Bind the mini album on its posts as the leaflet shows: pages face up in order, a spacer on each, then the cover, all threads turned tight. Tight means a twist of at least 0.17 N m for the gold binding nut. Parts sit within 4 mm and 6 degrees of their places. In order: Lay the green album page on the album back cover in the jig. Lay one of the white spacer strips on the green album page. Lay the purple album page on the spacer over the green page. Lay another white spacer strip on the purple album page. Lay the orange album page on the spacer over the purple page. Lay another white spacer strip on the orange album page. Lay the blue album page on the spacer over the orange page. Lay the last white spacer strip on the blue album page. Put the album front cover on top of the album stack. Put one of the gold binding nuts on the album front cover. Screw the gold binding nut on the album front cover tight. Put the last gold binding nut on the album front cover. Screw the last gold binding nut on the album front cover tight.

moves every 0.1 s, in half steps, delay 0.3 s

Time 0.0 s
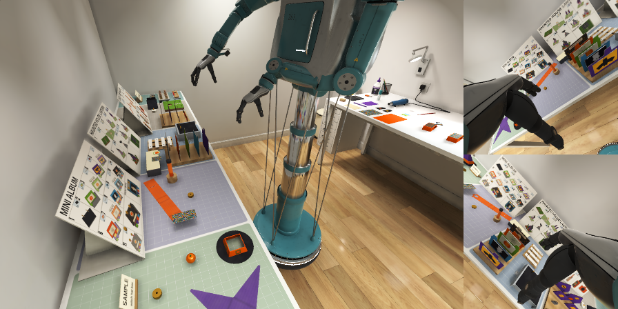C532 R463576557500600500411500455096t515488623i524605624m506606625e519489619 L519595480500600500589500545096t515512623i521394624m504394625e602549448

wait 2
Ri501500500
Ri502500500m501500500
Rm502500500
Rm502500500
hold
Ri501500500
hold
Ri501498501
R500494500t500505501i500491501m500494500 L501496496
R500486500t500511501i500486501m500488500 L503490490
R500472500t500512501i500488500m500488500 L508478481
R501456498t500513500i500490499m500488500 L513464469
R501436498t500512500i500489500m500488500 L517448454e507498451
R500418500t500512500i500488500m500488500 L520434441e497494428
R500406500t500513500i500487500m500488500 L516444449e494492435
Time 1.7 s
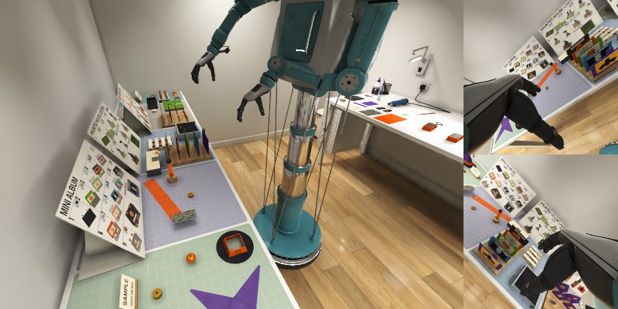C532 R463572557500600500411500455079t515499624i524591625m506595625e518485619 L521592477500600500589500545096t515512623i521394624m504394625e603549446

R500400500t500511500i500488500m500488500 L509472474
R502424501t500510500i500488500m500488500 L502492494
R500466503t500509500i500488500m500488500
R500494503t500509500i500492500m500488500
Rt500510500i500495500m500495500
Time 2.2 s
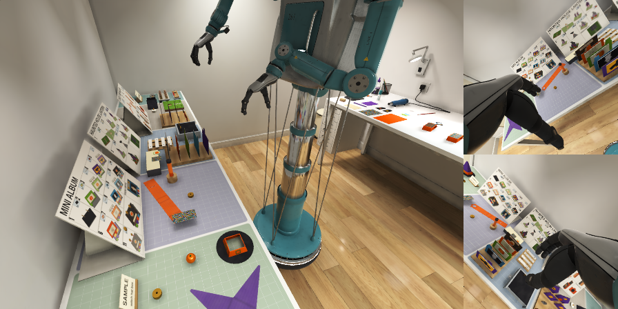C532 R462549557499600500411500455043t515517624i524573625m506577625e514455614 L524580466500600500589500545096t515512623i521394624m504394625e603548434

Rt500509500i500497500m500495500
Rt500504499i500496499m500497499 B499499500
Rt500499500i500499500m500499500 B493492500
Rt500501500i500499500m500499500 B483481500
Rt501511497i499496499m500495498 B473470500
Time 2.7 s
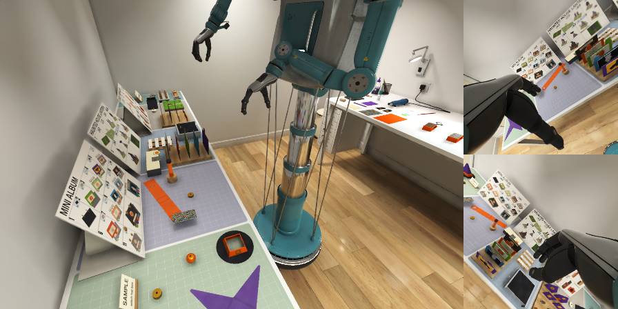C532 R463547557500600500411500455019t515530625i524563625m506564626e514449612 L524580467500600500589500545096t515512623i521394624m504394625e603548434

Rt500502500i499500500m500498500 B466463500
Rt500505499i499498499m500497499 B463460499
Rt499495502i501502501m500502501 B464460499
Rt500498501 B468464500
Ri501502501 B475472500
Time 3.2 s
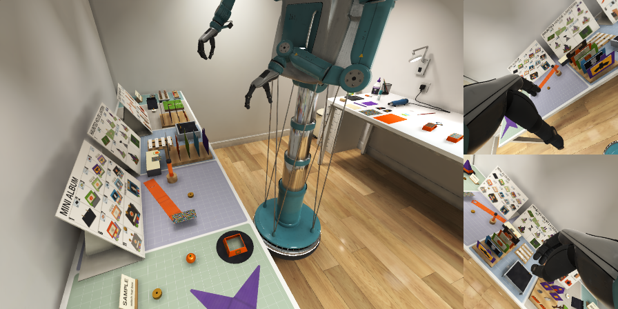C532 R468547576500600500411500455010t516535623i523560625m506560624e519449628 L529580485500600500589500545096t515512623i521394624m504394625e607548449

B484483500
hold
hold
hold
R498500496
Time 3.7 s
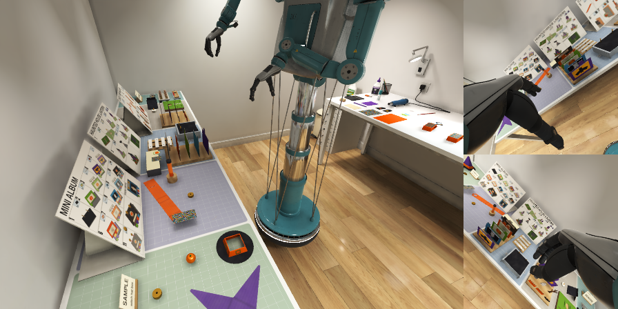C532 R474547597500600499411500455014t515532624i524561626m506562625e525449651 L535580507500600499589500545096t515512623i521394624m504394625e614548472

hold
hold
hold
hold
hold
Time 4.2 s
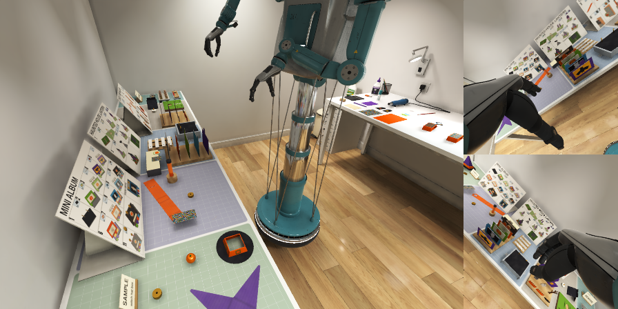C532 R473547595500600500411500455014t515532624i524562626m506562625e525449650 L535580505500600500589500545096t515512623i521394624m504394625e613548471

hold
hold
R500502500 L500502500
R498506499e502512504 L498508499e498506499
R500514500e505522507 L500514500e497514495
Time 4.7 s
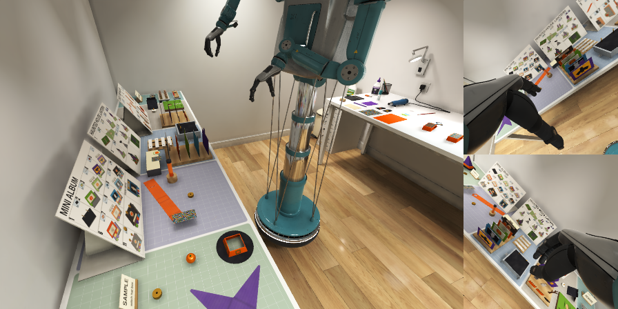C532 R473547595500600500411500455014t515532624i524562626m506562625e525449651 L535580505500600500589500545096t515512623i521394624m504394625e614548472

R500522500e505530507 L500520500e492520488
R500528500e505536507 L500526500e489526485
R500534500e505542507 L500534500e490532487
R500540500e505548507 L500542500e494538492
R500546500e503554505 L500546500e498542496
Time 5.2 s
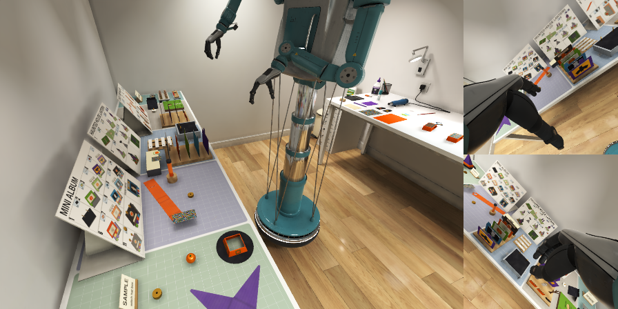C532 R473550595500600500411500455014t515532624i524562626m506562625e526454652 L535584505500600500589500545096t515512623i521394624m504394625e613551471

R500552500e502560507 L500552500e503544500
R500552500e502560507 L500552500e503544500
R500548500e502554504 L500548500e501544498
R500542500e502546501 L500544500e500544500
R500540500e502542501 L500542500e500544500
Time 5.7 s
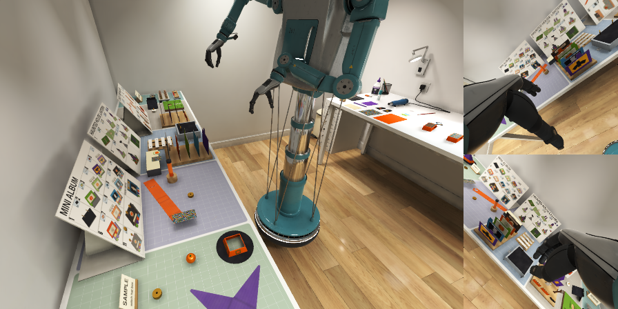C532 R473563595500600500411500455014t515532624i524562626m506562625e527467653 L535596505500600500589500545096t515512623i521394624m504394625e612561469

R500544500e500548503 L500546500501500498500e500544500
R500544500e502546501 L500544500e500542500
R500542500e500544500 L500544500e500542500
R500540500e500540500 L502542501e500542500
R500542500e500544500 L502546501e500542500
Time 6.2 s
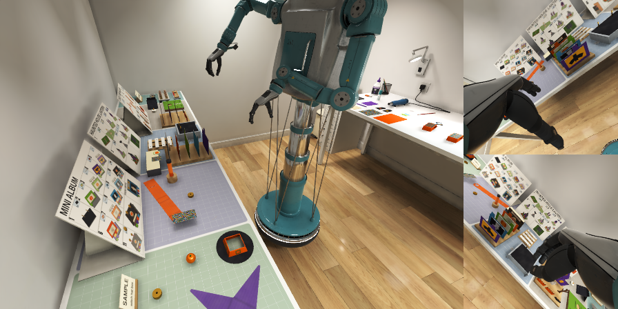C532 R473575595500600500411500455014t515532624i524562626m506562625e527481654 L535609505501600500589499545096t515512623i521394624m504394625e612573469

R500542500e500544500 L500544500e498542499
R500542500e500542500 L500542500501500498500e497542500
R500540500e500540500 L500542500e497542500
R500542500e500542500 L500546500501500498500e499542502
R500542500e498542499 L500546500e500542500
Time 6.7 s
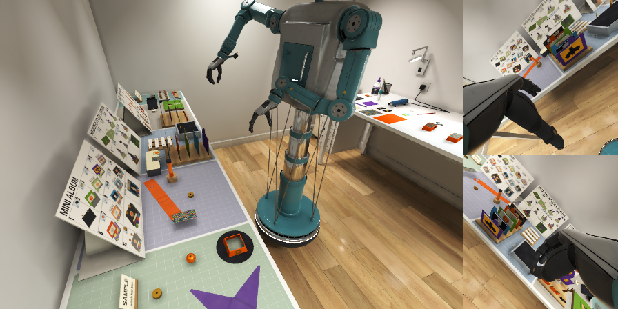C532 R473586595500600500411500455014t515532624i524562626m506562625e527492654 L535620505501600500589499545096t515512623i521394624m504394625e612584468

R500542500e498542499 L502544501e500542500
R500540500e498540499 L502544501501500498500e497542500
R500540500e498538499 L500544500e497542500
R500538500e498538499 L500542500500500497500e497542500
R500542500e498542499 L502546501e500542500
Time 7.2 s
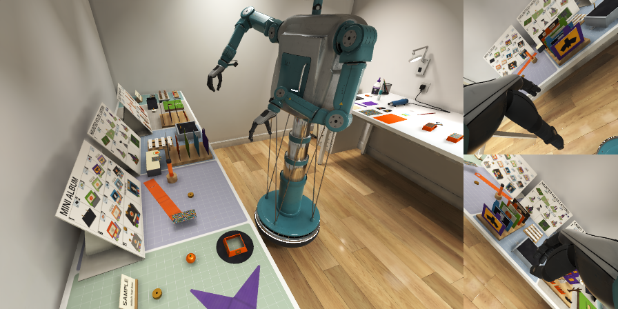C532 R473597595500600500411500455014t515532624i524562626m506562625e527503654 L535632505502600501589498545096t515512623i521394624m504394625e611595468

R500544500e498542499 L502548501501500498500e500542500
R500540500e498538499 L500546500501500498500e500542500
R500540500e498538499 L501546498501500498500e498542499
R500540500e497538497 L502544501501500498500e498542499
R500542500e497538497 L502546501501500498500e498542499
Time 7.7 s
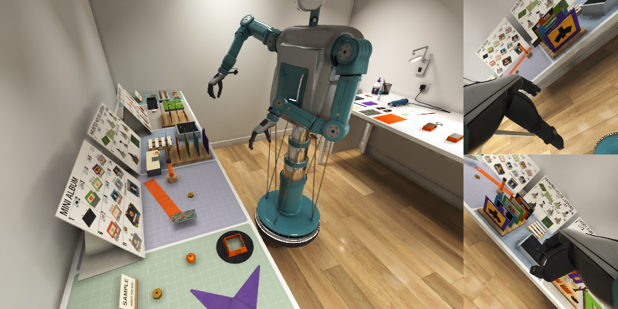C532 R473608595500600500411500455014t515532624i524562626m506562625e527514654 L536645505504600502589496545096t515512623i521394624m504394625e611607468

R500542500e497538497 L502546501501500498500e497542500
R500542500e498540499 L503548500500500497500e497544500
R500542500e498540499 L502548501501500496500e497544500
R500542500e497540497 L502548501e497544500
R500542500e497538497 L500548500503500497500e498544499
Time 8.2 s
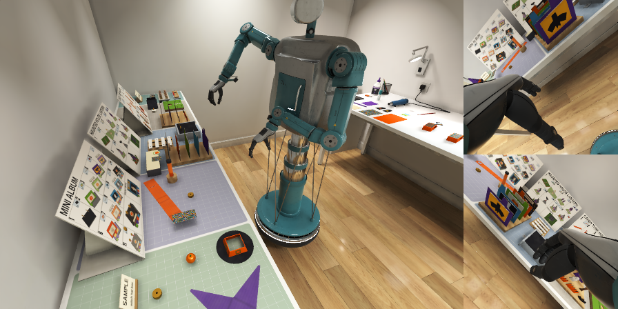C532 R473619595500600500411500455014t515532624i524562626m506562625e526524654 L536657505506600503589494545096t515512623i521394624m504394625e611618468

R500542500e497538497 L502550501e500544500
R500542500e497540497 L502550501503500497500e500544500
R500540500e498538499 L502548501e498544499
R500538500e500536497 L502546501500500497500e497544497
R500534500e501532496 L503540500500500497500e496544499
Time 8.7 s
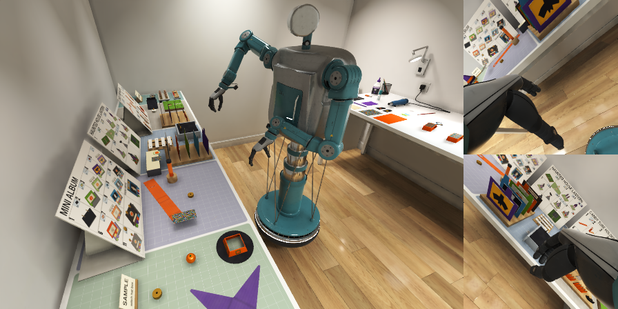C532 R473630595500600500411500455014t515532624i524562626m506562625e526535653 L536670506509600504589490545096t515512623i521394624m504394625e610630468

R500528500e501524496 L502534501503500497500e497540500
R500522500e501518496 L502526501e498530499
R500514500e500514500 L502518501e498516499
Re502510501 Le500506500
hold
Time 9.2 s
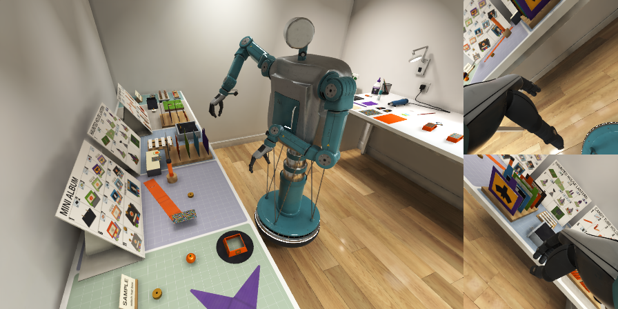C532 R473639595500600500411500455014t515532624i524562626m506562625e526543652 L537681506511599506589487545096t515512623i521394624m504394625e610641468

hold
hold
R495500493
R490496484
R481490469500502500500
R470486452499504502500
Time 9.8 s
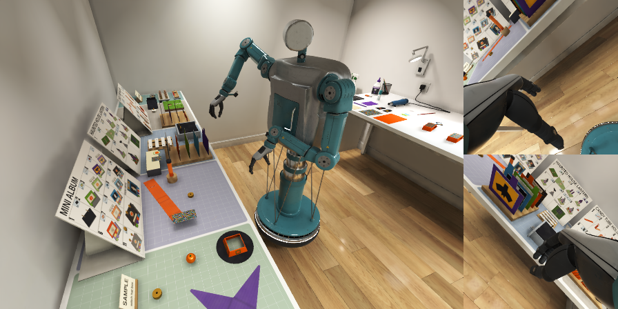C532 R473640595500600500411500455014t515532624i524562626m506562625e526545652 L537682506511599506589487545096t515512623i521394624m504394625e610643468

R457480436500504503500
R449476424500506503500
R446474417497506503500
R445474416497506503500e455684460
R445474416500506503500
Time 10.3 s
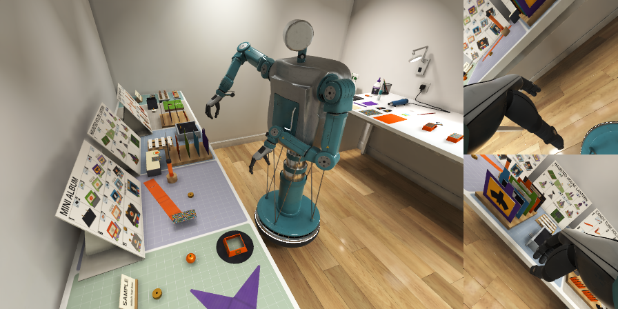C532 R467637585499600500410499457014t515532624i524562626m506562625e520554652 L537682506511599506589487545096t515512623i521394624m504394625e610643468

R444476410500506503500
R444478410499506504500
R444478410499506504500
R446478411500506503500
R448480416500504503500
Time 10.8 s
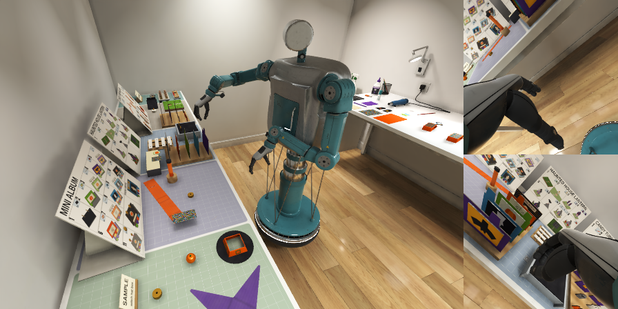C532 R452630563498600499407497462014t515532624i524562626m506562625e506595638 L537682506511599506589487545096t515512623i521394624m504394625e610643468

R453486425
R460492436499502502500
R467498449
R473502460
R482508475
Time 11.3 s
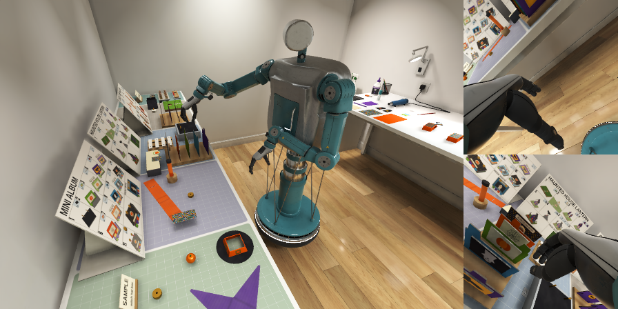C532 R438625540496600499406496466014t515532624i524562626m506562625e493603611 L537682506511599506589487545096t515512623i521394624m504394625e610643468

R492510488
R498506496
hold
hold
hold
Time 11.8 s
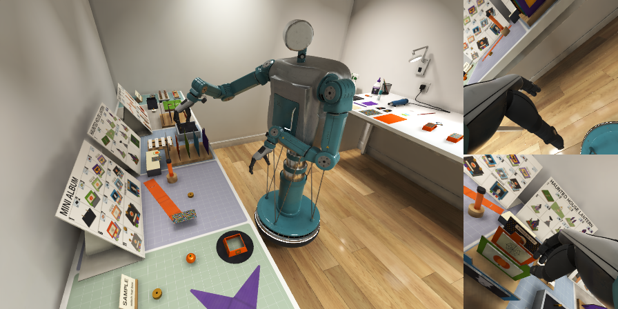C532 R432625531496600499406495467014t515532624i524562626m506562625e490603600 L537682506511599506589487545096t515512623i521394624m504394625e610643468

hold
R497506500
R496512502
R497522500
R497530500t500503500i500496500m500498500
R497530500t500505500i500494500m500496500
R499526502i500494500m500495500
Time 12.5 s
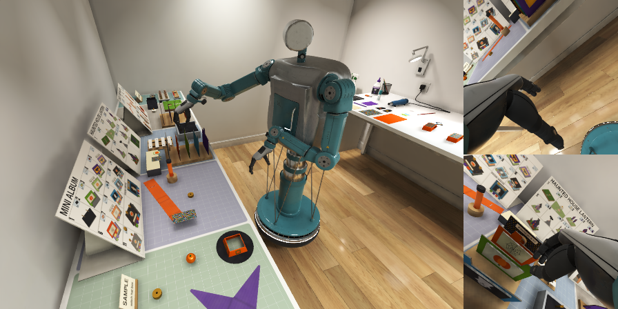C532 R431627531495600498406495467014t515532624i524562626m506562625e490604600 L537682506511599506589487545096t515512623i521394624m504394625e610643468

R500518500t500505500i500494500m500495500
R500512500t500505500i500494500m500495500
Rm500495500
Ri499497499m500495500
R500500500500498500500t500504499i499496499m500500499
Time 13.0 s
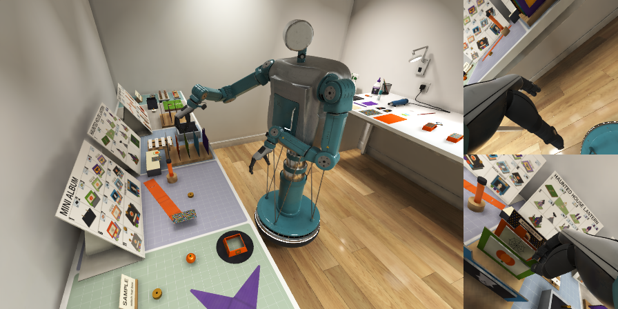C532 R431634531495600498406495467003t516538624i524555626m506556625e491607601 L537682506511599506589487545096t515512623i521394624m504394625e610643468

Rt500509497i498494498m500499498
Rt501514495i498492497m500497497
Rt501514495m500495498
Rt501514495i498491497 L501500498
R500494500 L503500490
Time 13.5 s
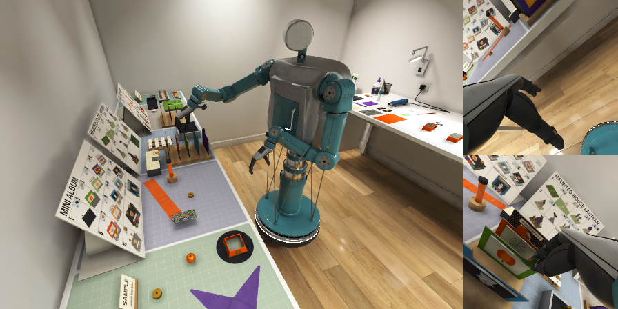C532 R431634531495600498406495466000t515540624i524552626m506553624e492607601 L537682506511599506589487545096t515512623i521394624m504394625e610643468

R500486500 L508500481
R499472502e492484504 L515500463
R497460503502498501500 L522500445
R490448510507492504500 L528498435
R481440513516484506500 L534498430
R475438518526474509500 L538498428
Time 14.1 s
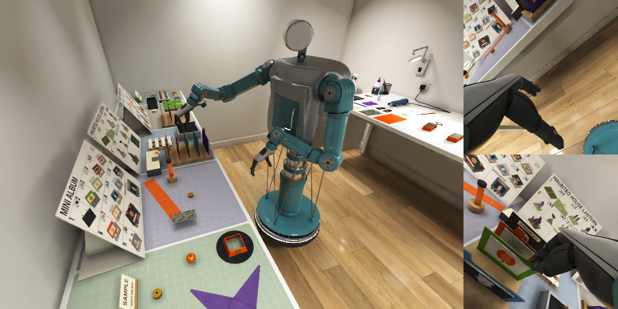C532 R431630531495600498406495466000t515540625i525552626m506553625e491605601 L539682500511599506589487545096t515512623i521394624m504394625e612643464

R475442521535464511500 L538496428e545466433
R478448521540460515500 L540496429e545458433
R482452522541458516500 L543496429e548452436
R484456526543458514500 L547496433
R486460530543458514500 L548494436
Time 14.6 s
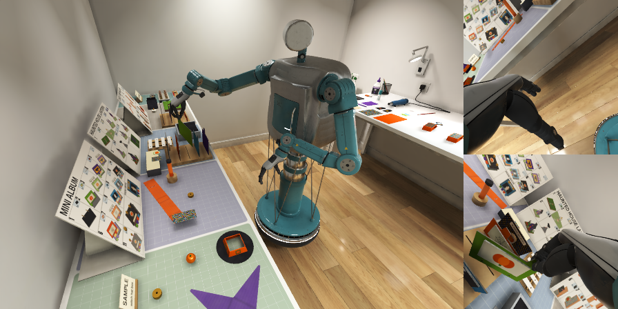C532 R425615536486597518417498445000t515540625i525551626m507554625e486595600 L549681481511599506589487545096t515512623i521394624m504394625e624636448

R490466534543456514500t503514495i497493497 L549494437
R497474542543456514500 L552494437
R507488548541458516500 L554494438
R517504548541458516500 L554494441
R526522544543458514500 L557494443
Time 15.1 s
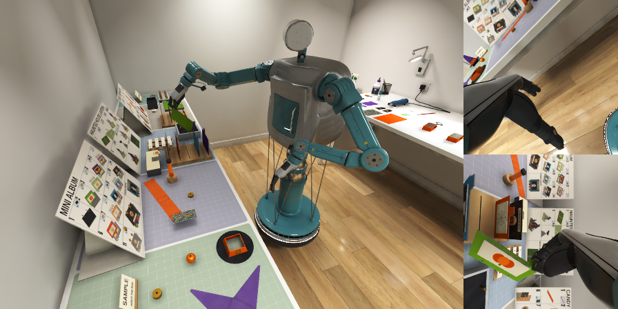C532 R421604545460581543444515419000t515540625i524551626m507554625e483586602 L562680464511599506589487545096t515512623i521394624m504394625e638621432

R531534541543458514500 L560492443
R532542537543456514500 L557492446
R532542534543458514500 L555492452
R533544532543458514500 L549494460
R531546531543458514500 L540494468
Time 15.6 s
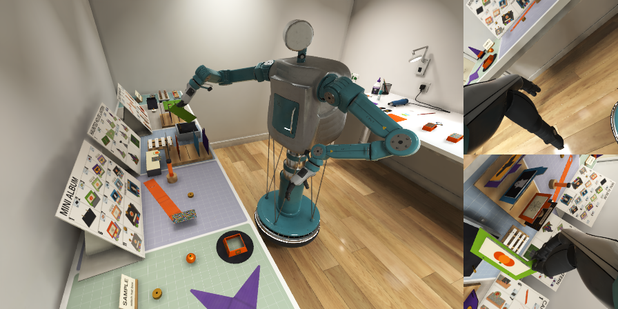C532 R425607557431554548473543414000t515540624i524552626m507554625e488585616 L577678448511599506589488545096t515512623i521394624m504394625e646596419

R530548530543458514500 L528496479
R530548530543458514500 L517498488
R530548530543458514500 L508500494
R530548530543458514500
R527548530543458514500
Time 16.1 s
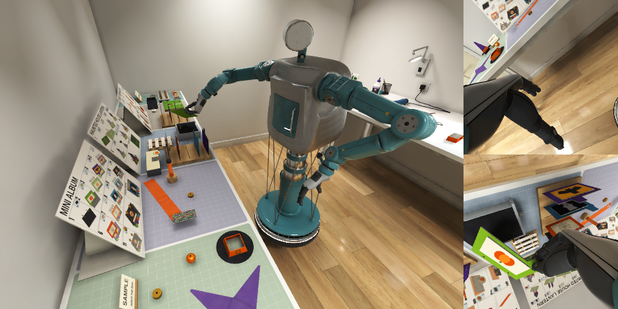C532 R433618565409526532497572431000t515540624i524552626m507554625e496585630 L587676440511599506589488545096t515512623i521394624m504394625e641575411

R526548529543458514500
R524548530541458513500
R523546529538460513500
R520540527535464514500
R517534524531468510500
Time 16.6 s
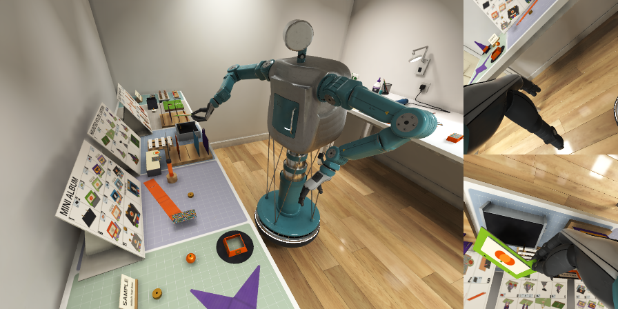C532 R440630571400506500506594466000t515540624i524552626m507554625e505583641 L588677439511599506589488545096t515512623i521394624m504394625e641574410

R513526519525474508500
R510520513519480508500
R507516511513488506500
R502508507507494504500
R500504503
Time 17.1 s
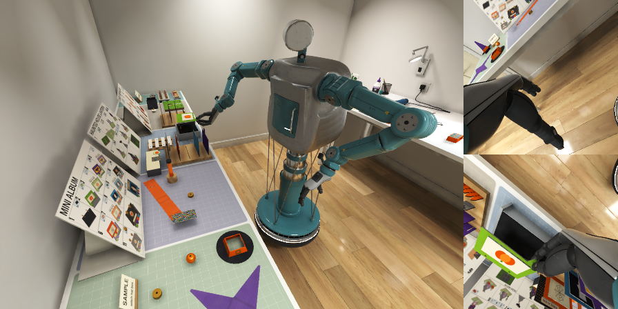C532 R445639576404501471502600495000t515540624i524552626m507553625e511580647 L588676439511599506589488545096t515512623i521394624m504394625e641574410

hold
R500500500501500498500
hold
hold
hold
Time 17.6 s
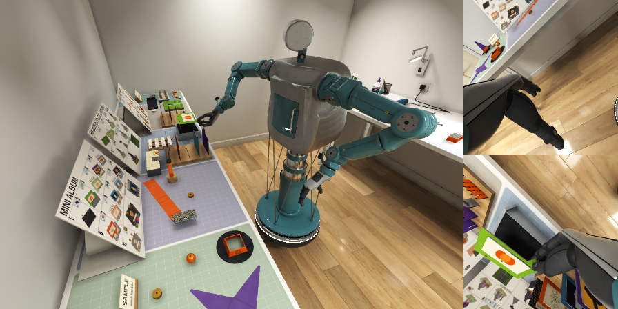C532 R445641577406500467500600500000t515540624i524552626m507553625e512580647 L588677439511599506589488545096t515512623i521394624m504394625e641574410

R500508500496498499500
R502518501490496497500i498493497m499495497
R503522500491494495500
R503520500494496498500
R502518501
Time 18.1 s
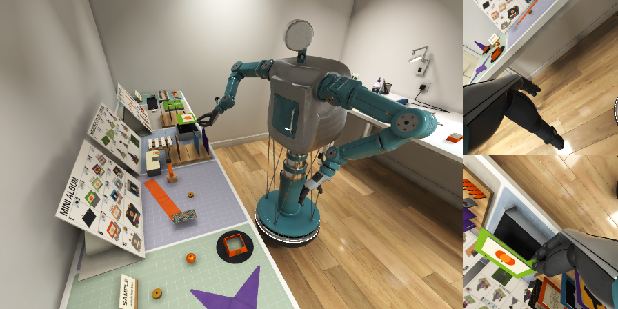C532 R445642577406500466501600498000t515540624i524552626m507553625e512580647 L588677439511599506589488545096t515512623i521394624m504394625e641574410

R500516500
R500512500
R500512500
R500514500500500497500
R500516500502500494500
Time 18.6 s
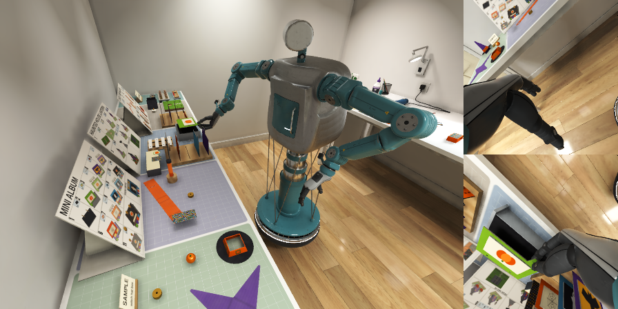C532 R446647577407500464503600494000t515540624i524552626m506553624e512581647 L588677439511599506589488545096t515512623i521394624m504394625e641574410

R500516500502500494500
R500516500502500494500
R500514500502500494500
R500510500
R500506500
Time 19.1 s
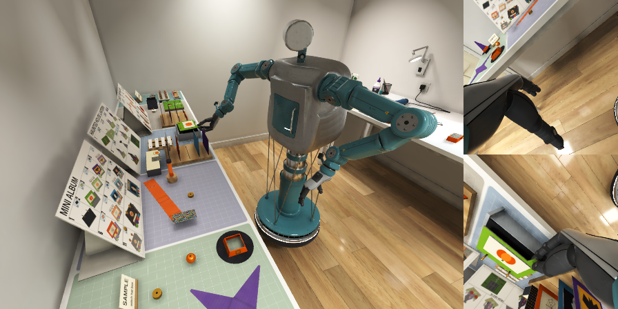C532 R446651577407504464506600495000t515541624i524552626m506553624e511582646 L588677439511599506589488545096t515512623i521394624m504394625e641574410

hold
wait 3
Rt501507498i499496499m500498499
Rt501500500i500499500m500499500
Rt500499500i500501500m500501500
Rt500499500i500503500m500502500
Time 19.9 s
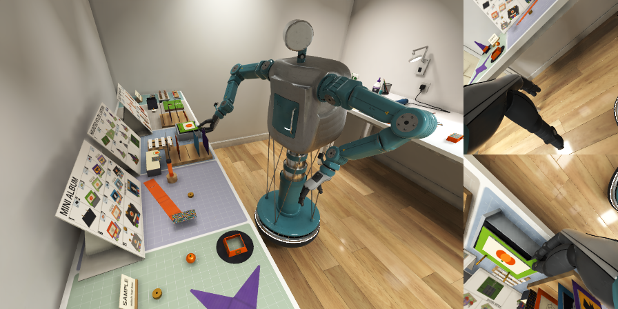C532 R446653577407506464508600496000t515541624i524552626m506553624e511583646 L588677439511599506589488545096t515512623i521394624m504394625e641574410

Rt500499500m500503500
Rt500498500i500504500m500503500
Rt500497499i500505500m500503500
Ri500505500m500501500
Rt500498500m500499500
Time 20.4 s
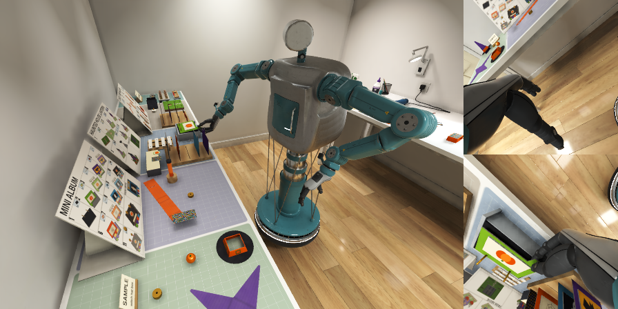C532 R446653577407506464508600496001t515538625i524554626m506556625e511583646 L588677439511599506589488545096t515512623i521394624m504394625e641574410

Ri500501500
hold
R503500500
R506500502
R512500505
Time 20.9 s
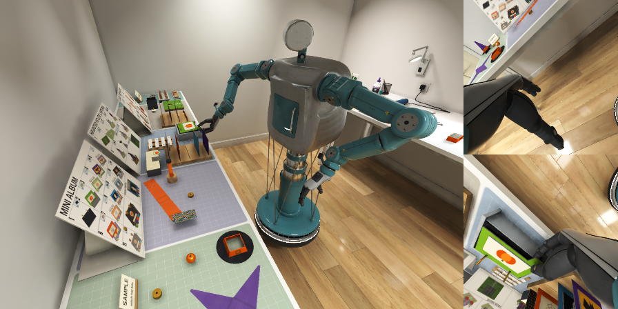C532 R446653577407506464508600496007t515535624i524558625m506557625e511583646 L588677439511599506589488545096t515512623i521394624m504394625e641574410

R519498508
R530498511498502499500
R526490509491510495500
R514478501481522492500
R496468489470534489500i500501500m500501500
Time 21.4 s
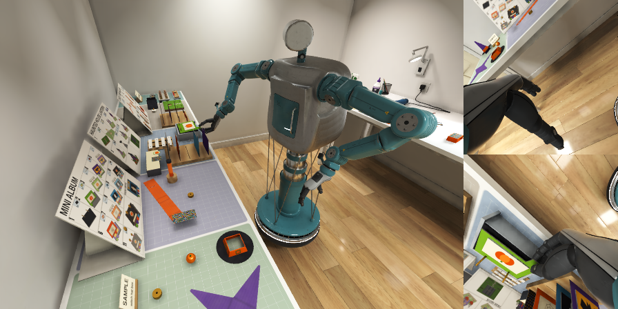C532 R448652578407506464508600496007t515535625i524558625m506557625e512582647 L588677439511599506589488545096t515512623i521394624m504394625e641574410

R480462481461546484500
R469460475456552482500t500495500i500505500m500506501
R462460471451556481500t500492500i500508500m500510501e469510475
R454464467451556481500
R449470468451556481500
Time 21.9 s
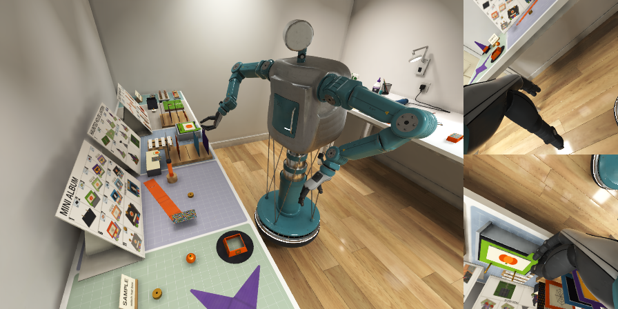C532 R450646578401510486513595473008t515535625i524559625m506557625e511581647 L588676439511599506589488545096t515512623i521394624m504394625e641574410

R449478468451556481500
R447482467451556481500
R444486467451556481500
R441492467451556481500
R442498470451556481500
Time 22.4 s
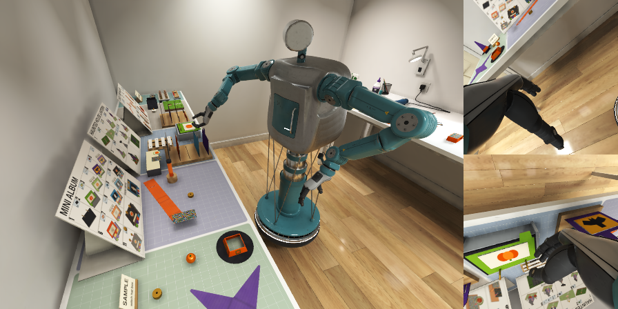C532 R438639572409531528502571430024t515527625i524566625m506567626e502586638 L588676439511599506589488545096t515512623i521394624m504394625e640574410

R443502471451556481500
R444508474451556481500
R442512476450556482500
R444516477450556482500
R446522481451556481500
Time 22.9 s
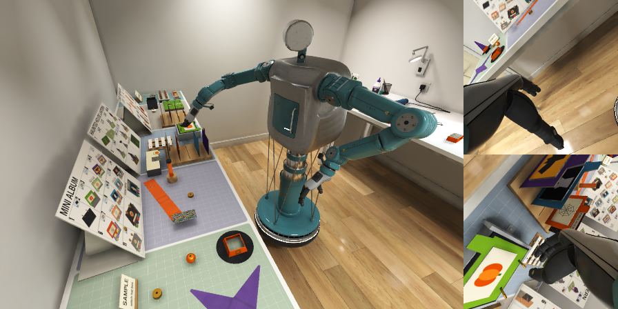C532 R424638564439564548469536412025t515527625i524567626m506567626e494592624 L588676439511599506589488545096t515512623i521394624m504394625e640574410

R449526484453554482500e487512450
R451528488454554483500e488510451
R455530492456552484500e491510454
R461530494460546485500
R468526497468536489500
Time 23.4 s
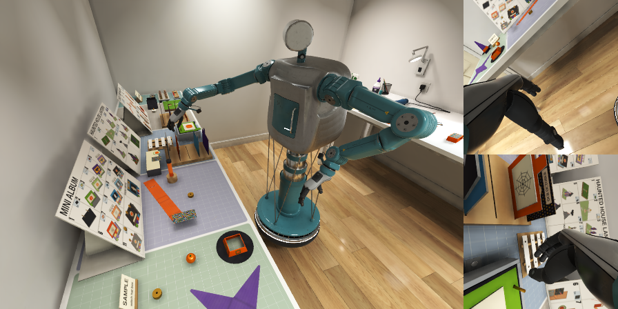C532 R411645558477591534430509429025t515527625i524567626m506567626e489597610 L588676439511599506589487545096t515512623i521394624m504394625e641574410

R476522498475530492500
R483516499481522495500
R490510500488514498500
R494506501496508499500
R497504500498502499500
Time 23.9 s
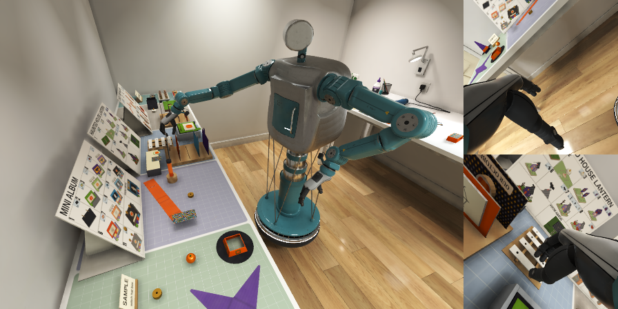C532 R402652555498600506408501461025t515527625i524567626m506567626e487599599 L588677439511599506589488545096t515512623i521394624m504394625e641574410

hold
hold
hold
hold
R502504501
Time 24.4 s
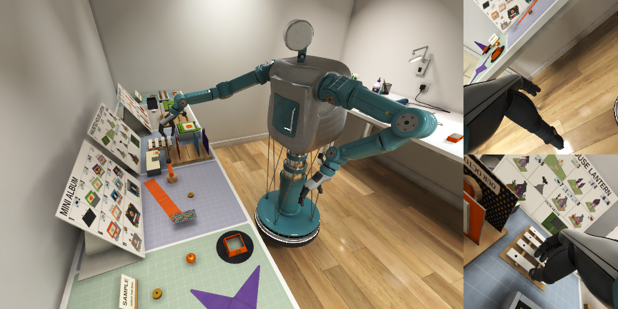C532 R401654555501600500406500467025t515527625i524567626m506567626e487599596 L588676439511599506589488545096t515512623i521394624m504394625e641574410

R502510501
R500518500499500502500
R501526498
R500526500
R500522500502500501500
R500516500
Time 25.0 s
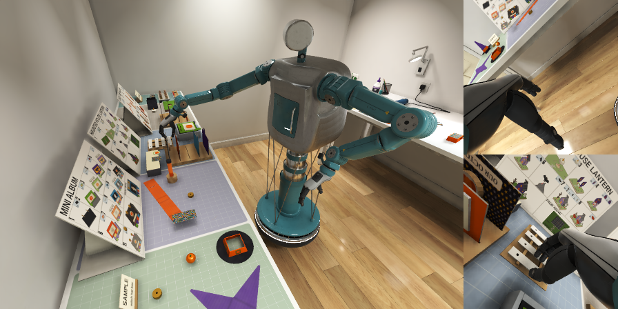C532 R401656555500600500406500467025t515527625i524567626m506567626e487600596 L588677439511599506589488545096t515512623i521394624m504394625e641574410

R502512501
R504508501
R504506501
hold
hold
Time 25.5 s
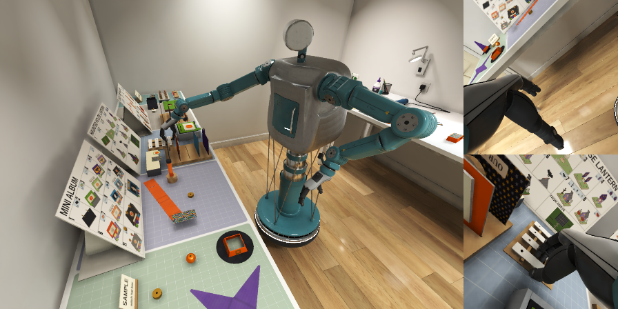C532 R401661555499600500406500467025t515527625i524567626m506567626e488602595 L588677439511599506589488545096t515512623i521394624m504394625e641574410

Rt500504500i500497500m500496500
Rt500506500i500495500m500494500
Rt500506500i500495500
Rt500505500i500494500m500494500
Rt500503499i500498499m500498499
Rt500505498m500498498
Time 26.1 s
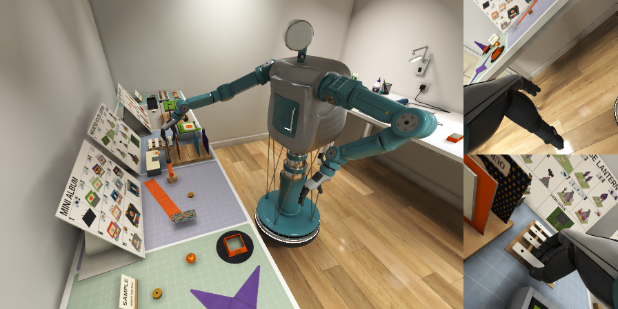C532 R401662555499600500406499467020t515530625i524564626m506564626e488602595 L588677439511599506589488545096t515512623i521394624m504394625e641574410

hold
hold
hold
hold
R500492500
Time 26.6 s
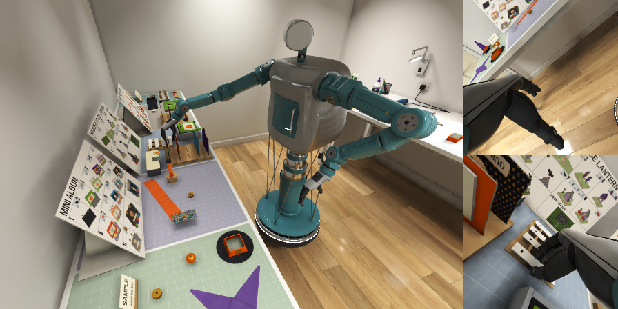C532 R401662555499600500406499467017t515531625i524563625m506562625e488602595 L588677439511599506589488545096t515512623i521394624m504394625e641574410

R500482500
R502464504
R504446511
R511432527
R518428544
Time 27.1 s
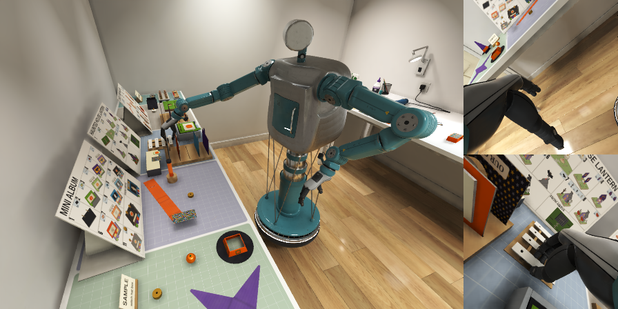C532 R401660555499600500406500467017t515531624i524563625m506563625e488602596 L588677439511599506589488545096t515512623i521394624m504394625e641574410

R527436561
R532450571500500497500
R532470571
R530488564e526482566
R525504552
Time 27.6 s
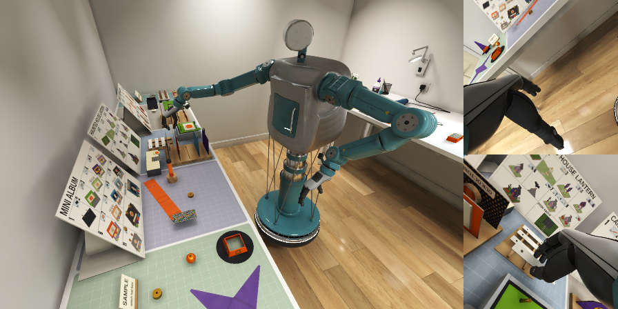C532 R405643564499600500406499467017t515531624i524563625m506563625e490598610 L588677439511599506589488545096t515512623i521394624m504394625e641574410

R518512538
R508516522
R502514510
R500508503
hold
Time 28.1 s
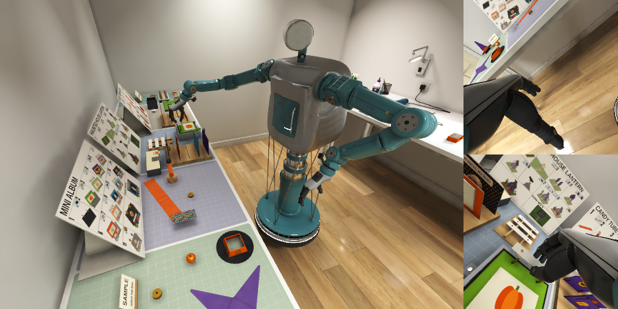C532 R412640579500600500406500467017t515531624i524563625m506563625e496594626 L588676439511599506589488545096t515512623i521394624m504394625e641574410

hold
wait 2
R500502500498496496500
R500502500497494495500
R499502502498496496500
R500502500500498497500
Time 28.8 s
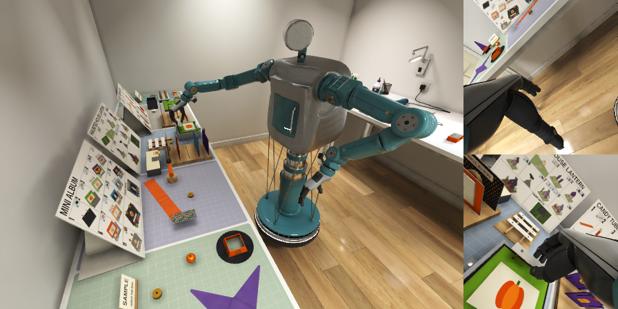C532 R413642580500600500406500467017t515531624i524563625m506563625e497595627 L588677439511599506589488545096t515512623i521394624m504394625e641574410

R500506500
R500510500t501504499i499497500m500498500
R502510501
R500510500
R500510500
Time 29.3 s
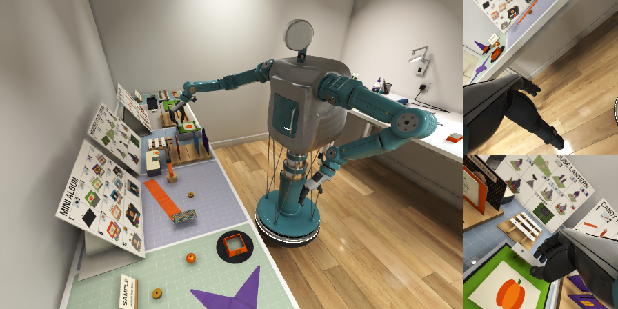C532 R413643580504600499407503464017t515531624i524563625m506563625e496595626 L588677439511599506589488545096t515512623i521394624m504394625e641574410

R500510500
hold
hold
hold
hold
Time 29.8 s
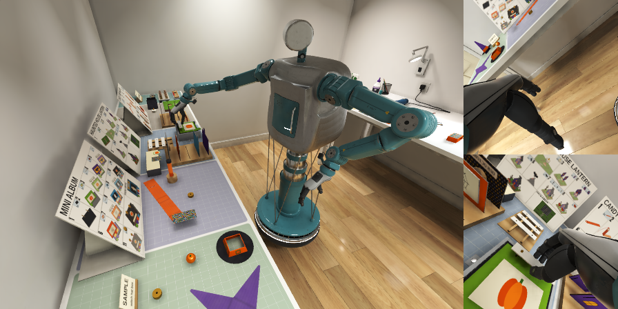C532 R413646580503600499407503464017t515531624i524563626m506563626e497596625 L588677439511599506589488545096t515512623i521394624m504394625e641574410

hold
R500506500
R500510500
R500514500
R500514500
R500514500
R500512500
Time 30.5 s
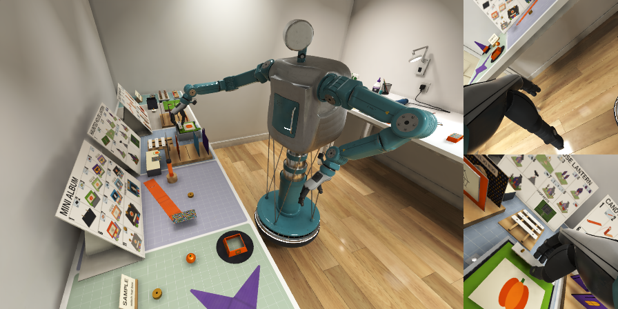C532 R413648580504600499407503464017t515531624i524563626m506563626e497596625 L588677439511599506589488545096t515512623i521394624m504394625e641574410

R500506500
R500502500
hold
hold
hold
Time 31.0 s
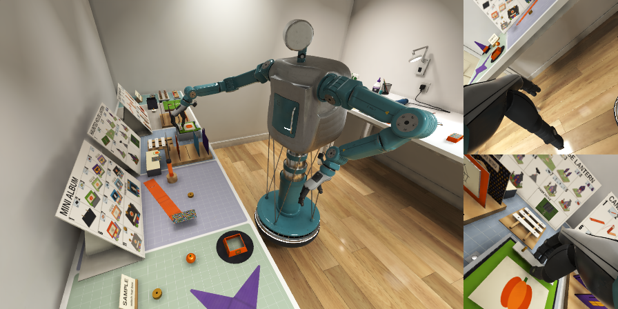C532 R413650580504600499407503464017t515531624i524563626m506563626e497598625 L588677439511599506589488545096t515512623i521394624m504394625e641574410

Rt500502500i500499500m500499500
Rt501500500i500499500m500499500
R500498500t500499500i500501500m500501500
Rt500498500i500502500m500502500
Rt500498500i500503500m500503500
Rt500497500i500503500m500504500
Rt500498500i500503500
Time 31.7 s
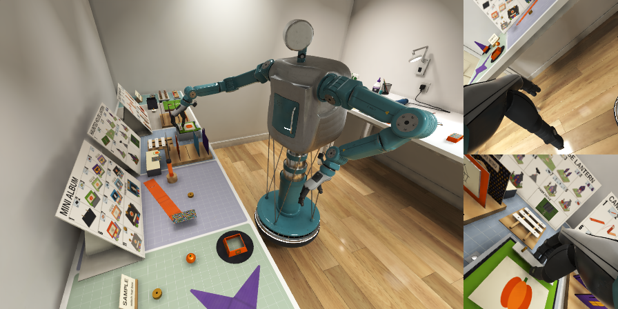C532 R413650580504600499407503464019t516529625i524563626m506563626e497598625 L588677439511599506589488545096t515512623i521394624m504394625e641574410

Ri500502499m500502499
Ri500501499m500500499
hold
hold
Ri500499500
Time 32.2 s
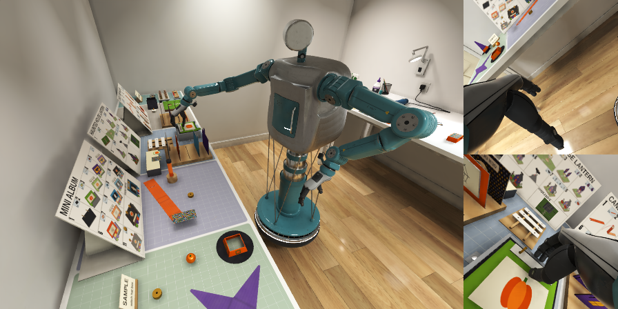C532 R413650580504600499407503464025t515527625i524567626m506567626e497597625 L588677439511599506589488545096t515512623i521394624m504394625e641574410

R500494500
R500488500
R503474497
R506456492499500502500
R519442480
R537440461500502503500
R553444445500502503500
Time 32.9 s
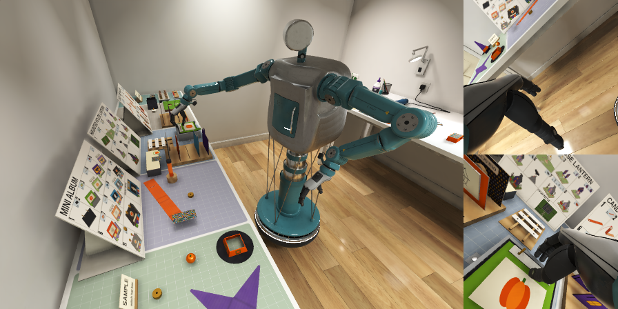C532 R413647580504600499407503464025t515527625i524566625m506567625e497597625 L588677439511599506589488545096t515512623i521394624m504394625e641574410

R563452433500502503500
R568462429500502503500t500505500i500496500m500495500
R571470426500500503500
R571476424500500503500i500496500e490504484
R571478424500502503500t500504499i500499500
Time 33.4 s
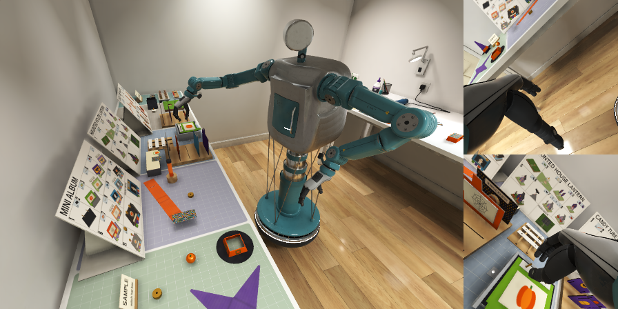C532 R424632569500600499406500465025t515527625i524566625m506567625e498593629 L588677439511599506589488545096t515512623i521394624m504394625e641574410

R571482424497502503500t500501500i500499500
R571488426499500502500
R564492431
R555494439500500500500
R546498450
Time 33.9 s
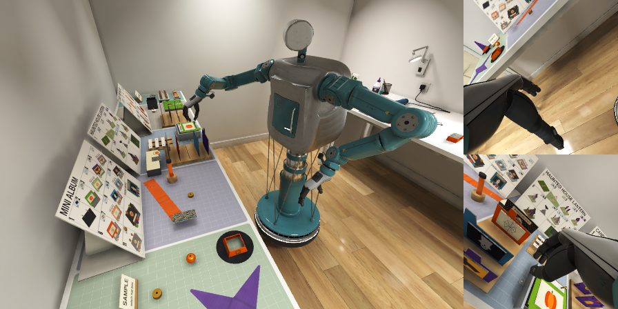C532 R442626549496600498406496467014t516533624i524562625m506562625e495596624 L588677439511599506589487545096t515512623i521394624m504394625e641574410

R539500459500500500500
R529502472
R517504483
R508504491
hold
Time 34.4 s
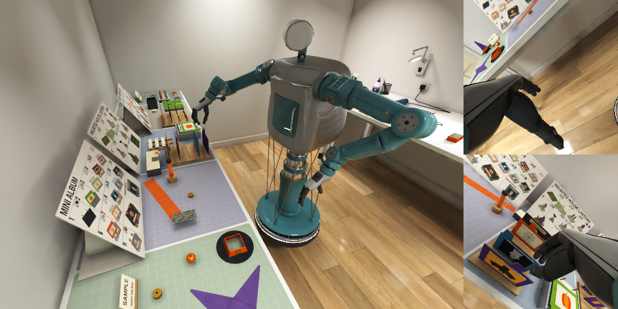C532 R457625534496600498406495467015t515532625i524562625m506562625e492601612 L588676439511599506589488545096t515512623i521394624m504394625e641574410

hold
R500500500
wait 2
R500506500
R500512500
R500522500
R500530500t500503500i500498500m500498500
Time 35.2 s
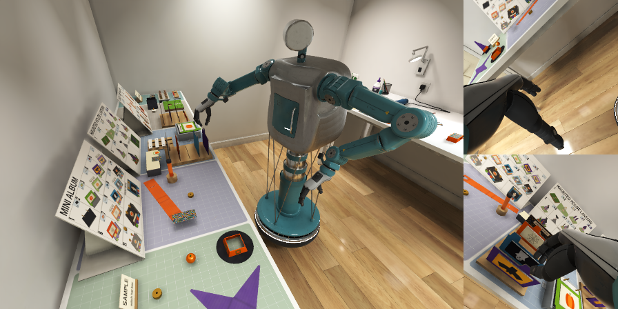C532 R459625531496600498406496467015t515532625i524562625m506562625e492602609 L588677439511599506589488545096t515512623i521394624m504394625e641574410

R500530500t500505500i500496500m500495500
R499524502t500505500i500496500
R500518500t500505500i500496500m500495500
R500512500t500505500i500495500m500495500
Rt499505500m500495500
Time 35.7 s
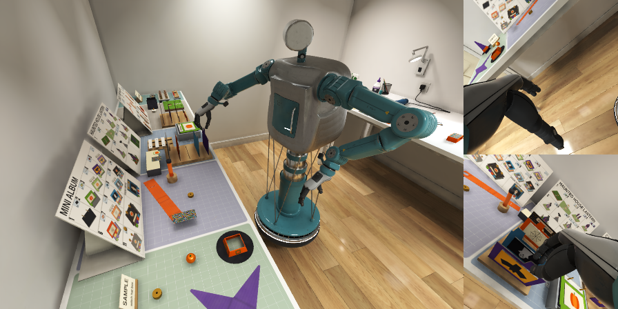C532 R459631531496600498406496467011t516534625i524560625m506560625e493604610 L588677439511599506589488545096t515512623i521394624m504394625e641574410

Rt499505500i500495500m500495500
Rt500502499i500498500m500499499
Rt501507497i499498499m500498498
Rt501512495i499496498m500496497
Rt501515494i499495497m499494497
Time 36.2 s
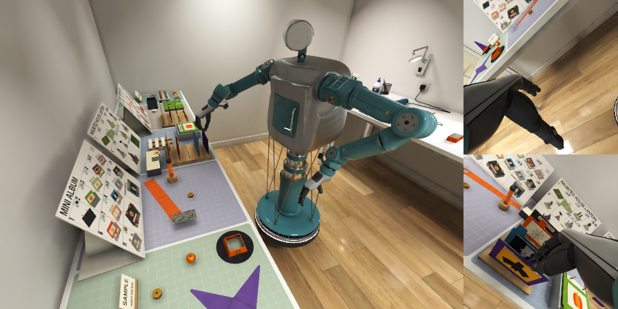C532 R459634531496600498406496467000t515540625i524554626m506554626e494605611 L588676439511599506589488545096t515512623i521394624m504394625e641574410

Rt501513495
R500492500
R500486500
R501476498504496501500
R501470498509492502500e485480493
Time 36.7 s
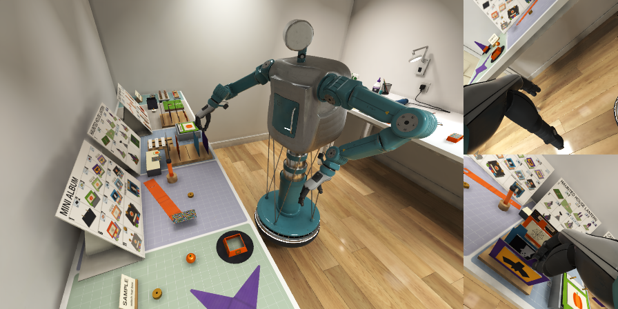C532 R459634531496600498406496467000t515542624i524554625m506554625e494605611 L588677439511599506589488545096t515512623i521394624m504394625e641574410

R500468503515484504500
R498470509524476509500
R496468515532468511500
R495464519537464512500
R492462525540460515500
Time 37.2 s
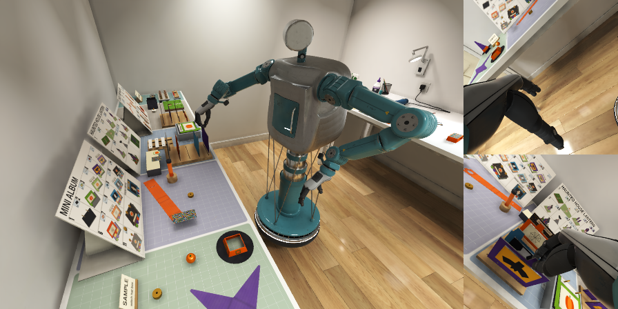C532 R459627532494600504408496461000t515542624i524554625m506554625e491601609 L588677439511599506589488545096t515512623i521394624m504394625e641574410

R491464529544456516500
R491468536544454516500
R491474539545454514500
R490480544545456514500
R489488545544456516500
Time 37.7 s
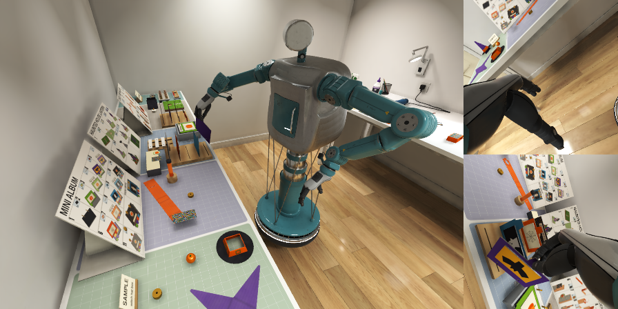C532 R457618538475591532427504431000t515542624i524554625m506554625e487592609 L588677439511599506589488545096t515512623i521394624m504394625e641574410

R489498548544454516500
R488506549544454516500
R489516551544456516500
R492524548544456516500
R493532546544454516500
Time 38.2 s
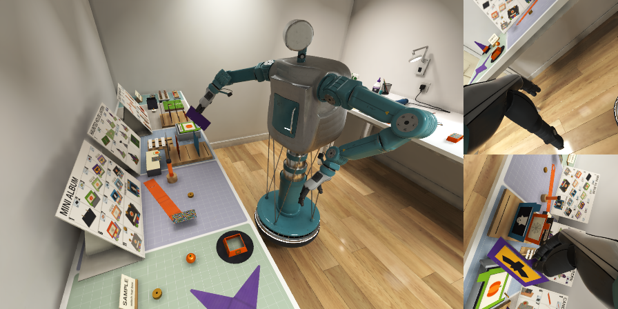C532 R453613551445568549459529414000t515542624i524554625m506554625e489585618 L588677439511599506589488545096t515512623i521394624m504394625e641574410

R492536545545454514500
R492540545545456514500
R494542542544456516500
R494544542544454516500t502512496i498494498m500493497
R493544541544454516500
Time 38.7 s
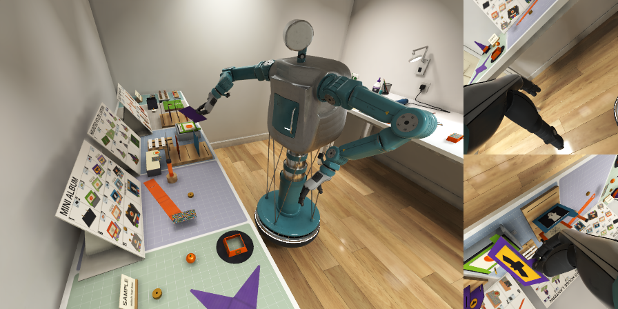C532 R449618563418538542488560421000t515542624i524554625m506554625e496582631 L588677439511599506589488545096t515512623i521394624m504394625e641574410

R491542542544454516500
R491542542544456516500
R490540544544456516500
R488538542543456514500
R490534541538460513500
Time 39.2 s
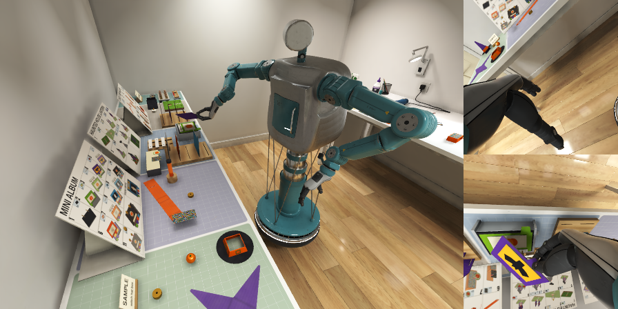C532 R446629573402513513505587451000t516542624i524554625m506553625e506580643 L588677439511599506589488545096t515512623i521394624m504394625e641574410

R491528536534466512500
R491520529528472510500
R492514525521478507500
R494508516515486504500
R497504510509492502500
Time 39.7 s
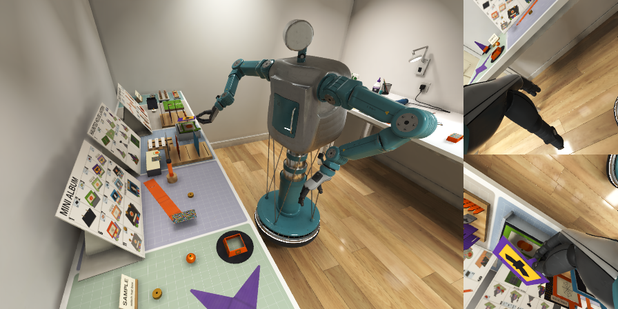C532 R444638583402501478504599488000t516541624i523554625m506553625e513576649 L588676439511599506589488545096t515512623i521394624m504394625e641574410

R499502504
hold
hold
hold
R500500500500500503500
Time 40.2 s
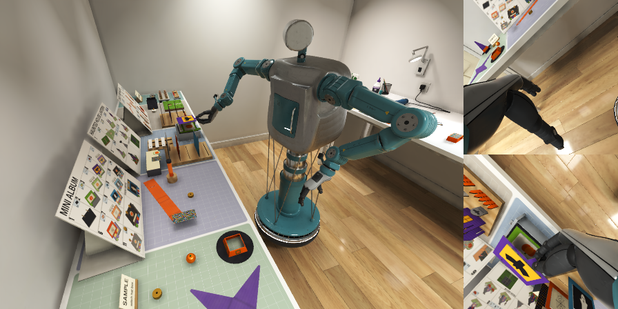C532 R443640586406501466501600500000t516541624i523554625m506553625e516574651 L588677439511599506589488545096t515512623i521394624m504394625e641574410

hold
R500500500500500500500
hold
Rt500512496m500495498
hold
R500506497505500504500
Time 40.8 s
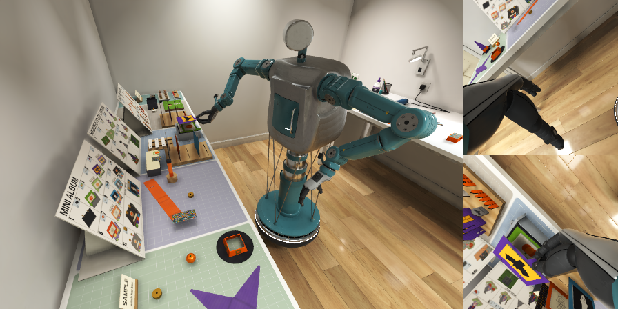C532 R443640586406500466500600500000t516541624i523554625m506553625e515574651 L588677439511599506589488545096t515512623i521394624m504394625e641574410

R501514496508500509500
R503518497508500509500
R501514498506500508500
R501514498505500507500
R501516498
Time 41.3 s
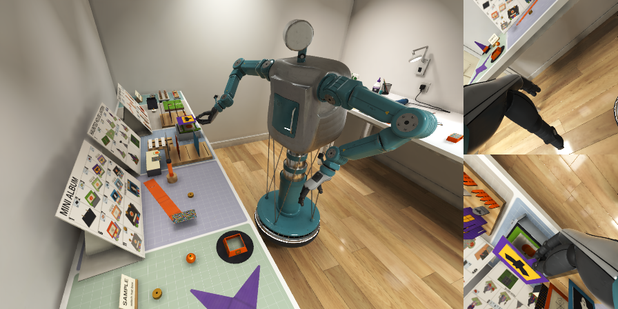C532 R443641586406498466497600503000t516541624i523554625m507553625e514576650 L588677439511599506589488545096t515512623i521394624m504394625e641574410

R501514498502500501500
R501512498
R500512500
R500514500
R500516500
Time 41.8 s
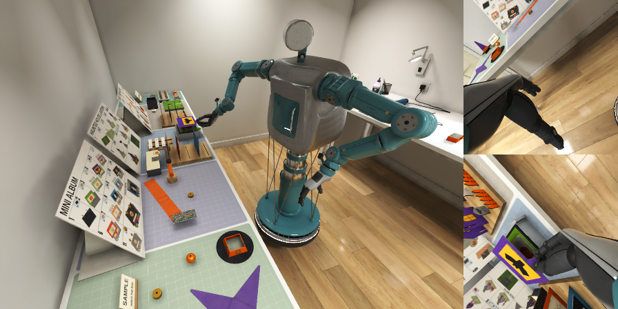C532 R443645585406495466493599507000t516541624i523554625m507553625e512579648 L588677439511599506589488545096t515512623i521394624m504394625e641574410

R500516500
R500516500501500498500
R500518500
R500516500
R500512500
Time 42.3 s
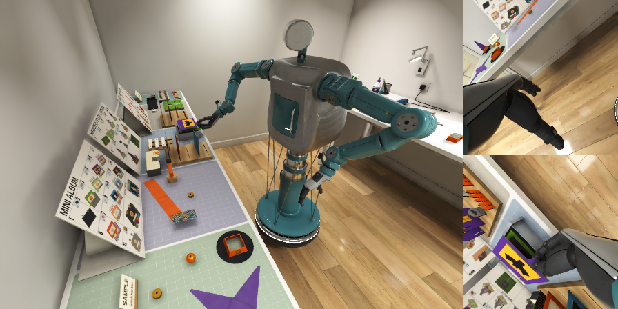C532 R443649585406495466492599507000t516541624i523554625m507553625e511581647 L588677439511599506589488545096t515512623i521394624m504394625e641574410

R500506500501500498500
hold
hold
hold
Rm499494497
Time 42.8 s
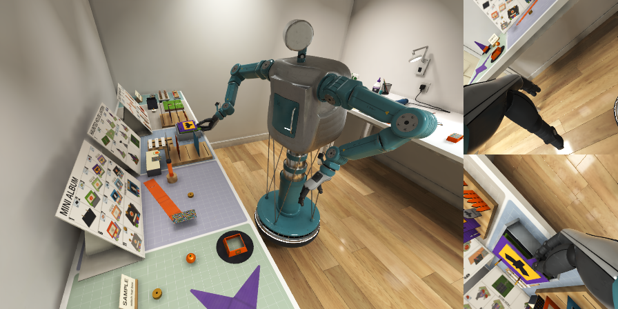C532 R443653585406497466494599508000t516541624i523554625m507553625e511583646 L588677439511599506589488545096t515512623i521394624m504394625e641574410

hold
hold
Rt500506498i499497499m500497498
R502500501t501500500i500499500m501500500
Rt500499500i500501500m500501500
Rt500499500i500502500m500502500
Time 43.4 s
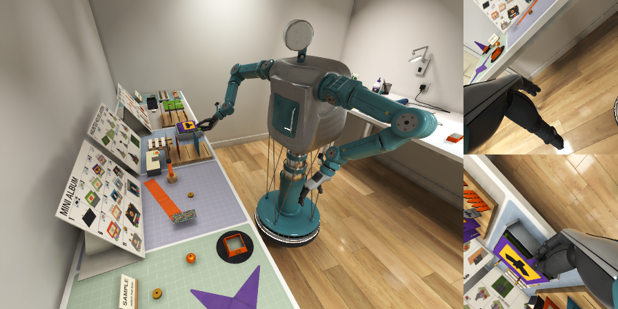C532 R443653585406497466494599508000t516541624i523554625m506553625e511583646 L588677439511599506589488545096t515512623i521394624m504394625e641574410

Rt500498500i500503500m500503500
Rt500498500i500503500m500503500
Rt500497500i500503500m500503500
hold
hold
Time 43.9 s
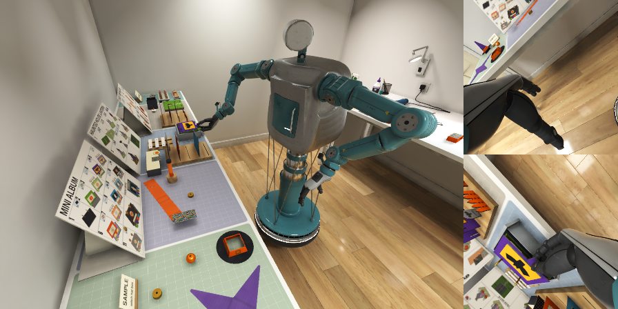C532 R443652585406497466494599508003t516539625i524557625m507556625e511583646 L588677439511599506589488545096t515512623i521394624m504394625e641574410

hold
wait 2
R506500502
R513500503
R522500508498502499500
R530500511497504500500
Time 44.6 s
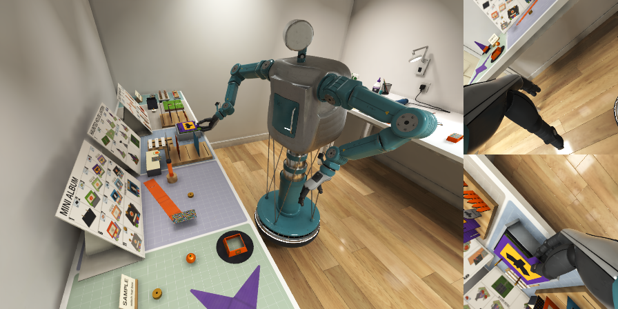C532 R443652585406497466494599508008t516536625i524560625m507558625e511583646 L588677439511599506589488545096t515512623i521394624m504394625e641574410

R531496507490510497500i500499500
R523488501477522494500t500499500i500498500
R512478492466534490500
R504470485456544487500
R497462479449552484500t499495500i500505500m500505500e480498486
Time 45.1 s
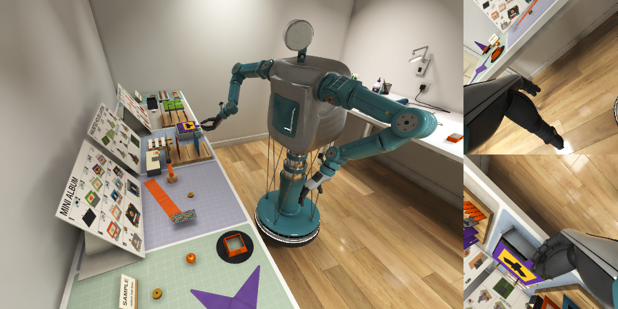C532 R450652587404497472496600503007t516536625i524560625m507558625e513582648 L588676439511599506589488545096t515512623i521394624m504394625e641574410

R489462475446554484500t499491500i500509500m500508500
R480464473446554484500
R475468474446556484500
R469470472446556484500
R466476472446554484500
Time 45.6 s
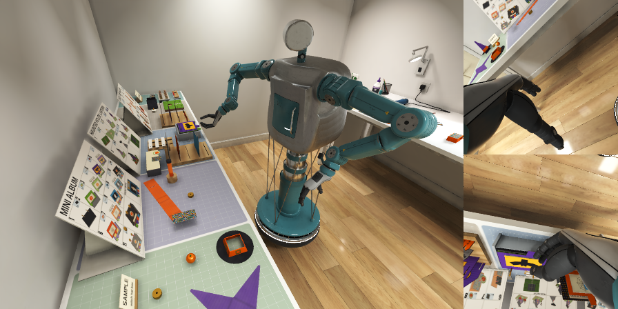C532 R449644584401507515501592460019t515530625i523564625m507564625e509582645 L588677439511599506589488545096t515512623i521394624m504394625e641574410

R463480472446554484500
R461482475446556484500
R461484475446554484500
R459488477446554484500
R458492478446554484500
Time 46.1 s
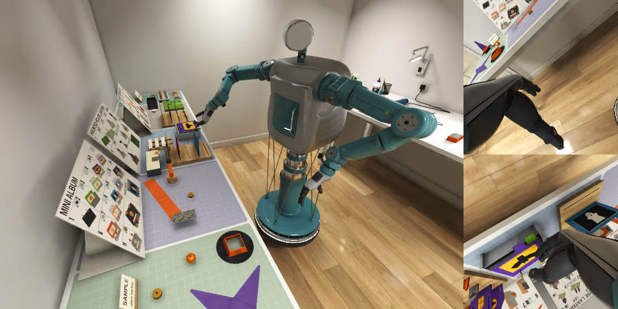C532 R441638579423539551482563424025t515527625i524567625m507566625e502584638 L588676439511599506589488545096t515512623i521394624m504394625e641574410

R457494480446554484500
R457498483446554484500
R459500484446554484500
R460502485446554484500
R460504485447554485500e493506486
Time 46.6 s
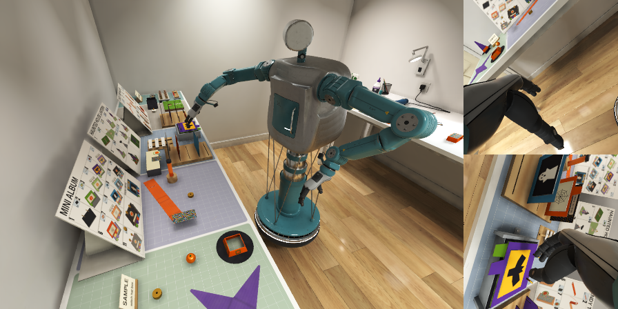C532 R432637573460575552447527420025t515527625i524567625m507566625e497586631 L588677439511599506589488545096t515512623i521394624m504394625e641574410

R463508488451550488500
R469508490455544489500
R476508491462538489500
R481508492471530491500
R487506494478520495500
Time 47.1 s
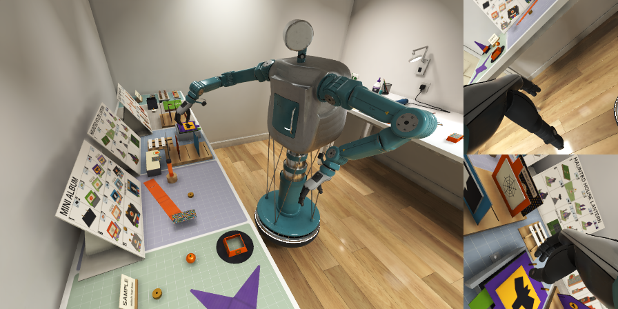C532 R423639568491597521415504447025t515527625i524567625m507566625e494588626 L588677439511599506589488545096t515512623i521394624m504394625e641574410

R493504496487514497500
R497502497493508499500
R498502499
R500500500500500500500
hold
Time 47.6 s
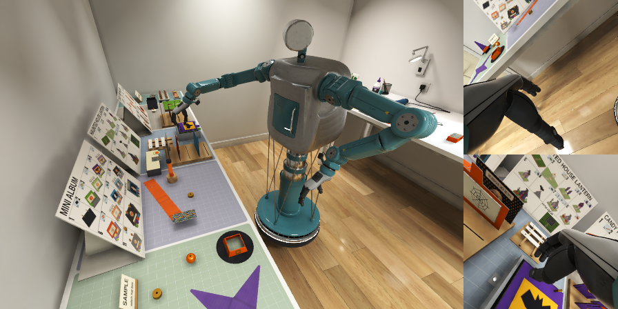C532 R419641565500600501406500466025t515527625i524567625m507566625e494591625 L588676439511599506589488545096t515512623i521394624m504394625e641574410

R500500500
B504500500
B516500500
B532500501
B545500501
B551500501
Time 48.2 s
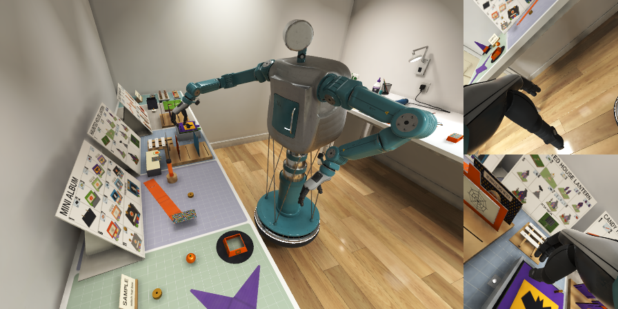C532 R418641565500600500406500467025t515527625i524567625m507566625e493591624 L587676439511599506589488545096t515512623i521394624m504394625e640574410

B549500501
B540500500
B527500500
B511500500
L503498503500500500500
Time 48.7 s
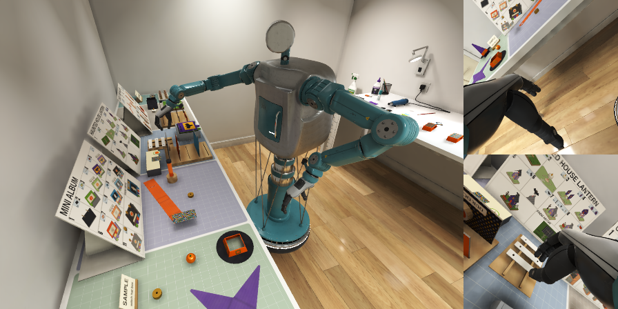C532 R395641553500600500406500466025t515527625i524567625m507566625e472591614 L565677427511599506588487545096t515512623i521394624m504394625e620574400

hold
L500500500
hold
hold
hold
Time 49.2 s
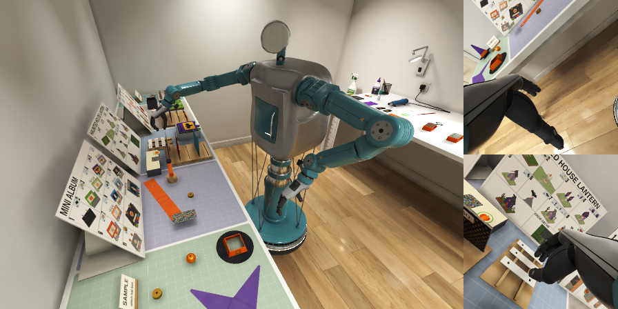C532 R392641551500600500406500466025t515527625i524567625m507566625e466591610 L561676426511599506588487545096t515512623i521394624m504394625e614574397

R500506500
R500516500
R503530503
R502540504
R502542504
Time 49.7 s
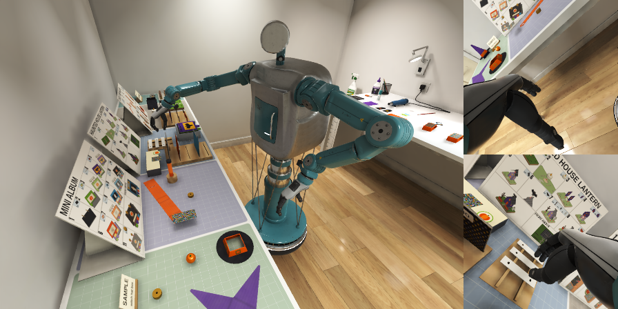C532 R391642551500600500406500466025t515527625i524567625m507566625e466591610 L561676425511599506588487545096t515512623i521394624m504394625e614574397

R500538503
R502528501
R500516500
R500506500
hold
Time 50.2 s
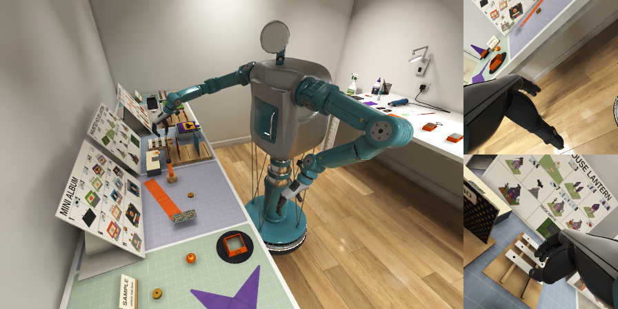C532 R392652552500600500406500466025t515527625i524567625m507566625e467595610 L561676425511599506588487545096t515512623i521394624m504394625e614574397

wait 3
R500506500
R500512500
R500522497
R498528499
R500528500
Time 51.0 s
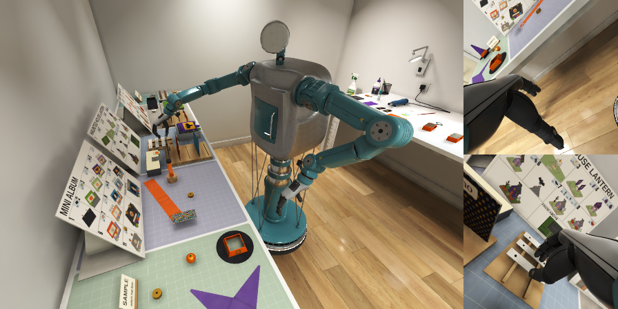C532 R392653552500600500406500466025t515527625i524567625m507566625e468596609 L561676425511599506588487545096t515512623i521394624m504394625e614574397

R500524500
R500518500
R502512501
R502508501
R503506500
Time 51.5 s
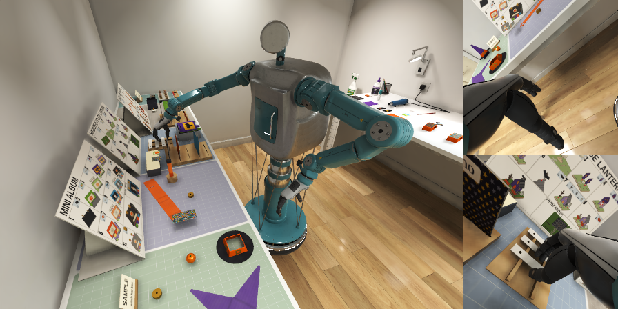C532 R392660551500600500406500466025t515527625i524567625m507566625e468598608 L561676425511599506588487545096t515512623i521394624m504394625e614574397

hold
hold
hold
Rt500507500i500495500m499495500
hold
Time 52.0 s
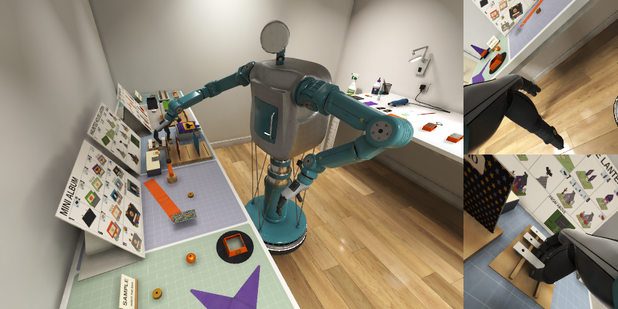C532 R392662551500600500406500466025t515527625i524567625m507566625e468599608 L561676425511599506588487545096t515512623i521394624m504394625e614574397

Ri500495500m500495500
Rt500502499i500499500m500499500
Rt501506498i500498499m500498499
hold
Ri500497499
Rm500497499
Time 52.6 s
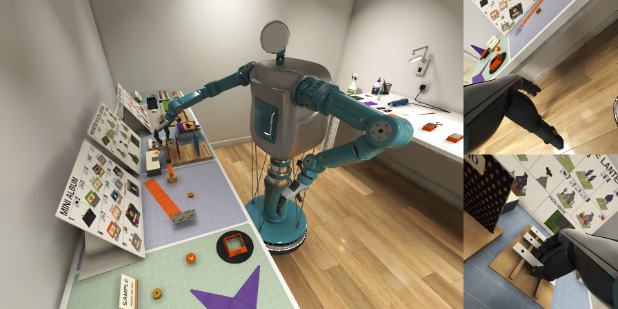C532 R392662551500600500406500466017t515531625i524563626m507563626e468599608 L561676425511599506588487545096t515512623i521394624m504394625e614574397

hold
hold
R502492501
R503480503
R505462509
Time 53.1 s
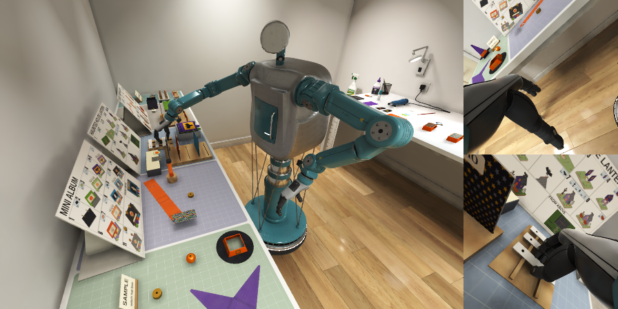C532 R392662551500600500406500466017t515532624i524563625m506563625e468599608 L561676425511599506588487545096t515512623i521394624m504394625e614574397

R515448520
R529440540
R543442558
R551448570
R554456573
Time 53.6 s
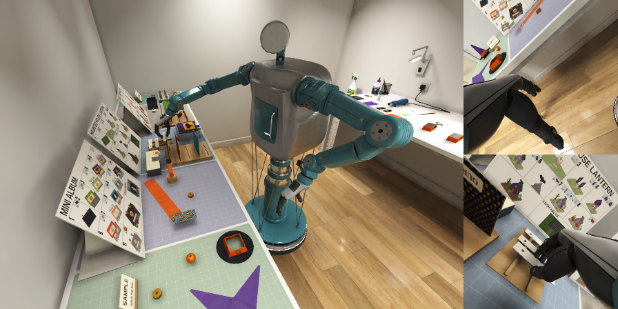C532 R395653555500600500406500466017t515532624i524563625m507563625e469596612 L561676425511599506588487545096t515512623i521394624m504394625e614574397

R549466569
R544478562
R538490552
R529500540
R518508522
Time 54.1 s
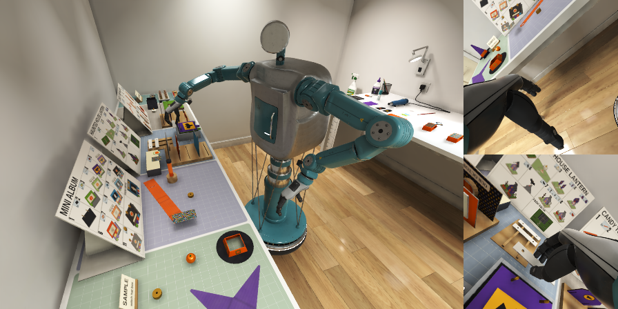C532 R407641573499600500406500466016t515532624i524563625m507563625e480581630 L561676425511599506588487545096t515512623i521394624m504394625e614574397

R508510512
hold
hold
R500500500
hold
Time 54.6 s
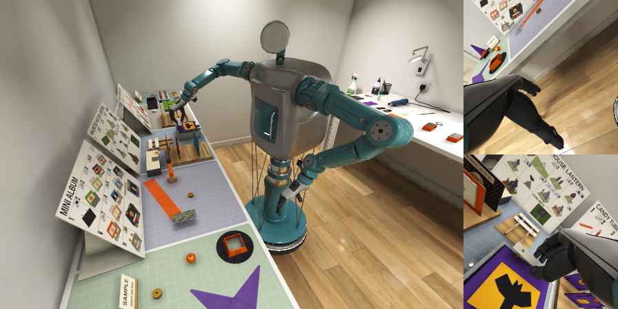C532 R413642580500600500406500466016t515532624i524563625m507563625e487572636 L561676425511599506588487545096t515512623i521394624m504394625e614574397

hold
R500504500500498500500
R500506500499494502500
R500506500500494503500
R500506500500496503500
R500508500
R500510500
R502512501
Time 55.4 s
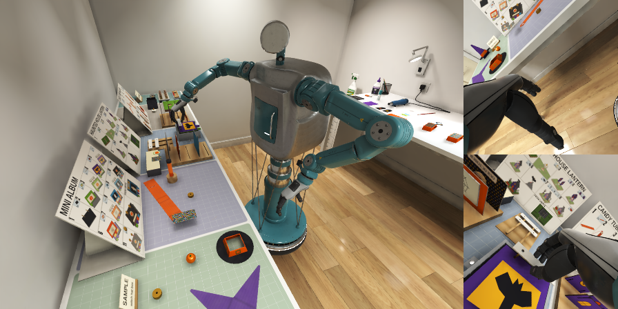C532 R413643580499600500407499464016t515532624i524563625m507563625e487572636 L561676425511599506588487545096t515512623i521394624m504394625e614574397

R502512501
R500510500
R498508499
hold
hold
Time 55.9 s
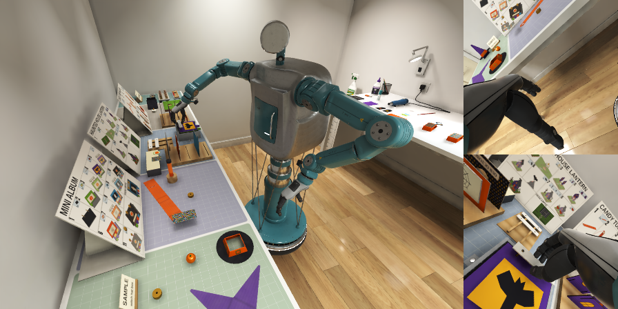C532 R413645580498600500407499463016t515532624i524563625m507563625e487573636 L561676425511599506588487545096t515512623i521394624m504394625e614574397

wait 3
R500506500
R500512500
R502516501
R502514501
hold
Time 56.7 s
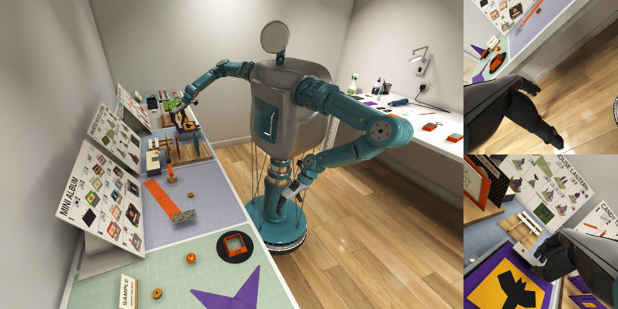C532 R413647580498600500407498463016t515532624i524563625m507563625e486574636 L561676425511599506588487545096t515512623i521394624m504394625e614574397

hold
hold
hold
hold
Rt500502500i500498500m500498500
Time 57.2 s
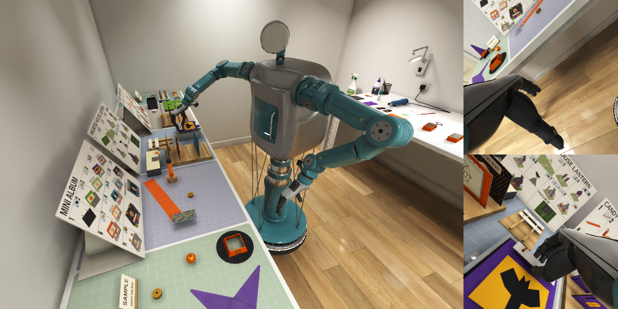C532 R413649580498600500407499463016t515532624i524563625m507563625e486575635 L561676425511599506588487545096t515512623i521394624m504394625e614574397

Rt499500500i500499500m500499500
Rt500499500i500501500m500501500
Rt500499500i500502500m500502500
Rt500498500i500503500m500503500
Rt500497500i500503500m500503500
Ri500502500
hold
Rt501498500
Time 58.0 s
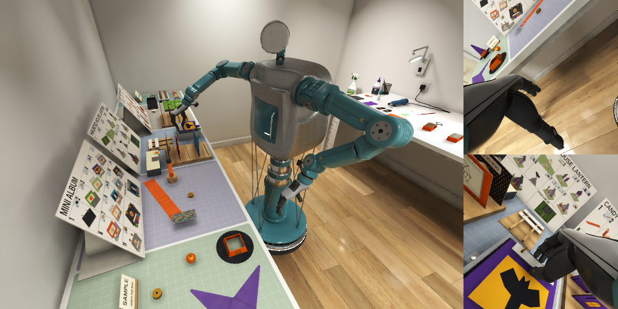C532 R413649580498600500407499463021t515529625i524566626m507565626e486575635 L561676425511599506588487545096t515512623i521394624m504394625e614574397

hold
R500498500t501498500
hold
R500494500t500498500
R500488500t500499500
R499472494
R501454486t500501500
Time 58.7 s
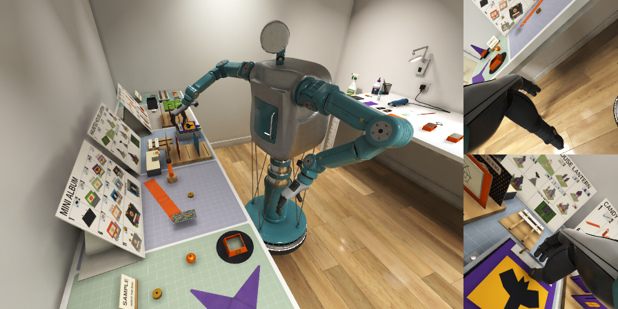C532 R413649580498600500407499463025t516527625i524567626m507567626e486574635 L561676425511599506588487545096t515512623i521394624m504394625e614574397

R507442467
R511438442499502502500
R515444419
R516454405499502502500
R517464397499502502500t500505500i499494500m500495500e452544455
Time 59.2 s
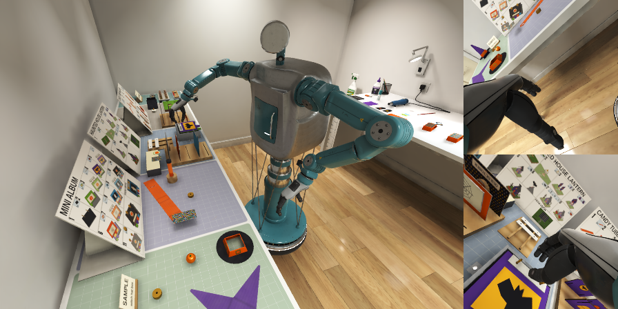C532 R414638575498600500407498463025t516526625i524567626m507567626e487572636 L561676425511599506588487545096t515512623i521394624m504394625e614574397

R518470396499502502500t500505499i499497499m500497499
R520476394500502503500t500502500i500497500
R521482393499502502500t500502499i500498499m500498499
R520486394499502502500t500503500i500497500m500498500
R518488396499502502500t500499500i499500500m500501500
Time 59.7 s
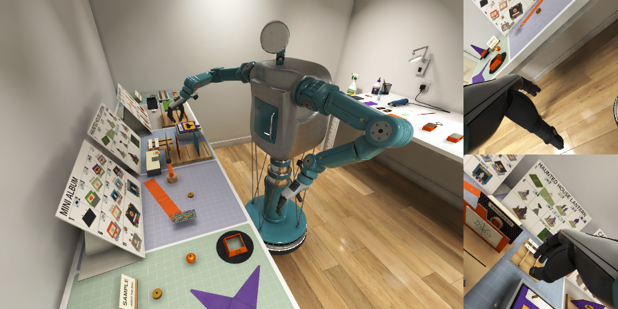C532 R419627549496600499406496465018t516531624i524563625m507563625e476582627 L561676425511599506588487545096t515512623i521394624m504394625e614574397

R516492402t500502500i500499500m500499500
R516496412t499500500
R513498428t500503500
R511500442i500499500m500499500
R507502459t500499500i500500501e489502463
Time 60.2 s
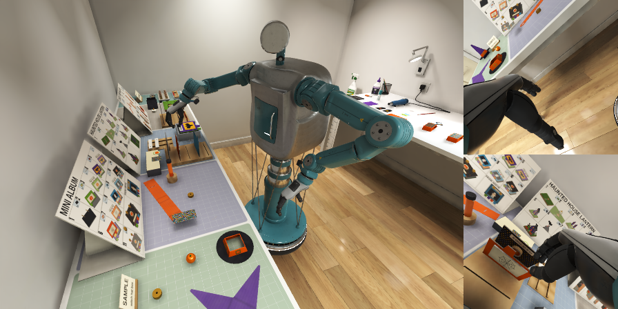C532 R423624522495600498406495467016t516532624i523562625m507563625e464594604 L561676425512599506588487545096t515512623i521394624m504394625e614574397

R506504474
R503504487
hold
Ri500500499
hold
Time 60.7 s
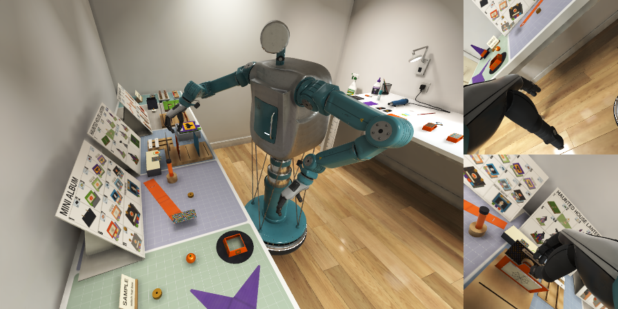C532 R426624510495600498406495467014t515532624i524562626m507561625e460596590 L561676425511599506588487545096t515512623i521394624m504394625e614574397

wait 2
R500506500
R500514500
R497524500502502501500
R497530500t500502500i500498500m500498500
R498532499t500504500i500496500m500496500
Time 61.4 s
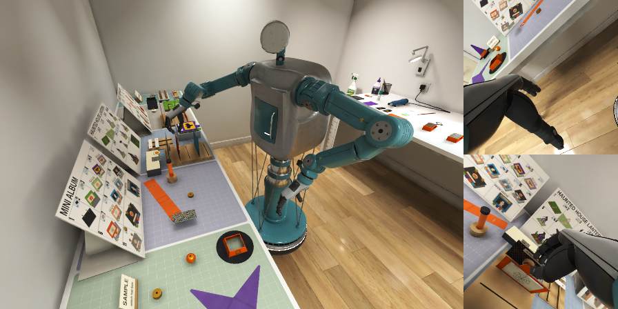C532 R426625510495600498406495467015t515532624i524561625m507561625e460597590 L561676425511599506588487545096t515512623i521394624m504394625e614574397

R498528499
R500520500t500504500i500496500m500496500
R500512500t500504500i500496500m500496500
Ri500496500m500496500
Rt500504500i500496500m500496500
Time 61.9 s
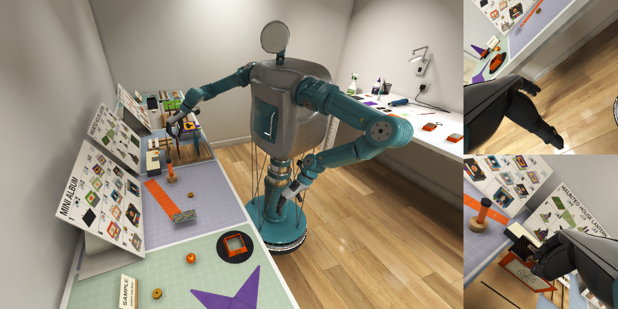C532 R425633510495600499406495467008t515535624i524558625m507558625e461600590 L561676425511599506588487545096t515512623i521394624m504394625e614574397

Rt500504500i500495500m500496500
Rt500501500i500497500m500499500
Rt500504498i499499499m500498499
Rt501509496i499497498m499497497
Rt501513495i498496498m499495497
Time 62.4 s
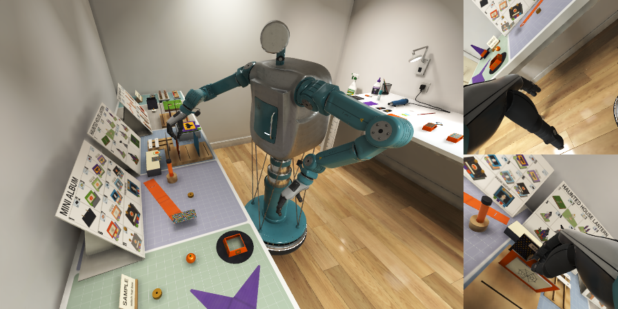C532 R425634510495600499406494467000t515538625i524553626m507553625e461600590 L561676425511599506588487545096t515512623i521394624m504394625e614574397

R500494500
R500486500i499495498
R502476501503496500500i499495498
R500472503506494502500
R495474512515486504500
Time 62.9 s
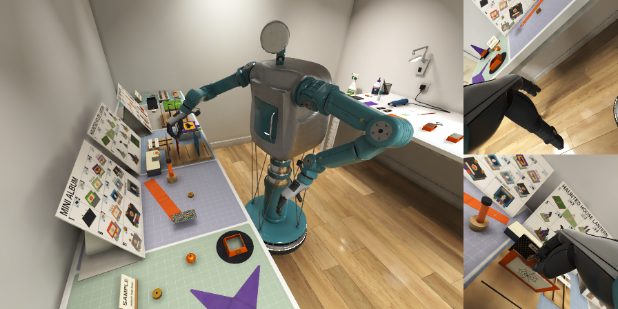C532 R425633510495600499406494467000t515540623i523553625m506553625e461600590 L561676425511599506588487545096t515512623i521394624m504394625e614574397

R491480521522478508500
R486486533529470509500
R485488540535466511500
R485490547540462515500
R486494551543458514500
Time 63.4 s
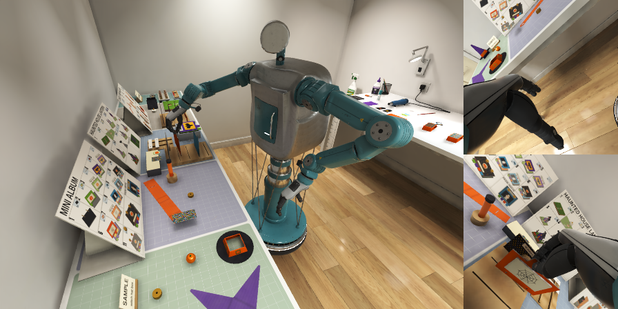C532 R424627513490599510411495455000t515540623i523553625m506553625e460596591 L561676425511599506588487545096t515512623i521394624m504394625e614574397

R487496554543456514500
R488498555543456514500e507470539
R491498558544456516500
R494500557544456516500
R496504559545456514500
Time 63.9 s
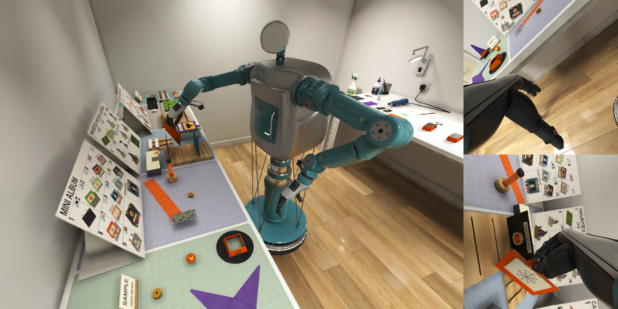C532 R419625528468587538434508425000t515540623i523553625m506553625e460589598 L561676425511599506588487545096t515512623i521394624m504394625e614574397

R497504560545456514500
R499504561544456516500
R500506562543456514500
R505508563543456514500
R508508563544456516500
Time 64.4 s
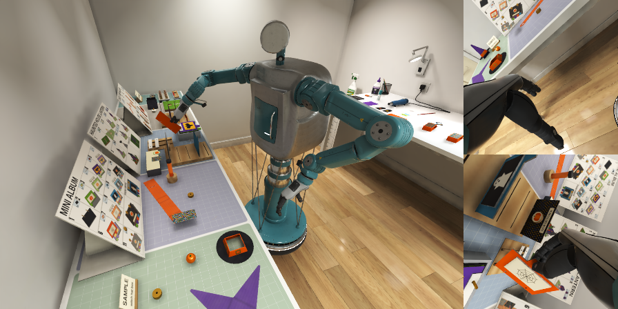C532 R417624544439561550465535413000t515540623i523553625m506553625e464583610 L561677425511599506588487545096t515512623i521394624m504394625e614574397

R512510564544456516500
R513512565544458516500
R516512565544458516500
R518512564544456516500
R523514563545456514500
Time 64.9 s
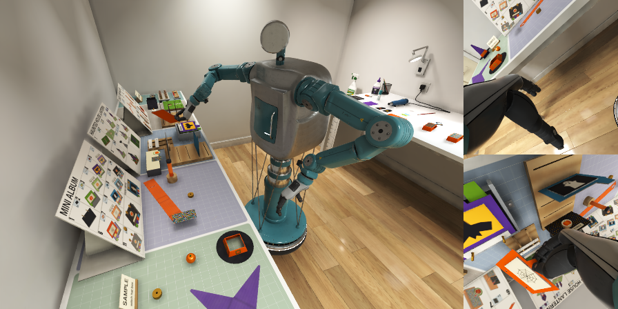C532 R418625560413532538492565425000t515540623i523553625m506553625e474578625 L561676425511599506588487545096t515512623i521394624m504394625e614574397

R527516561545456514500
R530516558543456514500
R531518557543456514500
R537520556543458514500
R540522556540460515500e557468519
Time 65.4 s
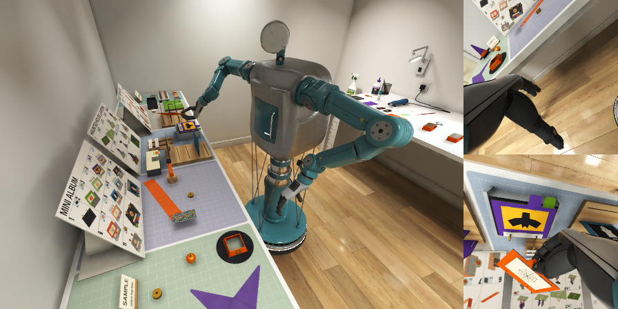C532 R423628576401509507505590457000t515540623i523553625m506553625e491570638 L561676425511599506588487545096t515512623i521394624m504394625e614574397

R543526551534466512500
R544530547528472510500
R539530537518482507500
R531526528510490503500
R519520518
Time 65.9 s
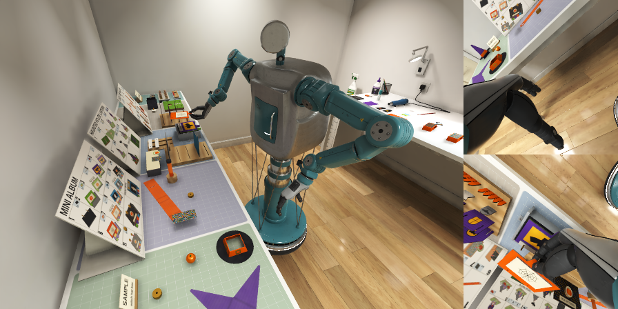C532 R434634589404500473502600493000t515540623i523553625m506553625e506561645 L561676425511599506588487545096t515512623i521394624m504394625e614574397

R510514510
R503508505t501510497m500494497
hold
hold
hold
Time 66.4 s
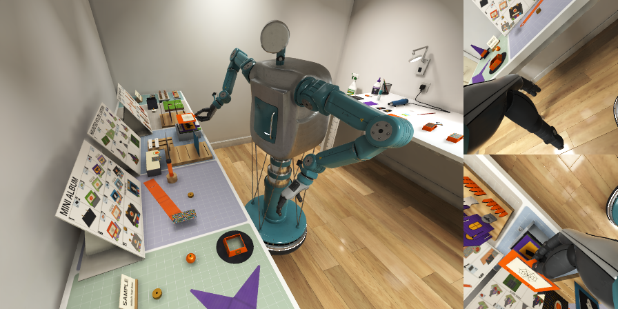C532 R440639594406500466500600500000t515540623i523553625m506553625e510559645 L561676425511599506588487545096t515512623i521394624m504394625e614574397

hold
R498510499
R498520496497498500500
R498526496
R501526498
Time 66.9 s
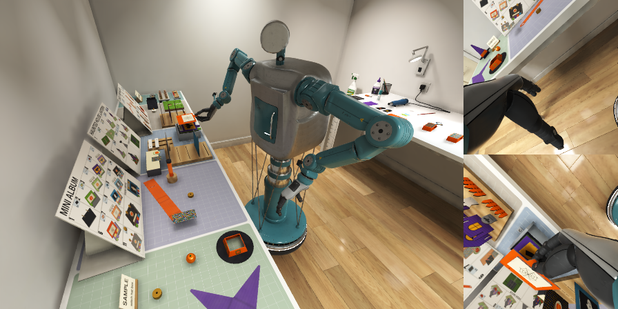C532 R440640595406500467500600500000t515540624i523553625m507553624e510559645 L561676425511599506588487545096t515512623i521394624m504394625e614574397

R500520500
R500514500
R500512500
R500514500
R500514500
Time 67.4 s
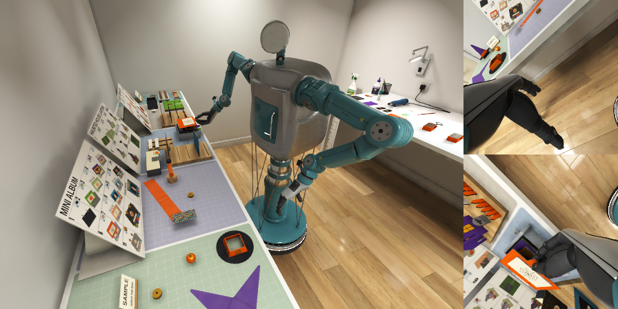C532 R440646594406500466500600499000t515540624i523553625m507553624e505563645 L561676425511599506588487545096t515512623i521394624m504394625e614574397

R499514502
R500514500
R500516500
R500514500
R500510500
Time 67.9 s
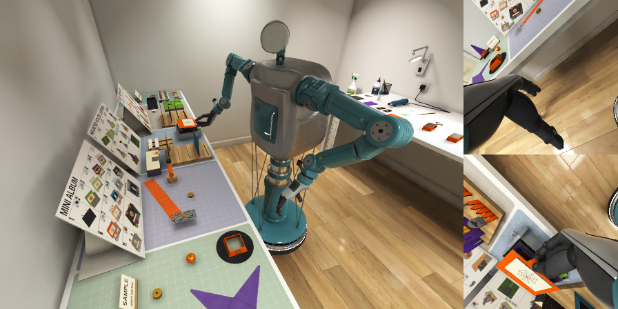C532 R440649594406500466500600499000t515540624i523553625m507553625e503565644 L561676425511599506588487545096t515512623i521394624m504394625e614574397

hold
R500502500
hold
hold
hold
R501500498
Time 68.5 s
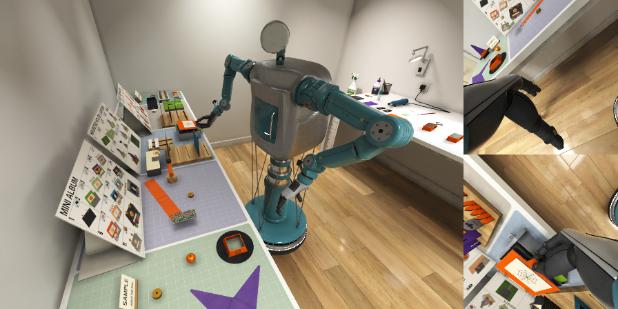C532 R440652594406500466500600499000t515540624i523553625m507553625e500567643 L561676425511599506588487545096t515512623i521394624m504394625e614574397

R503500497
hold
R502500501
R500500503
R499500507
R498500506
R496498502
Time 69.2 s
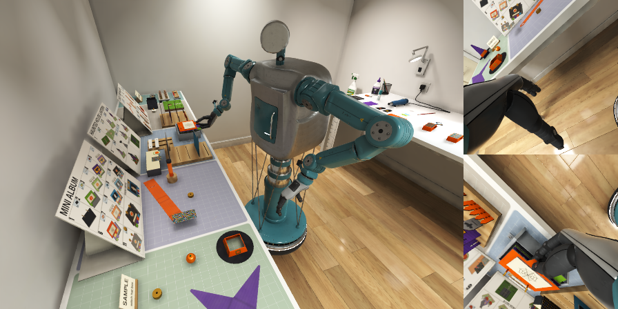C532 R440652594406500466500600499000t515540624i523553625m507553624e500567643 L561676425511599506588487545096t515512623i521394624m504394625e614574397

R497498497
R498500496
hold
R501500498
hold
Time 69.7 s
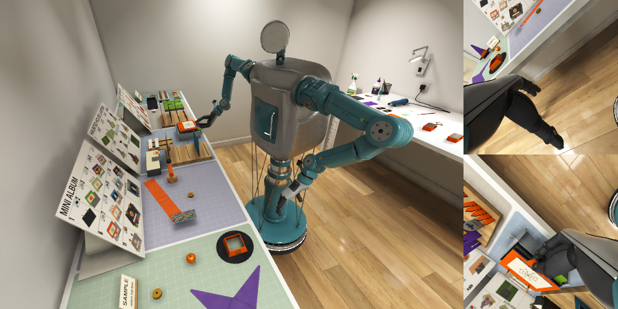C532 R439652594406500466500600499000t515540624i523553625m507553624e501567643 L561676425511599506588487545096t515512623i521394624m504394625e614574397

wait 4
Rt500505498i500498499m499497499
R502500501t500501500i500499500m500499500
Rt500499500i500501500m500501500
Rt500498500i500502500m500502500
Rt500498500i500503500m500503500
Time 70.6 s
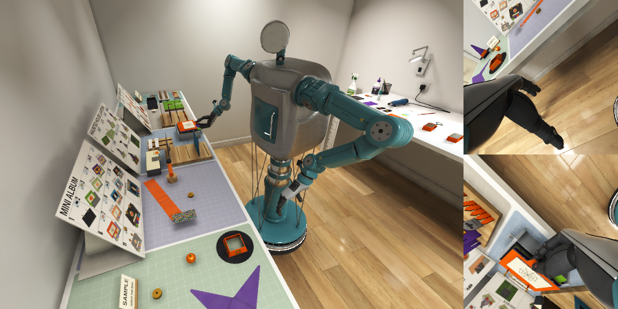C532 R440652594406500466500600499000t515540624i524553625m507553625e500567643 L561676425511599506588487545096t515512623i521394624m504394625e614574397

Rt500498500i500503500
hold
hold
hold
Rt500501500
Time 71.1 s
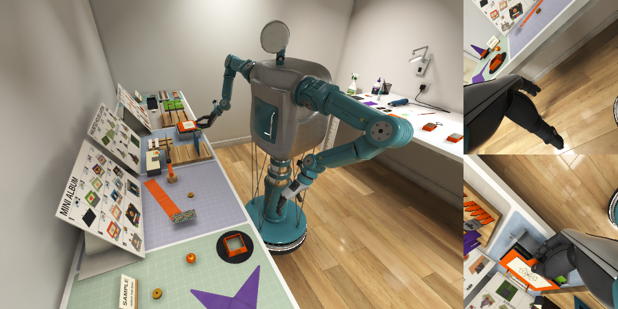C532 R440652594406500466500600499004t515537624i524556625m507556625e500567643 L561676425511599506588487545096t515512623i521394624m504394625e614574397

R504500501
R512500505
R522500508
R530500511
R528492513491508498500
R519478515482518493500t500499500i500501500m500501500e534482510
R503462515472528490500m500502500e545476511
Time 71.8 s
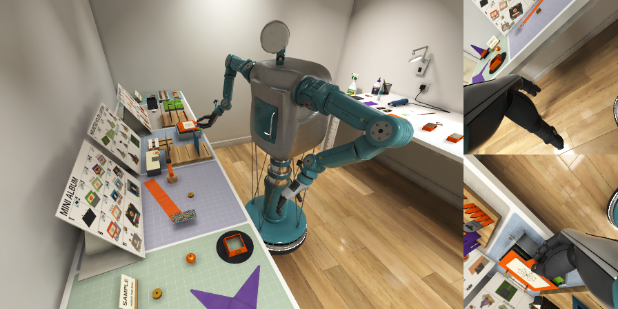C532 R442652595406500466500600499004t515537624i524557625m507556625e501566643 L561676425511599506588487545096t515512623i521394624m504394625e614574397

R486448514463538488500e548470511
R468440505457546486500t500495500i500505500m500506500e536474506
R454442490454550483500t500491500i500509500m500509500
R442450476453550482500
R435464462452550483500t500494500
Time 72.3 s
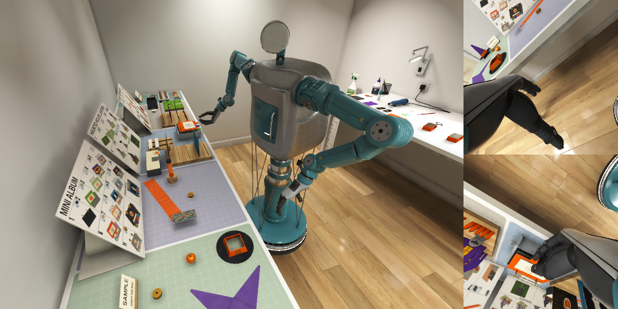C532 R445644600401502485505598479006t515536624i524558625m507558625e510561646 L561676425511599506588487545096t515512623i521394624m504394625e614574397

R434478454452552483500
R435488447451552481500
R438496444451550481500
R439502442452552483500
R439506442452552483500
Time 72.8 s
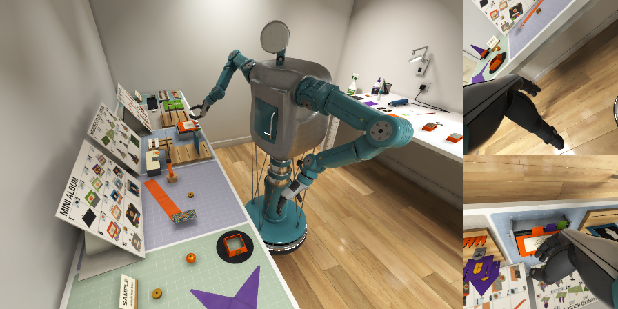C532 R430634594406520527499579438024t515527624i524566625m507567625e505562644 L561676425511599506588487545096t515512623i521394624m504394625e614574397

R440510440452550483500
R442514442452550483500
R442516445453550482500
R444518446453550482500
R445522447452552483500e453518451
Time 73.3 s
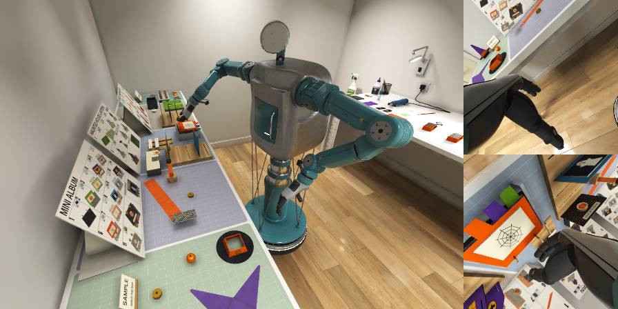C532 R414636580431552550474547416025t515527624i524566625m507567625e484573634 L561676425511599506588487545096t515512623i521394624m504394625e614574397

R445524447452552483500e457516449
R445524450452550483500
R447526451452548483500
R447528454453548485500
R452528461457546486500
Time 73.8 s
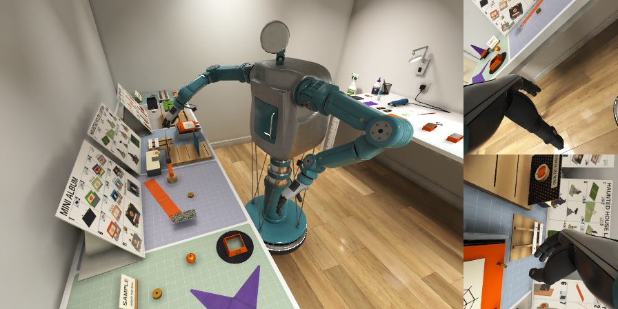C532 R400642565467583545439517423025t515527624i524566625m507567625e470579620 L561676425511599506588487545096t515512623i521394624m504394625e614574397

R457526467463540488500
R463522475469532490500
R470518483475526492500
R478512489483520496500
R485508493488512498500
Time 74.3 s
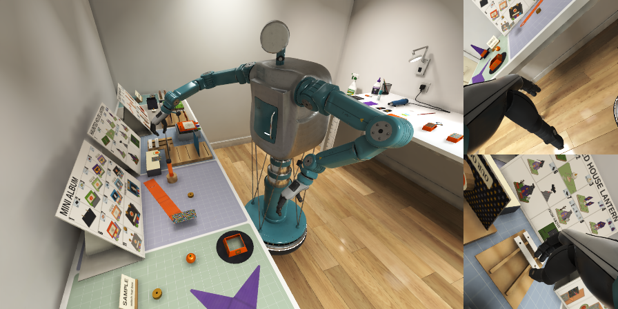C532 R388650552494599515412502452025t515527624i524566625m507567625e463586607 L561676425511599506588487545096t515512623i521394624m504394625e614574397

R491504495493506499500
hold
R499500502
hold
hold
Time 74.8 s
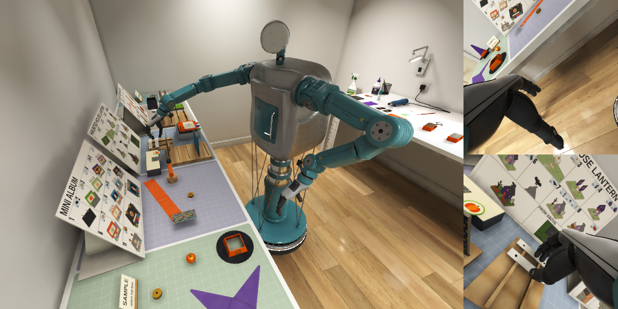C532 R383653548500600500406500467025t515527624i524566625m507567625e461589601 L561676425511599506588487545096t515512623i521394624m504394625e614574397

hold
R500504500
R499512502
R499522502
R498528499
R501528498
R500524500
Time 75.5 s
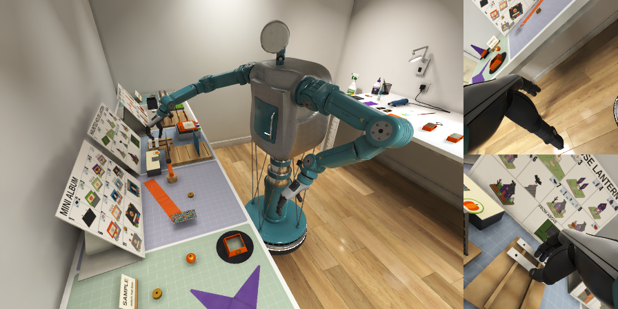C532 R383655549500600500406500467025t515527624i524566625m507567625e461590601 L561676425511599506588487545096t515512623i521394624m504394625e614574397

R500518500
R502512501
R503508500
R503506500
hold
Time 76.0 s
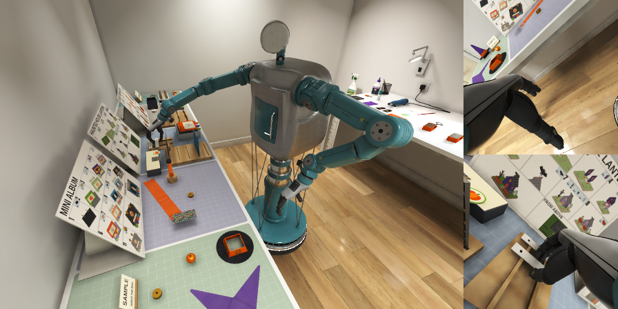C532 R383661549500600500406500467025t515527624i524566625m507567625e461593599 L561676425511599506588487545096t515512623i521394624m504394625e614574397

hold
Rt500503500i500498500m500497500
Rt500505500i500496500m500495500
Ri500496500
Rt500504500i500496500m500495500
Rt501500500i501500500m499500500
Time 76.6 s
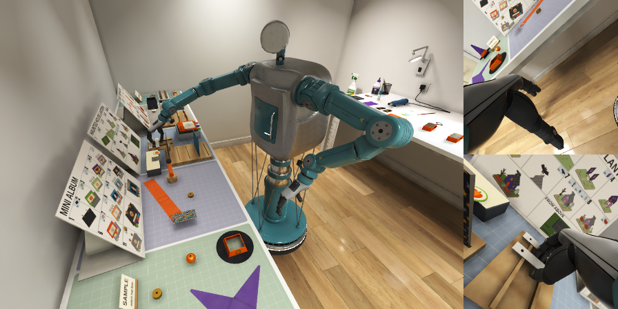C532 R383662549500600500406500467024t515527624i524566625m507566625e461593599 L561676425511599506588487545096t515512623i521394624m504394625e614574397

Rt501504499i500499500m499498499
hold
Rt500505499i499498499
Ri499497499
hold
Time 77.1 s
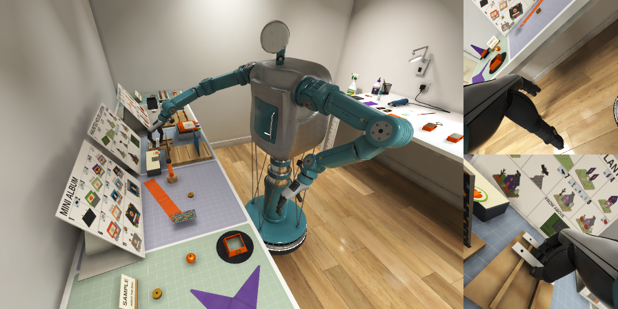C532 R383662549500600500406500467018t515530624i524563626m506562625e461593599 L561676425511599506588487545096t515512623i521394624m504394625e614574397

hold
R502492501
R503482503
R508470509
R519464521e509474539
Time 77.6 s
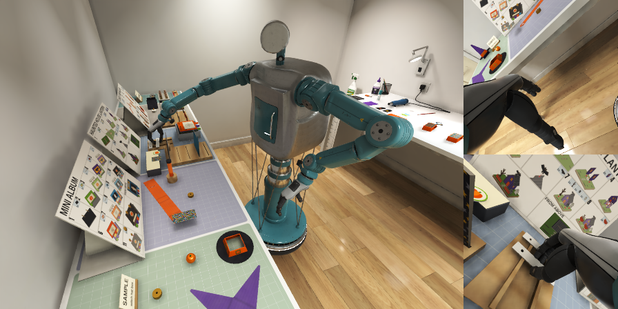C532 R383662549500600500406500467017t515531624i523563625m506562625e461593599 L561676425511599506588487545096t515512623i521394624m504394625e614574397

R534460538e520468561
R548458552e533468574
R558458561e543464580
R562458566
R563462568
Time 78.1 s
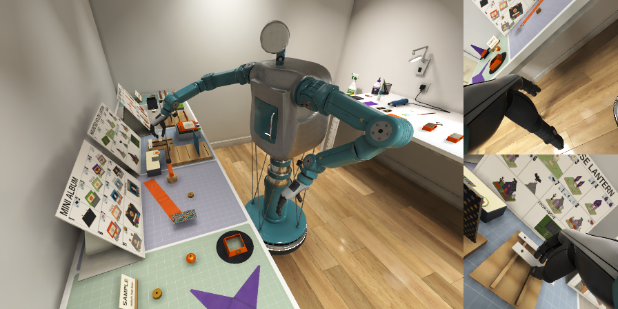C532 R389653555500600500406500467017t515531624i523563625m506562625e464588608 L561677425511599506588487545096t515512623i521394624m504394625e614574396

R562466564
R554474557
R547480549
R539490540
R530498533
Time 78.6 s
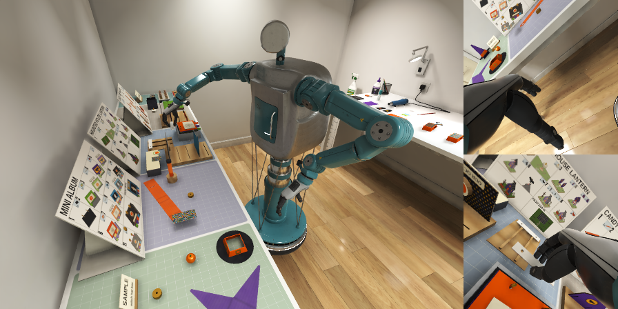C532 R405642572499600500406499467017t515531624i523563625m506562625e477578628 L561676425511599506588487545096t515512623i521394624m504394625e614574397

R518504520
R510508510t499504499i500498500
hold
hold
hold
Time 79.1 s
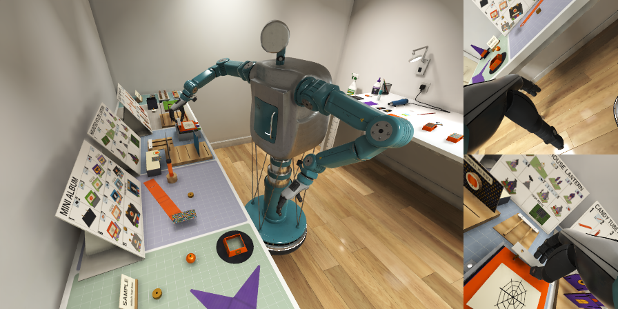C532 R413641580500600500406500467017t515531624i523563625m506562625e486571636 L561676425511599506588487545096t515512623i521394624m504394625e614574397

hold
hold
R497502500499498494500
R494504501499496489500
R494504501499496489500
R498506499499496492500
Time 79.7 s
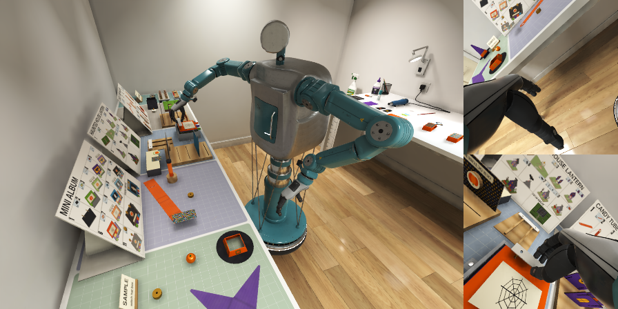C532 R413642580500600500406500467017t514531624i524563626m506562625e487571636 L561676425511599506588487545096t515512623i521394624m504394625e614574397

R500508500
R499510502
R500512500
R500510500
R500508500
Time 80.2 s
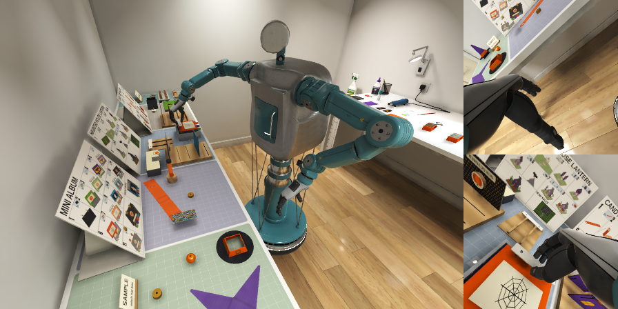C532 R412643580508600499407507464017t514531624i524563626m506562625e485573635 L561676425511599506588487545096t515512623i521394624m504394625e614574397

R500508500
hold
R500502500
hold
hold
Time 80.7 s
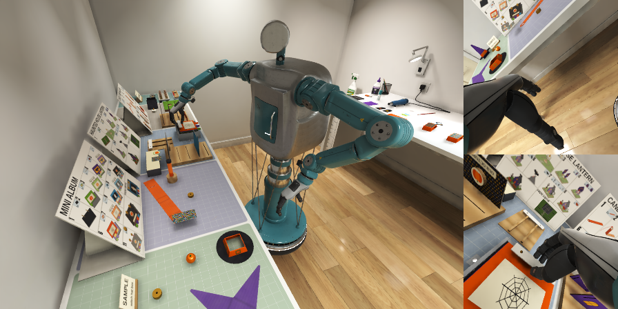C532 R412645580508600499407507464017t514531624i524563626m506562625e484573634 L561676425511599506588487545096t515512623i521394624m504394625e614574397

hold
R500502500
R500506500
R500510500
R500508500
Rt501504499
R500502500
hold
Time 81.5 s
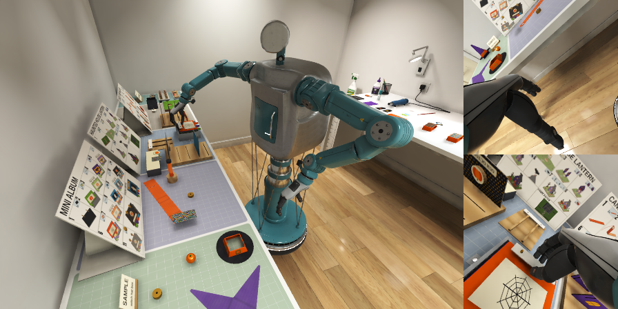C532 R412647580508600499407507464017t514531624i524563626m506562625e484574634 L561676425511599506588487545096t515512623i521394624m504394625e614574397

hold
hold
Rt500502500i500499500m500499500
Rt499500500i500499500m500499500
Rt500499500i500501500m500501500
Rt500498500i500502500m500502500
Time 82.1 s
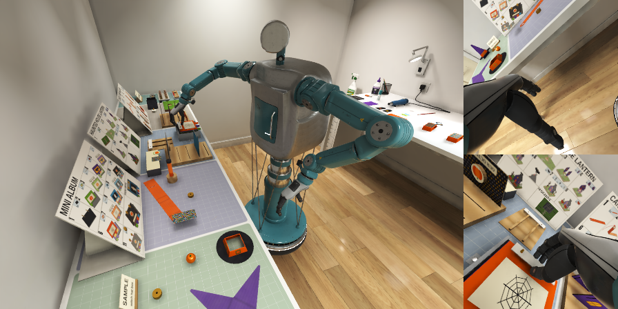C532 R412647580508600499407507464017t514531624i524563626m506562625e484574634 L561676425511599506588487545096t515512623i521394624m504394625e614574397

Rt500498500i500503500m500503500
Rt500497500i500503500m500503500
Rt501498500i500503500
hold
Ri500501500
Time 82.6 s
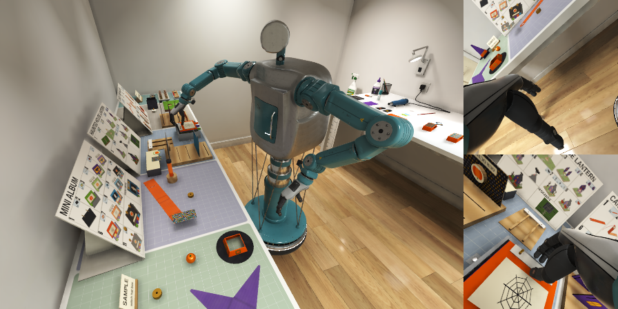C532 R412647580508600499407507464021t514528625i524565626m506565625e484574634 L561676425511599506588487545096t515512623i521394624m504394625e614574397

hold
R500498500
hold
R500494500
R500488500
R504476495
R509462486499500502500
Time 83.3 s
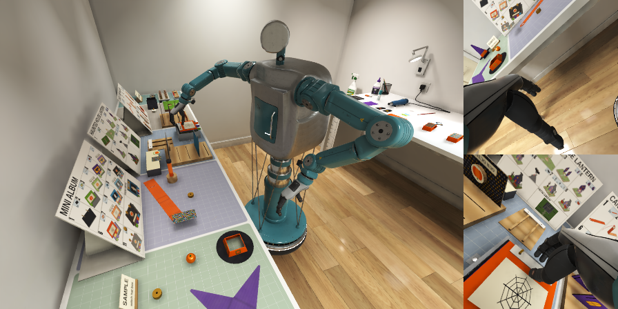C532 R412647580508600499407507464025t515527625i524567626m506566625e484574634 L561676425511599506588487545096t515512623i521394624m504394625e614574397

R520456467
R533456444499502504500
R543462426501502506500
R549468416501502506500
R551472410499500504500t500503500i500497500m500498500
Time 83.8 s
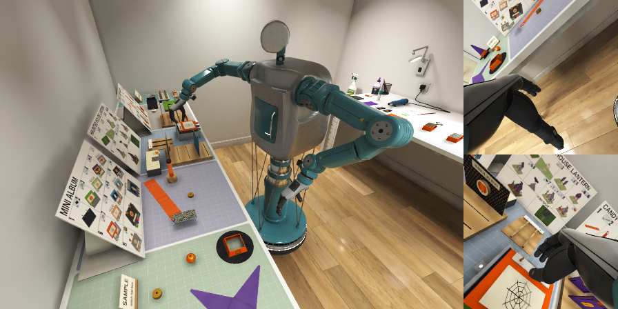C532 R415639575507600499407506464025t515527625i524567626m506566625e485572635 L561676425511599506588487545096t515512623i521394624m504394625e614574397

R552474411499500504500t501505499i500497499m500498499
R552478411499502504500t500503500i500497500m500498500e458520463
R554480410499502504500e451524452
R552482408501500506500t500503500i500498500m500499500e446526440
R552484408501500506500t500499500i500499500
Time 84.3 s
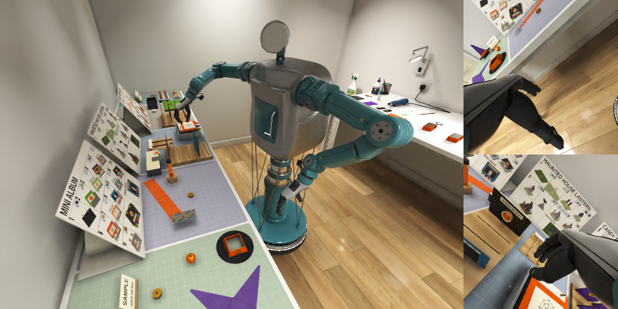C532 R428630553501600499406501465020t515530624i524565625m506565625e480575631 L561676425511599506588487545096t515512623i521394624m504394625e614574397

R552486411t500504499i500497499m500498499
R552486411500502503500t500501500i500498500m500498500
R547488417t500503500m500499500
R541492428499500502500t500503500i500499500e465516414
R533494441t500499500i500501500m500499500
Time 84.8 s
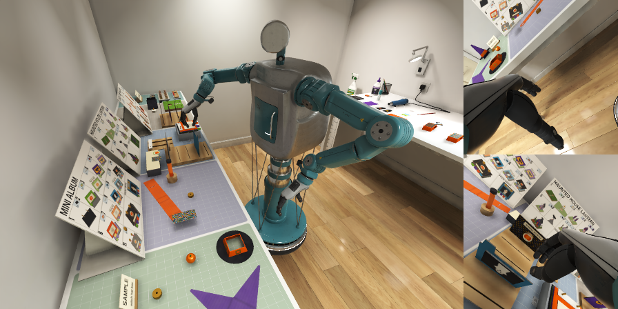C532 R442626529497600499406496467016t515532624i524562625m506563625e466582614 L561676425512599506588487545096t515512623i521394624m504394625e614574397

R528496453i500501500
R521500465i500501500
R513502477
R506502489
hold
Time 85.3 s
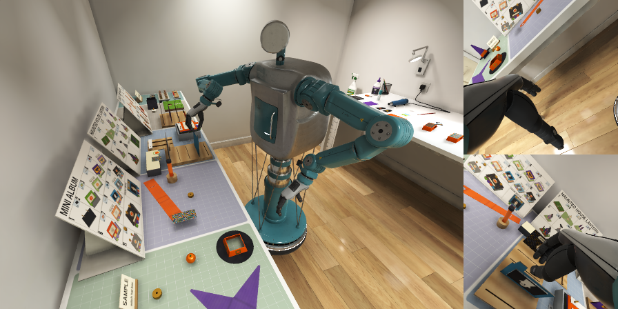C532 R452624512496600498406495467014t515533624i524562625m506562625e457587592 L561676425511599506588487545096t515512623i521394624m504394625e614574397

hold
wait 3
R500506500
R498514499
R498524499
R498532499t500502500i500498500m500498500
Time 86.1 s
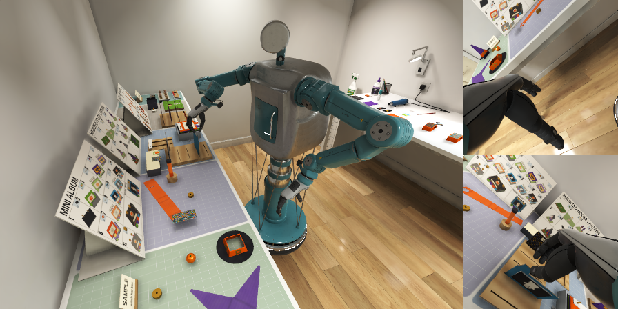C532 R453624510496600498406495467015t515532624i524562625m506561625e456588589 L561676425511599506588487545096t515512623i521394624m504394625e614574397

R500532500t500504500i500495500m500496500
R500528500500498500500t500504500
R500520500t500504500i500495500m500496500
R498512499t500504500i500495500m500496500
Rt500504500i500495500m500496500
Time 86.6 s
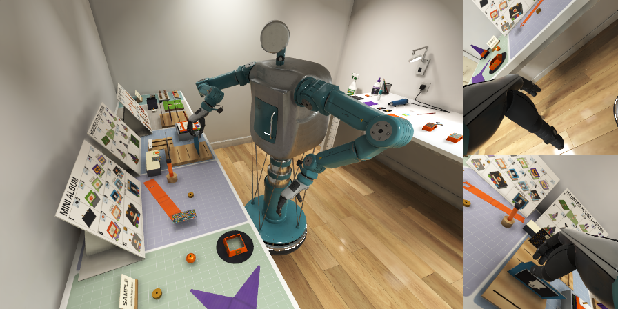C532 R453631510496600498406495467010t515534624i524559625m506559625e458591589 L561676425511599506588487545096t515512623i521394624m504394625e614574397

Rt500504500i500495500m500496500
Rt500504500i500496500m500496500
Rt500502499i499498499m500500499
Rt501508497i499497498m500498498
Rt501513495i498495497m500497497
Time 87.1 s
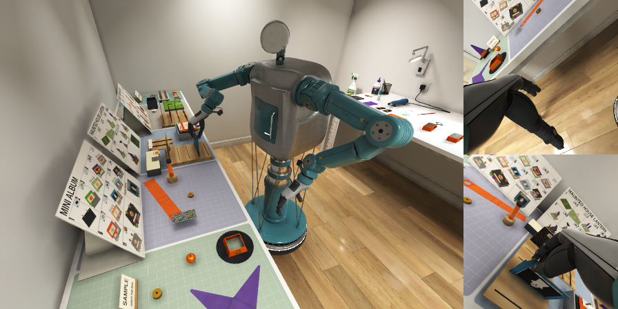C532 R453634510496600498406495466000t515538625i524553626m506554625e458593590 L561676425511599506588487545096t515512623i521394624m504394625e614574397

Rm500496498
R500494500i498493498m500495498
R500486500
R500476503504498501500
R499468504506494502500e491474495
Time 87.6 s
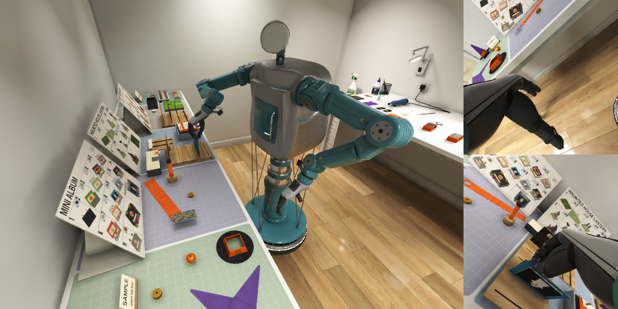C532 R453634510496600498406495466000t515540624i524553625m506553624e458593590 L561676425511599506588487545096t515512623i521394624m504394625e614574397

R490464510513486506500
R480464518522480508500
R471464528529472509500
R464464538535466511500
R459464547538462513500
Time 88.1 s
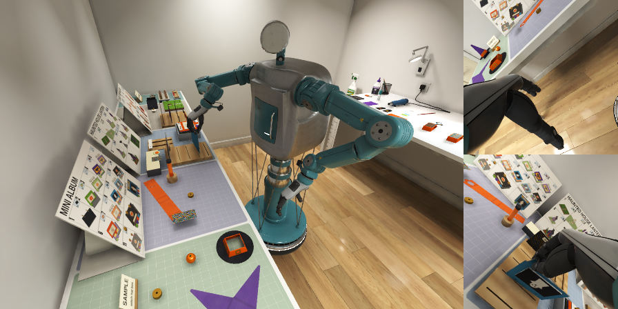C532 R451626511492600505409495459000t515540624i523552626m507553625e456588589 L561676425511599506588487545096t515512623i521394624m504394625e614574397

R458468554540458515500
R459472559541458516500
R461476563541458516500
R462480565543458514500
R464486569543458514500
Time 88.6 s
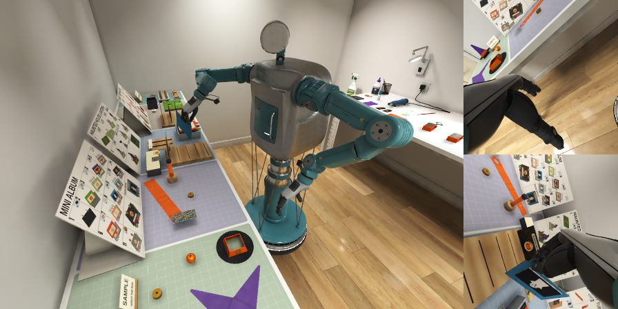C532 R441617524475591532428504431000t515540624i523552626m507553625e456578596 L561676425511599506588487545096t515512623i521394624m504394625e614574397

R466490570543458514500
R467494574543458514500
R470498577543458514500
R475504578543458514500
R478508580541458516500
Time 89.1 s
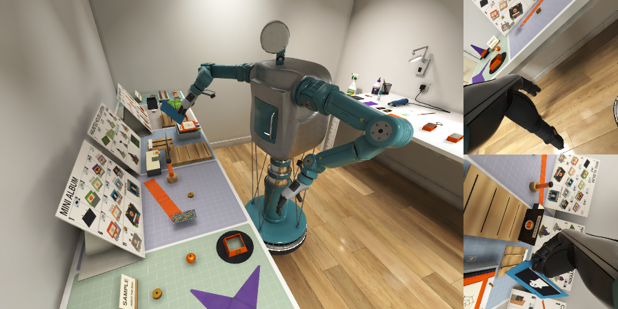C532 R430612543447570549457527414000t515540624i523552626m507553625e462572611 L561676425511599506588487545096t515512623i521394624m504394625e614574397

R481512583541456516500
R484516583543456514500
R488522584543458514500
R493526585543458514500
R498530584543458514500
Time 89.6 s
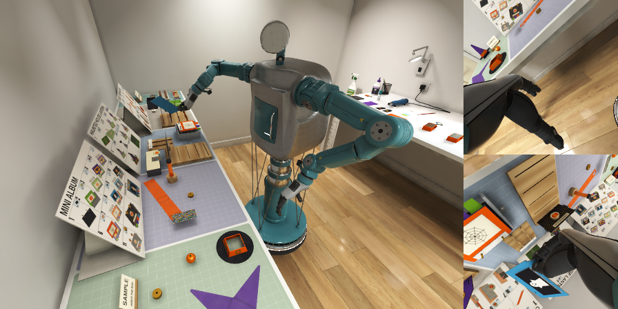C532 R422613564420542544485556419000t515540624i523552626m507553625e477571629 L561676425511599506588487545096t515512623i521394624m504394625e614574396

R502536582541458516500e586490540
R508540579541458516500
R515542577541458516500
R523548573543458514500
R532550565541458513500
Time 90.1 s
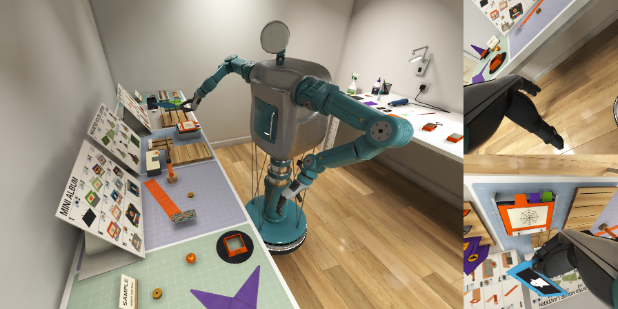C532 R421620586403516520502583444000t515540624i523552626m507553625e500568643 L561676425511599506588487545096t515512623i521394624m504394625e614574396

R538552555540460512500
R541548539537464512500
R541540523530468511500
R537532512524476509500
R529524506519482505500e529516503
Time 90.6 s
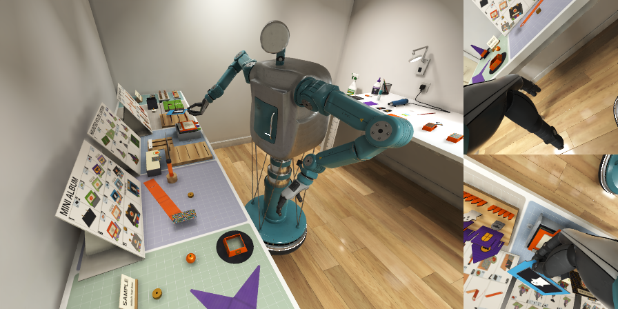C532 R428632601401502486505598480000t515540624i523552626m507553625e517563647 L561676425511599506588487545096t515512623i521394624m504394625e613574396

R519516502513486503500e520514501
R512510502509492502500e510506500
R506504499504496501500e503502500
hold
hold
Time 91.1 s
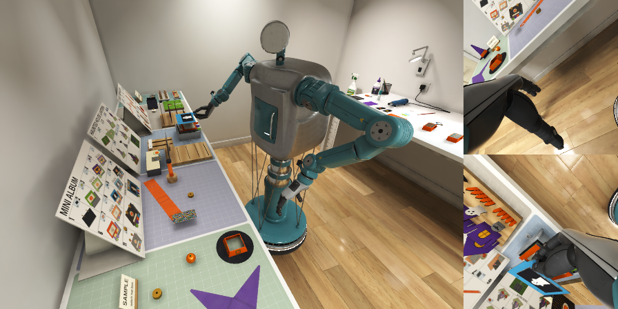C532 R436639603406501467501600499000t515540624i523552626m507553625e525567648 L561676425511599506588487545096t515512623i521394624m504394625e614574396

Rt503511496i499495498m499495498
hold
hold
R500508500494500501500
R500516500490500500500
R500518500491500498500
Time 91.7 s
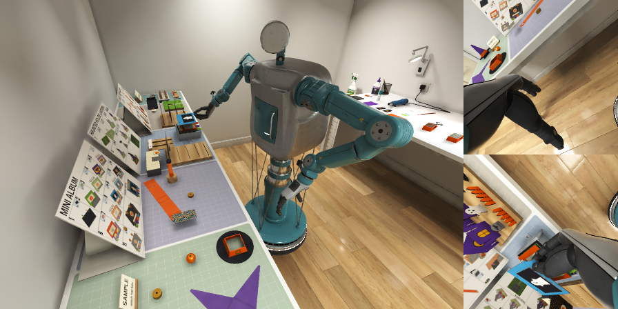C532 R437639603406501466501600500000t515540624i524552626m506553625e525567648 L561676425511599506588487545096t515512623i521394624m504394625e614574396

R500518500493498499500
R500518497496498499500
R501518498496500499500
R501516498
R500514500
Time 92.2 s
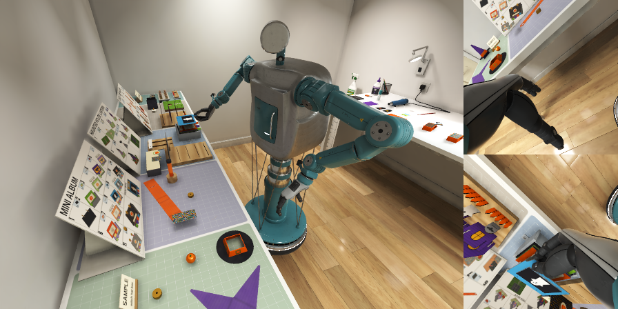C532 R437643603406499466501600494000t515540624i524552625m506553625e527572648 L561676425511599506588487545096t515512623i521394624m504394625e614574396

R500514500
R500512500
R500512500
R500510500
R500510500
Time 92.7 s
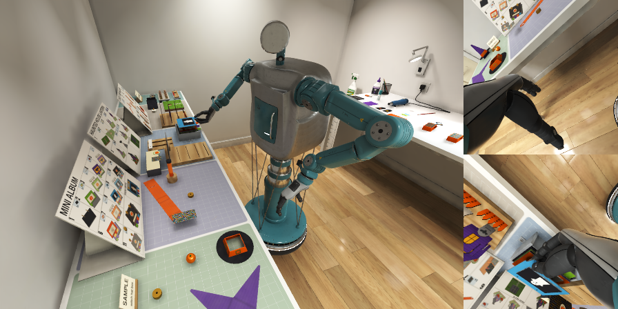C532 R437647603406499466501600492000t515540624i524552625m506553625e528576648 L561676425511599506588487545096t515512623i521394624m504394625e614574396

R500510500
R500510500
R500508500
hold
hold
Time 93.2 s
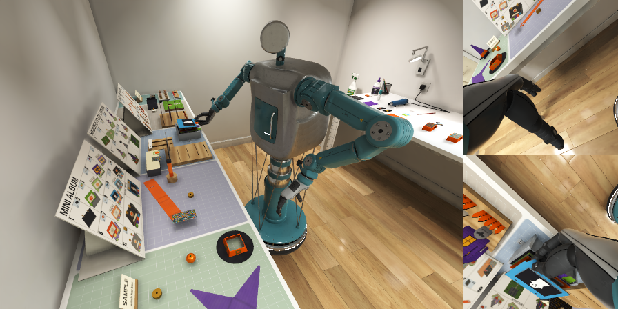C532 R437650603406499466501600492000t516540624i524552626m506553625e528579647 L561676425511599506588487545096t515512623i521394624m504394625e614574396

hold
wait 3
R500500500500498500500
hold
R500500500500498500500
hold
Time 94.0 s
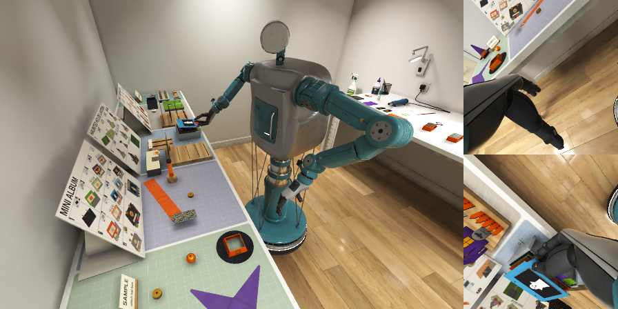C532 R437651603406499466502600492000t516540624i524552626m506553625e528580647 L561676425511599506588487545096t515512623i521394624m504394625e614574396

hold
hold
hold
hold
hold
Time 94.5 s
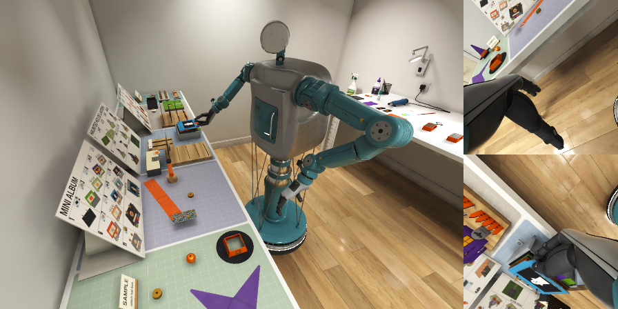C532 R437651603407499464502600492000t516540624i524552626m506553625e528580647 L561676425511599506588487545096t515512623i521394624m504394625e614574396

hold
Rt501505498i500497499m500497499
Rt500501500i500499500m500499500
Rt500499500i500501500m500501500
Rt500499500i500502500m500502500
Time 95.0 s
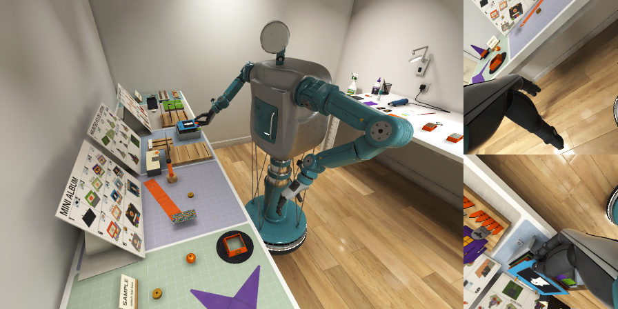C532 R437651603407499464502600492000t516540624i524552626m506553625e528580647 L561676425511599506588487545096t515512623i521394624m504394625e614574396

Rt500499500i500503500m500503500
Rt500498500i500504500m500503500
hold
Rt500499500
hold
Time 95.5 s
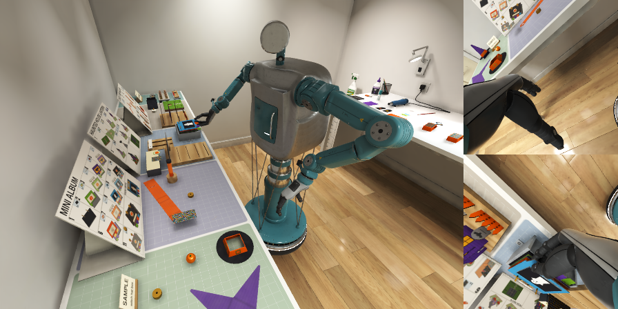C532 R437651603407499464502600492002t515538624i524554626m506556625e528580647 L561676425511599506588487545096t515512623i521394624m504394625e614574396

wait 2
R503500500
R506500502
R512500505
R519500508
R530500511498502499500
R531490507493508496500
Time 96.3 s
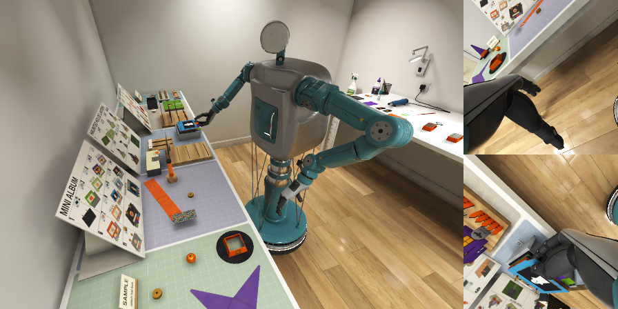C532 R437651603407499464502600492006t515536624i524557626m506558625e528580647 L561676425511599506588487545096t515512623i521394624m504394625e614574396

R523474501484516494500i500502500
R508458491475528490500t500499500m500501500
R491442477465538486500i500501500
R473440460457544483500t500495500i500505500m500505500
R458448450456548482500t500491500i500508500m500509500
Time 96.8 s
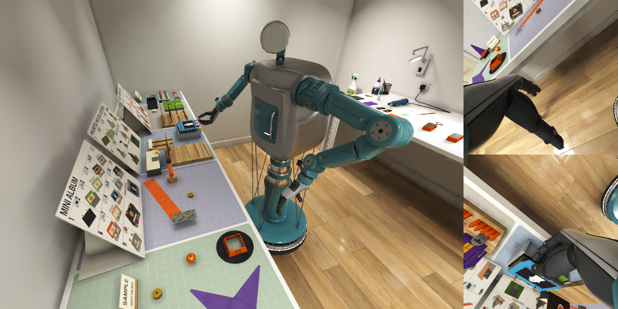C532 R443648605404499470504599486006t515536624i524557626m506558625e536577647 L561676425511599506588487545096t515512623i521394624m504394625e614574396

R448460444454550480500
R440472440453550482500
R436482439453550482500
R433492440454550480500
R430498440453550479500
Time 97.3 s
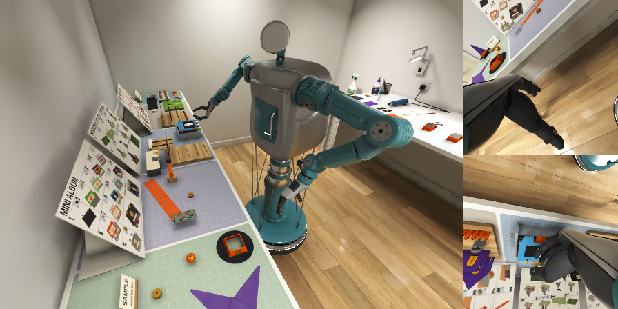C532 R435635596401511509505586449021t515529624i524565626m506565625e521571648 L561676425511599506588487545096t515512623i521394624m504394625e614574397

R432504441451550481500
R432508444453552482500
R431512446453552482500
R431514446451550481500
R431518448451550481500
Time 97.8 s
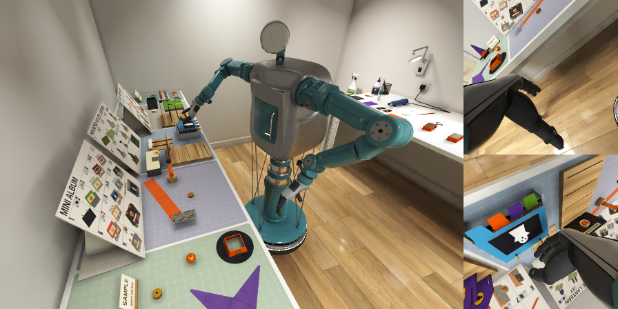C532 R418634581418540541486556418025t515527624i524567626m506567625e490572638 L561676425511599506588487545096t515512623i521394624m504394625e614574396

R431520451453550482500
R431522451453548482500
R433522453453548482500
R433524455451550481500
R435528457453550482500
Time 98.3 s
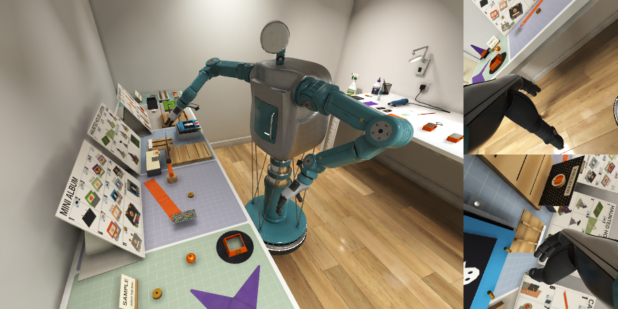C532 R401640567451572549452524416025t515527624i524567626m506567625e470570621 L561676425511599506588487545096t515512623i521394624m504394625e614574397

R436528458456548482500e466518431
R442526463459544484500
R449522468463538488500
R458522476469532490500
R467516480475526492500
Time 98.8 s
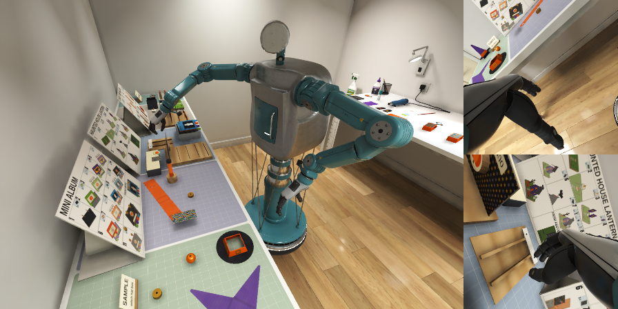C532 R385648554485595527420504440025t515527624i524567626m506567625e459573603 L561676425512599506588487545096t515512623i521394624m504394625e614574397

R477510484482518493500
R485506490490512497500
R491504495494506498500
R497502497497502500500
hold
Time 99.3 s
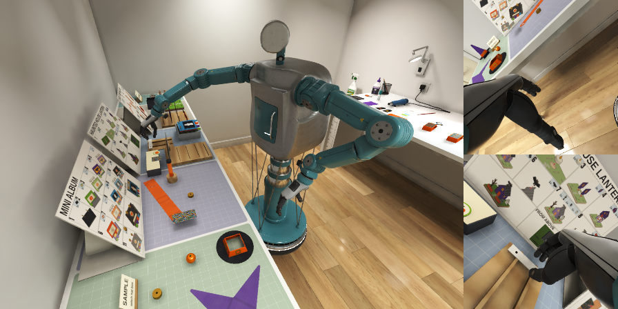C532 R375652546500600503407501464025t515527624i524567626m506567625e455580591 L561676425511599506588487545096t515512623i521394624m504394625e614574397

hold
hold
hold
R499504502
R499512502
R497522500
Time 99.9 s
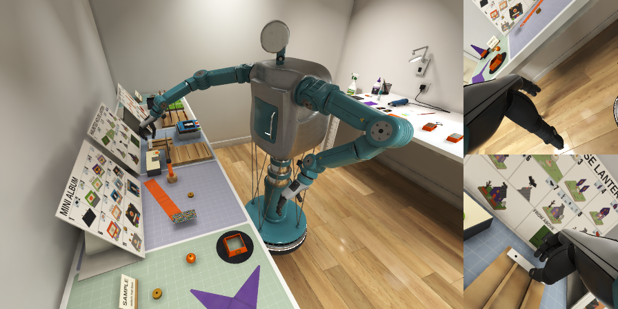C532 R374653545500600500406500467025t515527624i524567626m506567625e455581589 L561676425511599506588487545096t515512623i521394624m504394625e614574397

R497530500
R500530500
R502526501
R500518500
R500512500
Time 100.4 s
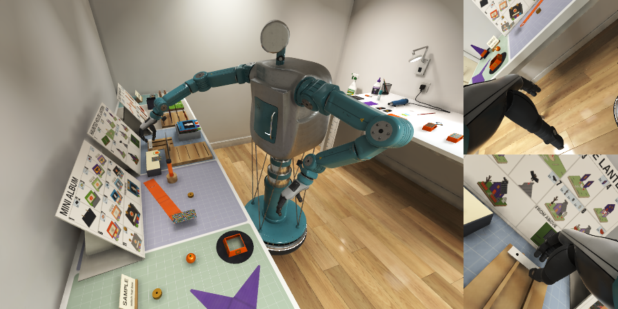C532 R373657545500600500406500467025t515527624i524567626m506567625e455583587 L561676425511599506588487545096t515512623i521394624m504394625e614574397

hold
hold
Rt500503500i500496500m500497500
Rt500505500i500494500m500495500
Rt500505500i500494500m500495500
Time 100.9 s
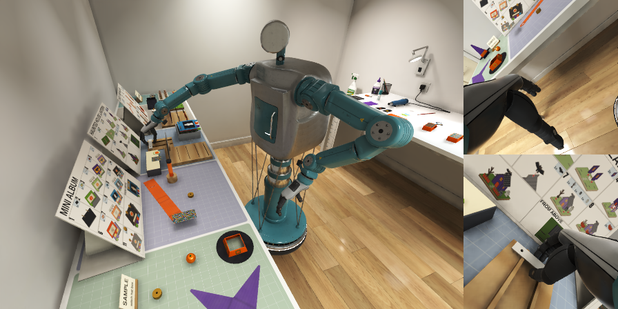C532 R374661545500600500406500467025t515527624i524567626m506567625e455586586 L561676425511599506588487545096t515512623i521394624m504394625e614574397

Rt500504500i500494500m500495500
Rt500501500i500498500m500499500
Rt500504499i499497499m500499499
R500502500
Rt501507499i499496499m500497499
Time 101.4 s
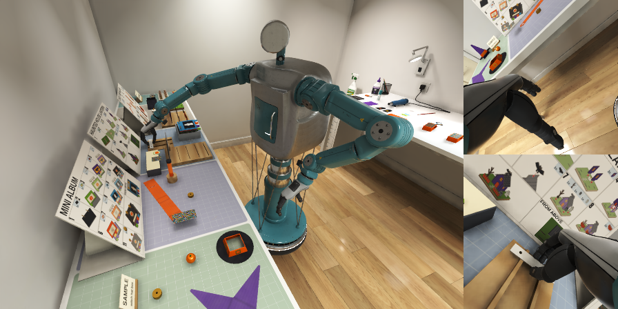C532 R374661545500600500406500467017t515530625i524562626m506563626e455586586 L561676425511599506588487545096t515512623i521394624m504394625e614574397

Rt501506499
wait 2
R500494500
R502484501
R508474509
R519468518t500503499i500497499m500498499e503466547
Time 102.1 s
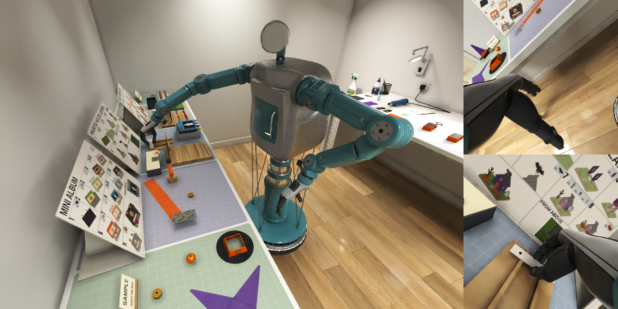C532 R374661545500600500406500467016t515530625i524561626m507562625e455586585 L561676425511599506588487545096t515512623i521394624m504394625e614574397

R536464532m500499500
R550464543t499499501i501499501m500499501
R536476532t499501501i500497501m500497501
R514492511t500502501i500496501m500496501
Rt500505500i500494499m500495500
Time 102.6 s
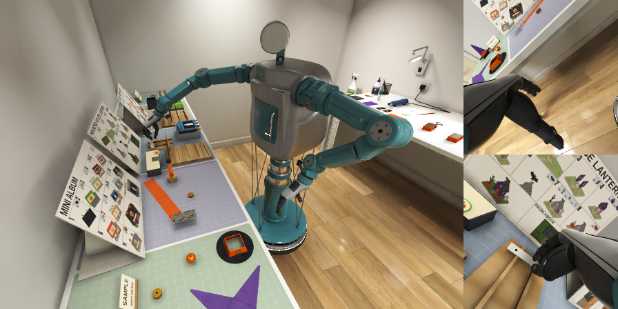C532 R379654550500600500406500467006t516536623i523556625m507559624e456580595 L561676425511599506588487545096t515512623i521394624m504394625e613574396

Rt500505500i500496499m500494500
Rt500505500
R498500499t500496500i500507500m500504500
R494500495500498500500t500490500i500508500m500511500
R489498488500494500500t500486500i501516501m500514500
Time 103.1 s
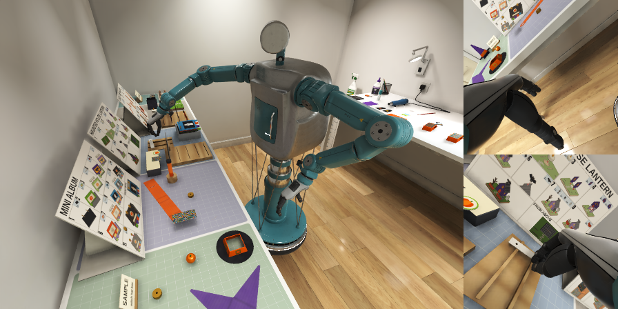C532 R382652553500600500406500467000t515540625i524551625m507553626e459577603 L561676425511599506588487545096t515512623i521394624m504394625e613574396

R482498480500490500500i500512500
R475500474500488500500t500494500i500508500
R475502474500490500500
R479504478500492500500
R489508488
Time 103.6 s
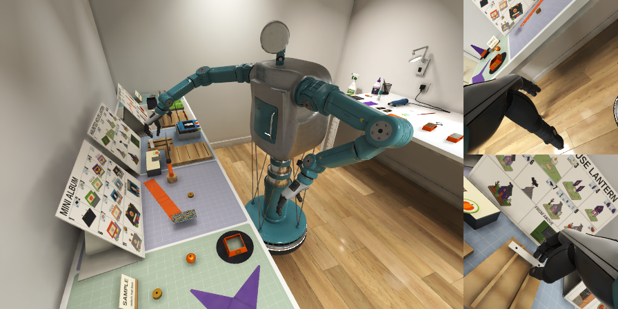C532 R379651550500600500408500462023t515528625i524566626m507565626e458578600 L561676425511599506588487545096t515512623i521394624m504394625e613574396

R494508495
hold
hold
hold
hold
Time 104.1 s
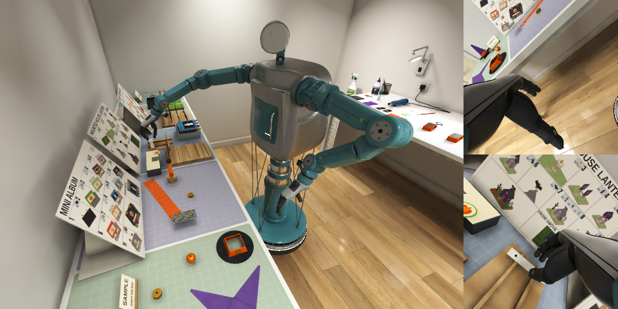C532 R376653546500600500410500457025t515527625i524567625m507566626e456581592 L561676425511599506588487545096t515512623i521394624m504394625e613574396

hold
R498506499
R498512499
R498524499
R497530500500502503500
R498530499
R500526500
R500518500
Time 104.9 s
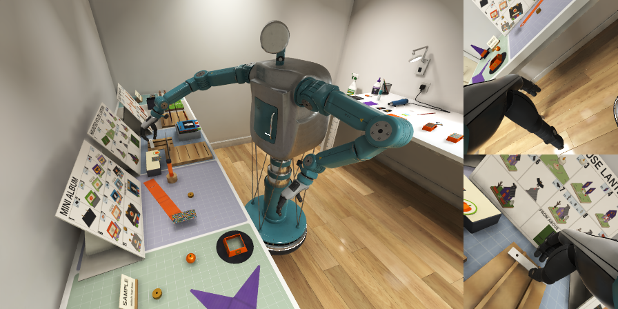C532 R375656546500600500410500457025t515527625i524567625m507566626e455583591 L561676425511599506588487545096t515512623i521394624m504394625e613574396

R500512500
hold
hold
R500500500t500504500i500497500m500496500
Rt500506500i500495500m500494500
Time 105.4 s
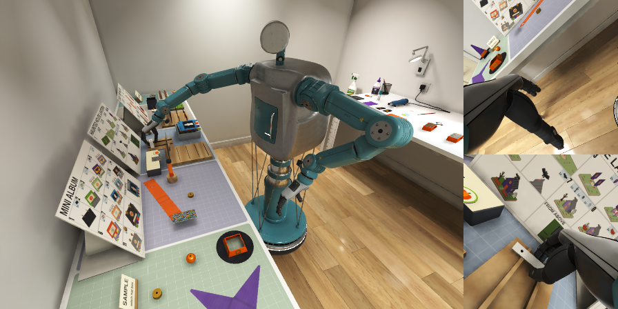C532 R375662546499600500409499458025t515527625i524567625m507566626e456586588 L561676425511599506588487545096t515512623i521394624m504394625e613574396

Rt500506500i500495500
Rt500506500i500494500m500494500
Rt500503499i499499500m500498499
Rt500505498i499498499m500497498
Ri499499499
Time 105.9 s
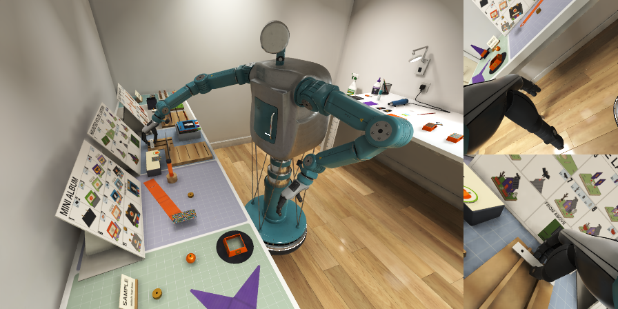C532 R375662546499600500409499458017t515530625i524563626m507562626e456586588 L561676425511599506588487545096t515512623i521394624m504394625e613574396

hold
hold
R500490500
R503480503
R513470513
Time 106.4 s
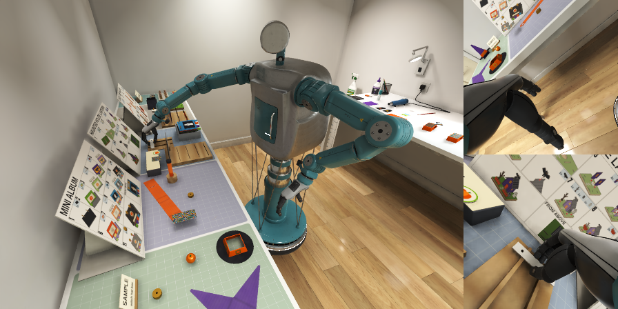C532 R375662546499600500409499458017t515530624i524563625m507562625e456586588 L561676425511599506588487545096t515512623i521394624m504394625e613574396

R528464526500502500500e508462556
R545458542498504499500e520452579
R562458556500506497500e533458595
R573460565500506497500
R575462569501506498500
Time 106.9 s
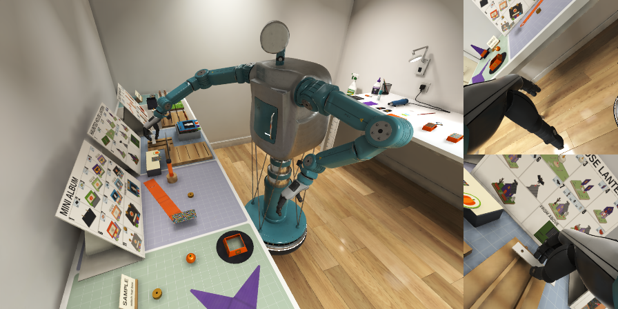C532 R379655549499600500409499459017t515530624i524563625m507562625e457581595 L561676425511599506588487545096t515512623i521394624m504394625e613574396

R576462571501506498500
R575466569500506497500
R570472563498506499500
R559478554
R548488545
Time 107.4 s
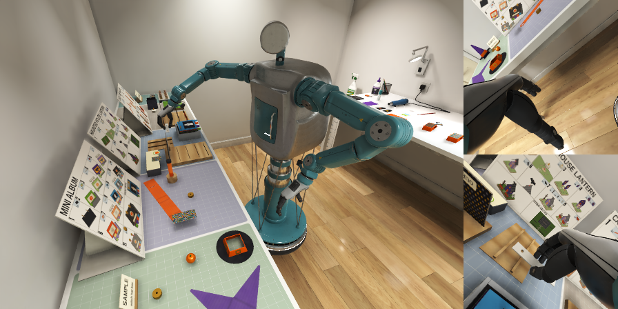C532 R398644567499600500407499464017t515530624i524563625m507562625e470573621 L561676425511599506588487545096t515512623i521394624m504394625e613574396

R538498536
R525506523
R511508512
R505506504
R502504501501500498500
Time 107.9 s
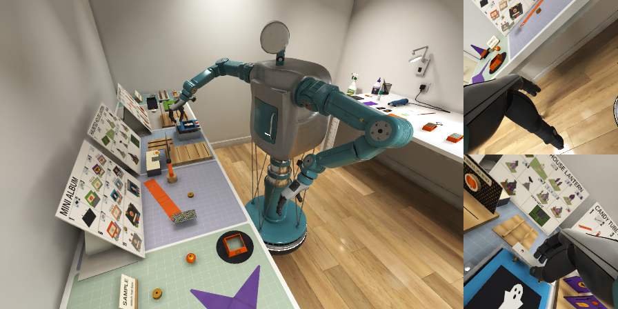C532 R412641580499600500406499466017t515530624i524563625m507562625e485571635 L561676425511599506588487545096t515512623i521394624m504394625e613574396

hold
hold
hold
R500502500498496496500
R497504500497490495500
R497504500495490496500
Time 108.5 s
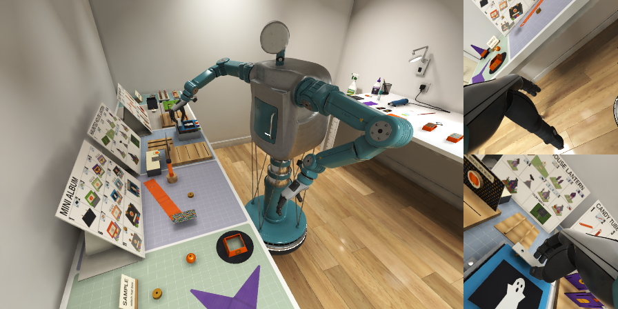C532 R413642580500600500406500466017t515530624i524563625m507562625e487571636 L561676425511599506588487545096t515512623i521394624m504394625e613574396

R498506499497494497500
R500508500
R500510500500498500500
R500510500
R500510500
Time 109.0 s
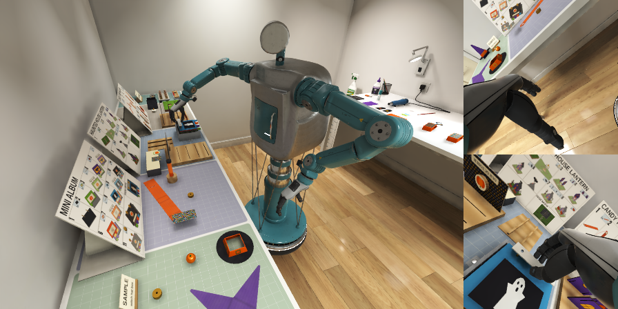C532 R413643580503600498408502461017t515530624i524563625m507562625e486571636 L561676425511599506588487545096t515512623i521394624m504394625e613574396

R500510500
R500508500
hold
R500502500
hold
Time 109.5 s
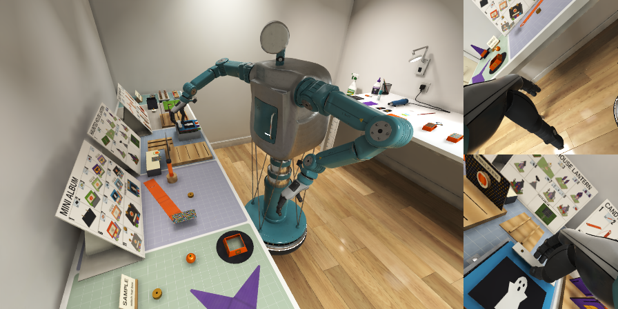C532 R413645580503600498408502460017t515530624i524563625m507562625e485572635 L561676425511599506588487545096t515512623i521394624m504394625e613574396

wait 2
Rt500502500i500499500m500499500
R500498500t501500500i500499500m500499500
Rt500499500i500501500m500501500
Rt500498500i500502500m500502500
Rt500498500i500503500m500503500
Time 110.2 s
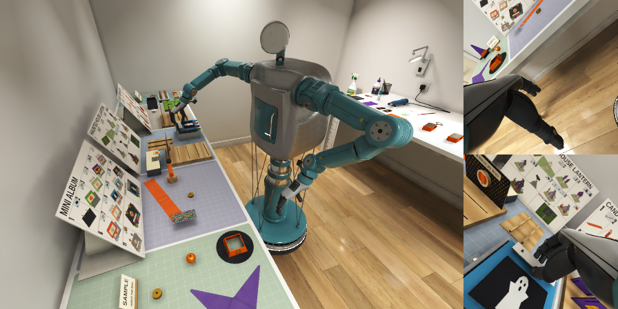C532 R413646580503600498408502460017t515530625i524563626m507562626e485572635 L561676425511599506588487545096t515512623i521394624m504394625e613574396

Rt500497500i500504500m500503500
Rt500498500i500502500m500504500
Rm500502500
hold
hold
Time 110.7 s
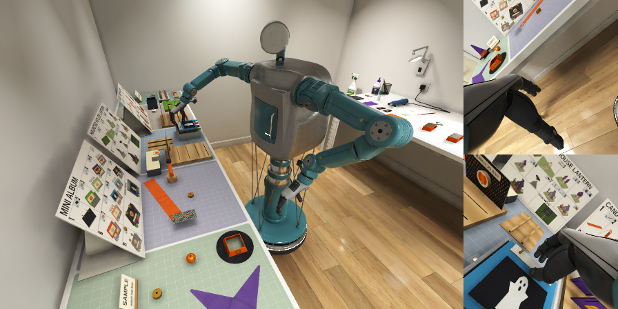C532 R413646580503600498408502460024t515527625i524567626m507565626e485572635 L561676425511599506588487545096t515512623i521394624m504394625e613574396

hold
R500498500
R500494500
R500488500
R502484494503496505500
R504478485508488512500
R510478469515478520500
R515482450523466529500
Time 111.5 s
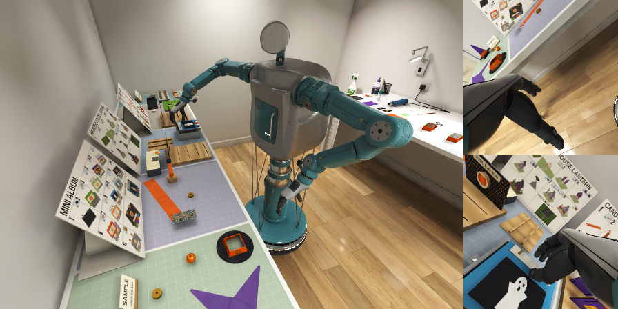C532 R413644580503600498408502460025t515526625i524567626m507567626e486572635 L561676425511599506588487545096t515512623i521394624m504394625e613574396

R519490436529458537500
R520496426531454544500
R521500421533452545500t500496500i500504500m499505500
R521504421533450545500t500490500i500510500m499510500e463510469
R518508422533450545500t500486500i500514500m500514500e460510467
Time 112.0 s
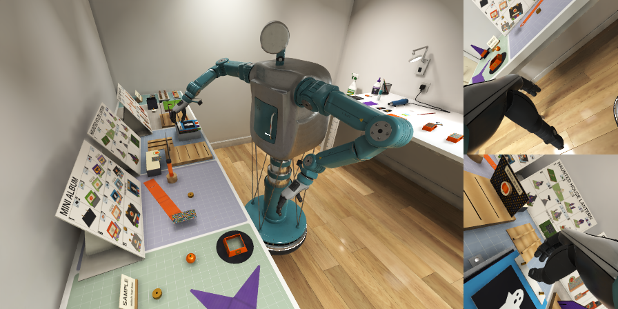C532 R415640571480597512421492439025t515526625i524567626m507567626e485572635 L561676425511599506588487545096t515512623i521394624m504394625e613574396

R515510422532450547500e459518461
R515514425533450545500e461522460
R514516426533450545500e462524455
R511518426533450545500
R510520428533452545500
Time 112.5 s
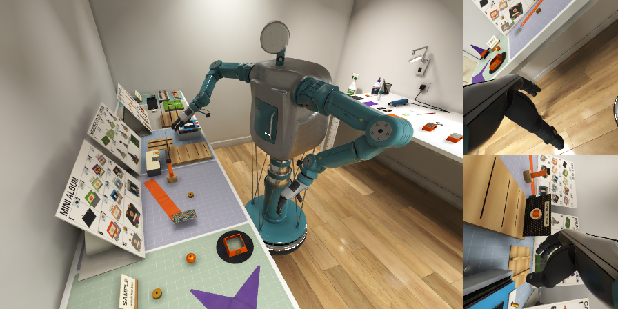C532 R418640550435574519461490408050t515515625i524579626m507579626e475575627 L561676425511599506588487545096t515512623i521394624m504394625e613574396

R509520430531452544500
R509520432531452544500
R507520438528454541500
R506516445525460536500e479510459
R506512455523468529500
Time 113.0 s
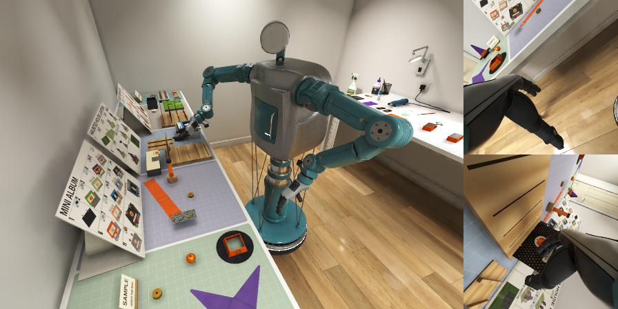C532 R420644530407537499506513401054t515512625i524581626m507581626e466582615 L561676425511599506588487545096t515512623i521394624m504394625e613574396

R504508464518474525500
R503506474512480517500
R503504484508488509500
R500500490505494504500
hold
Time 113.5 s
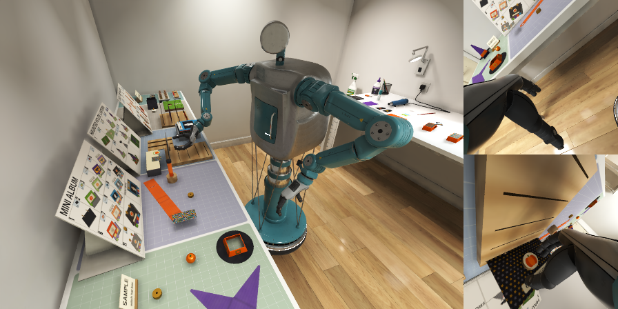C532 R422646515404509472529540413054t515512625i524581626m507581626e461585605 L561676425511599506588487545096t515512623i521394624m504394625e613574396

hold
R500500500500500500500
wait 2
R496504499
R493508496
R484512492
R475514490502500501500
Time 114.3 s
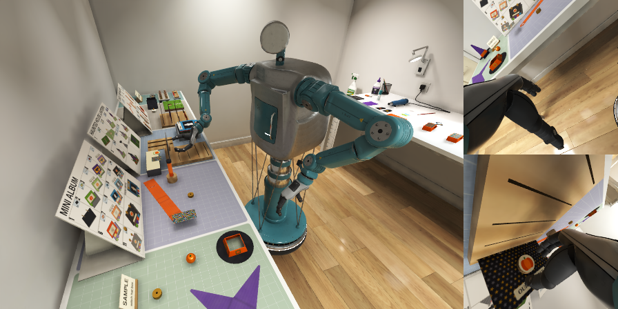C532 R422647512406506466533545417054t515512625i524581626m507581626e460585603 L561676425511599506588487545096t515512623i521394624m504394625e613574396

R472510490
R475504490
R482502493
R490502497
R496500499
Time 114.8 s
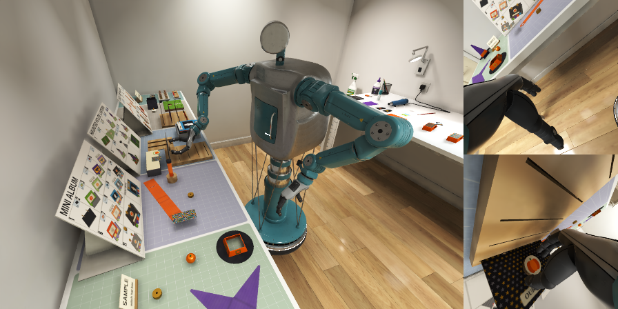C532 R417649510406505467532546417054t515512625i524581626m507581626e460587600 L561676425511599506588487545096t515512623i521394624m504394625e613574396

R498500499
hold
Rt500505500i500497500m500497500
Rt500507500i500495500m500494500
hold
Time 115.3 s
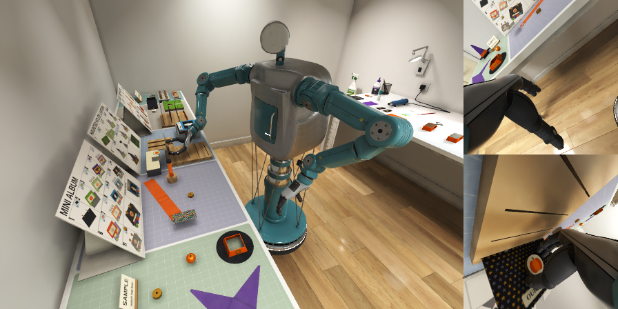C532 R414650509406506466532546417054t515512625i524581626m507581626e459587599 L561676425511599506588487545096t515512623i521394624m504394625e613574396

Rt500505500i500495500m500494500
Rt500499500i500494500m500494500
Ri500494500m500494500
Ri500494500m500494500
Ri500494500m500494500
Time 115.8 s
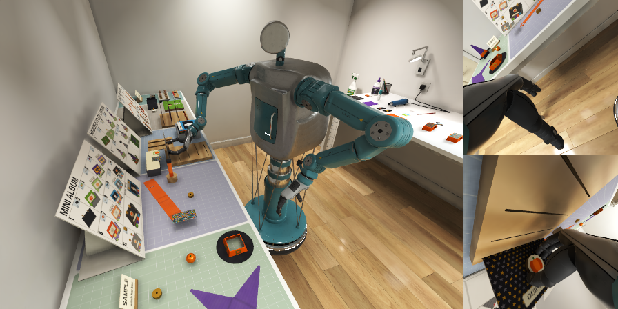C532 R414650509406506467532546417043t515518625i524576626m507575626e459587599 L561676425511599506588487545096t515512623i521394624m504394625e613574396

Ri500494500m500494500
Rt500505499i500498499m500498499
Rt500512498i500497499m499497498
Rt501517497i499496498m499496497
Rt501517497i499493498m499493497
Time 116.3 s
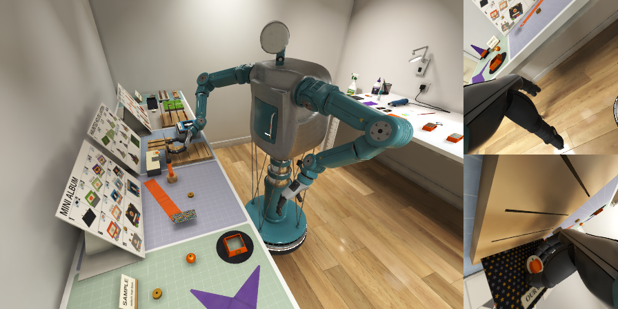C532 R414650509406506467532546417038t515515625i524568626m507567626e459587599 L561676425511599506588487545096t515512623i521394624m504394625e613574396

Ri499492498m500492497
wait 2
R500494500
R500486500
R500478500497502500500e497484503
R499472502494506498500
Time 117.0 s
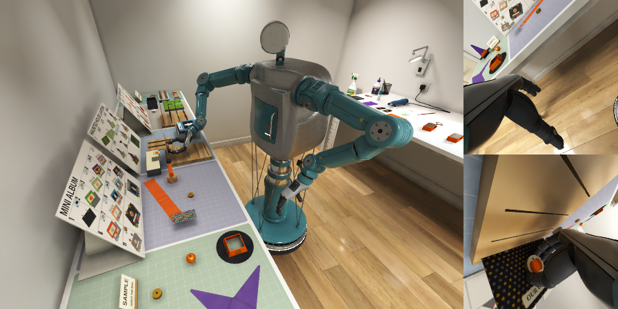C532 R414650509406506467532546417035t515518624i524568625m507568625e459587599 L561676425511599506588487545096t515512623i521394624m504394625e613574396

R499470504488514495500
R501470508481522495500
R503472518474528491500
R506474528468534489500
R506474536463540488500
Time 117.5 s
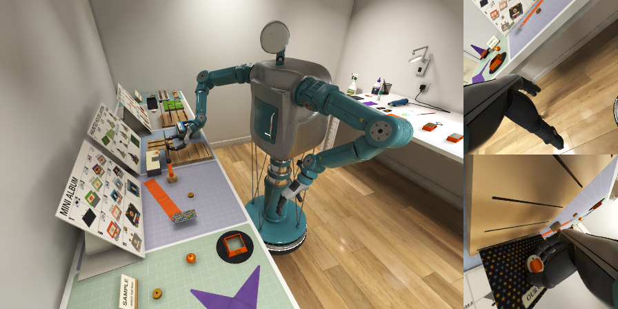C532 R414644510404506471529542414035t515518624i524568625m507568625e459584600 L561676425511599506588487545096t515512623i521394624m504394625e613574396

R508474540462544487500e508514509
R507478545462544487500e508514506
R507480548462546487500e508516506
R507484548459546487500e507518504
R507486548459546487500
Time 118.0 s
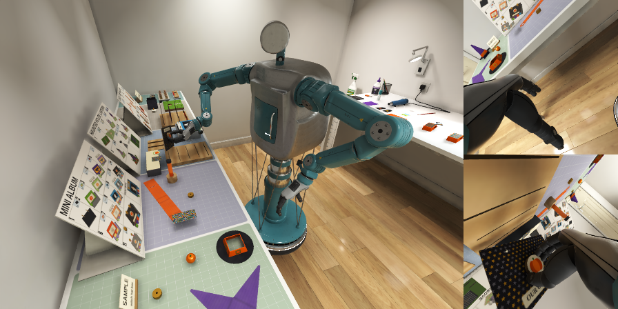C532 R415637519401512501500512401035t515518624i524568625m507568625e461588604 L561676425511599506588487545096t515512623i521394624m504394625e613574396

R506488549462544487500
R506488549462544487500
R505490551462546487500
R505492551460546485500
R504494552459546487500
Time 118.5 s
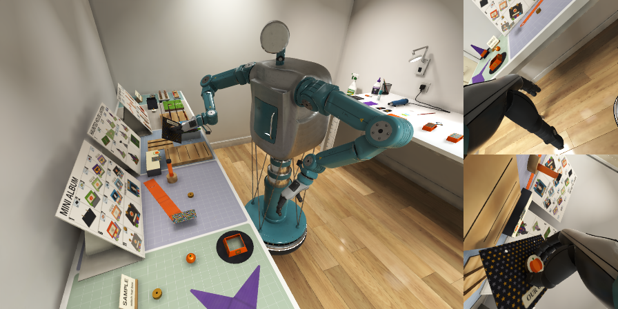C532 R418633533411532533459479411035t515518624i524568625m507568625e464592605 L561676425511599506588487545096t515512623i521394624m504394625e614574396

R504494552460546488500e502498507
R502496554462546487500
R502496554462544487500
R504498555460544485500
R504500558460546485500
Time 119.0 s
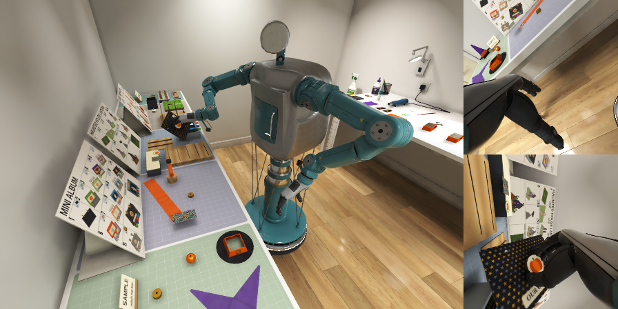C532 R420632548435558549425459448035t515518624i524568625m507568625e465594607 L561676425511599506588487545096t515512623i521394624m504394625e613574396

R503500557460546485500
R503502557462544487500
R504504558462544487500
R503504559462544487500
R501506558462544487500
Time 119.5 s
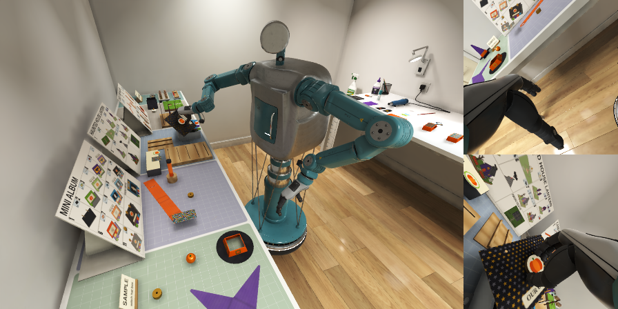C532 R422633562465583544408461500035t515518624i524568625m507568625e469592614 L561676425511599506588487545096t515512623i521394624m504394625e613574396

R501506555462542487500
R502506548466538488500
R503506544472532490500
R500506534478526492500
R501506527482520493500
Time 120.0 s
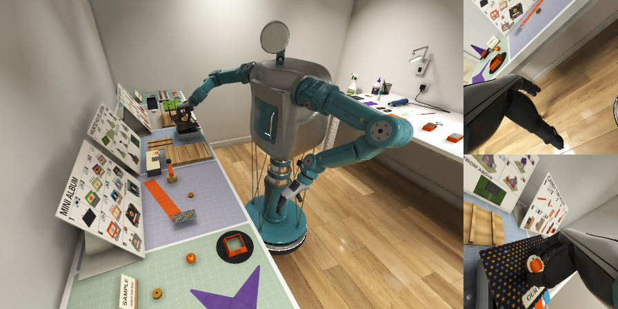C532 R423635577490597520414481547035t515518624i524568625m507568625e475585624 L561676425511599506588487545096t515512623i521394624m504394625e613574396

R500504518488514495500
R500502513494508498500
Ri498491498m500493498
R500500500498500499500
hold
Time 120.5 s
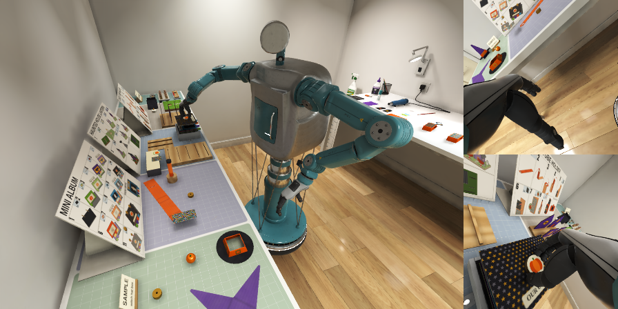C532 R424637585499600502426499568035t515518624i524568625m507568625e480580630 L561676425511599506588487545096t515512623i521394624m504394625e613574396

hold
hold
R500502503500500503500
R500506503
R500510503500500503500
R500510503499500504500
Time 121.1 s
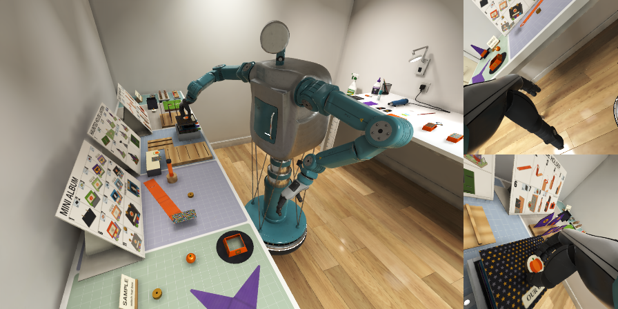C532 R424637585500600500427500568035t515518624i524568625m507568625e480579630 L561676425511599506588487545096t515512623i521394624m504394625e613574396

R500510503499500504500
R502512501500500503500
R500512500
R500512500
R500512500
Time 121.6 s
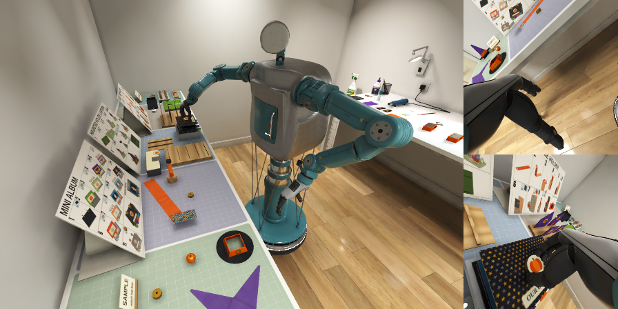C532 R424639586497600500427498568035t515518624i524568625m507568625e481579631 L561676425511599506588487545096t515512623i521394624m504394625e613574396

R500512500
R500510500
R500510500
R500512500
R500516500500500500500
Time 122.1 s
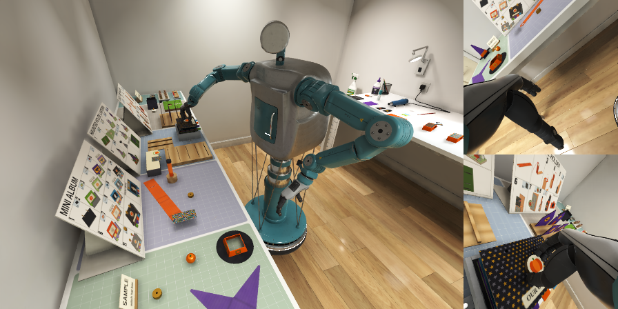C532 R424643586497600500427498568035t515518624i524568625m507568625e481580631 L561676425511599506588487545096t515512623i521394624m504394625e613574396

R500498500
hold
hold
hold
hold
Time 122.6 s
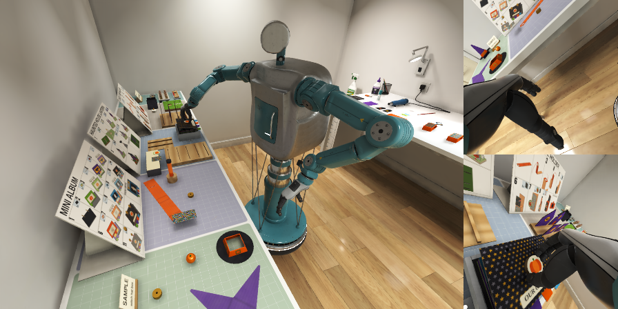C532 R424644586495600500427496569035t515517624i523567625m507567625e481581631 L561677425511599506588487545096t515512623i521394624m504394625e613574396

hold
R500496500
R500490500
R500484500
R502482501
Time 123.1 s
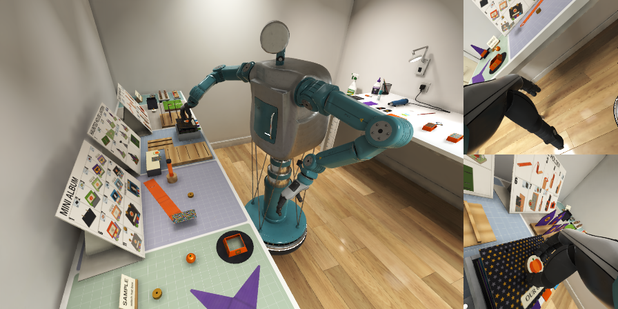C532 R424643586496600500427497568035t515517624i523567625m507567625e481581631 L561676425511599506588487545096t515512623i521394624m504394625e613574396

R500484500
R500490500
hold
hold
hold
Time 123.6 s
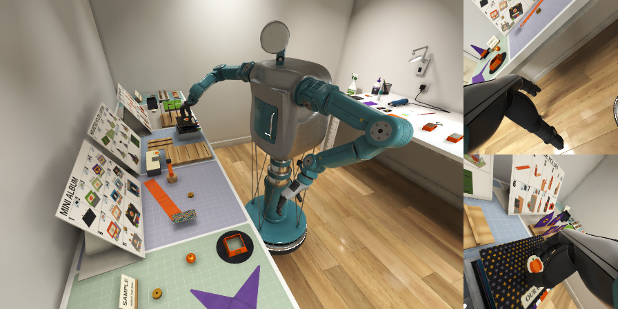C532 R424640586496600500427497568035t515517624i523567625m507567625e481579631 L561676425511599506588487545096t515512623i521394624m504394625e613574396

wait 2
R500500497500500497500
R499502494501498493500
R498504493502498491500
R498506496504500493500
R500508497
R500510500501500498500
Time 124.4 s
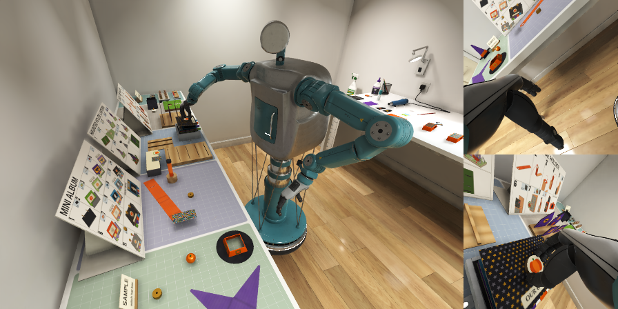C532 R424640586498600500427499568035t515517624i523567625m507567625e481580631 L561676425511599506588487545096t515512623i521394624m504394625e613574396

R500510500
R500510500
R500512500
R500512500
R500512500
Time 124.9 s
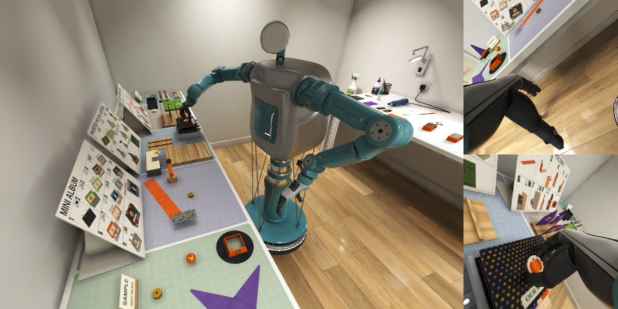C532 R424642585502600502427500568035t515517624i523567625m507567625e479582629 L561676425511599506588487545096t515512623i521394624m504394625e613574396

R500512500
R500510500
R500506500
R500504500
hold
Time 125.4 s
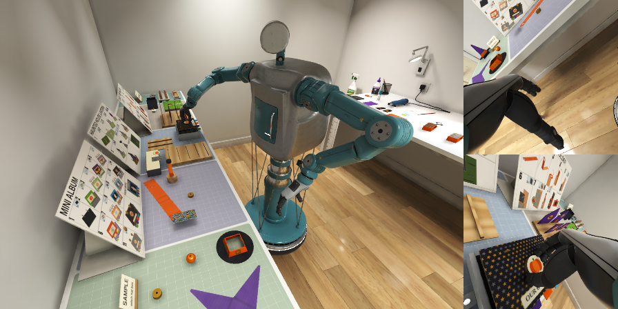C532 R424645585502600502427500568035t515517624i523567625m507567625e479583629 L561676425511599506588487545096t515512623i521394624m504394625e613574396

R500500500
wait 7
R500502497
R501502498
R503502500
R502504501
R500504503
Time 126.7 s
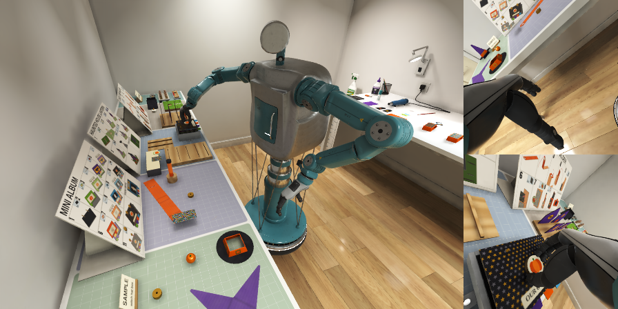C532 R424645585502600502427500568035t515517624i523567625m507567625e479583629 L561676425511599506588487545096t515512623i521394624m504394625e613574396

R497500503
R496502502
hold
R497502497
hold
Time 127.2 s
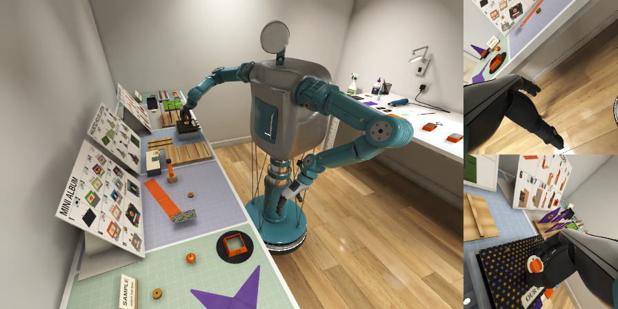C532 R424646585502600502427500568035t515517624i523567625m507567625e479583629 L561676425511599506588487545096t515512623i521394624m504394625e613574396

R501504498
hold
R500502500
R500502500
hold
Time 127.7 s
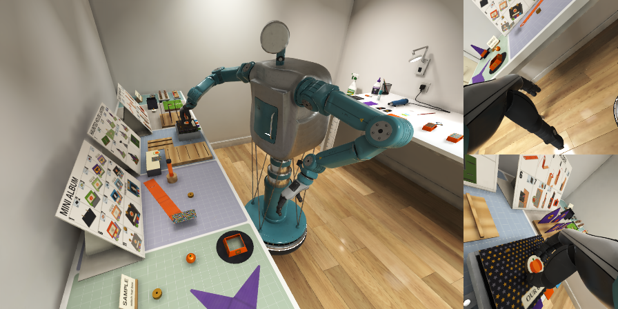C532 R424646585502600502427500568035t515517624i523567625m507567625e479583629 L561676425511599506588487545096t515512623i521394624m504394625e613574396

hold
R500500500t501509499i500496499m500497499
R500502500t500499500i500499500m500499500
Ri500501500m500501500
Rt500499500i500502500m500502500
Rt500499500i500503500m500503500
Rt500498500i500503500m500503500
Rt500493500i500513500m500511500
Rt500495500i500515500
Rt500499500i500515500
Rt501503500i500510500
hold
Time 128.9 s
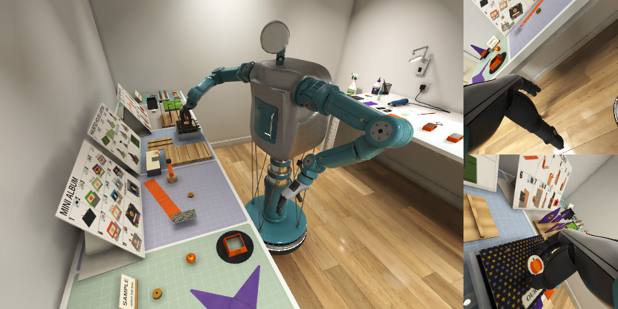C532 R424646585502600502427500568048t515511624i524574625m507575626e479583629 L561676425511599506588487545096t515512623i521394624m504394625e613574396

R500500500
R500496500t500501500i500501500
R500488500i500498500m499501500
R500476500500496500500i500495500
R500464500500488500500i500494500
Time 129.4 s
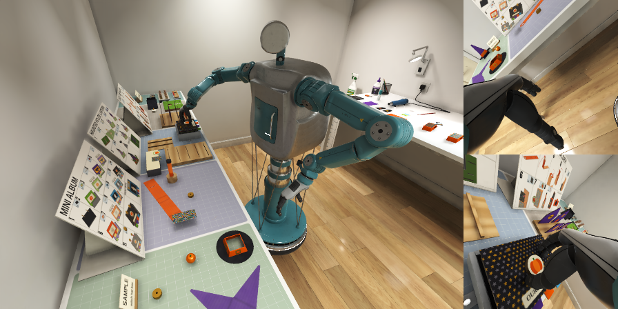C532 R424646585502600502427500568055t515513624i524587625m507580625e479583629 L561676425511599506588487545096t515512623i521394624m504394625e613574396

R496452499500480500500
R493442496500470500500
R494442495500468500500
R494450495500474500500
R494466495500484500500t500505500i500495500m501495500
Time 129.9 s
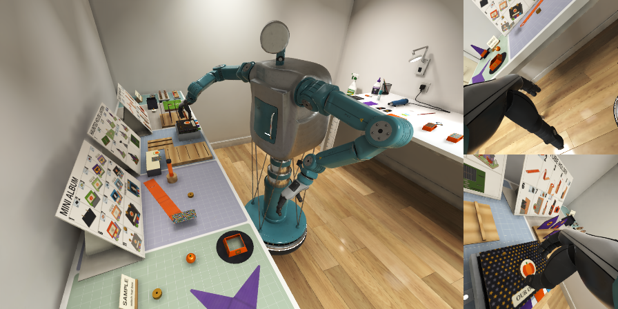C532 R424637585502600502420500559053t515513624i524581625m506581625e480580631 L561676425511599506588487545096t515512623i521394624m504394625e613574396

R493480496
R496492499i500495500m500495500
R498498499t500501500i501500500m500499500
Rt500505499i500498500m500498499
Rt500501500m500499500
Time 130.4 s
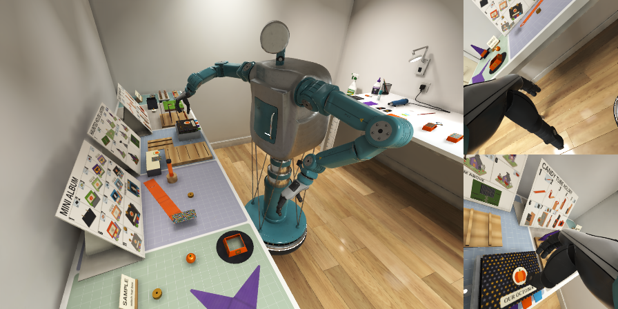C532 R422627584501600503411500545045t515517624i524577625m507576625e483574633 L561676425511599506588487545096t515512623i521394624m504394625e613574396

Rt500503500m500498500
Rt500499500m500499500 B501500502
Rt500504500i500498500m500498500 B502502508
Rt500499500i501500500m500501500 B504504518
Ri501500500m500501500 B506506527
Ri500501500m500501500 B508508536
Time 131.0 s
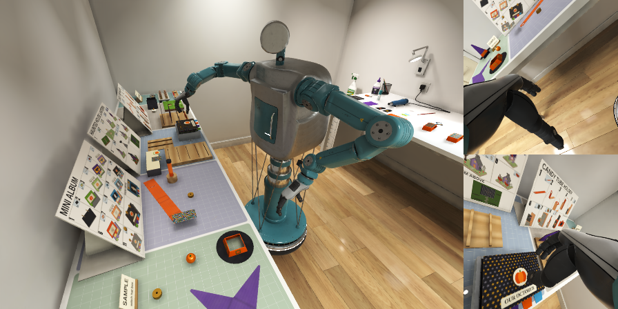C532 R421627583501600502411500545039t515520624i524574625m506574625e483574633 L561676425511599506588487545096t515512623i521394624m504394625e614574396

B510510544
B512512552
B513513558
B514515564
B515516569
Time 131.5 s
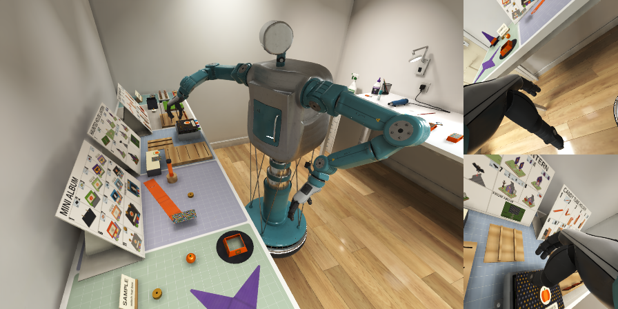C532 R414627557501600503406500533040t515519624i524574625m507574625e469574617 L573676419510599507581487557096t515512623i521394624m504394625e627574397

B516517573
B517517576
B517518578
B517518579
B517518579
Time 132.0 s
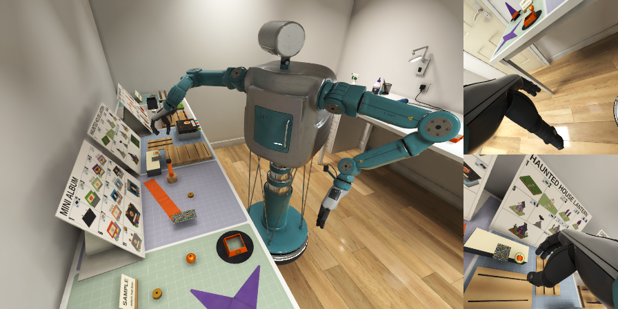C532 R408627503500600503400500507040t515519624i524574625m507574625e447574577 L598676412508599510564487576096t515512623i521394624m504394625e655574404

B517518578
B517518575
B516517571
B515515567
B513514561
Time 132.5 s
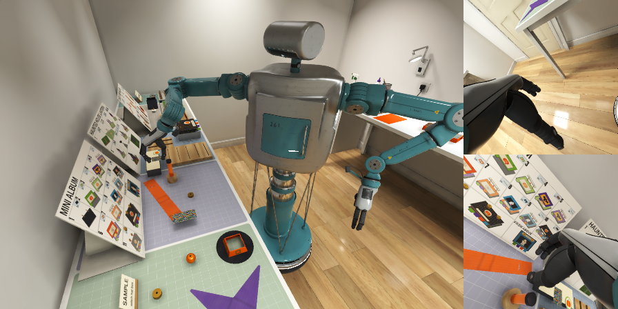C532 R420627442500600503403500477040t515519624i524574625m507574625e434575524 L629676412505599512538487592096t515512623i521394624m504394625e685574422

B512512555
B511510548
B509509540
B507507531
B505505523
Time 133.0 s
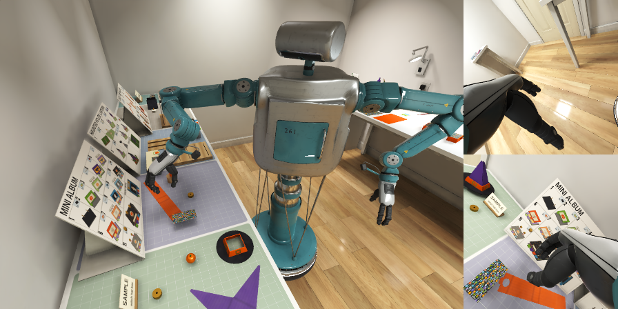C532 R442627397499600503411500454040t515519624i524574625m507574625e437575479 L652677419502599513515487598096t515512623i521394624m504394625e705574443

B503503514
hold
hold
hold
hold
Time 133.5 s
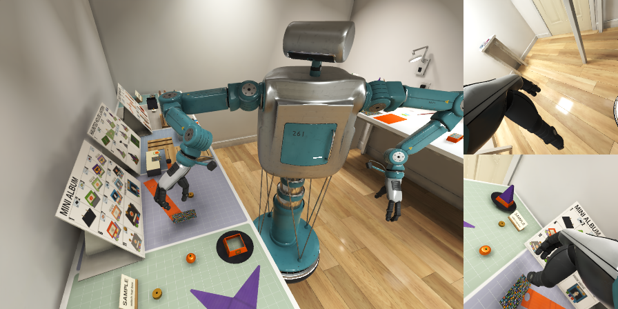C532 R454627382498600503416500446040t515519624i524574625m507574625e441574460 L660677423501599513506487599096t515512623i521394624m504394625e712574454

hold
R498502493
R494502482
R492502462500498500500
R492504447500494500500
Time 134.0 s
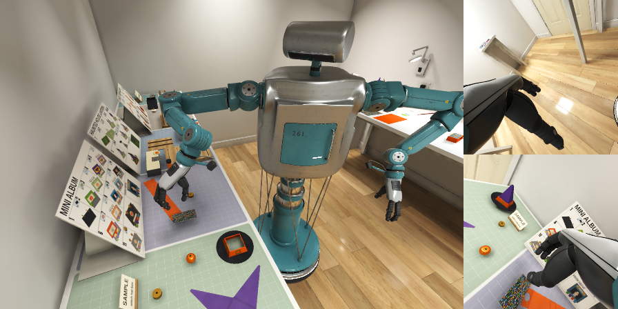C532 R453627382498600502416500446040t515519624i524574625m507574625e441574460 L660676423501599513506487599096t515512623i521394624m504394625e711574454

R492506428500484500500
R492510413498472499500
R492518406498462499500
R492524403497456500500
R494534404497454500500
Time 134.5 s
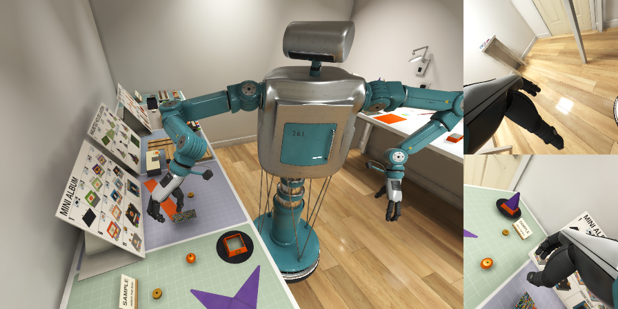C532 R451628369499600503421501439040t515519624i524574625m507574625e443580452 L660676423501599513506487599096t515512623i521394624m504394625e711574454

R494544410497456500500
R494556420497456500500
R493560430496458499500
R495560444496462499500
R493558458497468500500
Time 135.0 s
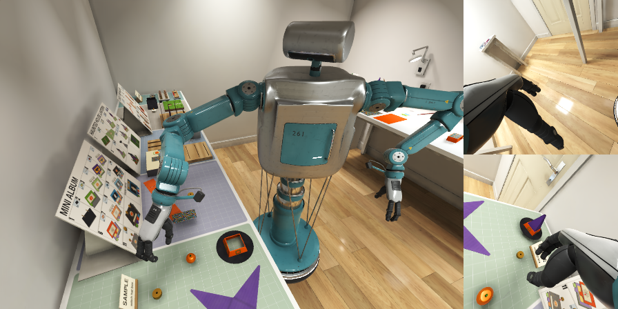C532 R450637344499600502450502413040t515519624i524574625m507574625e450589438 L660676423501599513506487599096t515512623i521394624m504394625e711574454

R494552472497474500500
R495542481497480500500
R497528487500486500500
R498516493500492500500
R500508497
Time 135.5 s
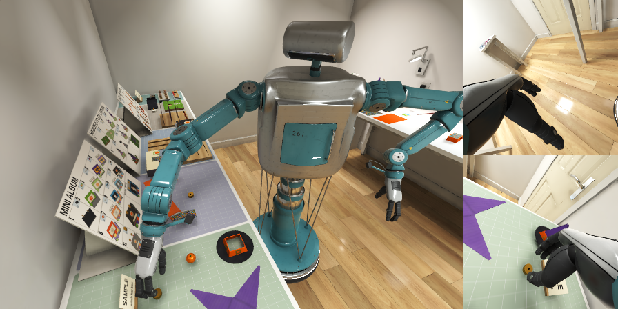C532 R448652332500600500478500402040t515519624i524574625m507574625e458595427 L660676423501599513506487599096t515512623i521394624m504394625e711574454

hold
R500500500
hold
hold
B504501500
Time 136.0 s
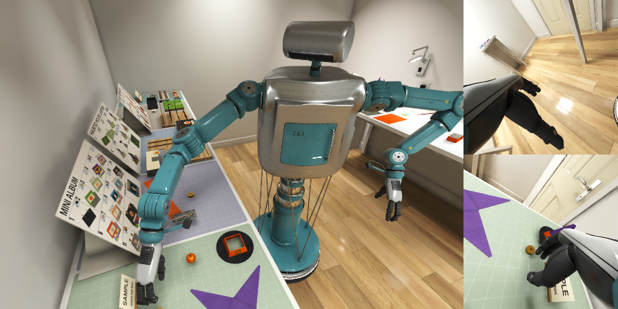C532 R448655330500600500483500401040t515519624i524574625m507574625e461597425 L660676423501599513506487599096t515512623i521394624m504394625e711574454

B514504500
B524507500
B527507500
B518504500
hold
hold
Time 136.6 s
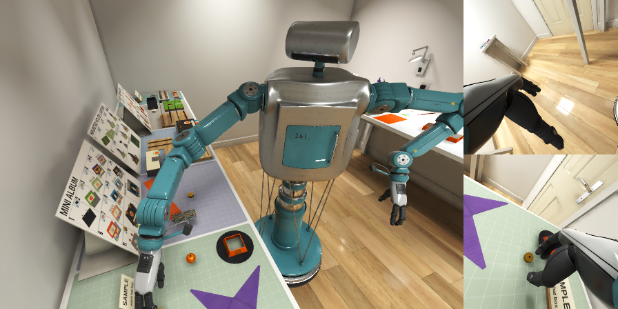C532 R449655323500600500483500401040t515519624i524574625m507574625e462597419 L662677415501599513506487599096t515512623i521394624m504394625e713574448

hold
hold
hold
hold
hold
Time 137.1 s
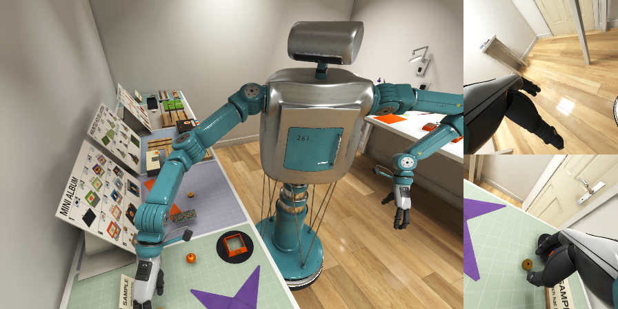C532 R450655320500600500483500401040t515519624i524574625m507574625e463597415 L662676412501599513506487599096t515512623i521394624m504394625e713574443

hold
R500504497
R501510496
R504520493
R504526493
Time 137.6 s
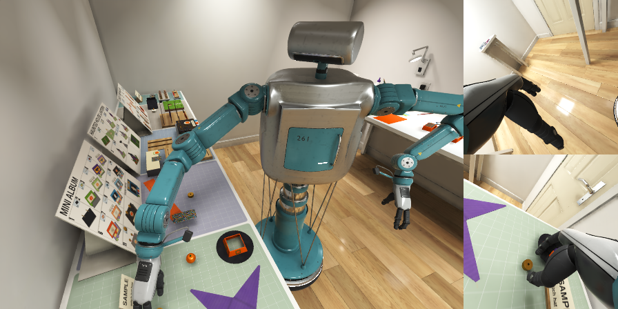C532 R450655320500600500483500401040t515519624i524574625m507574625e463597415 L662676412501599513506487599096t515512623i521394624m504394625e713574443

R501528496
R498524499
R500518500
R500510500
R500504500
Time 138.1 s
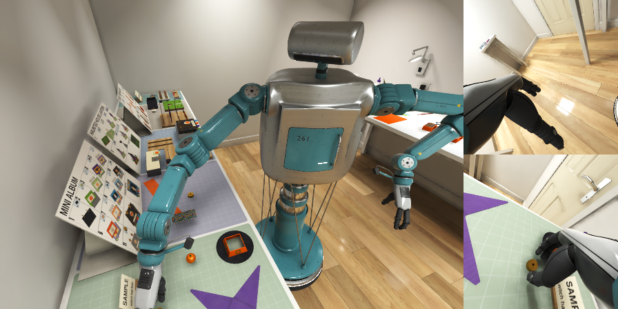C532 R450661319500600500483500401040t515519624i524574625m507574625e466598412 L662676412501599513506487599096t515512623i521394624m504394625e713574443

R499502502
Rt500503500i500498500m500498500
Rt500505500i500496500m500496500
Ri500496500m500496500
Rt500504500i500496500m500496500
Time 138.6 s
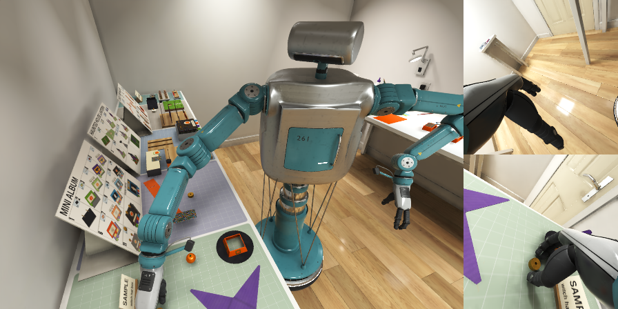C532 R450663319500600500483500401040t515519624i524574625m507574625e467599412 L662676412501599513506487599096t515512623i521394624m504394625e713574443

Rt500504500i500496500m500496500
Ri500496500m500496500
Rt500504500i500496500m500496500
Rt500504500i500496500m500496500
Ri500496500m500496500
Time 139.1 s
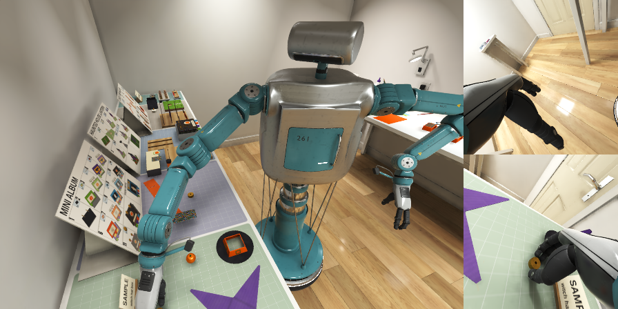C532 R450663319500600500483500401028t516526624i524568625m507568625e467599412 L662676412501599513506487599096t515512623i521394624m504394625e713574443

Rt499504500i500495500m500496500
Rt500499500i500501500m500495500
Rt500499500i500501500m500495500
Rt500503499i500497499m500500499
Rt500510498i499495499m500499499
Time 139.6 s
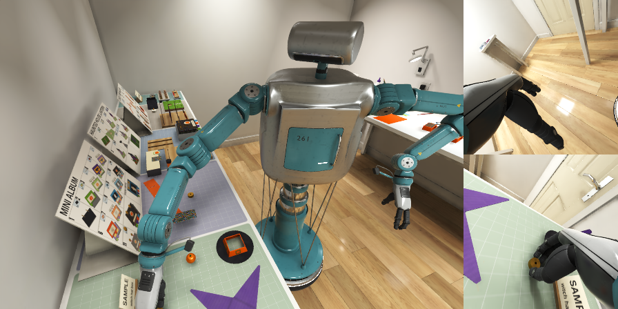C532 R450663319500600500483500401020t515529625i524564626m507563625e467599412 L662676412501599513506487599096t515512623i521394624m504394625e713574443

Ri499495499
Rt501507499
hold
Rt502507498i499495499m500497499
Rt502508498i499494499
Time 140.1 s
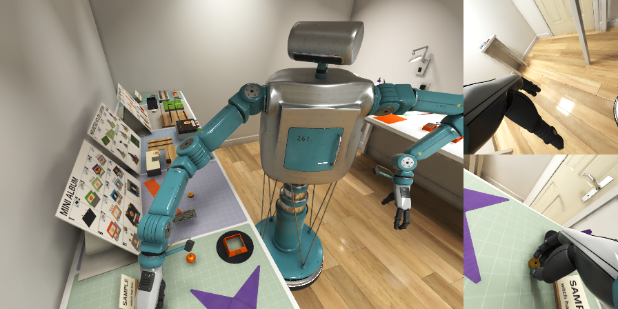C532 R450663319500600500483500401018t514530624i524564626m507562625e467599412 L662676412501599513506487599096t515512623i521394624m504394625e713574443

R500500500t501509498m499496499
R500492500
R500482500500498500500t501509498i499493498
R503470503500490500500
R510460510500480500500t502510498
R516452528500466500500t502510497
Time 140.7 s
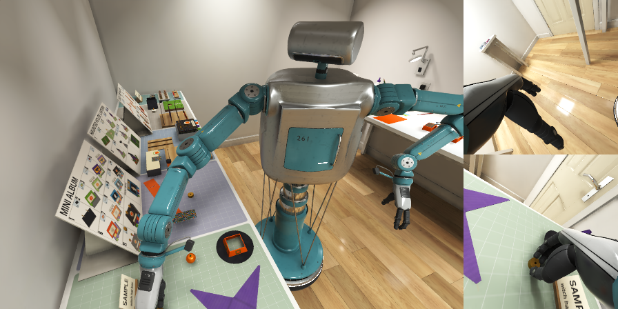C532 R450662319500600500483500401017t515530624i524564626m506561625e467599412 L662676412501599513506487599096t515512623i521394624m504394625e713574443

R526448547500454500500t502511497i499493498
R534444562500446500500t501512496m500497498
R541442570501442498500i499492498
R542442571501440498500
R542444571501440498500t501505499m500498499
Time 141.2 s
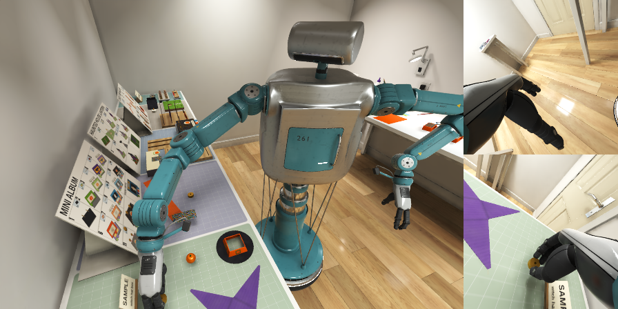C532 R454652324499600500507500400016t515530624i524563626m506560625e459596419 L662676412501599513506487599096t515512623i521394624m504394625e713574443

R542448571501440498500m500498500
R534458556501452498500t499494503i501500501m501499502
R517480530503476497500t499495503
Rt499497503i501499502m501498502
R500500500t500501502i500497501m500496501
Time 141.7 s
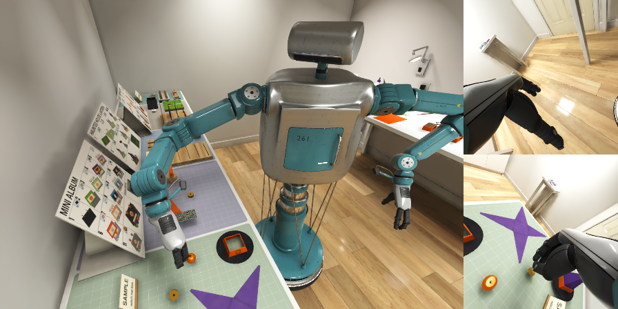C532 R464637343499600499557500418000t516542621i523555624m506557623e450589433 L662676412501599513506487599096t515512623i521394624m504394625e713574443

R500498500500500500500t500504500i500496500m500495500
R500500500t500506500i500495500m500495500
Rt500506498i499496499m500497499
R500500500t501508497i499495498m499497498
R500502497500502500500t500503498i500501500m499501499
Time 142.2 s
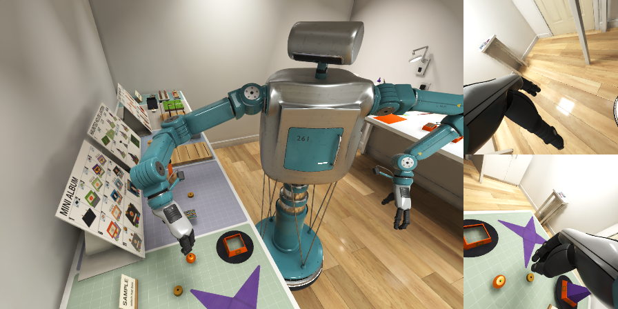C532 R467634347500600500565500424000t515539625i524553626m507553626e449588434 L662676412501599513506487599096t515512623i521394624m504394625e713574443

R497508495500504500500t500491500i501511501m500511500
R491522485500510500500t500481501i502521501m500520502
R488534477500514500500t500479500i500520500m500516500
R486544470500520500500t500485500i500516499m500514500
R481552463500524500500i499509499
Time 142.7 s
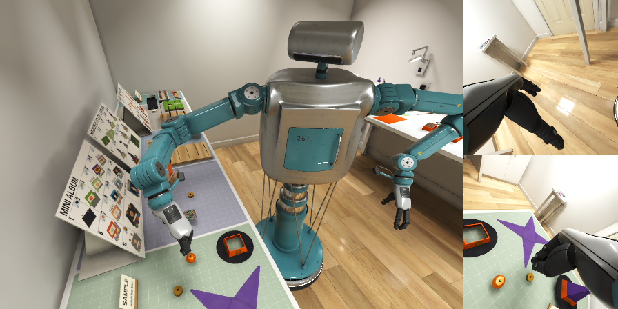C532 R466634346500600500564500423000t515541624i524551626m506553625e449589434 L662676412501599513506487599096t515512623i521394624m504394625e713574443

R482554462500524500500
R484550466500522500500
R488542474500516500500
R490534481
R493524486499502502500
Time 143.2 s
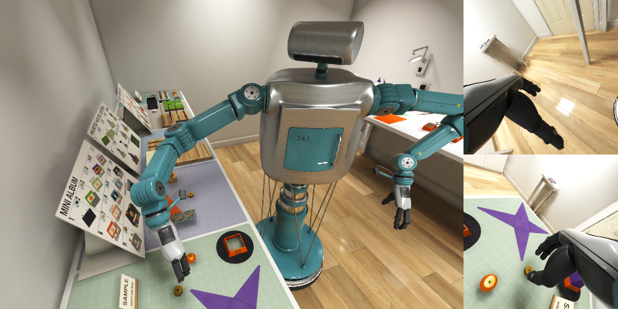C532 R462646338500600500549500413038t515520624i524574625m506574625e453594428 L662676412501599513506487599096t515512623i521394624m504394625e713574443

R496516492
R498510496
hold
hold
hold
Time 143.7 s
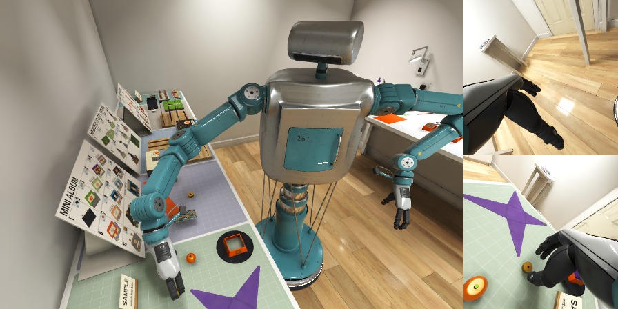C532 R460655333500600500543500410039t515520624i524574625m506574625e458598424 L662676412501599513506487599096t515512623i521394624m504394625e713574443

hold
R500504500
R501510498
R503520500
R503528500
R501528498
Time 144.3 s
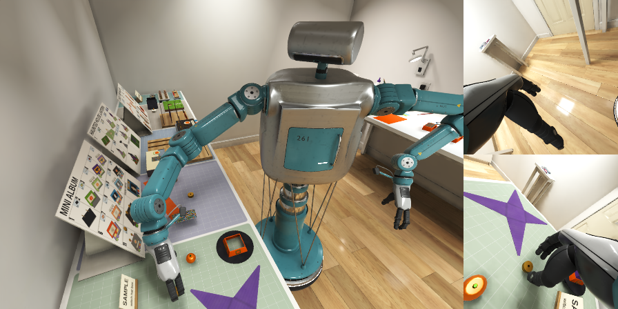C532 R460656333500600500543500410039t515520624i524574625m506574625e458598423 L662676412501599513506487599096t515512623i521394624m504394625e713574443

R500522500
R500516500
R500510500
hold
hold
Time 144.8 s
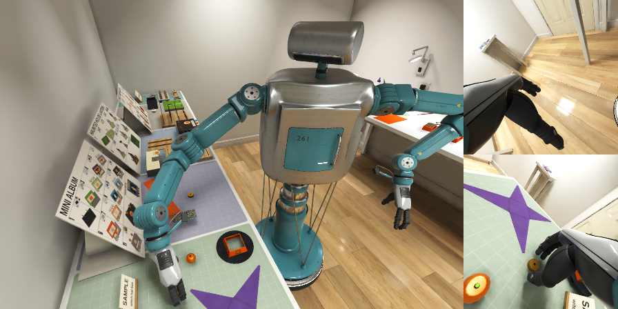C532 R460662333500600500543500410039t515520624i524574625m506574625e460601422 L662676412501599513506487599096t515512623i521394624m504394625e713574443

Rt500504500i500498500m500497500
Rt500506500i500495500m500495500
Rm500495500
Rt500504500i500495500m500495500
Rt500504500i500495500m500495500
Rm500495500
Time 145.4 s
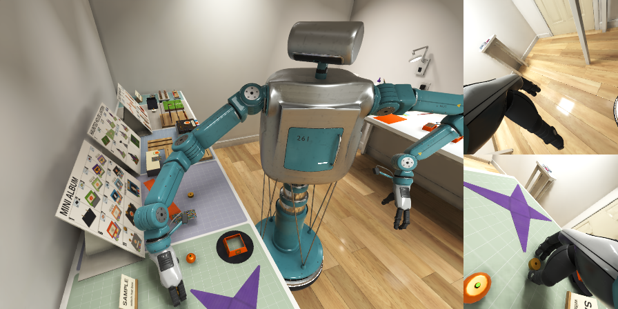C532 R460663333500600500543500410032t515524624i524571625m506571625e460601422 L662676412501599513506487599096t515512623i521394624m504394625e713574443

Rt500504500i500495500m500495500
Rt500504500i500495500m500495500
Rt500504500i500495500m500495500
Rt500501500i500499500m500499500
Rt501505498i500498499m500498498
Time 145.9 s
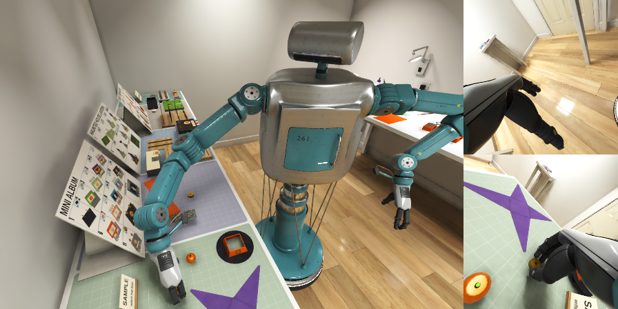C532 R460663333500600500543500410021t515528624i524565625m506564625e460601422 L662676412501599513506487599096t515512623i521394624m504394625e713574443

Rt501510497i499496499m500497498
Rt501513496i499495498m500495497
Rt501511497m500495498
Rt501511497i499494498m500494498
hold
hold
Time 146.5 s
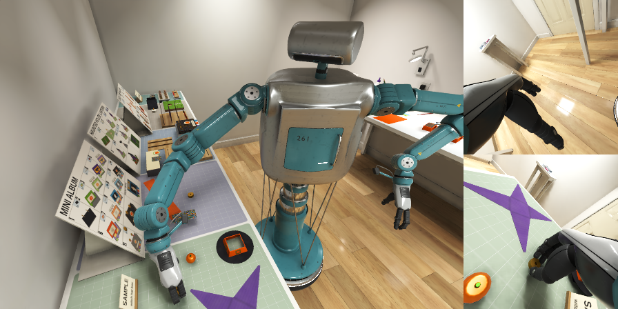C532 R460663333500600500543500410018t515530624i524564626m506562625e460601422 L662676412501599513506487599096t515512623i521394624m504394625e713574443

R500492500
R500484500498498499500
R500470503498492499500
R506460508500482500500
R513446521500470500500
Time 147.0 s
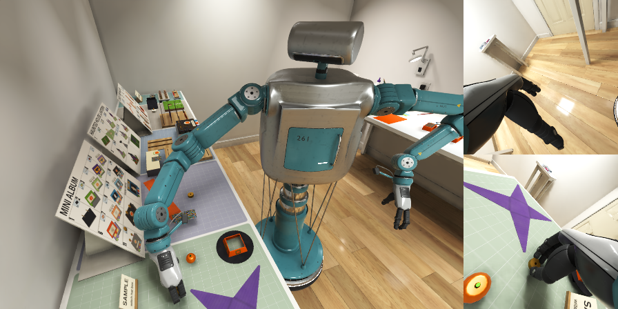C532 R460662333500600500543500410015t515531624i524562625m507561625e460601422 L662676412501599513506487599096t515512623i521394624m504394625e713574443

R521438538500462500500
R526434553500454500500
R531432559500450500500e473466527
R531432559501448498500
R531434559501452498500
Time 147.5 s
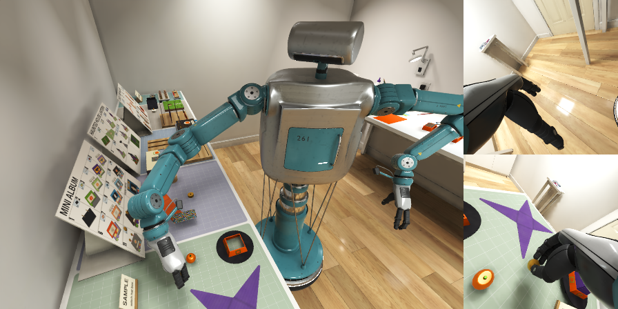C532 R463650337500600499560500420010t515534623i523560624m507559624e456597425 L662676412501599513506487599096t515512623i521394624m504394625e713574443

R528444554501462498500
R526452547501474498500
R522462539501486498500
R516472531
R511482522
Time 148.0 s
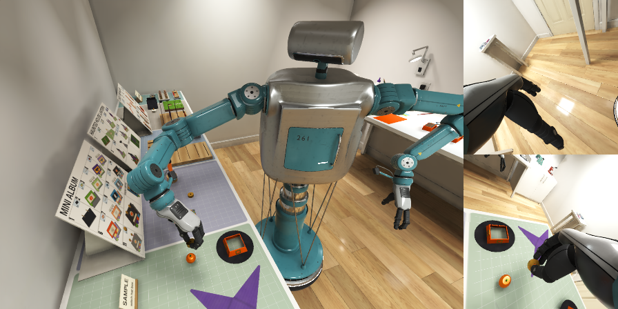C532 R470633353500600499588500452010t515534623i523560624m507559624e450589432 L662677412501599513506487599096t515512623i521394624m504394625e713574444

R507492514
R503498505
hold
hold
B499499498
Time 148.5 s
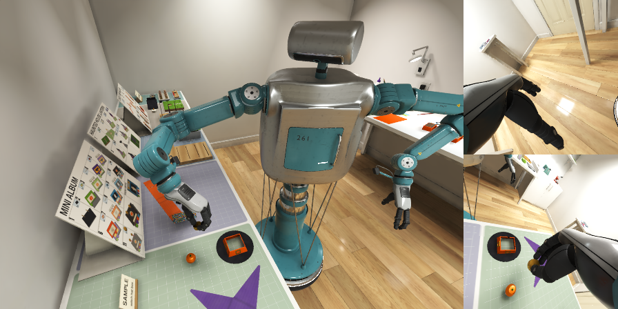C532 R474627360500600499590499457010t515534623i523560624m507559624e447585438 L662676412501599513506487599096t515512623i521394624m504394625e713574444

B497498491
B495495482
B492492473
B489490464
B486488455
B484486448
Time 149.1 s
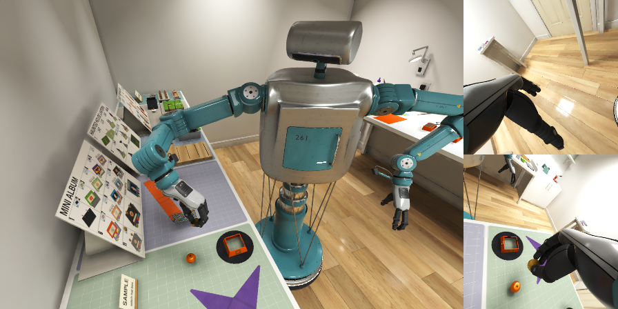C532 R471627364500600500589500455010t515534623i523560624m507559624e445585443 L659677411501599513509487599096t515512623i521394624m504394625e712574441

B482485441
B480484435
B478482431
B477481427
B476480424
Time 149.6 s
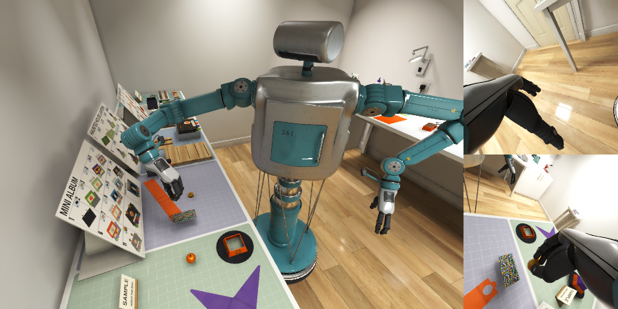C532 R447627394500600499579499439010t515534623i523560624m507559624e436585476 L641677406503599513526487596096t515512623i521394624m504394625e698574426

B475480422
B475480421
R502498501 B475480422
B476480424
B477481426
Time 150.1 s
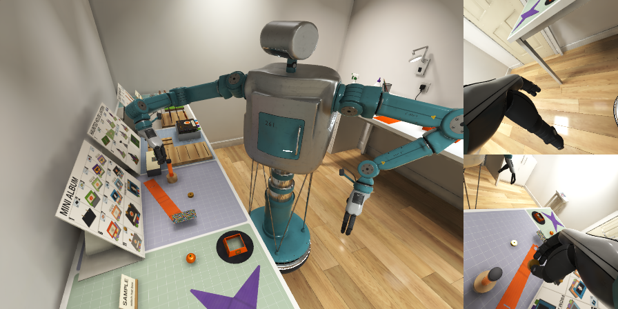C532 R422627450500600499559499419010t515534623i523560624m507559624e435585531 L611676406507599511552487584096t515512623i521394624m504394625e671574409

B478482430
B480484435
B482485441
B484486448
B486488456
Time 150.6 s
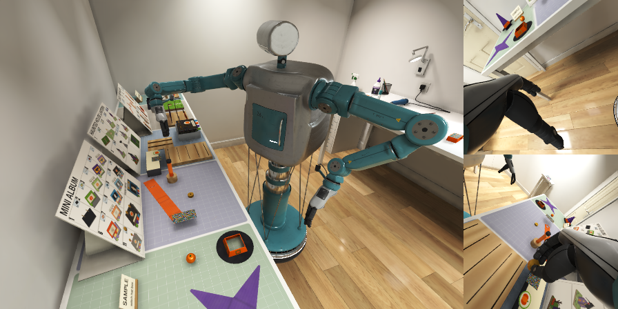C532 R413627511500600499533499406010t515534623i523560624m507559624e449585585 L582676414510599508574487565096t515512623i521394624m504394625e640574399

B489490464
B492493472
B495495481
B497497491
hold
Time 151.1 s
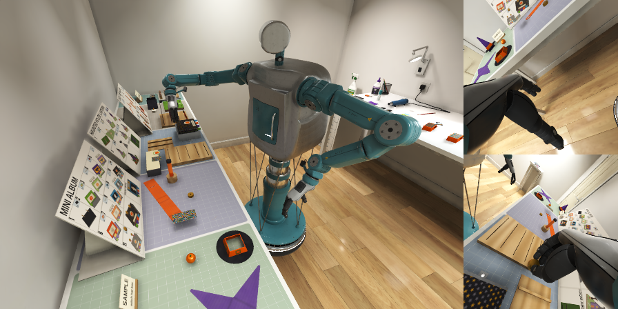C532 R418627551500600499515499401010t515534623i523560624m507559624e467585617 L565676424511599506586487550096t515512623i521394624m504394625e619574398

hold
hold
hold
hold
R499504504500496500500
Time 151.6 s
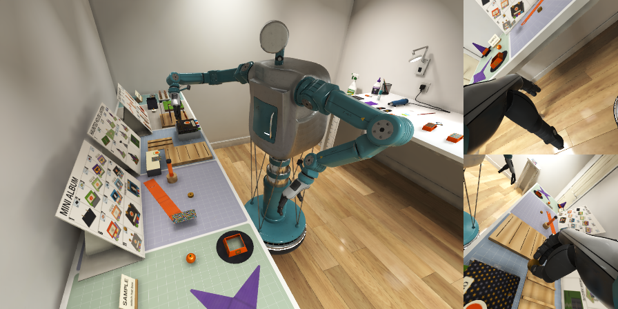C532 R419626558500600499511499401010t515534623i523560624m507559624e471585622 L562676426511599506587487547096t515512623i521394624m504394625e615574399

R497512510500490500500
R492524522500480500500
R490534531500470500500
R489540535500464500500
R489542538503464500500
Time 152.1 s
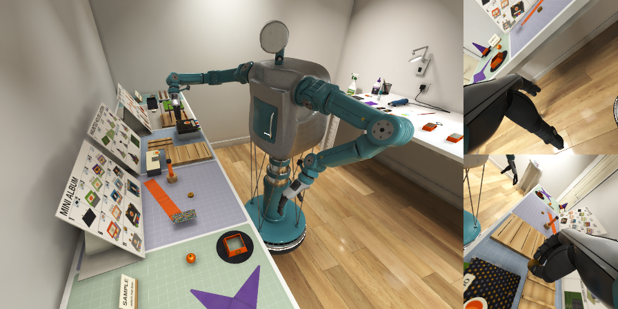C532 R419628559500600499514499401010t515534623i523560624m507559624e471586622 L562676426511599506587487547096t515512623i521394624m504394625e615574399

R490538534503468500500
R491528526502474501500
R495518519502484501500
R497512510501490498500
hold
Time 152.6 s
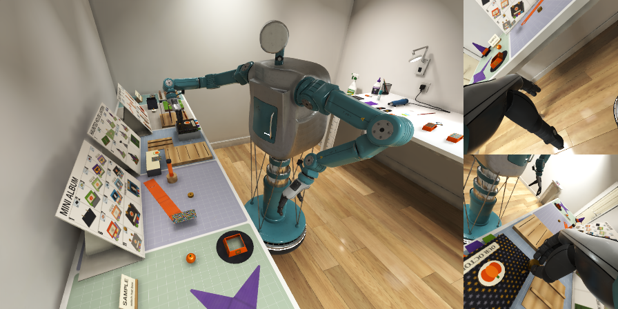C532 R416638568500600499543499410010t515534623i523560624m507559624e467590615 L562676426511599506587487547096t515512623i521394624m504394625e615574399

hold
R502500501502500501500
hold
R500500500
hold
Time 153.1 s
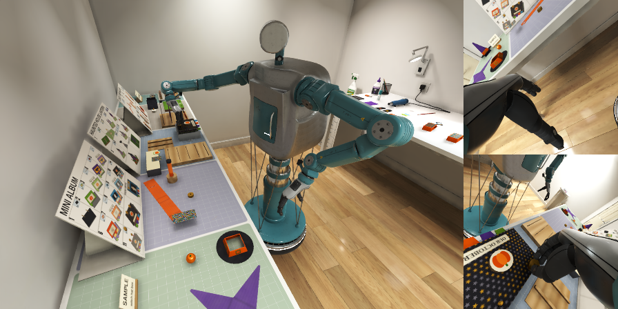C532 R415640571501600500551499414010t515534623i523560624m507559624e465591612 L562676426511599506587487547096t515512623i521394624m504394625e615574399

hold
hold
R501500498503500503500
R501502496508500506500
R502502494514500509500
R504502493517500511500
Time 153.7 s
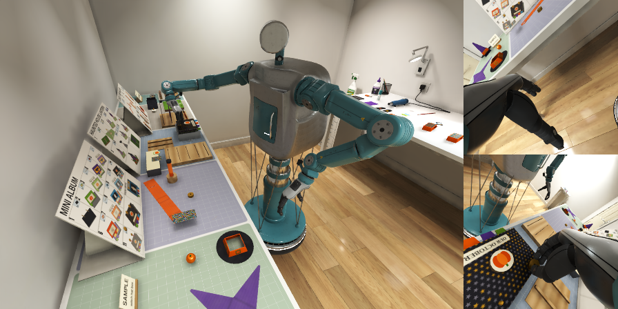C532 R415640571500600501551500414010t515534623i523560624m507559624e465591613 L562676426511599506587487547096t515512623i521394624m504394625e615574399

R504502493518500512500
R504504493518500512500
R504502493514500509500
R504500495509500505500
R501500498
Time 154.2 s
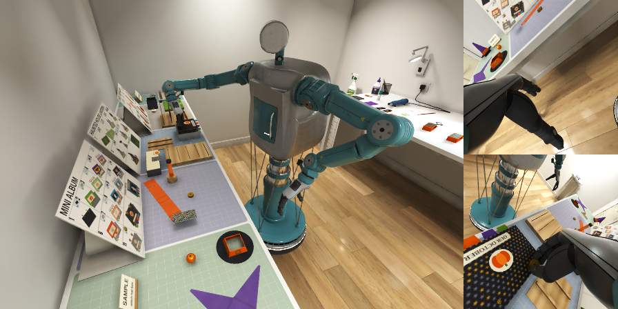C532 R416641570491598515550517415010t515534623i523560624m507559624e466590614 L562676426511599506587487547096t515512623i521394624m504394625e615574399

hold
hold
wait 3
R502502501
R503504500
R500504500
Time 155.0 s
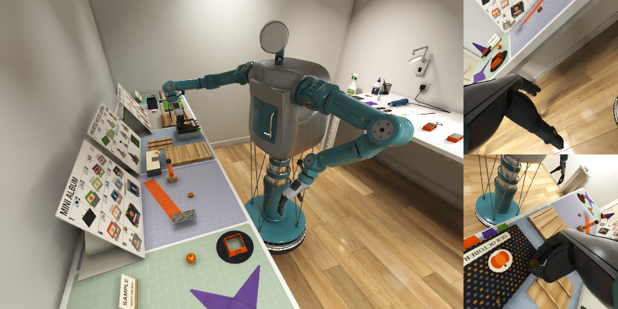C532 R416641569487597520550524416010t515534623i523560624m507559624e466590615 L562676426511599506587487547096t515512623i521394624m504394625e615574399

R500506500
R500506500
R500508500
R500508500
R500508500
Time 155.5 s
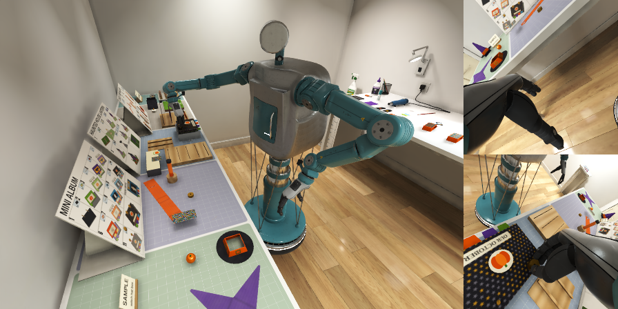C532 R416643569487597520550524416010t515534623i523560624m507559624e467590615 L562676426511599506587487547096t515512623i521394624m504394625e615574399

R500506500
R500504500
hold
hold
R500500500
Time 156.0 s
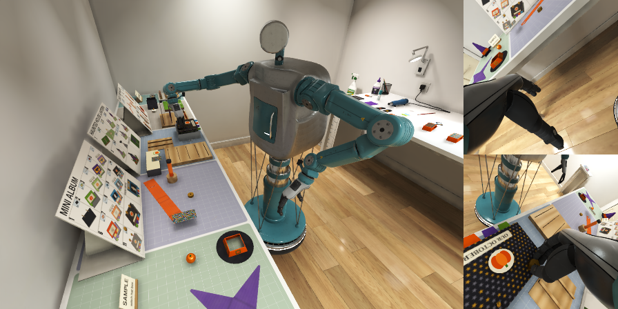C532 R416644569487597520549524416010t515534623i523560624m507559624e467591615 L562676426511599506587487547096t515512623i521394624m504394625e615574399

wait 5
Rt501508498i500496499
Rt501504499i500499500m500499500
Rt500496501i500504501m500505501
Rt500491501i500508501m500510501
Rt500489502i500509501m500510501
Rt500489501i500506500
Rt500495500
Rt500499500
hold
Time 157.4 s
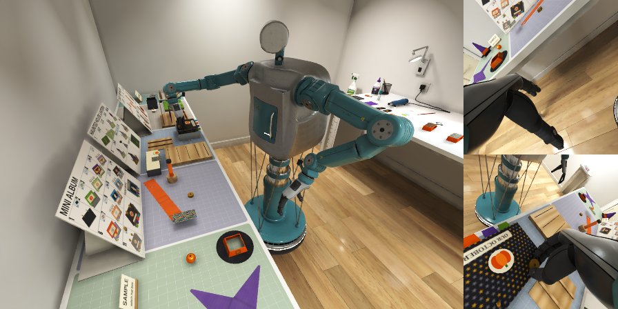C532 R416644569487597520550524416027t515526624i524568626m507568625e467591615 L562676426511599506587487547096t515512623i521394624m504394625e615574399

R500498500
hold
R497498503493500496500
R496500505486500491500
R496502505483500489500
R496502505480500489500
R495502506480500489500
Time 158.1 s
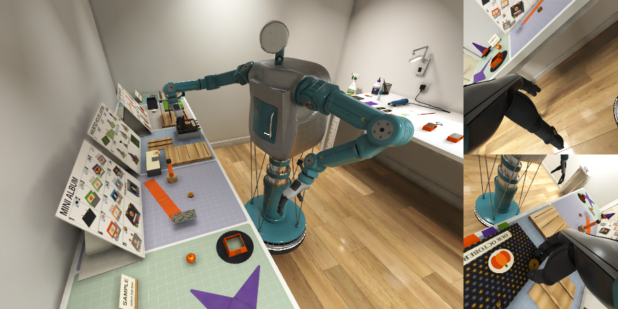C532 R416644569488598518550522416031t515524625i524570625m507570626e467591615 L562676426511599506587487547096t515512623i521394624m504394625e615574399

R495502506483500489500
R496502502489500494500
R499502502497500497500
hold
R500500500500500500500
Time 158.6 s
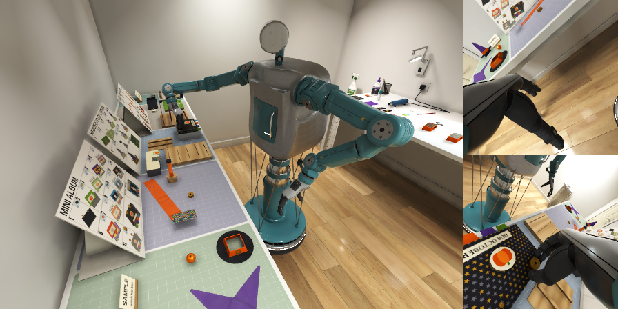C532 R415644570499600502551502414031t515524625i524570625m507570626e466593612 L562676426511599506587487547096t515512623i521394624m504394625e615574399

Rt500503500i500498500m500497500
Rt500506500i500495500m500494500
hold
Rt500505500i500495500m500494500
Rt500505500i500495500m500494500
Rt500500499i500499500m500494500
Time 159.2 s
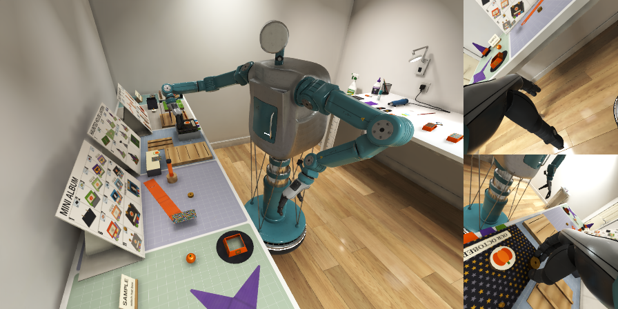C532 R415645570500600500551500414026t515526625i524568625m507567626e466593612 L562676426511599506587487547096t515512623i521394624m504394625e615574399

Rt500502499m500499499
Rt500507498i500497499m500498498
Rt501512498i499495499m499497498
Rt501511498
Rt501509498
Ri499494499
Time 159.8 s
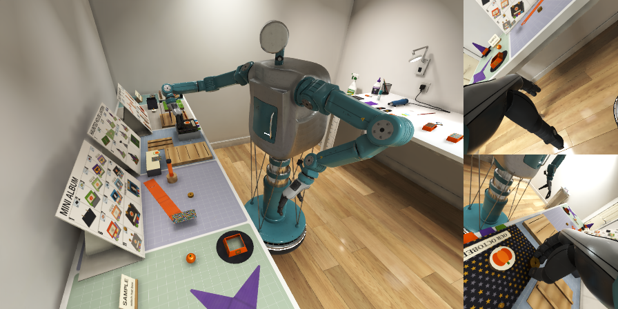C532 R415645570500600500551500414018t515529624i524564626m507561625e466593612 L562676426511599506587487547096t515512623i521394624m504394625e615574399

R500500500500502500500i499494498
Rt501509498
R500500500500502500500
Rt501510497
hold
Ri499493498m500497498
hold
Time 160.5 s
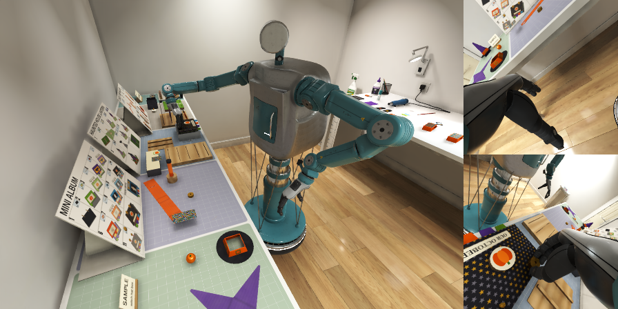C532 R415645570500600500550500413017t515531625i524564626m506560625e466593612 L562676426511599506587487547096t515512623i521394624m504394625e615574399

R500500500500506500500t501510497
R500502500500546500500
R502502501500590500500t501511497m500497499
R502500501500612500500i499493498
R502500501499614502500t502512497
R501500498497600500500m500496499
R501500498497580500500i499493498
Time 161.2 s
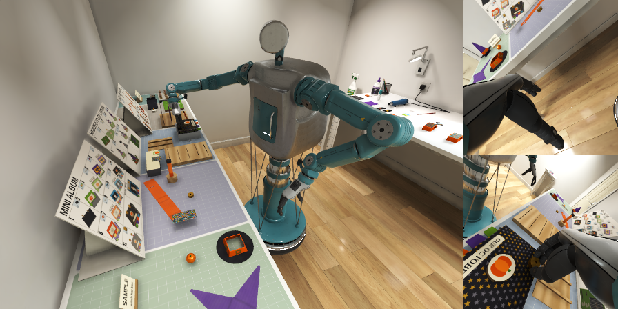C532 R415645570500600501519501402016t514531624i524564625m506560624e472591621 L562676426511599506587487547096t515512623i521394624m504394625e615574399

R501500498497568500500
R501500498497566500500
R503500497498566499500
R503500497500568500500t505512497
R500500497500568500500
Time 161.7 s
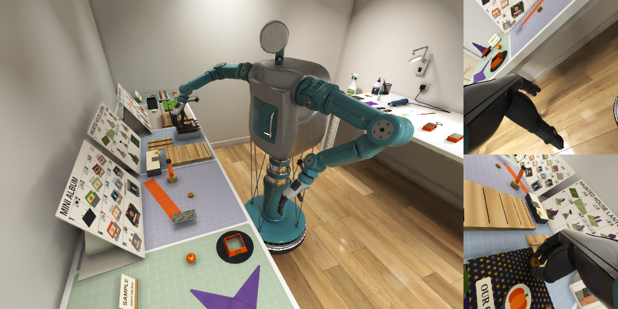C532 R416645571500600501439500421016t513531624i524564625m506560625e482576634 L562676426511599506587487547096t515512623i521394624m504394625e615574399

R500500497499582502500
R500500497499602502500e479560475
R498500496499616502500
R498500496500622500500
R497500497500622500500
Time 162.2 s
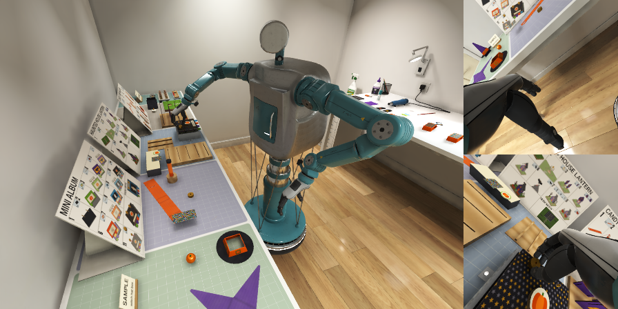C532 R416645571500600500404500474016t513531624i524563625m506560625e482577634 L562676426511599506587487547096t515512623i521394624m504394625e615574399

R497500497501622498500e451582395
R499500494501604498500t506514496m500498499e443518415
R499500494501578498500e441456449
R498500499501562498500e448434465
R497500500501558498500e457440467
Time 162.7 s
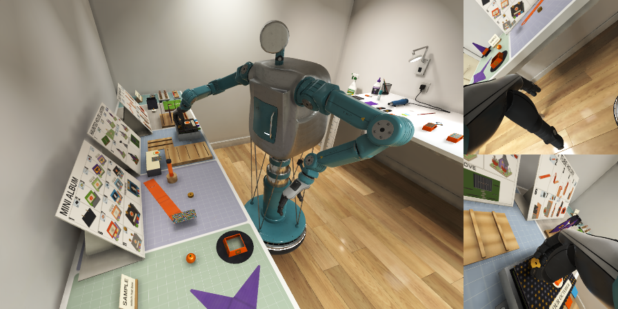C532 R416645571500600498432501573016t513530625i524562625m506559625e472601615 L562676426511599506587487547096t515512623i521394624m504394625e616574399

R497500500501550498500t504508498i499495499m500497499e469456469
R496498502501530498500t501502500i500499500m500499500
Rt500499500i500501500m500501500
R499496502t500499500i500502500m500502500
R497494500500486500500t501499500i500503500m500503500e500486510
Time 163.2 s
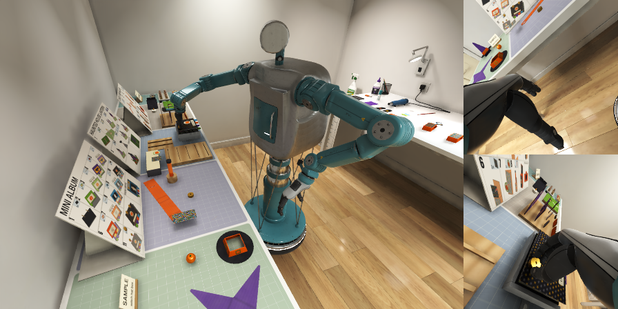C532 R417645570499600499484500599016t513531624i524564625m506560625e460588605 L562677426511599506587487547096t515512623i521394624m504394625e616574399

R497494500500440500500t501499500i500503500m500503500
R500496500501400498500t502496500i500504500m500506500
R502498501501382498500i500502500m500506500
R500500500500380500500t502497500m501504500
R500502500500380500500t501499500
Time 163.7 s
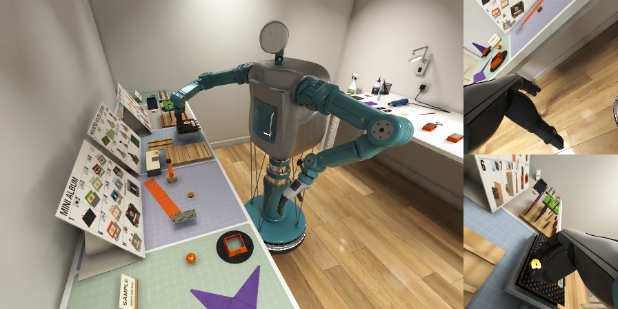C532 R416644570499600500470500595022t513528625i524566625m506563625e460585608 L562677426511599506587487547096t515512623i521394624m504394625e615574398

R502500501500382500500
R502500501500388500500
R500500500498396499500
R499500502498410499500
R497498503497424500500
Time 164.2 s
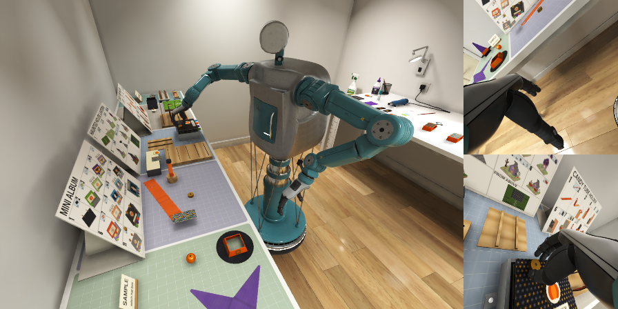C532 R416644570500600500402500518029t515524625i524568625m507569625e475577628 L562676426511599506587487547096t515512623i521394624m504394625e615574398

R496498502499434502500
R496498502499436502500
R496500502500436500500
R497500500500436500500
R498500499500434500500
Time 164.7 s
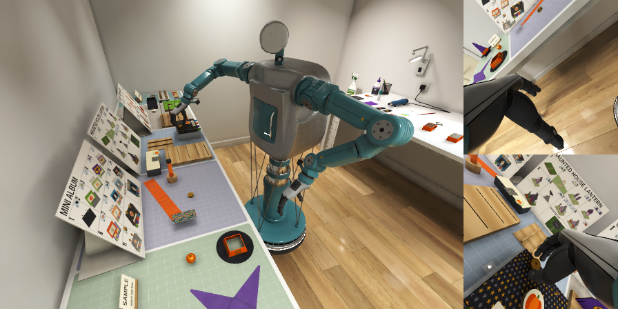C532 R416644570500600500418500442029t515524625i524568625m507569625e482572635 L562676426511599506587487547096t515512623i521394624m504394625e615574398

R500500500500426500500
R501500498500414500500e458520463
R500500497500402500500
R498500499500390500500e433526427
R500502500500390500500t501504500i500497500m500498500
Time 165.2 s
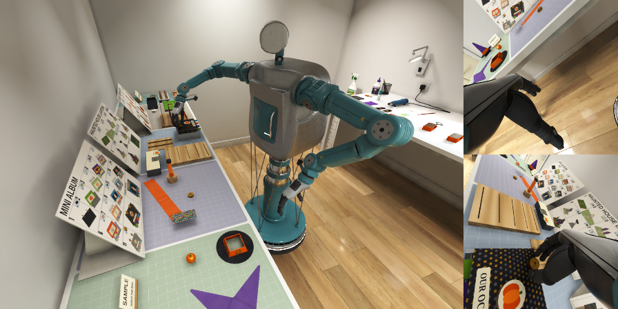C532 R416644571500600500466500406029t515524625i524568625m507569625e478575631 L562676426511599506587487547096t515512623i521394624m504394625e615574398

R498502499500428500500t501506500i500495500m500496500
R501506498
R502506501t500505500i500495500m500496500
R502506501503502500500t499500500i499500500m500496500
Rt500499500i500501500m500496501
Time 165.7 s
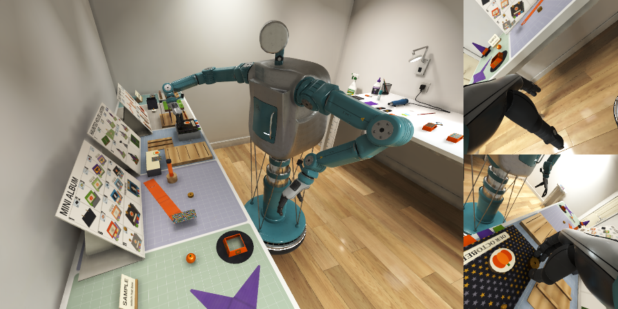C532 R415644570500600498550499413024t515527625i524566625m507567625e464581615 L562677426511599506587487547096t515512623i521394624m504394625e615574399

Rm500496500
R499502502500502500500t501506498i500496499m500500499
Rt501510498i499494499m500498498
Rt501508498i499495499m500499499
Rm500497499
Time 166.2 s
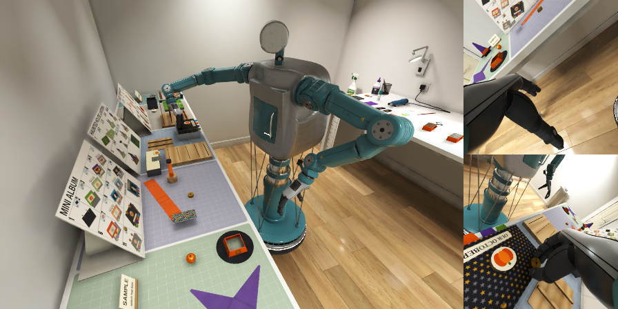C532 R416645570500600500550500414021t515528625i524565626m507562626e464581614 L562676426511599506587487547096t515512623i521394624m504394625e615574399

R500500500500508500500t500508498i499494499
R500500500500550500500
R500500500500592500500
R500500500500606500500t501509498i499494498m499497499
R499500502500602500500t502510498m499496499
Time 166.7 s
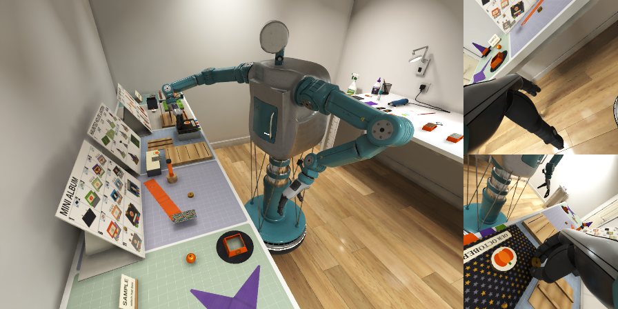C532 R416645570500600500548500412018t515530624i524564626m507563625e464581615 L562676426511599506587487547096t515512623i521394624m504394625e615574399

R499500502499590502500t502511497i499494498m499495498
R500500500499576502500t502512497i499493498
R498500499497568500500
R498500499497566500500m500497499
R498500499498566499500
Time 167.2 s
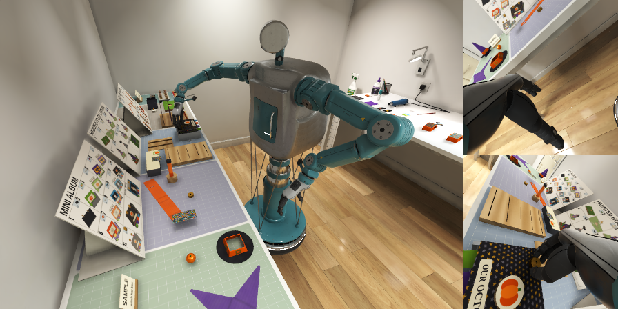C532 R416645571500600501465501406017t514530624i524563626m506562625e478575631 L562676426511599506587487547096t515512623i521394624m504394625e615574399

R498500499500566500500
R498500499500566500500
R497500497499570502500
R497500497500584500500
R496500499500598500500t504513497e460520467
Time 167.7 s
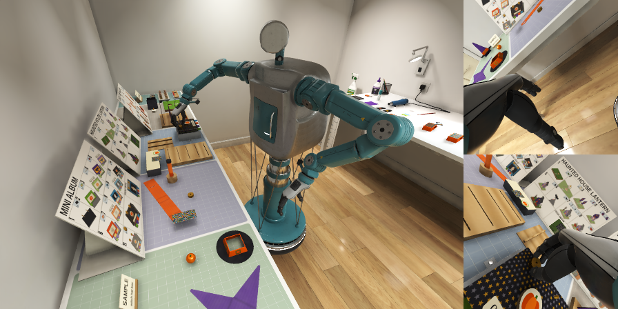C532 R416645571500600500418501443017t514530624i525563625m506562625e482572634 L562676426511599506587487547096t515512623i521394624m504394625e615574399

R496500499500610500500
R496500499502618501500
R496500499502620501500
R496500499503622500500
R497500500501622498500t506513496e444532410
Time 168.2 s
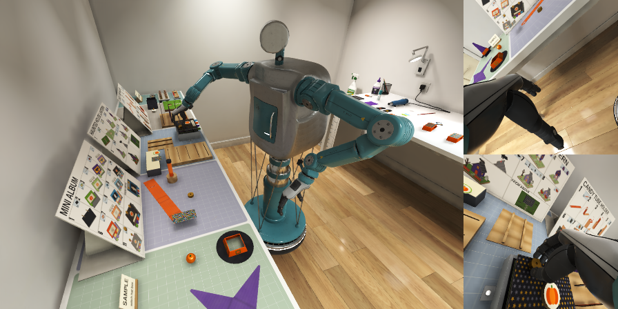C532 R416645570500600499402501520017t513530625i524562625m506562625e475576628 L562676426511599506587487547096t515512623i521394624m504394625e616574399

R497502500501618498500t505512497i499496499
R497500500503582497500t502505499i499498500m500499500
R500500500503538497500t500499500i500501500m500501500
R502498501m500501500
R500494500501496498500t501498500i500502500m500502500
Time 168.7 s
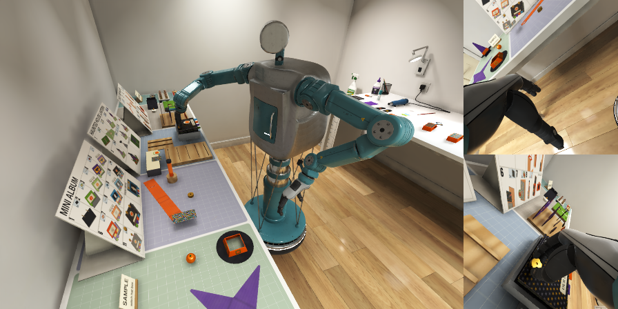C532 R415645570499600498473501596017t513530624i524562625m506562625e460586607 L562677426511599506587487547096t515512623i521394624m504394625e615574398

R500494500501458498500t501498500i500503500m500502500
R500496500500412500500t500495500i500505500m500504500
R502500501500386500500t501496500i500505500m500505500e540466577
R502500501500380500500t502498500m500503500
R502500501500380500500
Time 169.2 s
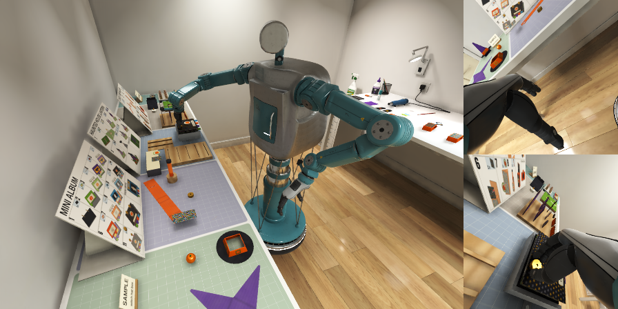C532 R415644570499600500477500597022t513528625i524564626m506565625e460586606 L562677426511599506587487547096t515512623i521394624m504394625e615574398

R502502501501380498500m501500500
R502502501500384500500
R502500501500392500500
R502500501498404499500
R499498502497420500500
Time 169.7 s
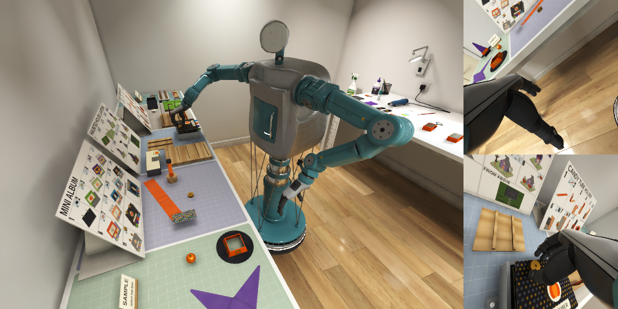C532 R415644570500600500404500526030t514524625i524569626m506569625e473577627 L562677426511599506587487547096t515512623i521394624m504394625e616574399

R499498502497432500500
R499500502500436500500
R499500502500436500500
R499500502500434500500
R497500500500434500500
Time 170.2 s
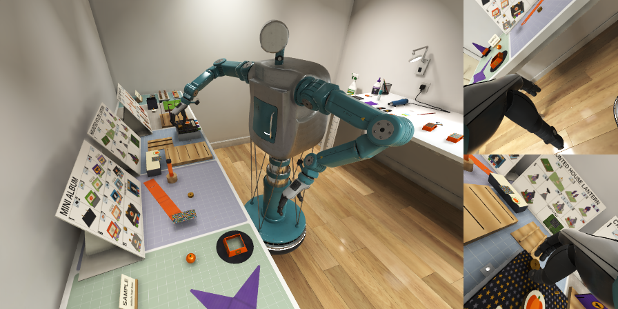C532 R416644570500600500416500446030t515524625i524569626m507569625e482572634 L562676426511599506587487547096t515512623i521394624m504394625e616574399

R498500499500432500500
R501500498500420500500
R501500498500406500500e452522455
R500500497500394500500
R498500499500386500500t501501500i500499500
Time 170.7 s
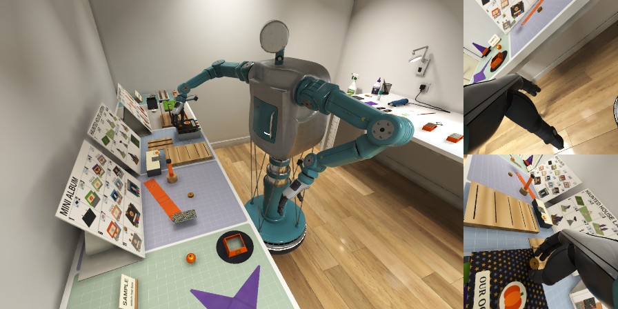C532 R415644571500600501461501408030t515524625i524569626m507569625e479574632 L562676426511599506587487547096t515512623i521394624m504394625e616574399

R501502498500412500500t501506500i500494500m500495500
R501504498501458498500
R502506501t500505500i500494500m500495500
R499506502i500494500m500495500
R499506502502502501500t500499500i500499500m500495500
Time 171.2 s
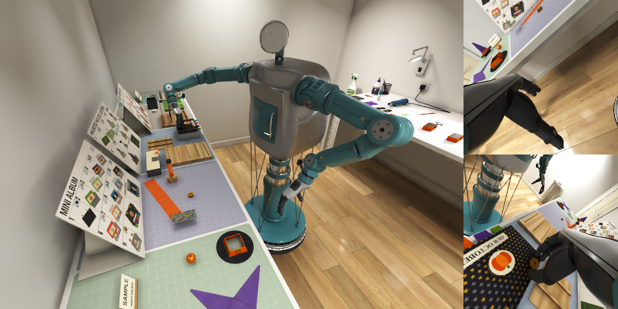C532 R415644570499600499547499411027t515526625i524568626m507568625e465581616 L562677426511599506587487547096t515512623i521394624m504394625e616574399

Rm500495500
R500504503500502500500t501505499i499496499m500499500
Rt501511497i499493498m499499498
Rt501514496i499492498m499498498
Rt501514496m500496498
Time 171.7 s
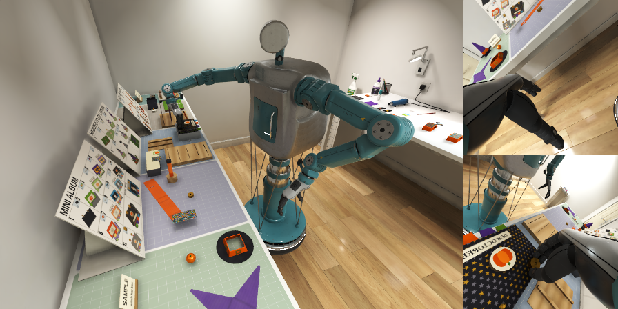C532 R416645570499600500550500414020t515527625i525564626m507561626e464581614 L562677426511599506587487547096t515512623i521394624m504394625e616574399

R500500500t501509498i499494498m500498499
R500500500500532500500t502509498i498493498
R500500500500578500500
R502500501500604500500
R500500500500604500500t503511497m500497499
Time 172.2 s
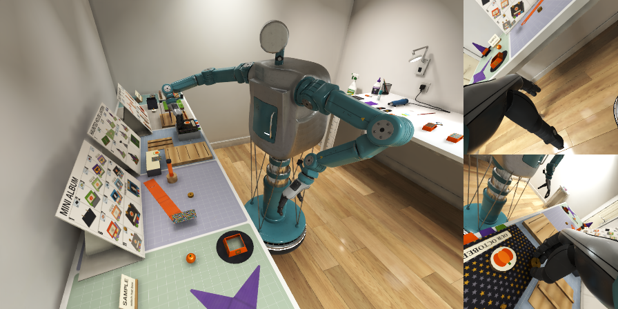C532 R416645570500600500547500412017t514530624i525563626m506561625e464581614 L562677426511599506587487547096t515512623i521394624m504394625e616574399

R500500500500596500500t503512497i499492498
R500500500499582502500t504513497
R501500498496570502500
R501500498497564500500
R501500498498564499500
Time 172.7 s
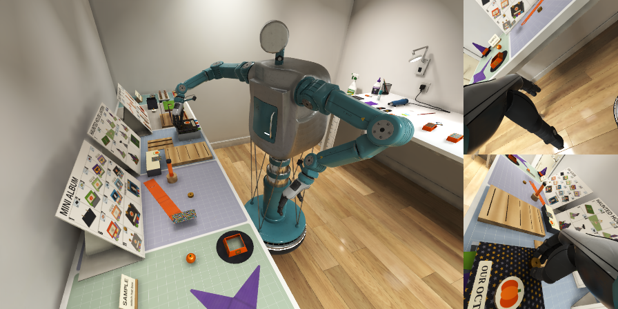C532 R416645571500600501463501407017t513530624i525562626m506561624e477575630 L562676426511599506587487547096t515512623i521394624m504394625e616574399

R501500498500564500500
R500500497500564500500
R500500497500566500500
R500500497500576500500
R497500497500592500500e466514475
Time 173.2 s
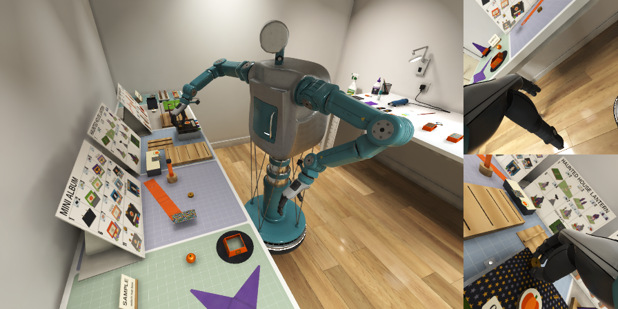C532 R416645571500600500418500443016t514530624i525562626m506561625e482572634 L562676426511599506587487547096t515512623i521394624m504394625e616574399

R497500497499604502500t505512497i498491497
R497500497502614501500
R497500497500620500500
R497500497500622500500
R497500497501622498500
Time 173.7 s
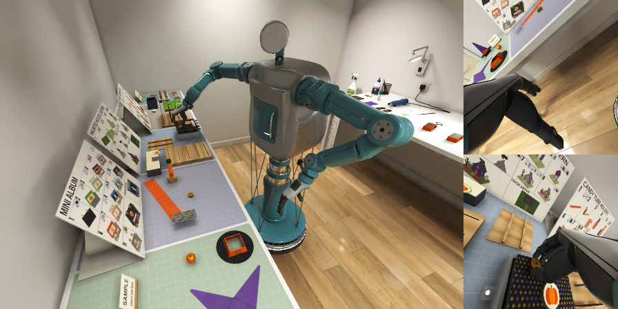C532 R416645571500600499402500520017t513529625i525561626m506561624e476575629 L562676426511599506587487547096t515512623i521394624m504394625e615574399

R496500499501622498500t507514496i498493498
R497500497501604498500t504508498i499496499m500499500e463524425
R498500499504560498500t501501500i500499500m500499500
R497498500t500499500i500501500m500501500
R497494500t500498500m500502500
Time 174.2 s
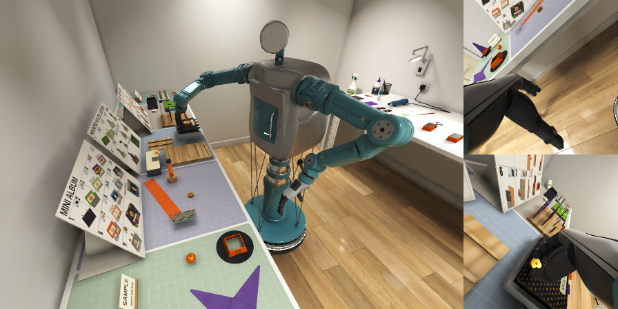C532 R416645570499600498473501596017t513529624i524561626m506560624e461585609 L562676426511599506587487547096t515512623i521394624m504394625e615574399

R498492499498480499500t501498500i500502500m500503500
R498494499498436499500t501498500i500503500m500502500
R500498500500398500500t501496500i500507500m500505500
R502500501501382498500t502498500
R502500501501378498500
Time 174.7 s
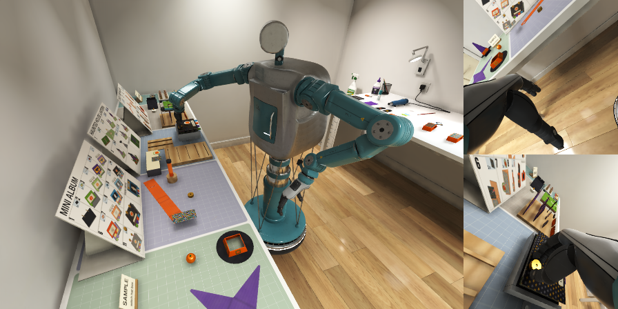C532 R415644570499600499477501597022t512526625i524563626m506564625e459586605 L562676426511599506587487547096t515512623i521394624m504394625e615574399

R502502501500378500500t502501500i500501500
R502500501500382500500
R502500501500390500500
R502500501498398499500
R499500502498412499500
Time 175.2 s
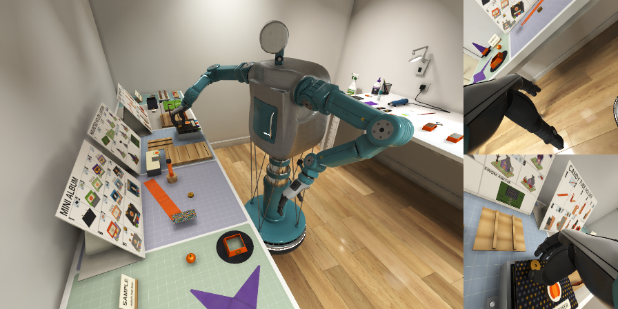C532 R416644570500600500403500526030t514524625i524569626m506568625e472579625 L562676426511599506587487547096t515512623i521394624m504394625e615574398

R497500503497426500500
R499500502497434500500
R499498502499436502500
R497498500500436500500
R497500500500436500500
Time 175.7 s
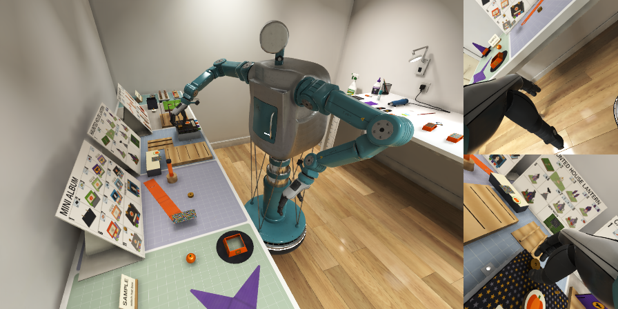C532 R416644570500600500416500446029t515525625i524569626m506568625e482572634 L562676426511599506587487547096t515512623i521394624m504394625e615574399

R498500499500434500500
R500500500500426500500e469512475
R501500498500412500500
R500500497500400500500
R500502497500390500500
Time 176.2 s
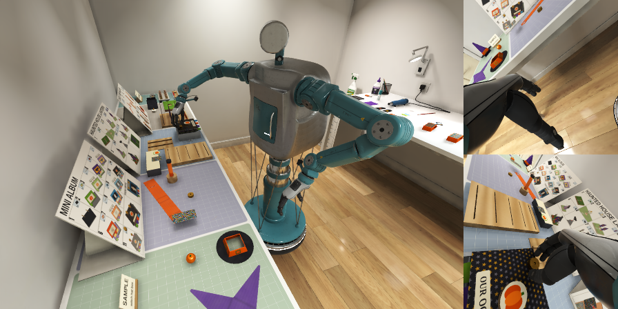C532 R416644571500600500461500408029t515525625i524569626m506568625e479574632 L562676426511599506587487547096t515512623i521394624m504394625e615574398

R500500500500394500500t500504500i499495500m500497501e432522418
R500502500500434500500t500506500i499494500m500496501
R500504500503476500500t500506500i500493500m500495500
R503508503t500505500m500494500
R500508503503502500500t500500499i500499499m500494499
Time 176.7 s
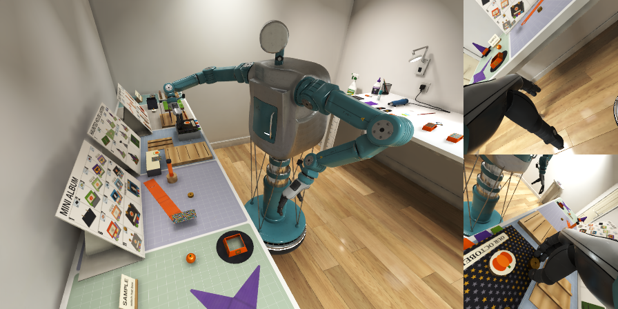C532 R415644570500600499547499412026t515526625i524567626m506567626e465580617 L562677426511599506587487547096t515512623i521394624m504394625e616574399

Rt501500500m500494500
R499504502500502500500t501505499i499495499m500499499
R499504502500502500500t501510498i499492499m500498498
Rt501515496i499491498m500496497
R500502500
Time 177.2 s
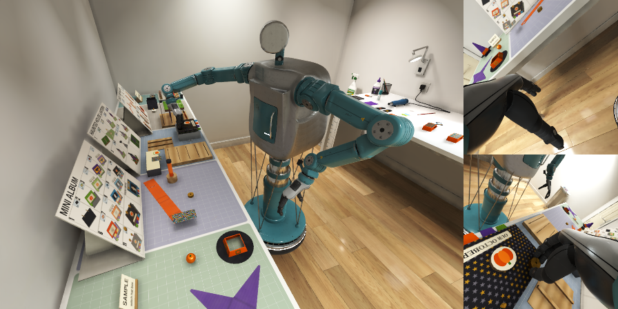C532 R416645570500600500550500414019t515529625i524564625m506561626e463580614 L562677426511599506587487547096t515512623i521394624m504394625e615574399

Rt501513496
hold
R500502500500512500500
R499502502500554500500
R499502502500594500500
R499502502500606500500
R499502502499602502500
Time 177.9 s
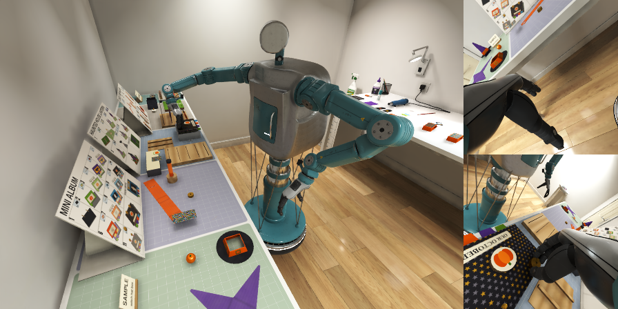C532 R416645570500600500547500412017t515531624i525563626m506562625e464580615 L562677426511599506587487547096t515512623i521394624m504394625e615574398

R500502500499590502500
R500502500499576502500
R500502500497568500500
R500502500497564500500
R498502499500564500500
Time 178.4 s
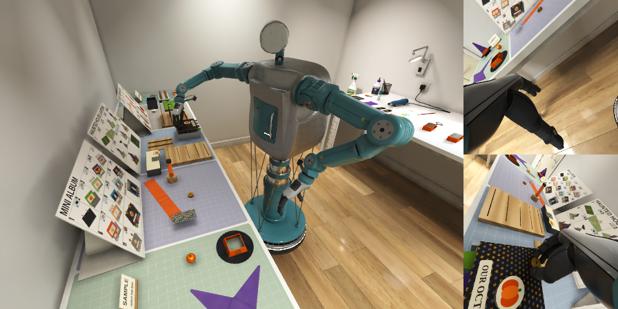C532 R416645570500600501464501407017t514531624i525563626m506562625e478574631 L562676426511599506587487547096t515512623i521394624m504394625e615574398

R498502499500564500500
R498502499500566500500t504513497
R498502499500570500500
R498502499499584502500
R498500499499598502500e461518468
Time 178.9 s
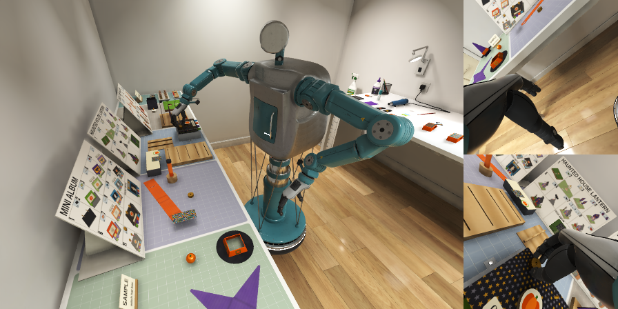C532 R416645571500600500418500443017t513530624i525562625m506562625e482572634 L562676426511599506587487547096t515512623i521394624m504394625e615574398

R497500497502610501500
R497500497502616501500
R496502499502620501500
R496502499500622500500
R496500499500622500500e446532411
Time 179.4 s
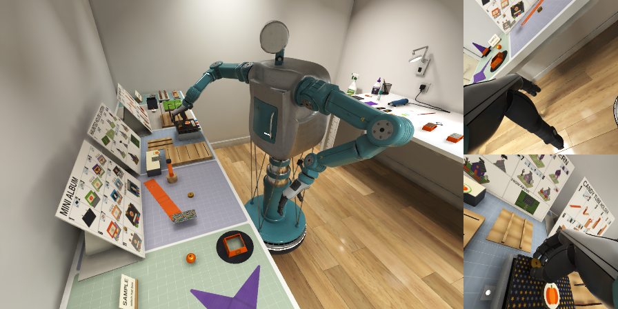C532 R416645571500600499402501521017t513530625i524562625m506561625e474576628 L562676426511599506587487547096t515512623i521394624m504394625e615574398

R496500499503618500500t505512497i499496499m500497499
R497500497503582500500t502505499i500498500m500499500
R498500499503538500500t500499500i500501500m500501500
R497498500t500498500
R497494500500496500500t501498500i500502499m500501499
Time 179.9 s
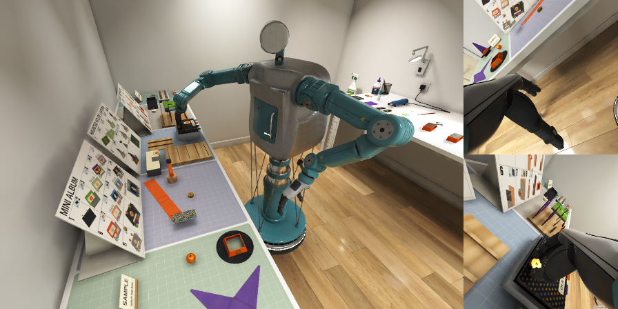C532 R416645570500600499473501596017t512529625i524561625m506561625e460585607 L562676426511599506587487547096t515512623i521394624m504394625e615574398

R498492499500458500500t501498500i500503500m500502500
R500496500500412500500t501496500i500505500m500504500
R502500501500386500500t502497500i500505500m500506500e540468577
R502500501500380500500m500504500
R500500500500380500500t502500500
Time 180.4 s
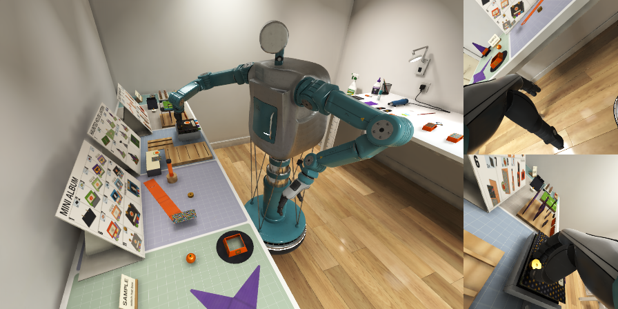C532 R415644570500600500477500597022t512527625i524563625m506564625e460586606 L562677426511599506587487547096t515512623i521394624m504394625e615574398

R500502500500380500500
R500500500498386499500
R502500501498394499500
R502498501497404500500
R499498502497420500500
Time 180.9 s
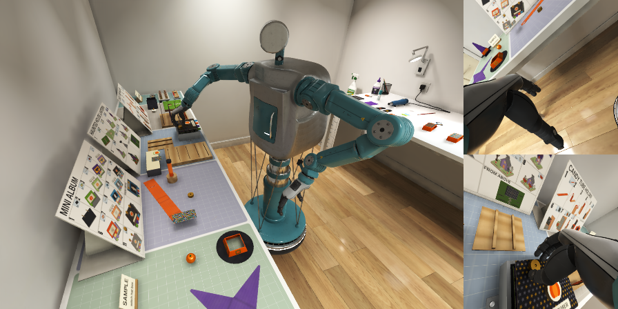C532 R415644570500600501403500526029t514524625i524568625m506569625e473577626 L562677426511599506587487547096t515512623i521394624m504394625e616574399

R499500502497430500500
R499500502499434502500
R497500500499436502500
R497500500500436500500
R498500499500434500500
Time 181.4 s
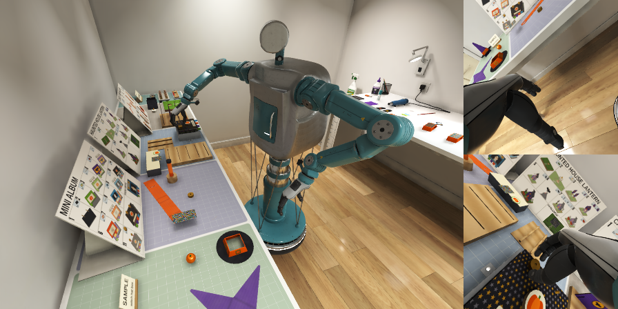C532 R416644570500600500416501446029t515524625i524568625m506569625e482572634 L562676426511599506587487547096t515512623i521394624m504394625e616574399

R500500500500432500500
R501500498500420500500
R500498500500406500500e450520454
R498500499500394500500
R498498499500386500500t500502500
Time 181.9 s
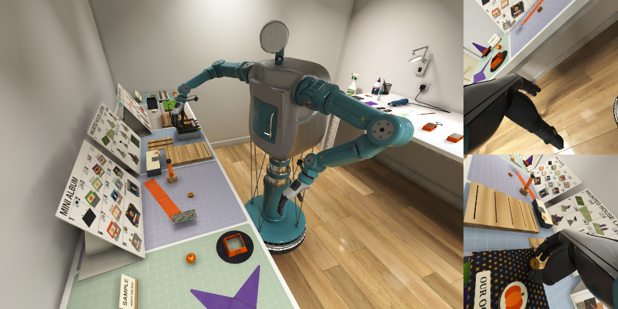C532 R416644571500600500460500408029t515524625i524568625m506569625e479574632 L562676426511599506587487547096t515512623i521394624m504394625e616574399

R501502498500412500500t500506500i499496501m500496501
R501506498503458500500
R502508501503488500500t500506500i499495500m500495500
Rt500505500i500493500m500494500
R500504500500502500500t501500500i500498500m500494500
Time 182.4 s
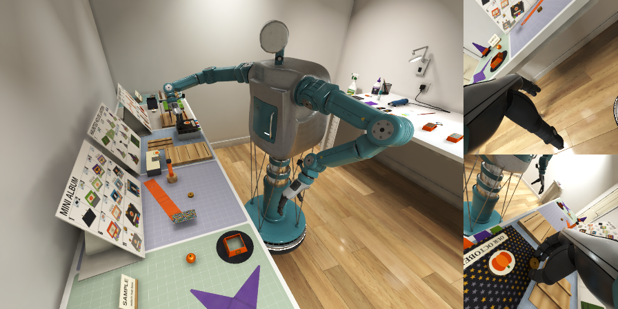C532 R415644570500600499546499411027t515526625i524568625m506568625e464580616 L562677426511599506587487547096t515512623i521394624m504394625e616574399

R500504500502504501500t501502499i500498499m500499499
Rt501507498i499496498m500499499
Rt501513497i499494498m500498498
Rt502514496i499493498m500495498
Ri499492498
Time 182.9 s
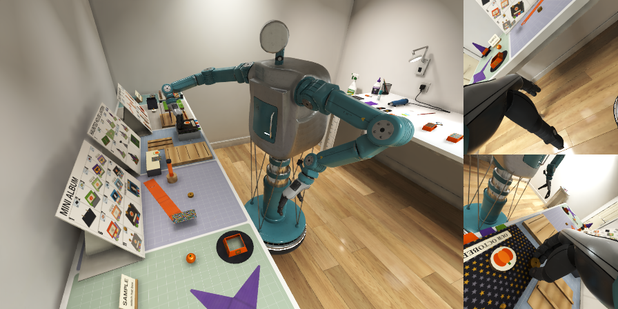C532 R416645570499600499550500413019t515529625i524564626m506562626e464581614 L562676426511599506587487547096t515512623i521394624m504394625e616574399

hold
R500502500500532500500
R500502500500578500500
R502500501498604499500
R502500501498604499500
R500502500500596500500
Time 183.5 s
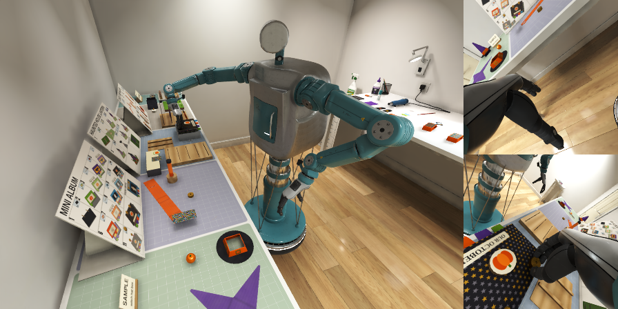C532 R415645570499600500535501406016t514531624i524564626m506561625e465581617 L562677426511599506587487547096t515512623i521394624m504394625e616574399

R500502500499584502500
R500500500497572500500
R501502498497564500500
R500502497499562502500
R500500497499564502500
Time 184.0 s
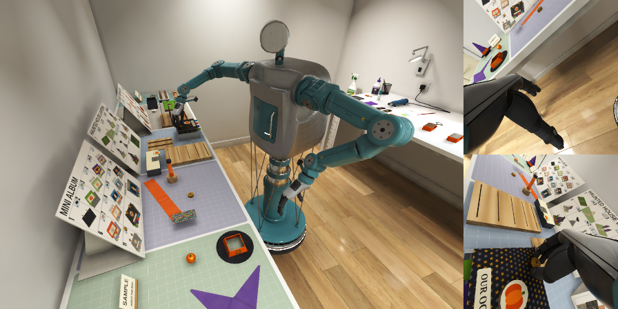C532 R416645571500600501451501413016t514531624i524563626m506561625e479574632 L562676426511599506587487547096t515512623i521394624m504394625e616574399

R500500497498566499500
R500502497498566499500
R498502499500576500500t505513497m500497499
R497500497500592500500e466514475
R497500497500604500500
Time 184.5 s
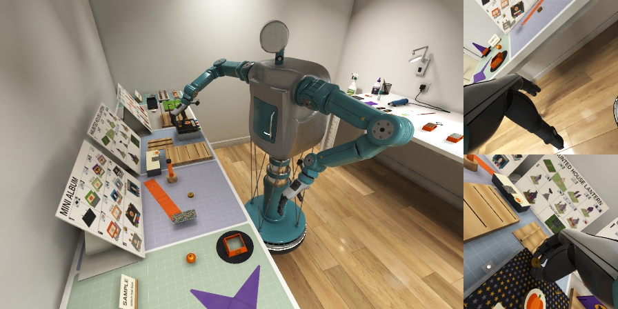C532 R416645571500600500411500454016t513531624i524563626m506561625e482572634 L562676426511599506587487547096t515512623i521394624m504394625e616574399

R497500497502614501500
R497500497502620501500
R496500499502622501500
R494500498501622498500
R496502499501622498500e450530412
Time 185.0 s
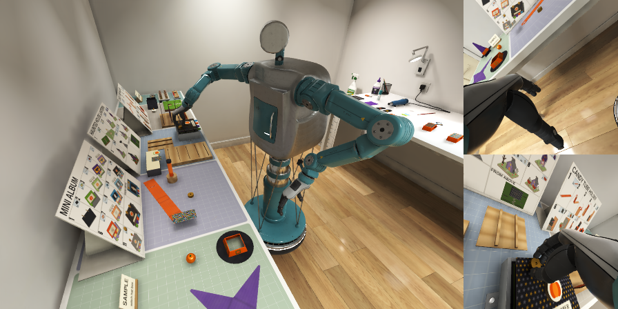C532 R416645571500600499409500541017t513530625i524562625m506561625e473577626 L562676426511599506587487547096t515512623i521394624m504394625e615574399

R498502499501602498500t504509498i499497499m500499499
R498500499501558498500t501501500i500499500m500499500
R500500500501520498500t500499500i500501500m500501500
R499496502t501498500i500501500m500501500
R497494500501482498500t501498500i500502500m500502500
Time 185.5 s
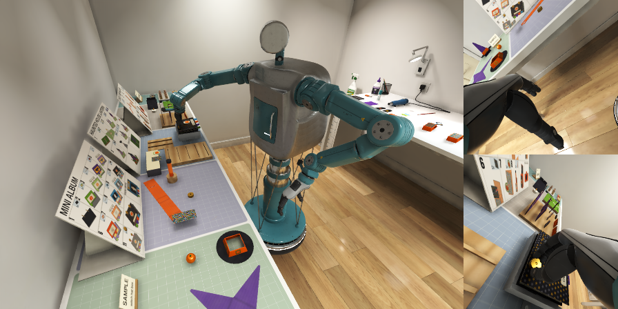C532 R416645570499600499485501599017t513530625i524562625m506562625e459585606 L562677426511599506587487547096t515512623i521394624m504394625e615574398

R498494499501436498500t501498500i500503500m500502500
R501498498500396500500t501496500i500505500m500505500
R502500501500382500500t502497500m500505500
R502500501501380498500t502499500i500503500
R502502501501378498500
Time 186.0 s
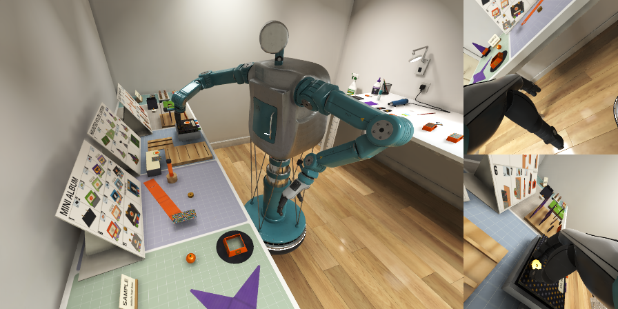C532 R415644570499600500459500591023t513526625i524565626m506564625e460585608 L562677426511599506587487547096t515512623i521394624m504394625e615574398

R502500501500382500500
R502500501498390499500
R502500501498398499500
R500500500497412500500
R499498502497426500500
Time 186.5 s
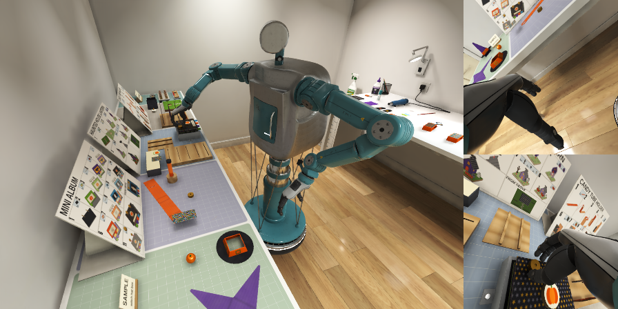C532 R416644570500600501400500506029t515524625i524569626m506569625e475577628 L562676426511599506587487547096t515512623i521394624m504394625e615574398

R496498502497434500500
R496498502500436500500
R497500500500436500500
R498500499500434500500
R500500500500434500500
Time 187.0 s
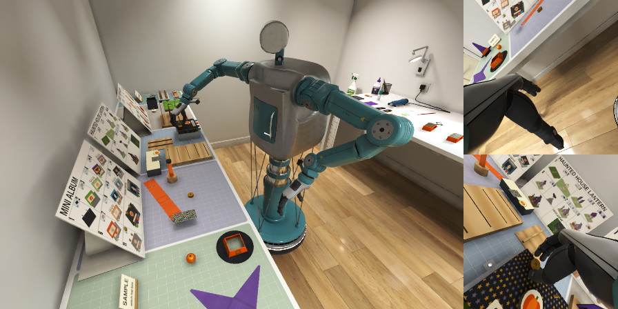C532 R416644570500600500422500437029t515524625i524569626m506569625e482572634 L562676426511599506587487547096t515512623i521394624m504394625e615574398

R500500500500426500500e471510476
R500500500500412500500
R498498499499400502500
R501502498500390500500
R501502498500394500500t500505500i500496500m500497500e437522419
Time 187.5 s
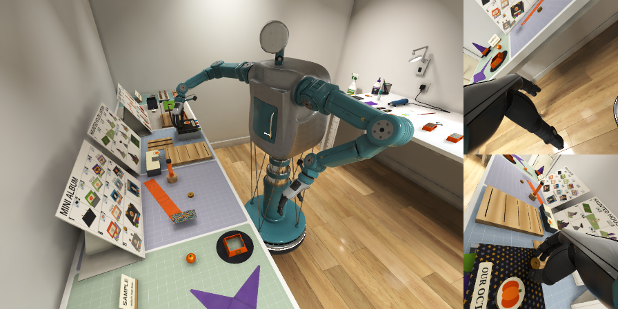C532 R416644571500600501475501403029t515524625i524569626m506569625e478574631 L562676426511599506587487547096t515512623i521394624m504394625e615574399

R501502498501434498500t500507500i500494500m500495500
R500504500503476500500
R502508501t500506500i500494500m500495500
Rt500501499i500499499m500495500
R500504500500502500500i499499499m500495500
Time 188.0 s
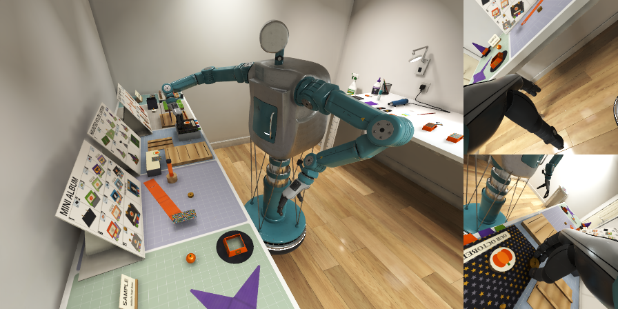C532 R416644570500600499550499414021t515529625i524565626m506566625e464580615 L562677426511599506587487547096t515512623i521394624m504394625e616574399

R499504502500504500500t501506498i499496499m500500499
Rt501511498i499494499m500499499
Rt502515497i499492499m500497498
Ri499492498m500495498
hold
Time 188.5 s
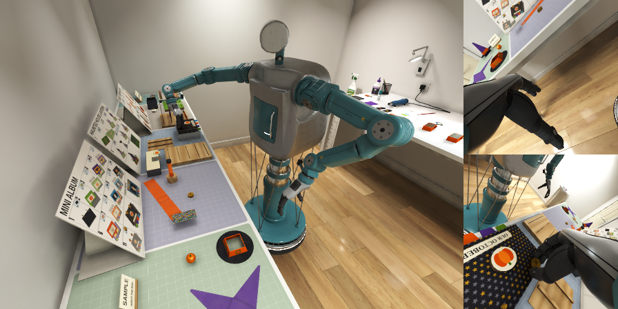C532 R416645570499600499549500413018t514530624i524564626m506563625e464580615 L562676426511599506587487547096t515512623i521394624m504394625e616574399

R500502500500510500500i498491497
R500502500500550500500
R500502500500588500500
R500502500500606500500
R498504499500606500500
R498502499497592500500
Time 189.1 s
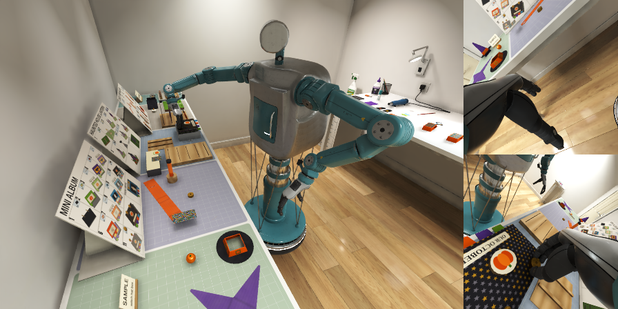C532 R416645570500600500536500407017t514531625i525563626m507562625e466579618 L562677426511599506587487547096t515512623i521394624m504394625e616574399

R500502500497576500500
R498502499499568502500
R498502499499566502500
R498502499497566500500
R498502499497564500500t503514496i499493498
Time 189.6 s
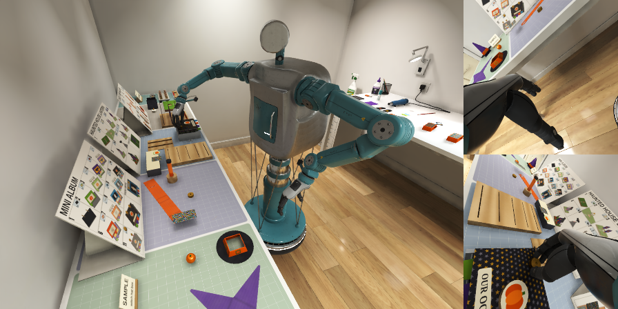C532 R416645571500600501453501412017t514530625i524562626m507562625e479573632 L562676426511599506587487547096t515512623i521394624m504394625e616574399

R498502499500566500500
R497502497500576500500
R497502497499586502500
R497502497500596503500e460520467
R497502497502606501500
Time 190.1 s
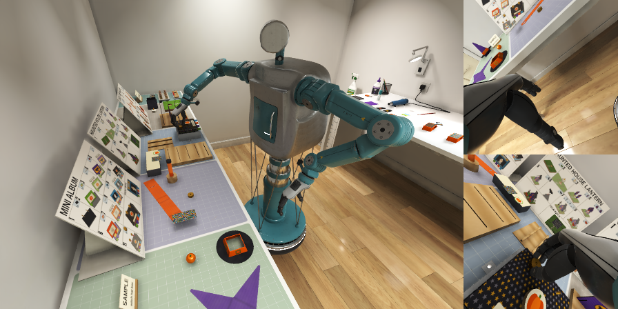C532 R416645571501600500411501454017t513530625i525562625m507562625e482572634 L562676426511599506587487547096t515512623i521394624m504394625e616574399

R496502499500612500500
R496502499499612502500t506514497i498495499
R497500497502584501500t504507499i499498500m500498500
R497500497503542500500t501500500i500501500m500501500
R498498499t501499500i501501500
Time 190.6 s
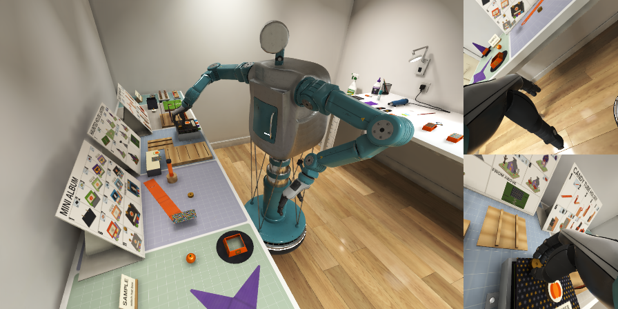C532 R416645570501600499408501540017t511530625i525561625m507562625e471578624 L562676426511599506587487547096t515512623i521394624m504394625e615574398

R498494499t502499500i501502500m500501500
R498494499500474503500t502498500i500503500m500502500
R498496499500434503500t501497500i500504500m500503500
R500500503500410500500t502495500i499506500m500506500
R502500504500402500500t502497499m500503500
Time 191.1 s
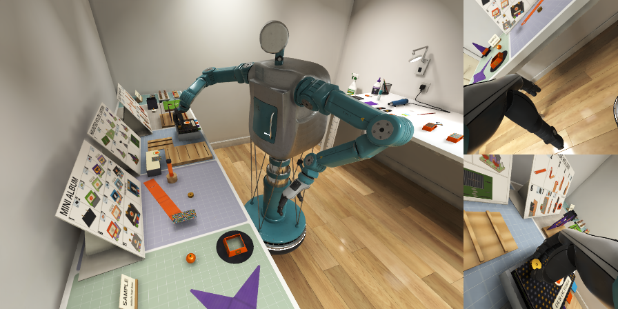C532 R416645570500600500430500571020t511528625i525562626m507564625e465582616 L562676426511599506587487547096t515512623i521394624m504394625e615574398

R502500501500400500500t503499499m500502500
R503500500500398500500
R502498501500406500500t501501500
R499498502498420499500
R499500502497430500500
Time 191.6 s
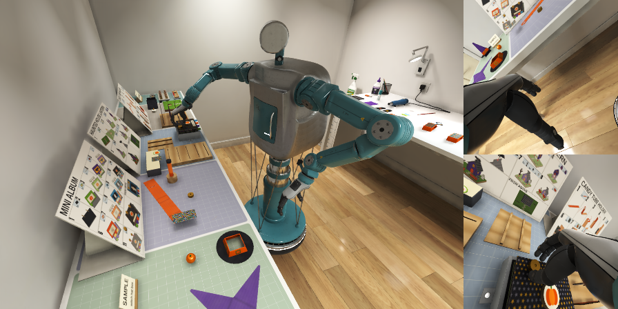C532 R416645570500600500400500503030t514524624i524569626m507569625e477575630 L562676426511599506587487547096t515512623i521394624m504394625e615574398

R499500502499434502500
R499500502500434500500
R498500499500434500500
R498498499499452502500
R501498498499478502500
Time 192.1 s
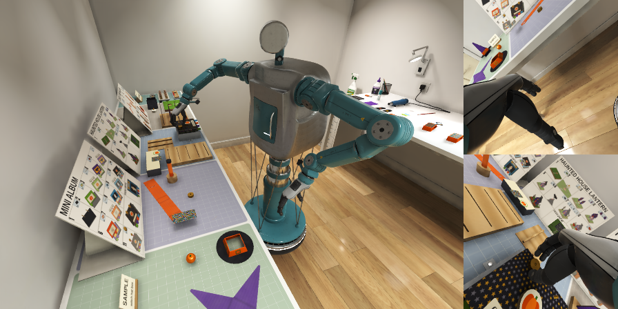C532 R416645570500600500424500436029t515524624i524569626m507569625e482572634 L562676426511599506587487547096t515512623i521394624m504394625e615574398

hold
hold
hold
R499504502500498497500
R499506502t500503500i500497500m500498500
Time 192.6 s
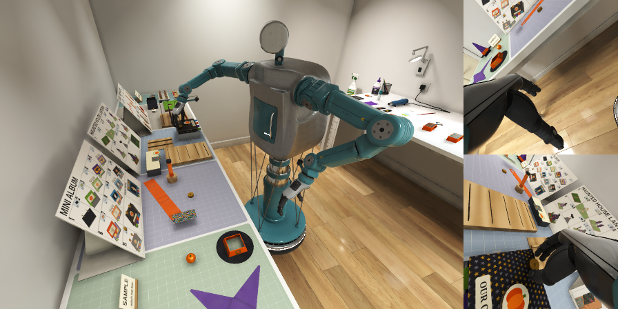C532 R416644570499600500449499414029t515524624i524569626m507569625e480573633 L562676426511599506587487547096t515512623i521394624m504394625e615574398

Rt500505500i500494500m500495500
R500502500500502500500
Rt500504500i500494500m500495500
R500502500500502500500t500499500i500494500m500495500
R500502500500504500500i500499500m500495500
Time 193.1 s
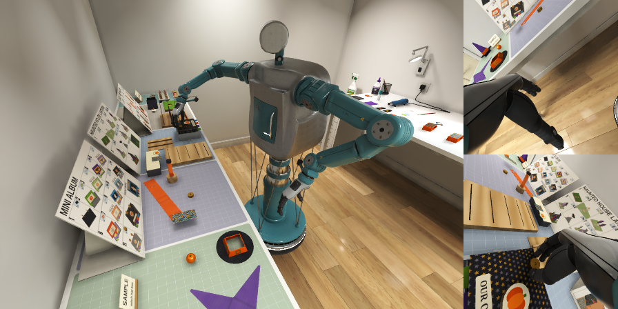C532 R415645570500600500450500413023t515527624i524565626m507566625e480574633 L562676426511599506587487547096t515512623i521394624m504394625e615574398

Rm500495500
R502502501500502500500t501502500i499498499m499500500
R502500501500502500500t501511498i499492498m499497498
R502500501500504500500t502519495i498488497m499493497
R500500500500508500500t502519494i498488496m500491496
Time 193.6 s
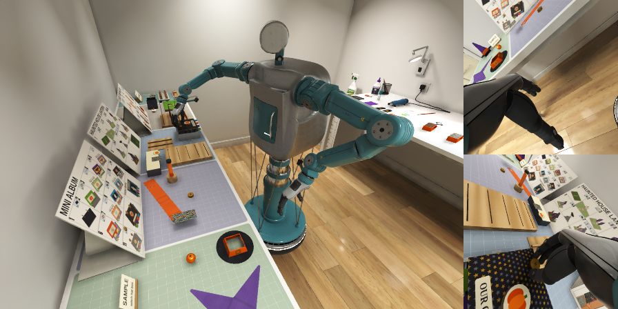C532 R415645570500600499448500415020t515526625i524563626m507560626e480573633 L562676426511599506587487547096t515512623i521394624m504394625e615574398

R499502502501522498500t502519494i498488496
R499502502501540498500t502519494i498488496m500491496
R500502500500552500500t503520494
R501500498500556500500t505522493i497487496m499490496
R500500500500554500500t506525491i497486495m499488494
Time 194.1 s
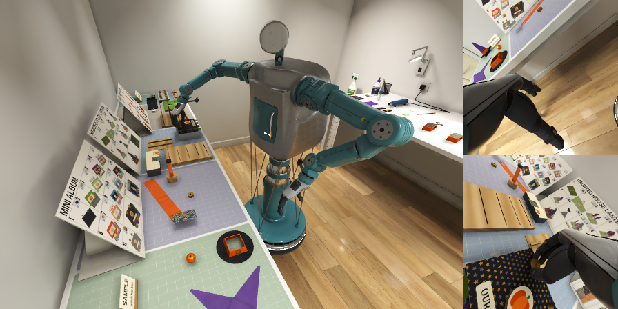C532 R416645571501600500438501422016t513529624i525560626m507560625e481573633 L562676426511599506587487547096t515512623i521394624m504394625e615574398

R500502500500550500500t508526491
R500502500500544500500
R498502499500540500500t510525491m499488494
R498500499500538500500t511525491i496486494
R498500499499534502500
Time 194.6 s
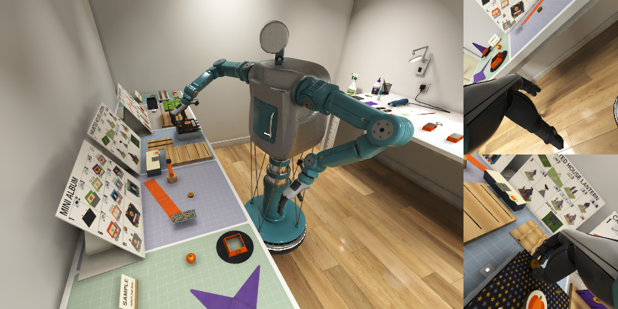C532 R416645571501600500409501459014t510530624i525559626m507559625e482573634 L562676426511599506587487547096t515512623i521394624m504394625e615574398

R500502497500532500500e483500489
R500502497500530500500
R500502497500526500500
R500502500500524500500
R498502499500522500500t511525491i496485494
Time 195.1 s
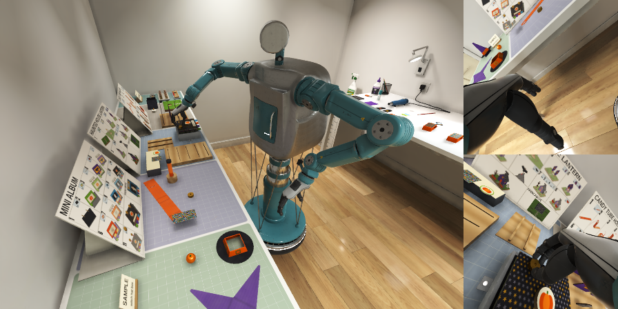C532 R416645571500600500401500490014t511530624i525560626m507559625e479574632 L562676426511599506587487547096t515512623i521394624m504394625e615574399

R500506497500520500500t505522492i497486495m499490495
R501508496500516497500
R501508496500514497500t503521492m499491496
R503508497500512497500
R503508497500510500500
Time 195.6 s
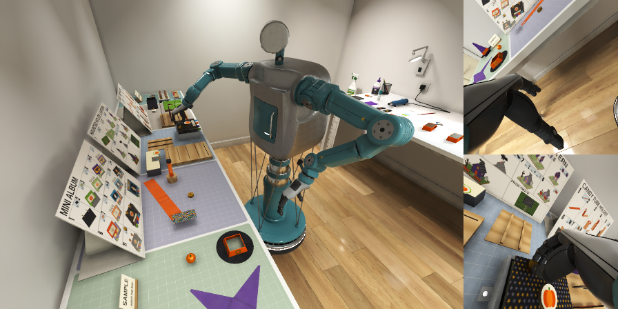C532 R415644571499600500401499510006t514535623i524555624m506556624e476575630 L562676426511599506587487547096t515512623i521394624m504394625e615574399

hold
R501508496500502497500
hold
hold
hold
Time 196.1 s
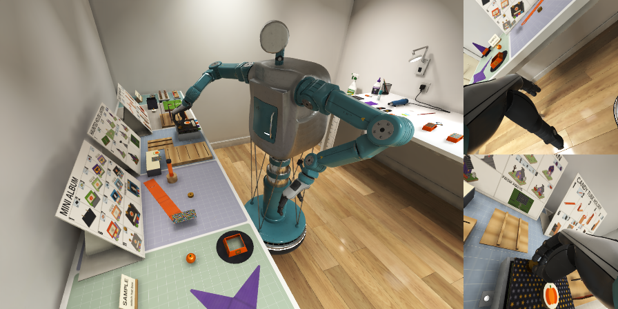C532 R415644571499600500402499519005t513535623i524554624m505556624e475575628 L562676426511599506587487547096t515512623i521394624m504394625e615574399

R503506497
hold
R503504497
R503502497
R501500496
R501496496
R501490496t505520493
R501486496t504513496i498497498m500497498
R501486496500492500500t503498500i500508500m501508500
R500490497498460499500t503488501i501514501m501513501
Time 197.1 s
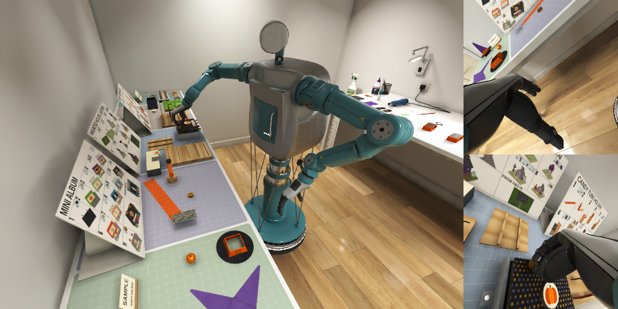C532 R415644571500600500402500519005t513535623i524554624m505556624e474575628 L562676426511599506587487547096t515512623i521394624m504394625e615574399

R500494497498430499500t503485502i501513501m501514501
R500498503500446500500i500512501m500510501
R499500502500478500500t500495500i499506500
hold
hold
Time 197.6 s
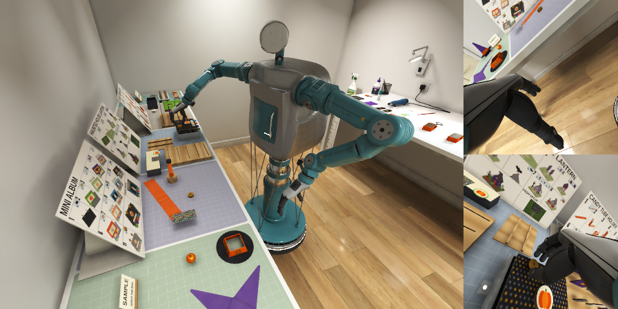C532 R416642570500600500401500487028t515525624i525568625m506569625e479573632 L562676426511599506587487547096t515512623i521394624m504394625e615574399

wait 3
R499498502
R496498505502502501500
R496508505
R499518502
R500520500
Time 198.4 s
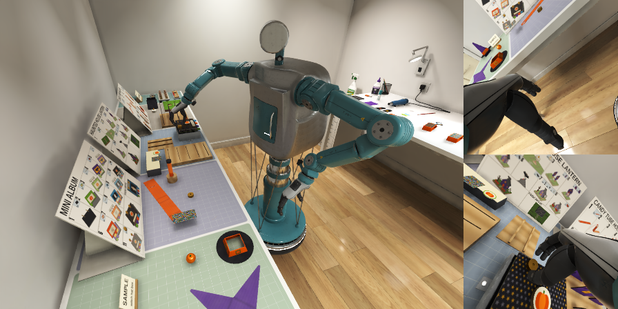C532 R415642570501600500401501483034t515522624i524572625m506572625e480573633 L562676426511599506587487547096t515512623i521394624m504394625e615574399

R500512500
R500506500
hold
hold
Rt500502500i500498500m500498500
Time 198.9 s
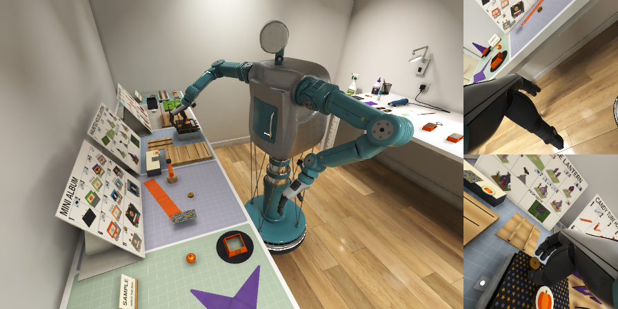C532 R415645571500600501401500484034t515522624i524572625m506572625e479573632 L562676426511599506587487547096t515512623i521394624m504394625e615574399

Rt500504500i500496500m500496500
Rm500496500
Rt500504500i500496500m500496500
Ri500496500m500496500
Rt500503500i500496500m500496500
Rt499500500i500496500m500501500
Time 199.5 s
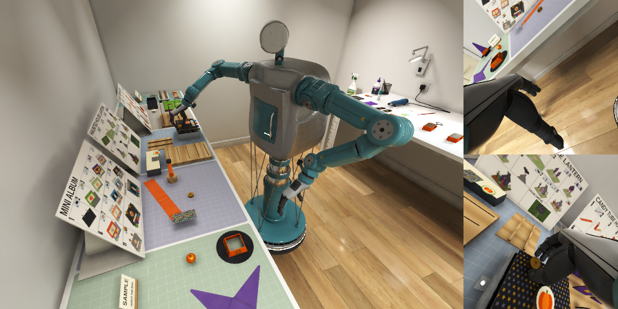C532 R415645571500600501401500484027t516526624i524568625m506568625e479573632 L562676426511599506587487547096t515512623i521394624m504394625e615574399

Rt500498500i500496500m500501500
Ri500496500
Rt500502500i499500500m500499500
Rt500507499i499499499m500496499
Rt501512497i499497498m500494498
Rt501512497i500495498
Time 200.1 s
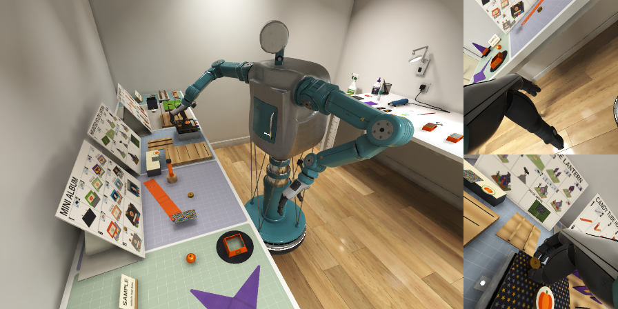C532 R415645571500600501401500484024t515526624i524563625m506567625e479573632 L562676426511599506587487547096t515512623i521394624m504394625e615574399

Ri500495499m500494498
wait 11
R500500500500508500500t502517495i499493497m499491496
R500500500500516500500t502524492i498489496m499488495
R500500500500518500500t503524492m499487495
R501500498500516500500t504525492
R500500500500512500500i498485495m500495498
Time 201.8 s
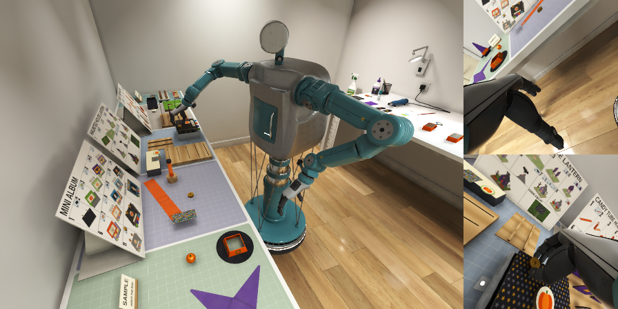C532 R415645571500600500401500486021t515528624i524562625m506566625e479574632 L562676426511599506587487547096t515512623i521394624m504394625e615574399

R500500500500508500500t504519494i498486496m500496499
R500500500500506500500t504514496i498488497m500499500
hold
R500500500t505515495
Rm500498499
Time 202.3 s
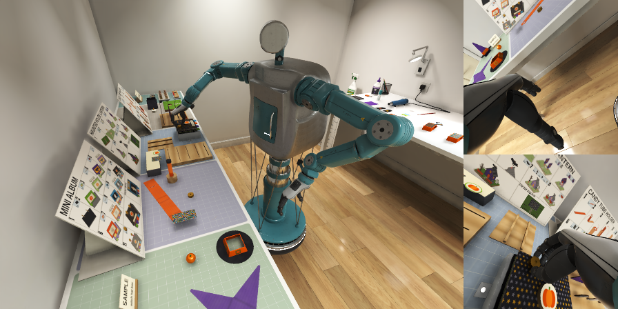C532 R415645571499600500400499499014t514532624i524563625m506558623e477574631 L562676426511599506587487547096t515512623i521394624m504394625e615574399

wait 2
R500500500501506498500
R500500500500512500500
R500500500500516500500
R500500500500518500500
R500500500500516500500t507517495i497487496m500496499
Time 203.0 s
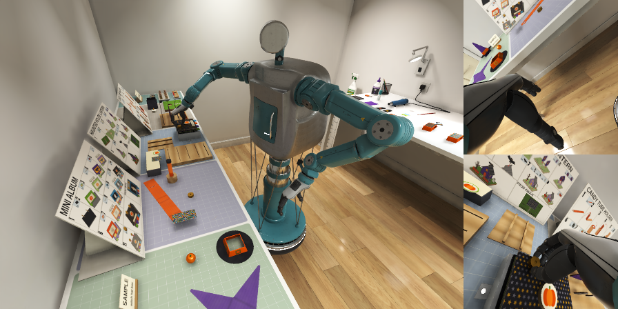C532 R415645571500600501400500503015t514531624i524563626m506559623e477575630 L562676426511599506587487547096t515512623i521394624m504394625e615574399

R500500500500514500500t507520493i497485495m500495498
R500500500501512498500t508522492i497484494m500494498
R498500499501510498500
R498500499500506500500
hold
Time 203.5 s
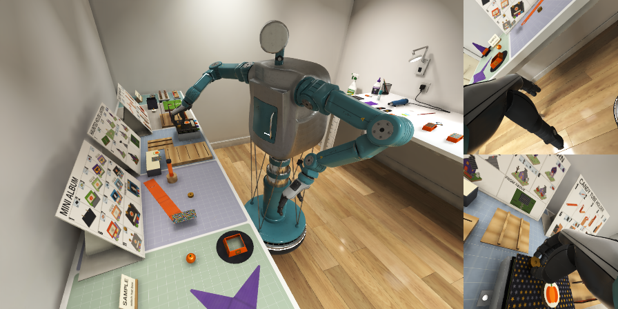C532 R415645571499600500401499517014t514531624i524563625m506558623e475576629 L562676426511599506587487547096t515512623i521394624m504394625e615574399

hold
R500500500500506500500t507522492i497485495m500496498
R500500500500512500500t507523492
R500500500500518500500i497484494
R500500500500518500500
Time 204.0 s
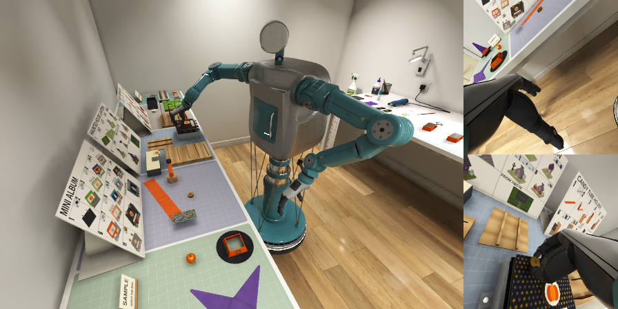C532 R415645571499600500402499521014t515531624i524563625m506558623e474576628 L562676426511599506587487547096t515512623i521394624m504394625e615574399

R500500500501518498500
R500500500501516498500
R500500500500512500500
R500500500500510500500
hold
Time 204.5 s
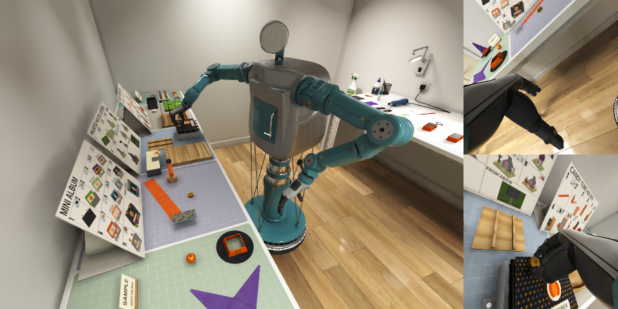C532 R415645571499600501406499535014t514531624i523563625m506558623e472578625 L562676426511599506587487547096t515512623i521394624m504394625e615574399

hold
R500500500500508500500
R500500500500516500500t509523491
R500500500500516500500
R500500500498512499500
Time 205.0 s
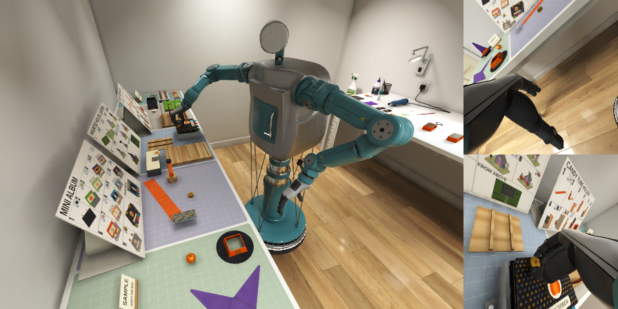C532 R415645571499600501409499540014t514531624i523563625m506558623e471578624 L562676426511599506587487547096t515512623i521394624m504394625e615574399

hold
hold
R500500500500510500500
R500500500500516500500
R500500500501512498500
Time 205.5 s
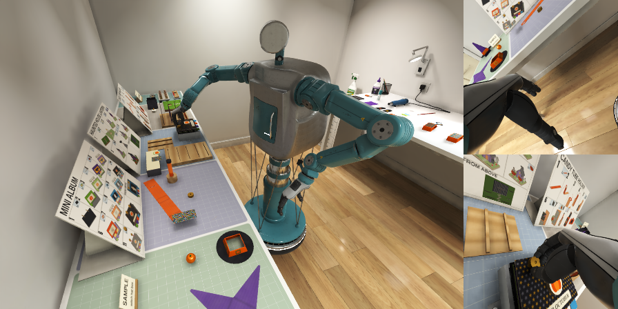C532 R415645571500600500413500549014t514532624i523563625m506558623e470579622 L562676426511599506587487547096t515512623i521394624m504394625e615574399

Rt510523491m500495497
hold
hold
R500500500500508500500e494496492
R500500500500516500500
hold
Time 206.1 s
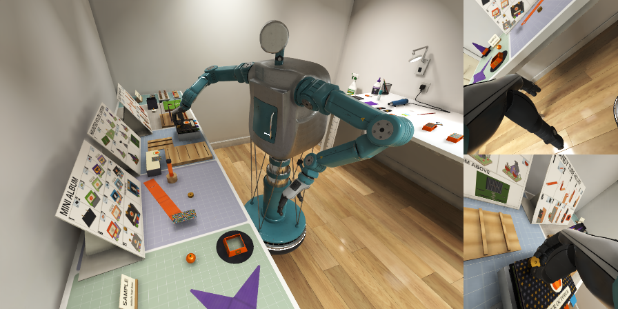C532 R415645571500600501417500555014t514532624i524563625m506559623e468580621 L562676426511599506587487547096t515512623i521394624m504394625e615574399

R499500502500506500500t511523491
hold
hold
Rt509518494i498488496m499496499
Rt503506499i499496499m500499500
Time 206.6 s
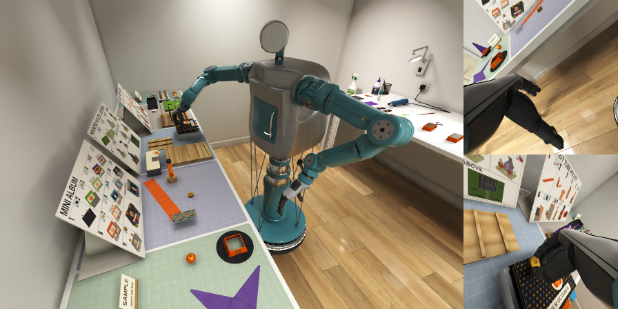C532 R415645571500600500421499561014t514531624i524563625m506559623e467580619 L562677426511599506587487547096t515512623i521394624m504394625e616574399

Rt500499500i500501500m500501500
Rt500499500i500501500m501502500
Rt501499500i500502500m500503500
Rt501499500i500503500m500503500
Rt501499500
Rt501499499
Rt501499499
R500498500
R500496500
R500494500i500499500
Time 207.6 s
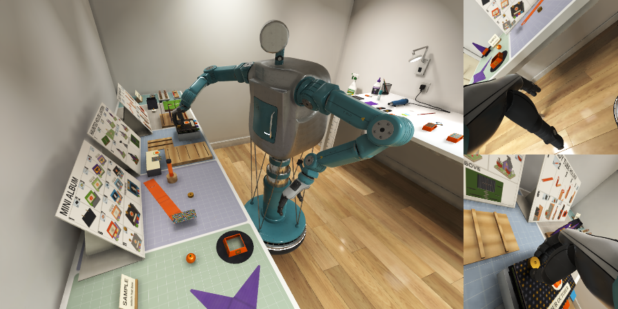C532 R415645571500600501421499561022t514527624i524567625m506562623e467580619 L562676426511599506587487547096t515512623i521394624m504394625e616574399

R500492500t500500501m500501501
R500490500m500503501
R500488500t501496501i500504500m500507502
R500488500t501495500i500505500m500508501
R500488500500492500500t501496500m500506501
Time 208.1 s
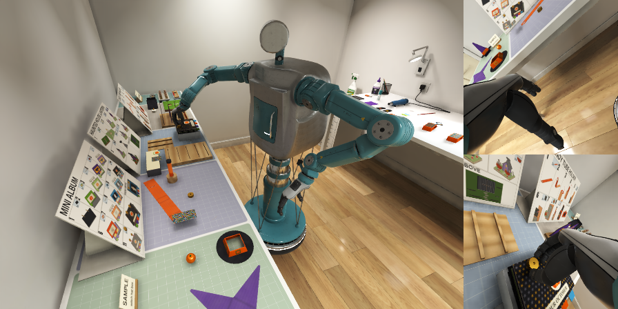C532 R415643571500600501421499561023t514527624i524566625m506562623e467579619 L562676426511599506587487547096t515512623i521394624m504394625e616574399

R500494500500456500500
R498498499498418499500
R502500501500398497500
R502498501500400500500m500501500
R500498500499436502500
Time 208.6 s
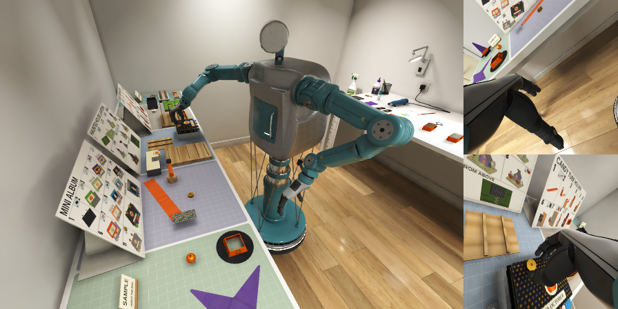C532 R415641571500600501410500543033t515523624i524571625m506571625e469578622 L562677426511599506587487547096t515512623i521394624m504394625e616574399

R500500500499476502500
hold
R500500500
hold
hold
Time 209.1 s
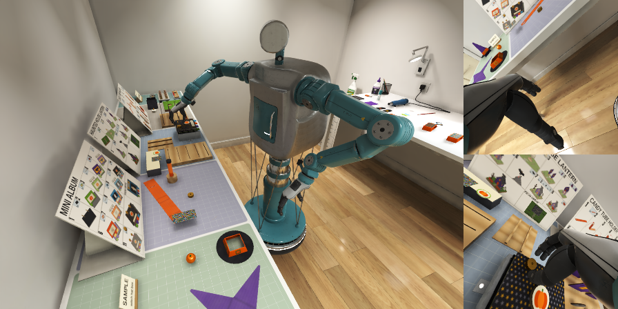C532 R415641571500600501401500488034t515522624i524571625m506571625e479573632 L562676426511599506587487547096t515512623i521394624m504394625e616574399

hold
R507500504
R516500506500498500500
R521510507
R519520505
R512522505
R506520502500498497500
R506522502t500504500i500495500m500496500
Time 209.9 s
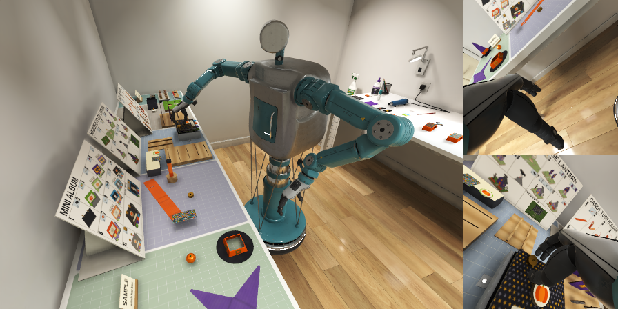C532 R418641572500600501401500487034t515522624i524571625m506572625e481572634 L562676426511599506587487547096t515512623i521394624m504394625e616574399

Ri500496500
R506520502t500504500m500496500
Rt500504500i500496500m500496500
Rm500496500
Rt500503500m500496500
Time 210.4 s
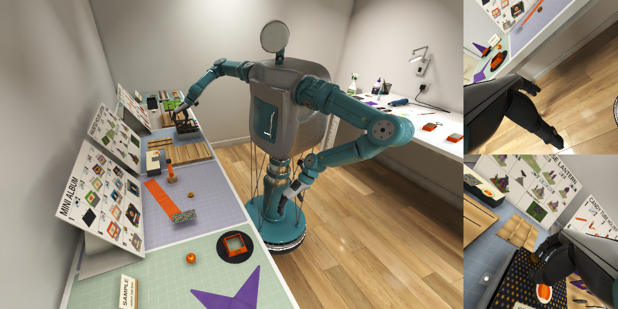C532 R418642572498600499401497486030t515525624i524571625m506569625e482572634 L562677426511599506587487547096t515512623i521394624m504394625e616574399

Rt500503500i500496500m500496500
Rt500503500m500496500
Rt500503500i500496500m500496500
Rt500503500i500501500m500496500
Rt500503500i500501500m500496500
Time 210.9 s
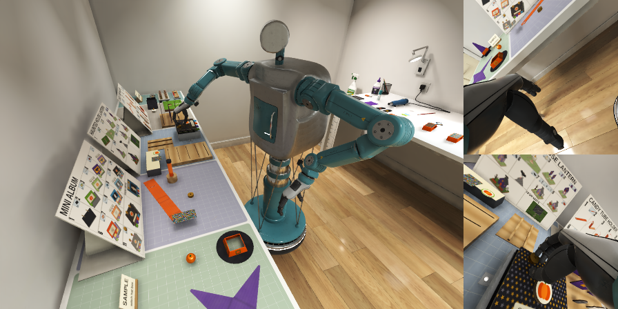C532 R418642572497600499401497486023t515529624i524571625m506563625e482572634 L562677426511599506587487547096t515512623i521394624m504394625e616574399

Rt500503500i500501500m500496500
Rt500503500i500501500m500496500
Rt500503500i500501500m500496500
Rt500503500i500502500m500496500
Rt500503500i500502501m500495500
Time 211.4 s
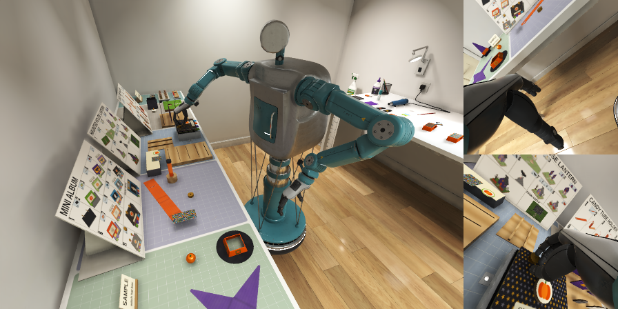C532 R418643572498600499401497486016t515534624i524572625m506557625e482572634 L562677426511599506587487547096t515512623i521394624m504394625e616574399

Rt500503500i500503501
Rt500503500m500498500
Rt499503500
Rt499503500
Rt500504500
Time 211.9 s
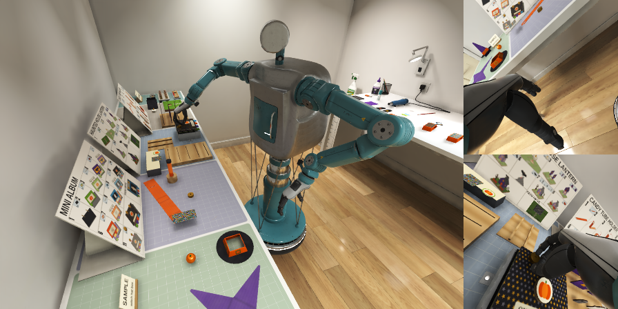C532 R419643572498600499401498486009t516538624i523573624m506551625e482572634 L562676426511599506587487547096t515512623i521394624m504394625e616574399

Rt500502499i500501501m500498499
Rt501506498i500498501m500496499
Rt501510496i500496500m499494497
Rt500507497i500497500m499496498
Rt500501500i500500501m500499499
hold
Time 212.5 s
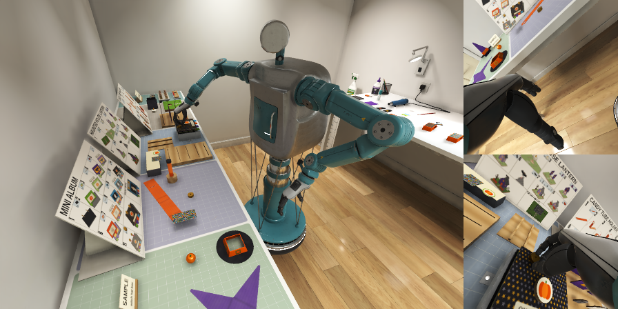C532 R419643572498600499401498486005t516542624i523573624m506550625e482572634 L562676426511599506587487547096t515512623i521394624m504394625e616574399

hold
hold
hold
hold
hold
hold
hold
hold
Rt499502499
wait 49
R503512503
R503504503
R503498503
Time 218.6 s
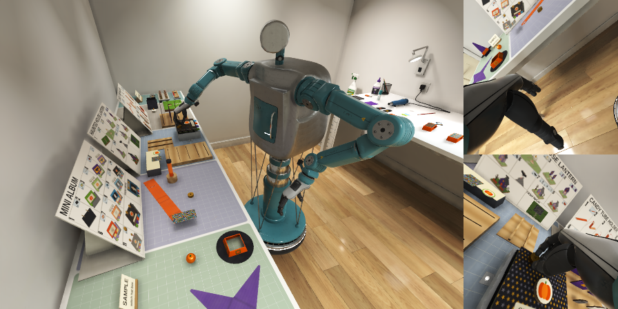C532 R419643572498600499401498486003t517543624i523571625m507550625e482572634 L562676426511599506587487547096t515512623i521394624m504394625e616574399

R502494501t499501500i500499500
R497492500t499496500m500504500
R494494498t499486501m501514501
R491498495t499482501m501518501
R487500494t499483501m500516500
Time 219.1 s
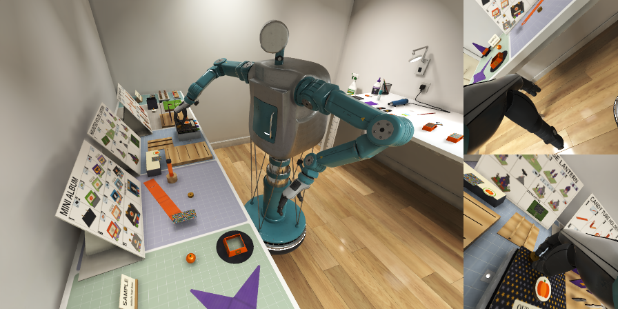C532 R419642572500600500401500486003t517543624i523572625m507550625e482572635 L562676426511599506587487547096t515512623i521394624m504394625e616574399

R485500493m499510500
R485502493
R489502494
R494500498m500501500
R497500500
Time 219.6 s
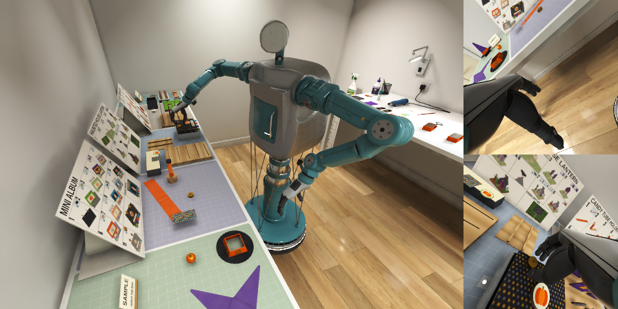C532 R416641571500600500401500486032t515524625i523572625m507570626e481572633 L562676426511599506587487547096t515512623i521394624m504394625e616574399

hold
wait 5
R499508502
R499516502
R497518500
R498516499
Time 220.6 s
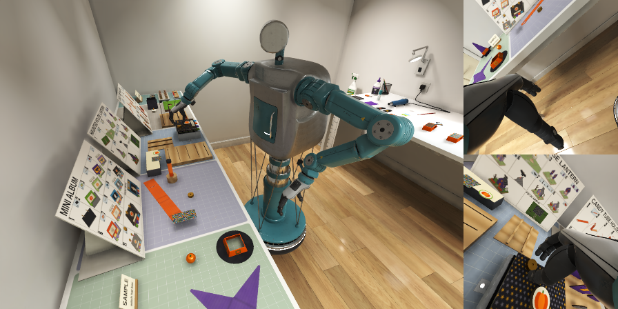C532 R415641571500600500401500486034t515523625i523572625m506571626e479573632 L562676426511599506587487547096t515512623i521394624m504394625e616574399

hold
hold
hold
Rt500507500i500495500m500494500
hold
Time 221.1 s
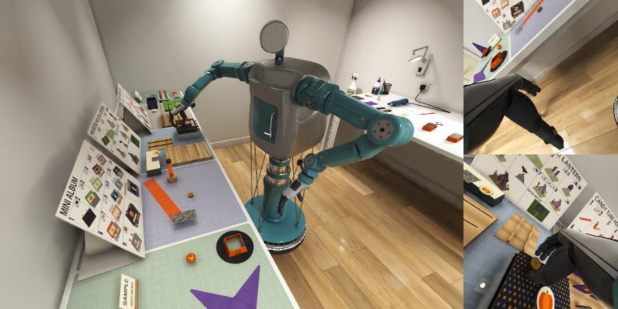C532 R414645571500600500401500486034t515523625i523572625m506571626e479574632 L562676426511599506587487547096t515512623i521394624m504394625e616574399

Ri500495500m500494500
Rt500506500i500495500m500494500
Rt500500499i500495500m500494500
Ri500495500m500494499
Rt500503499i500499500m500499499
Rt501510498i500498499m500498499
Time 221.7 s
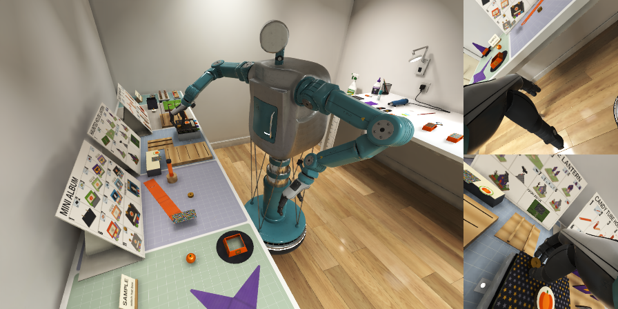C532 R415645571500600500401500486022t515529625i523566625m506565626e479574632 L562676426511599506587487547096t515512623i521394624m504394625e616574399

Rt501517496i499496498m500497498
Rt502518495i499493498m499494498
R500500500m499493497
Ri499492498
hold
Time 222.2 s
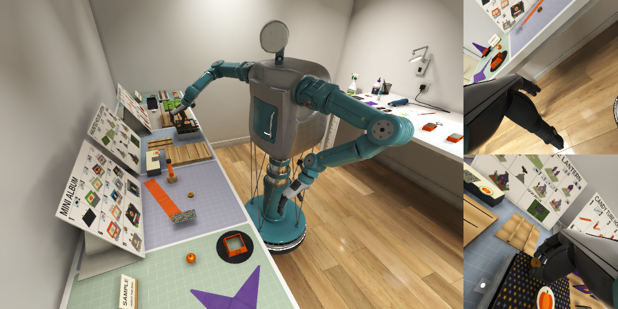C532 R415645571500600500401500486018t515530624i524564625m507562625e479574632 L562676426511599506587487547096t515512623i521394624m504394625e616574399

Rt501514496m500495498
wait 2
R502500501
R506500502
R507500504
R506500502500498500500
R506502502
R506502502
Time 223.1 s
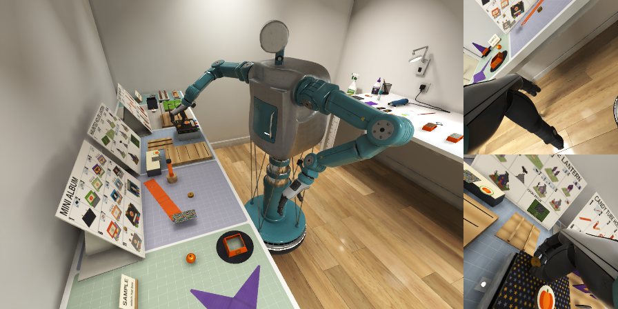C532 R415645571500600500401500486016t515532624i524565626m506561625e479574632 L562676426511599506587487547096t515512623i521394624m504394625e616574399

R506504502
Ri498491497
R502506501
hold
hold
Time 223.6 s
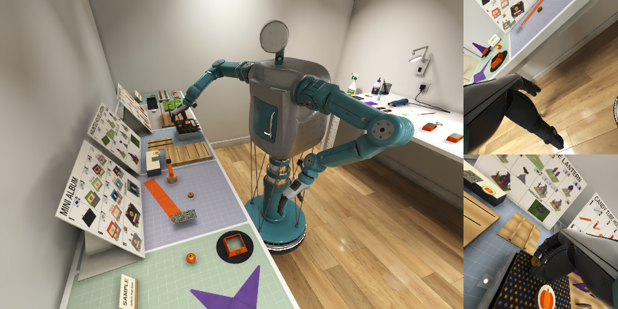C532 R416645571500600500401500485016t515532624i524565626m506561625e480573633 L562676426511599506587487547096t515512623i521394624m504394625e616574399

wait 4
R503504503
R505504504
R505504504
R505504504
hold
R502502501
hold
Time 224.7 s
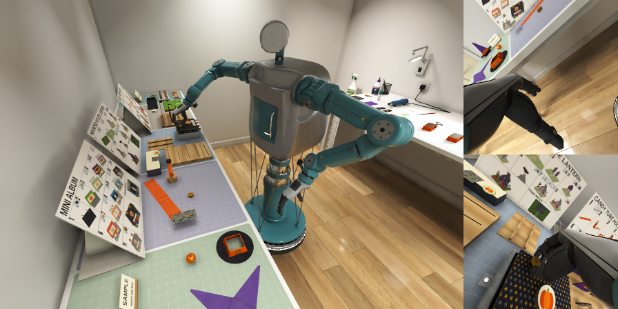C532 R417645571500600500401500485016t515532624i524565625m506560625e480573633 L562677426511599506587487547096t515512623i521394624m504394625e616574399

R500500497
R497500497
R497500497500498500500
R497500497t500509498i499492498m501498499
hold
hold
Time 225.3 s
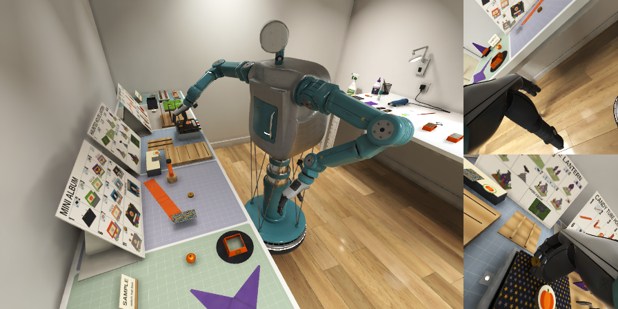C532 R417646572500600500401500485016t515532624i524565625m506560625e480573633 L562676426511599506587487547096t515512623i521394624m504394625e616574399

hold
hold
R498500499500510500500t501515495i499490497m500495498
R498500499500520500500t501518494i498489497m500494498
R497500500500520500500t502519494m499493498
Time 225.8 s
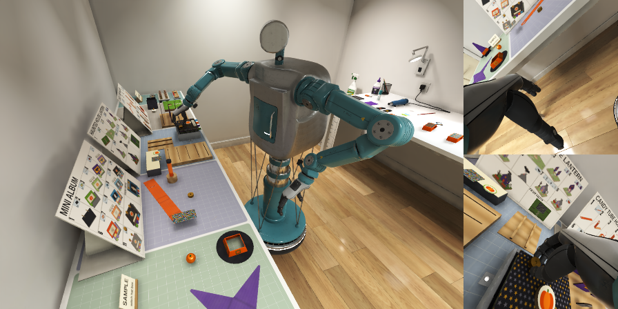C532 R417646571500600500401500485017t515531625i524565625m507561625e480573633 L562676426511599506587487547096t515512623i521394624m504394625e616574399

R499500502502516501500
R500500500500512500500i498489496
R500500500500508500500
R500500500500506500500
hold
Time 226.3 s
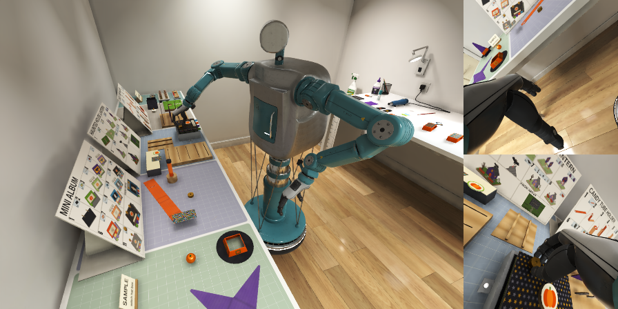C532 R417646571500600501400500499015t513532624i524564625m506561626e478575631 L562676426511599506587487547096t515512623i521394624m504394625e616574399

Rt505517495m500492497
hold
hold
R500500500500504500500t506520493i498488496m500492496
R500500500500510500500t506518495m500493497
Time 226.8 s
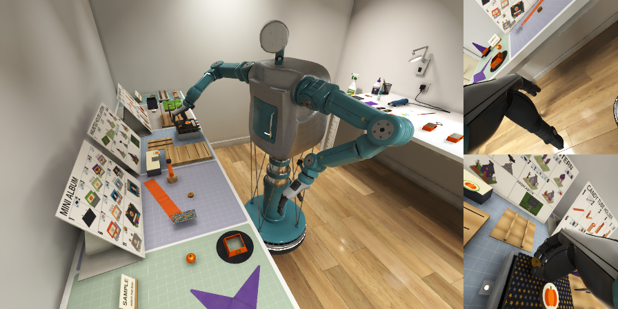C532 R417646571500600500400500503015t512532624i524564625m506561625e478575631 L562676426511599506587487547096t515512623i521394624m504394625e616574399

R500500500500512500500t506518494
R500500500500514500500t506520493m500492496
R500500500500514500500t506523492i498486496m500491496
R500500500500512500500t507525490i498485495m499489495
hold
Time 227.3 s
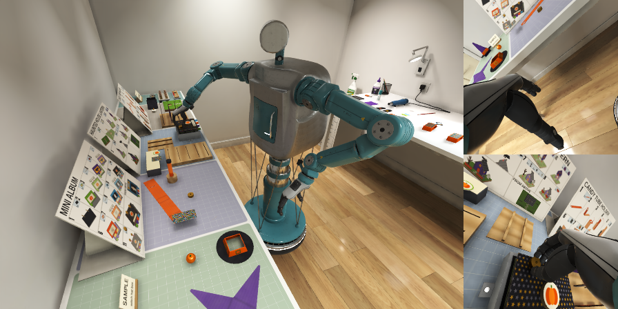C532 R416646571500600500400500509015t513532624i524564625m506561625e477576630 L562676426511599506587487547096t515512623i521394624m504394625e616574399

hold
R500500500500510500500
R500500500500516500500e488496490
R500500500500516500500
R500500500500512500500t510524491i497485494
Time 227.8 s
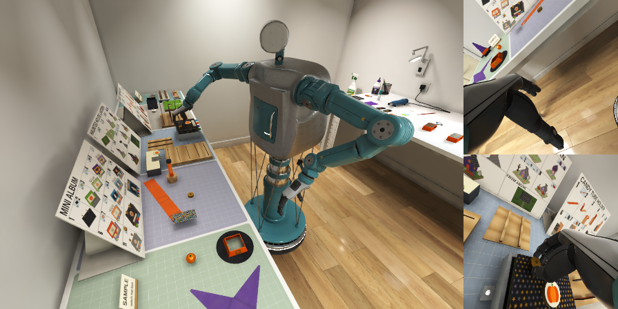C532 R417646571500600500401500516014t512533624i524563625m506560625e476576629 L562676426511599506587487547096t515512623i521394624m504394625e616574399

hold
hold
hold
hold
R498500499500502500500
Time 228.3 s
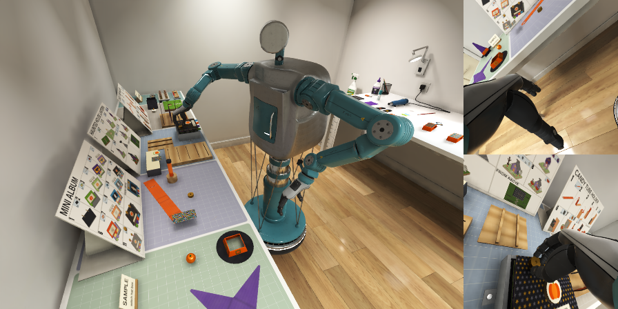C532 R417646571500600500403500526014t514532624i525564625m506559625e474576627 L562676426511599506587487547096t515512623i521394624m504394625e615574399

R498500499500506500500
R498500499500512500500
R498500499500514500500t507525490i496484494m500492496
R498500499500514500500
R498500499502512501500
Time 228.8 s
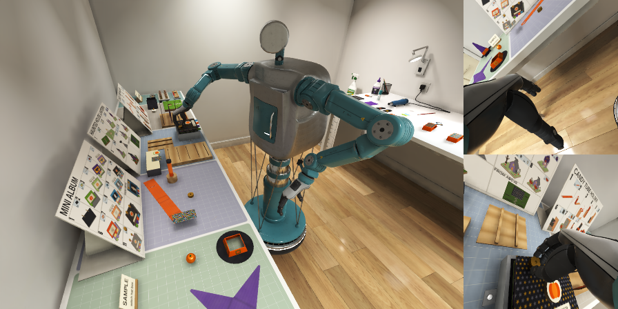C532 R417646571500600500404500529014t514532624i525564625m506559625e473576627 L562676426511599506587487547096t515512623i521394624m504394625e615574399

R498500499502510501500
R500500500500508500500
hold
hold
R499500502500508500500
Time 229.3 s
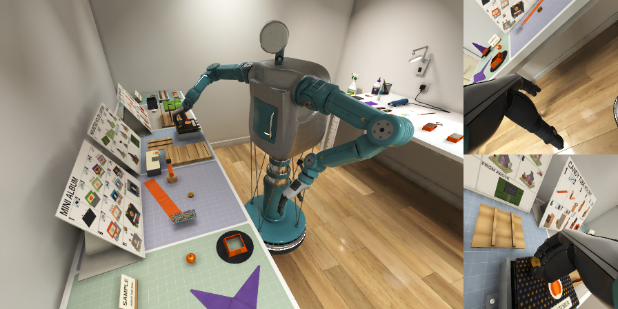C532 R417646571500600501408500539014t513532624i523564625m506560625e471577625 L562676426511599506587487547096t515512623i521394624m504394625e615574399

R499500502500514500500t510525491m500491496
R500500500500512500500
hold
hold
R498500499500508500500t511526490
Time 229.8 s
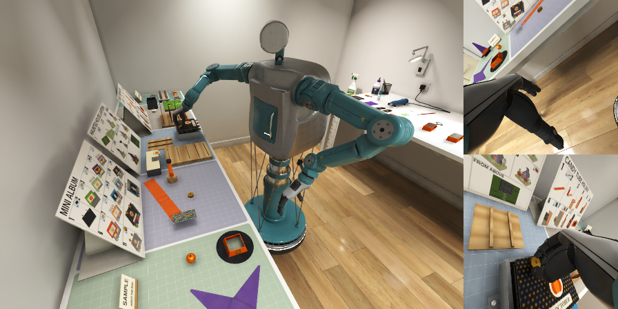C532 R417646571500600500410500544014t512532624i523564625m506560625e471578624 L562676426511599506587487547096t515512623i521394624m504394625e615574399

R498500499500512500500
R500500500500510500500
hold
hold
R500500500500506500500
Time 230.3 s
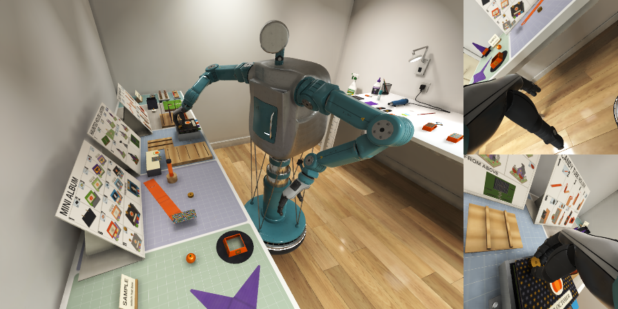C532 R417646571500600500413500549014t512532624i523563625m506560625e470578623 L562676426511599506587487547096t515512623i521394624m504394625e615574399

R498500499500512500500t512526490
hold
hold
R499500502500508500500
R499500502502512501500
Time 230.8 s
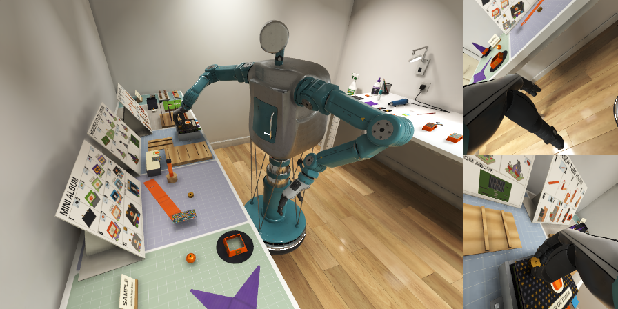C532 R417646571500600500416500554015t512532624i523563625m506560625e469579622 L562676426511599506587487547096t515512623i521394624m504394625e615574399

R499500502502510501500t513526490
hold
hold
R497500500500504500500
R497500500500506500500
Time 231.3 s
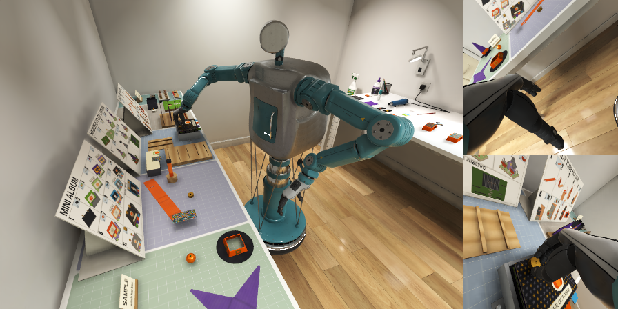C532 R417646571500600501419500559015t513532624i523563625m506560625e468579621 L562676426511599506587487547096t515512623i521394624m504394625e615574399

R497500500500506500500
hold
hold
R497500500500506500500
R497500500500510500500
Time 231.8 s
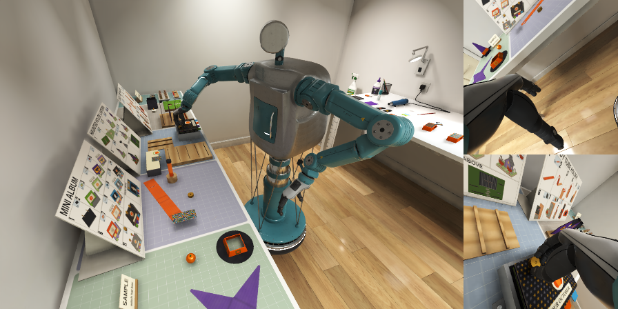C532 R417646571500600501421500561015t513532624i523563625m506559625e468580620 L562676426511599506587487547096t515512623i521394624m504394625e615574399

Rt513527489
hold
hold
R497500500499506502500
R497500500499508502500
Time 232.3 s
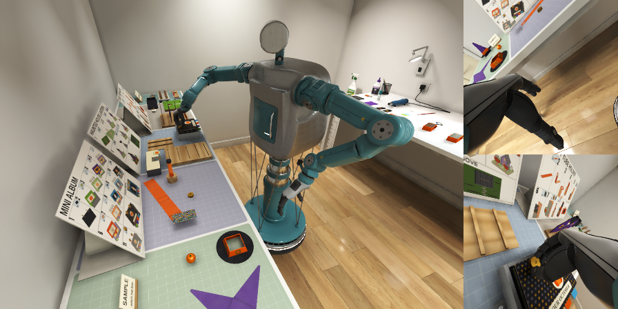C532 R417646571501600501423500564015t513532624i523564625m506560625e467580619 L562676426511599506587487547096t515512623i521394624m504394625e615574399

R497500500500506500500
hold
hold
Rt508514496i499492498m500496498
Rt500501500i500499500m500499500
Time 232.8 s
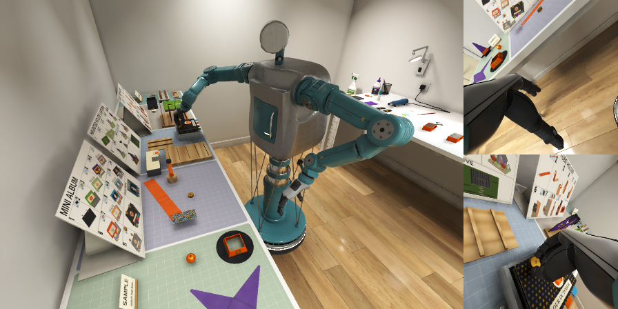C532 R417646571501600500425500566015t513532624i523564625m506560625e467580619 L562676426511599506587487547096t515512623i521394624m504394625e615574399

Rt500499500i500501500m500501500
Rt500499500i500502500m500502500
R500500500t501499500i500503500m500502500
Rt502498500i500503500m500503500
Rt503493499i500506500m500508500
Rt503493499
Rt502495500i500502500
Rt501499500
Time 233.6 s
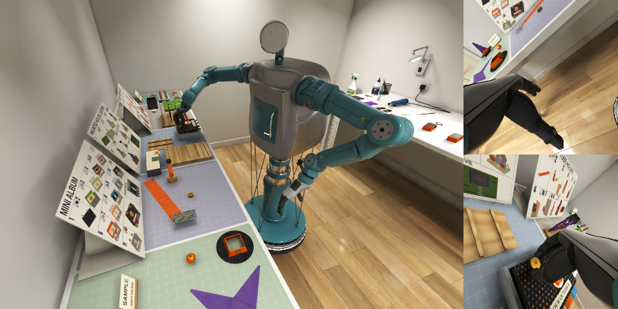C532 R417646571500600500425500566022t513528625i523567625m506563625e467580619 L562676426511599506587487547096t515512623i521394624m504394625e615574399

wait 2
R500498500t500501500
hold
R500494500
R500488500
R501476496
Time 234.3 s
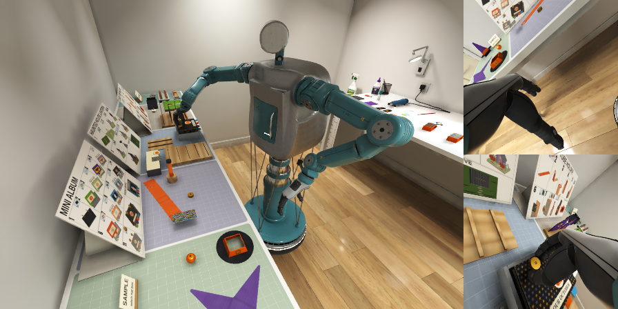C532 R417646571500600500425500566032t515523624i523570625m507569625e467580619 L562676426511599506587487547096t515512623i521394624m504394625e615574399

R503466487
R508460465500498500500
R515460437500494500500
R521466418500486500500
R524470405500478500500
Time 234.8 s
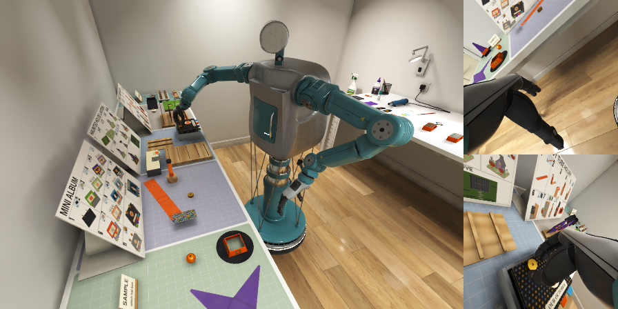C532 R417641570500600500425500566031t515523624i523570625m506570625e466579619 L562676426511599506587487547096t515512623i521394624m504394625e615574399

R526474399500472500500e466500438
R528476396500464500500e468496438
R528478396500460500500e473498439
R528482396500458500500e477500437
R527486398500456500500t500496500i501504500m500505500e480500437
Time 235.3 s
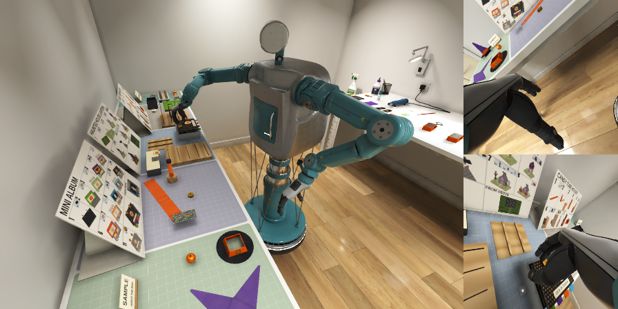C532 R422632549500600500416500554031t515523624i523570625m506570625e459580606 L562676426511599506587487547096t515512623i521394624m504394625e615574399

R528490396500456500500e482500436
R528492396498458499500e485500433
R527492395498458499500m500501500e488498433
R528496396500456500500e492500434
R530500395500456500500e496500432
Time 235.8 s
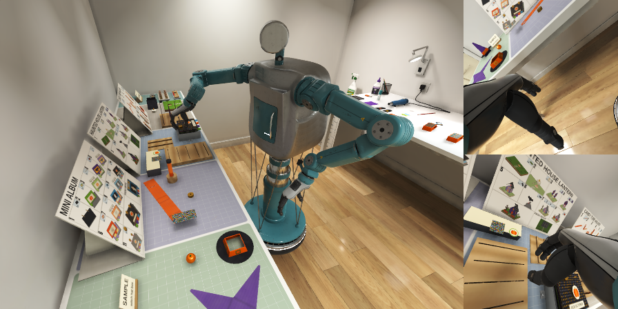C532 R430627521500600501402500518037t515521624i524573625m507573625e452580589 L562676426511599506587487547096t515512623i521394624m504394625e615574399

R528504396498456499500e499504435
R528508396497456500500e502504434
R527512395497458500500e505504434
R527514395498458499500e509504432
R527520398498456499500e513508433
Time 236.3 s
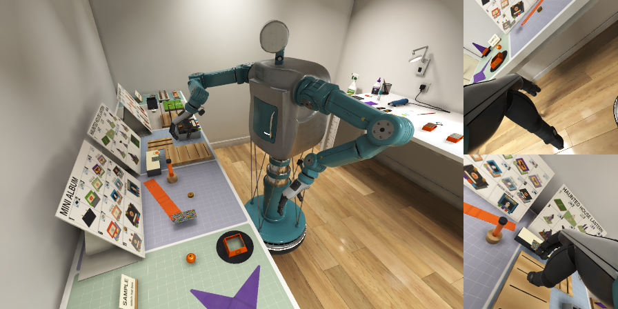C532 R438627493500600501402501478039t515520624i524574625m507574625e451579570 L562677426511599506587487547096t515512623i521394624m504394625e616574399

R526526399497456500500
R525534401497458500500
R523542403499458502500
R521550408499456502500
R520556416498458499500
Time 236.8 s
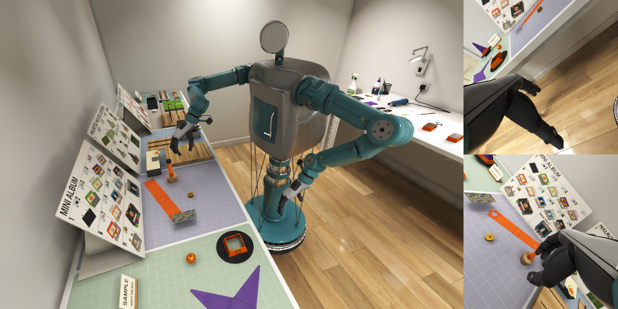C532 R445631465500600501419501442039t515520624i524574625m507574625e454581552 L562676426511599506587487547096t515512623i521394624m504394625e615574399

R517560426498462499500
R512560438497466500500e538522448
R508556452497472500500
R504546467497478500500
R502536478498484499500
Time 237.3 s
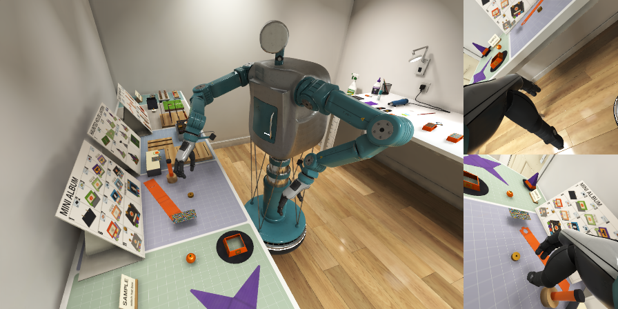C532 R451644441500600501447501415039t515520624i524574625m507574625e463588534 L562676426511599506587487547096t515512623i521394624m504394625e615574399

R500524487500488500500
R499514494
hold
R500502500
hold
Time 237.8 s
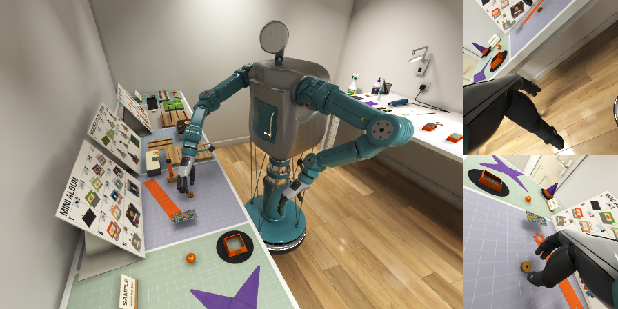C532 R452655433500600501464501407039t515520624i524574625m507574625e471592525 L562676426511599506587487547096t515512623i521394624m504394625e615574398

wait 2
R500504500
R503510500
R503520500498498499500
R503526500
R501528498
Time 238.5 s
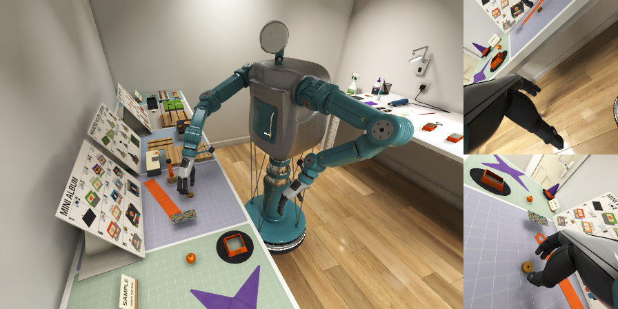C532 R452656432500600500465500406039t515520624i524574625m507574625e471593525 L562676426511599506587487547096t515512623i521394624m504394625e615574398

R501524498499500502500
R500516500
R500510500
hold
R500502500
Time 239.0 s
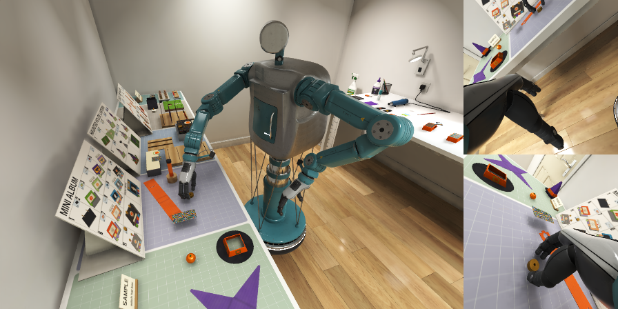C532 R453662432500600500466500406039t515520624i524574625m507574625e474596524 L562676426511599506587487547096t515512623i521394624m504394625e615574398

hold
Rt500505500i500496500m500495500
hold
Ri500496500
Rt500504500i500496500m500495500
Ri500496500m500495500
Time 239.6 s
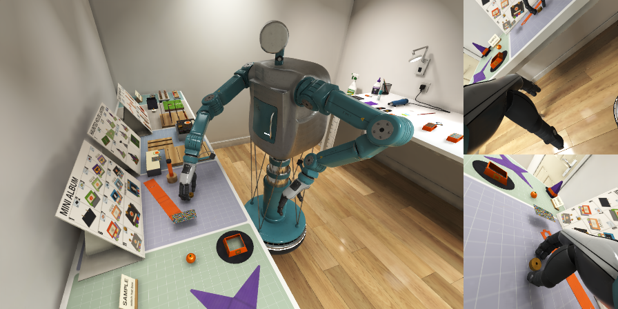C532 R453664432500600499466499406038t515520624i524573625m507573625e474597524 L562676426511599506587487547096t515512623i521394624m504394625e615574398

Rt500503500i500496500
Rt500503500i500496500m500495500
Rt500503500i500496500m500495500
Rt500504500i500496500m500495500
Rt500499500i500496500m500501500
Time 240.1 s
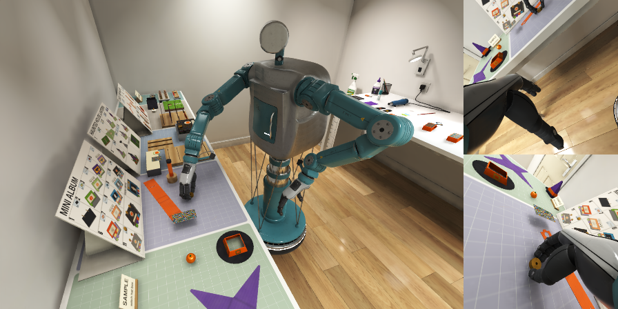C532 R453664432500600499466499406025t515526624i524567625m506565625e474597524 L562676426511599506587487547096t515512623i521394624m504394625e615574398

Rt500501500i499500500m500499500
Rt500506499i499499500m500497499
Rt501511497i499497499m500495498
Rt501509498
Rt500509498i499495498m500495498
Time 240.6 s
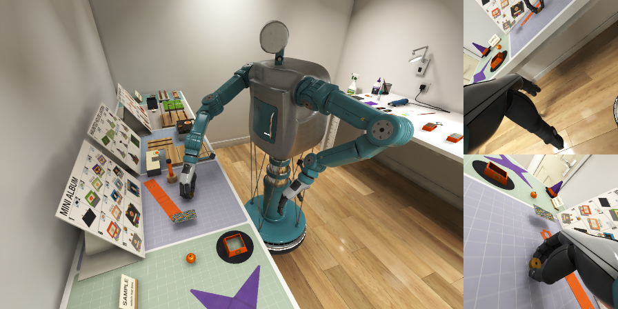C532 R453664432500600499466499406021t515527624i524563626m507563625e474597524 L562676426511599506587487547096t515512623i521394624m504394625e615574398

hold
hold
R500490500t501509498
R500478500t501510498
R499460504
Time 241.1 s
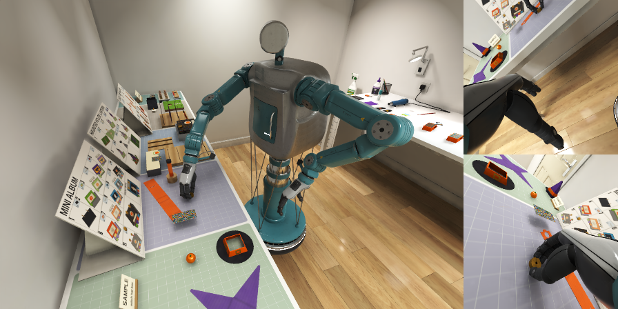C532 R453664432500600499466499406018t515529624i524563625m507561625e474597524 L562676426511599506587487547096t515512623i521394624m504394625e615574398

R498444512
R494428526t501510497i500495499e453460539
R490420544t501511497m499495498
R486422564501498498500t501512497i499494499m499494498
R482428578501496498500
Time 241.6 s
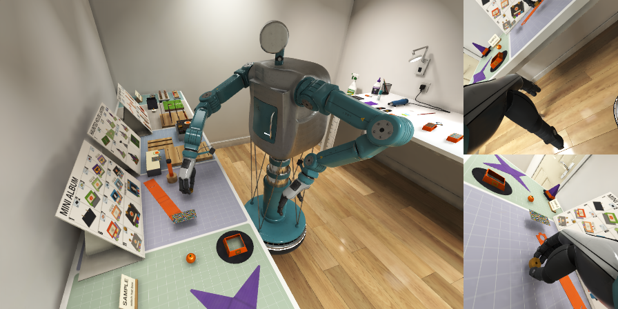C532 R453656433500600499466499406018t515529624i523563625m507561625e470593527 L562676426511599506587487547096t515512623i521394624m504394625e615574398

R477440587501492498500
R476450592501490498500i499493498
R474458595501488498500e468474595
R473466599501486498500e477476597
R473474602501484498500e485482599
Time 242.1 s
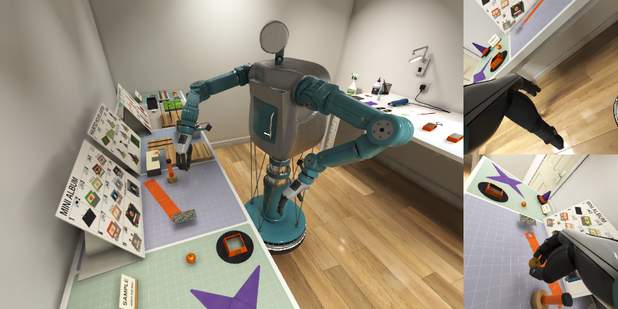C532 R448636450499600499468499405017t515530624i524563626m506560625e456584546 L562676426511599506587487547096t515512623i521394624m504394625e615574399

R473478602501484498500
R470482602501486498500
R469488604501486498500
R470492605501484498500
R470496605501484498500
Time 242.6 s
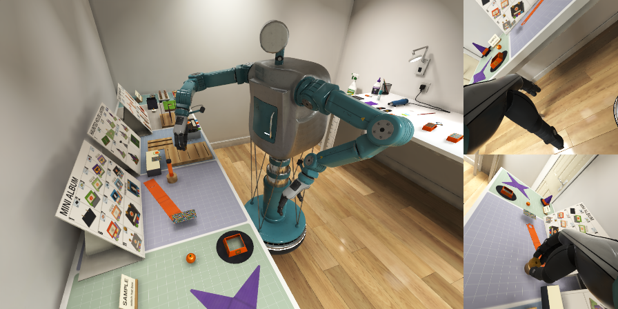C532 R441627476500600499480499402017t515530624i524563626m506560625e450579573 L562676426511599506587487547096t515512623i521394624m504394625e616574399

R470498605501484498500
R472502604503484500500e526492576
R470504602503486500500e527490568
R469506604501486498500
R469508604500486500500
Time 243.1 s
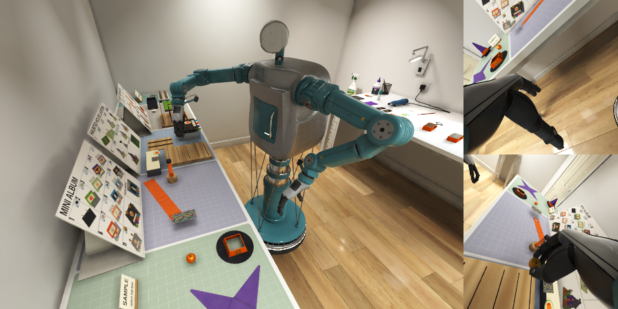C532 R434625504500600499494499400017t515530624i524563626m506560625e454578597 L562676426511599506587487547096t515512623i521394624m504394625e616574399

R470510602500486500500
R470512602501484498500
R470514602501484498500
R470516602502486501500
R470518602502486501500
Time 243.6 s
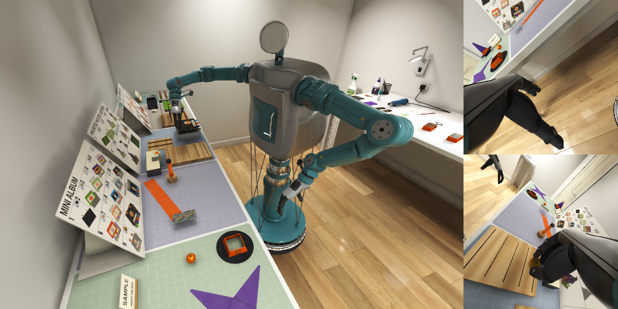C532 R426627532500600499507499400017t515530624i524563626m506560625e462577614 L562676426511599506587487547096t515512623i521394624m504394625e615574398

R471520601501484498500
R471522598501484498500e505494507
R471522598502486501500t500511497m500496499
R471522595502486501500
R477524585502488501500
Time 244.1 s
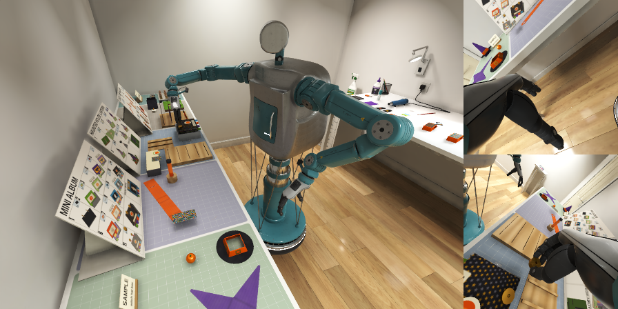C532 R418631559500600499521499402017t515530624i524563626m506560625e468577621 L562676426511599506587487547096t515512623i521394624m504394625e615574398

R480522572502490501500
R484520557503492500500
R488518542501492498500
R491514526
R494510513502498501500
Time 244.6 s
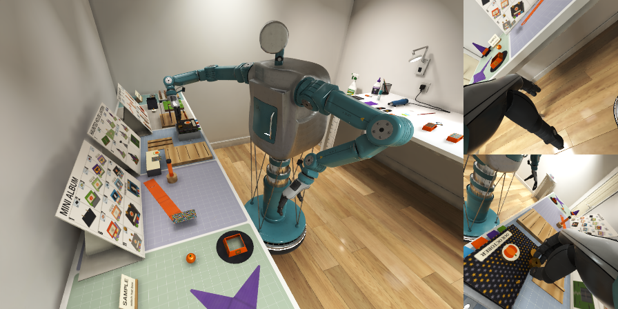C532 R411637583500600499532500405017t514530624i524563626m506561626e467578620 L562676426511599506587487547096t515512623i521394624m504394625e615574398

R499506504502498501500
hold
R500500500
hold
hold
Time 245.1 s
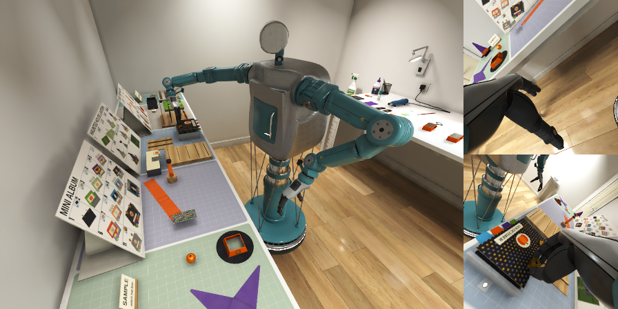C532 R409640590500600500536500407017t514530624i524563626m506561626e465580617 L562676426511599506587487547096t515512623i521394624m504394625e615574398

hold
R500502500
R500506500
R500512500
R500512500502498501500
R500508500
R500506500500500500500
R500508500
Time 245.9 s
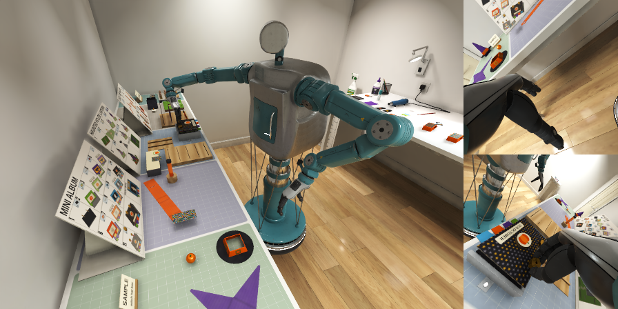C532 R409642590500600500537500407017t514530624i524563626m506561626e465580617 L562676426511599506587487547096t515512623i521394624m504394625e615574398

R500508500
R500508503
R499508502
R500506500t502511497i499493498m500495498
R500504500
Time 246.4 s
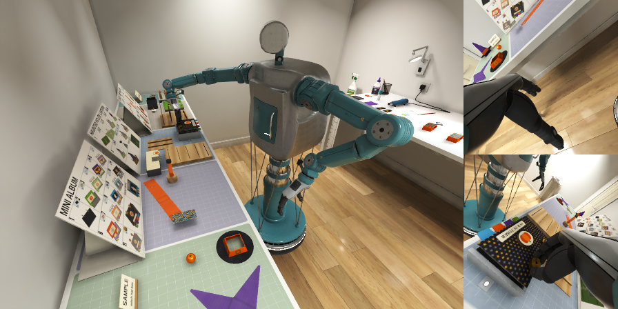C532 R409644590500600500537500407017t514530624i524563625m506561626e465581616 L562676426511599506587487547096t515512623i521394624m504394625e615574398

R500502503
hold
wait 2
R500502503500548500500
R500502503502598501500
R500500503500614500500
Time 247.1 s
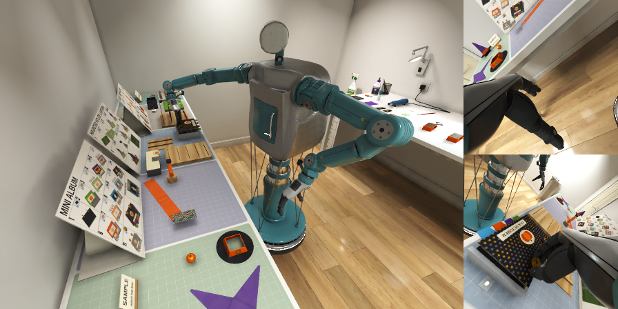C532 R409645589500600500537500407017t515530624i524563625m506561626e465582616 L562677426511599506587487547096t515512623i521394624m504394625e615574398

R502500501499612502500
R502502501499596502500
R502500501499574502500
R500500500497564500500
R501502498497560500500
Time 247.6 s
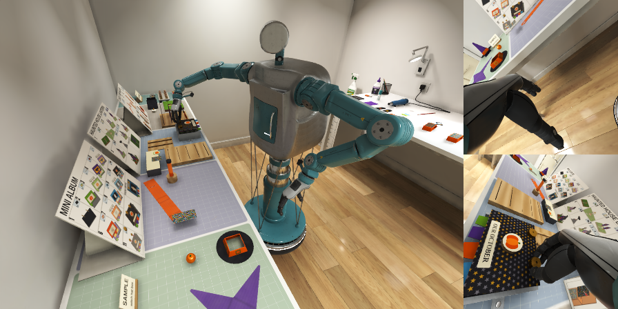C532 R409645590500600502464502407017t515530624i525563625m506560625e479575632 L562676426511599506587487547096t515512623i521394624m504394625e615574398

R501500498499560502500
R501500498500558500500
R500500497500558500500
R500502497499560502500t503511497i498493498
R500502497499570502500
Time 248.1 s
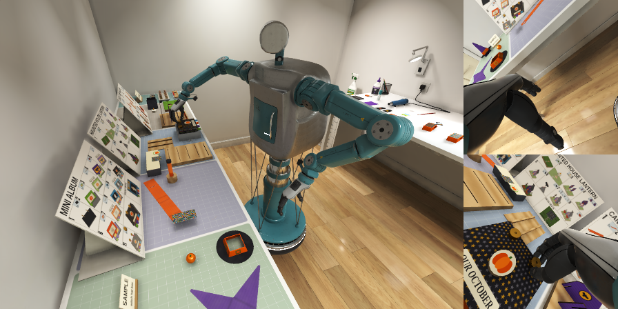C532 R409645590500600501417501445017t514530624i525563625m506560625e486569637 L562676426511599506587487547096t515512623i521394624m504394625e615574398

R500500500500586500500
R498500499500598500500
R498500499500610500500e446536458
R498500499500618500500
R497500500502620501500
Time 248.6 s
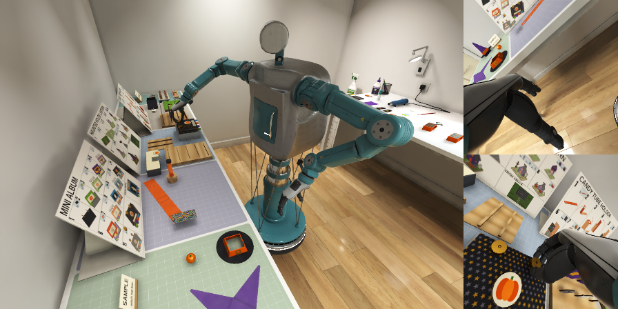C532 R410645590500600500400500504017t515530624i524563625m506560625e484571636 L562676426511599506587487547096t515512623i521394624m504394625e615574398

R497500500503622500500
R497500500501622498500e440534419
R500500500501608498500t503508498i499497499m500498499
R500498500501564498500t501502500i500499500m500499500
R500498500t501500500i500501500m500501500
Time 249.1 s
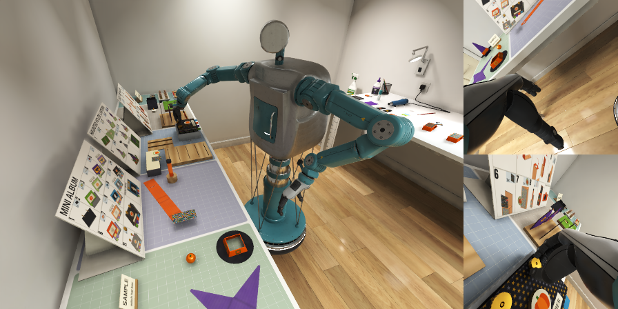C532 R409645590499600500454500589017t514528624i524561625m506559625e469582621 L562677426511599506587487547096t515512623i521394624m504394625e616574399

R500494500t501499500i500502500m500501500
R500490500500486500500t501499500i500503500m500502500
R498492499500442500500t501498500i500504500m500503500
R500498500501400498500t501496499i500505500m500508499
R502500501501382498500t501498500i500504500
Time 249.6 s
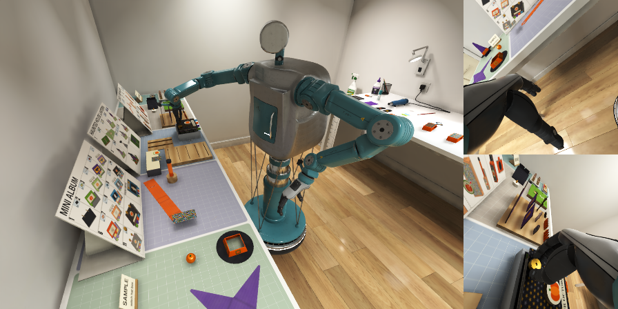C532 R409645590499600500502500600021t513526625i524562625m506561626e463585612 L562676426511599506587487547096t515512623i521394624m504394625e615574398

R503500500500380497500t501500500m500505500
R503500500500380497500
R503500500498384499500
R500500500498394499500
R500500500498402499500
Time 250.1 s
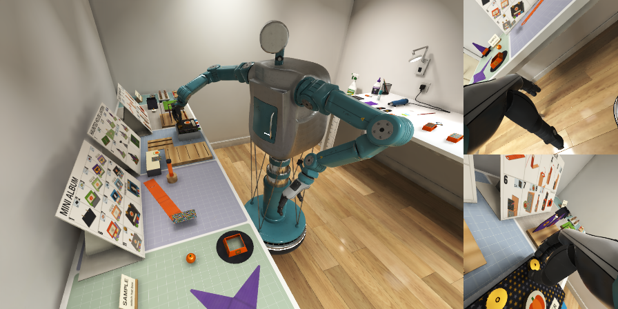C532 R409644590500600501428499569030t515524624i524568625m506569625e474578627 L562676426511599506587487547096t515512623i521394624m504394625e615574399

R500500500497414500500
R500500503497430500500
R497500503499438502500
R497500503500440500500
R499500502500440500500
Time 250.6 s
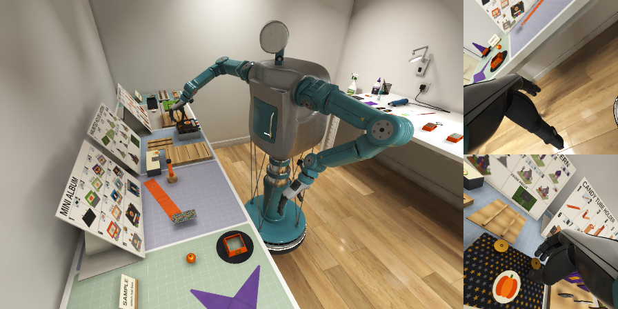C532 R410644590500600501402501481029t515525624i524568625m506569625e486569637 L562676426511599506587487547096t515512623i521394624m504394625e615574399

R498500499500440500500
R498500499500440500500
R500500500500438500500
R500500500500424500500
R500498497500404500500
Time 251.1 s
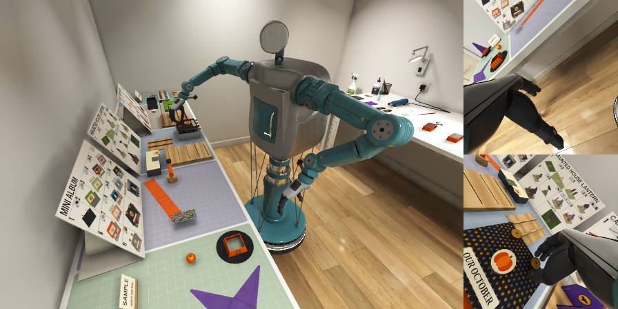C532 R410644590500600501426501432029t515525624i524568625m506569625e486570637 L562676426511599506587487547096t515512623i521394624m504394625e615574399

R500500497498390499500e428540433
R498500499501384498500
R498500499500406500500t500506500i500496500m500495500
R503506500501452498500
R502506501t500506500i500495500m500495500
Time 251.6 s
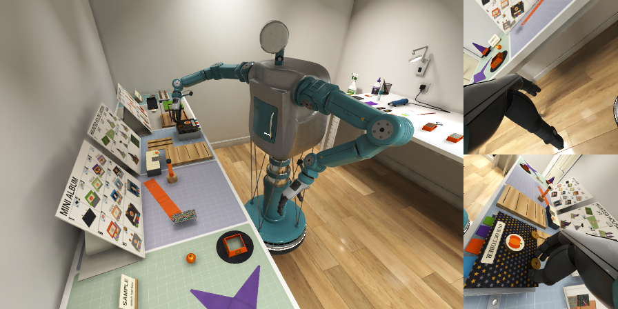C532 R410644590500600500495500400029t515525624i524568625m506569625e474578627 L562676426511599506587487547096t515512623i521394624m504394625e615574399

R502506501503500500500t500505500i500495500m500495500
R500506500503502500500t500499500i500495500m500495500
R500504500503504500500t500503499i500499500m500499499
Rt501508498i500499499m500498498
R500504503500502500500t501514497i499498499m500497498
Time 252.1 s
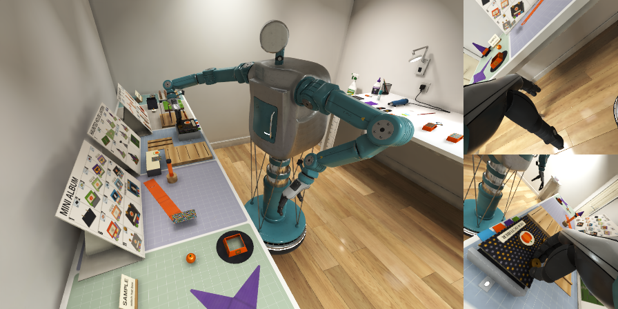C532 R409645590499600500536500407019t515530625i524564625m506564626e465582616 L562676426511599506587487547096t515512623i521394624m504394625e616574399

Rt502513496i499496498m500495498
Ri499495498m500494498
hold
R500502500500526500500
R499502502500572500500i499495499
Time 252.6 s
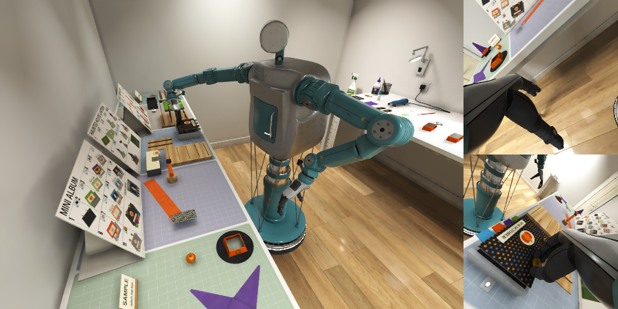C532 R409645590499600500534500406017t515531624i524563625m506564625e465581617 L562676426511599506587487547096t515512623i521394624m504394625e616574399

R499500502500606500500
R499500502500614500500
R499502502499604502500
R499502502499584502500
R499500502499568502500
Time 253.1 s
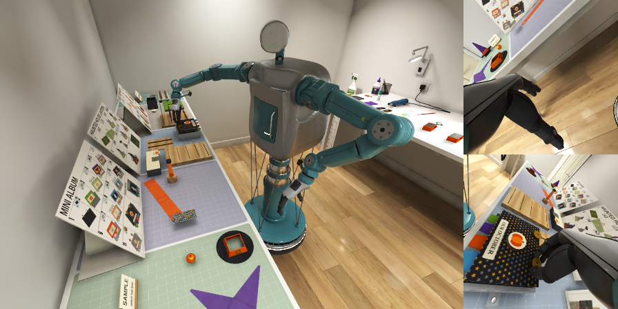C532 R409645590500600501480501402017t515531624i524563625m506563625e474578627 L562676426511599506587487547096t515512623i521394624m504394625e616574399

R499502502499562502500
R499502502499560502500
R499500502499560502500
R497502500500560500500
R497502500500562500500t499511497
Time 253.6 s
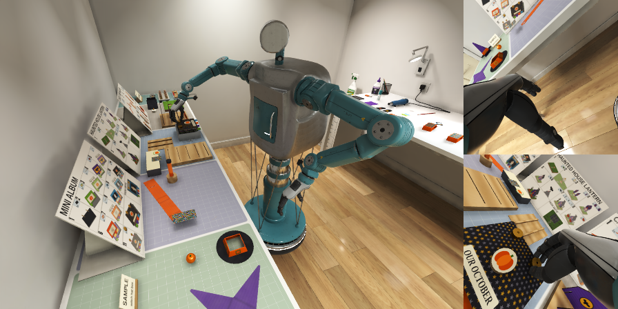C532 R409645590500600501421501438017t516531624i524563625m506563625e485570637 L562677426511599506587487547096t515512623i521394624m504394625e616574399

R496502502500568500500
R496502502499582502500
R496500502499596502500
R495500503500608500500e448538460
R495502503502616501500
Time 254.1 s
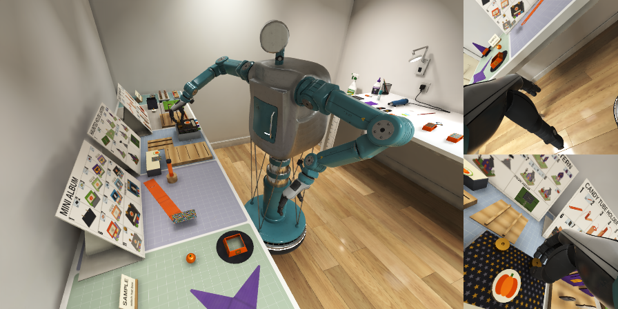C532 R409645590500600500400501492017t515530624i524563625m506563625e485569637 L562676426511599506587487547096t515512623i521394624m504394625e616574399

R495500503503620500500
R496500505501622498500
R496500505501622498500t503514496i500498499m500497499e438536418
R497500503503618500500t503511497m500498499
R499500502503578500500t501504499i500499500m500499500
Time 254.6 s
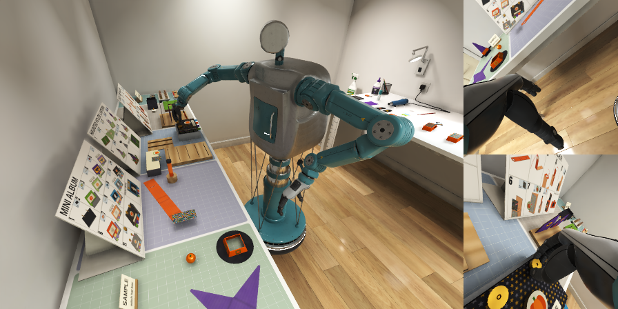C532 R409645590500600499441500581018t513529624i523561625m506562625e473579626 L562676426511599506587487547096t515512623i521394624m504394625e615574399

R499500502501532498500t501500500i500501500m500500499
R499496502t501498500i500502500m500501500
R499492502500496500500t501498500i500503500m500502500
R499494502500454500500t501498500i500503500m500503500
R500498500500408500500t501497500i500504500m500504500
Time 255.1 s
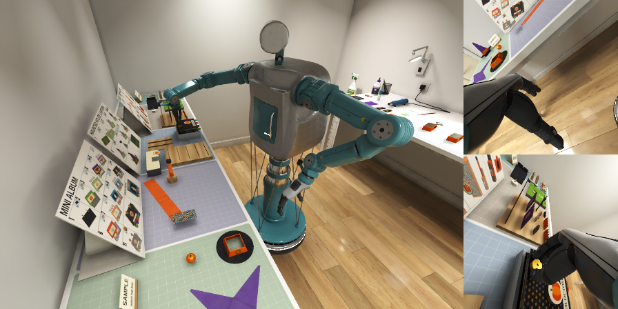C532 R409645590499600500505500600020t512527624i523561624m506563625e462586611 L562676426511599506587487547096t515512623i521394624m504394625e615574398

R503500500500386497500
R504502498500380497500
R503502500500378500500t501500500m500501500
R503500500500378500500t501501500i500502501m500501500
R503498500498388499500
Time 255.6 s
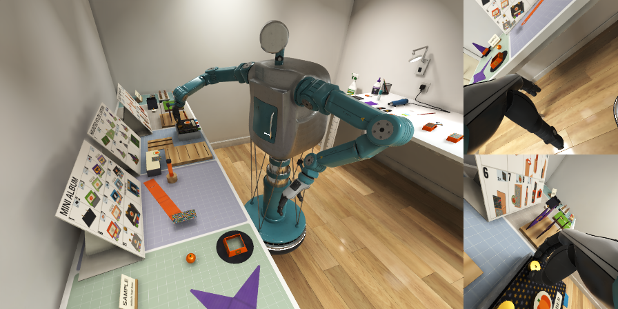C532 R408644590500600500443499582028t513523624i524566624m506567625e469582621 L562676426511599506587487547096t515512623i521394624m504394625e615574399

R503500500498398499500t501501500
R501500498498408499500i500501500
R500500500498424499500m500501500
R499498502497436500500
R499500502499440502500
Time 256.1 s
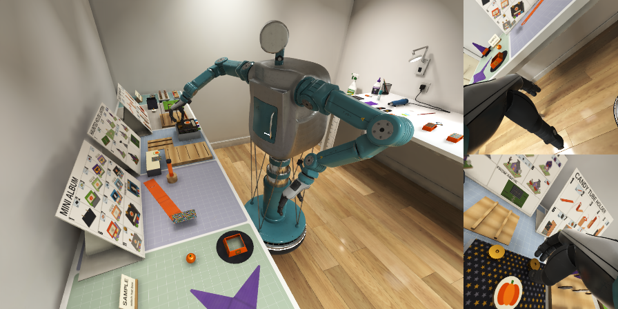C532 R409644590500600501400500494029t514524624i524568625m506568625e484571636 L562676426511599506587487547096t515512623i521394624m504394625e615574399

R499500502500440500500
R497500500500438500500
R498498499500438500500
R501500498500438500500
R501500498500426500500
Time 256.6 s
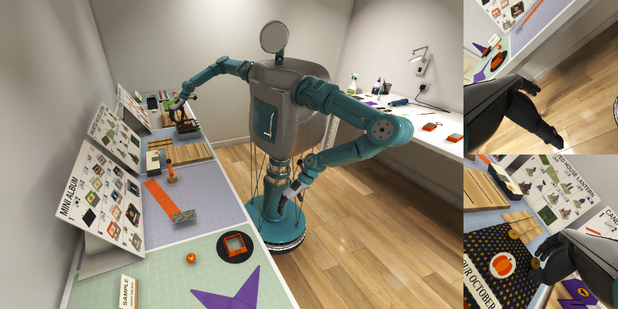C532 R409644590500600501421501439029t515524624i524569625m506569625e486569637 L562676426511599506587487547096t515512623i521394624m504394625e615574399

R500500500500408500500e449532461
R500500497498392499500
R500498497500384500500
R501502498501398498500t500505500i500496500m500497500
R501506498501442498500m500496500
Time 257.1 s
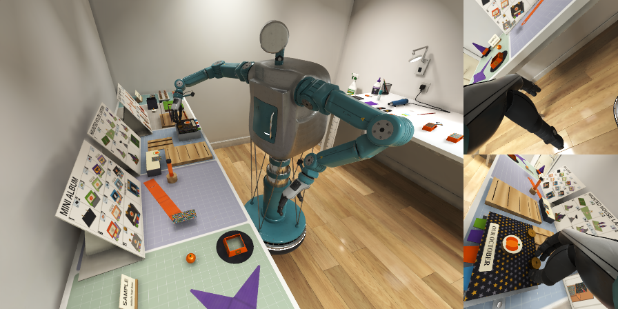C532 R409644590499600501479501402029t515524624i524569625m506569625e479575632 L562676426511599506587487547096t515512623i521394624m504394625e615574399

R502508501t500505500i500496500
Rt500502500i500496500m500496500
R502504501503502500500t501499500i500496500m500496500
R500504500503504500500i500498500m500501500
Rt501505499m500500499
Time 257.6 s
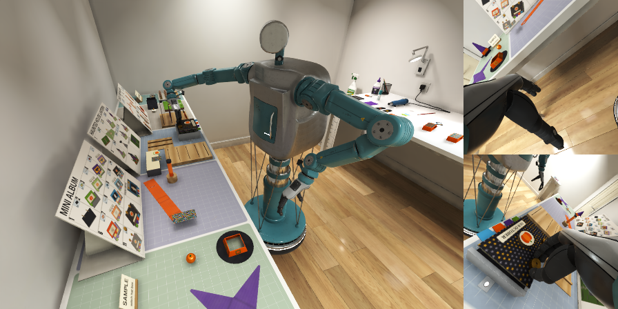C532 R409645590500600499536500407021t515529624i524565625m506565625e465582616 L562676426511599506587487547096t515512623i521394624m504394625e615574399

Rt501510498i499498499m500498499
Rt501511498i499496499m500496499
Rt500507498m500497499
Rm500496499
R498502499500518500500
R497502500500564500500
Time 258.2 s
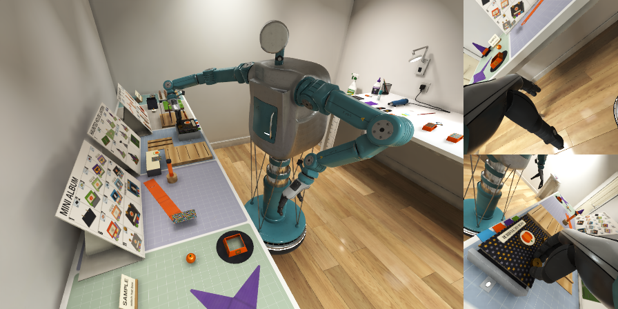C532 R410645590500600501535501406018t516531624i523563625m506565625e465582617 L562676426511599506587487547096t515512623i521394624m504394625e615574399

R499500502499602502500
R500500503499612502500t501509498i499495498
R499500502499606502500t501509498m500495498
R499500502499588502500t501510498i499494498
R499500502499572502500
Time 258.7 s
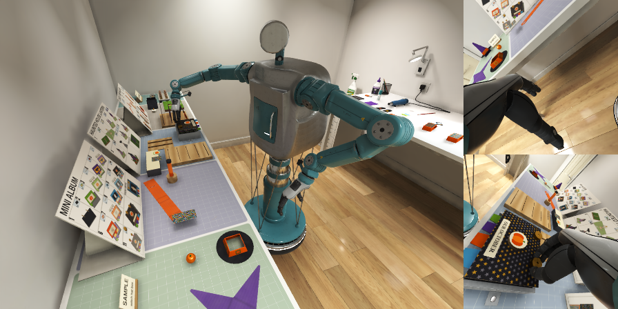C532 R409645590500600501484501401018t515531624i524563626m507564625e474578627 L562676426511599506587487547096t515512623i521394624m504394625e615574399

R499500502499564502500
R499500502499560502500
R499500502499560502500
R499500502500560500500
R497500503500560500500
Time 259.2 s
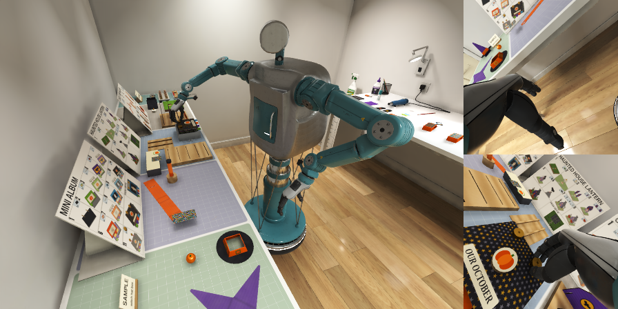C532 R410645590500600501423501437018t515531624i524563625m507564625e485570636 L562677426511599506587487547096t515512623i521394624m504394625e615574399

R497500503499564502500
R497500503499580502500
R496500502500594500500
R495500503502606501500e451534465
R496500505502614501500
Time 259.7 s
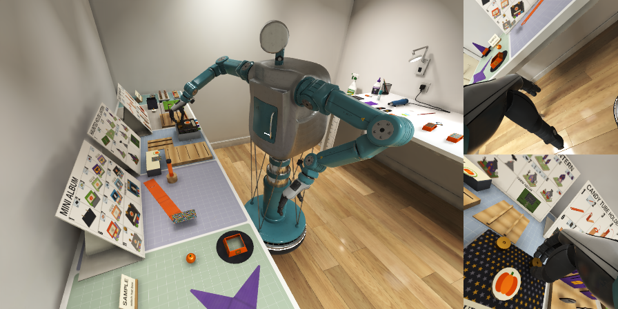C532 R410645590500600500401500489018t515531624i524563625m507564625e486569637 L562676426511599506587487547096t515512623i521394624m504394625e615574399

R496500505502620501500
R497502503502622501500t502512497i499496499m499498500
R497500503500622500500
R497500503500620500500t503512497i500498500
R499500502501586498500t502505499i500499500m500499500
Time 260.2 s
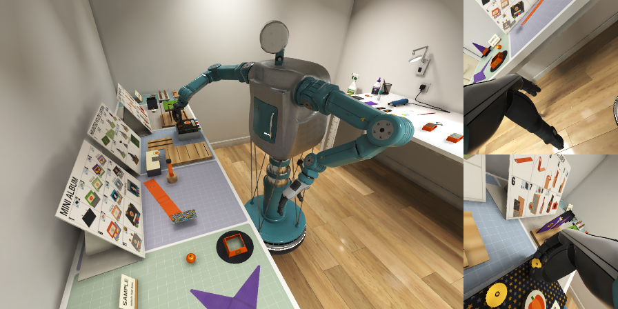C532 R409645590500600500438500578018t514529625i523561625m507562624e473578626 L562676426511599506587487547096t515512623i521394624m504394625e615574398

R499500502501540498500t501500500i500501500m501500499
R497498503t500499500m501501499
R499494502500498500500t501499500i500502500m501502500
R500494500500462500500t501499500i500503500m500503500
R500498500498416499500t501497500i500504500m500504500
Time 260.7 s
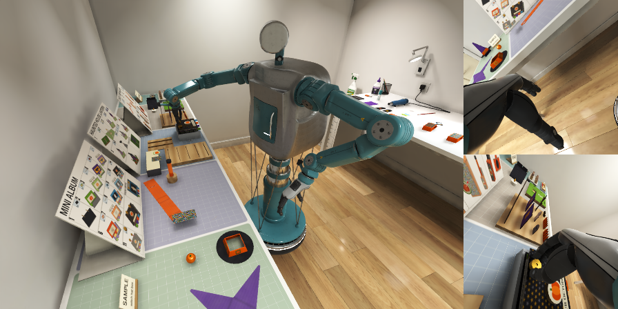C532 R409645590499600500506500600020t513527625i523562625m506562624e462586611 L562676426511599506587487547096t515512623i521394624m504394625e615574398

R502502501500388497500
R503502500501380498500t500497499m500501500
R503502497500378500500i500501500
R503500497498378499500
R501500498498384499500t500501500i500502500m500501501
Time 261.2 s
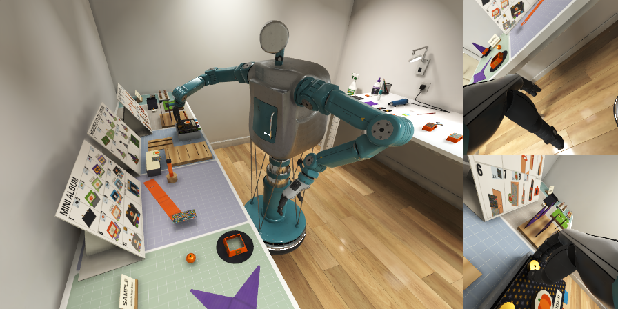C532 R409644590500600501447499585028t514523625i523566625m507566624e468582620 L562676426511599506587487547096t515512623i521394624m504394625e615574399

R501500498498394499500t501502500m500502501
R501500498498404499500m500502501
R500500500497420500500
R500498500497434500500i500501500m500501500
R499498502498440499500
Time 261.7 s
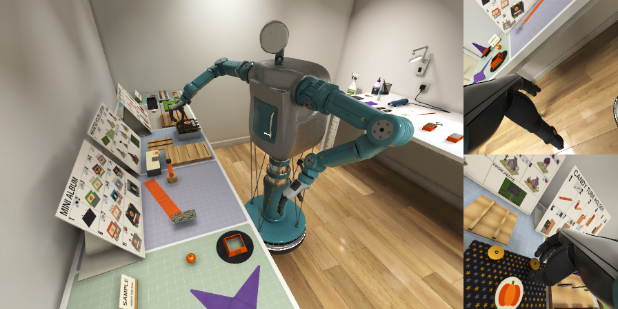C532 R409644590500600502400500497029t514524624i523568625m507567625e484571636 L562676426511599506587487547096t515512623i521394624m504394625e615574398

R497498500498440499500
R498500499499438502500
R500500500499438502500
R500500500500438500500
R500500497500430500500
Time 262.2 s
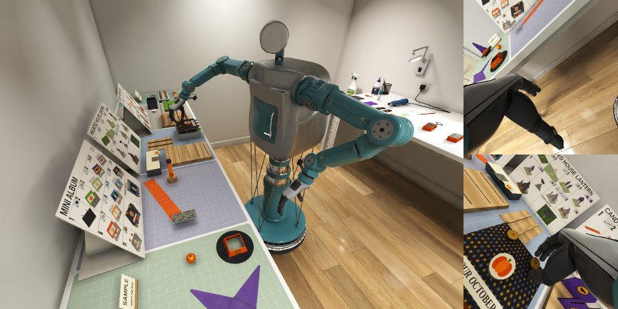C532 R409644590500600501419501441029t515524624i523569625m507568625e486569637 L562676426511599506587487547096t515512623i521394624m504394625e615574398

R500500497500412500500
R498500499500396500500e435538444
R500500500500386500500
R500498497500392500500t500503500i500498500m500497500
R503504497501432498500t500505500i500496500m500496500
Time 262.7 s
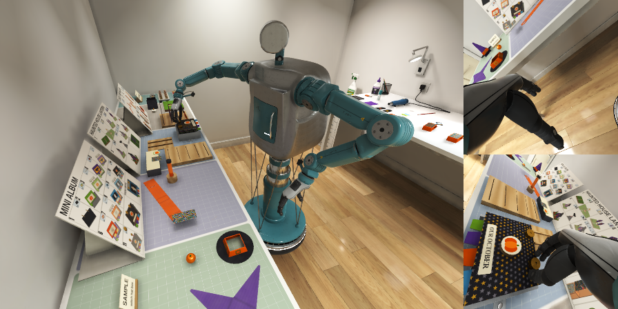C532 R409644590500600500475500403029t515524624i523569625m507568625e479575632 L562676426511599506587487547096t515512623i521394624m504394625e615574398

R502508501m500496500
Rt500504500i500496500m500496500
R502506501t500504500i500496500m500496500
R500504500503502500500m500501500
Rt501500500i500501500m500499500
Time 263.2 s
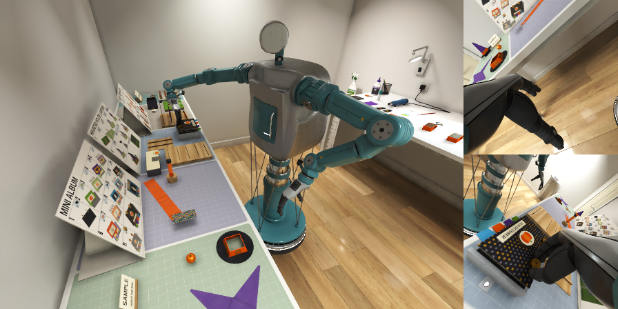C532 R409645590499600499536500407022t515528624i523565625m507565625e465582617 L562676426511599506587487547096t515512623i521394624m504394625e615574398

R499502502500502500500t501505499i500500499m500498499
R500502500t501509497i500497499m499494498
Rt501510497
Ri499496499
R500502500500512500500
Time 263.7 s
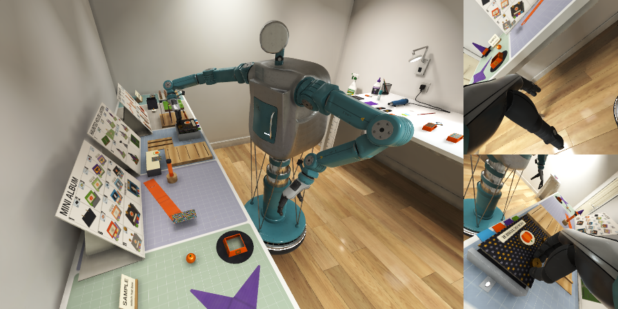C532 R409645590500600500535500406020t515530624i524564625m507564625e465582617 L562676426511599506587487547096t515512623i521394624m504394625e615574398

R500502500500554500500
R499500502500596500500
R499500502500612500500t500510497i500496499
R499500502500610500500m500495498
R499500502499592502500
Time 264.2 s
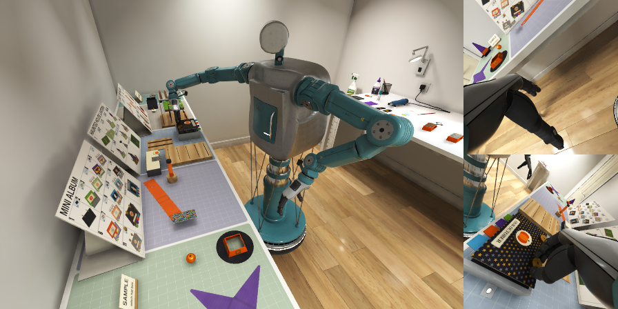C532 R409645590500600501509501400018t516530624i523563625m506563625e469581621 L562677426511599506587487547096t515512623i521394624m504394625e615574398

R499500502499574502500
R499500502499564502500
R499502502499560502500
R499500502499560502500
R499500502500558500500
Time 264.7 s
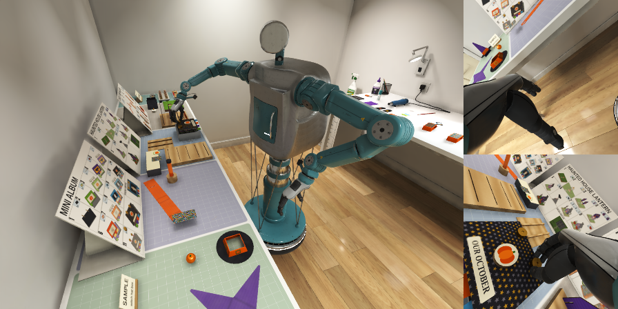C532 R410645590500600501432501427017t516531624i524563625m506563625e484571636 L562676426511599506587487547096t515512623i521394624m504394625e615574398

R497500503500558500500
R497500503500560500500
R497502503500574500500
R497500503499590502500
R496500502500602503500
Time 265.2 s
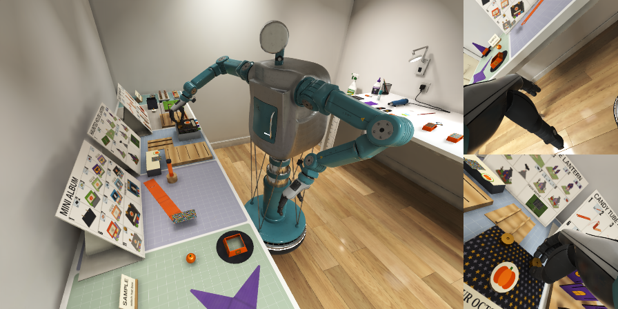C532 R410645590500600501404501472018t516531624i524563625m506563625e486569637 L562677426511599506587487547096t515512623i521394624m504394625e615574398

R495500503502612501500e443540453
R496500505500620500500
R496500505502622501500
R497500503503622500500t499512497m500497499
R497500503501622498500i499498500e444532420
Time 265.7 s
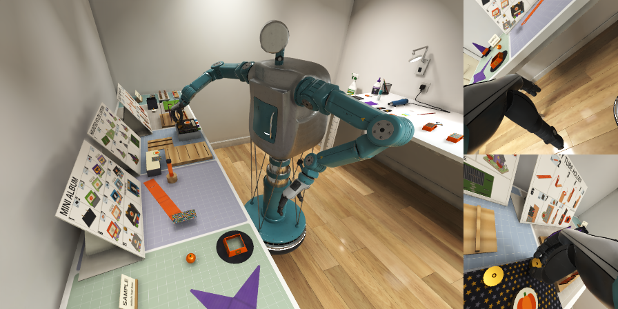C532 R409645590500600500418500557018t515529624i524562624m506562624e478576631 L562676426511599506587487547096t515512623i521394624m504394625e615574399

R500500503500600500500t500507499i500499500m500499500
R500500503501554498500t502501500i500501500m500499500
R500498503t502499500m500500499
R499494502t502499500i500502500m500501500
R500494500500476500500t502499500i500503500m500503500
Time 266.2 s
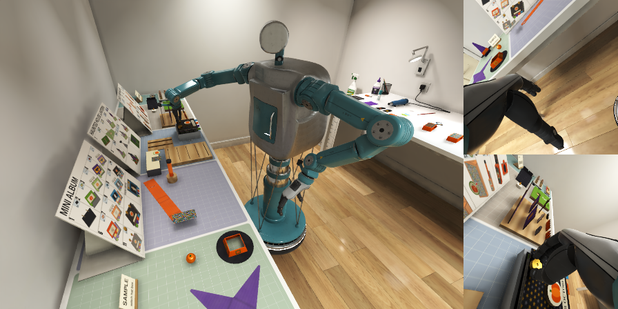C532 R409645590499600500503500600019t513528624i524561625m506562625e463585612 L562677426511599506587487547096t515512623i521394624m504394625e615574398

R500498500500430500500t501499499i500503500
R501500498498394499500
R503500500498380499500m500501500
R503502500498378499500i500502500m500502500
R501502498500378500500t500500501i500503501m500503501
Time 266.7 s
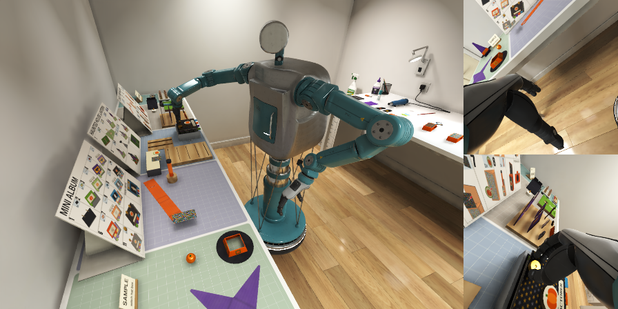C532 R409644590499600501473499596025t515525624i524564624m506565625e465584615 L562677426511599506587487547096t515512623i521394624m504394625e615574398

R501500498500382500500
R503500497498392499500i500502501
R503500500498400499500i500501500m500501500
R500500500498414499500
R499498502497430500500
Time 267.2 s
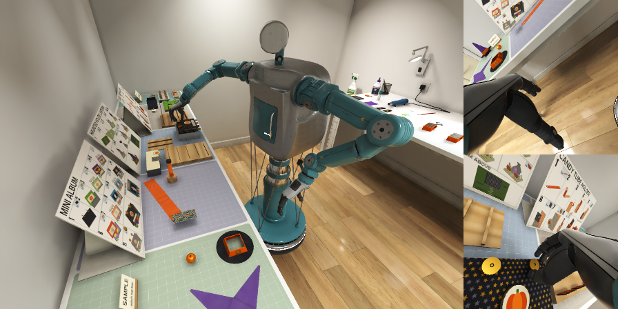C532 R409644590500600501402500521028t515524624i524568625m506568625e481574633 L562676426511599506587487547096t515512623i521394624m504394625e615574398

R498498499497438500500
R500500500499440502500
R497500500500440500500
R497500500500440500500
R498498499500440500500
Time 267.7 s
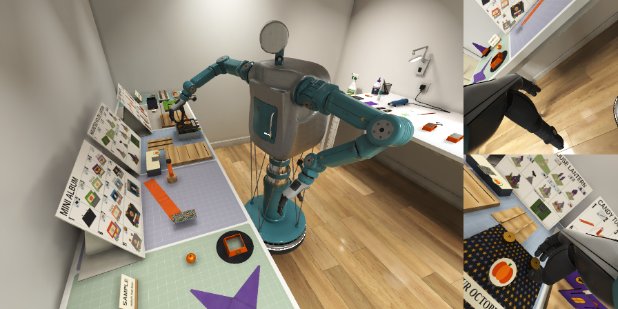C532 R410644590500600501412500453029t515524625i524568625m506568625e487569637 L562676426511599506587487547096t515512623i521394624m504394625e615574398

R501498498500438500500
R501500498500420500500
R501502498500400500500e443536453
R500500497500388500500
R498498499501384498500t500502500m500499500
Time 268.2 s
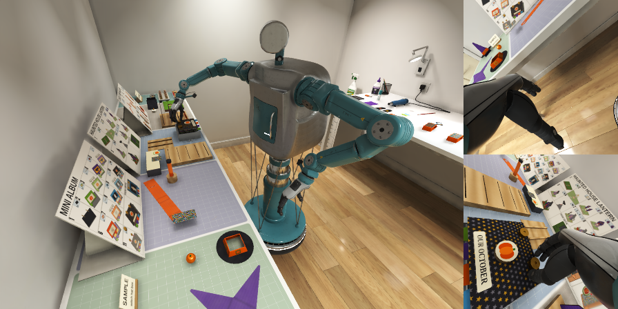C532 R409644590500600501451501413029t515524625i524568625m506568625e483572635 L562676426511599506587487547096t515512623i521394624m504394625e615574398

R501504498501416498500t500506500i500496500m500495500
R501506498501462498500t500506500
R503506503t500506500i500496500m500495500
R502504501t500500499i500496500m500495500
R500504500501502498500t500499500i500496501m501500500
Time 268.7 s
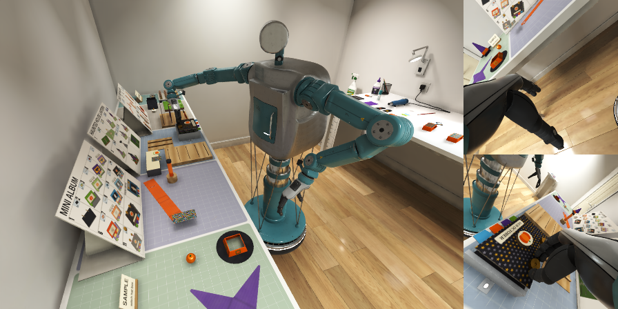C532 R409645589499600499535500406024t515527625i524567625m506566625e466581618 L562677426511599506587487547096t515512623i521394624m504394625e615574399

R500504500501504498500i500496500
R500504503t501506499i500500499m500498499
Rt501511497i499499498m500495498
Rt501513497i499496498m499493498
Rt501509498i499496499m500494498
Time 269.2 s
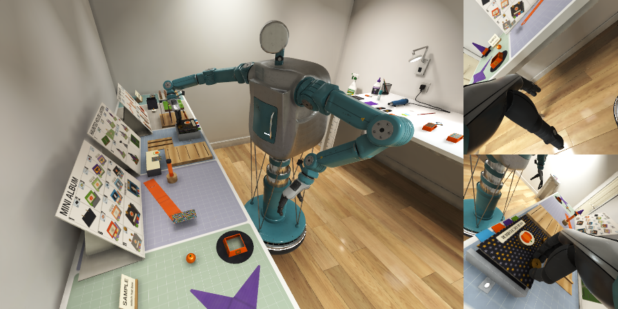C532 R410645590500600500534500406021t515527625i524562626m507564626e465582616 L562677426511599506587487547096t515512623i521394624m504394625e615574399

Rt500507498
R500500500502534501500
R499502502502582501500
R500500503499610502500t501509498
R500500503499614502500t501510498i499495499m499494498
R500500503499600502500t501511497m499493497
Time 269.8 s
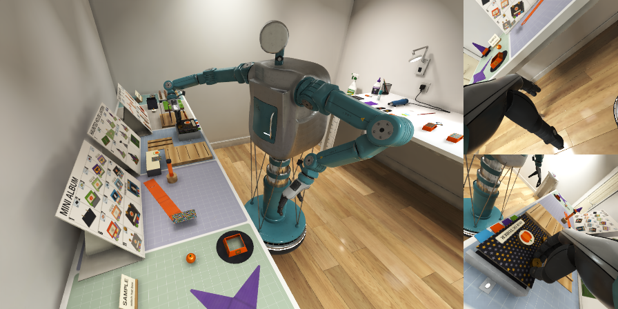C532 R409646590500600501526501403018t515530624i524563625m507563625e467581619 L562677426511599506587487547096t515512623i521394624m504394625e615574398

R500500503497580500500
R499500502497568500500i499494498
R499500502499562502500
R499500502500560503500
R499500502499558502500
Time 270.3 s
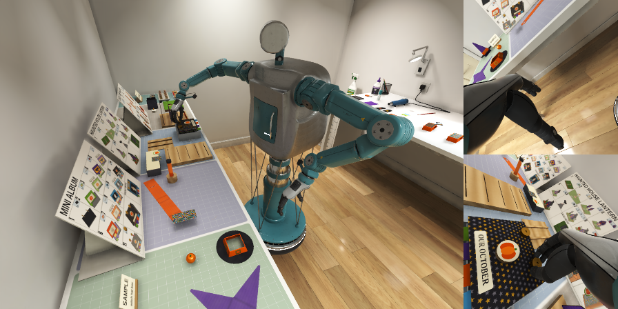C532 R410646590500600501440501420017t515531624i524563625m506563625e483572635 L562677426511599506587487547096t515512623i521394624m504394625e615574399

R499500502500558500500
R499500502500560500500
R499500502500568500500
R497500503499584502500
R497500503500598503500
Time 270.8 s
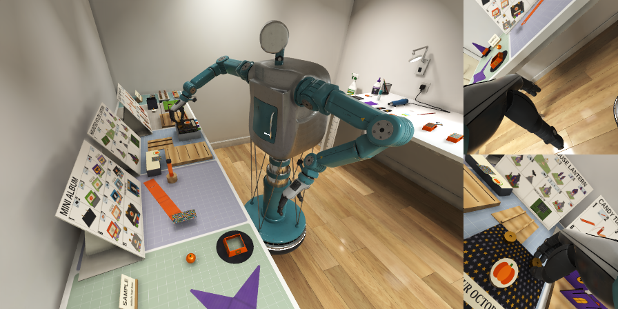C532 R410646590500600501407501463017t515531624i524563625m506563625e486569637 L562676426511599506587487547096t515512623i521394624m504394625e615574399

R497500503500608503500e449536461
R497500503500616500500
R497498503500620500500
R499500504501622498500
R499500504501622498500i500497500m500496499
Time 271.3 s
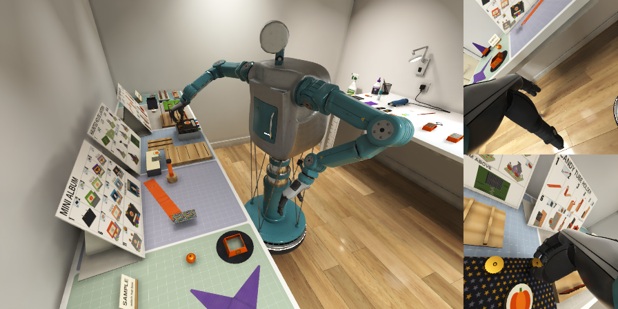C532 R409646590500600500409500541017t515530624i524563625m506562625e479575632 L562676426511599506587487547096t515512623i521394624m504394625e615574399

R500500503501612498500t501510498i500498500m500497499
R500500503503572500500t501504500i500499500m500499500
R500500503501530498500t501500500i500501500m500500499
R500496503500506500500t501499500i500502500m500501500
R502494501500490500500t501499500i500503500m500502500
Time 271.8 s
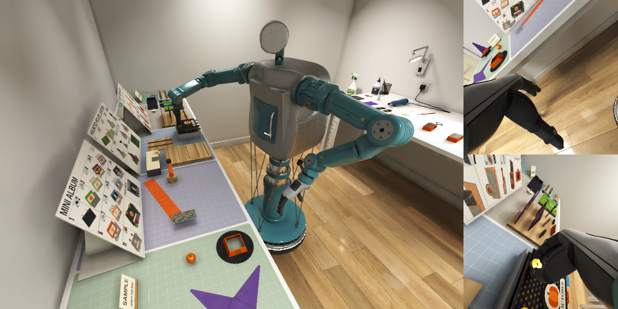C532 R409645590500600500493500600018t513529624i524561625m506562625e464586613 L562677426511599506587487547096t515512623i521394624m504394625e615574398

R500496500500448500500t501499499i500503499m500503500
R500500500498406499500t501498499i500503500m500504500e538468565
R502500501498384499500
R503500500498378499500t500498500
R501502498500378500500t501500500i500502500m500502500
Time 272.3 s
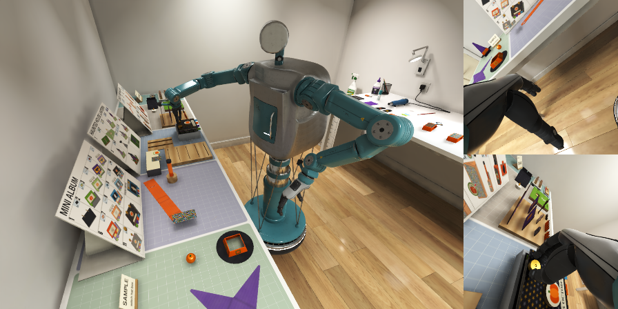C532 R409644590499600501491499600023t514526625i524563625m506563625e464586614 L562677426511599506587487547096t515512623i521394624m504394625e615574399

R501500498500380500500i500502500m500502500
R503500500498388499500i500503500
R503500500498396499500
R501500498498410499500
R498498499497426500500
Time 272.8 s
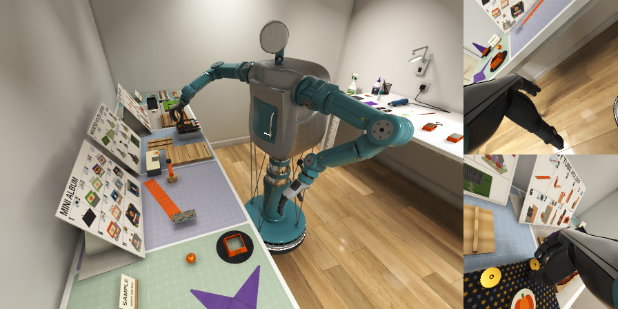C532 R409645590500600501408499538028t515524624i524567625m506567625e480574632 L562676426511599506587487547096t515512623i521394624m504394625e615574399

R497498500497436500500
R499498502499438502500m500501500
R499500502500440500500
R499500502500440500500
R498500499500440500500
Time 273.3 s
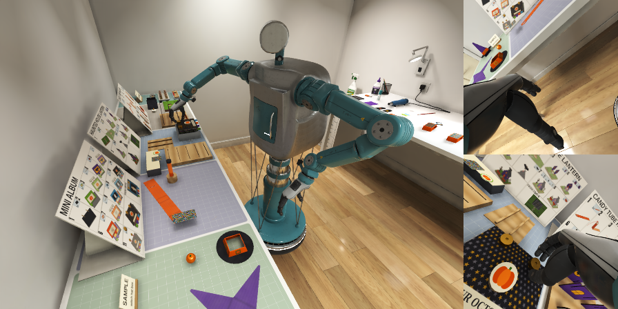C532 R410645590500600501407501462029t515524624i524569625m506568625e487569637 L562676426511599506587487547096t515512623i521394624m504394625e615574399

R500498497500438500500
R500500497500428500500
R501500498500408500500
R501500498500392500500e435540441
R498500499500384500500
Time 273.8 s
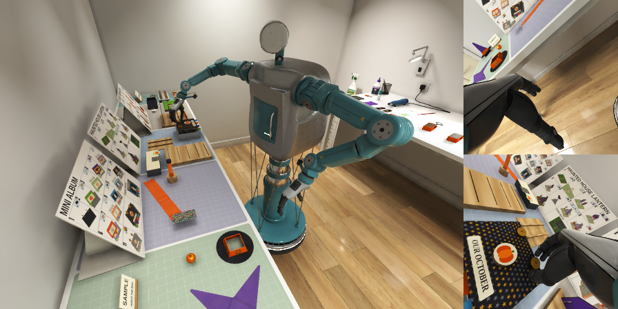C532 R409644590500600501441501419029t515524624i524569625m506569625e483571635 L562676426511599506587487547096t515512623i521394624m504394625e615574399

R498500499500398500500t500503500i500497500m500497500
R501506498501442498500t500504500m500496500
R502506501i500497500
R502506501t500503500i500497500m500496500
R502504501503504500500t500503500i500497500m500496500
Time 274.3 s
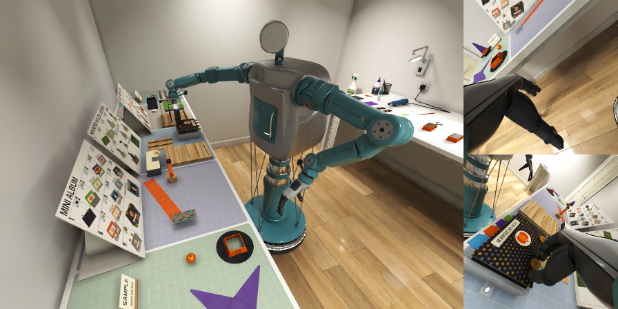C532 R409644590499600499529499404029t515525624i524568625m506569625e467581619 L562676426511599506587487547096t515512623i521394624m504394625e615574399

R500504500t500503500i500497500m500496500
Rt500498500i500496500m500501500
Ri500499500
Rt500504499m500498499
Rt501509498i499498499m500495499
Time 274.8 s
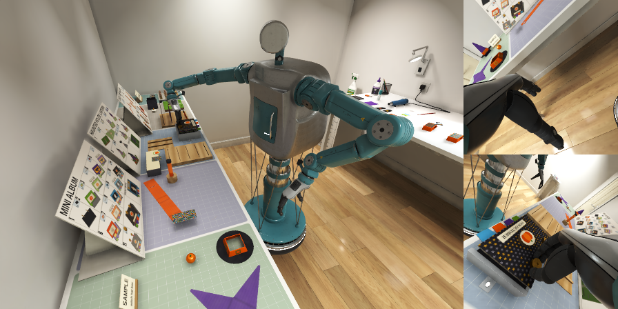C532 R410645590499600500535500406020t515529624i524564625m506564625e466582617 L562676426511599506587487547096t515512623i521394624m504394625e615574399

Rt501510498i499497499
R500500500500518500500t501507499
R499500502500560500500
R499500502500596500500
R499500502499610502500t500508498m500495498
R499500502499606502500t500509498i499496499
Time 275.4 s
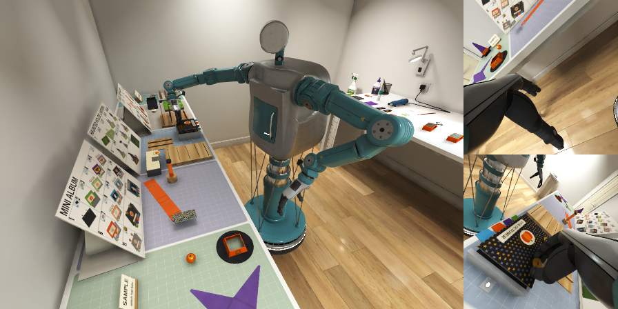C532 R410646590500600501530501405018t515530624i524563625m506564625e466582618 L562677426511599506587487547096t515512623i521394624m504394625e615574399

R499500502499588502500t500510497i499495498m500494497
R499502502499572502500m500494498
R499500502499564502500i499495499
R500500500499562502500
R500500500499560502500
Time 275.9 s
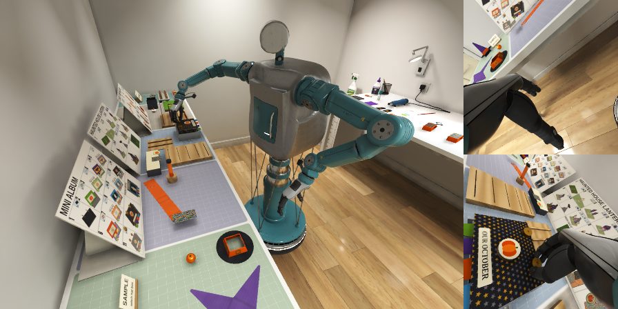C532 R409646590500600502446501416018t516530624i524563625m506563625e482572634 L562677426511599506587487547096t515512623i521394624m504394625e615574399

R498500499497558500500
R497502500498560499500
R497502500500570500500
R497500500502580501500
R497500500500588503500
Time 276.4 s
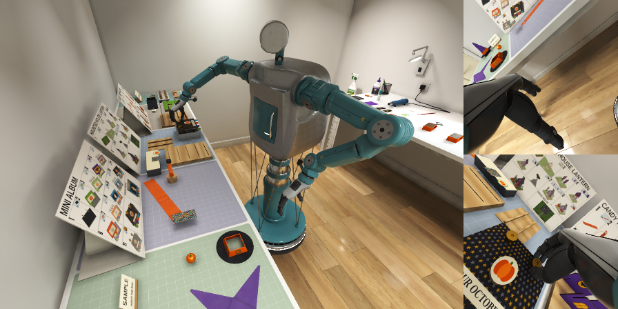C532 R410646589500600500409500458018t516530624i524563625m507563625e486569637 L562676426511599506587487547096t515512623i521394624m504394625e615574399

R497500500499598502500
R497500500499608502500e446536456
R497500500500612500500
R497500500503596500500t500506499i500498500m500497499
R500500500501554498500t500502500i500501500m500499500
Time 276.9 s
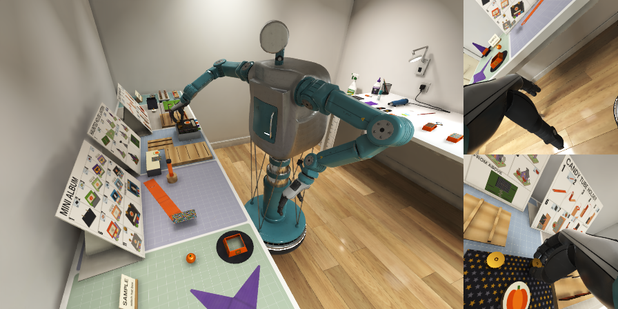C532 R409646589500600500405500531018t515530624i523562625m507563625e481574633 L562676426511599506587487547096t515512623i521394624m504394625e615574399

R500498500500518500500t501500500m500501500
R500494500t501499500i500502500m500502500
R500492500501482498500t501499500i500503500m500502500
R500496500501442498500t501498500i500503500m500503500
R502500501500408500500i500503500m500503500
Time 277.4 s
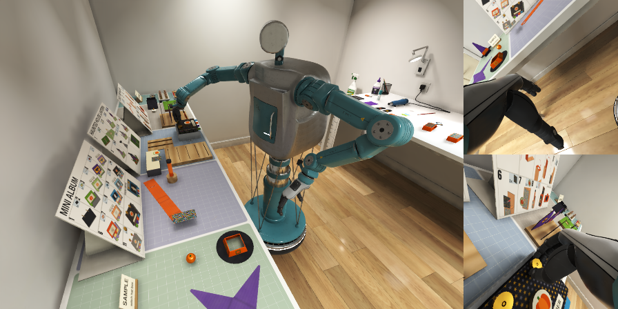C532 R409645589499600500443499582020t514528625i524563625m507564626e470581623 L562676426511599506587487547096t515512623i521394624m504394625e615574399

R503500503498394499500i500503500m500503500
R503500500498394499500t500499500
R503500500498400499500i500502500
R502500501498408499500
R500500503500420500500
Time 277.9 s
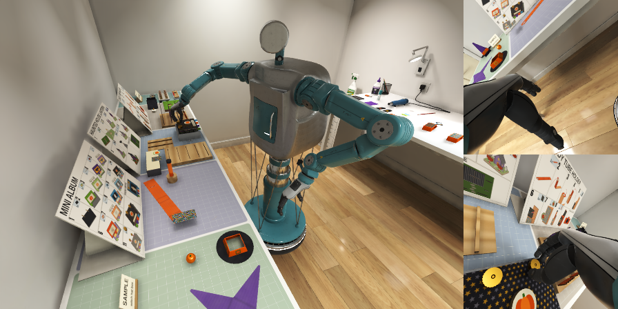C532 R409644590500600501408500538026t516526625i524567625m507567625e479574632 L562676426511599506587487547096t515512623i521394624m504394625e615574399

R499500502499432502500
R499498502497440500500
R499498502500440500500
R500500500500438500500
R500502500500438500500
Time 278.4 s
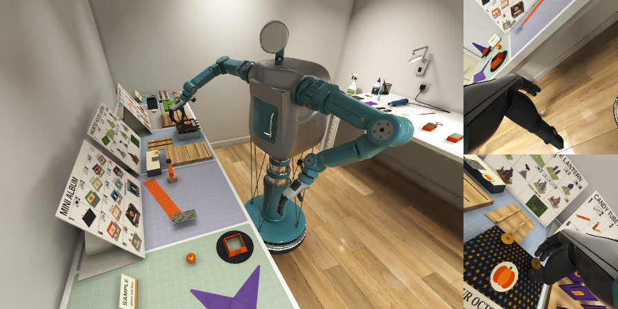C532 R410645590500600501408501461028t516525624i524569625m507568625e487569637 L562676426511599506587487547096t515512623i521394624m504394625e615574399

R500500500500440500500
R501498498499458502500
hold
R500500500500496500500
hold
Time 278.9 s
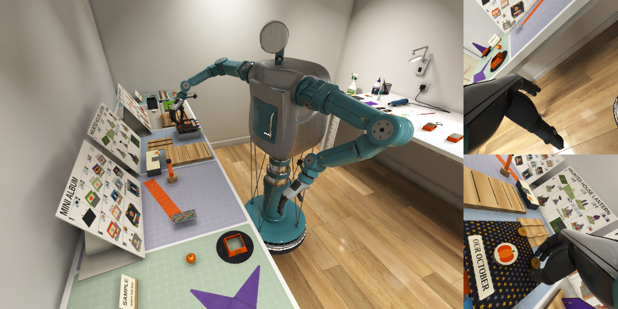C532 R409645590500600501442501419028t516525624i524569625m507568625e483571635 L562676426511599506587487547096t515512623i521394624m504394625e615574399

hold
hold
R498504499
R494508498498498499500t499503500i500498500m500497500
R494508498t499506500i500496500m500494500
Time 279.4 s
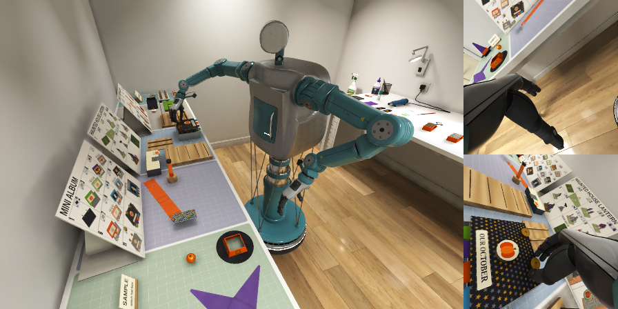C532 R409644590499600500448500414028t516525624i524569625m507568625e482572635 L562676426511599506587487547096t515512623i521394624m504394625e615574399

R497504500500502500500i500496500
Rt500500499i500495500m500494500
R500500500500502500500t500499500i500495500m500494500
R500502500500504500500i500495500m500494500
R500500500t501505499i500499499m500498499
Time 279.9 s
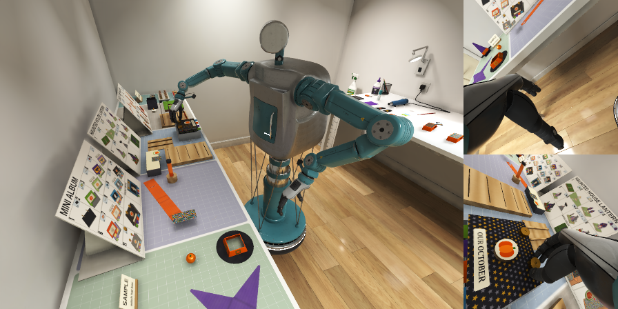C532 R409646590500600500448500414021t515528625i524565625m507563626e481573634 L562676426511599506587487547096t515512623i521394624m504394625e615574399

R502500501500502500500t502516496i499496498m499496497
R502500501500502500500t503525492i498491497m499492495
R500500500500504500500t503526490i498488496m499489494
R498500499500504500500t503525491i498487496m499488495
R500500497500508500500i498486495
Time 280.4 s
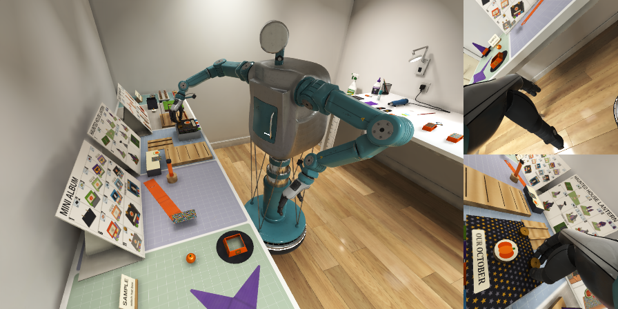C532 R409646590500600500446500416017t515529624i524563625m506559625e482573634 L562676426511599506587487547096t515512623i521394624m504394625e615574399

R501500498500514500500
R500500500501532498500
R499500502501548498500
R500500500500550500500
R500500500499548502500
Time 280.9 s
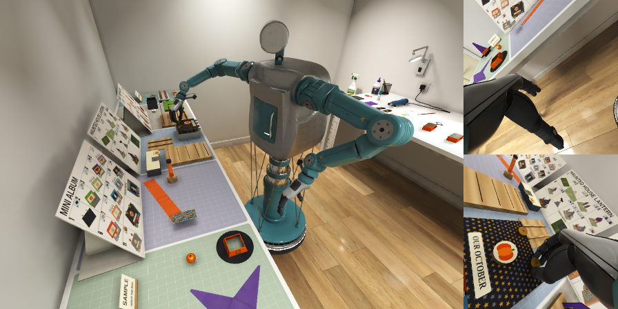C532 R409646590500600500439500421015t514530624i524562625m506558625e483572635 L562676426511599506587487547096t515512623i521394624m504394625e615574399

R500500500500544500500
R498500499500540500500
R498500499500538500500
R498500499500536500500
R498500499500532500500t506525491m500490495
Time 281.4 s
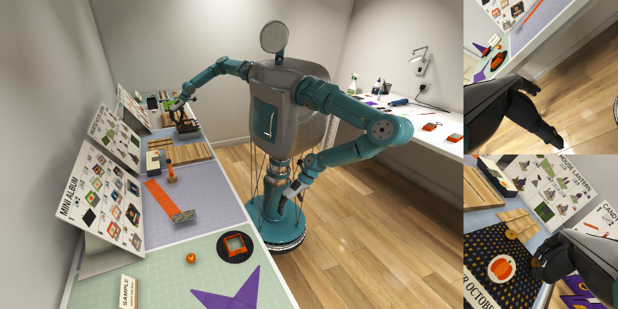C532 R409646590500600500411500454015t513530624i524562625m505558625e486569637 L562676426511599506587487547096t515512623i521394624m504394625e615574399

R498500499499530502500
R498500499499526502500
R497500497500524500500
R497500497498522499500
R497500497498520499500t508525491i498488496
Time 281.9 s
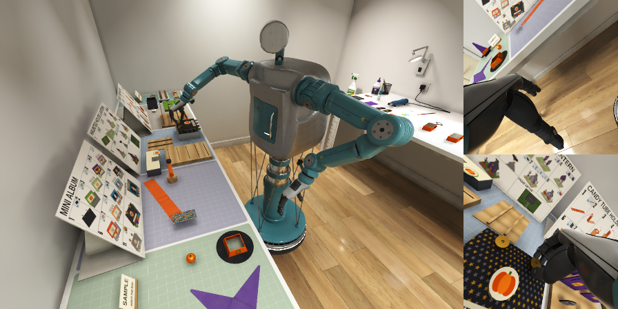C532 R409646590500600500402500482015t512530624i524562625m506558625e486570637 L562676426511599506587487547096t515512623i521394624m504394625e615574399

R497500497500518500500
R497498497500516500500
R497500497500514500500
R497500497500510500500
R497500497500506500500
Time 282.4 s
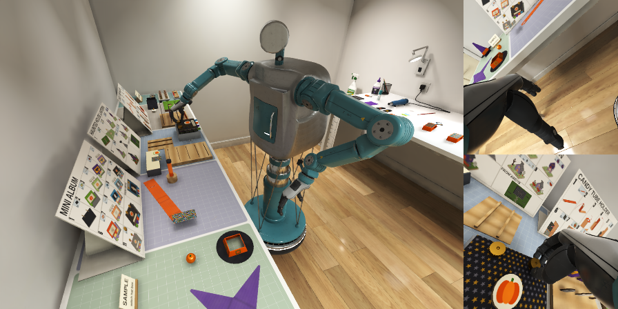C532 R409646590500600500400500500015t512530624i524561625m506558625e484571636 L562676426511599506587487547096t515512623i521394624m504394625e615574399

hold
hold
R497500497500506500500
R497500497500512500500
R497500497500516500500
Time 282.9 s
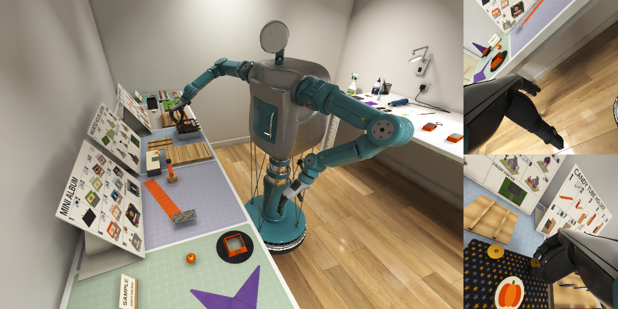C532 R409646590500600500400500506015t514530624i524561625m506558625e484571635 L562676426511599506587487547096t515512623i521394624m504394625e615574399

R497500497500518500500
R496500499498518499500t508526490m500491496
R496500499498516499500
R497500497500512500500
R497500497500510500500
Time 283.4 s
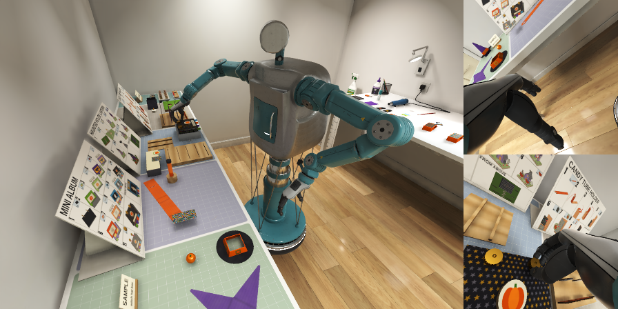C532 R409646590500600500402500518015t514530624i524561625m506558625e482572635 L562676426511599506587487547096t515512623i521394624m504394625e615574399

hold
hold
hold
R496500499500502500500
R497500497500506500500
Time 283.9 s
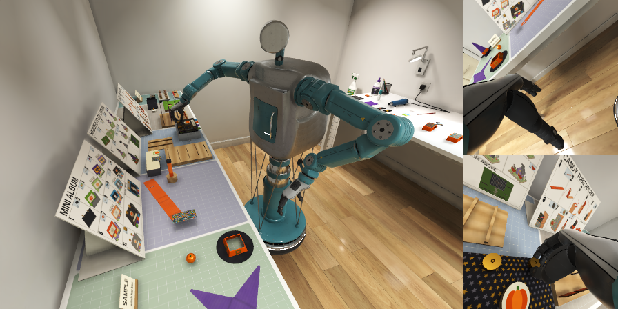C532 R409646590500600500404500526015t515530624i524562625m507558625e481574634 L562676426511599506587487547096t515512623i521394624m504394625e615574399

R497500497500512500500
R496500499500516500500i497486495
R496500499500518500500
R496500499500518500500
R496500499500516500500
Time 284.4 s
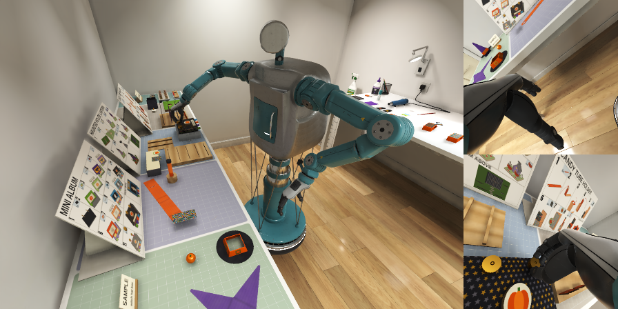C532 R409646590500600500405500532015t514530624i524562625m507558625e481574633 L562676426511599506587487547096t515512623i521394624m504394625e615574399

R496500499500514500500
R496502499500510500500
R496502499500506500500
hold
hold
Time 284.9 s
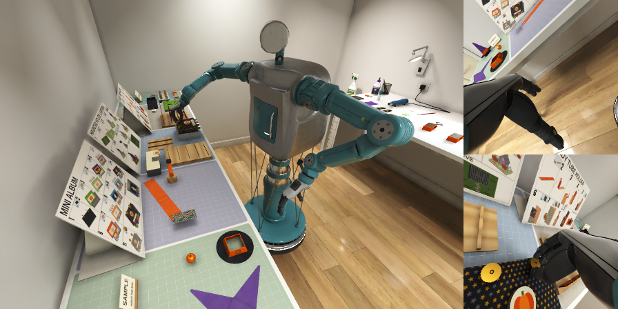C532 R409646590500600500410500544015t513530624i524561625m507558625e479576631 L562676426511599506587487547096t515512623i521394624m504394625e615574399

R498500499500506500500
R498500499500512500500
R498500499500516500500
R500500500500516500500
R500500500500512500500
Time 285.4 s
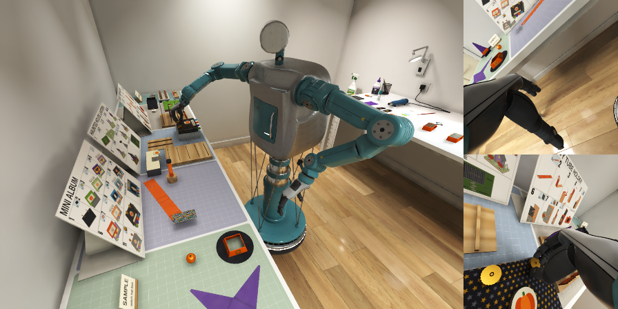C532 R409646590500600500412500548015t514530624i523561625m507558625e478577631 L562676426511599506587487547096t515512623i521394624m504394625e615574399

R500500500500510500500
hold
hold
R498500499498510499500
R498500499498516499500
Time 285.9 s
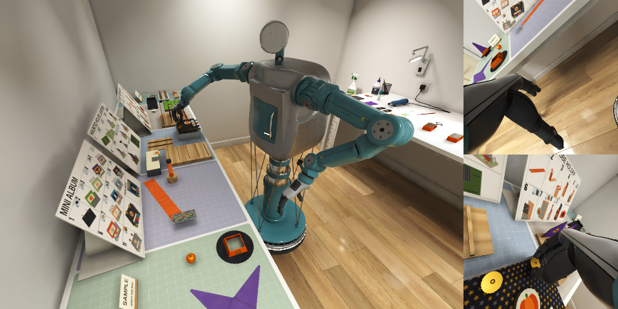C532 R410646590500600500418499557015t513530624i523561625m507558625e477578630 L562676426511599506587487547096t515512623i521394624m504394625e615574399

Rt510527490i498487495
R498500499500506500500
hold
hold
R498500499500508497500
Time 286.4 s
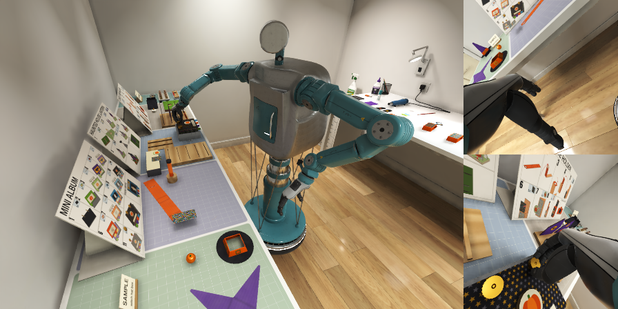C532 R410646590499600500422500563015t513530624i524561625m507558625e476579629 L562676426511599506587487547096t515512623i521394624m504394625e615574399

R500500500500516497500
R500500500500516500500
R500500500500512500500
Rt512527490
hold
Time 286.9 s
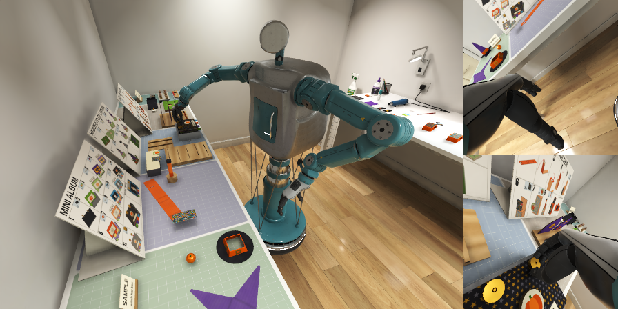C532 R410646590500600500427500568015t513530624i524561625m507558625e475580627 L562676426511599506587487547096t515512623i521394624m504394625e615574399

hold
R497500500498508499500
R497500500498512499500
R498500499500510500500
hold
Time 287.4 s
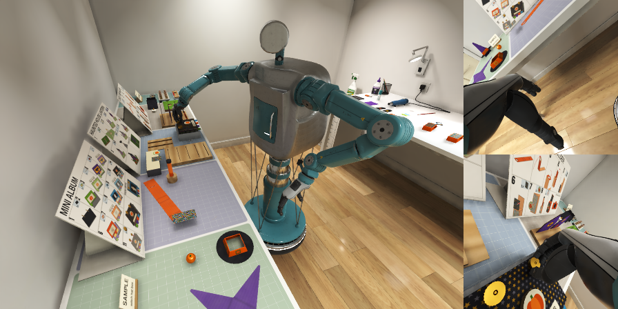C532 R410646590500600500430500571015t514530624i524562625m507558625e474581627 L562676426511599506587487547096t515512623i521394624m504394625e615574399

hold
R497500500501508498500
R497500500501512498500
hold
R497500500498504499500
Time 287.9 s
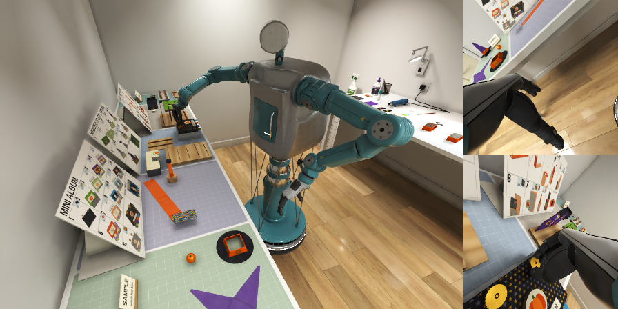C532 R410646590499600500434500575015t514530624i524562625m507558625e473581626 L562676426511599506587487547096t515512623i521394624m504394625e615574399

hold
R497500500500502500500t512527490i497486495
hold
hold
R500500500500508500500
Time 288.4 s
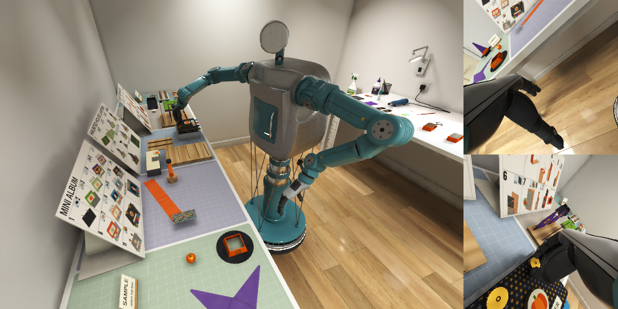C532 R410646590500600500437500578015t513530624i524562625m507558625e472582625 L562676426511599506587487547096t515512623i521394624m504394625e615574399

R500500500500512500500
R497500500500510500500
hold
hold
R497500500498508499500
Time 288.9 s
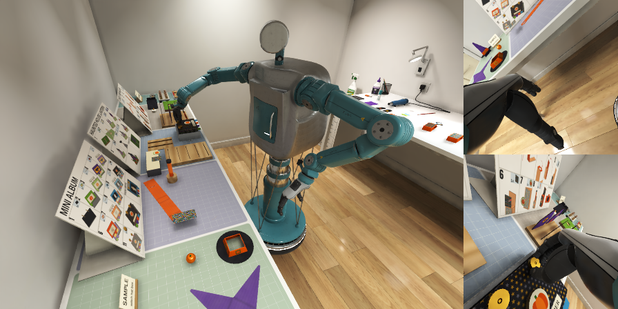C532 R410646590500600500441500581015t514530624i524562625m507558625e472583624 L562676426511599506587487547096t515512623i521394624m504394625e615574399

R499500502498516499500
hold
hold
hold
R499500502501508498500
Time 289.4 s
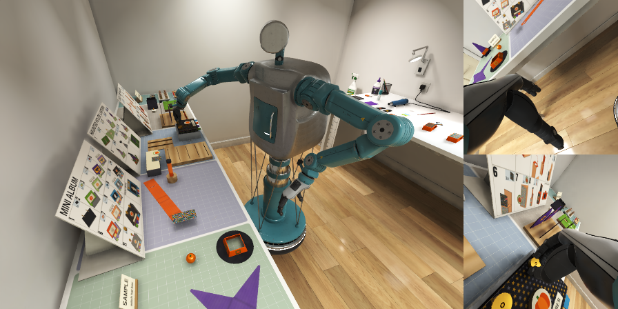C532 R410646590500600500447500585016t517529624i524561625m507559625e471583623 L562676426511599506587487547096t515512623i521394624m504394625e615574399

R500500500501514498500
hold
Rt507527489
R499500502500502500500
hold
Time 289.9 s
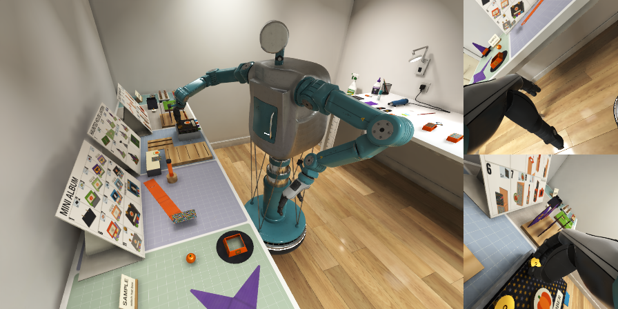C532 R410646590500600500451500587016t517529624i524561625m507559625e470584622 L562676426511599506587487547096t515512623i521394624m504394625e615574399

hold
R500500500500510500500
R500500500500516500500t506527490i497487495
R498500499500512500500
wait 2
Rt504514496i499493498m499494498
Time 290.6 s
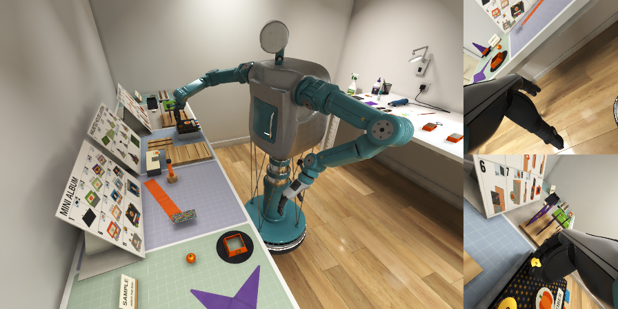C532 R410646590500600500457500590016t516529624i524561625m507560625e469585620 L562676426511599506587487547096t515512623i521394624m504394625e615574399

Rt501500500i501500500m500499500
Rt500499500i500501500m500501500
R500500500t501499500i500502500m500502500
R500500500t501499500i499502500
Rt501498500i500503500m500503500
Rt501494500i500507500m500509499
Rt500495500i500506500m500508499
Rt500498500i500504500
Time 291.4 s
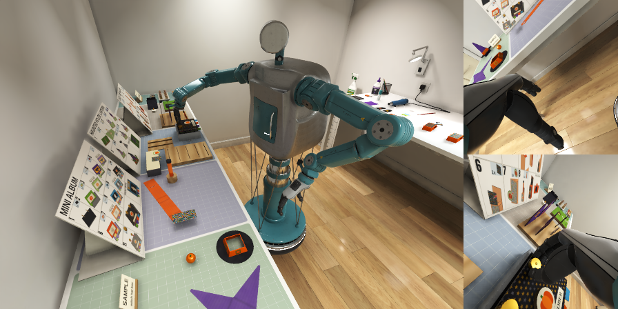C532 R410646590500600500458500591021t515527624i524564625m506562626e469585620 L562676426511599506587487547096t515512623i521394624m504394625e615574399

Ri500501500
hold
Rt500501500
hold
R500498500
R500494500
R500486500
R500480500500498500500
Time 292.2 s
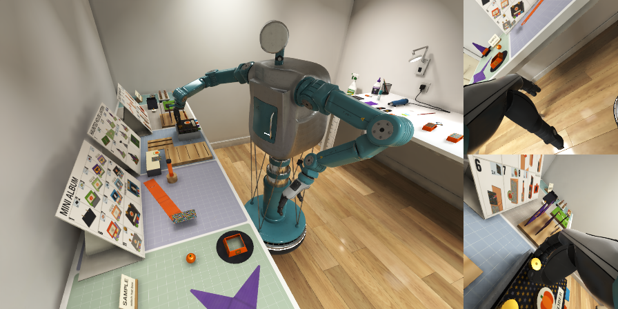C532 R410646590500600500458500591032t516523624i524570625m506570625e469585620 L562676426511599506587487547096t515512623i521394624m504394625e615574399

R500478500500494500500
R502474501500486500500
R503470503500478500500
R505466504500470500500
R505462507500464500500
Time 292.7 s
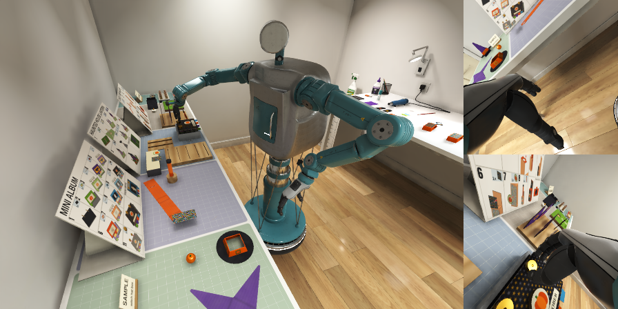C532 R410641590500600500455500590032t516523624i524570625m506570625e469584621 L562676426511599506587487547096t515512623i521394624m504394625e615574399

R508458509500462500500
R511458512500462500500
R511460515498462499500
R513462516498462499500
R513462516500462500500t499495500i500505500m500505500
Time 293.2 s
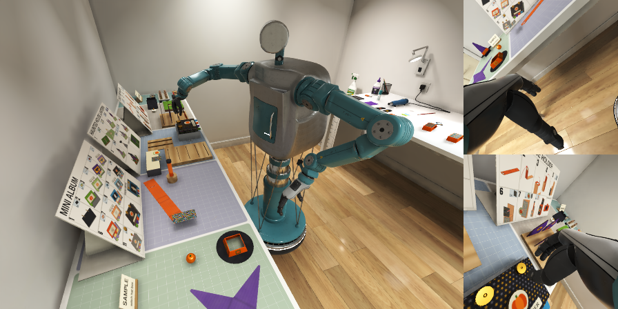C532 R411631591500600500431499572032t516523624i524570625m506570625e475577628 L562676426511599506587487547096t515512623i521394624m504394625e615574399

R514464517500462500500
R514464517500464500500
R516464518500464500500t500498500
R514468517500464500500e549474522
R514472517498468499500
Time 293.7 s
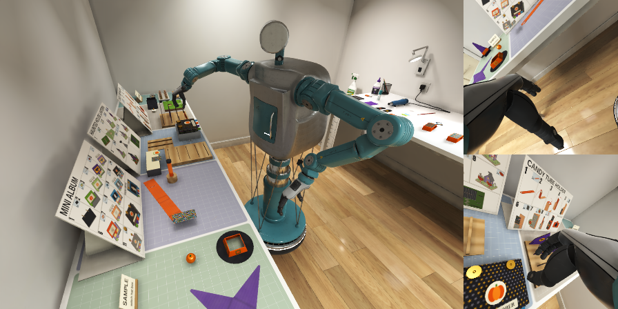C532 R415621596500600501410500543040t515520624i524574625m506575625e486566637 L562676426511599506587487547096t515512623i521394624m504394625e615574399

R513478513498474499500
R511484512500480500500
R508488509500486500500
R505496507500492500500
R502500504500496500500
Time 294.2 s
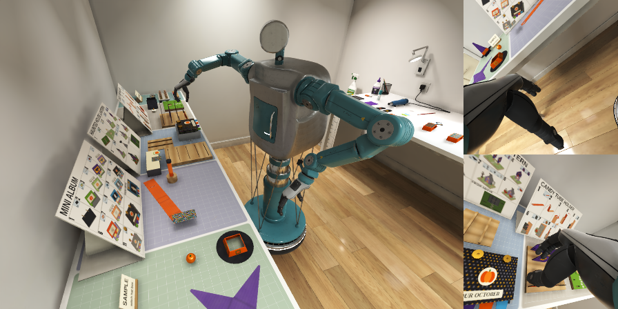C532 R419614600500600500401500516042t515519624i524575625m506575625e498559643 L562676426511599506587487547096t515512623i521394624m504394625e616574399

R502502501498498499500
R502500501
R500500500500500500500
hold
hold
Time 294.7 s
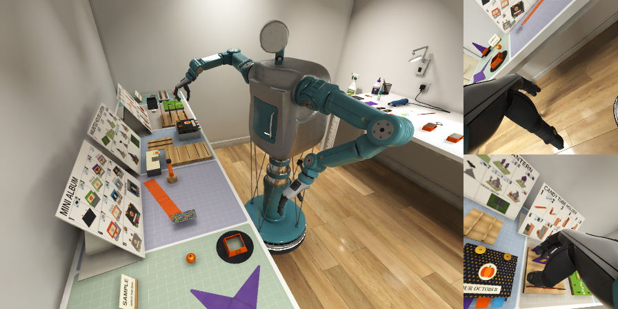C532 R420613601500600500400500510042t515519624i524575625m506575625e502557644 L562676426511599506587487547096t515512623i521394624m504394625e616574399

hold
hold
hold
hold
hold
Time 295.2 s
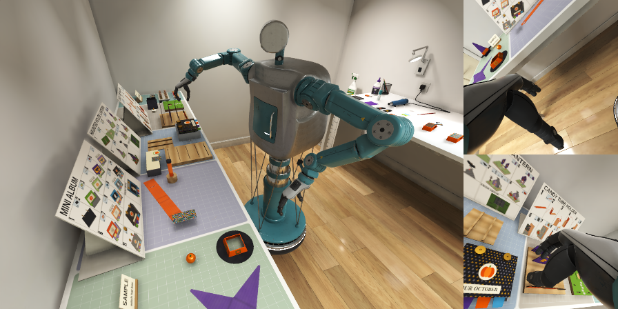C532 R420613601500600500401500510042t515519624i524575625m506575625e502557644 L562676426511599506587487547096t515512623i521394624m504394625e616574399

hold
hold
hold
hold
hold
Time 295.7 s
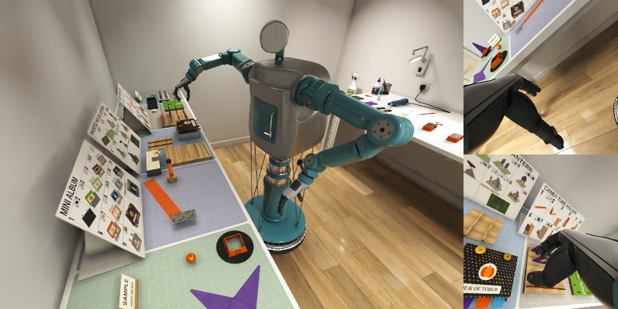C532 R420613601500600500401500510042t515519624i524575625m506575625e502557644 L562676426511599506587487547096t515512623i521394624m504394625e616574399

done
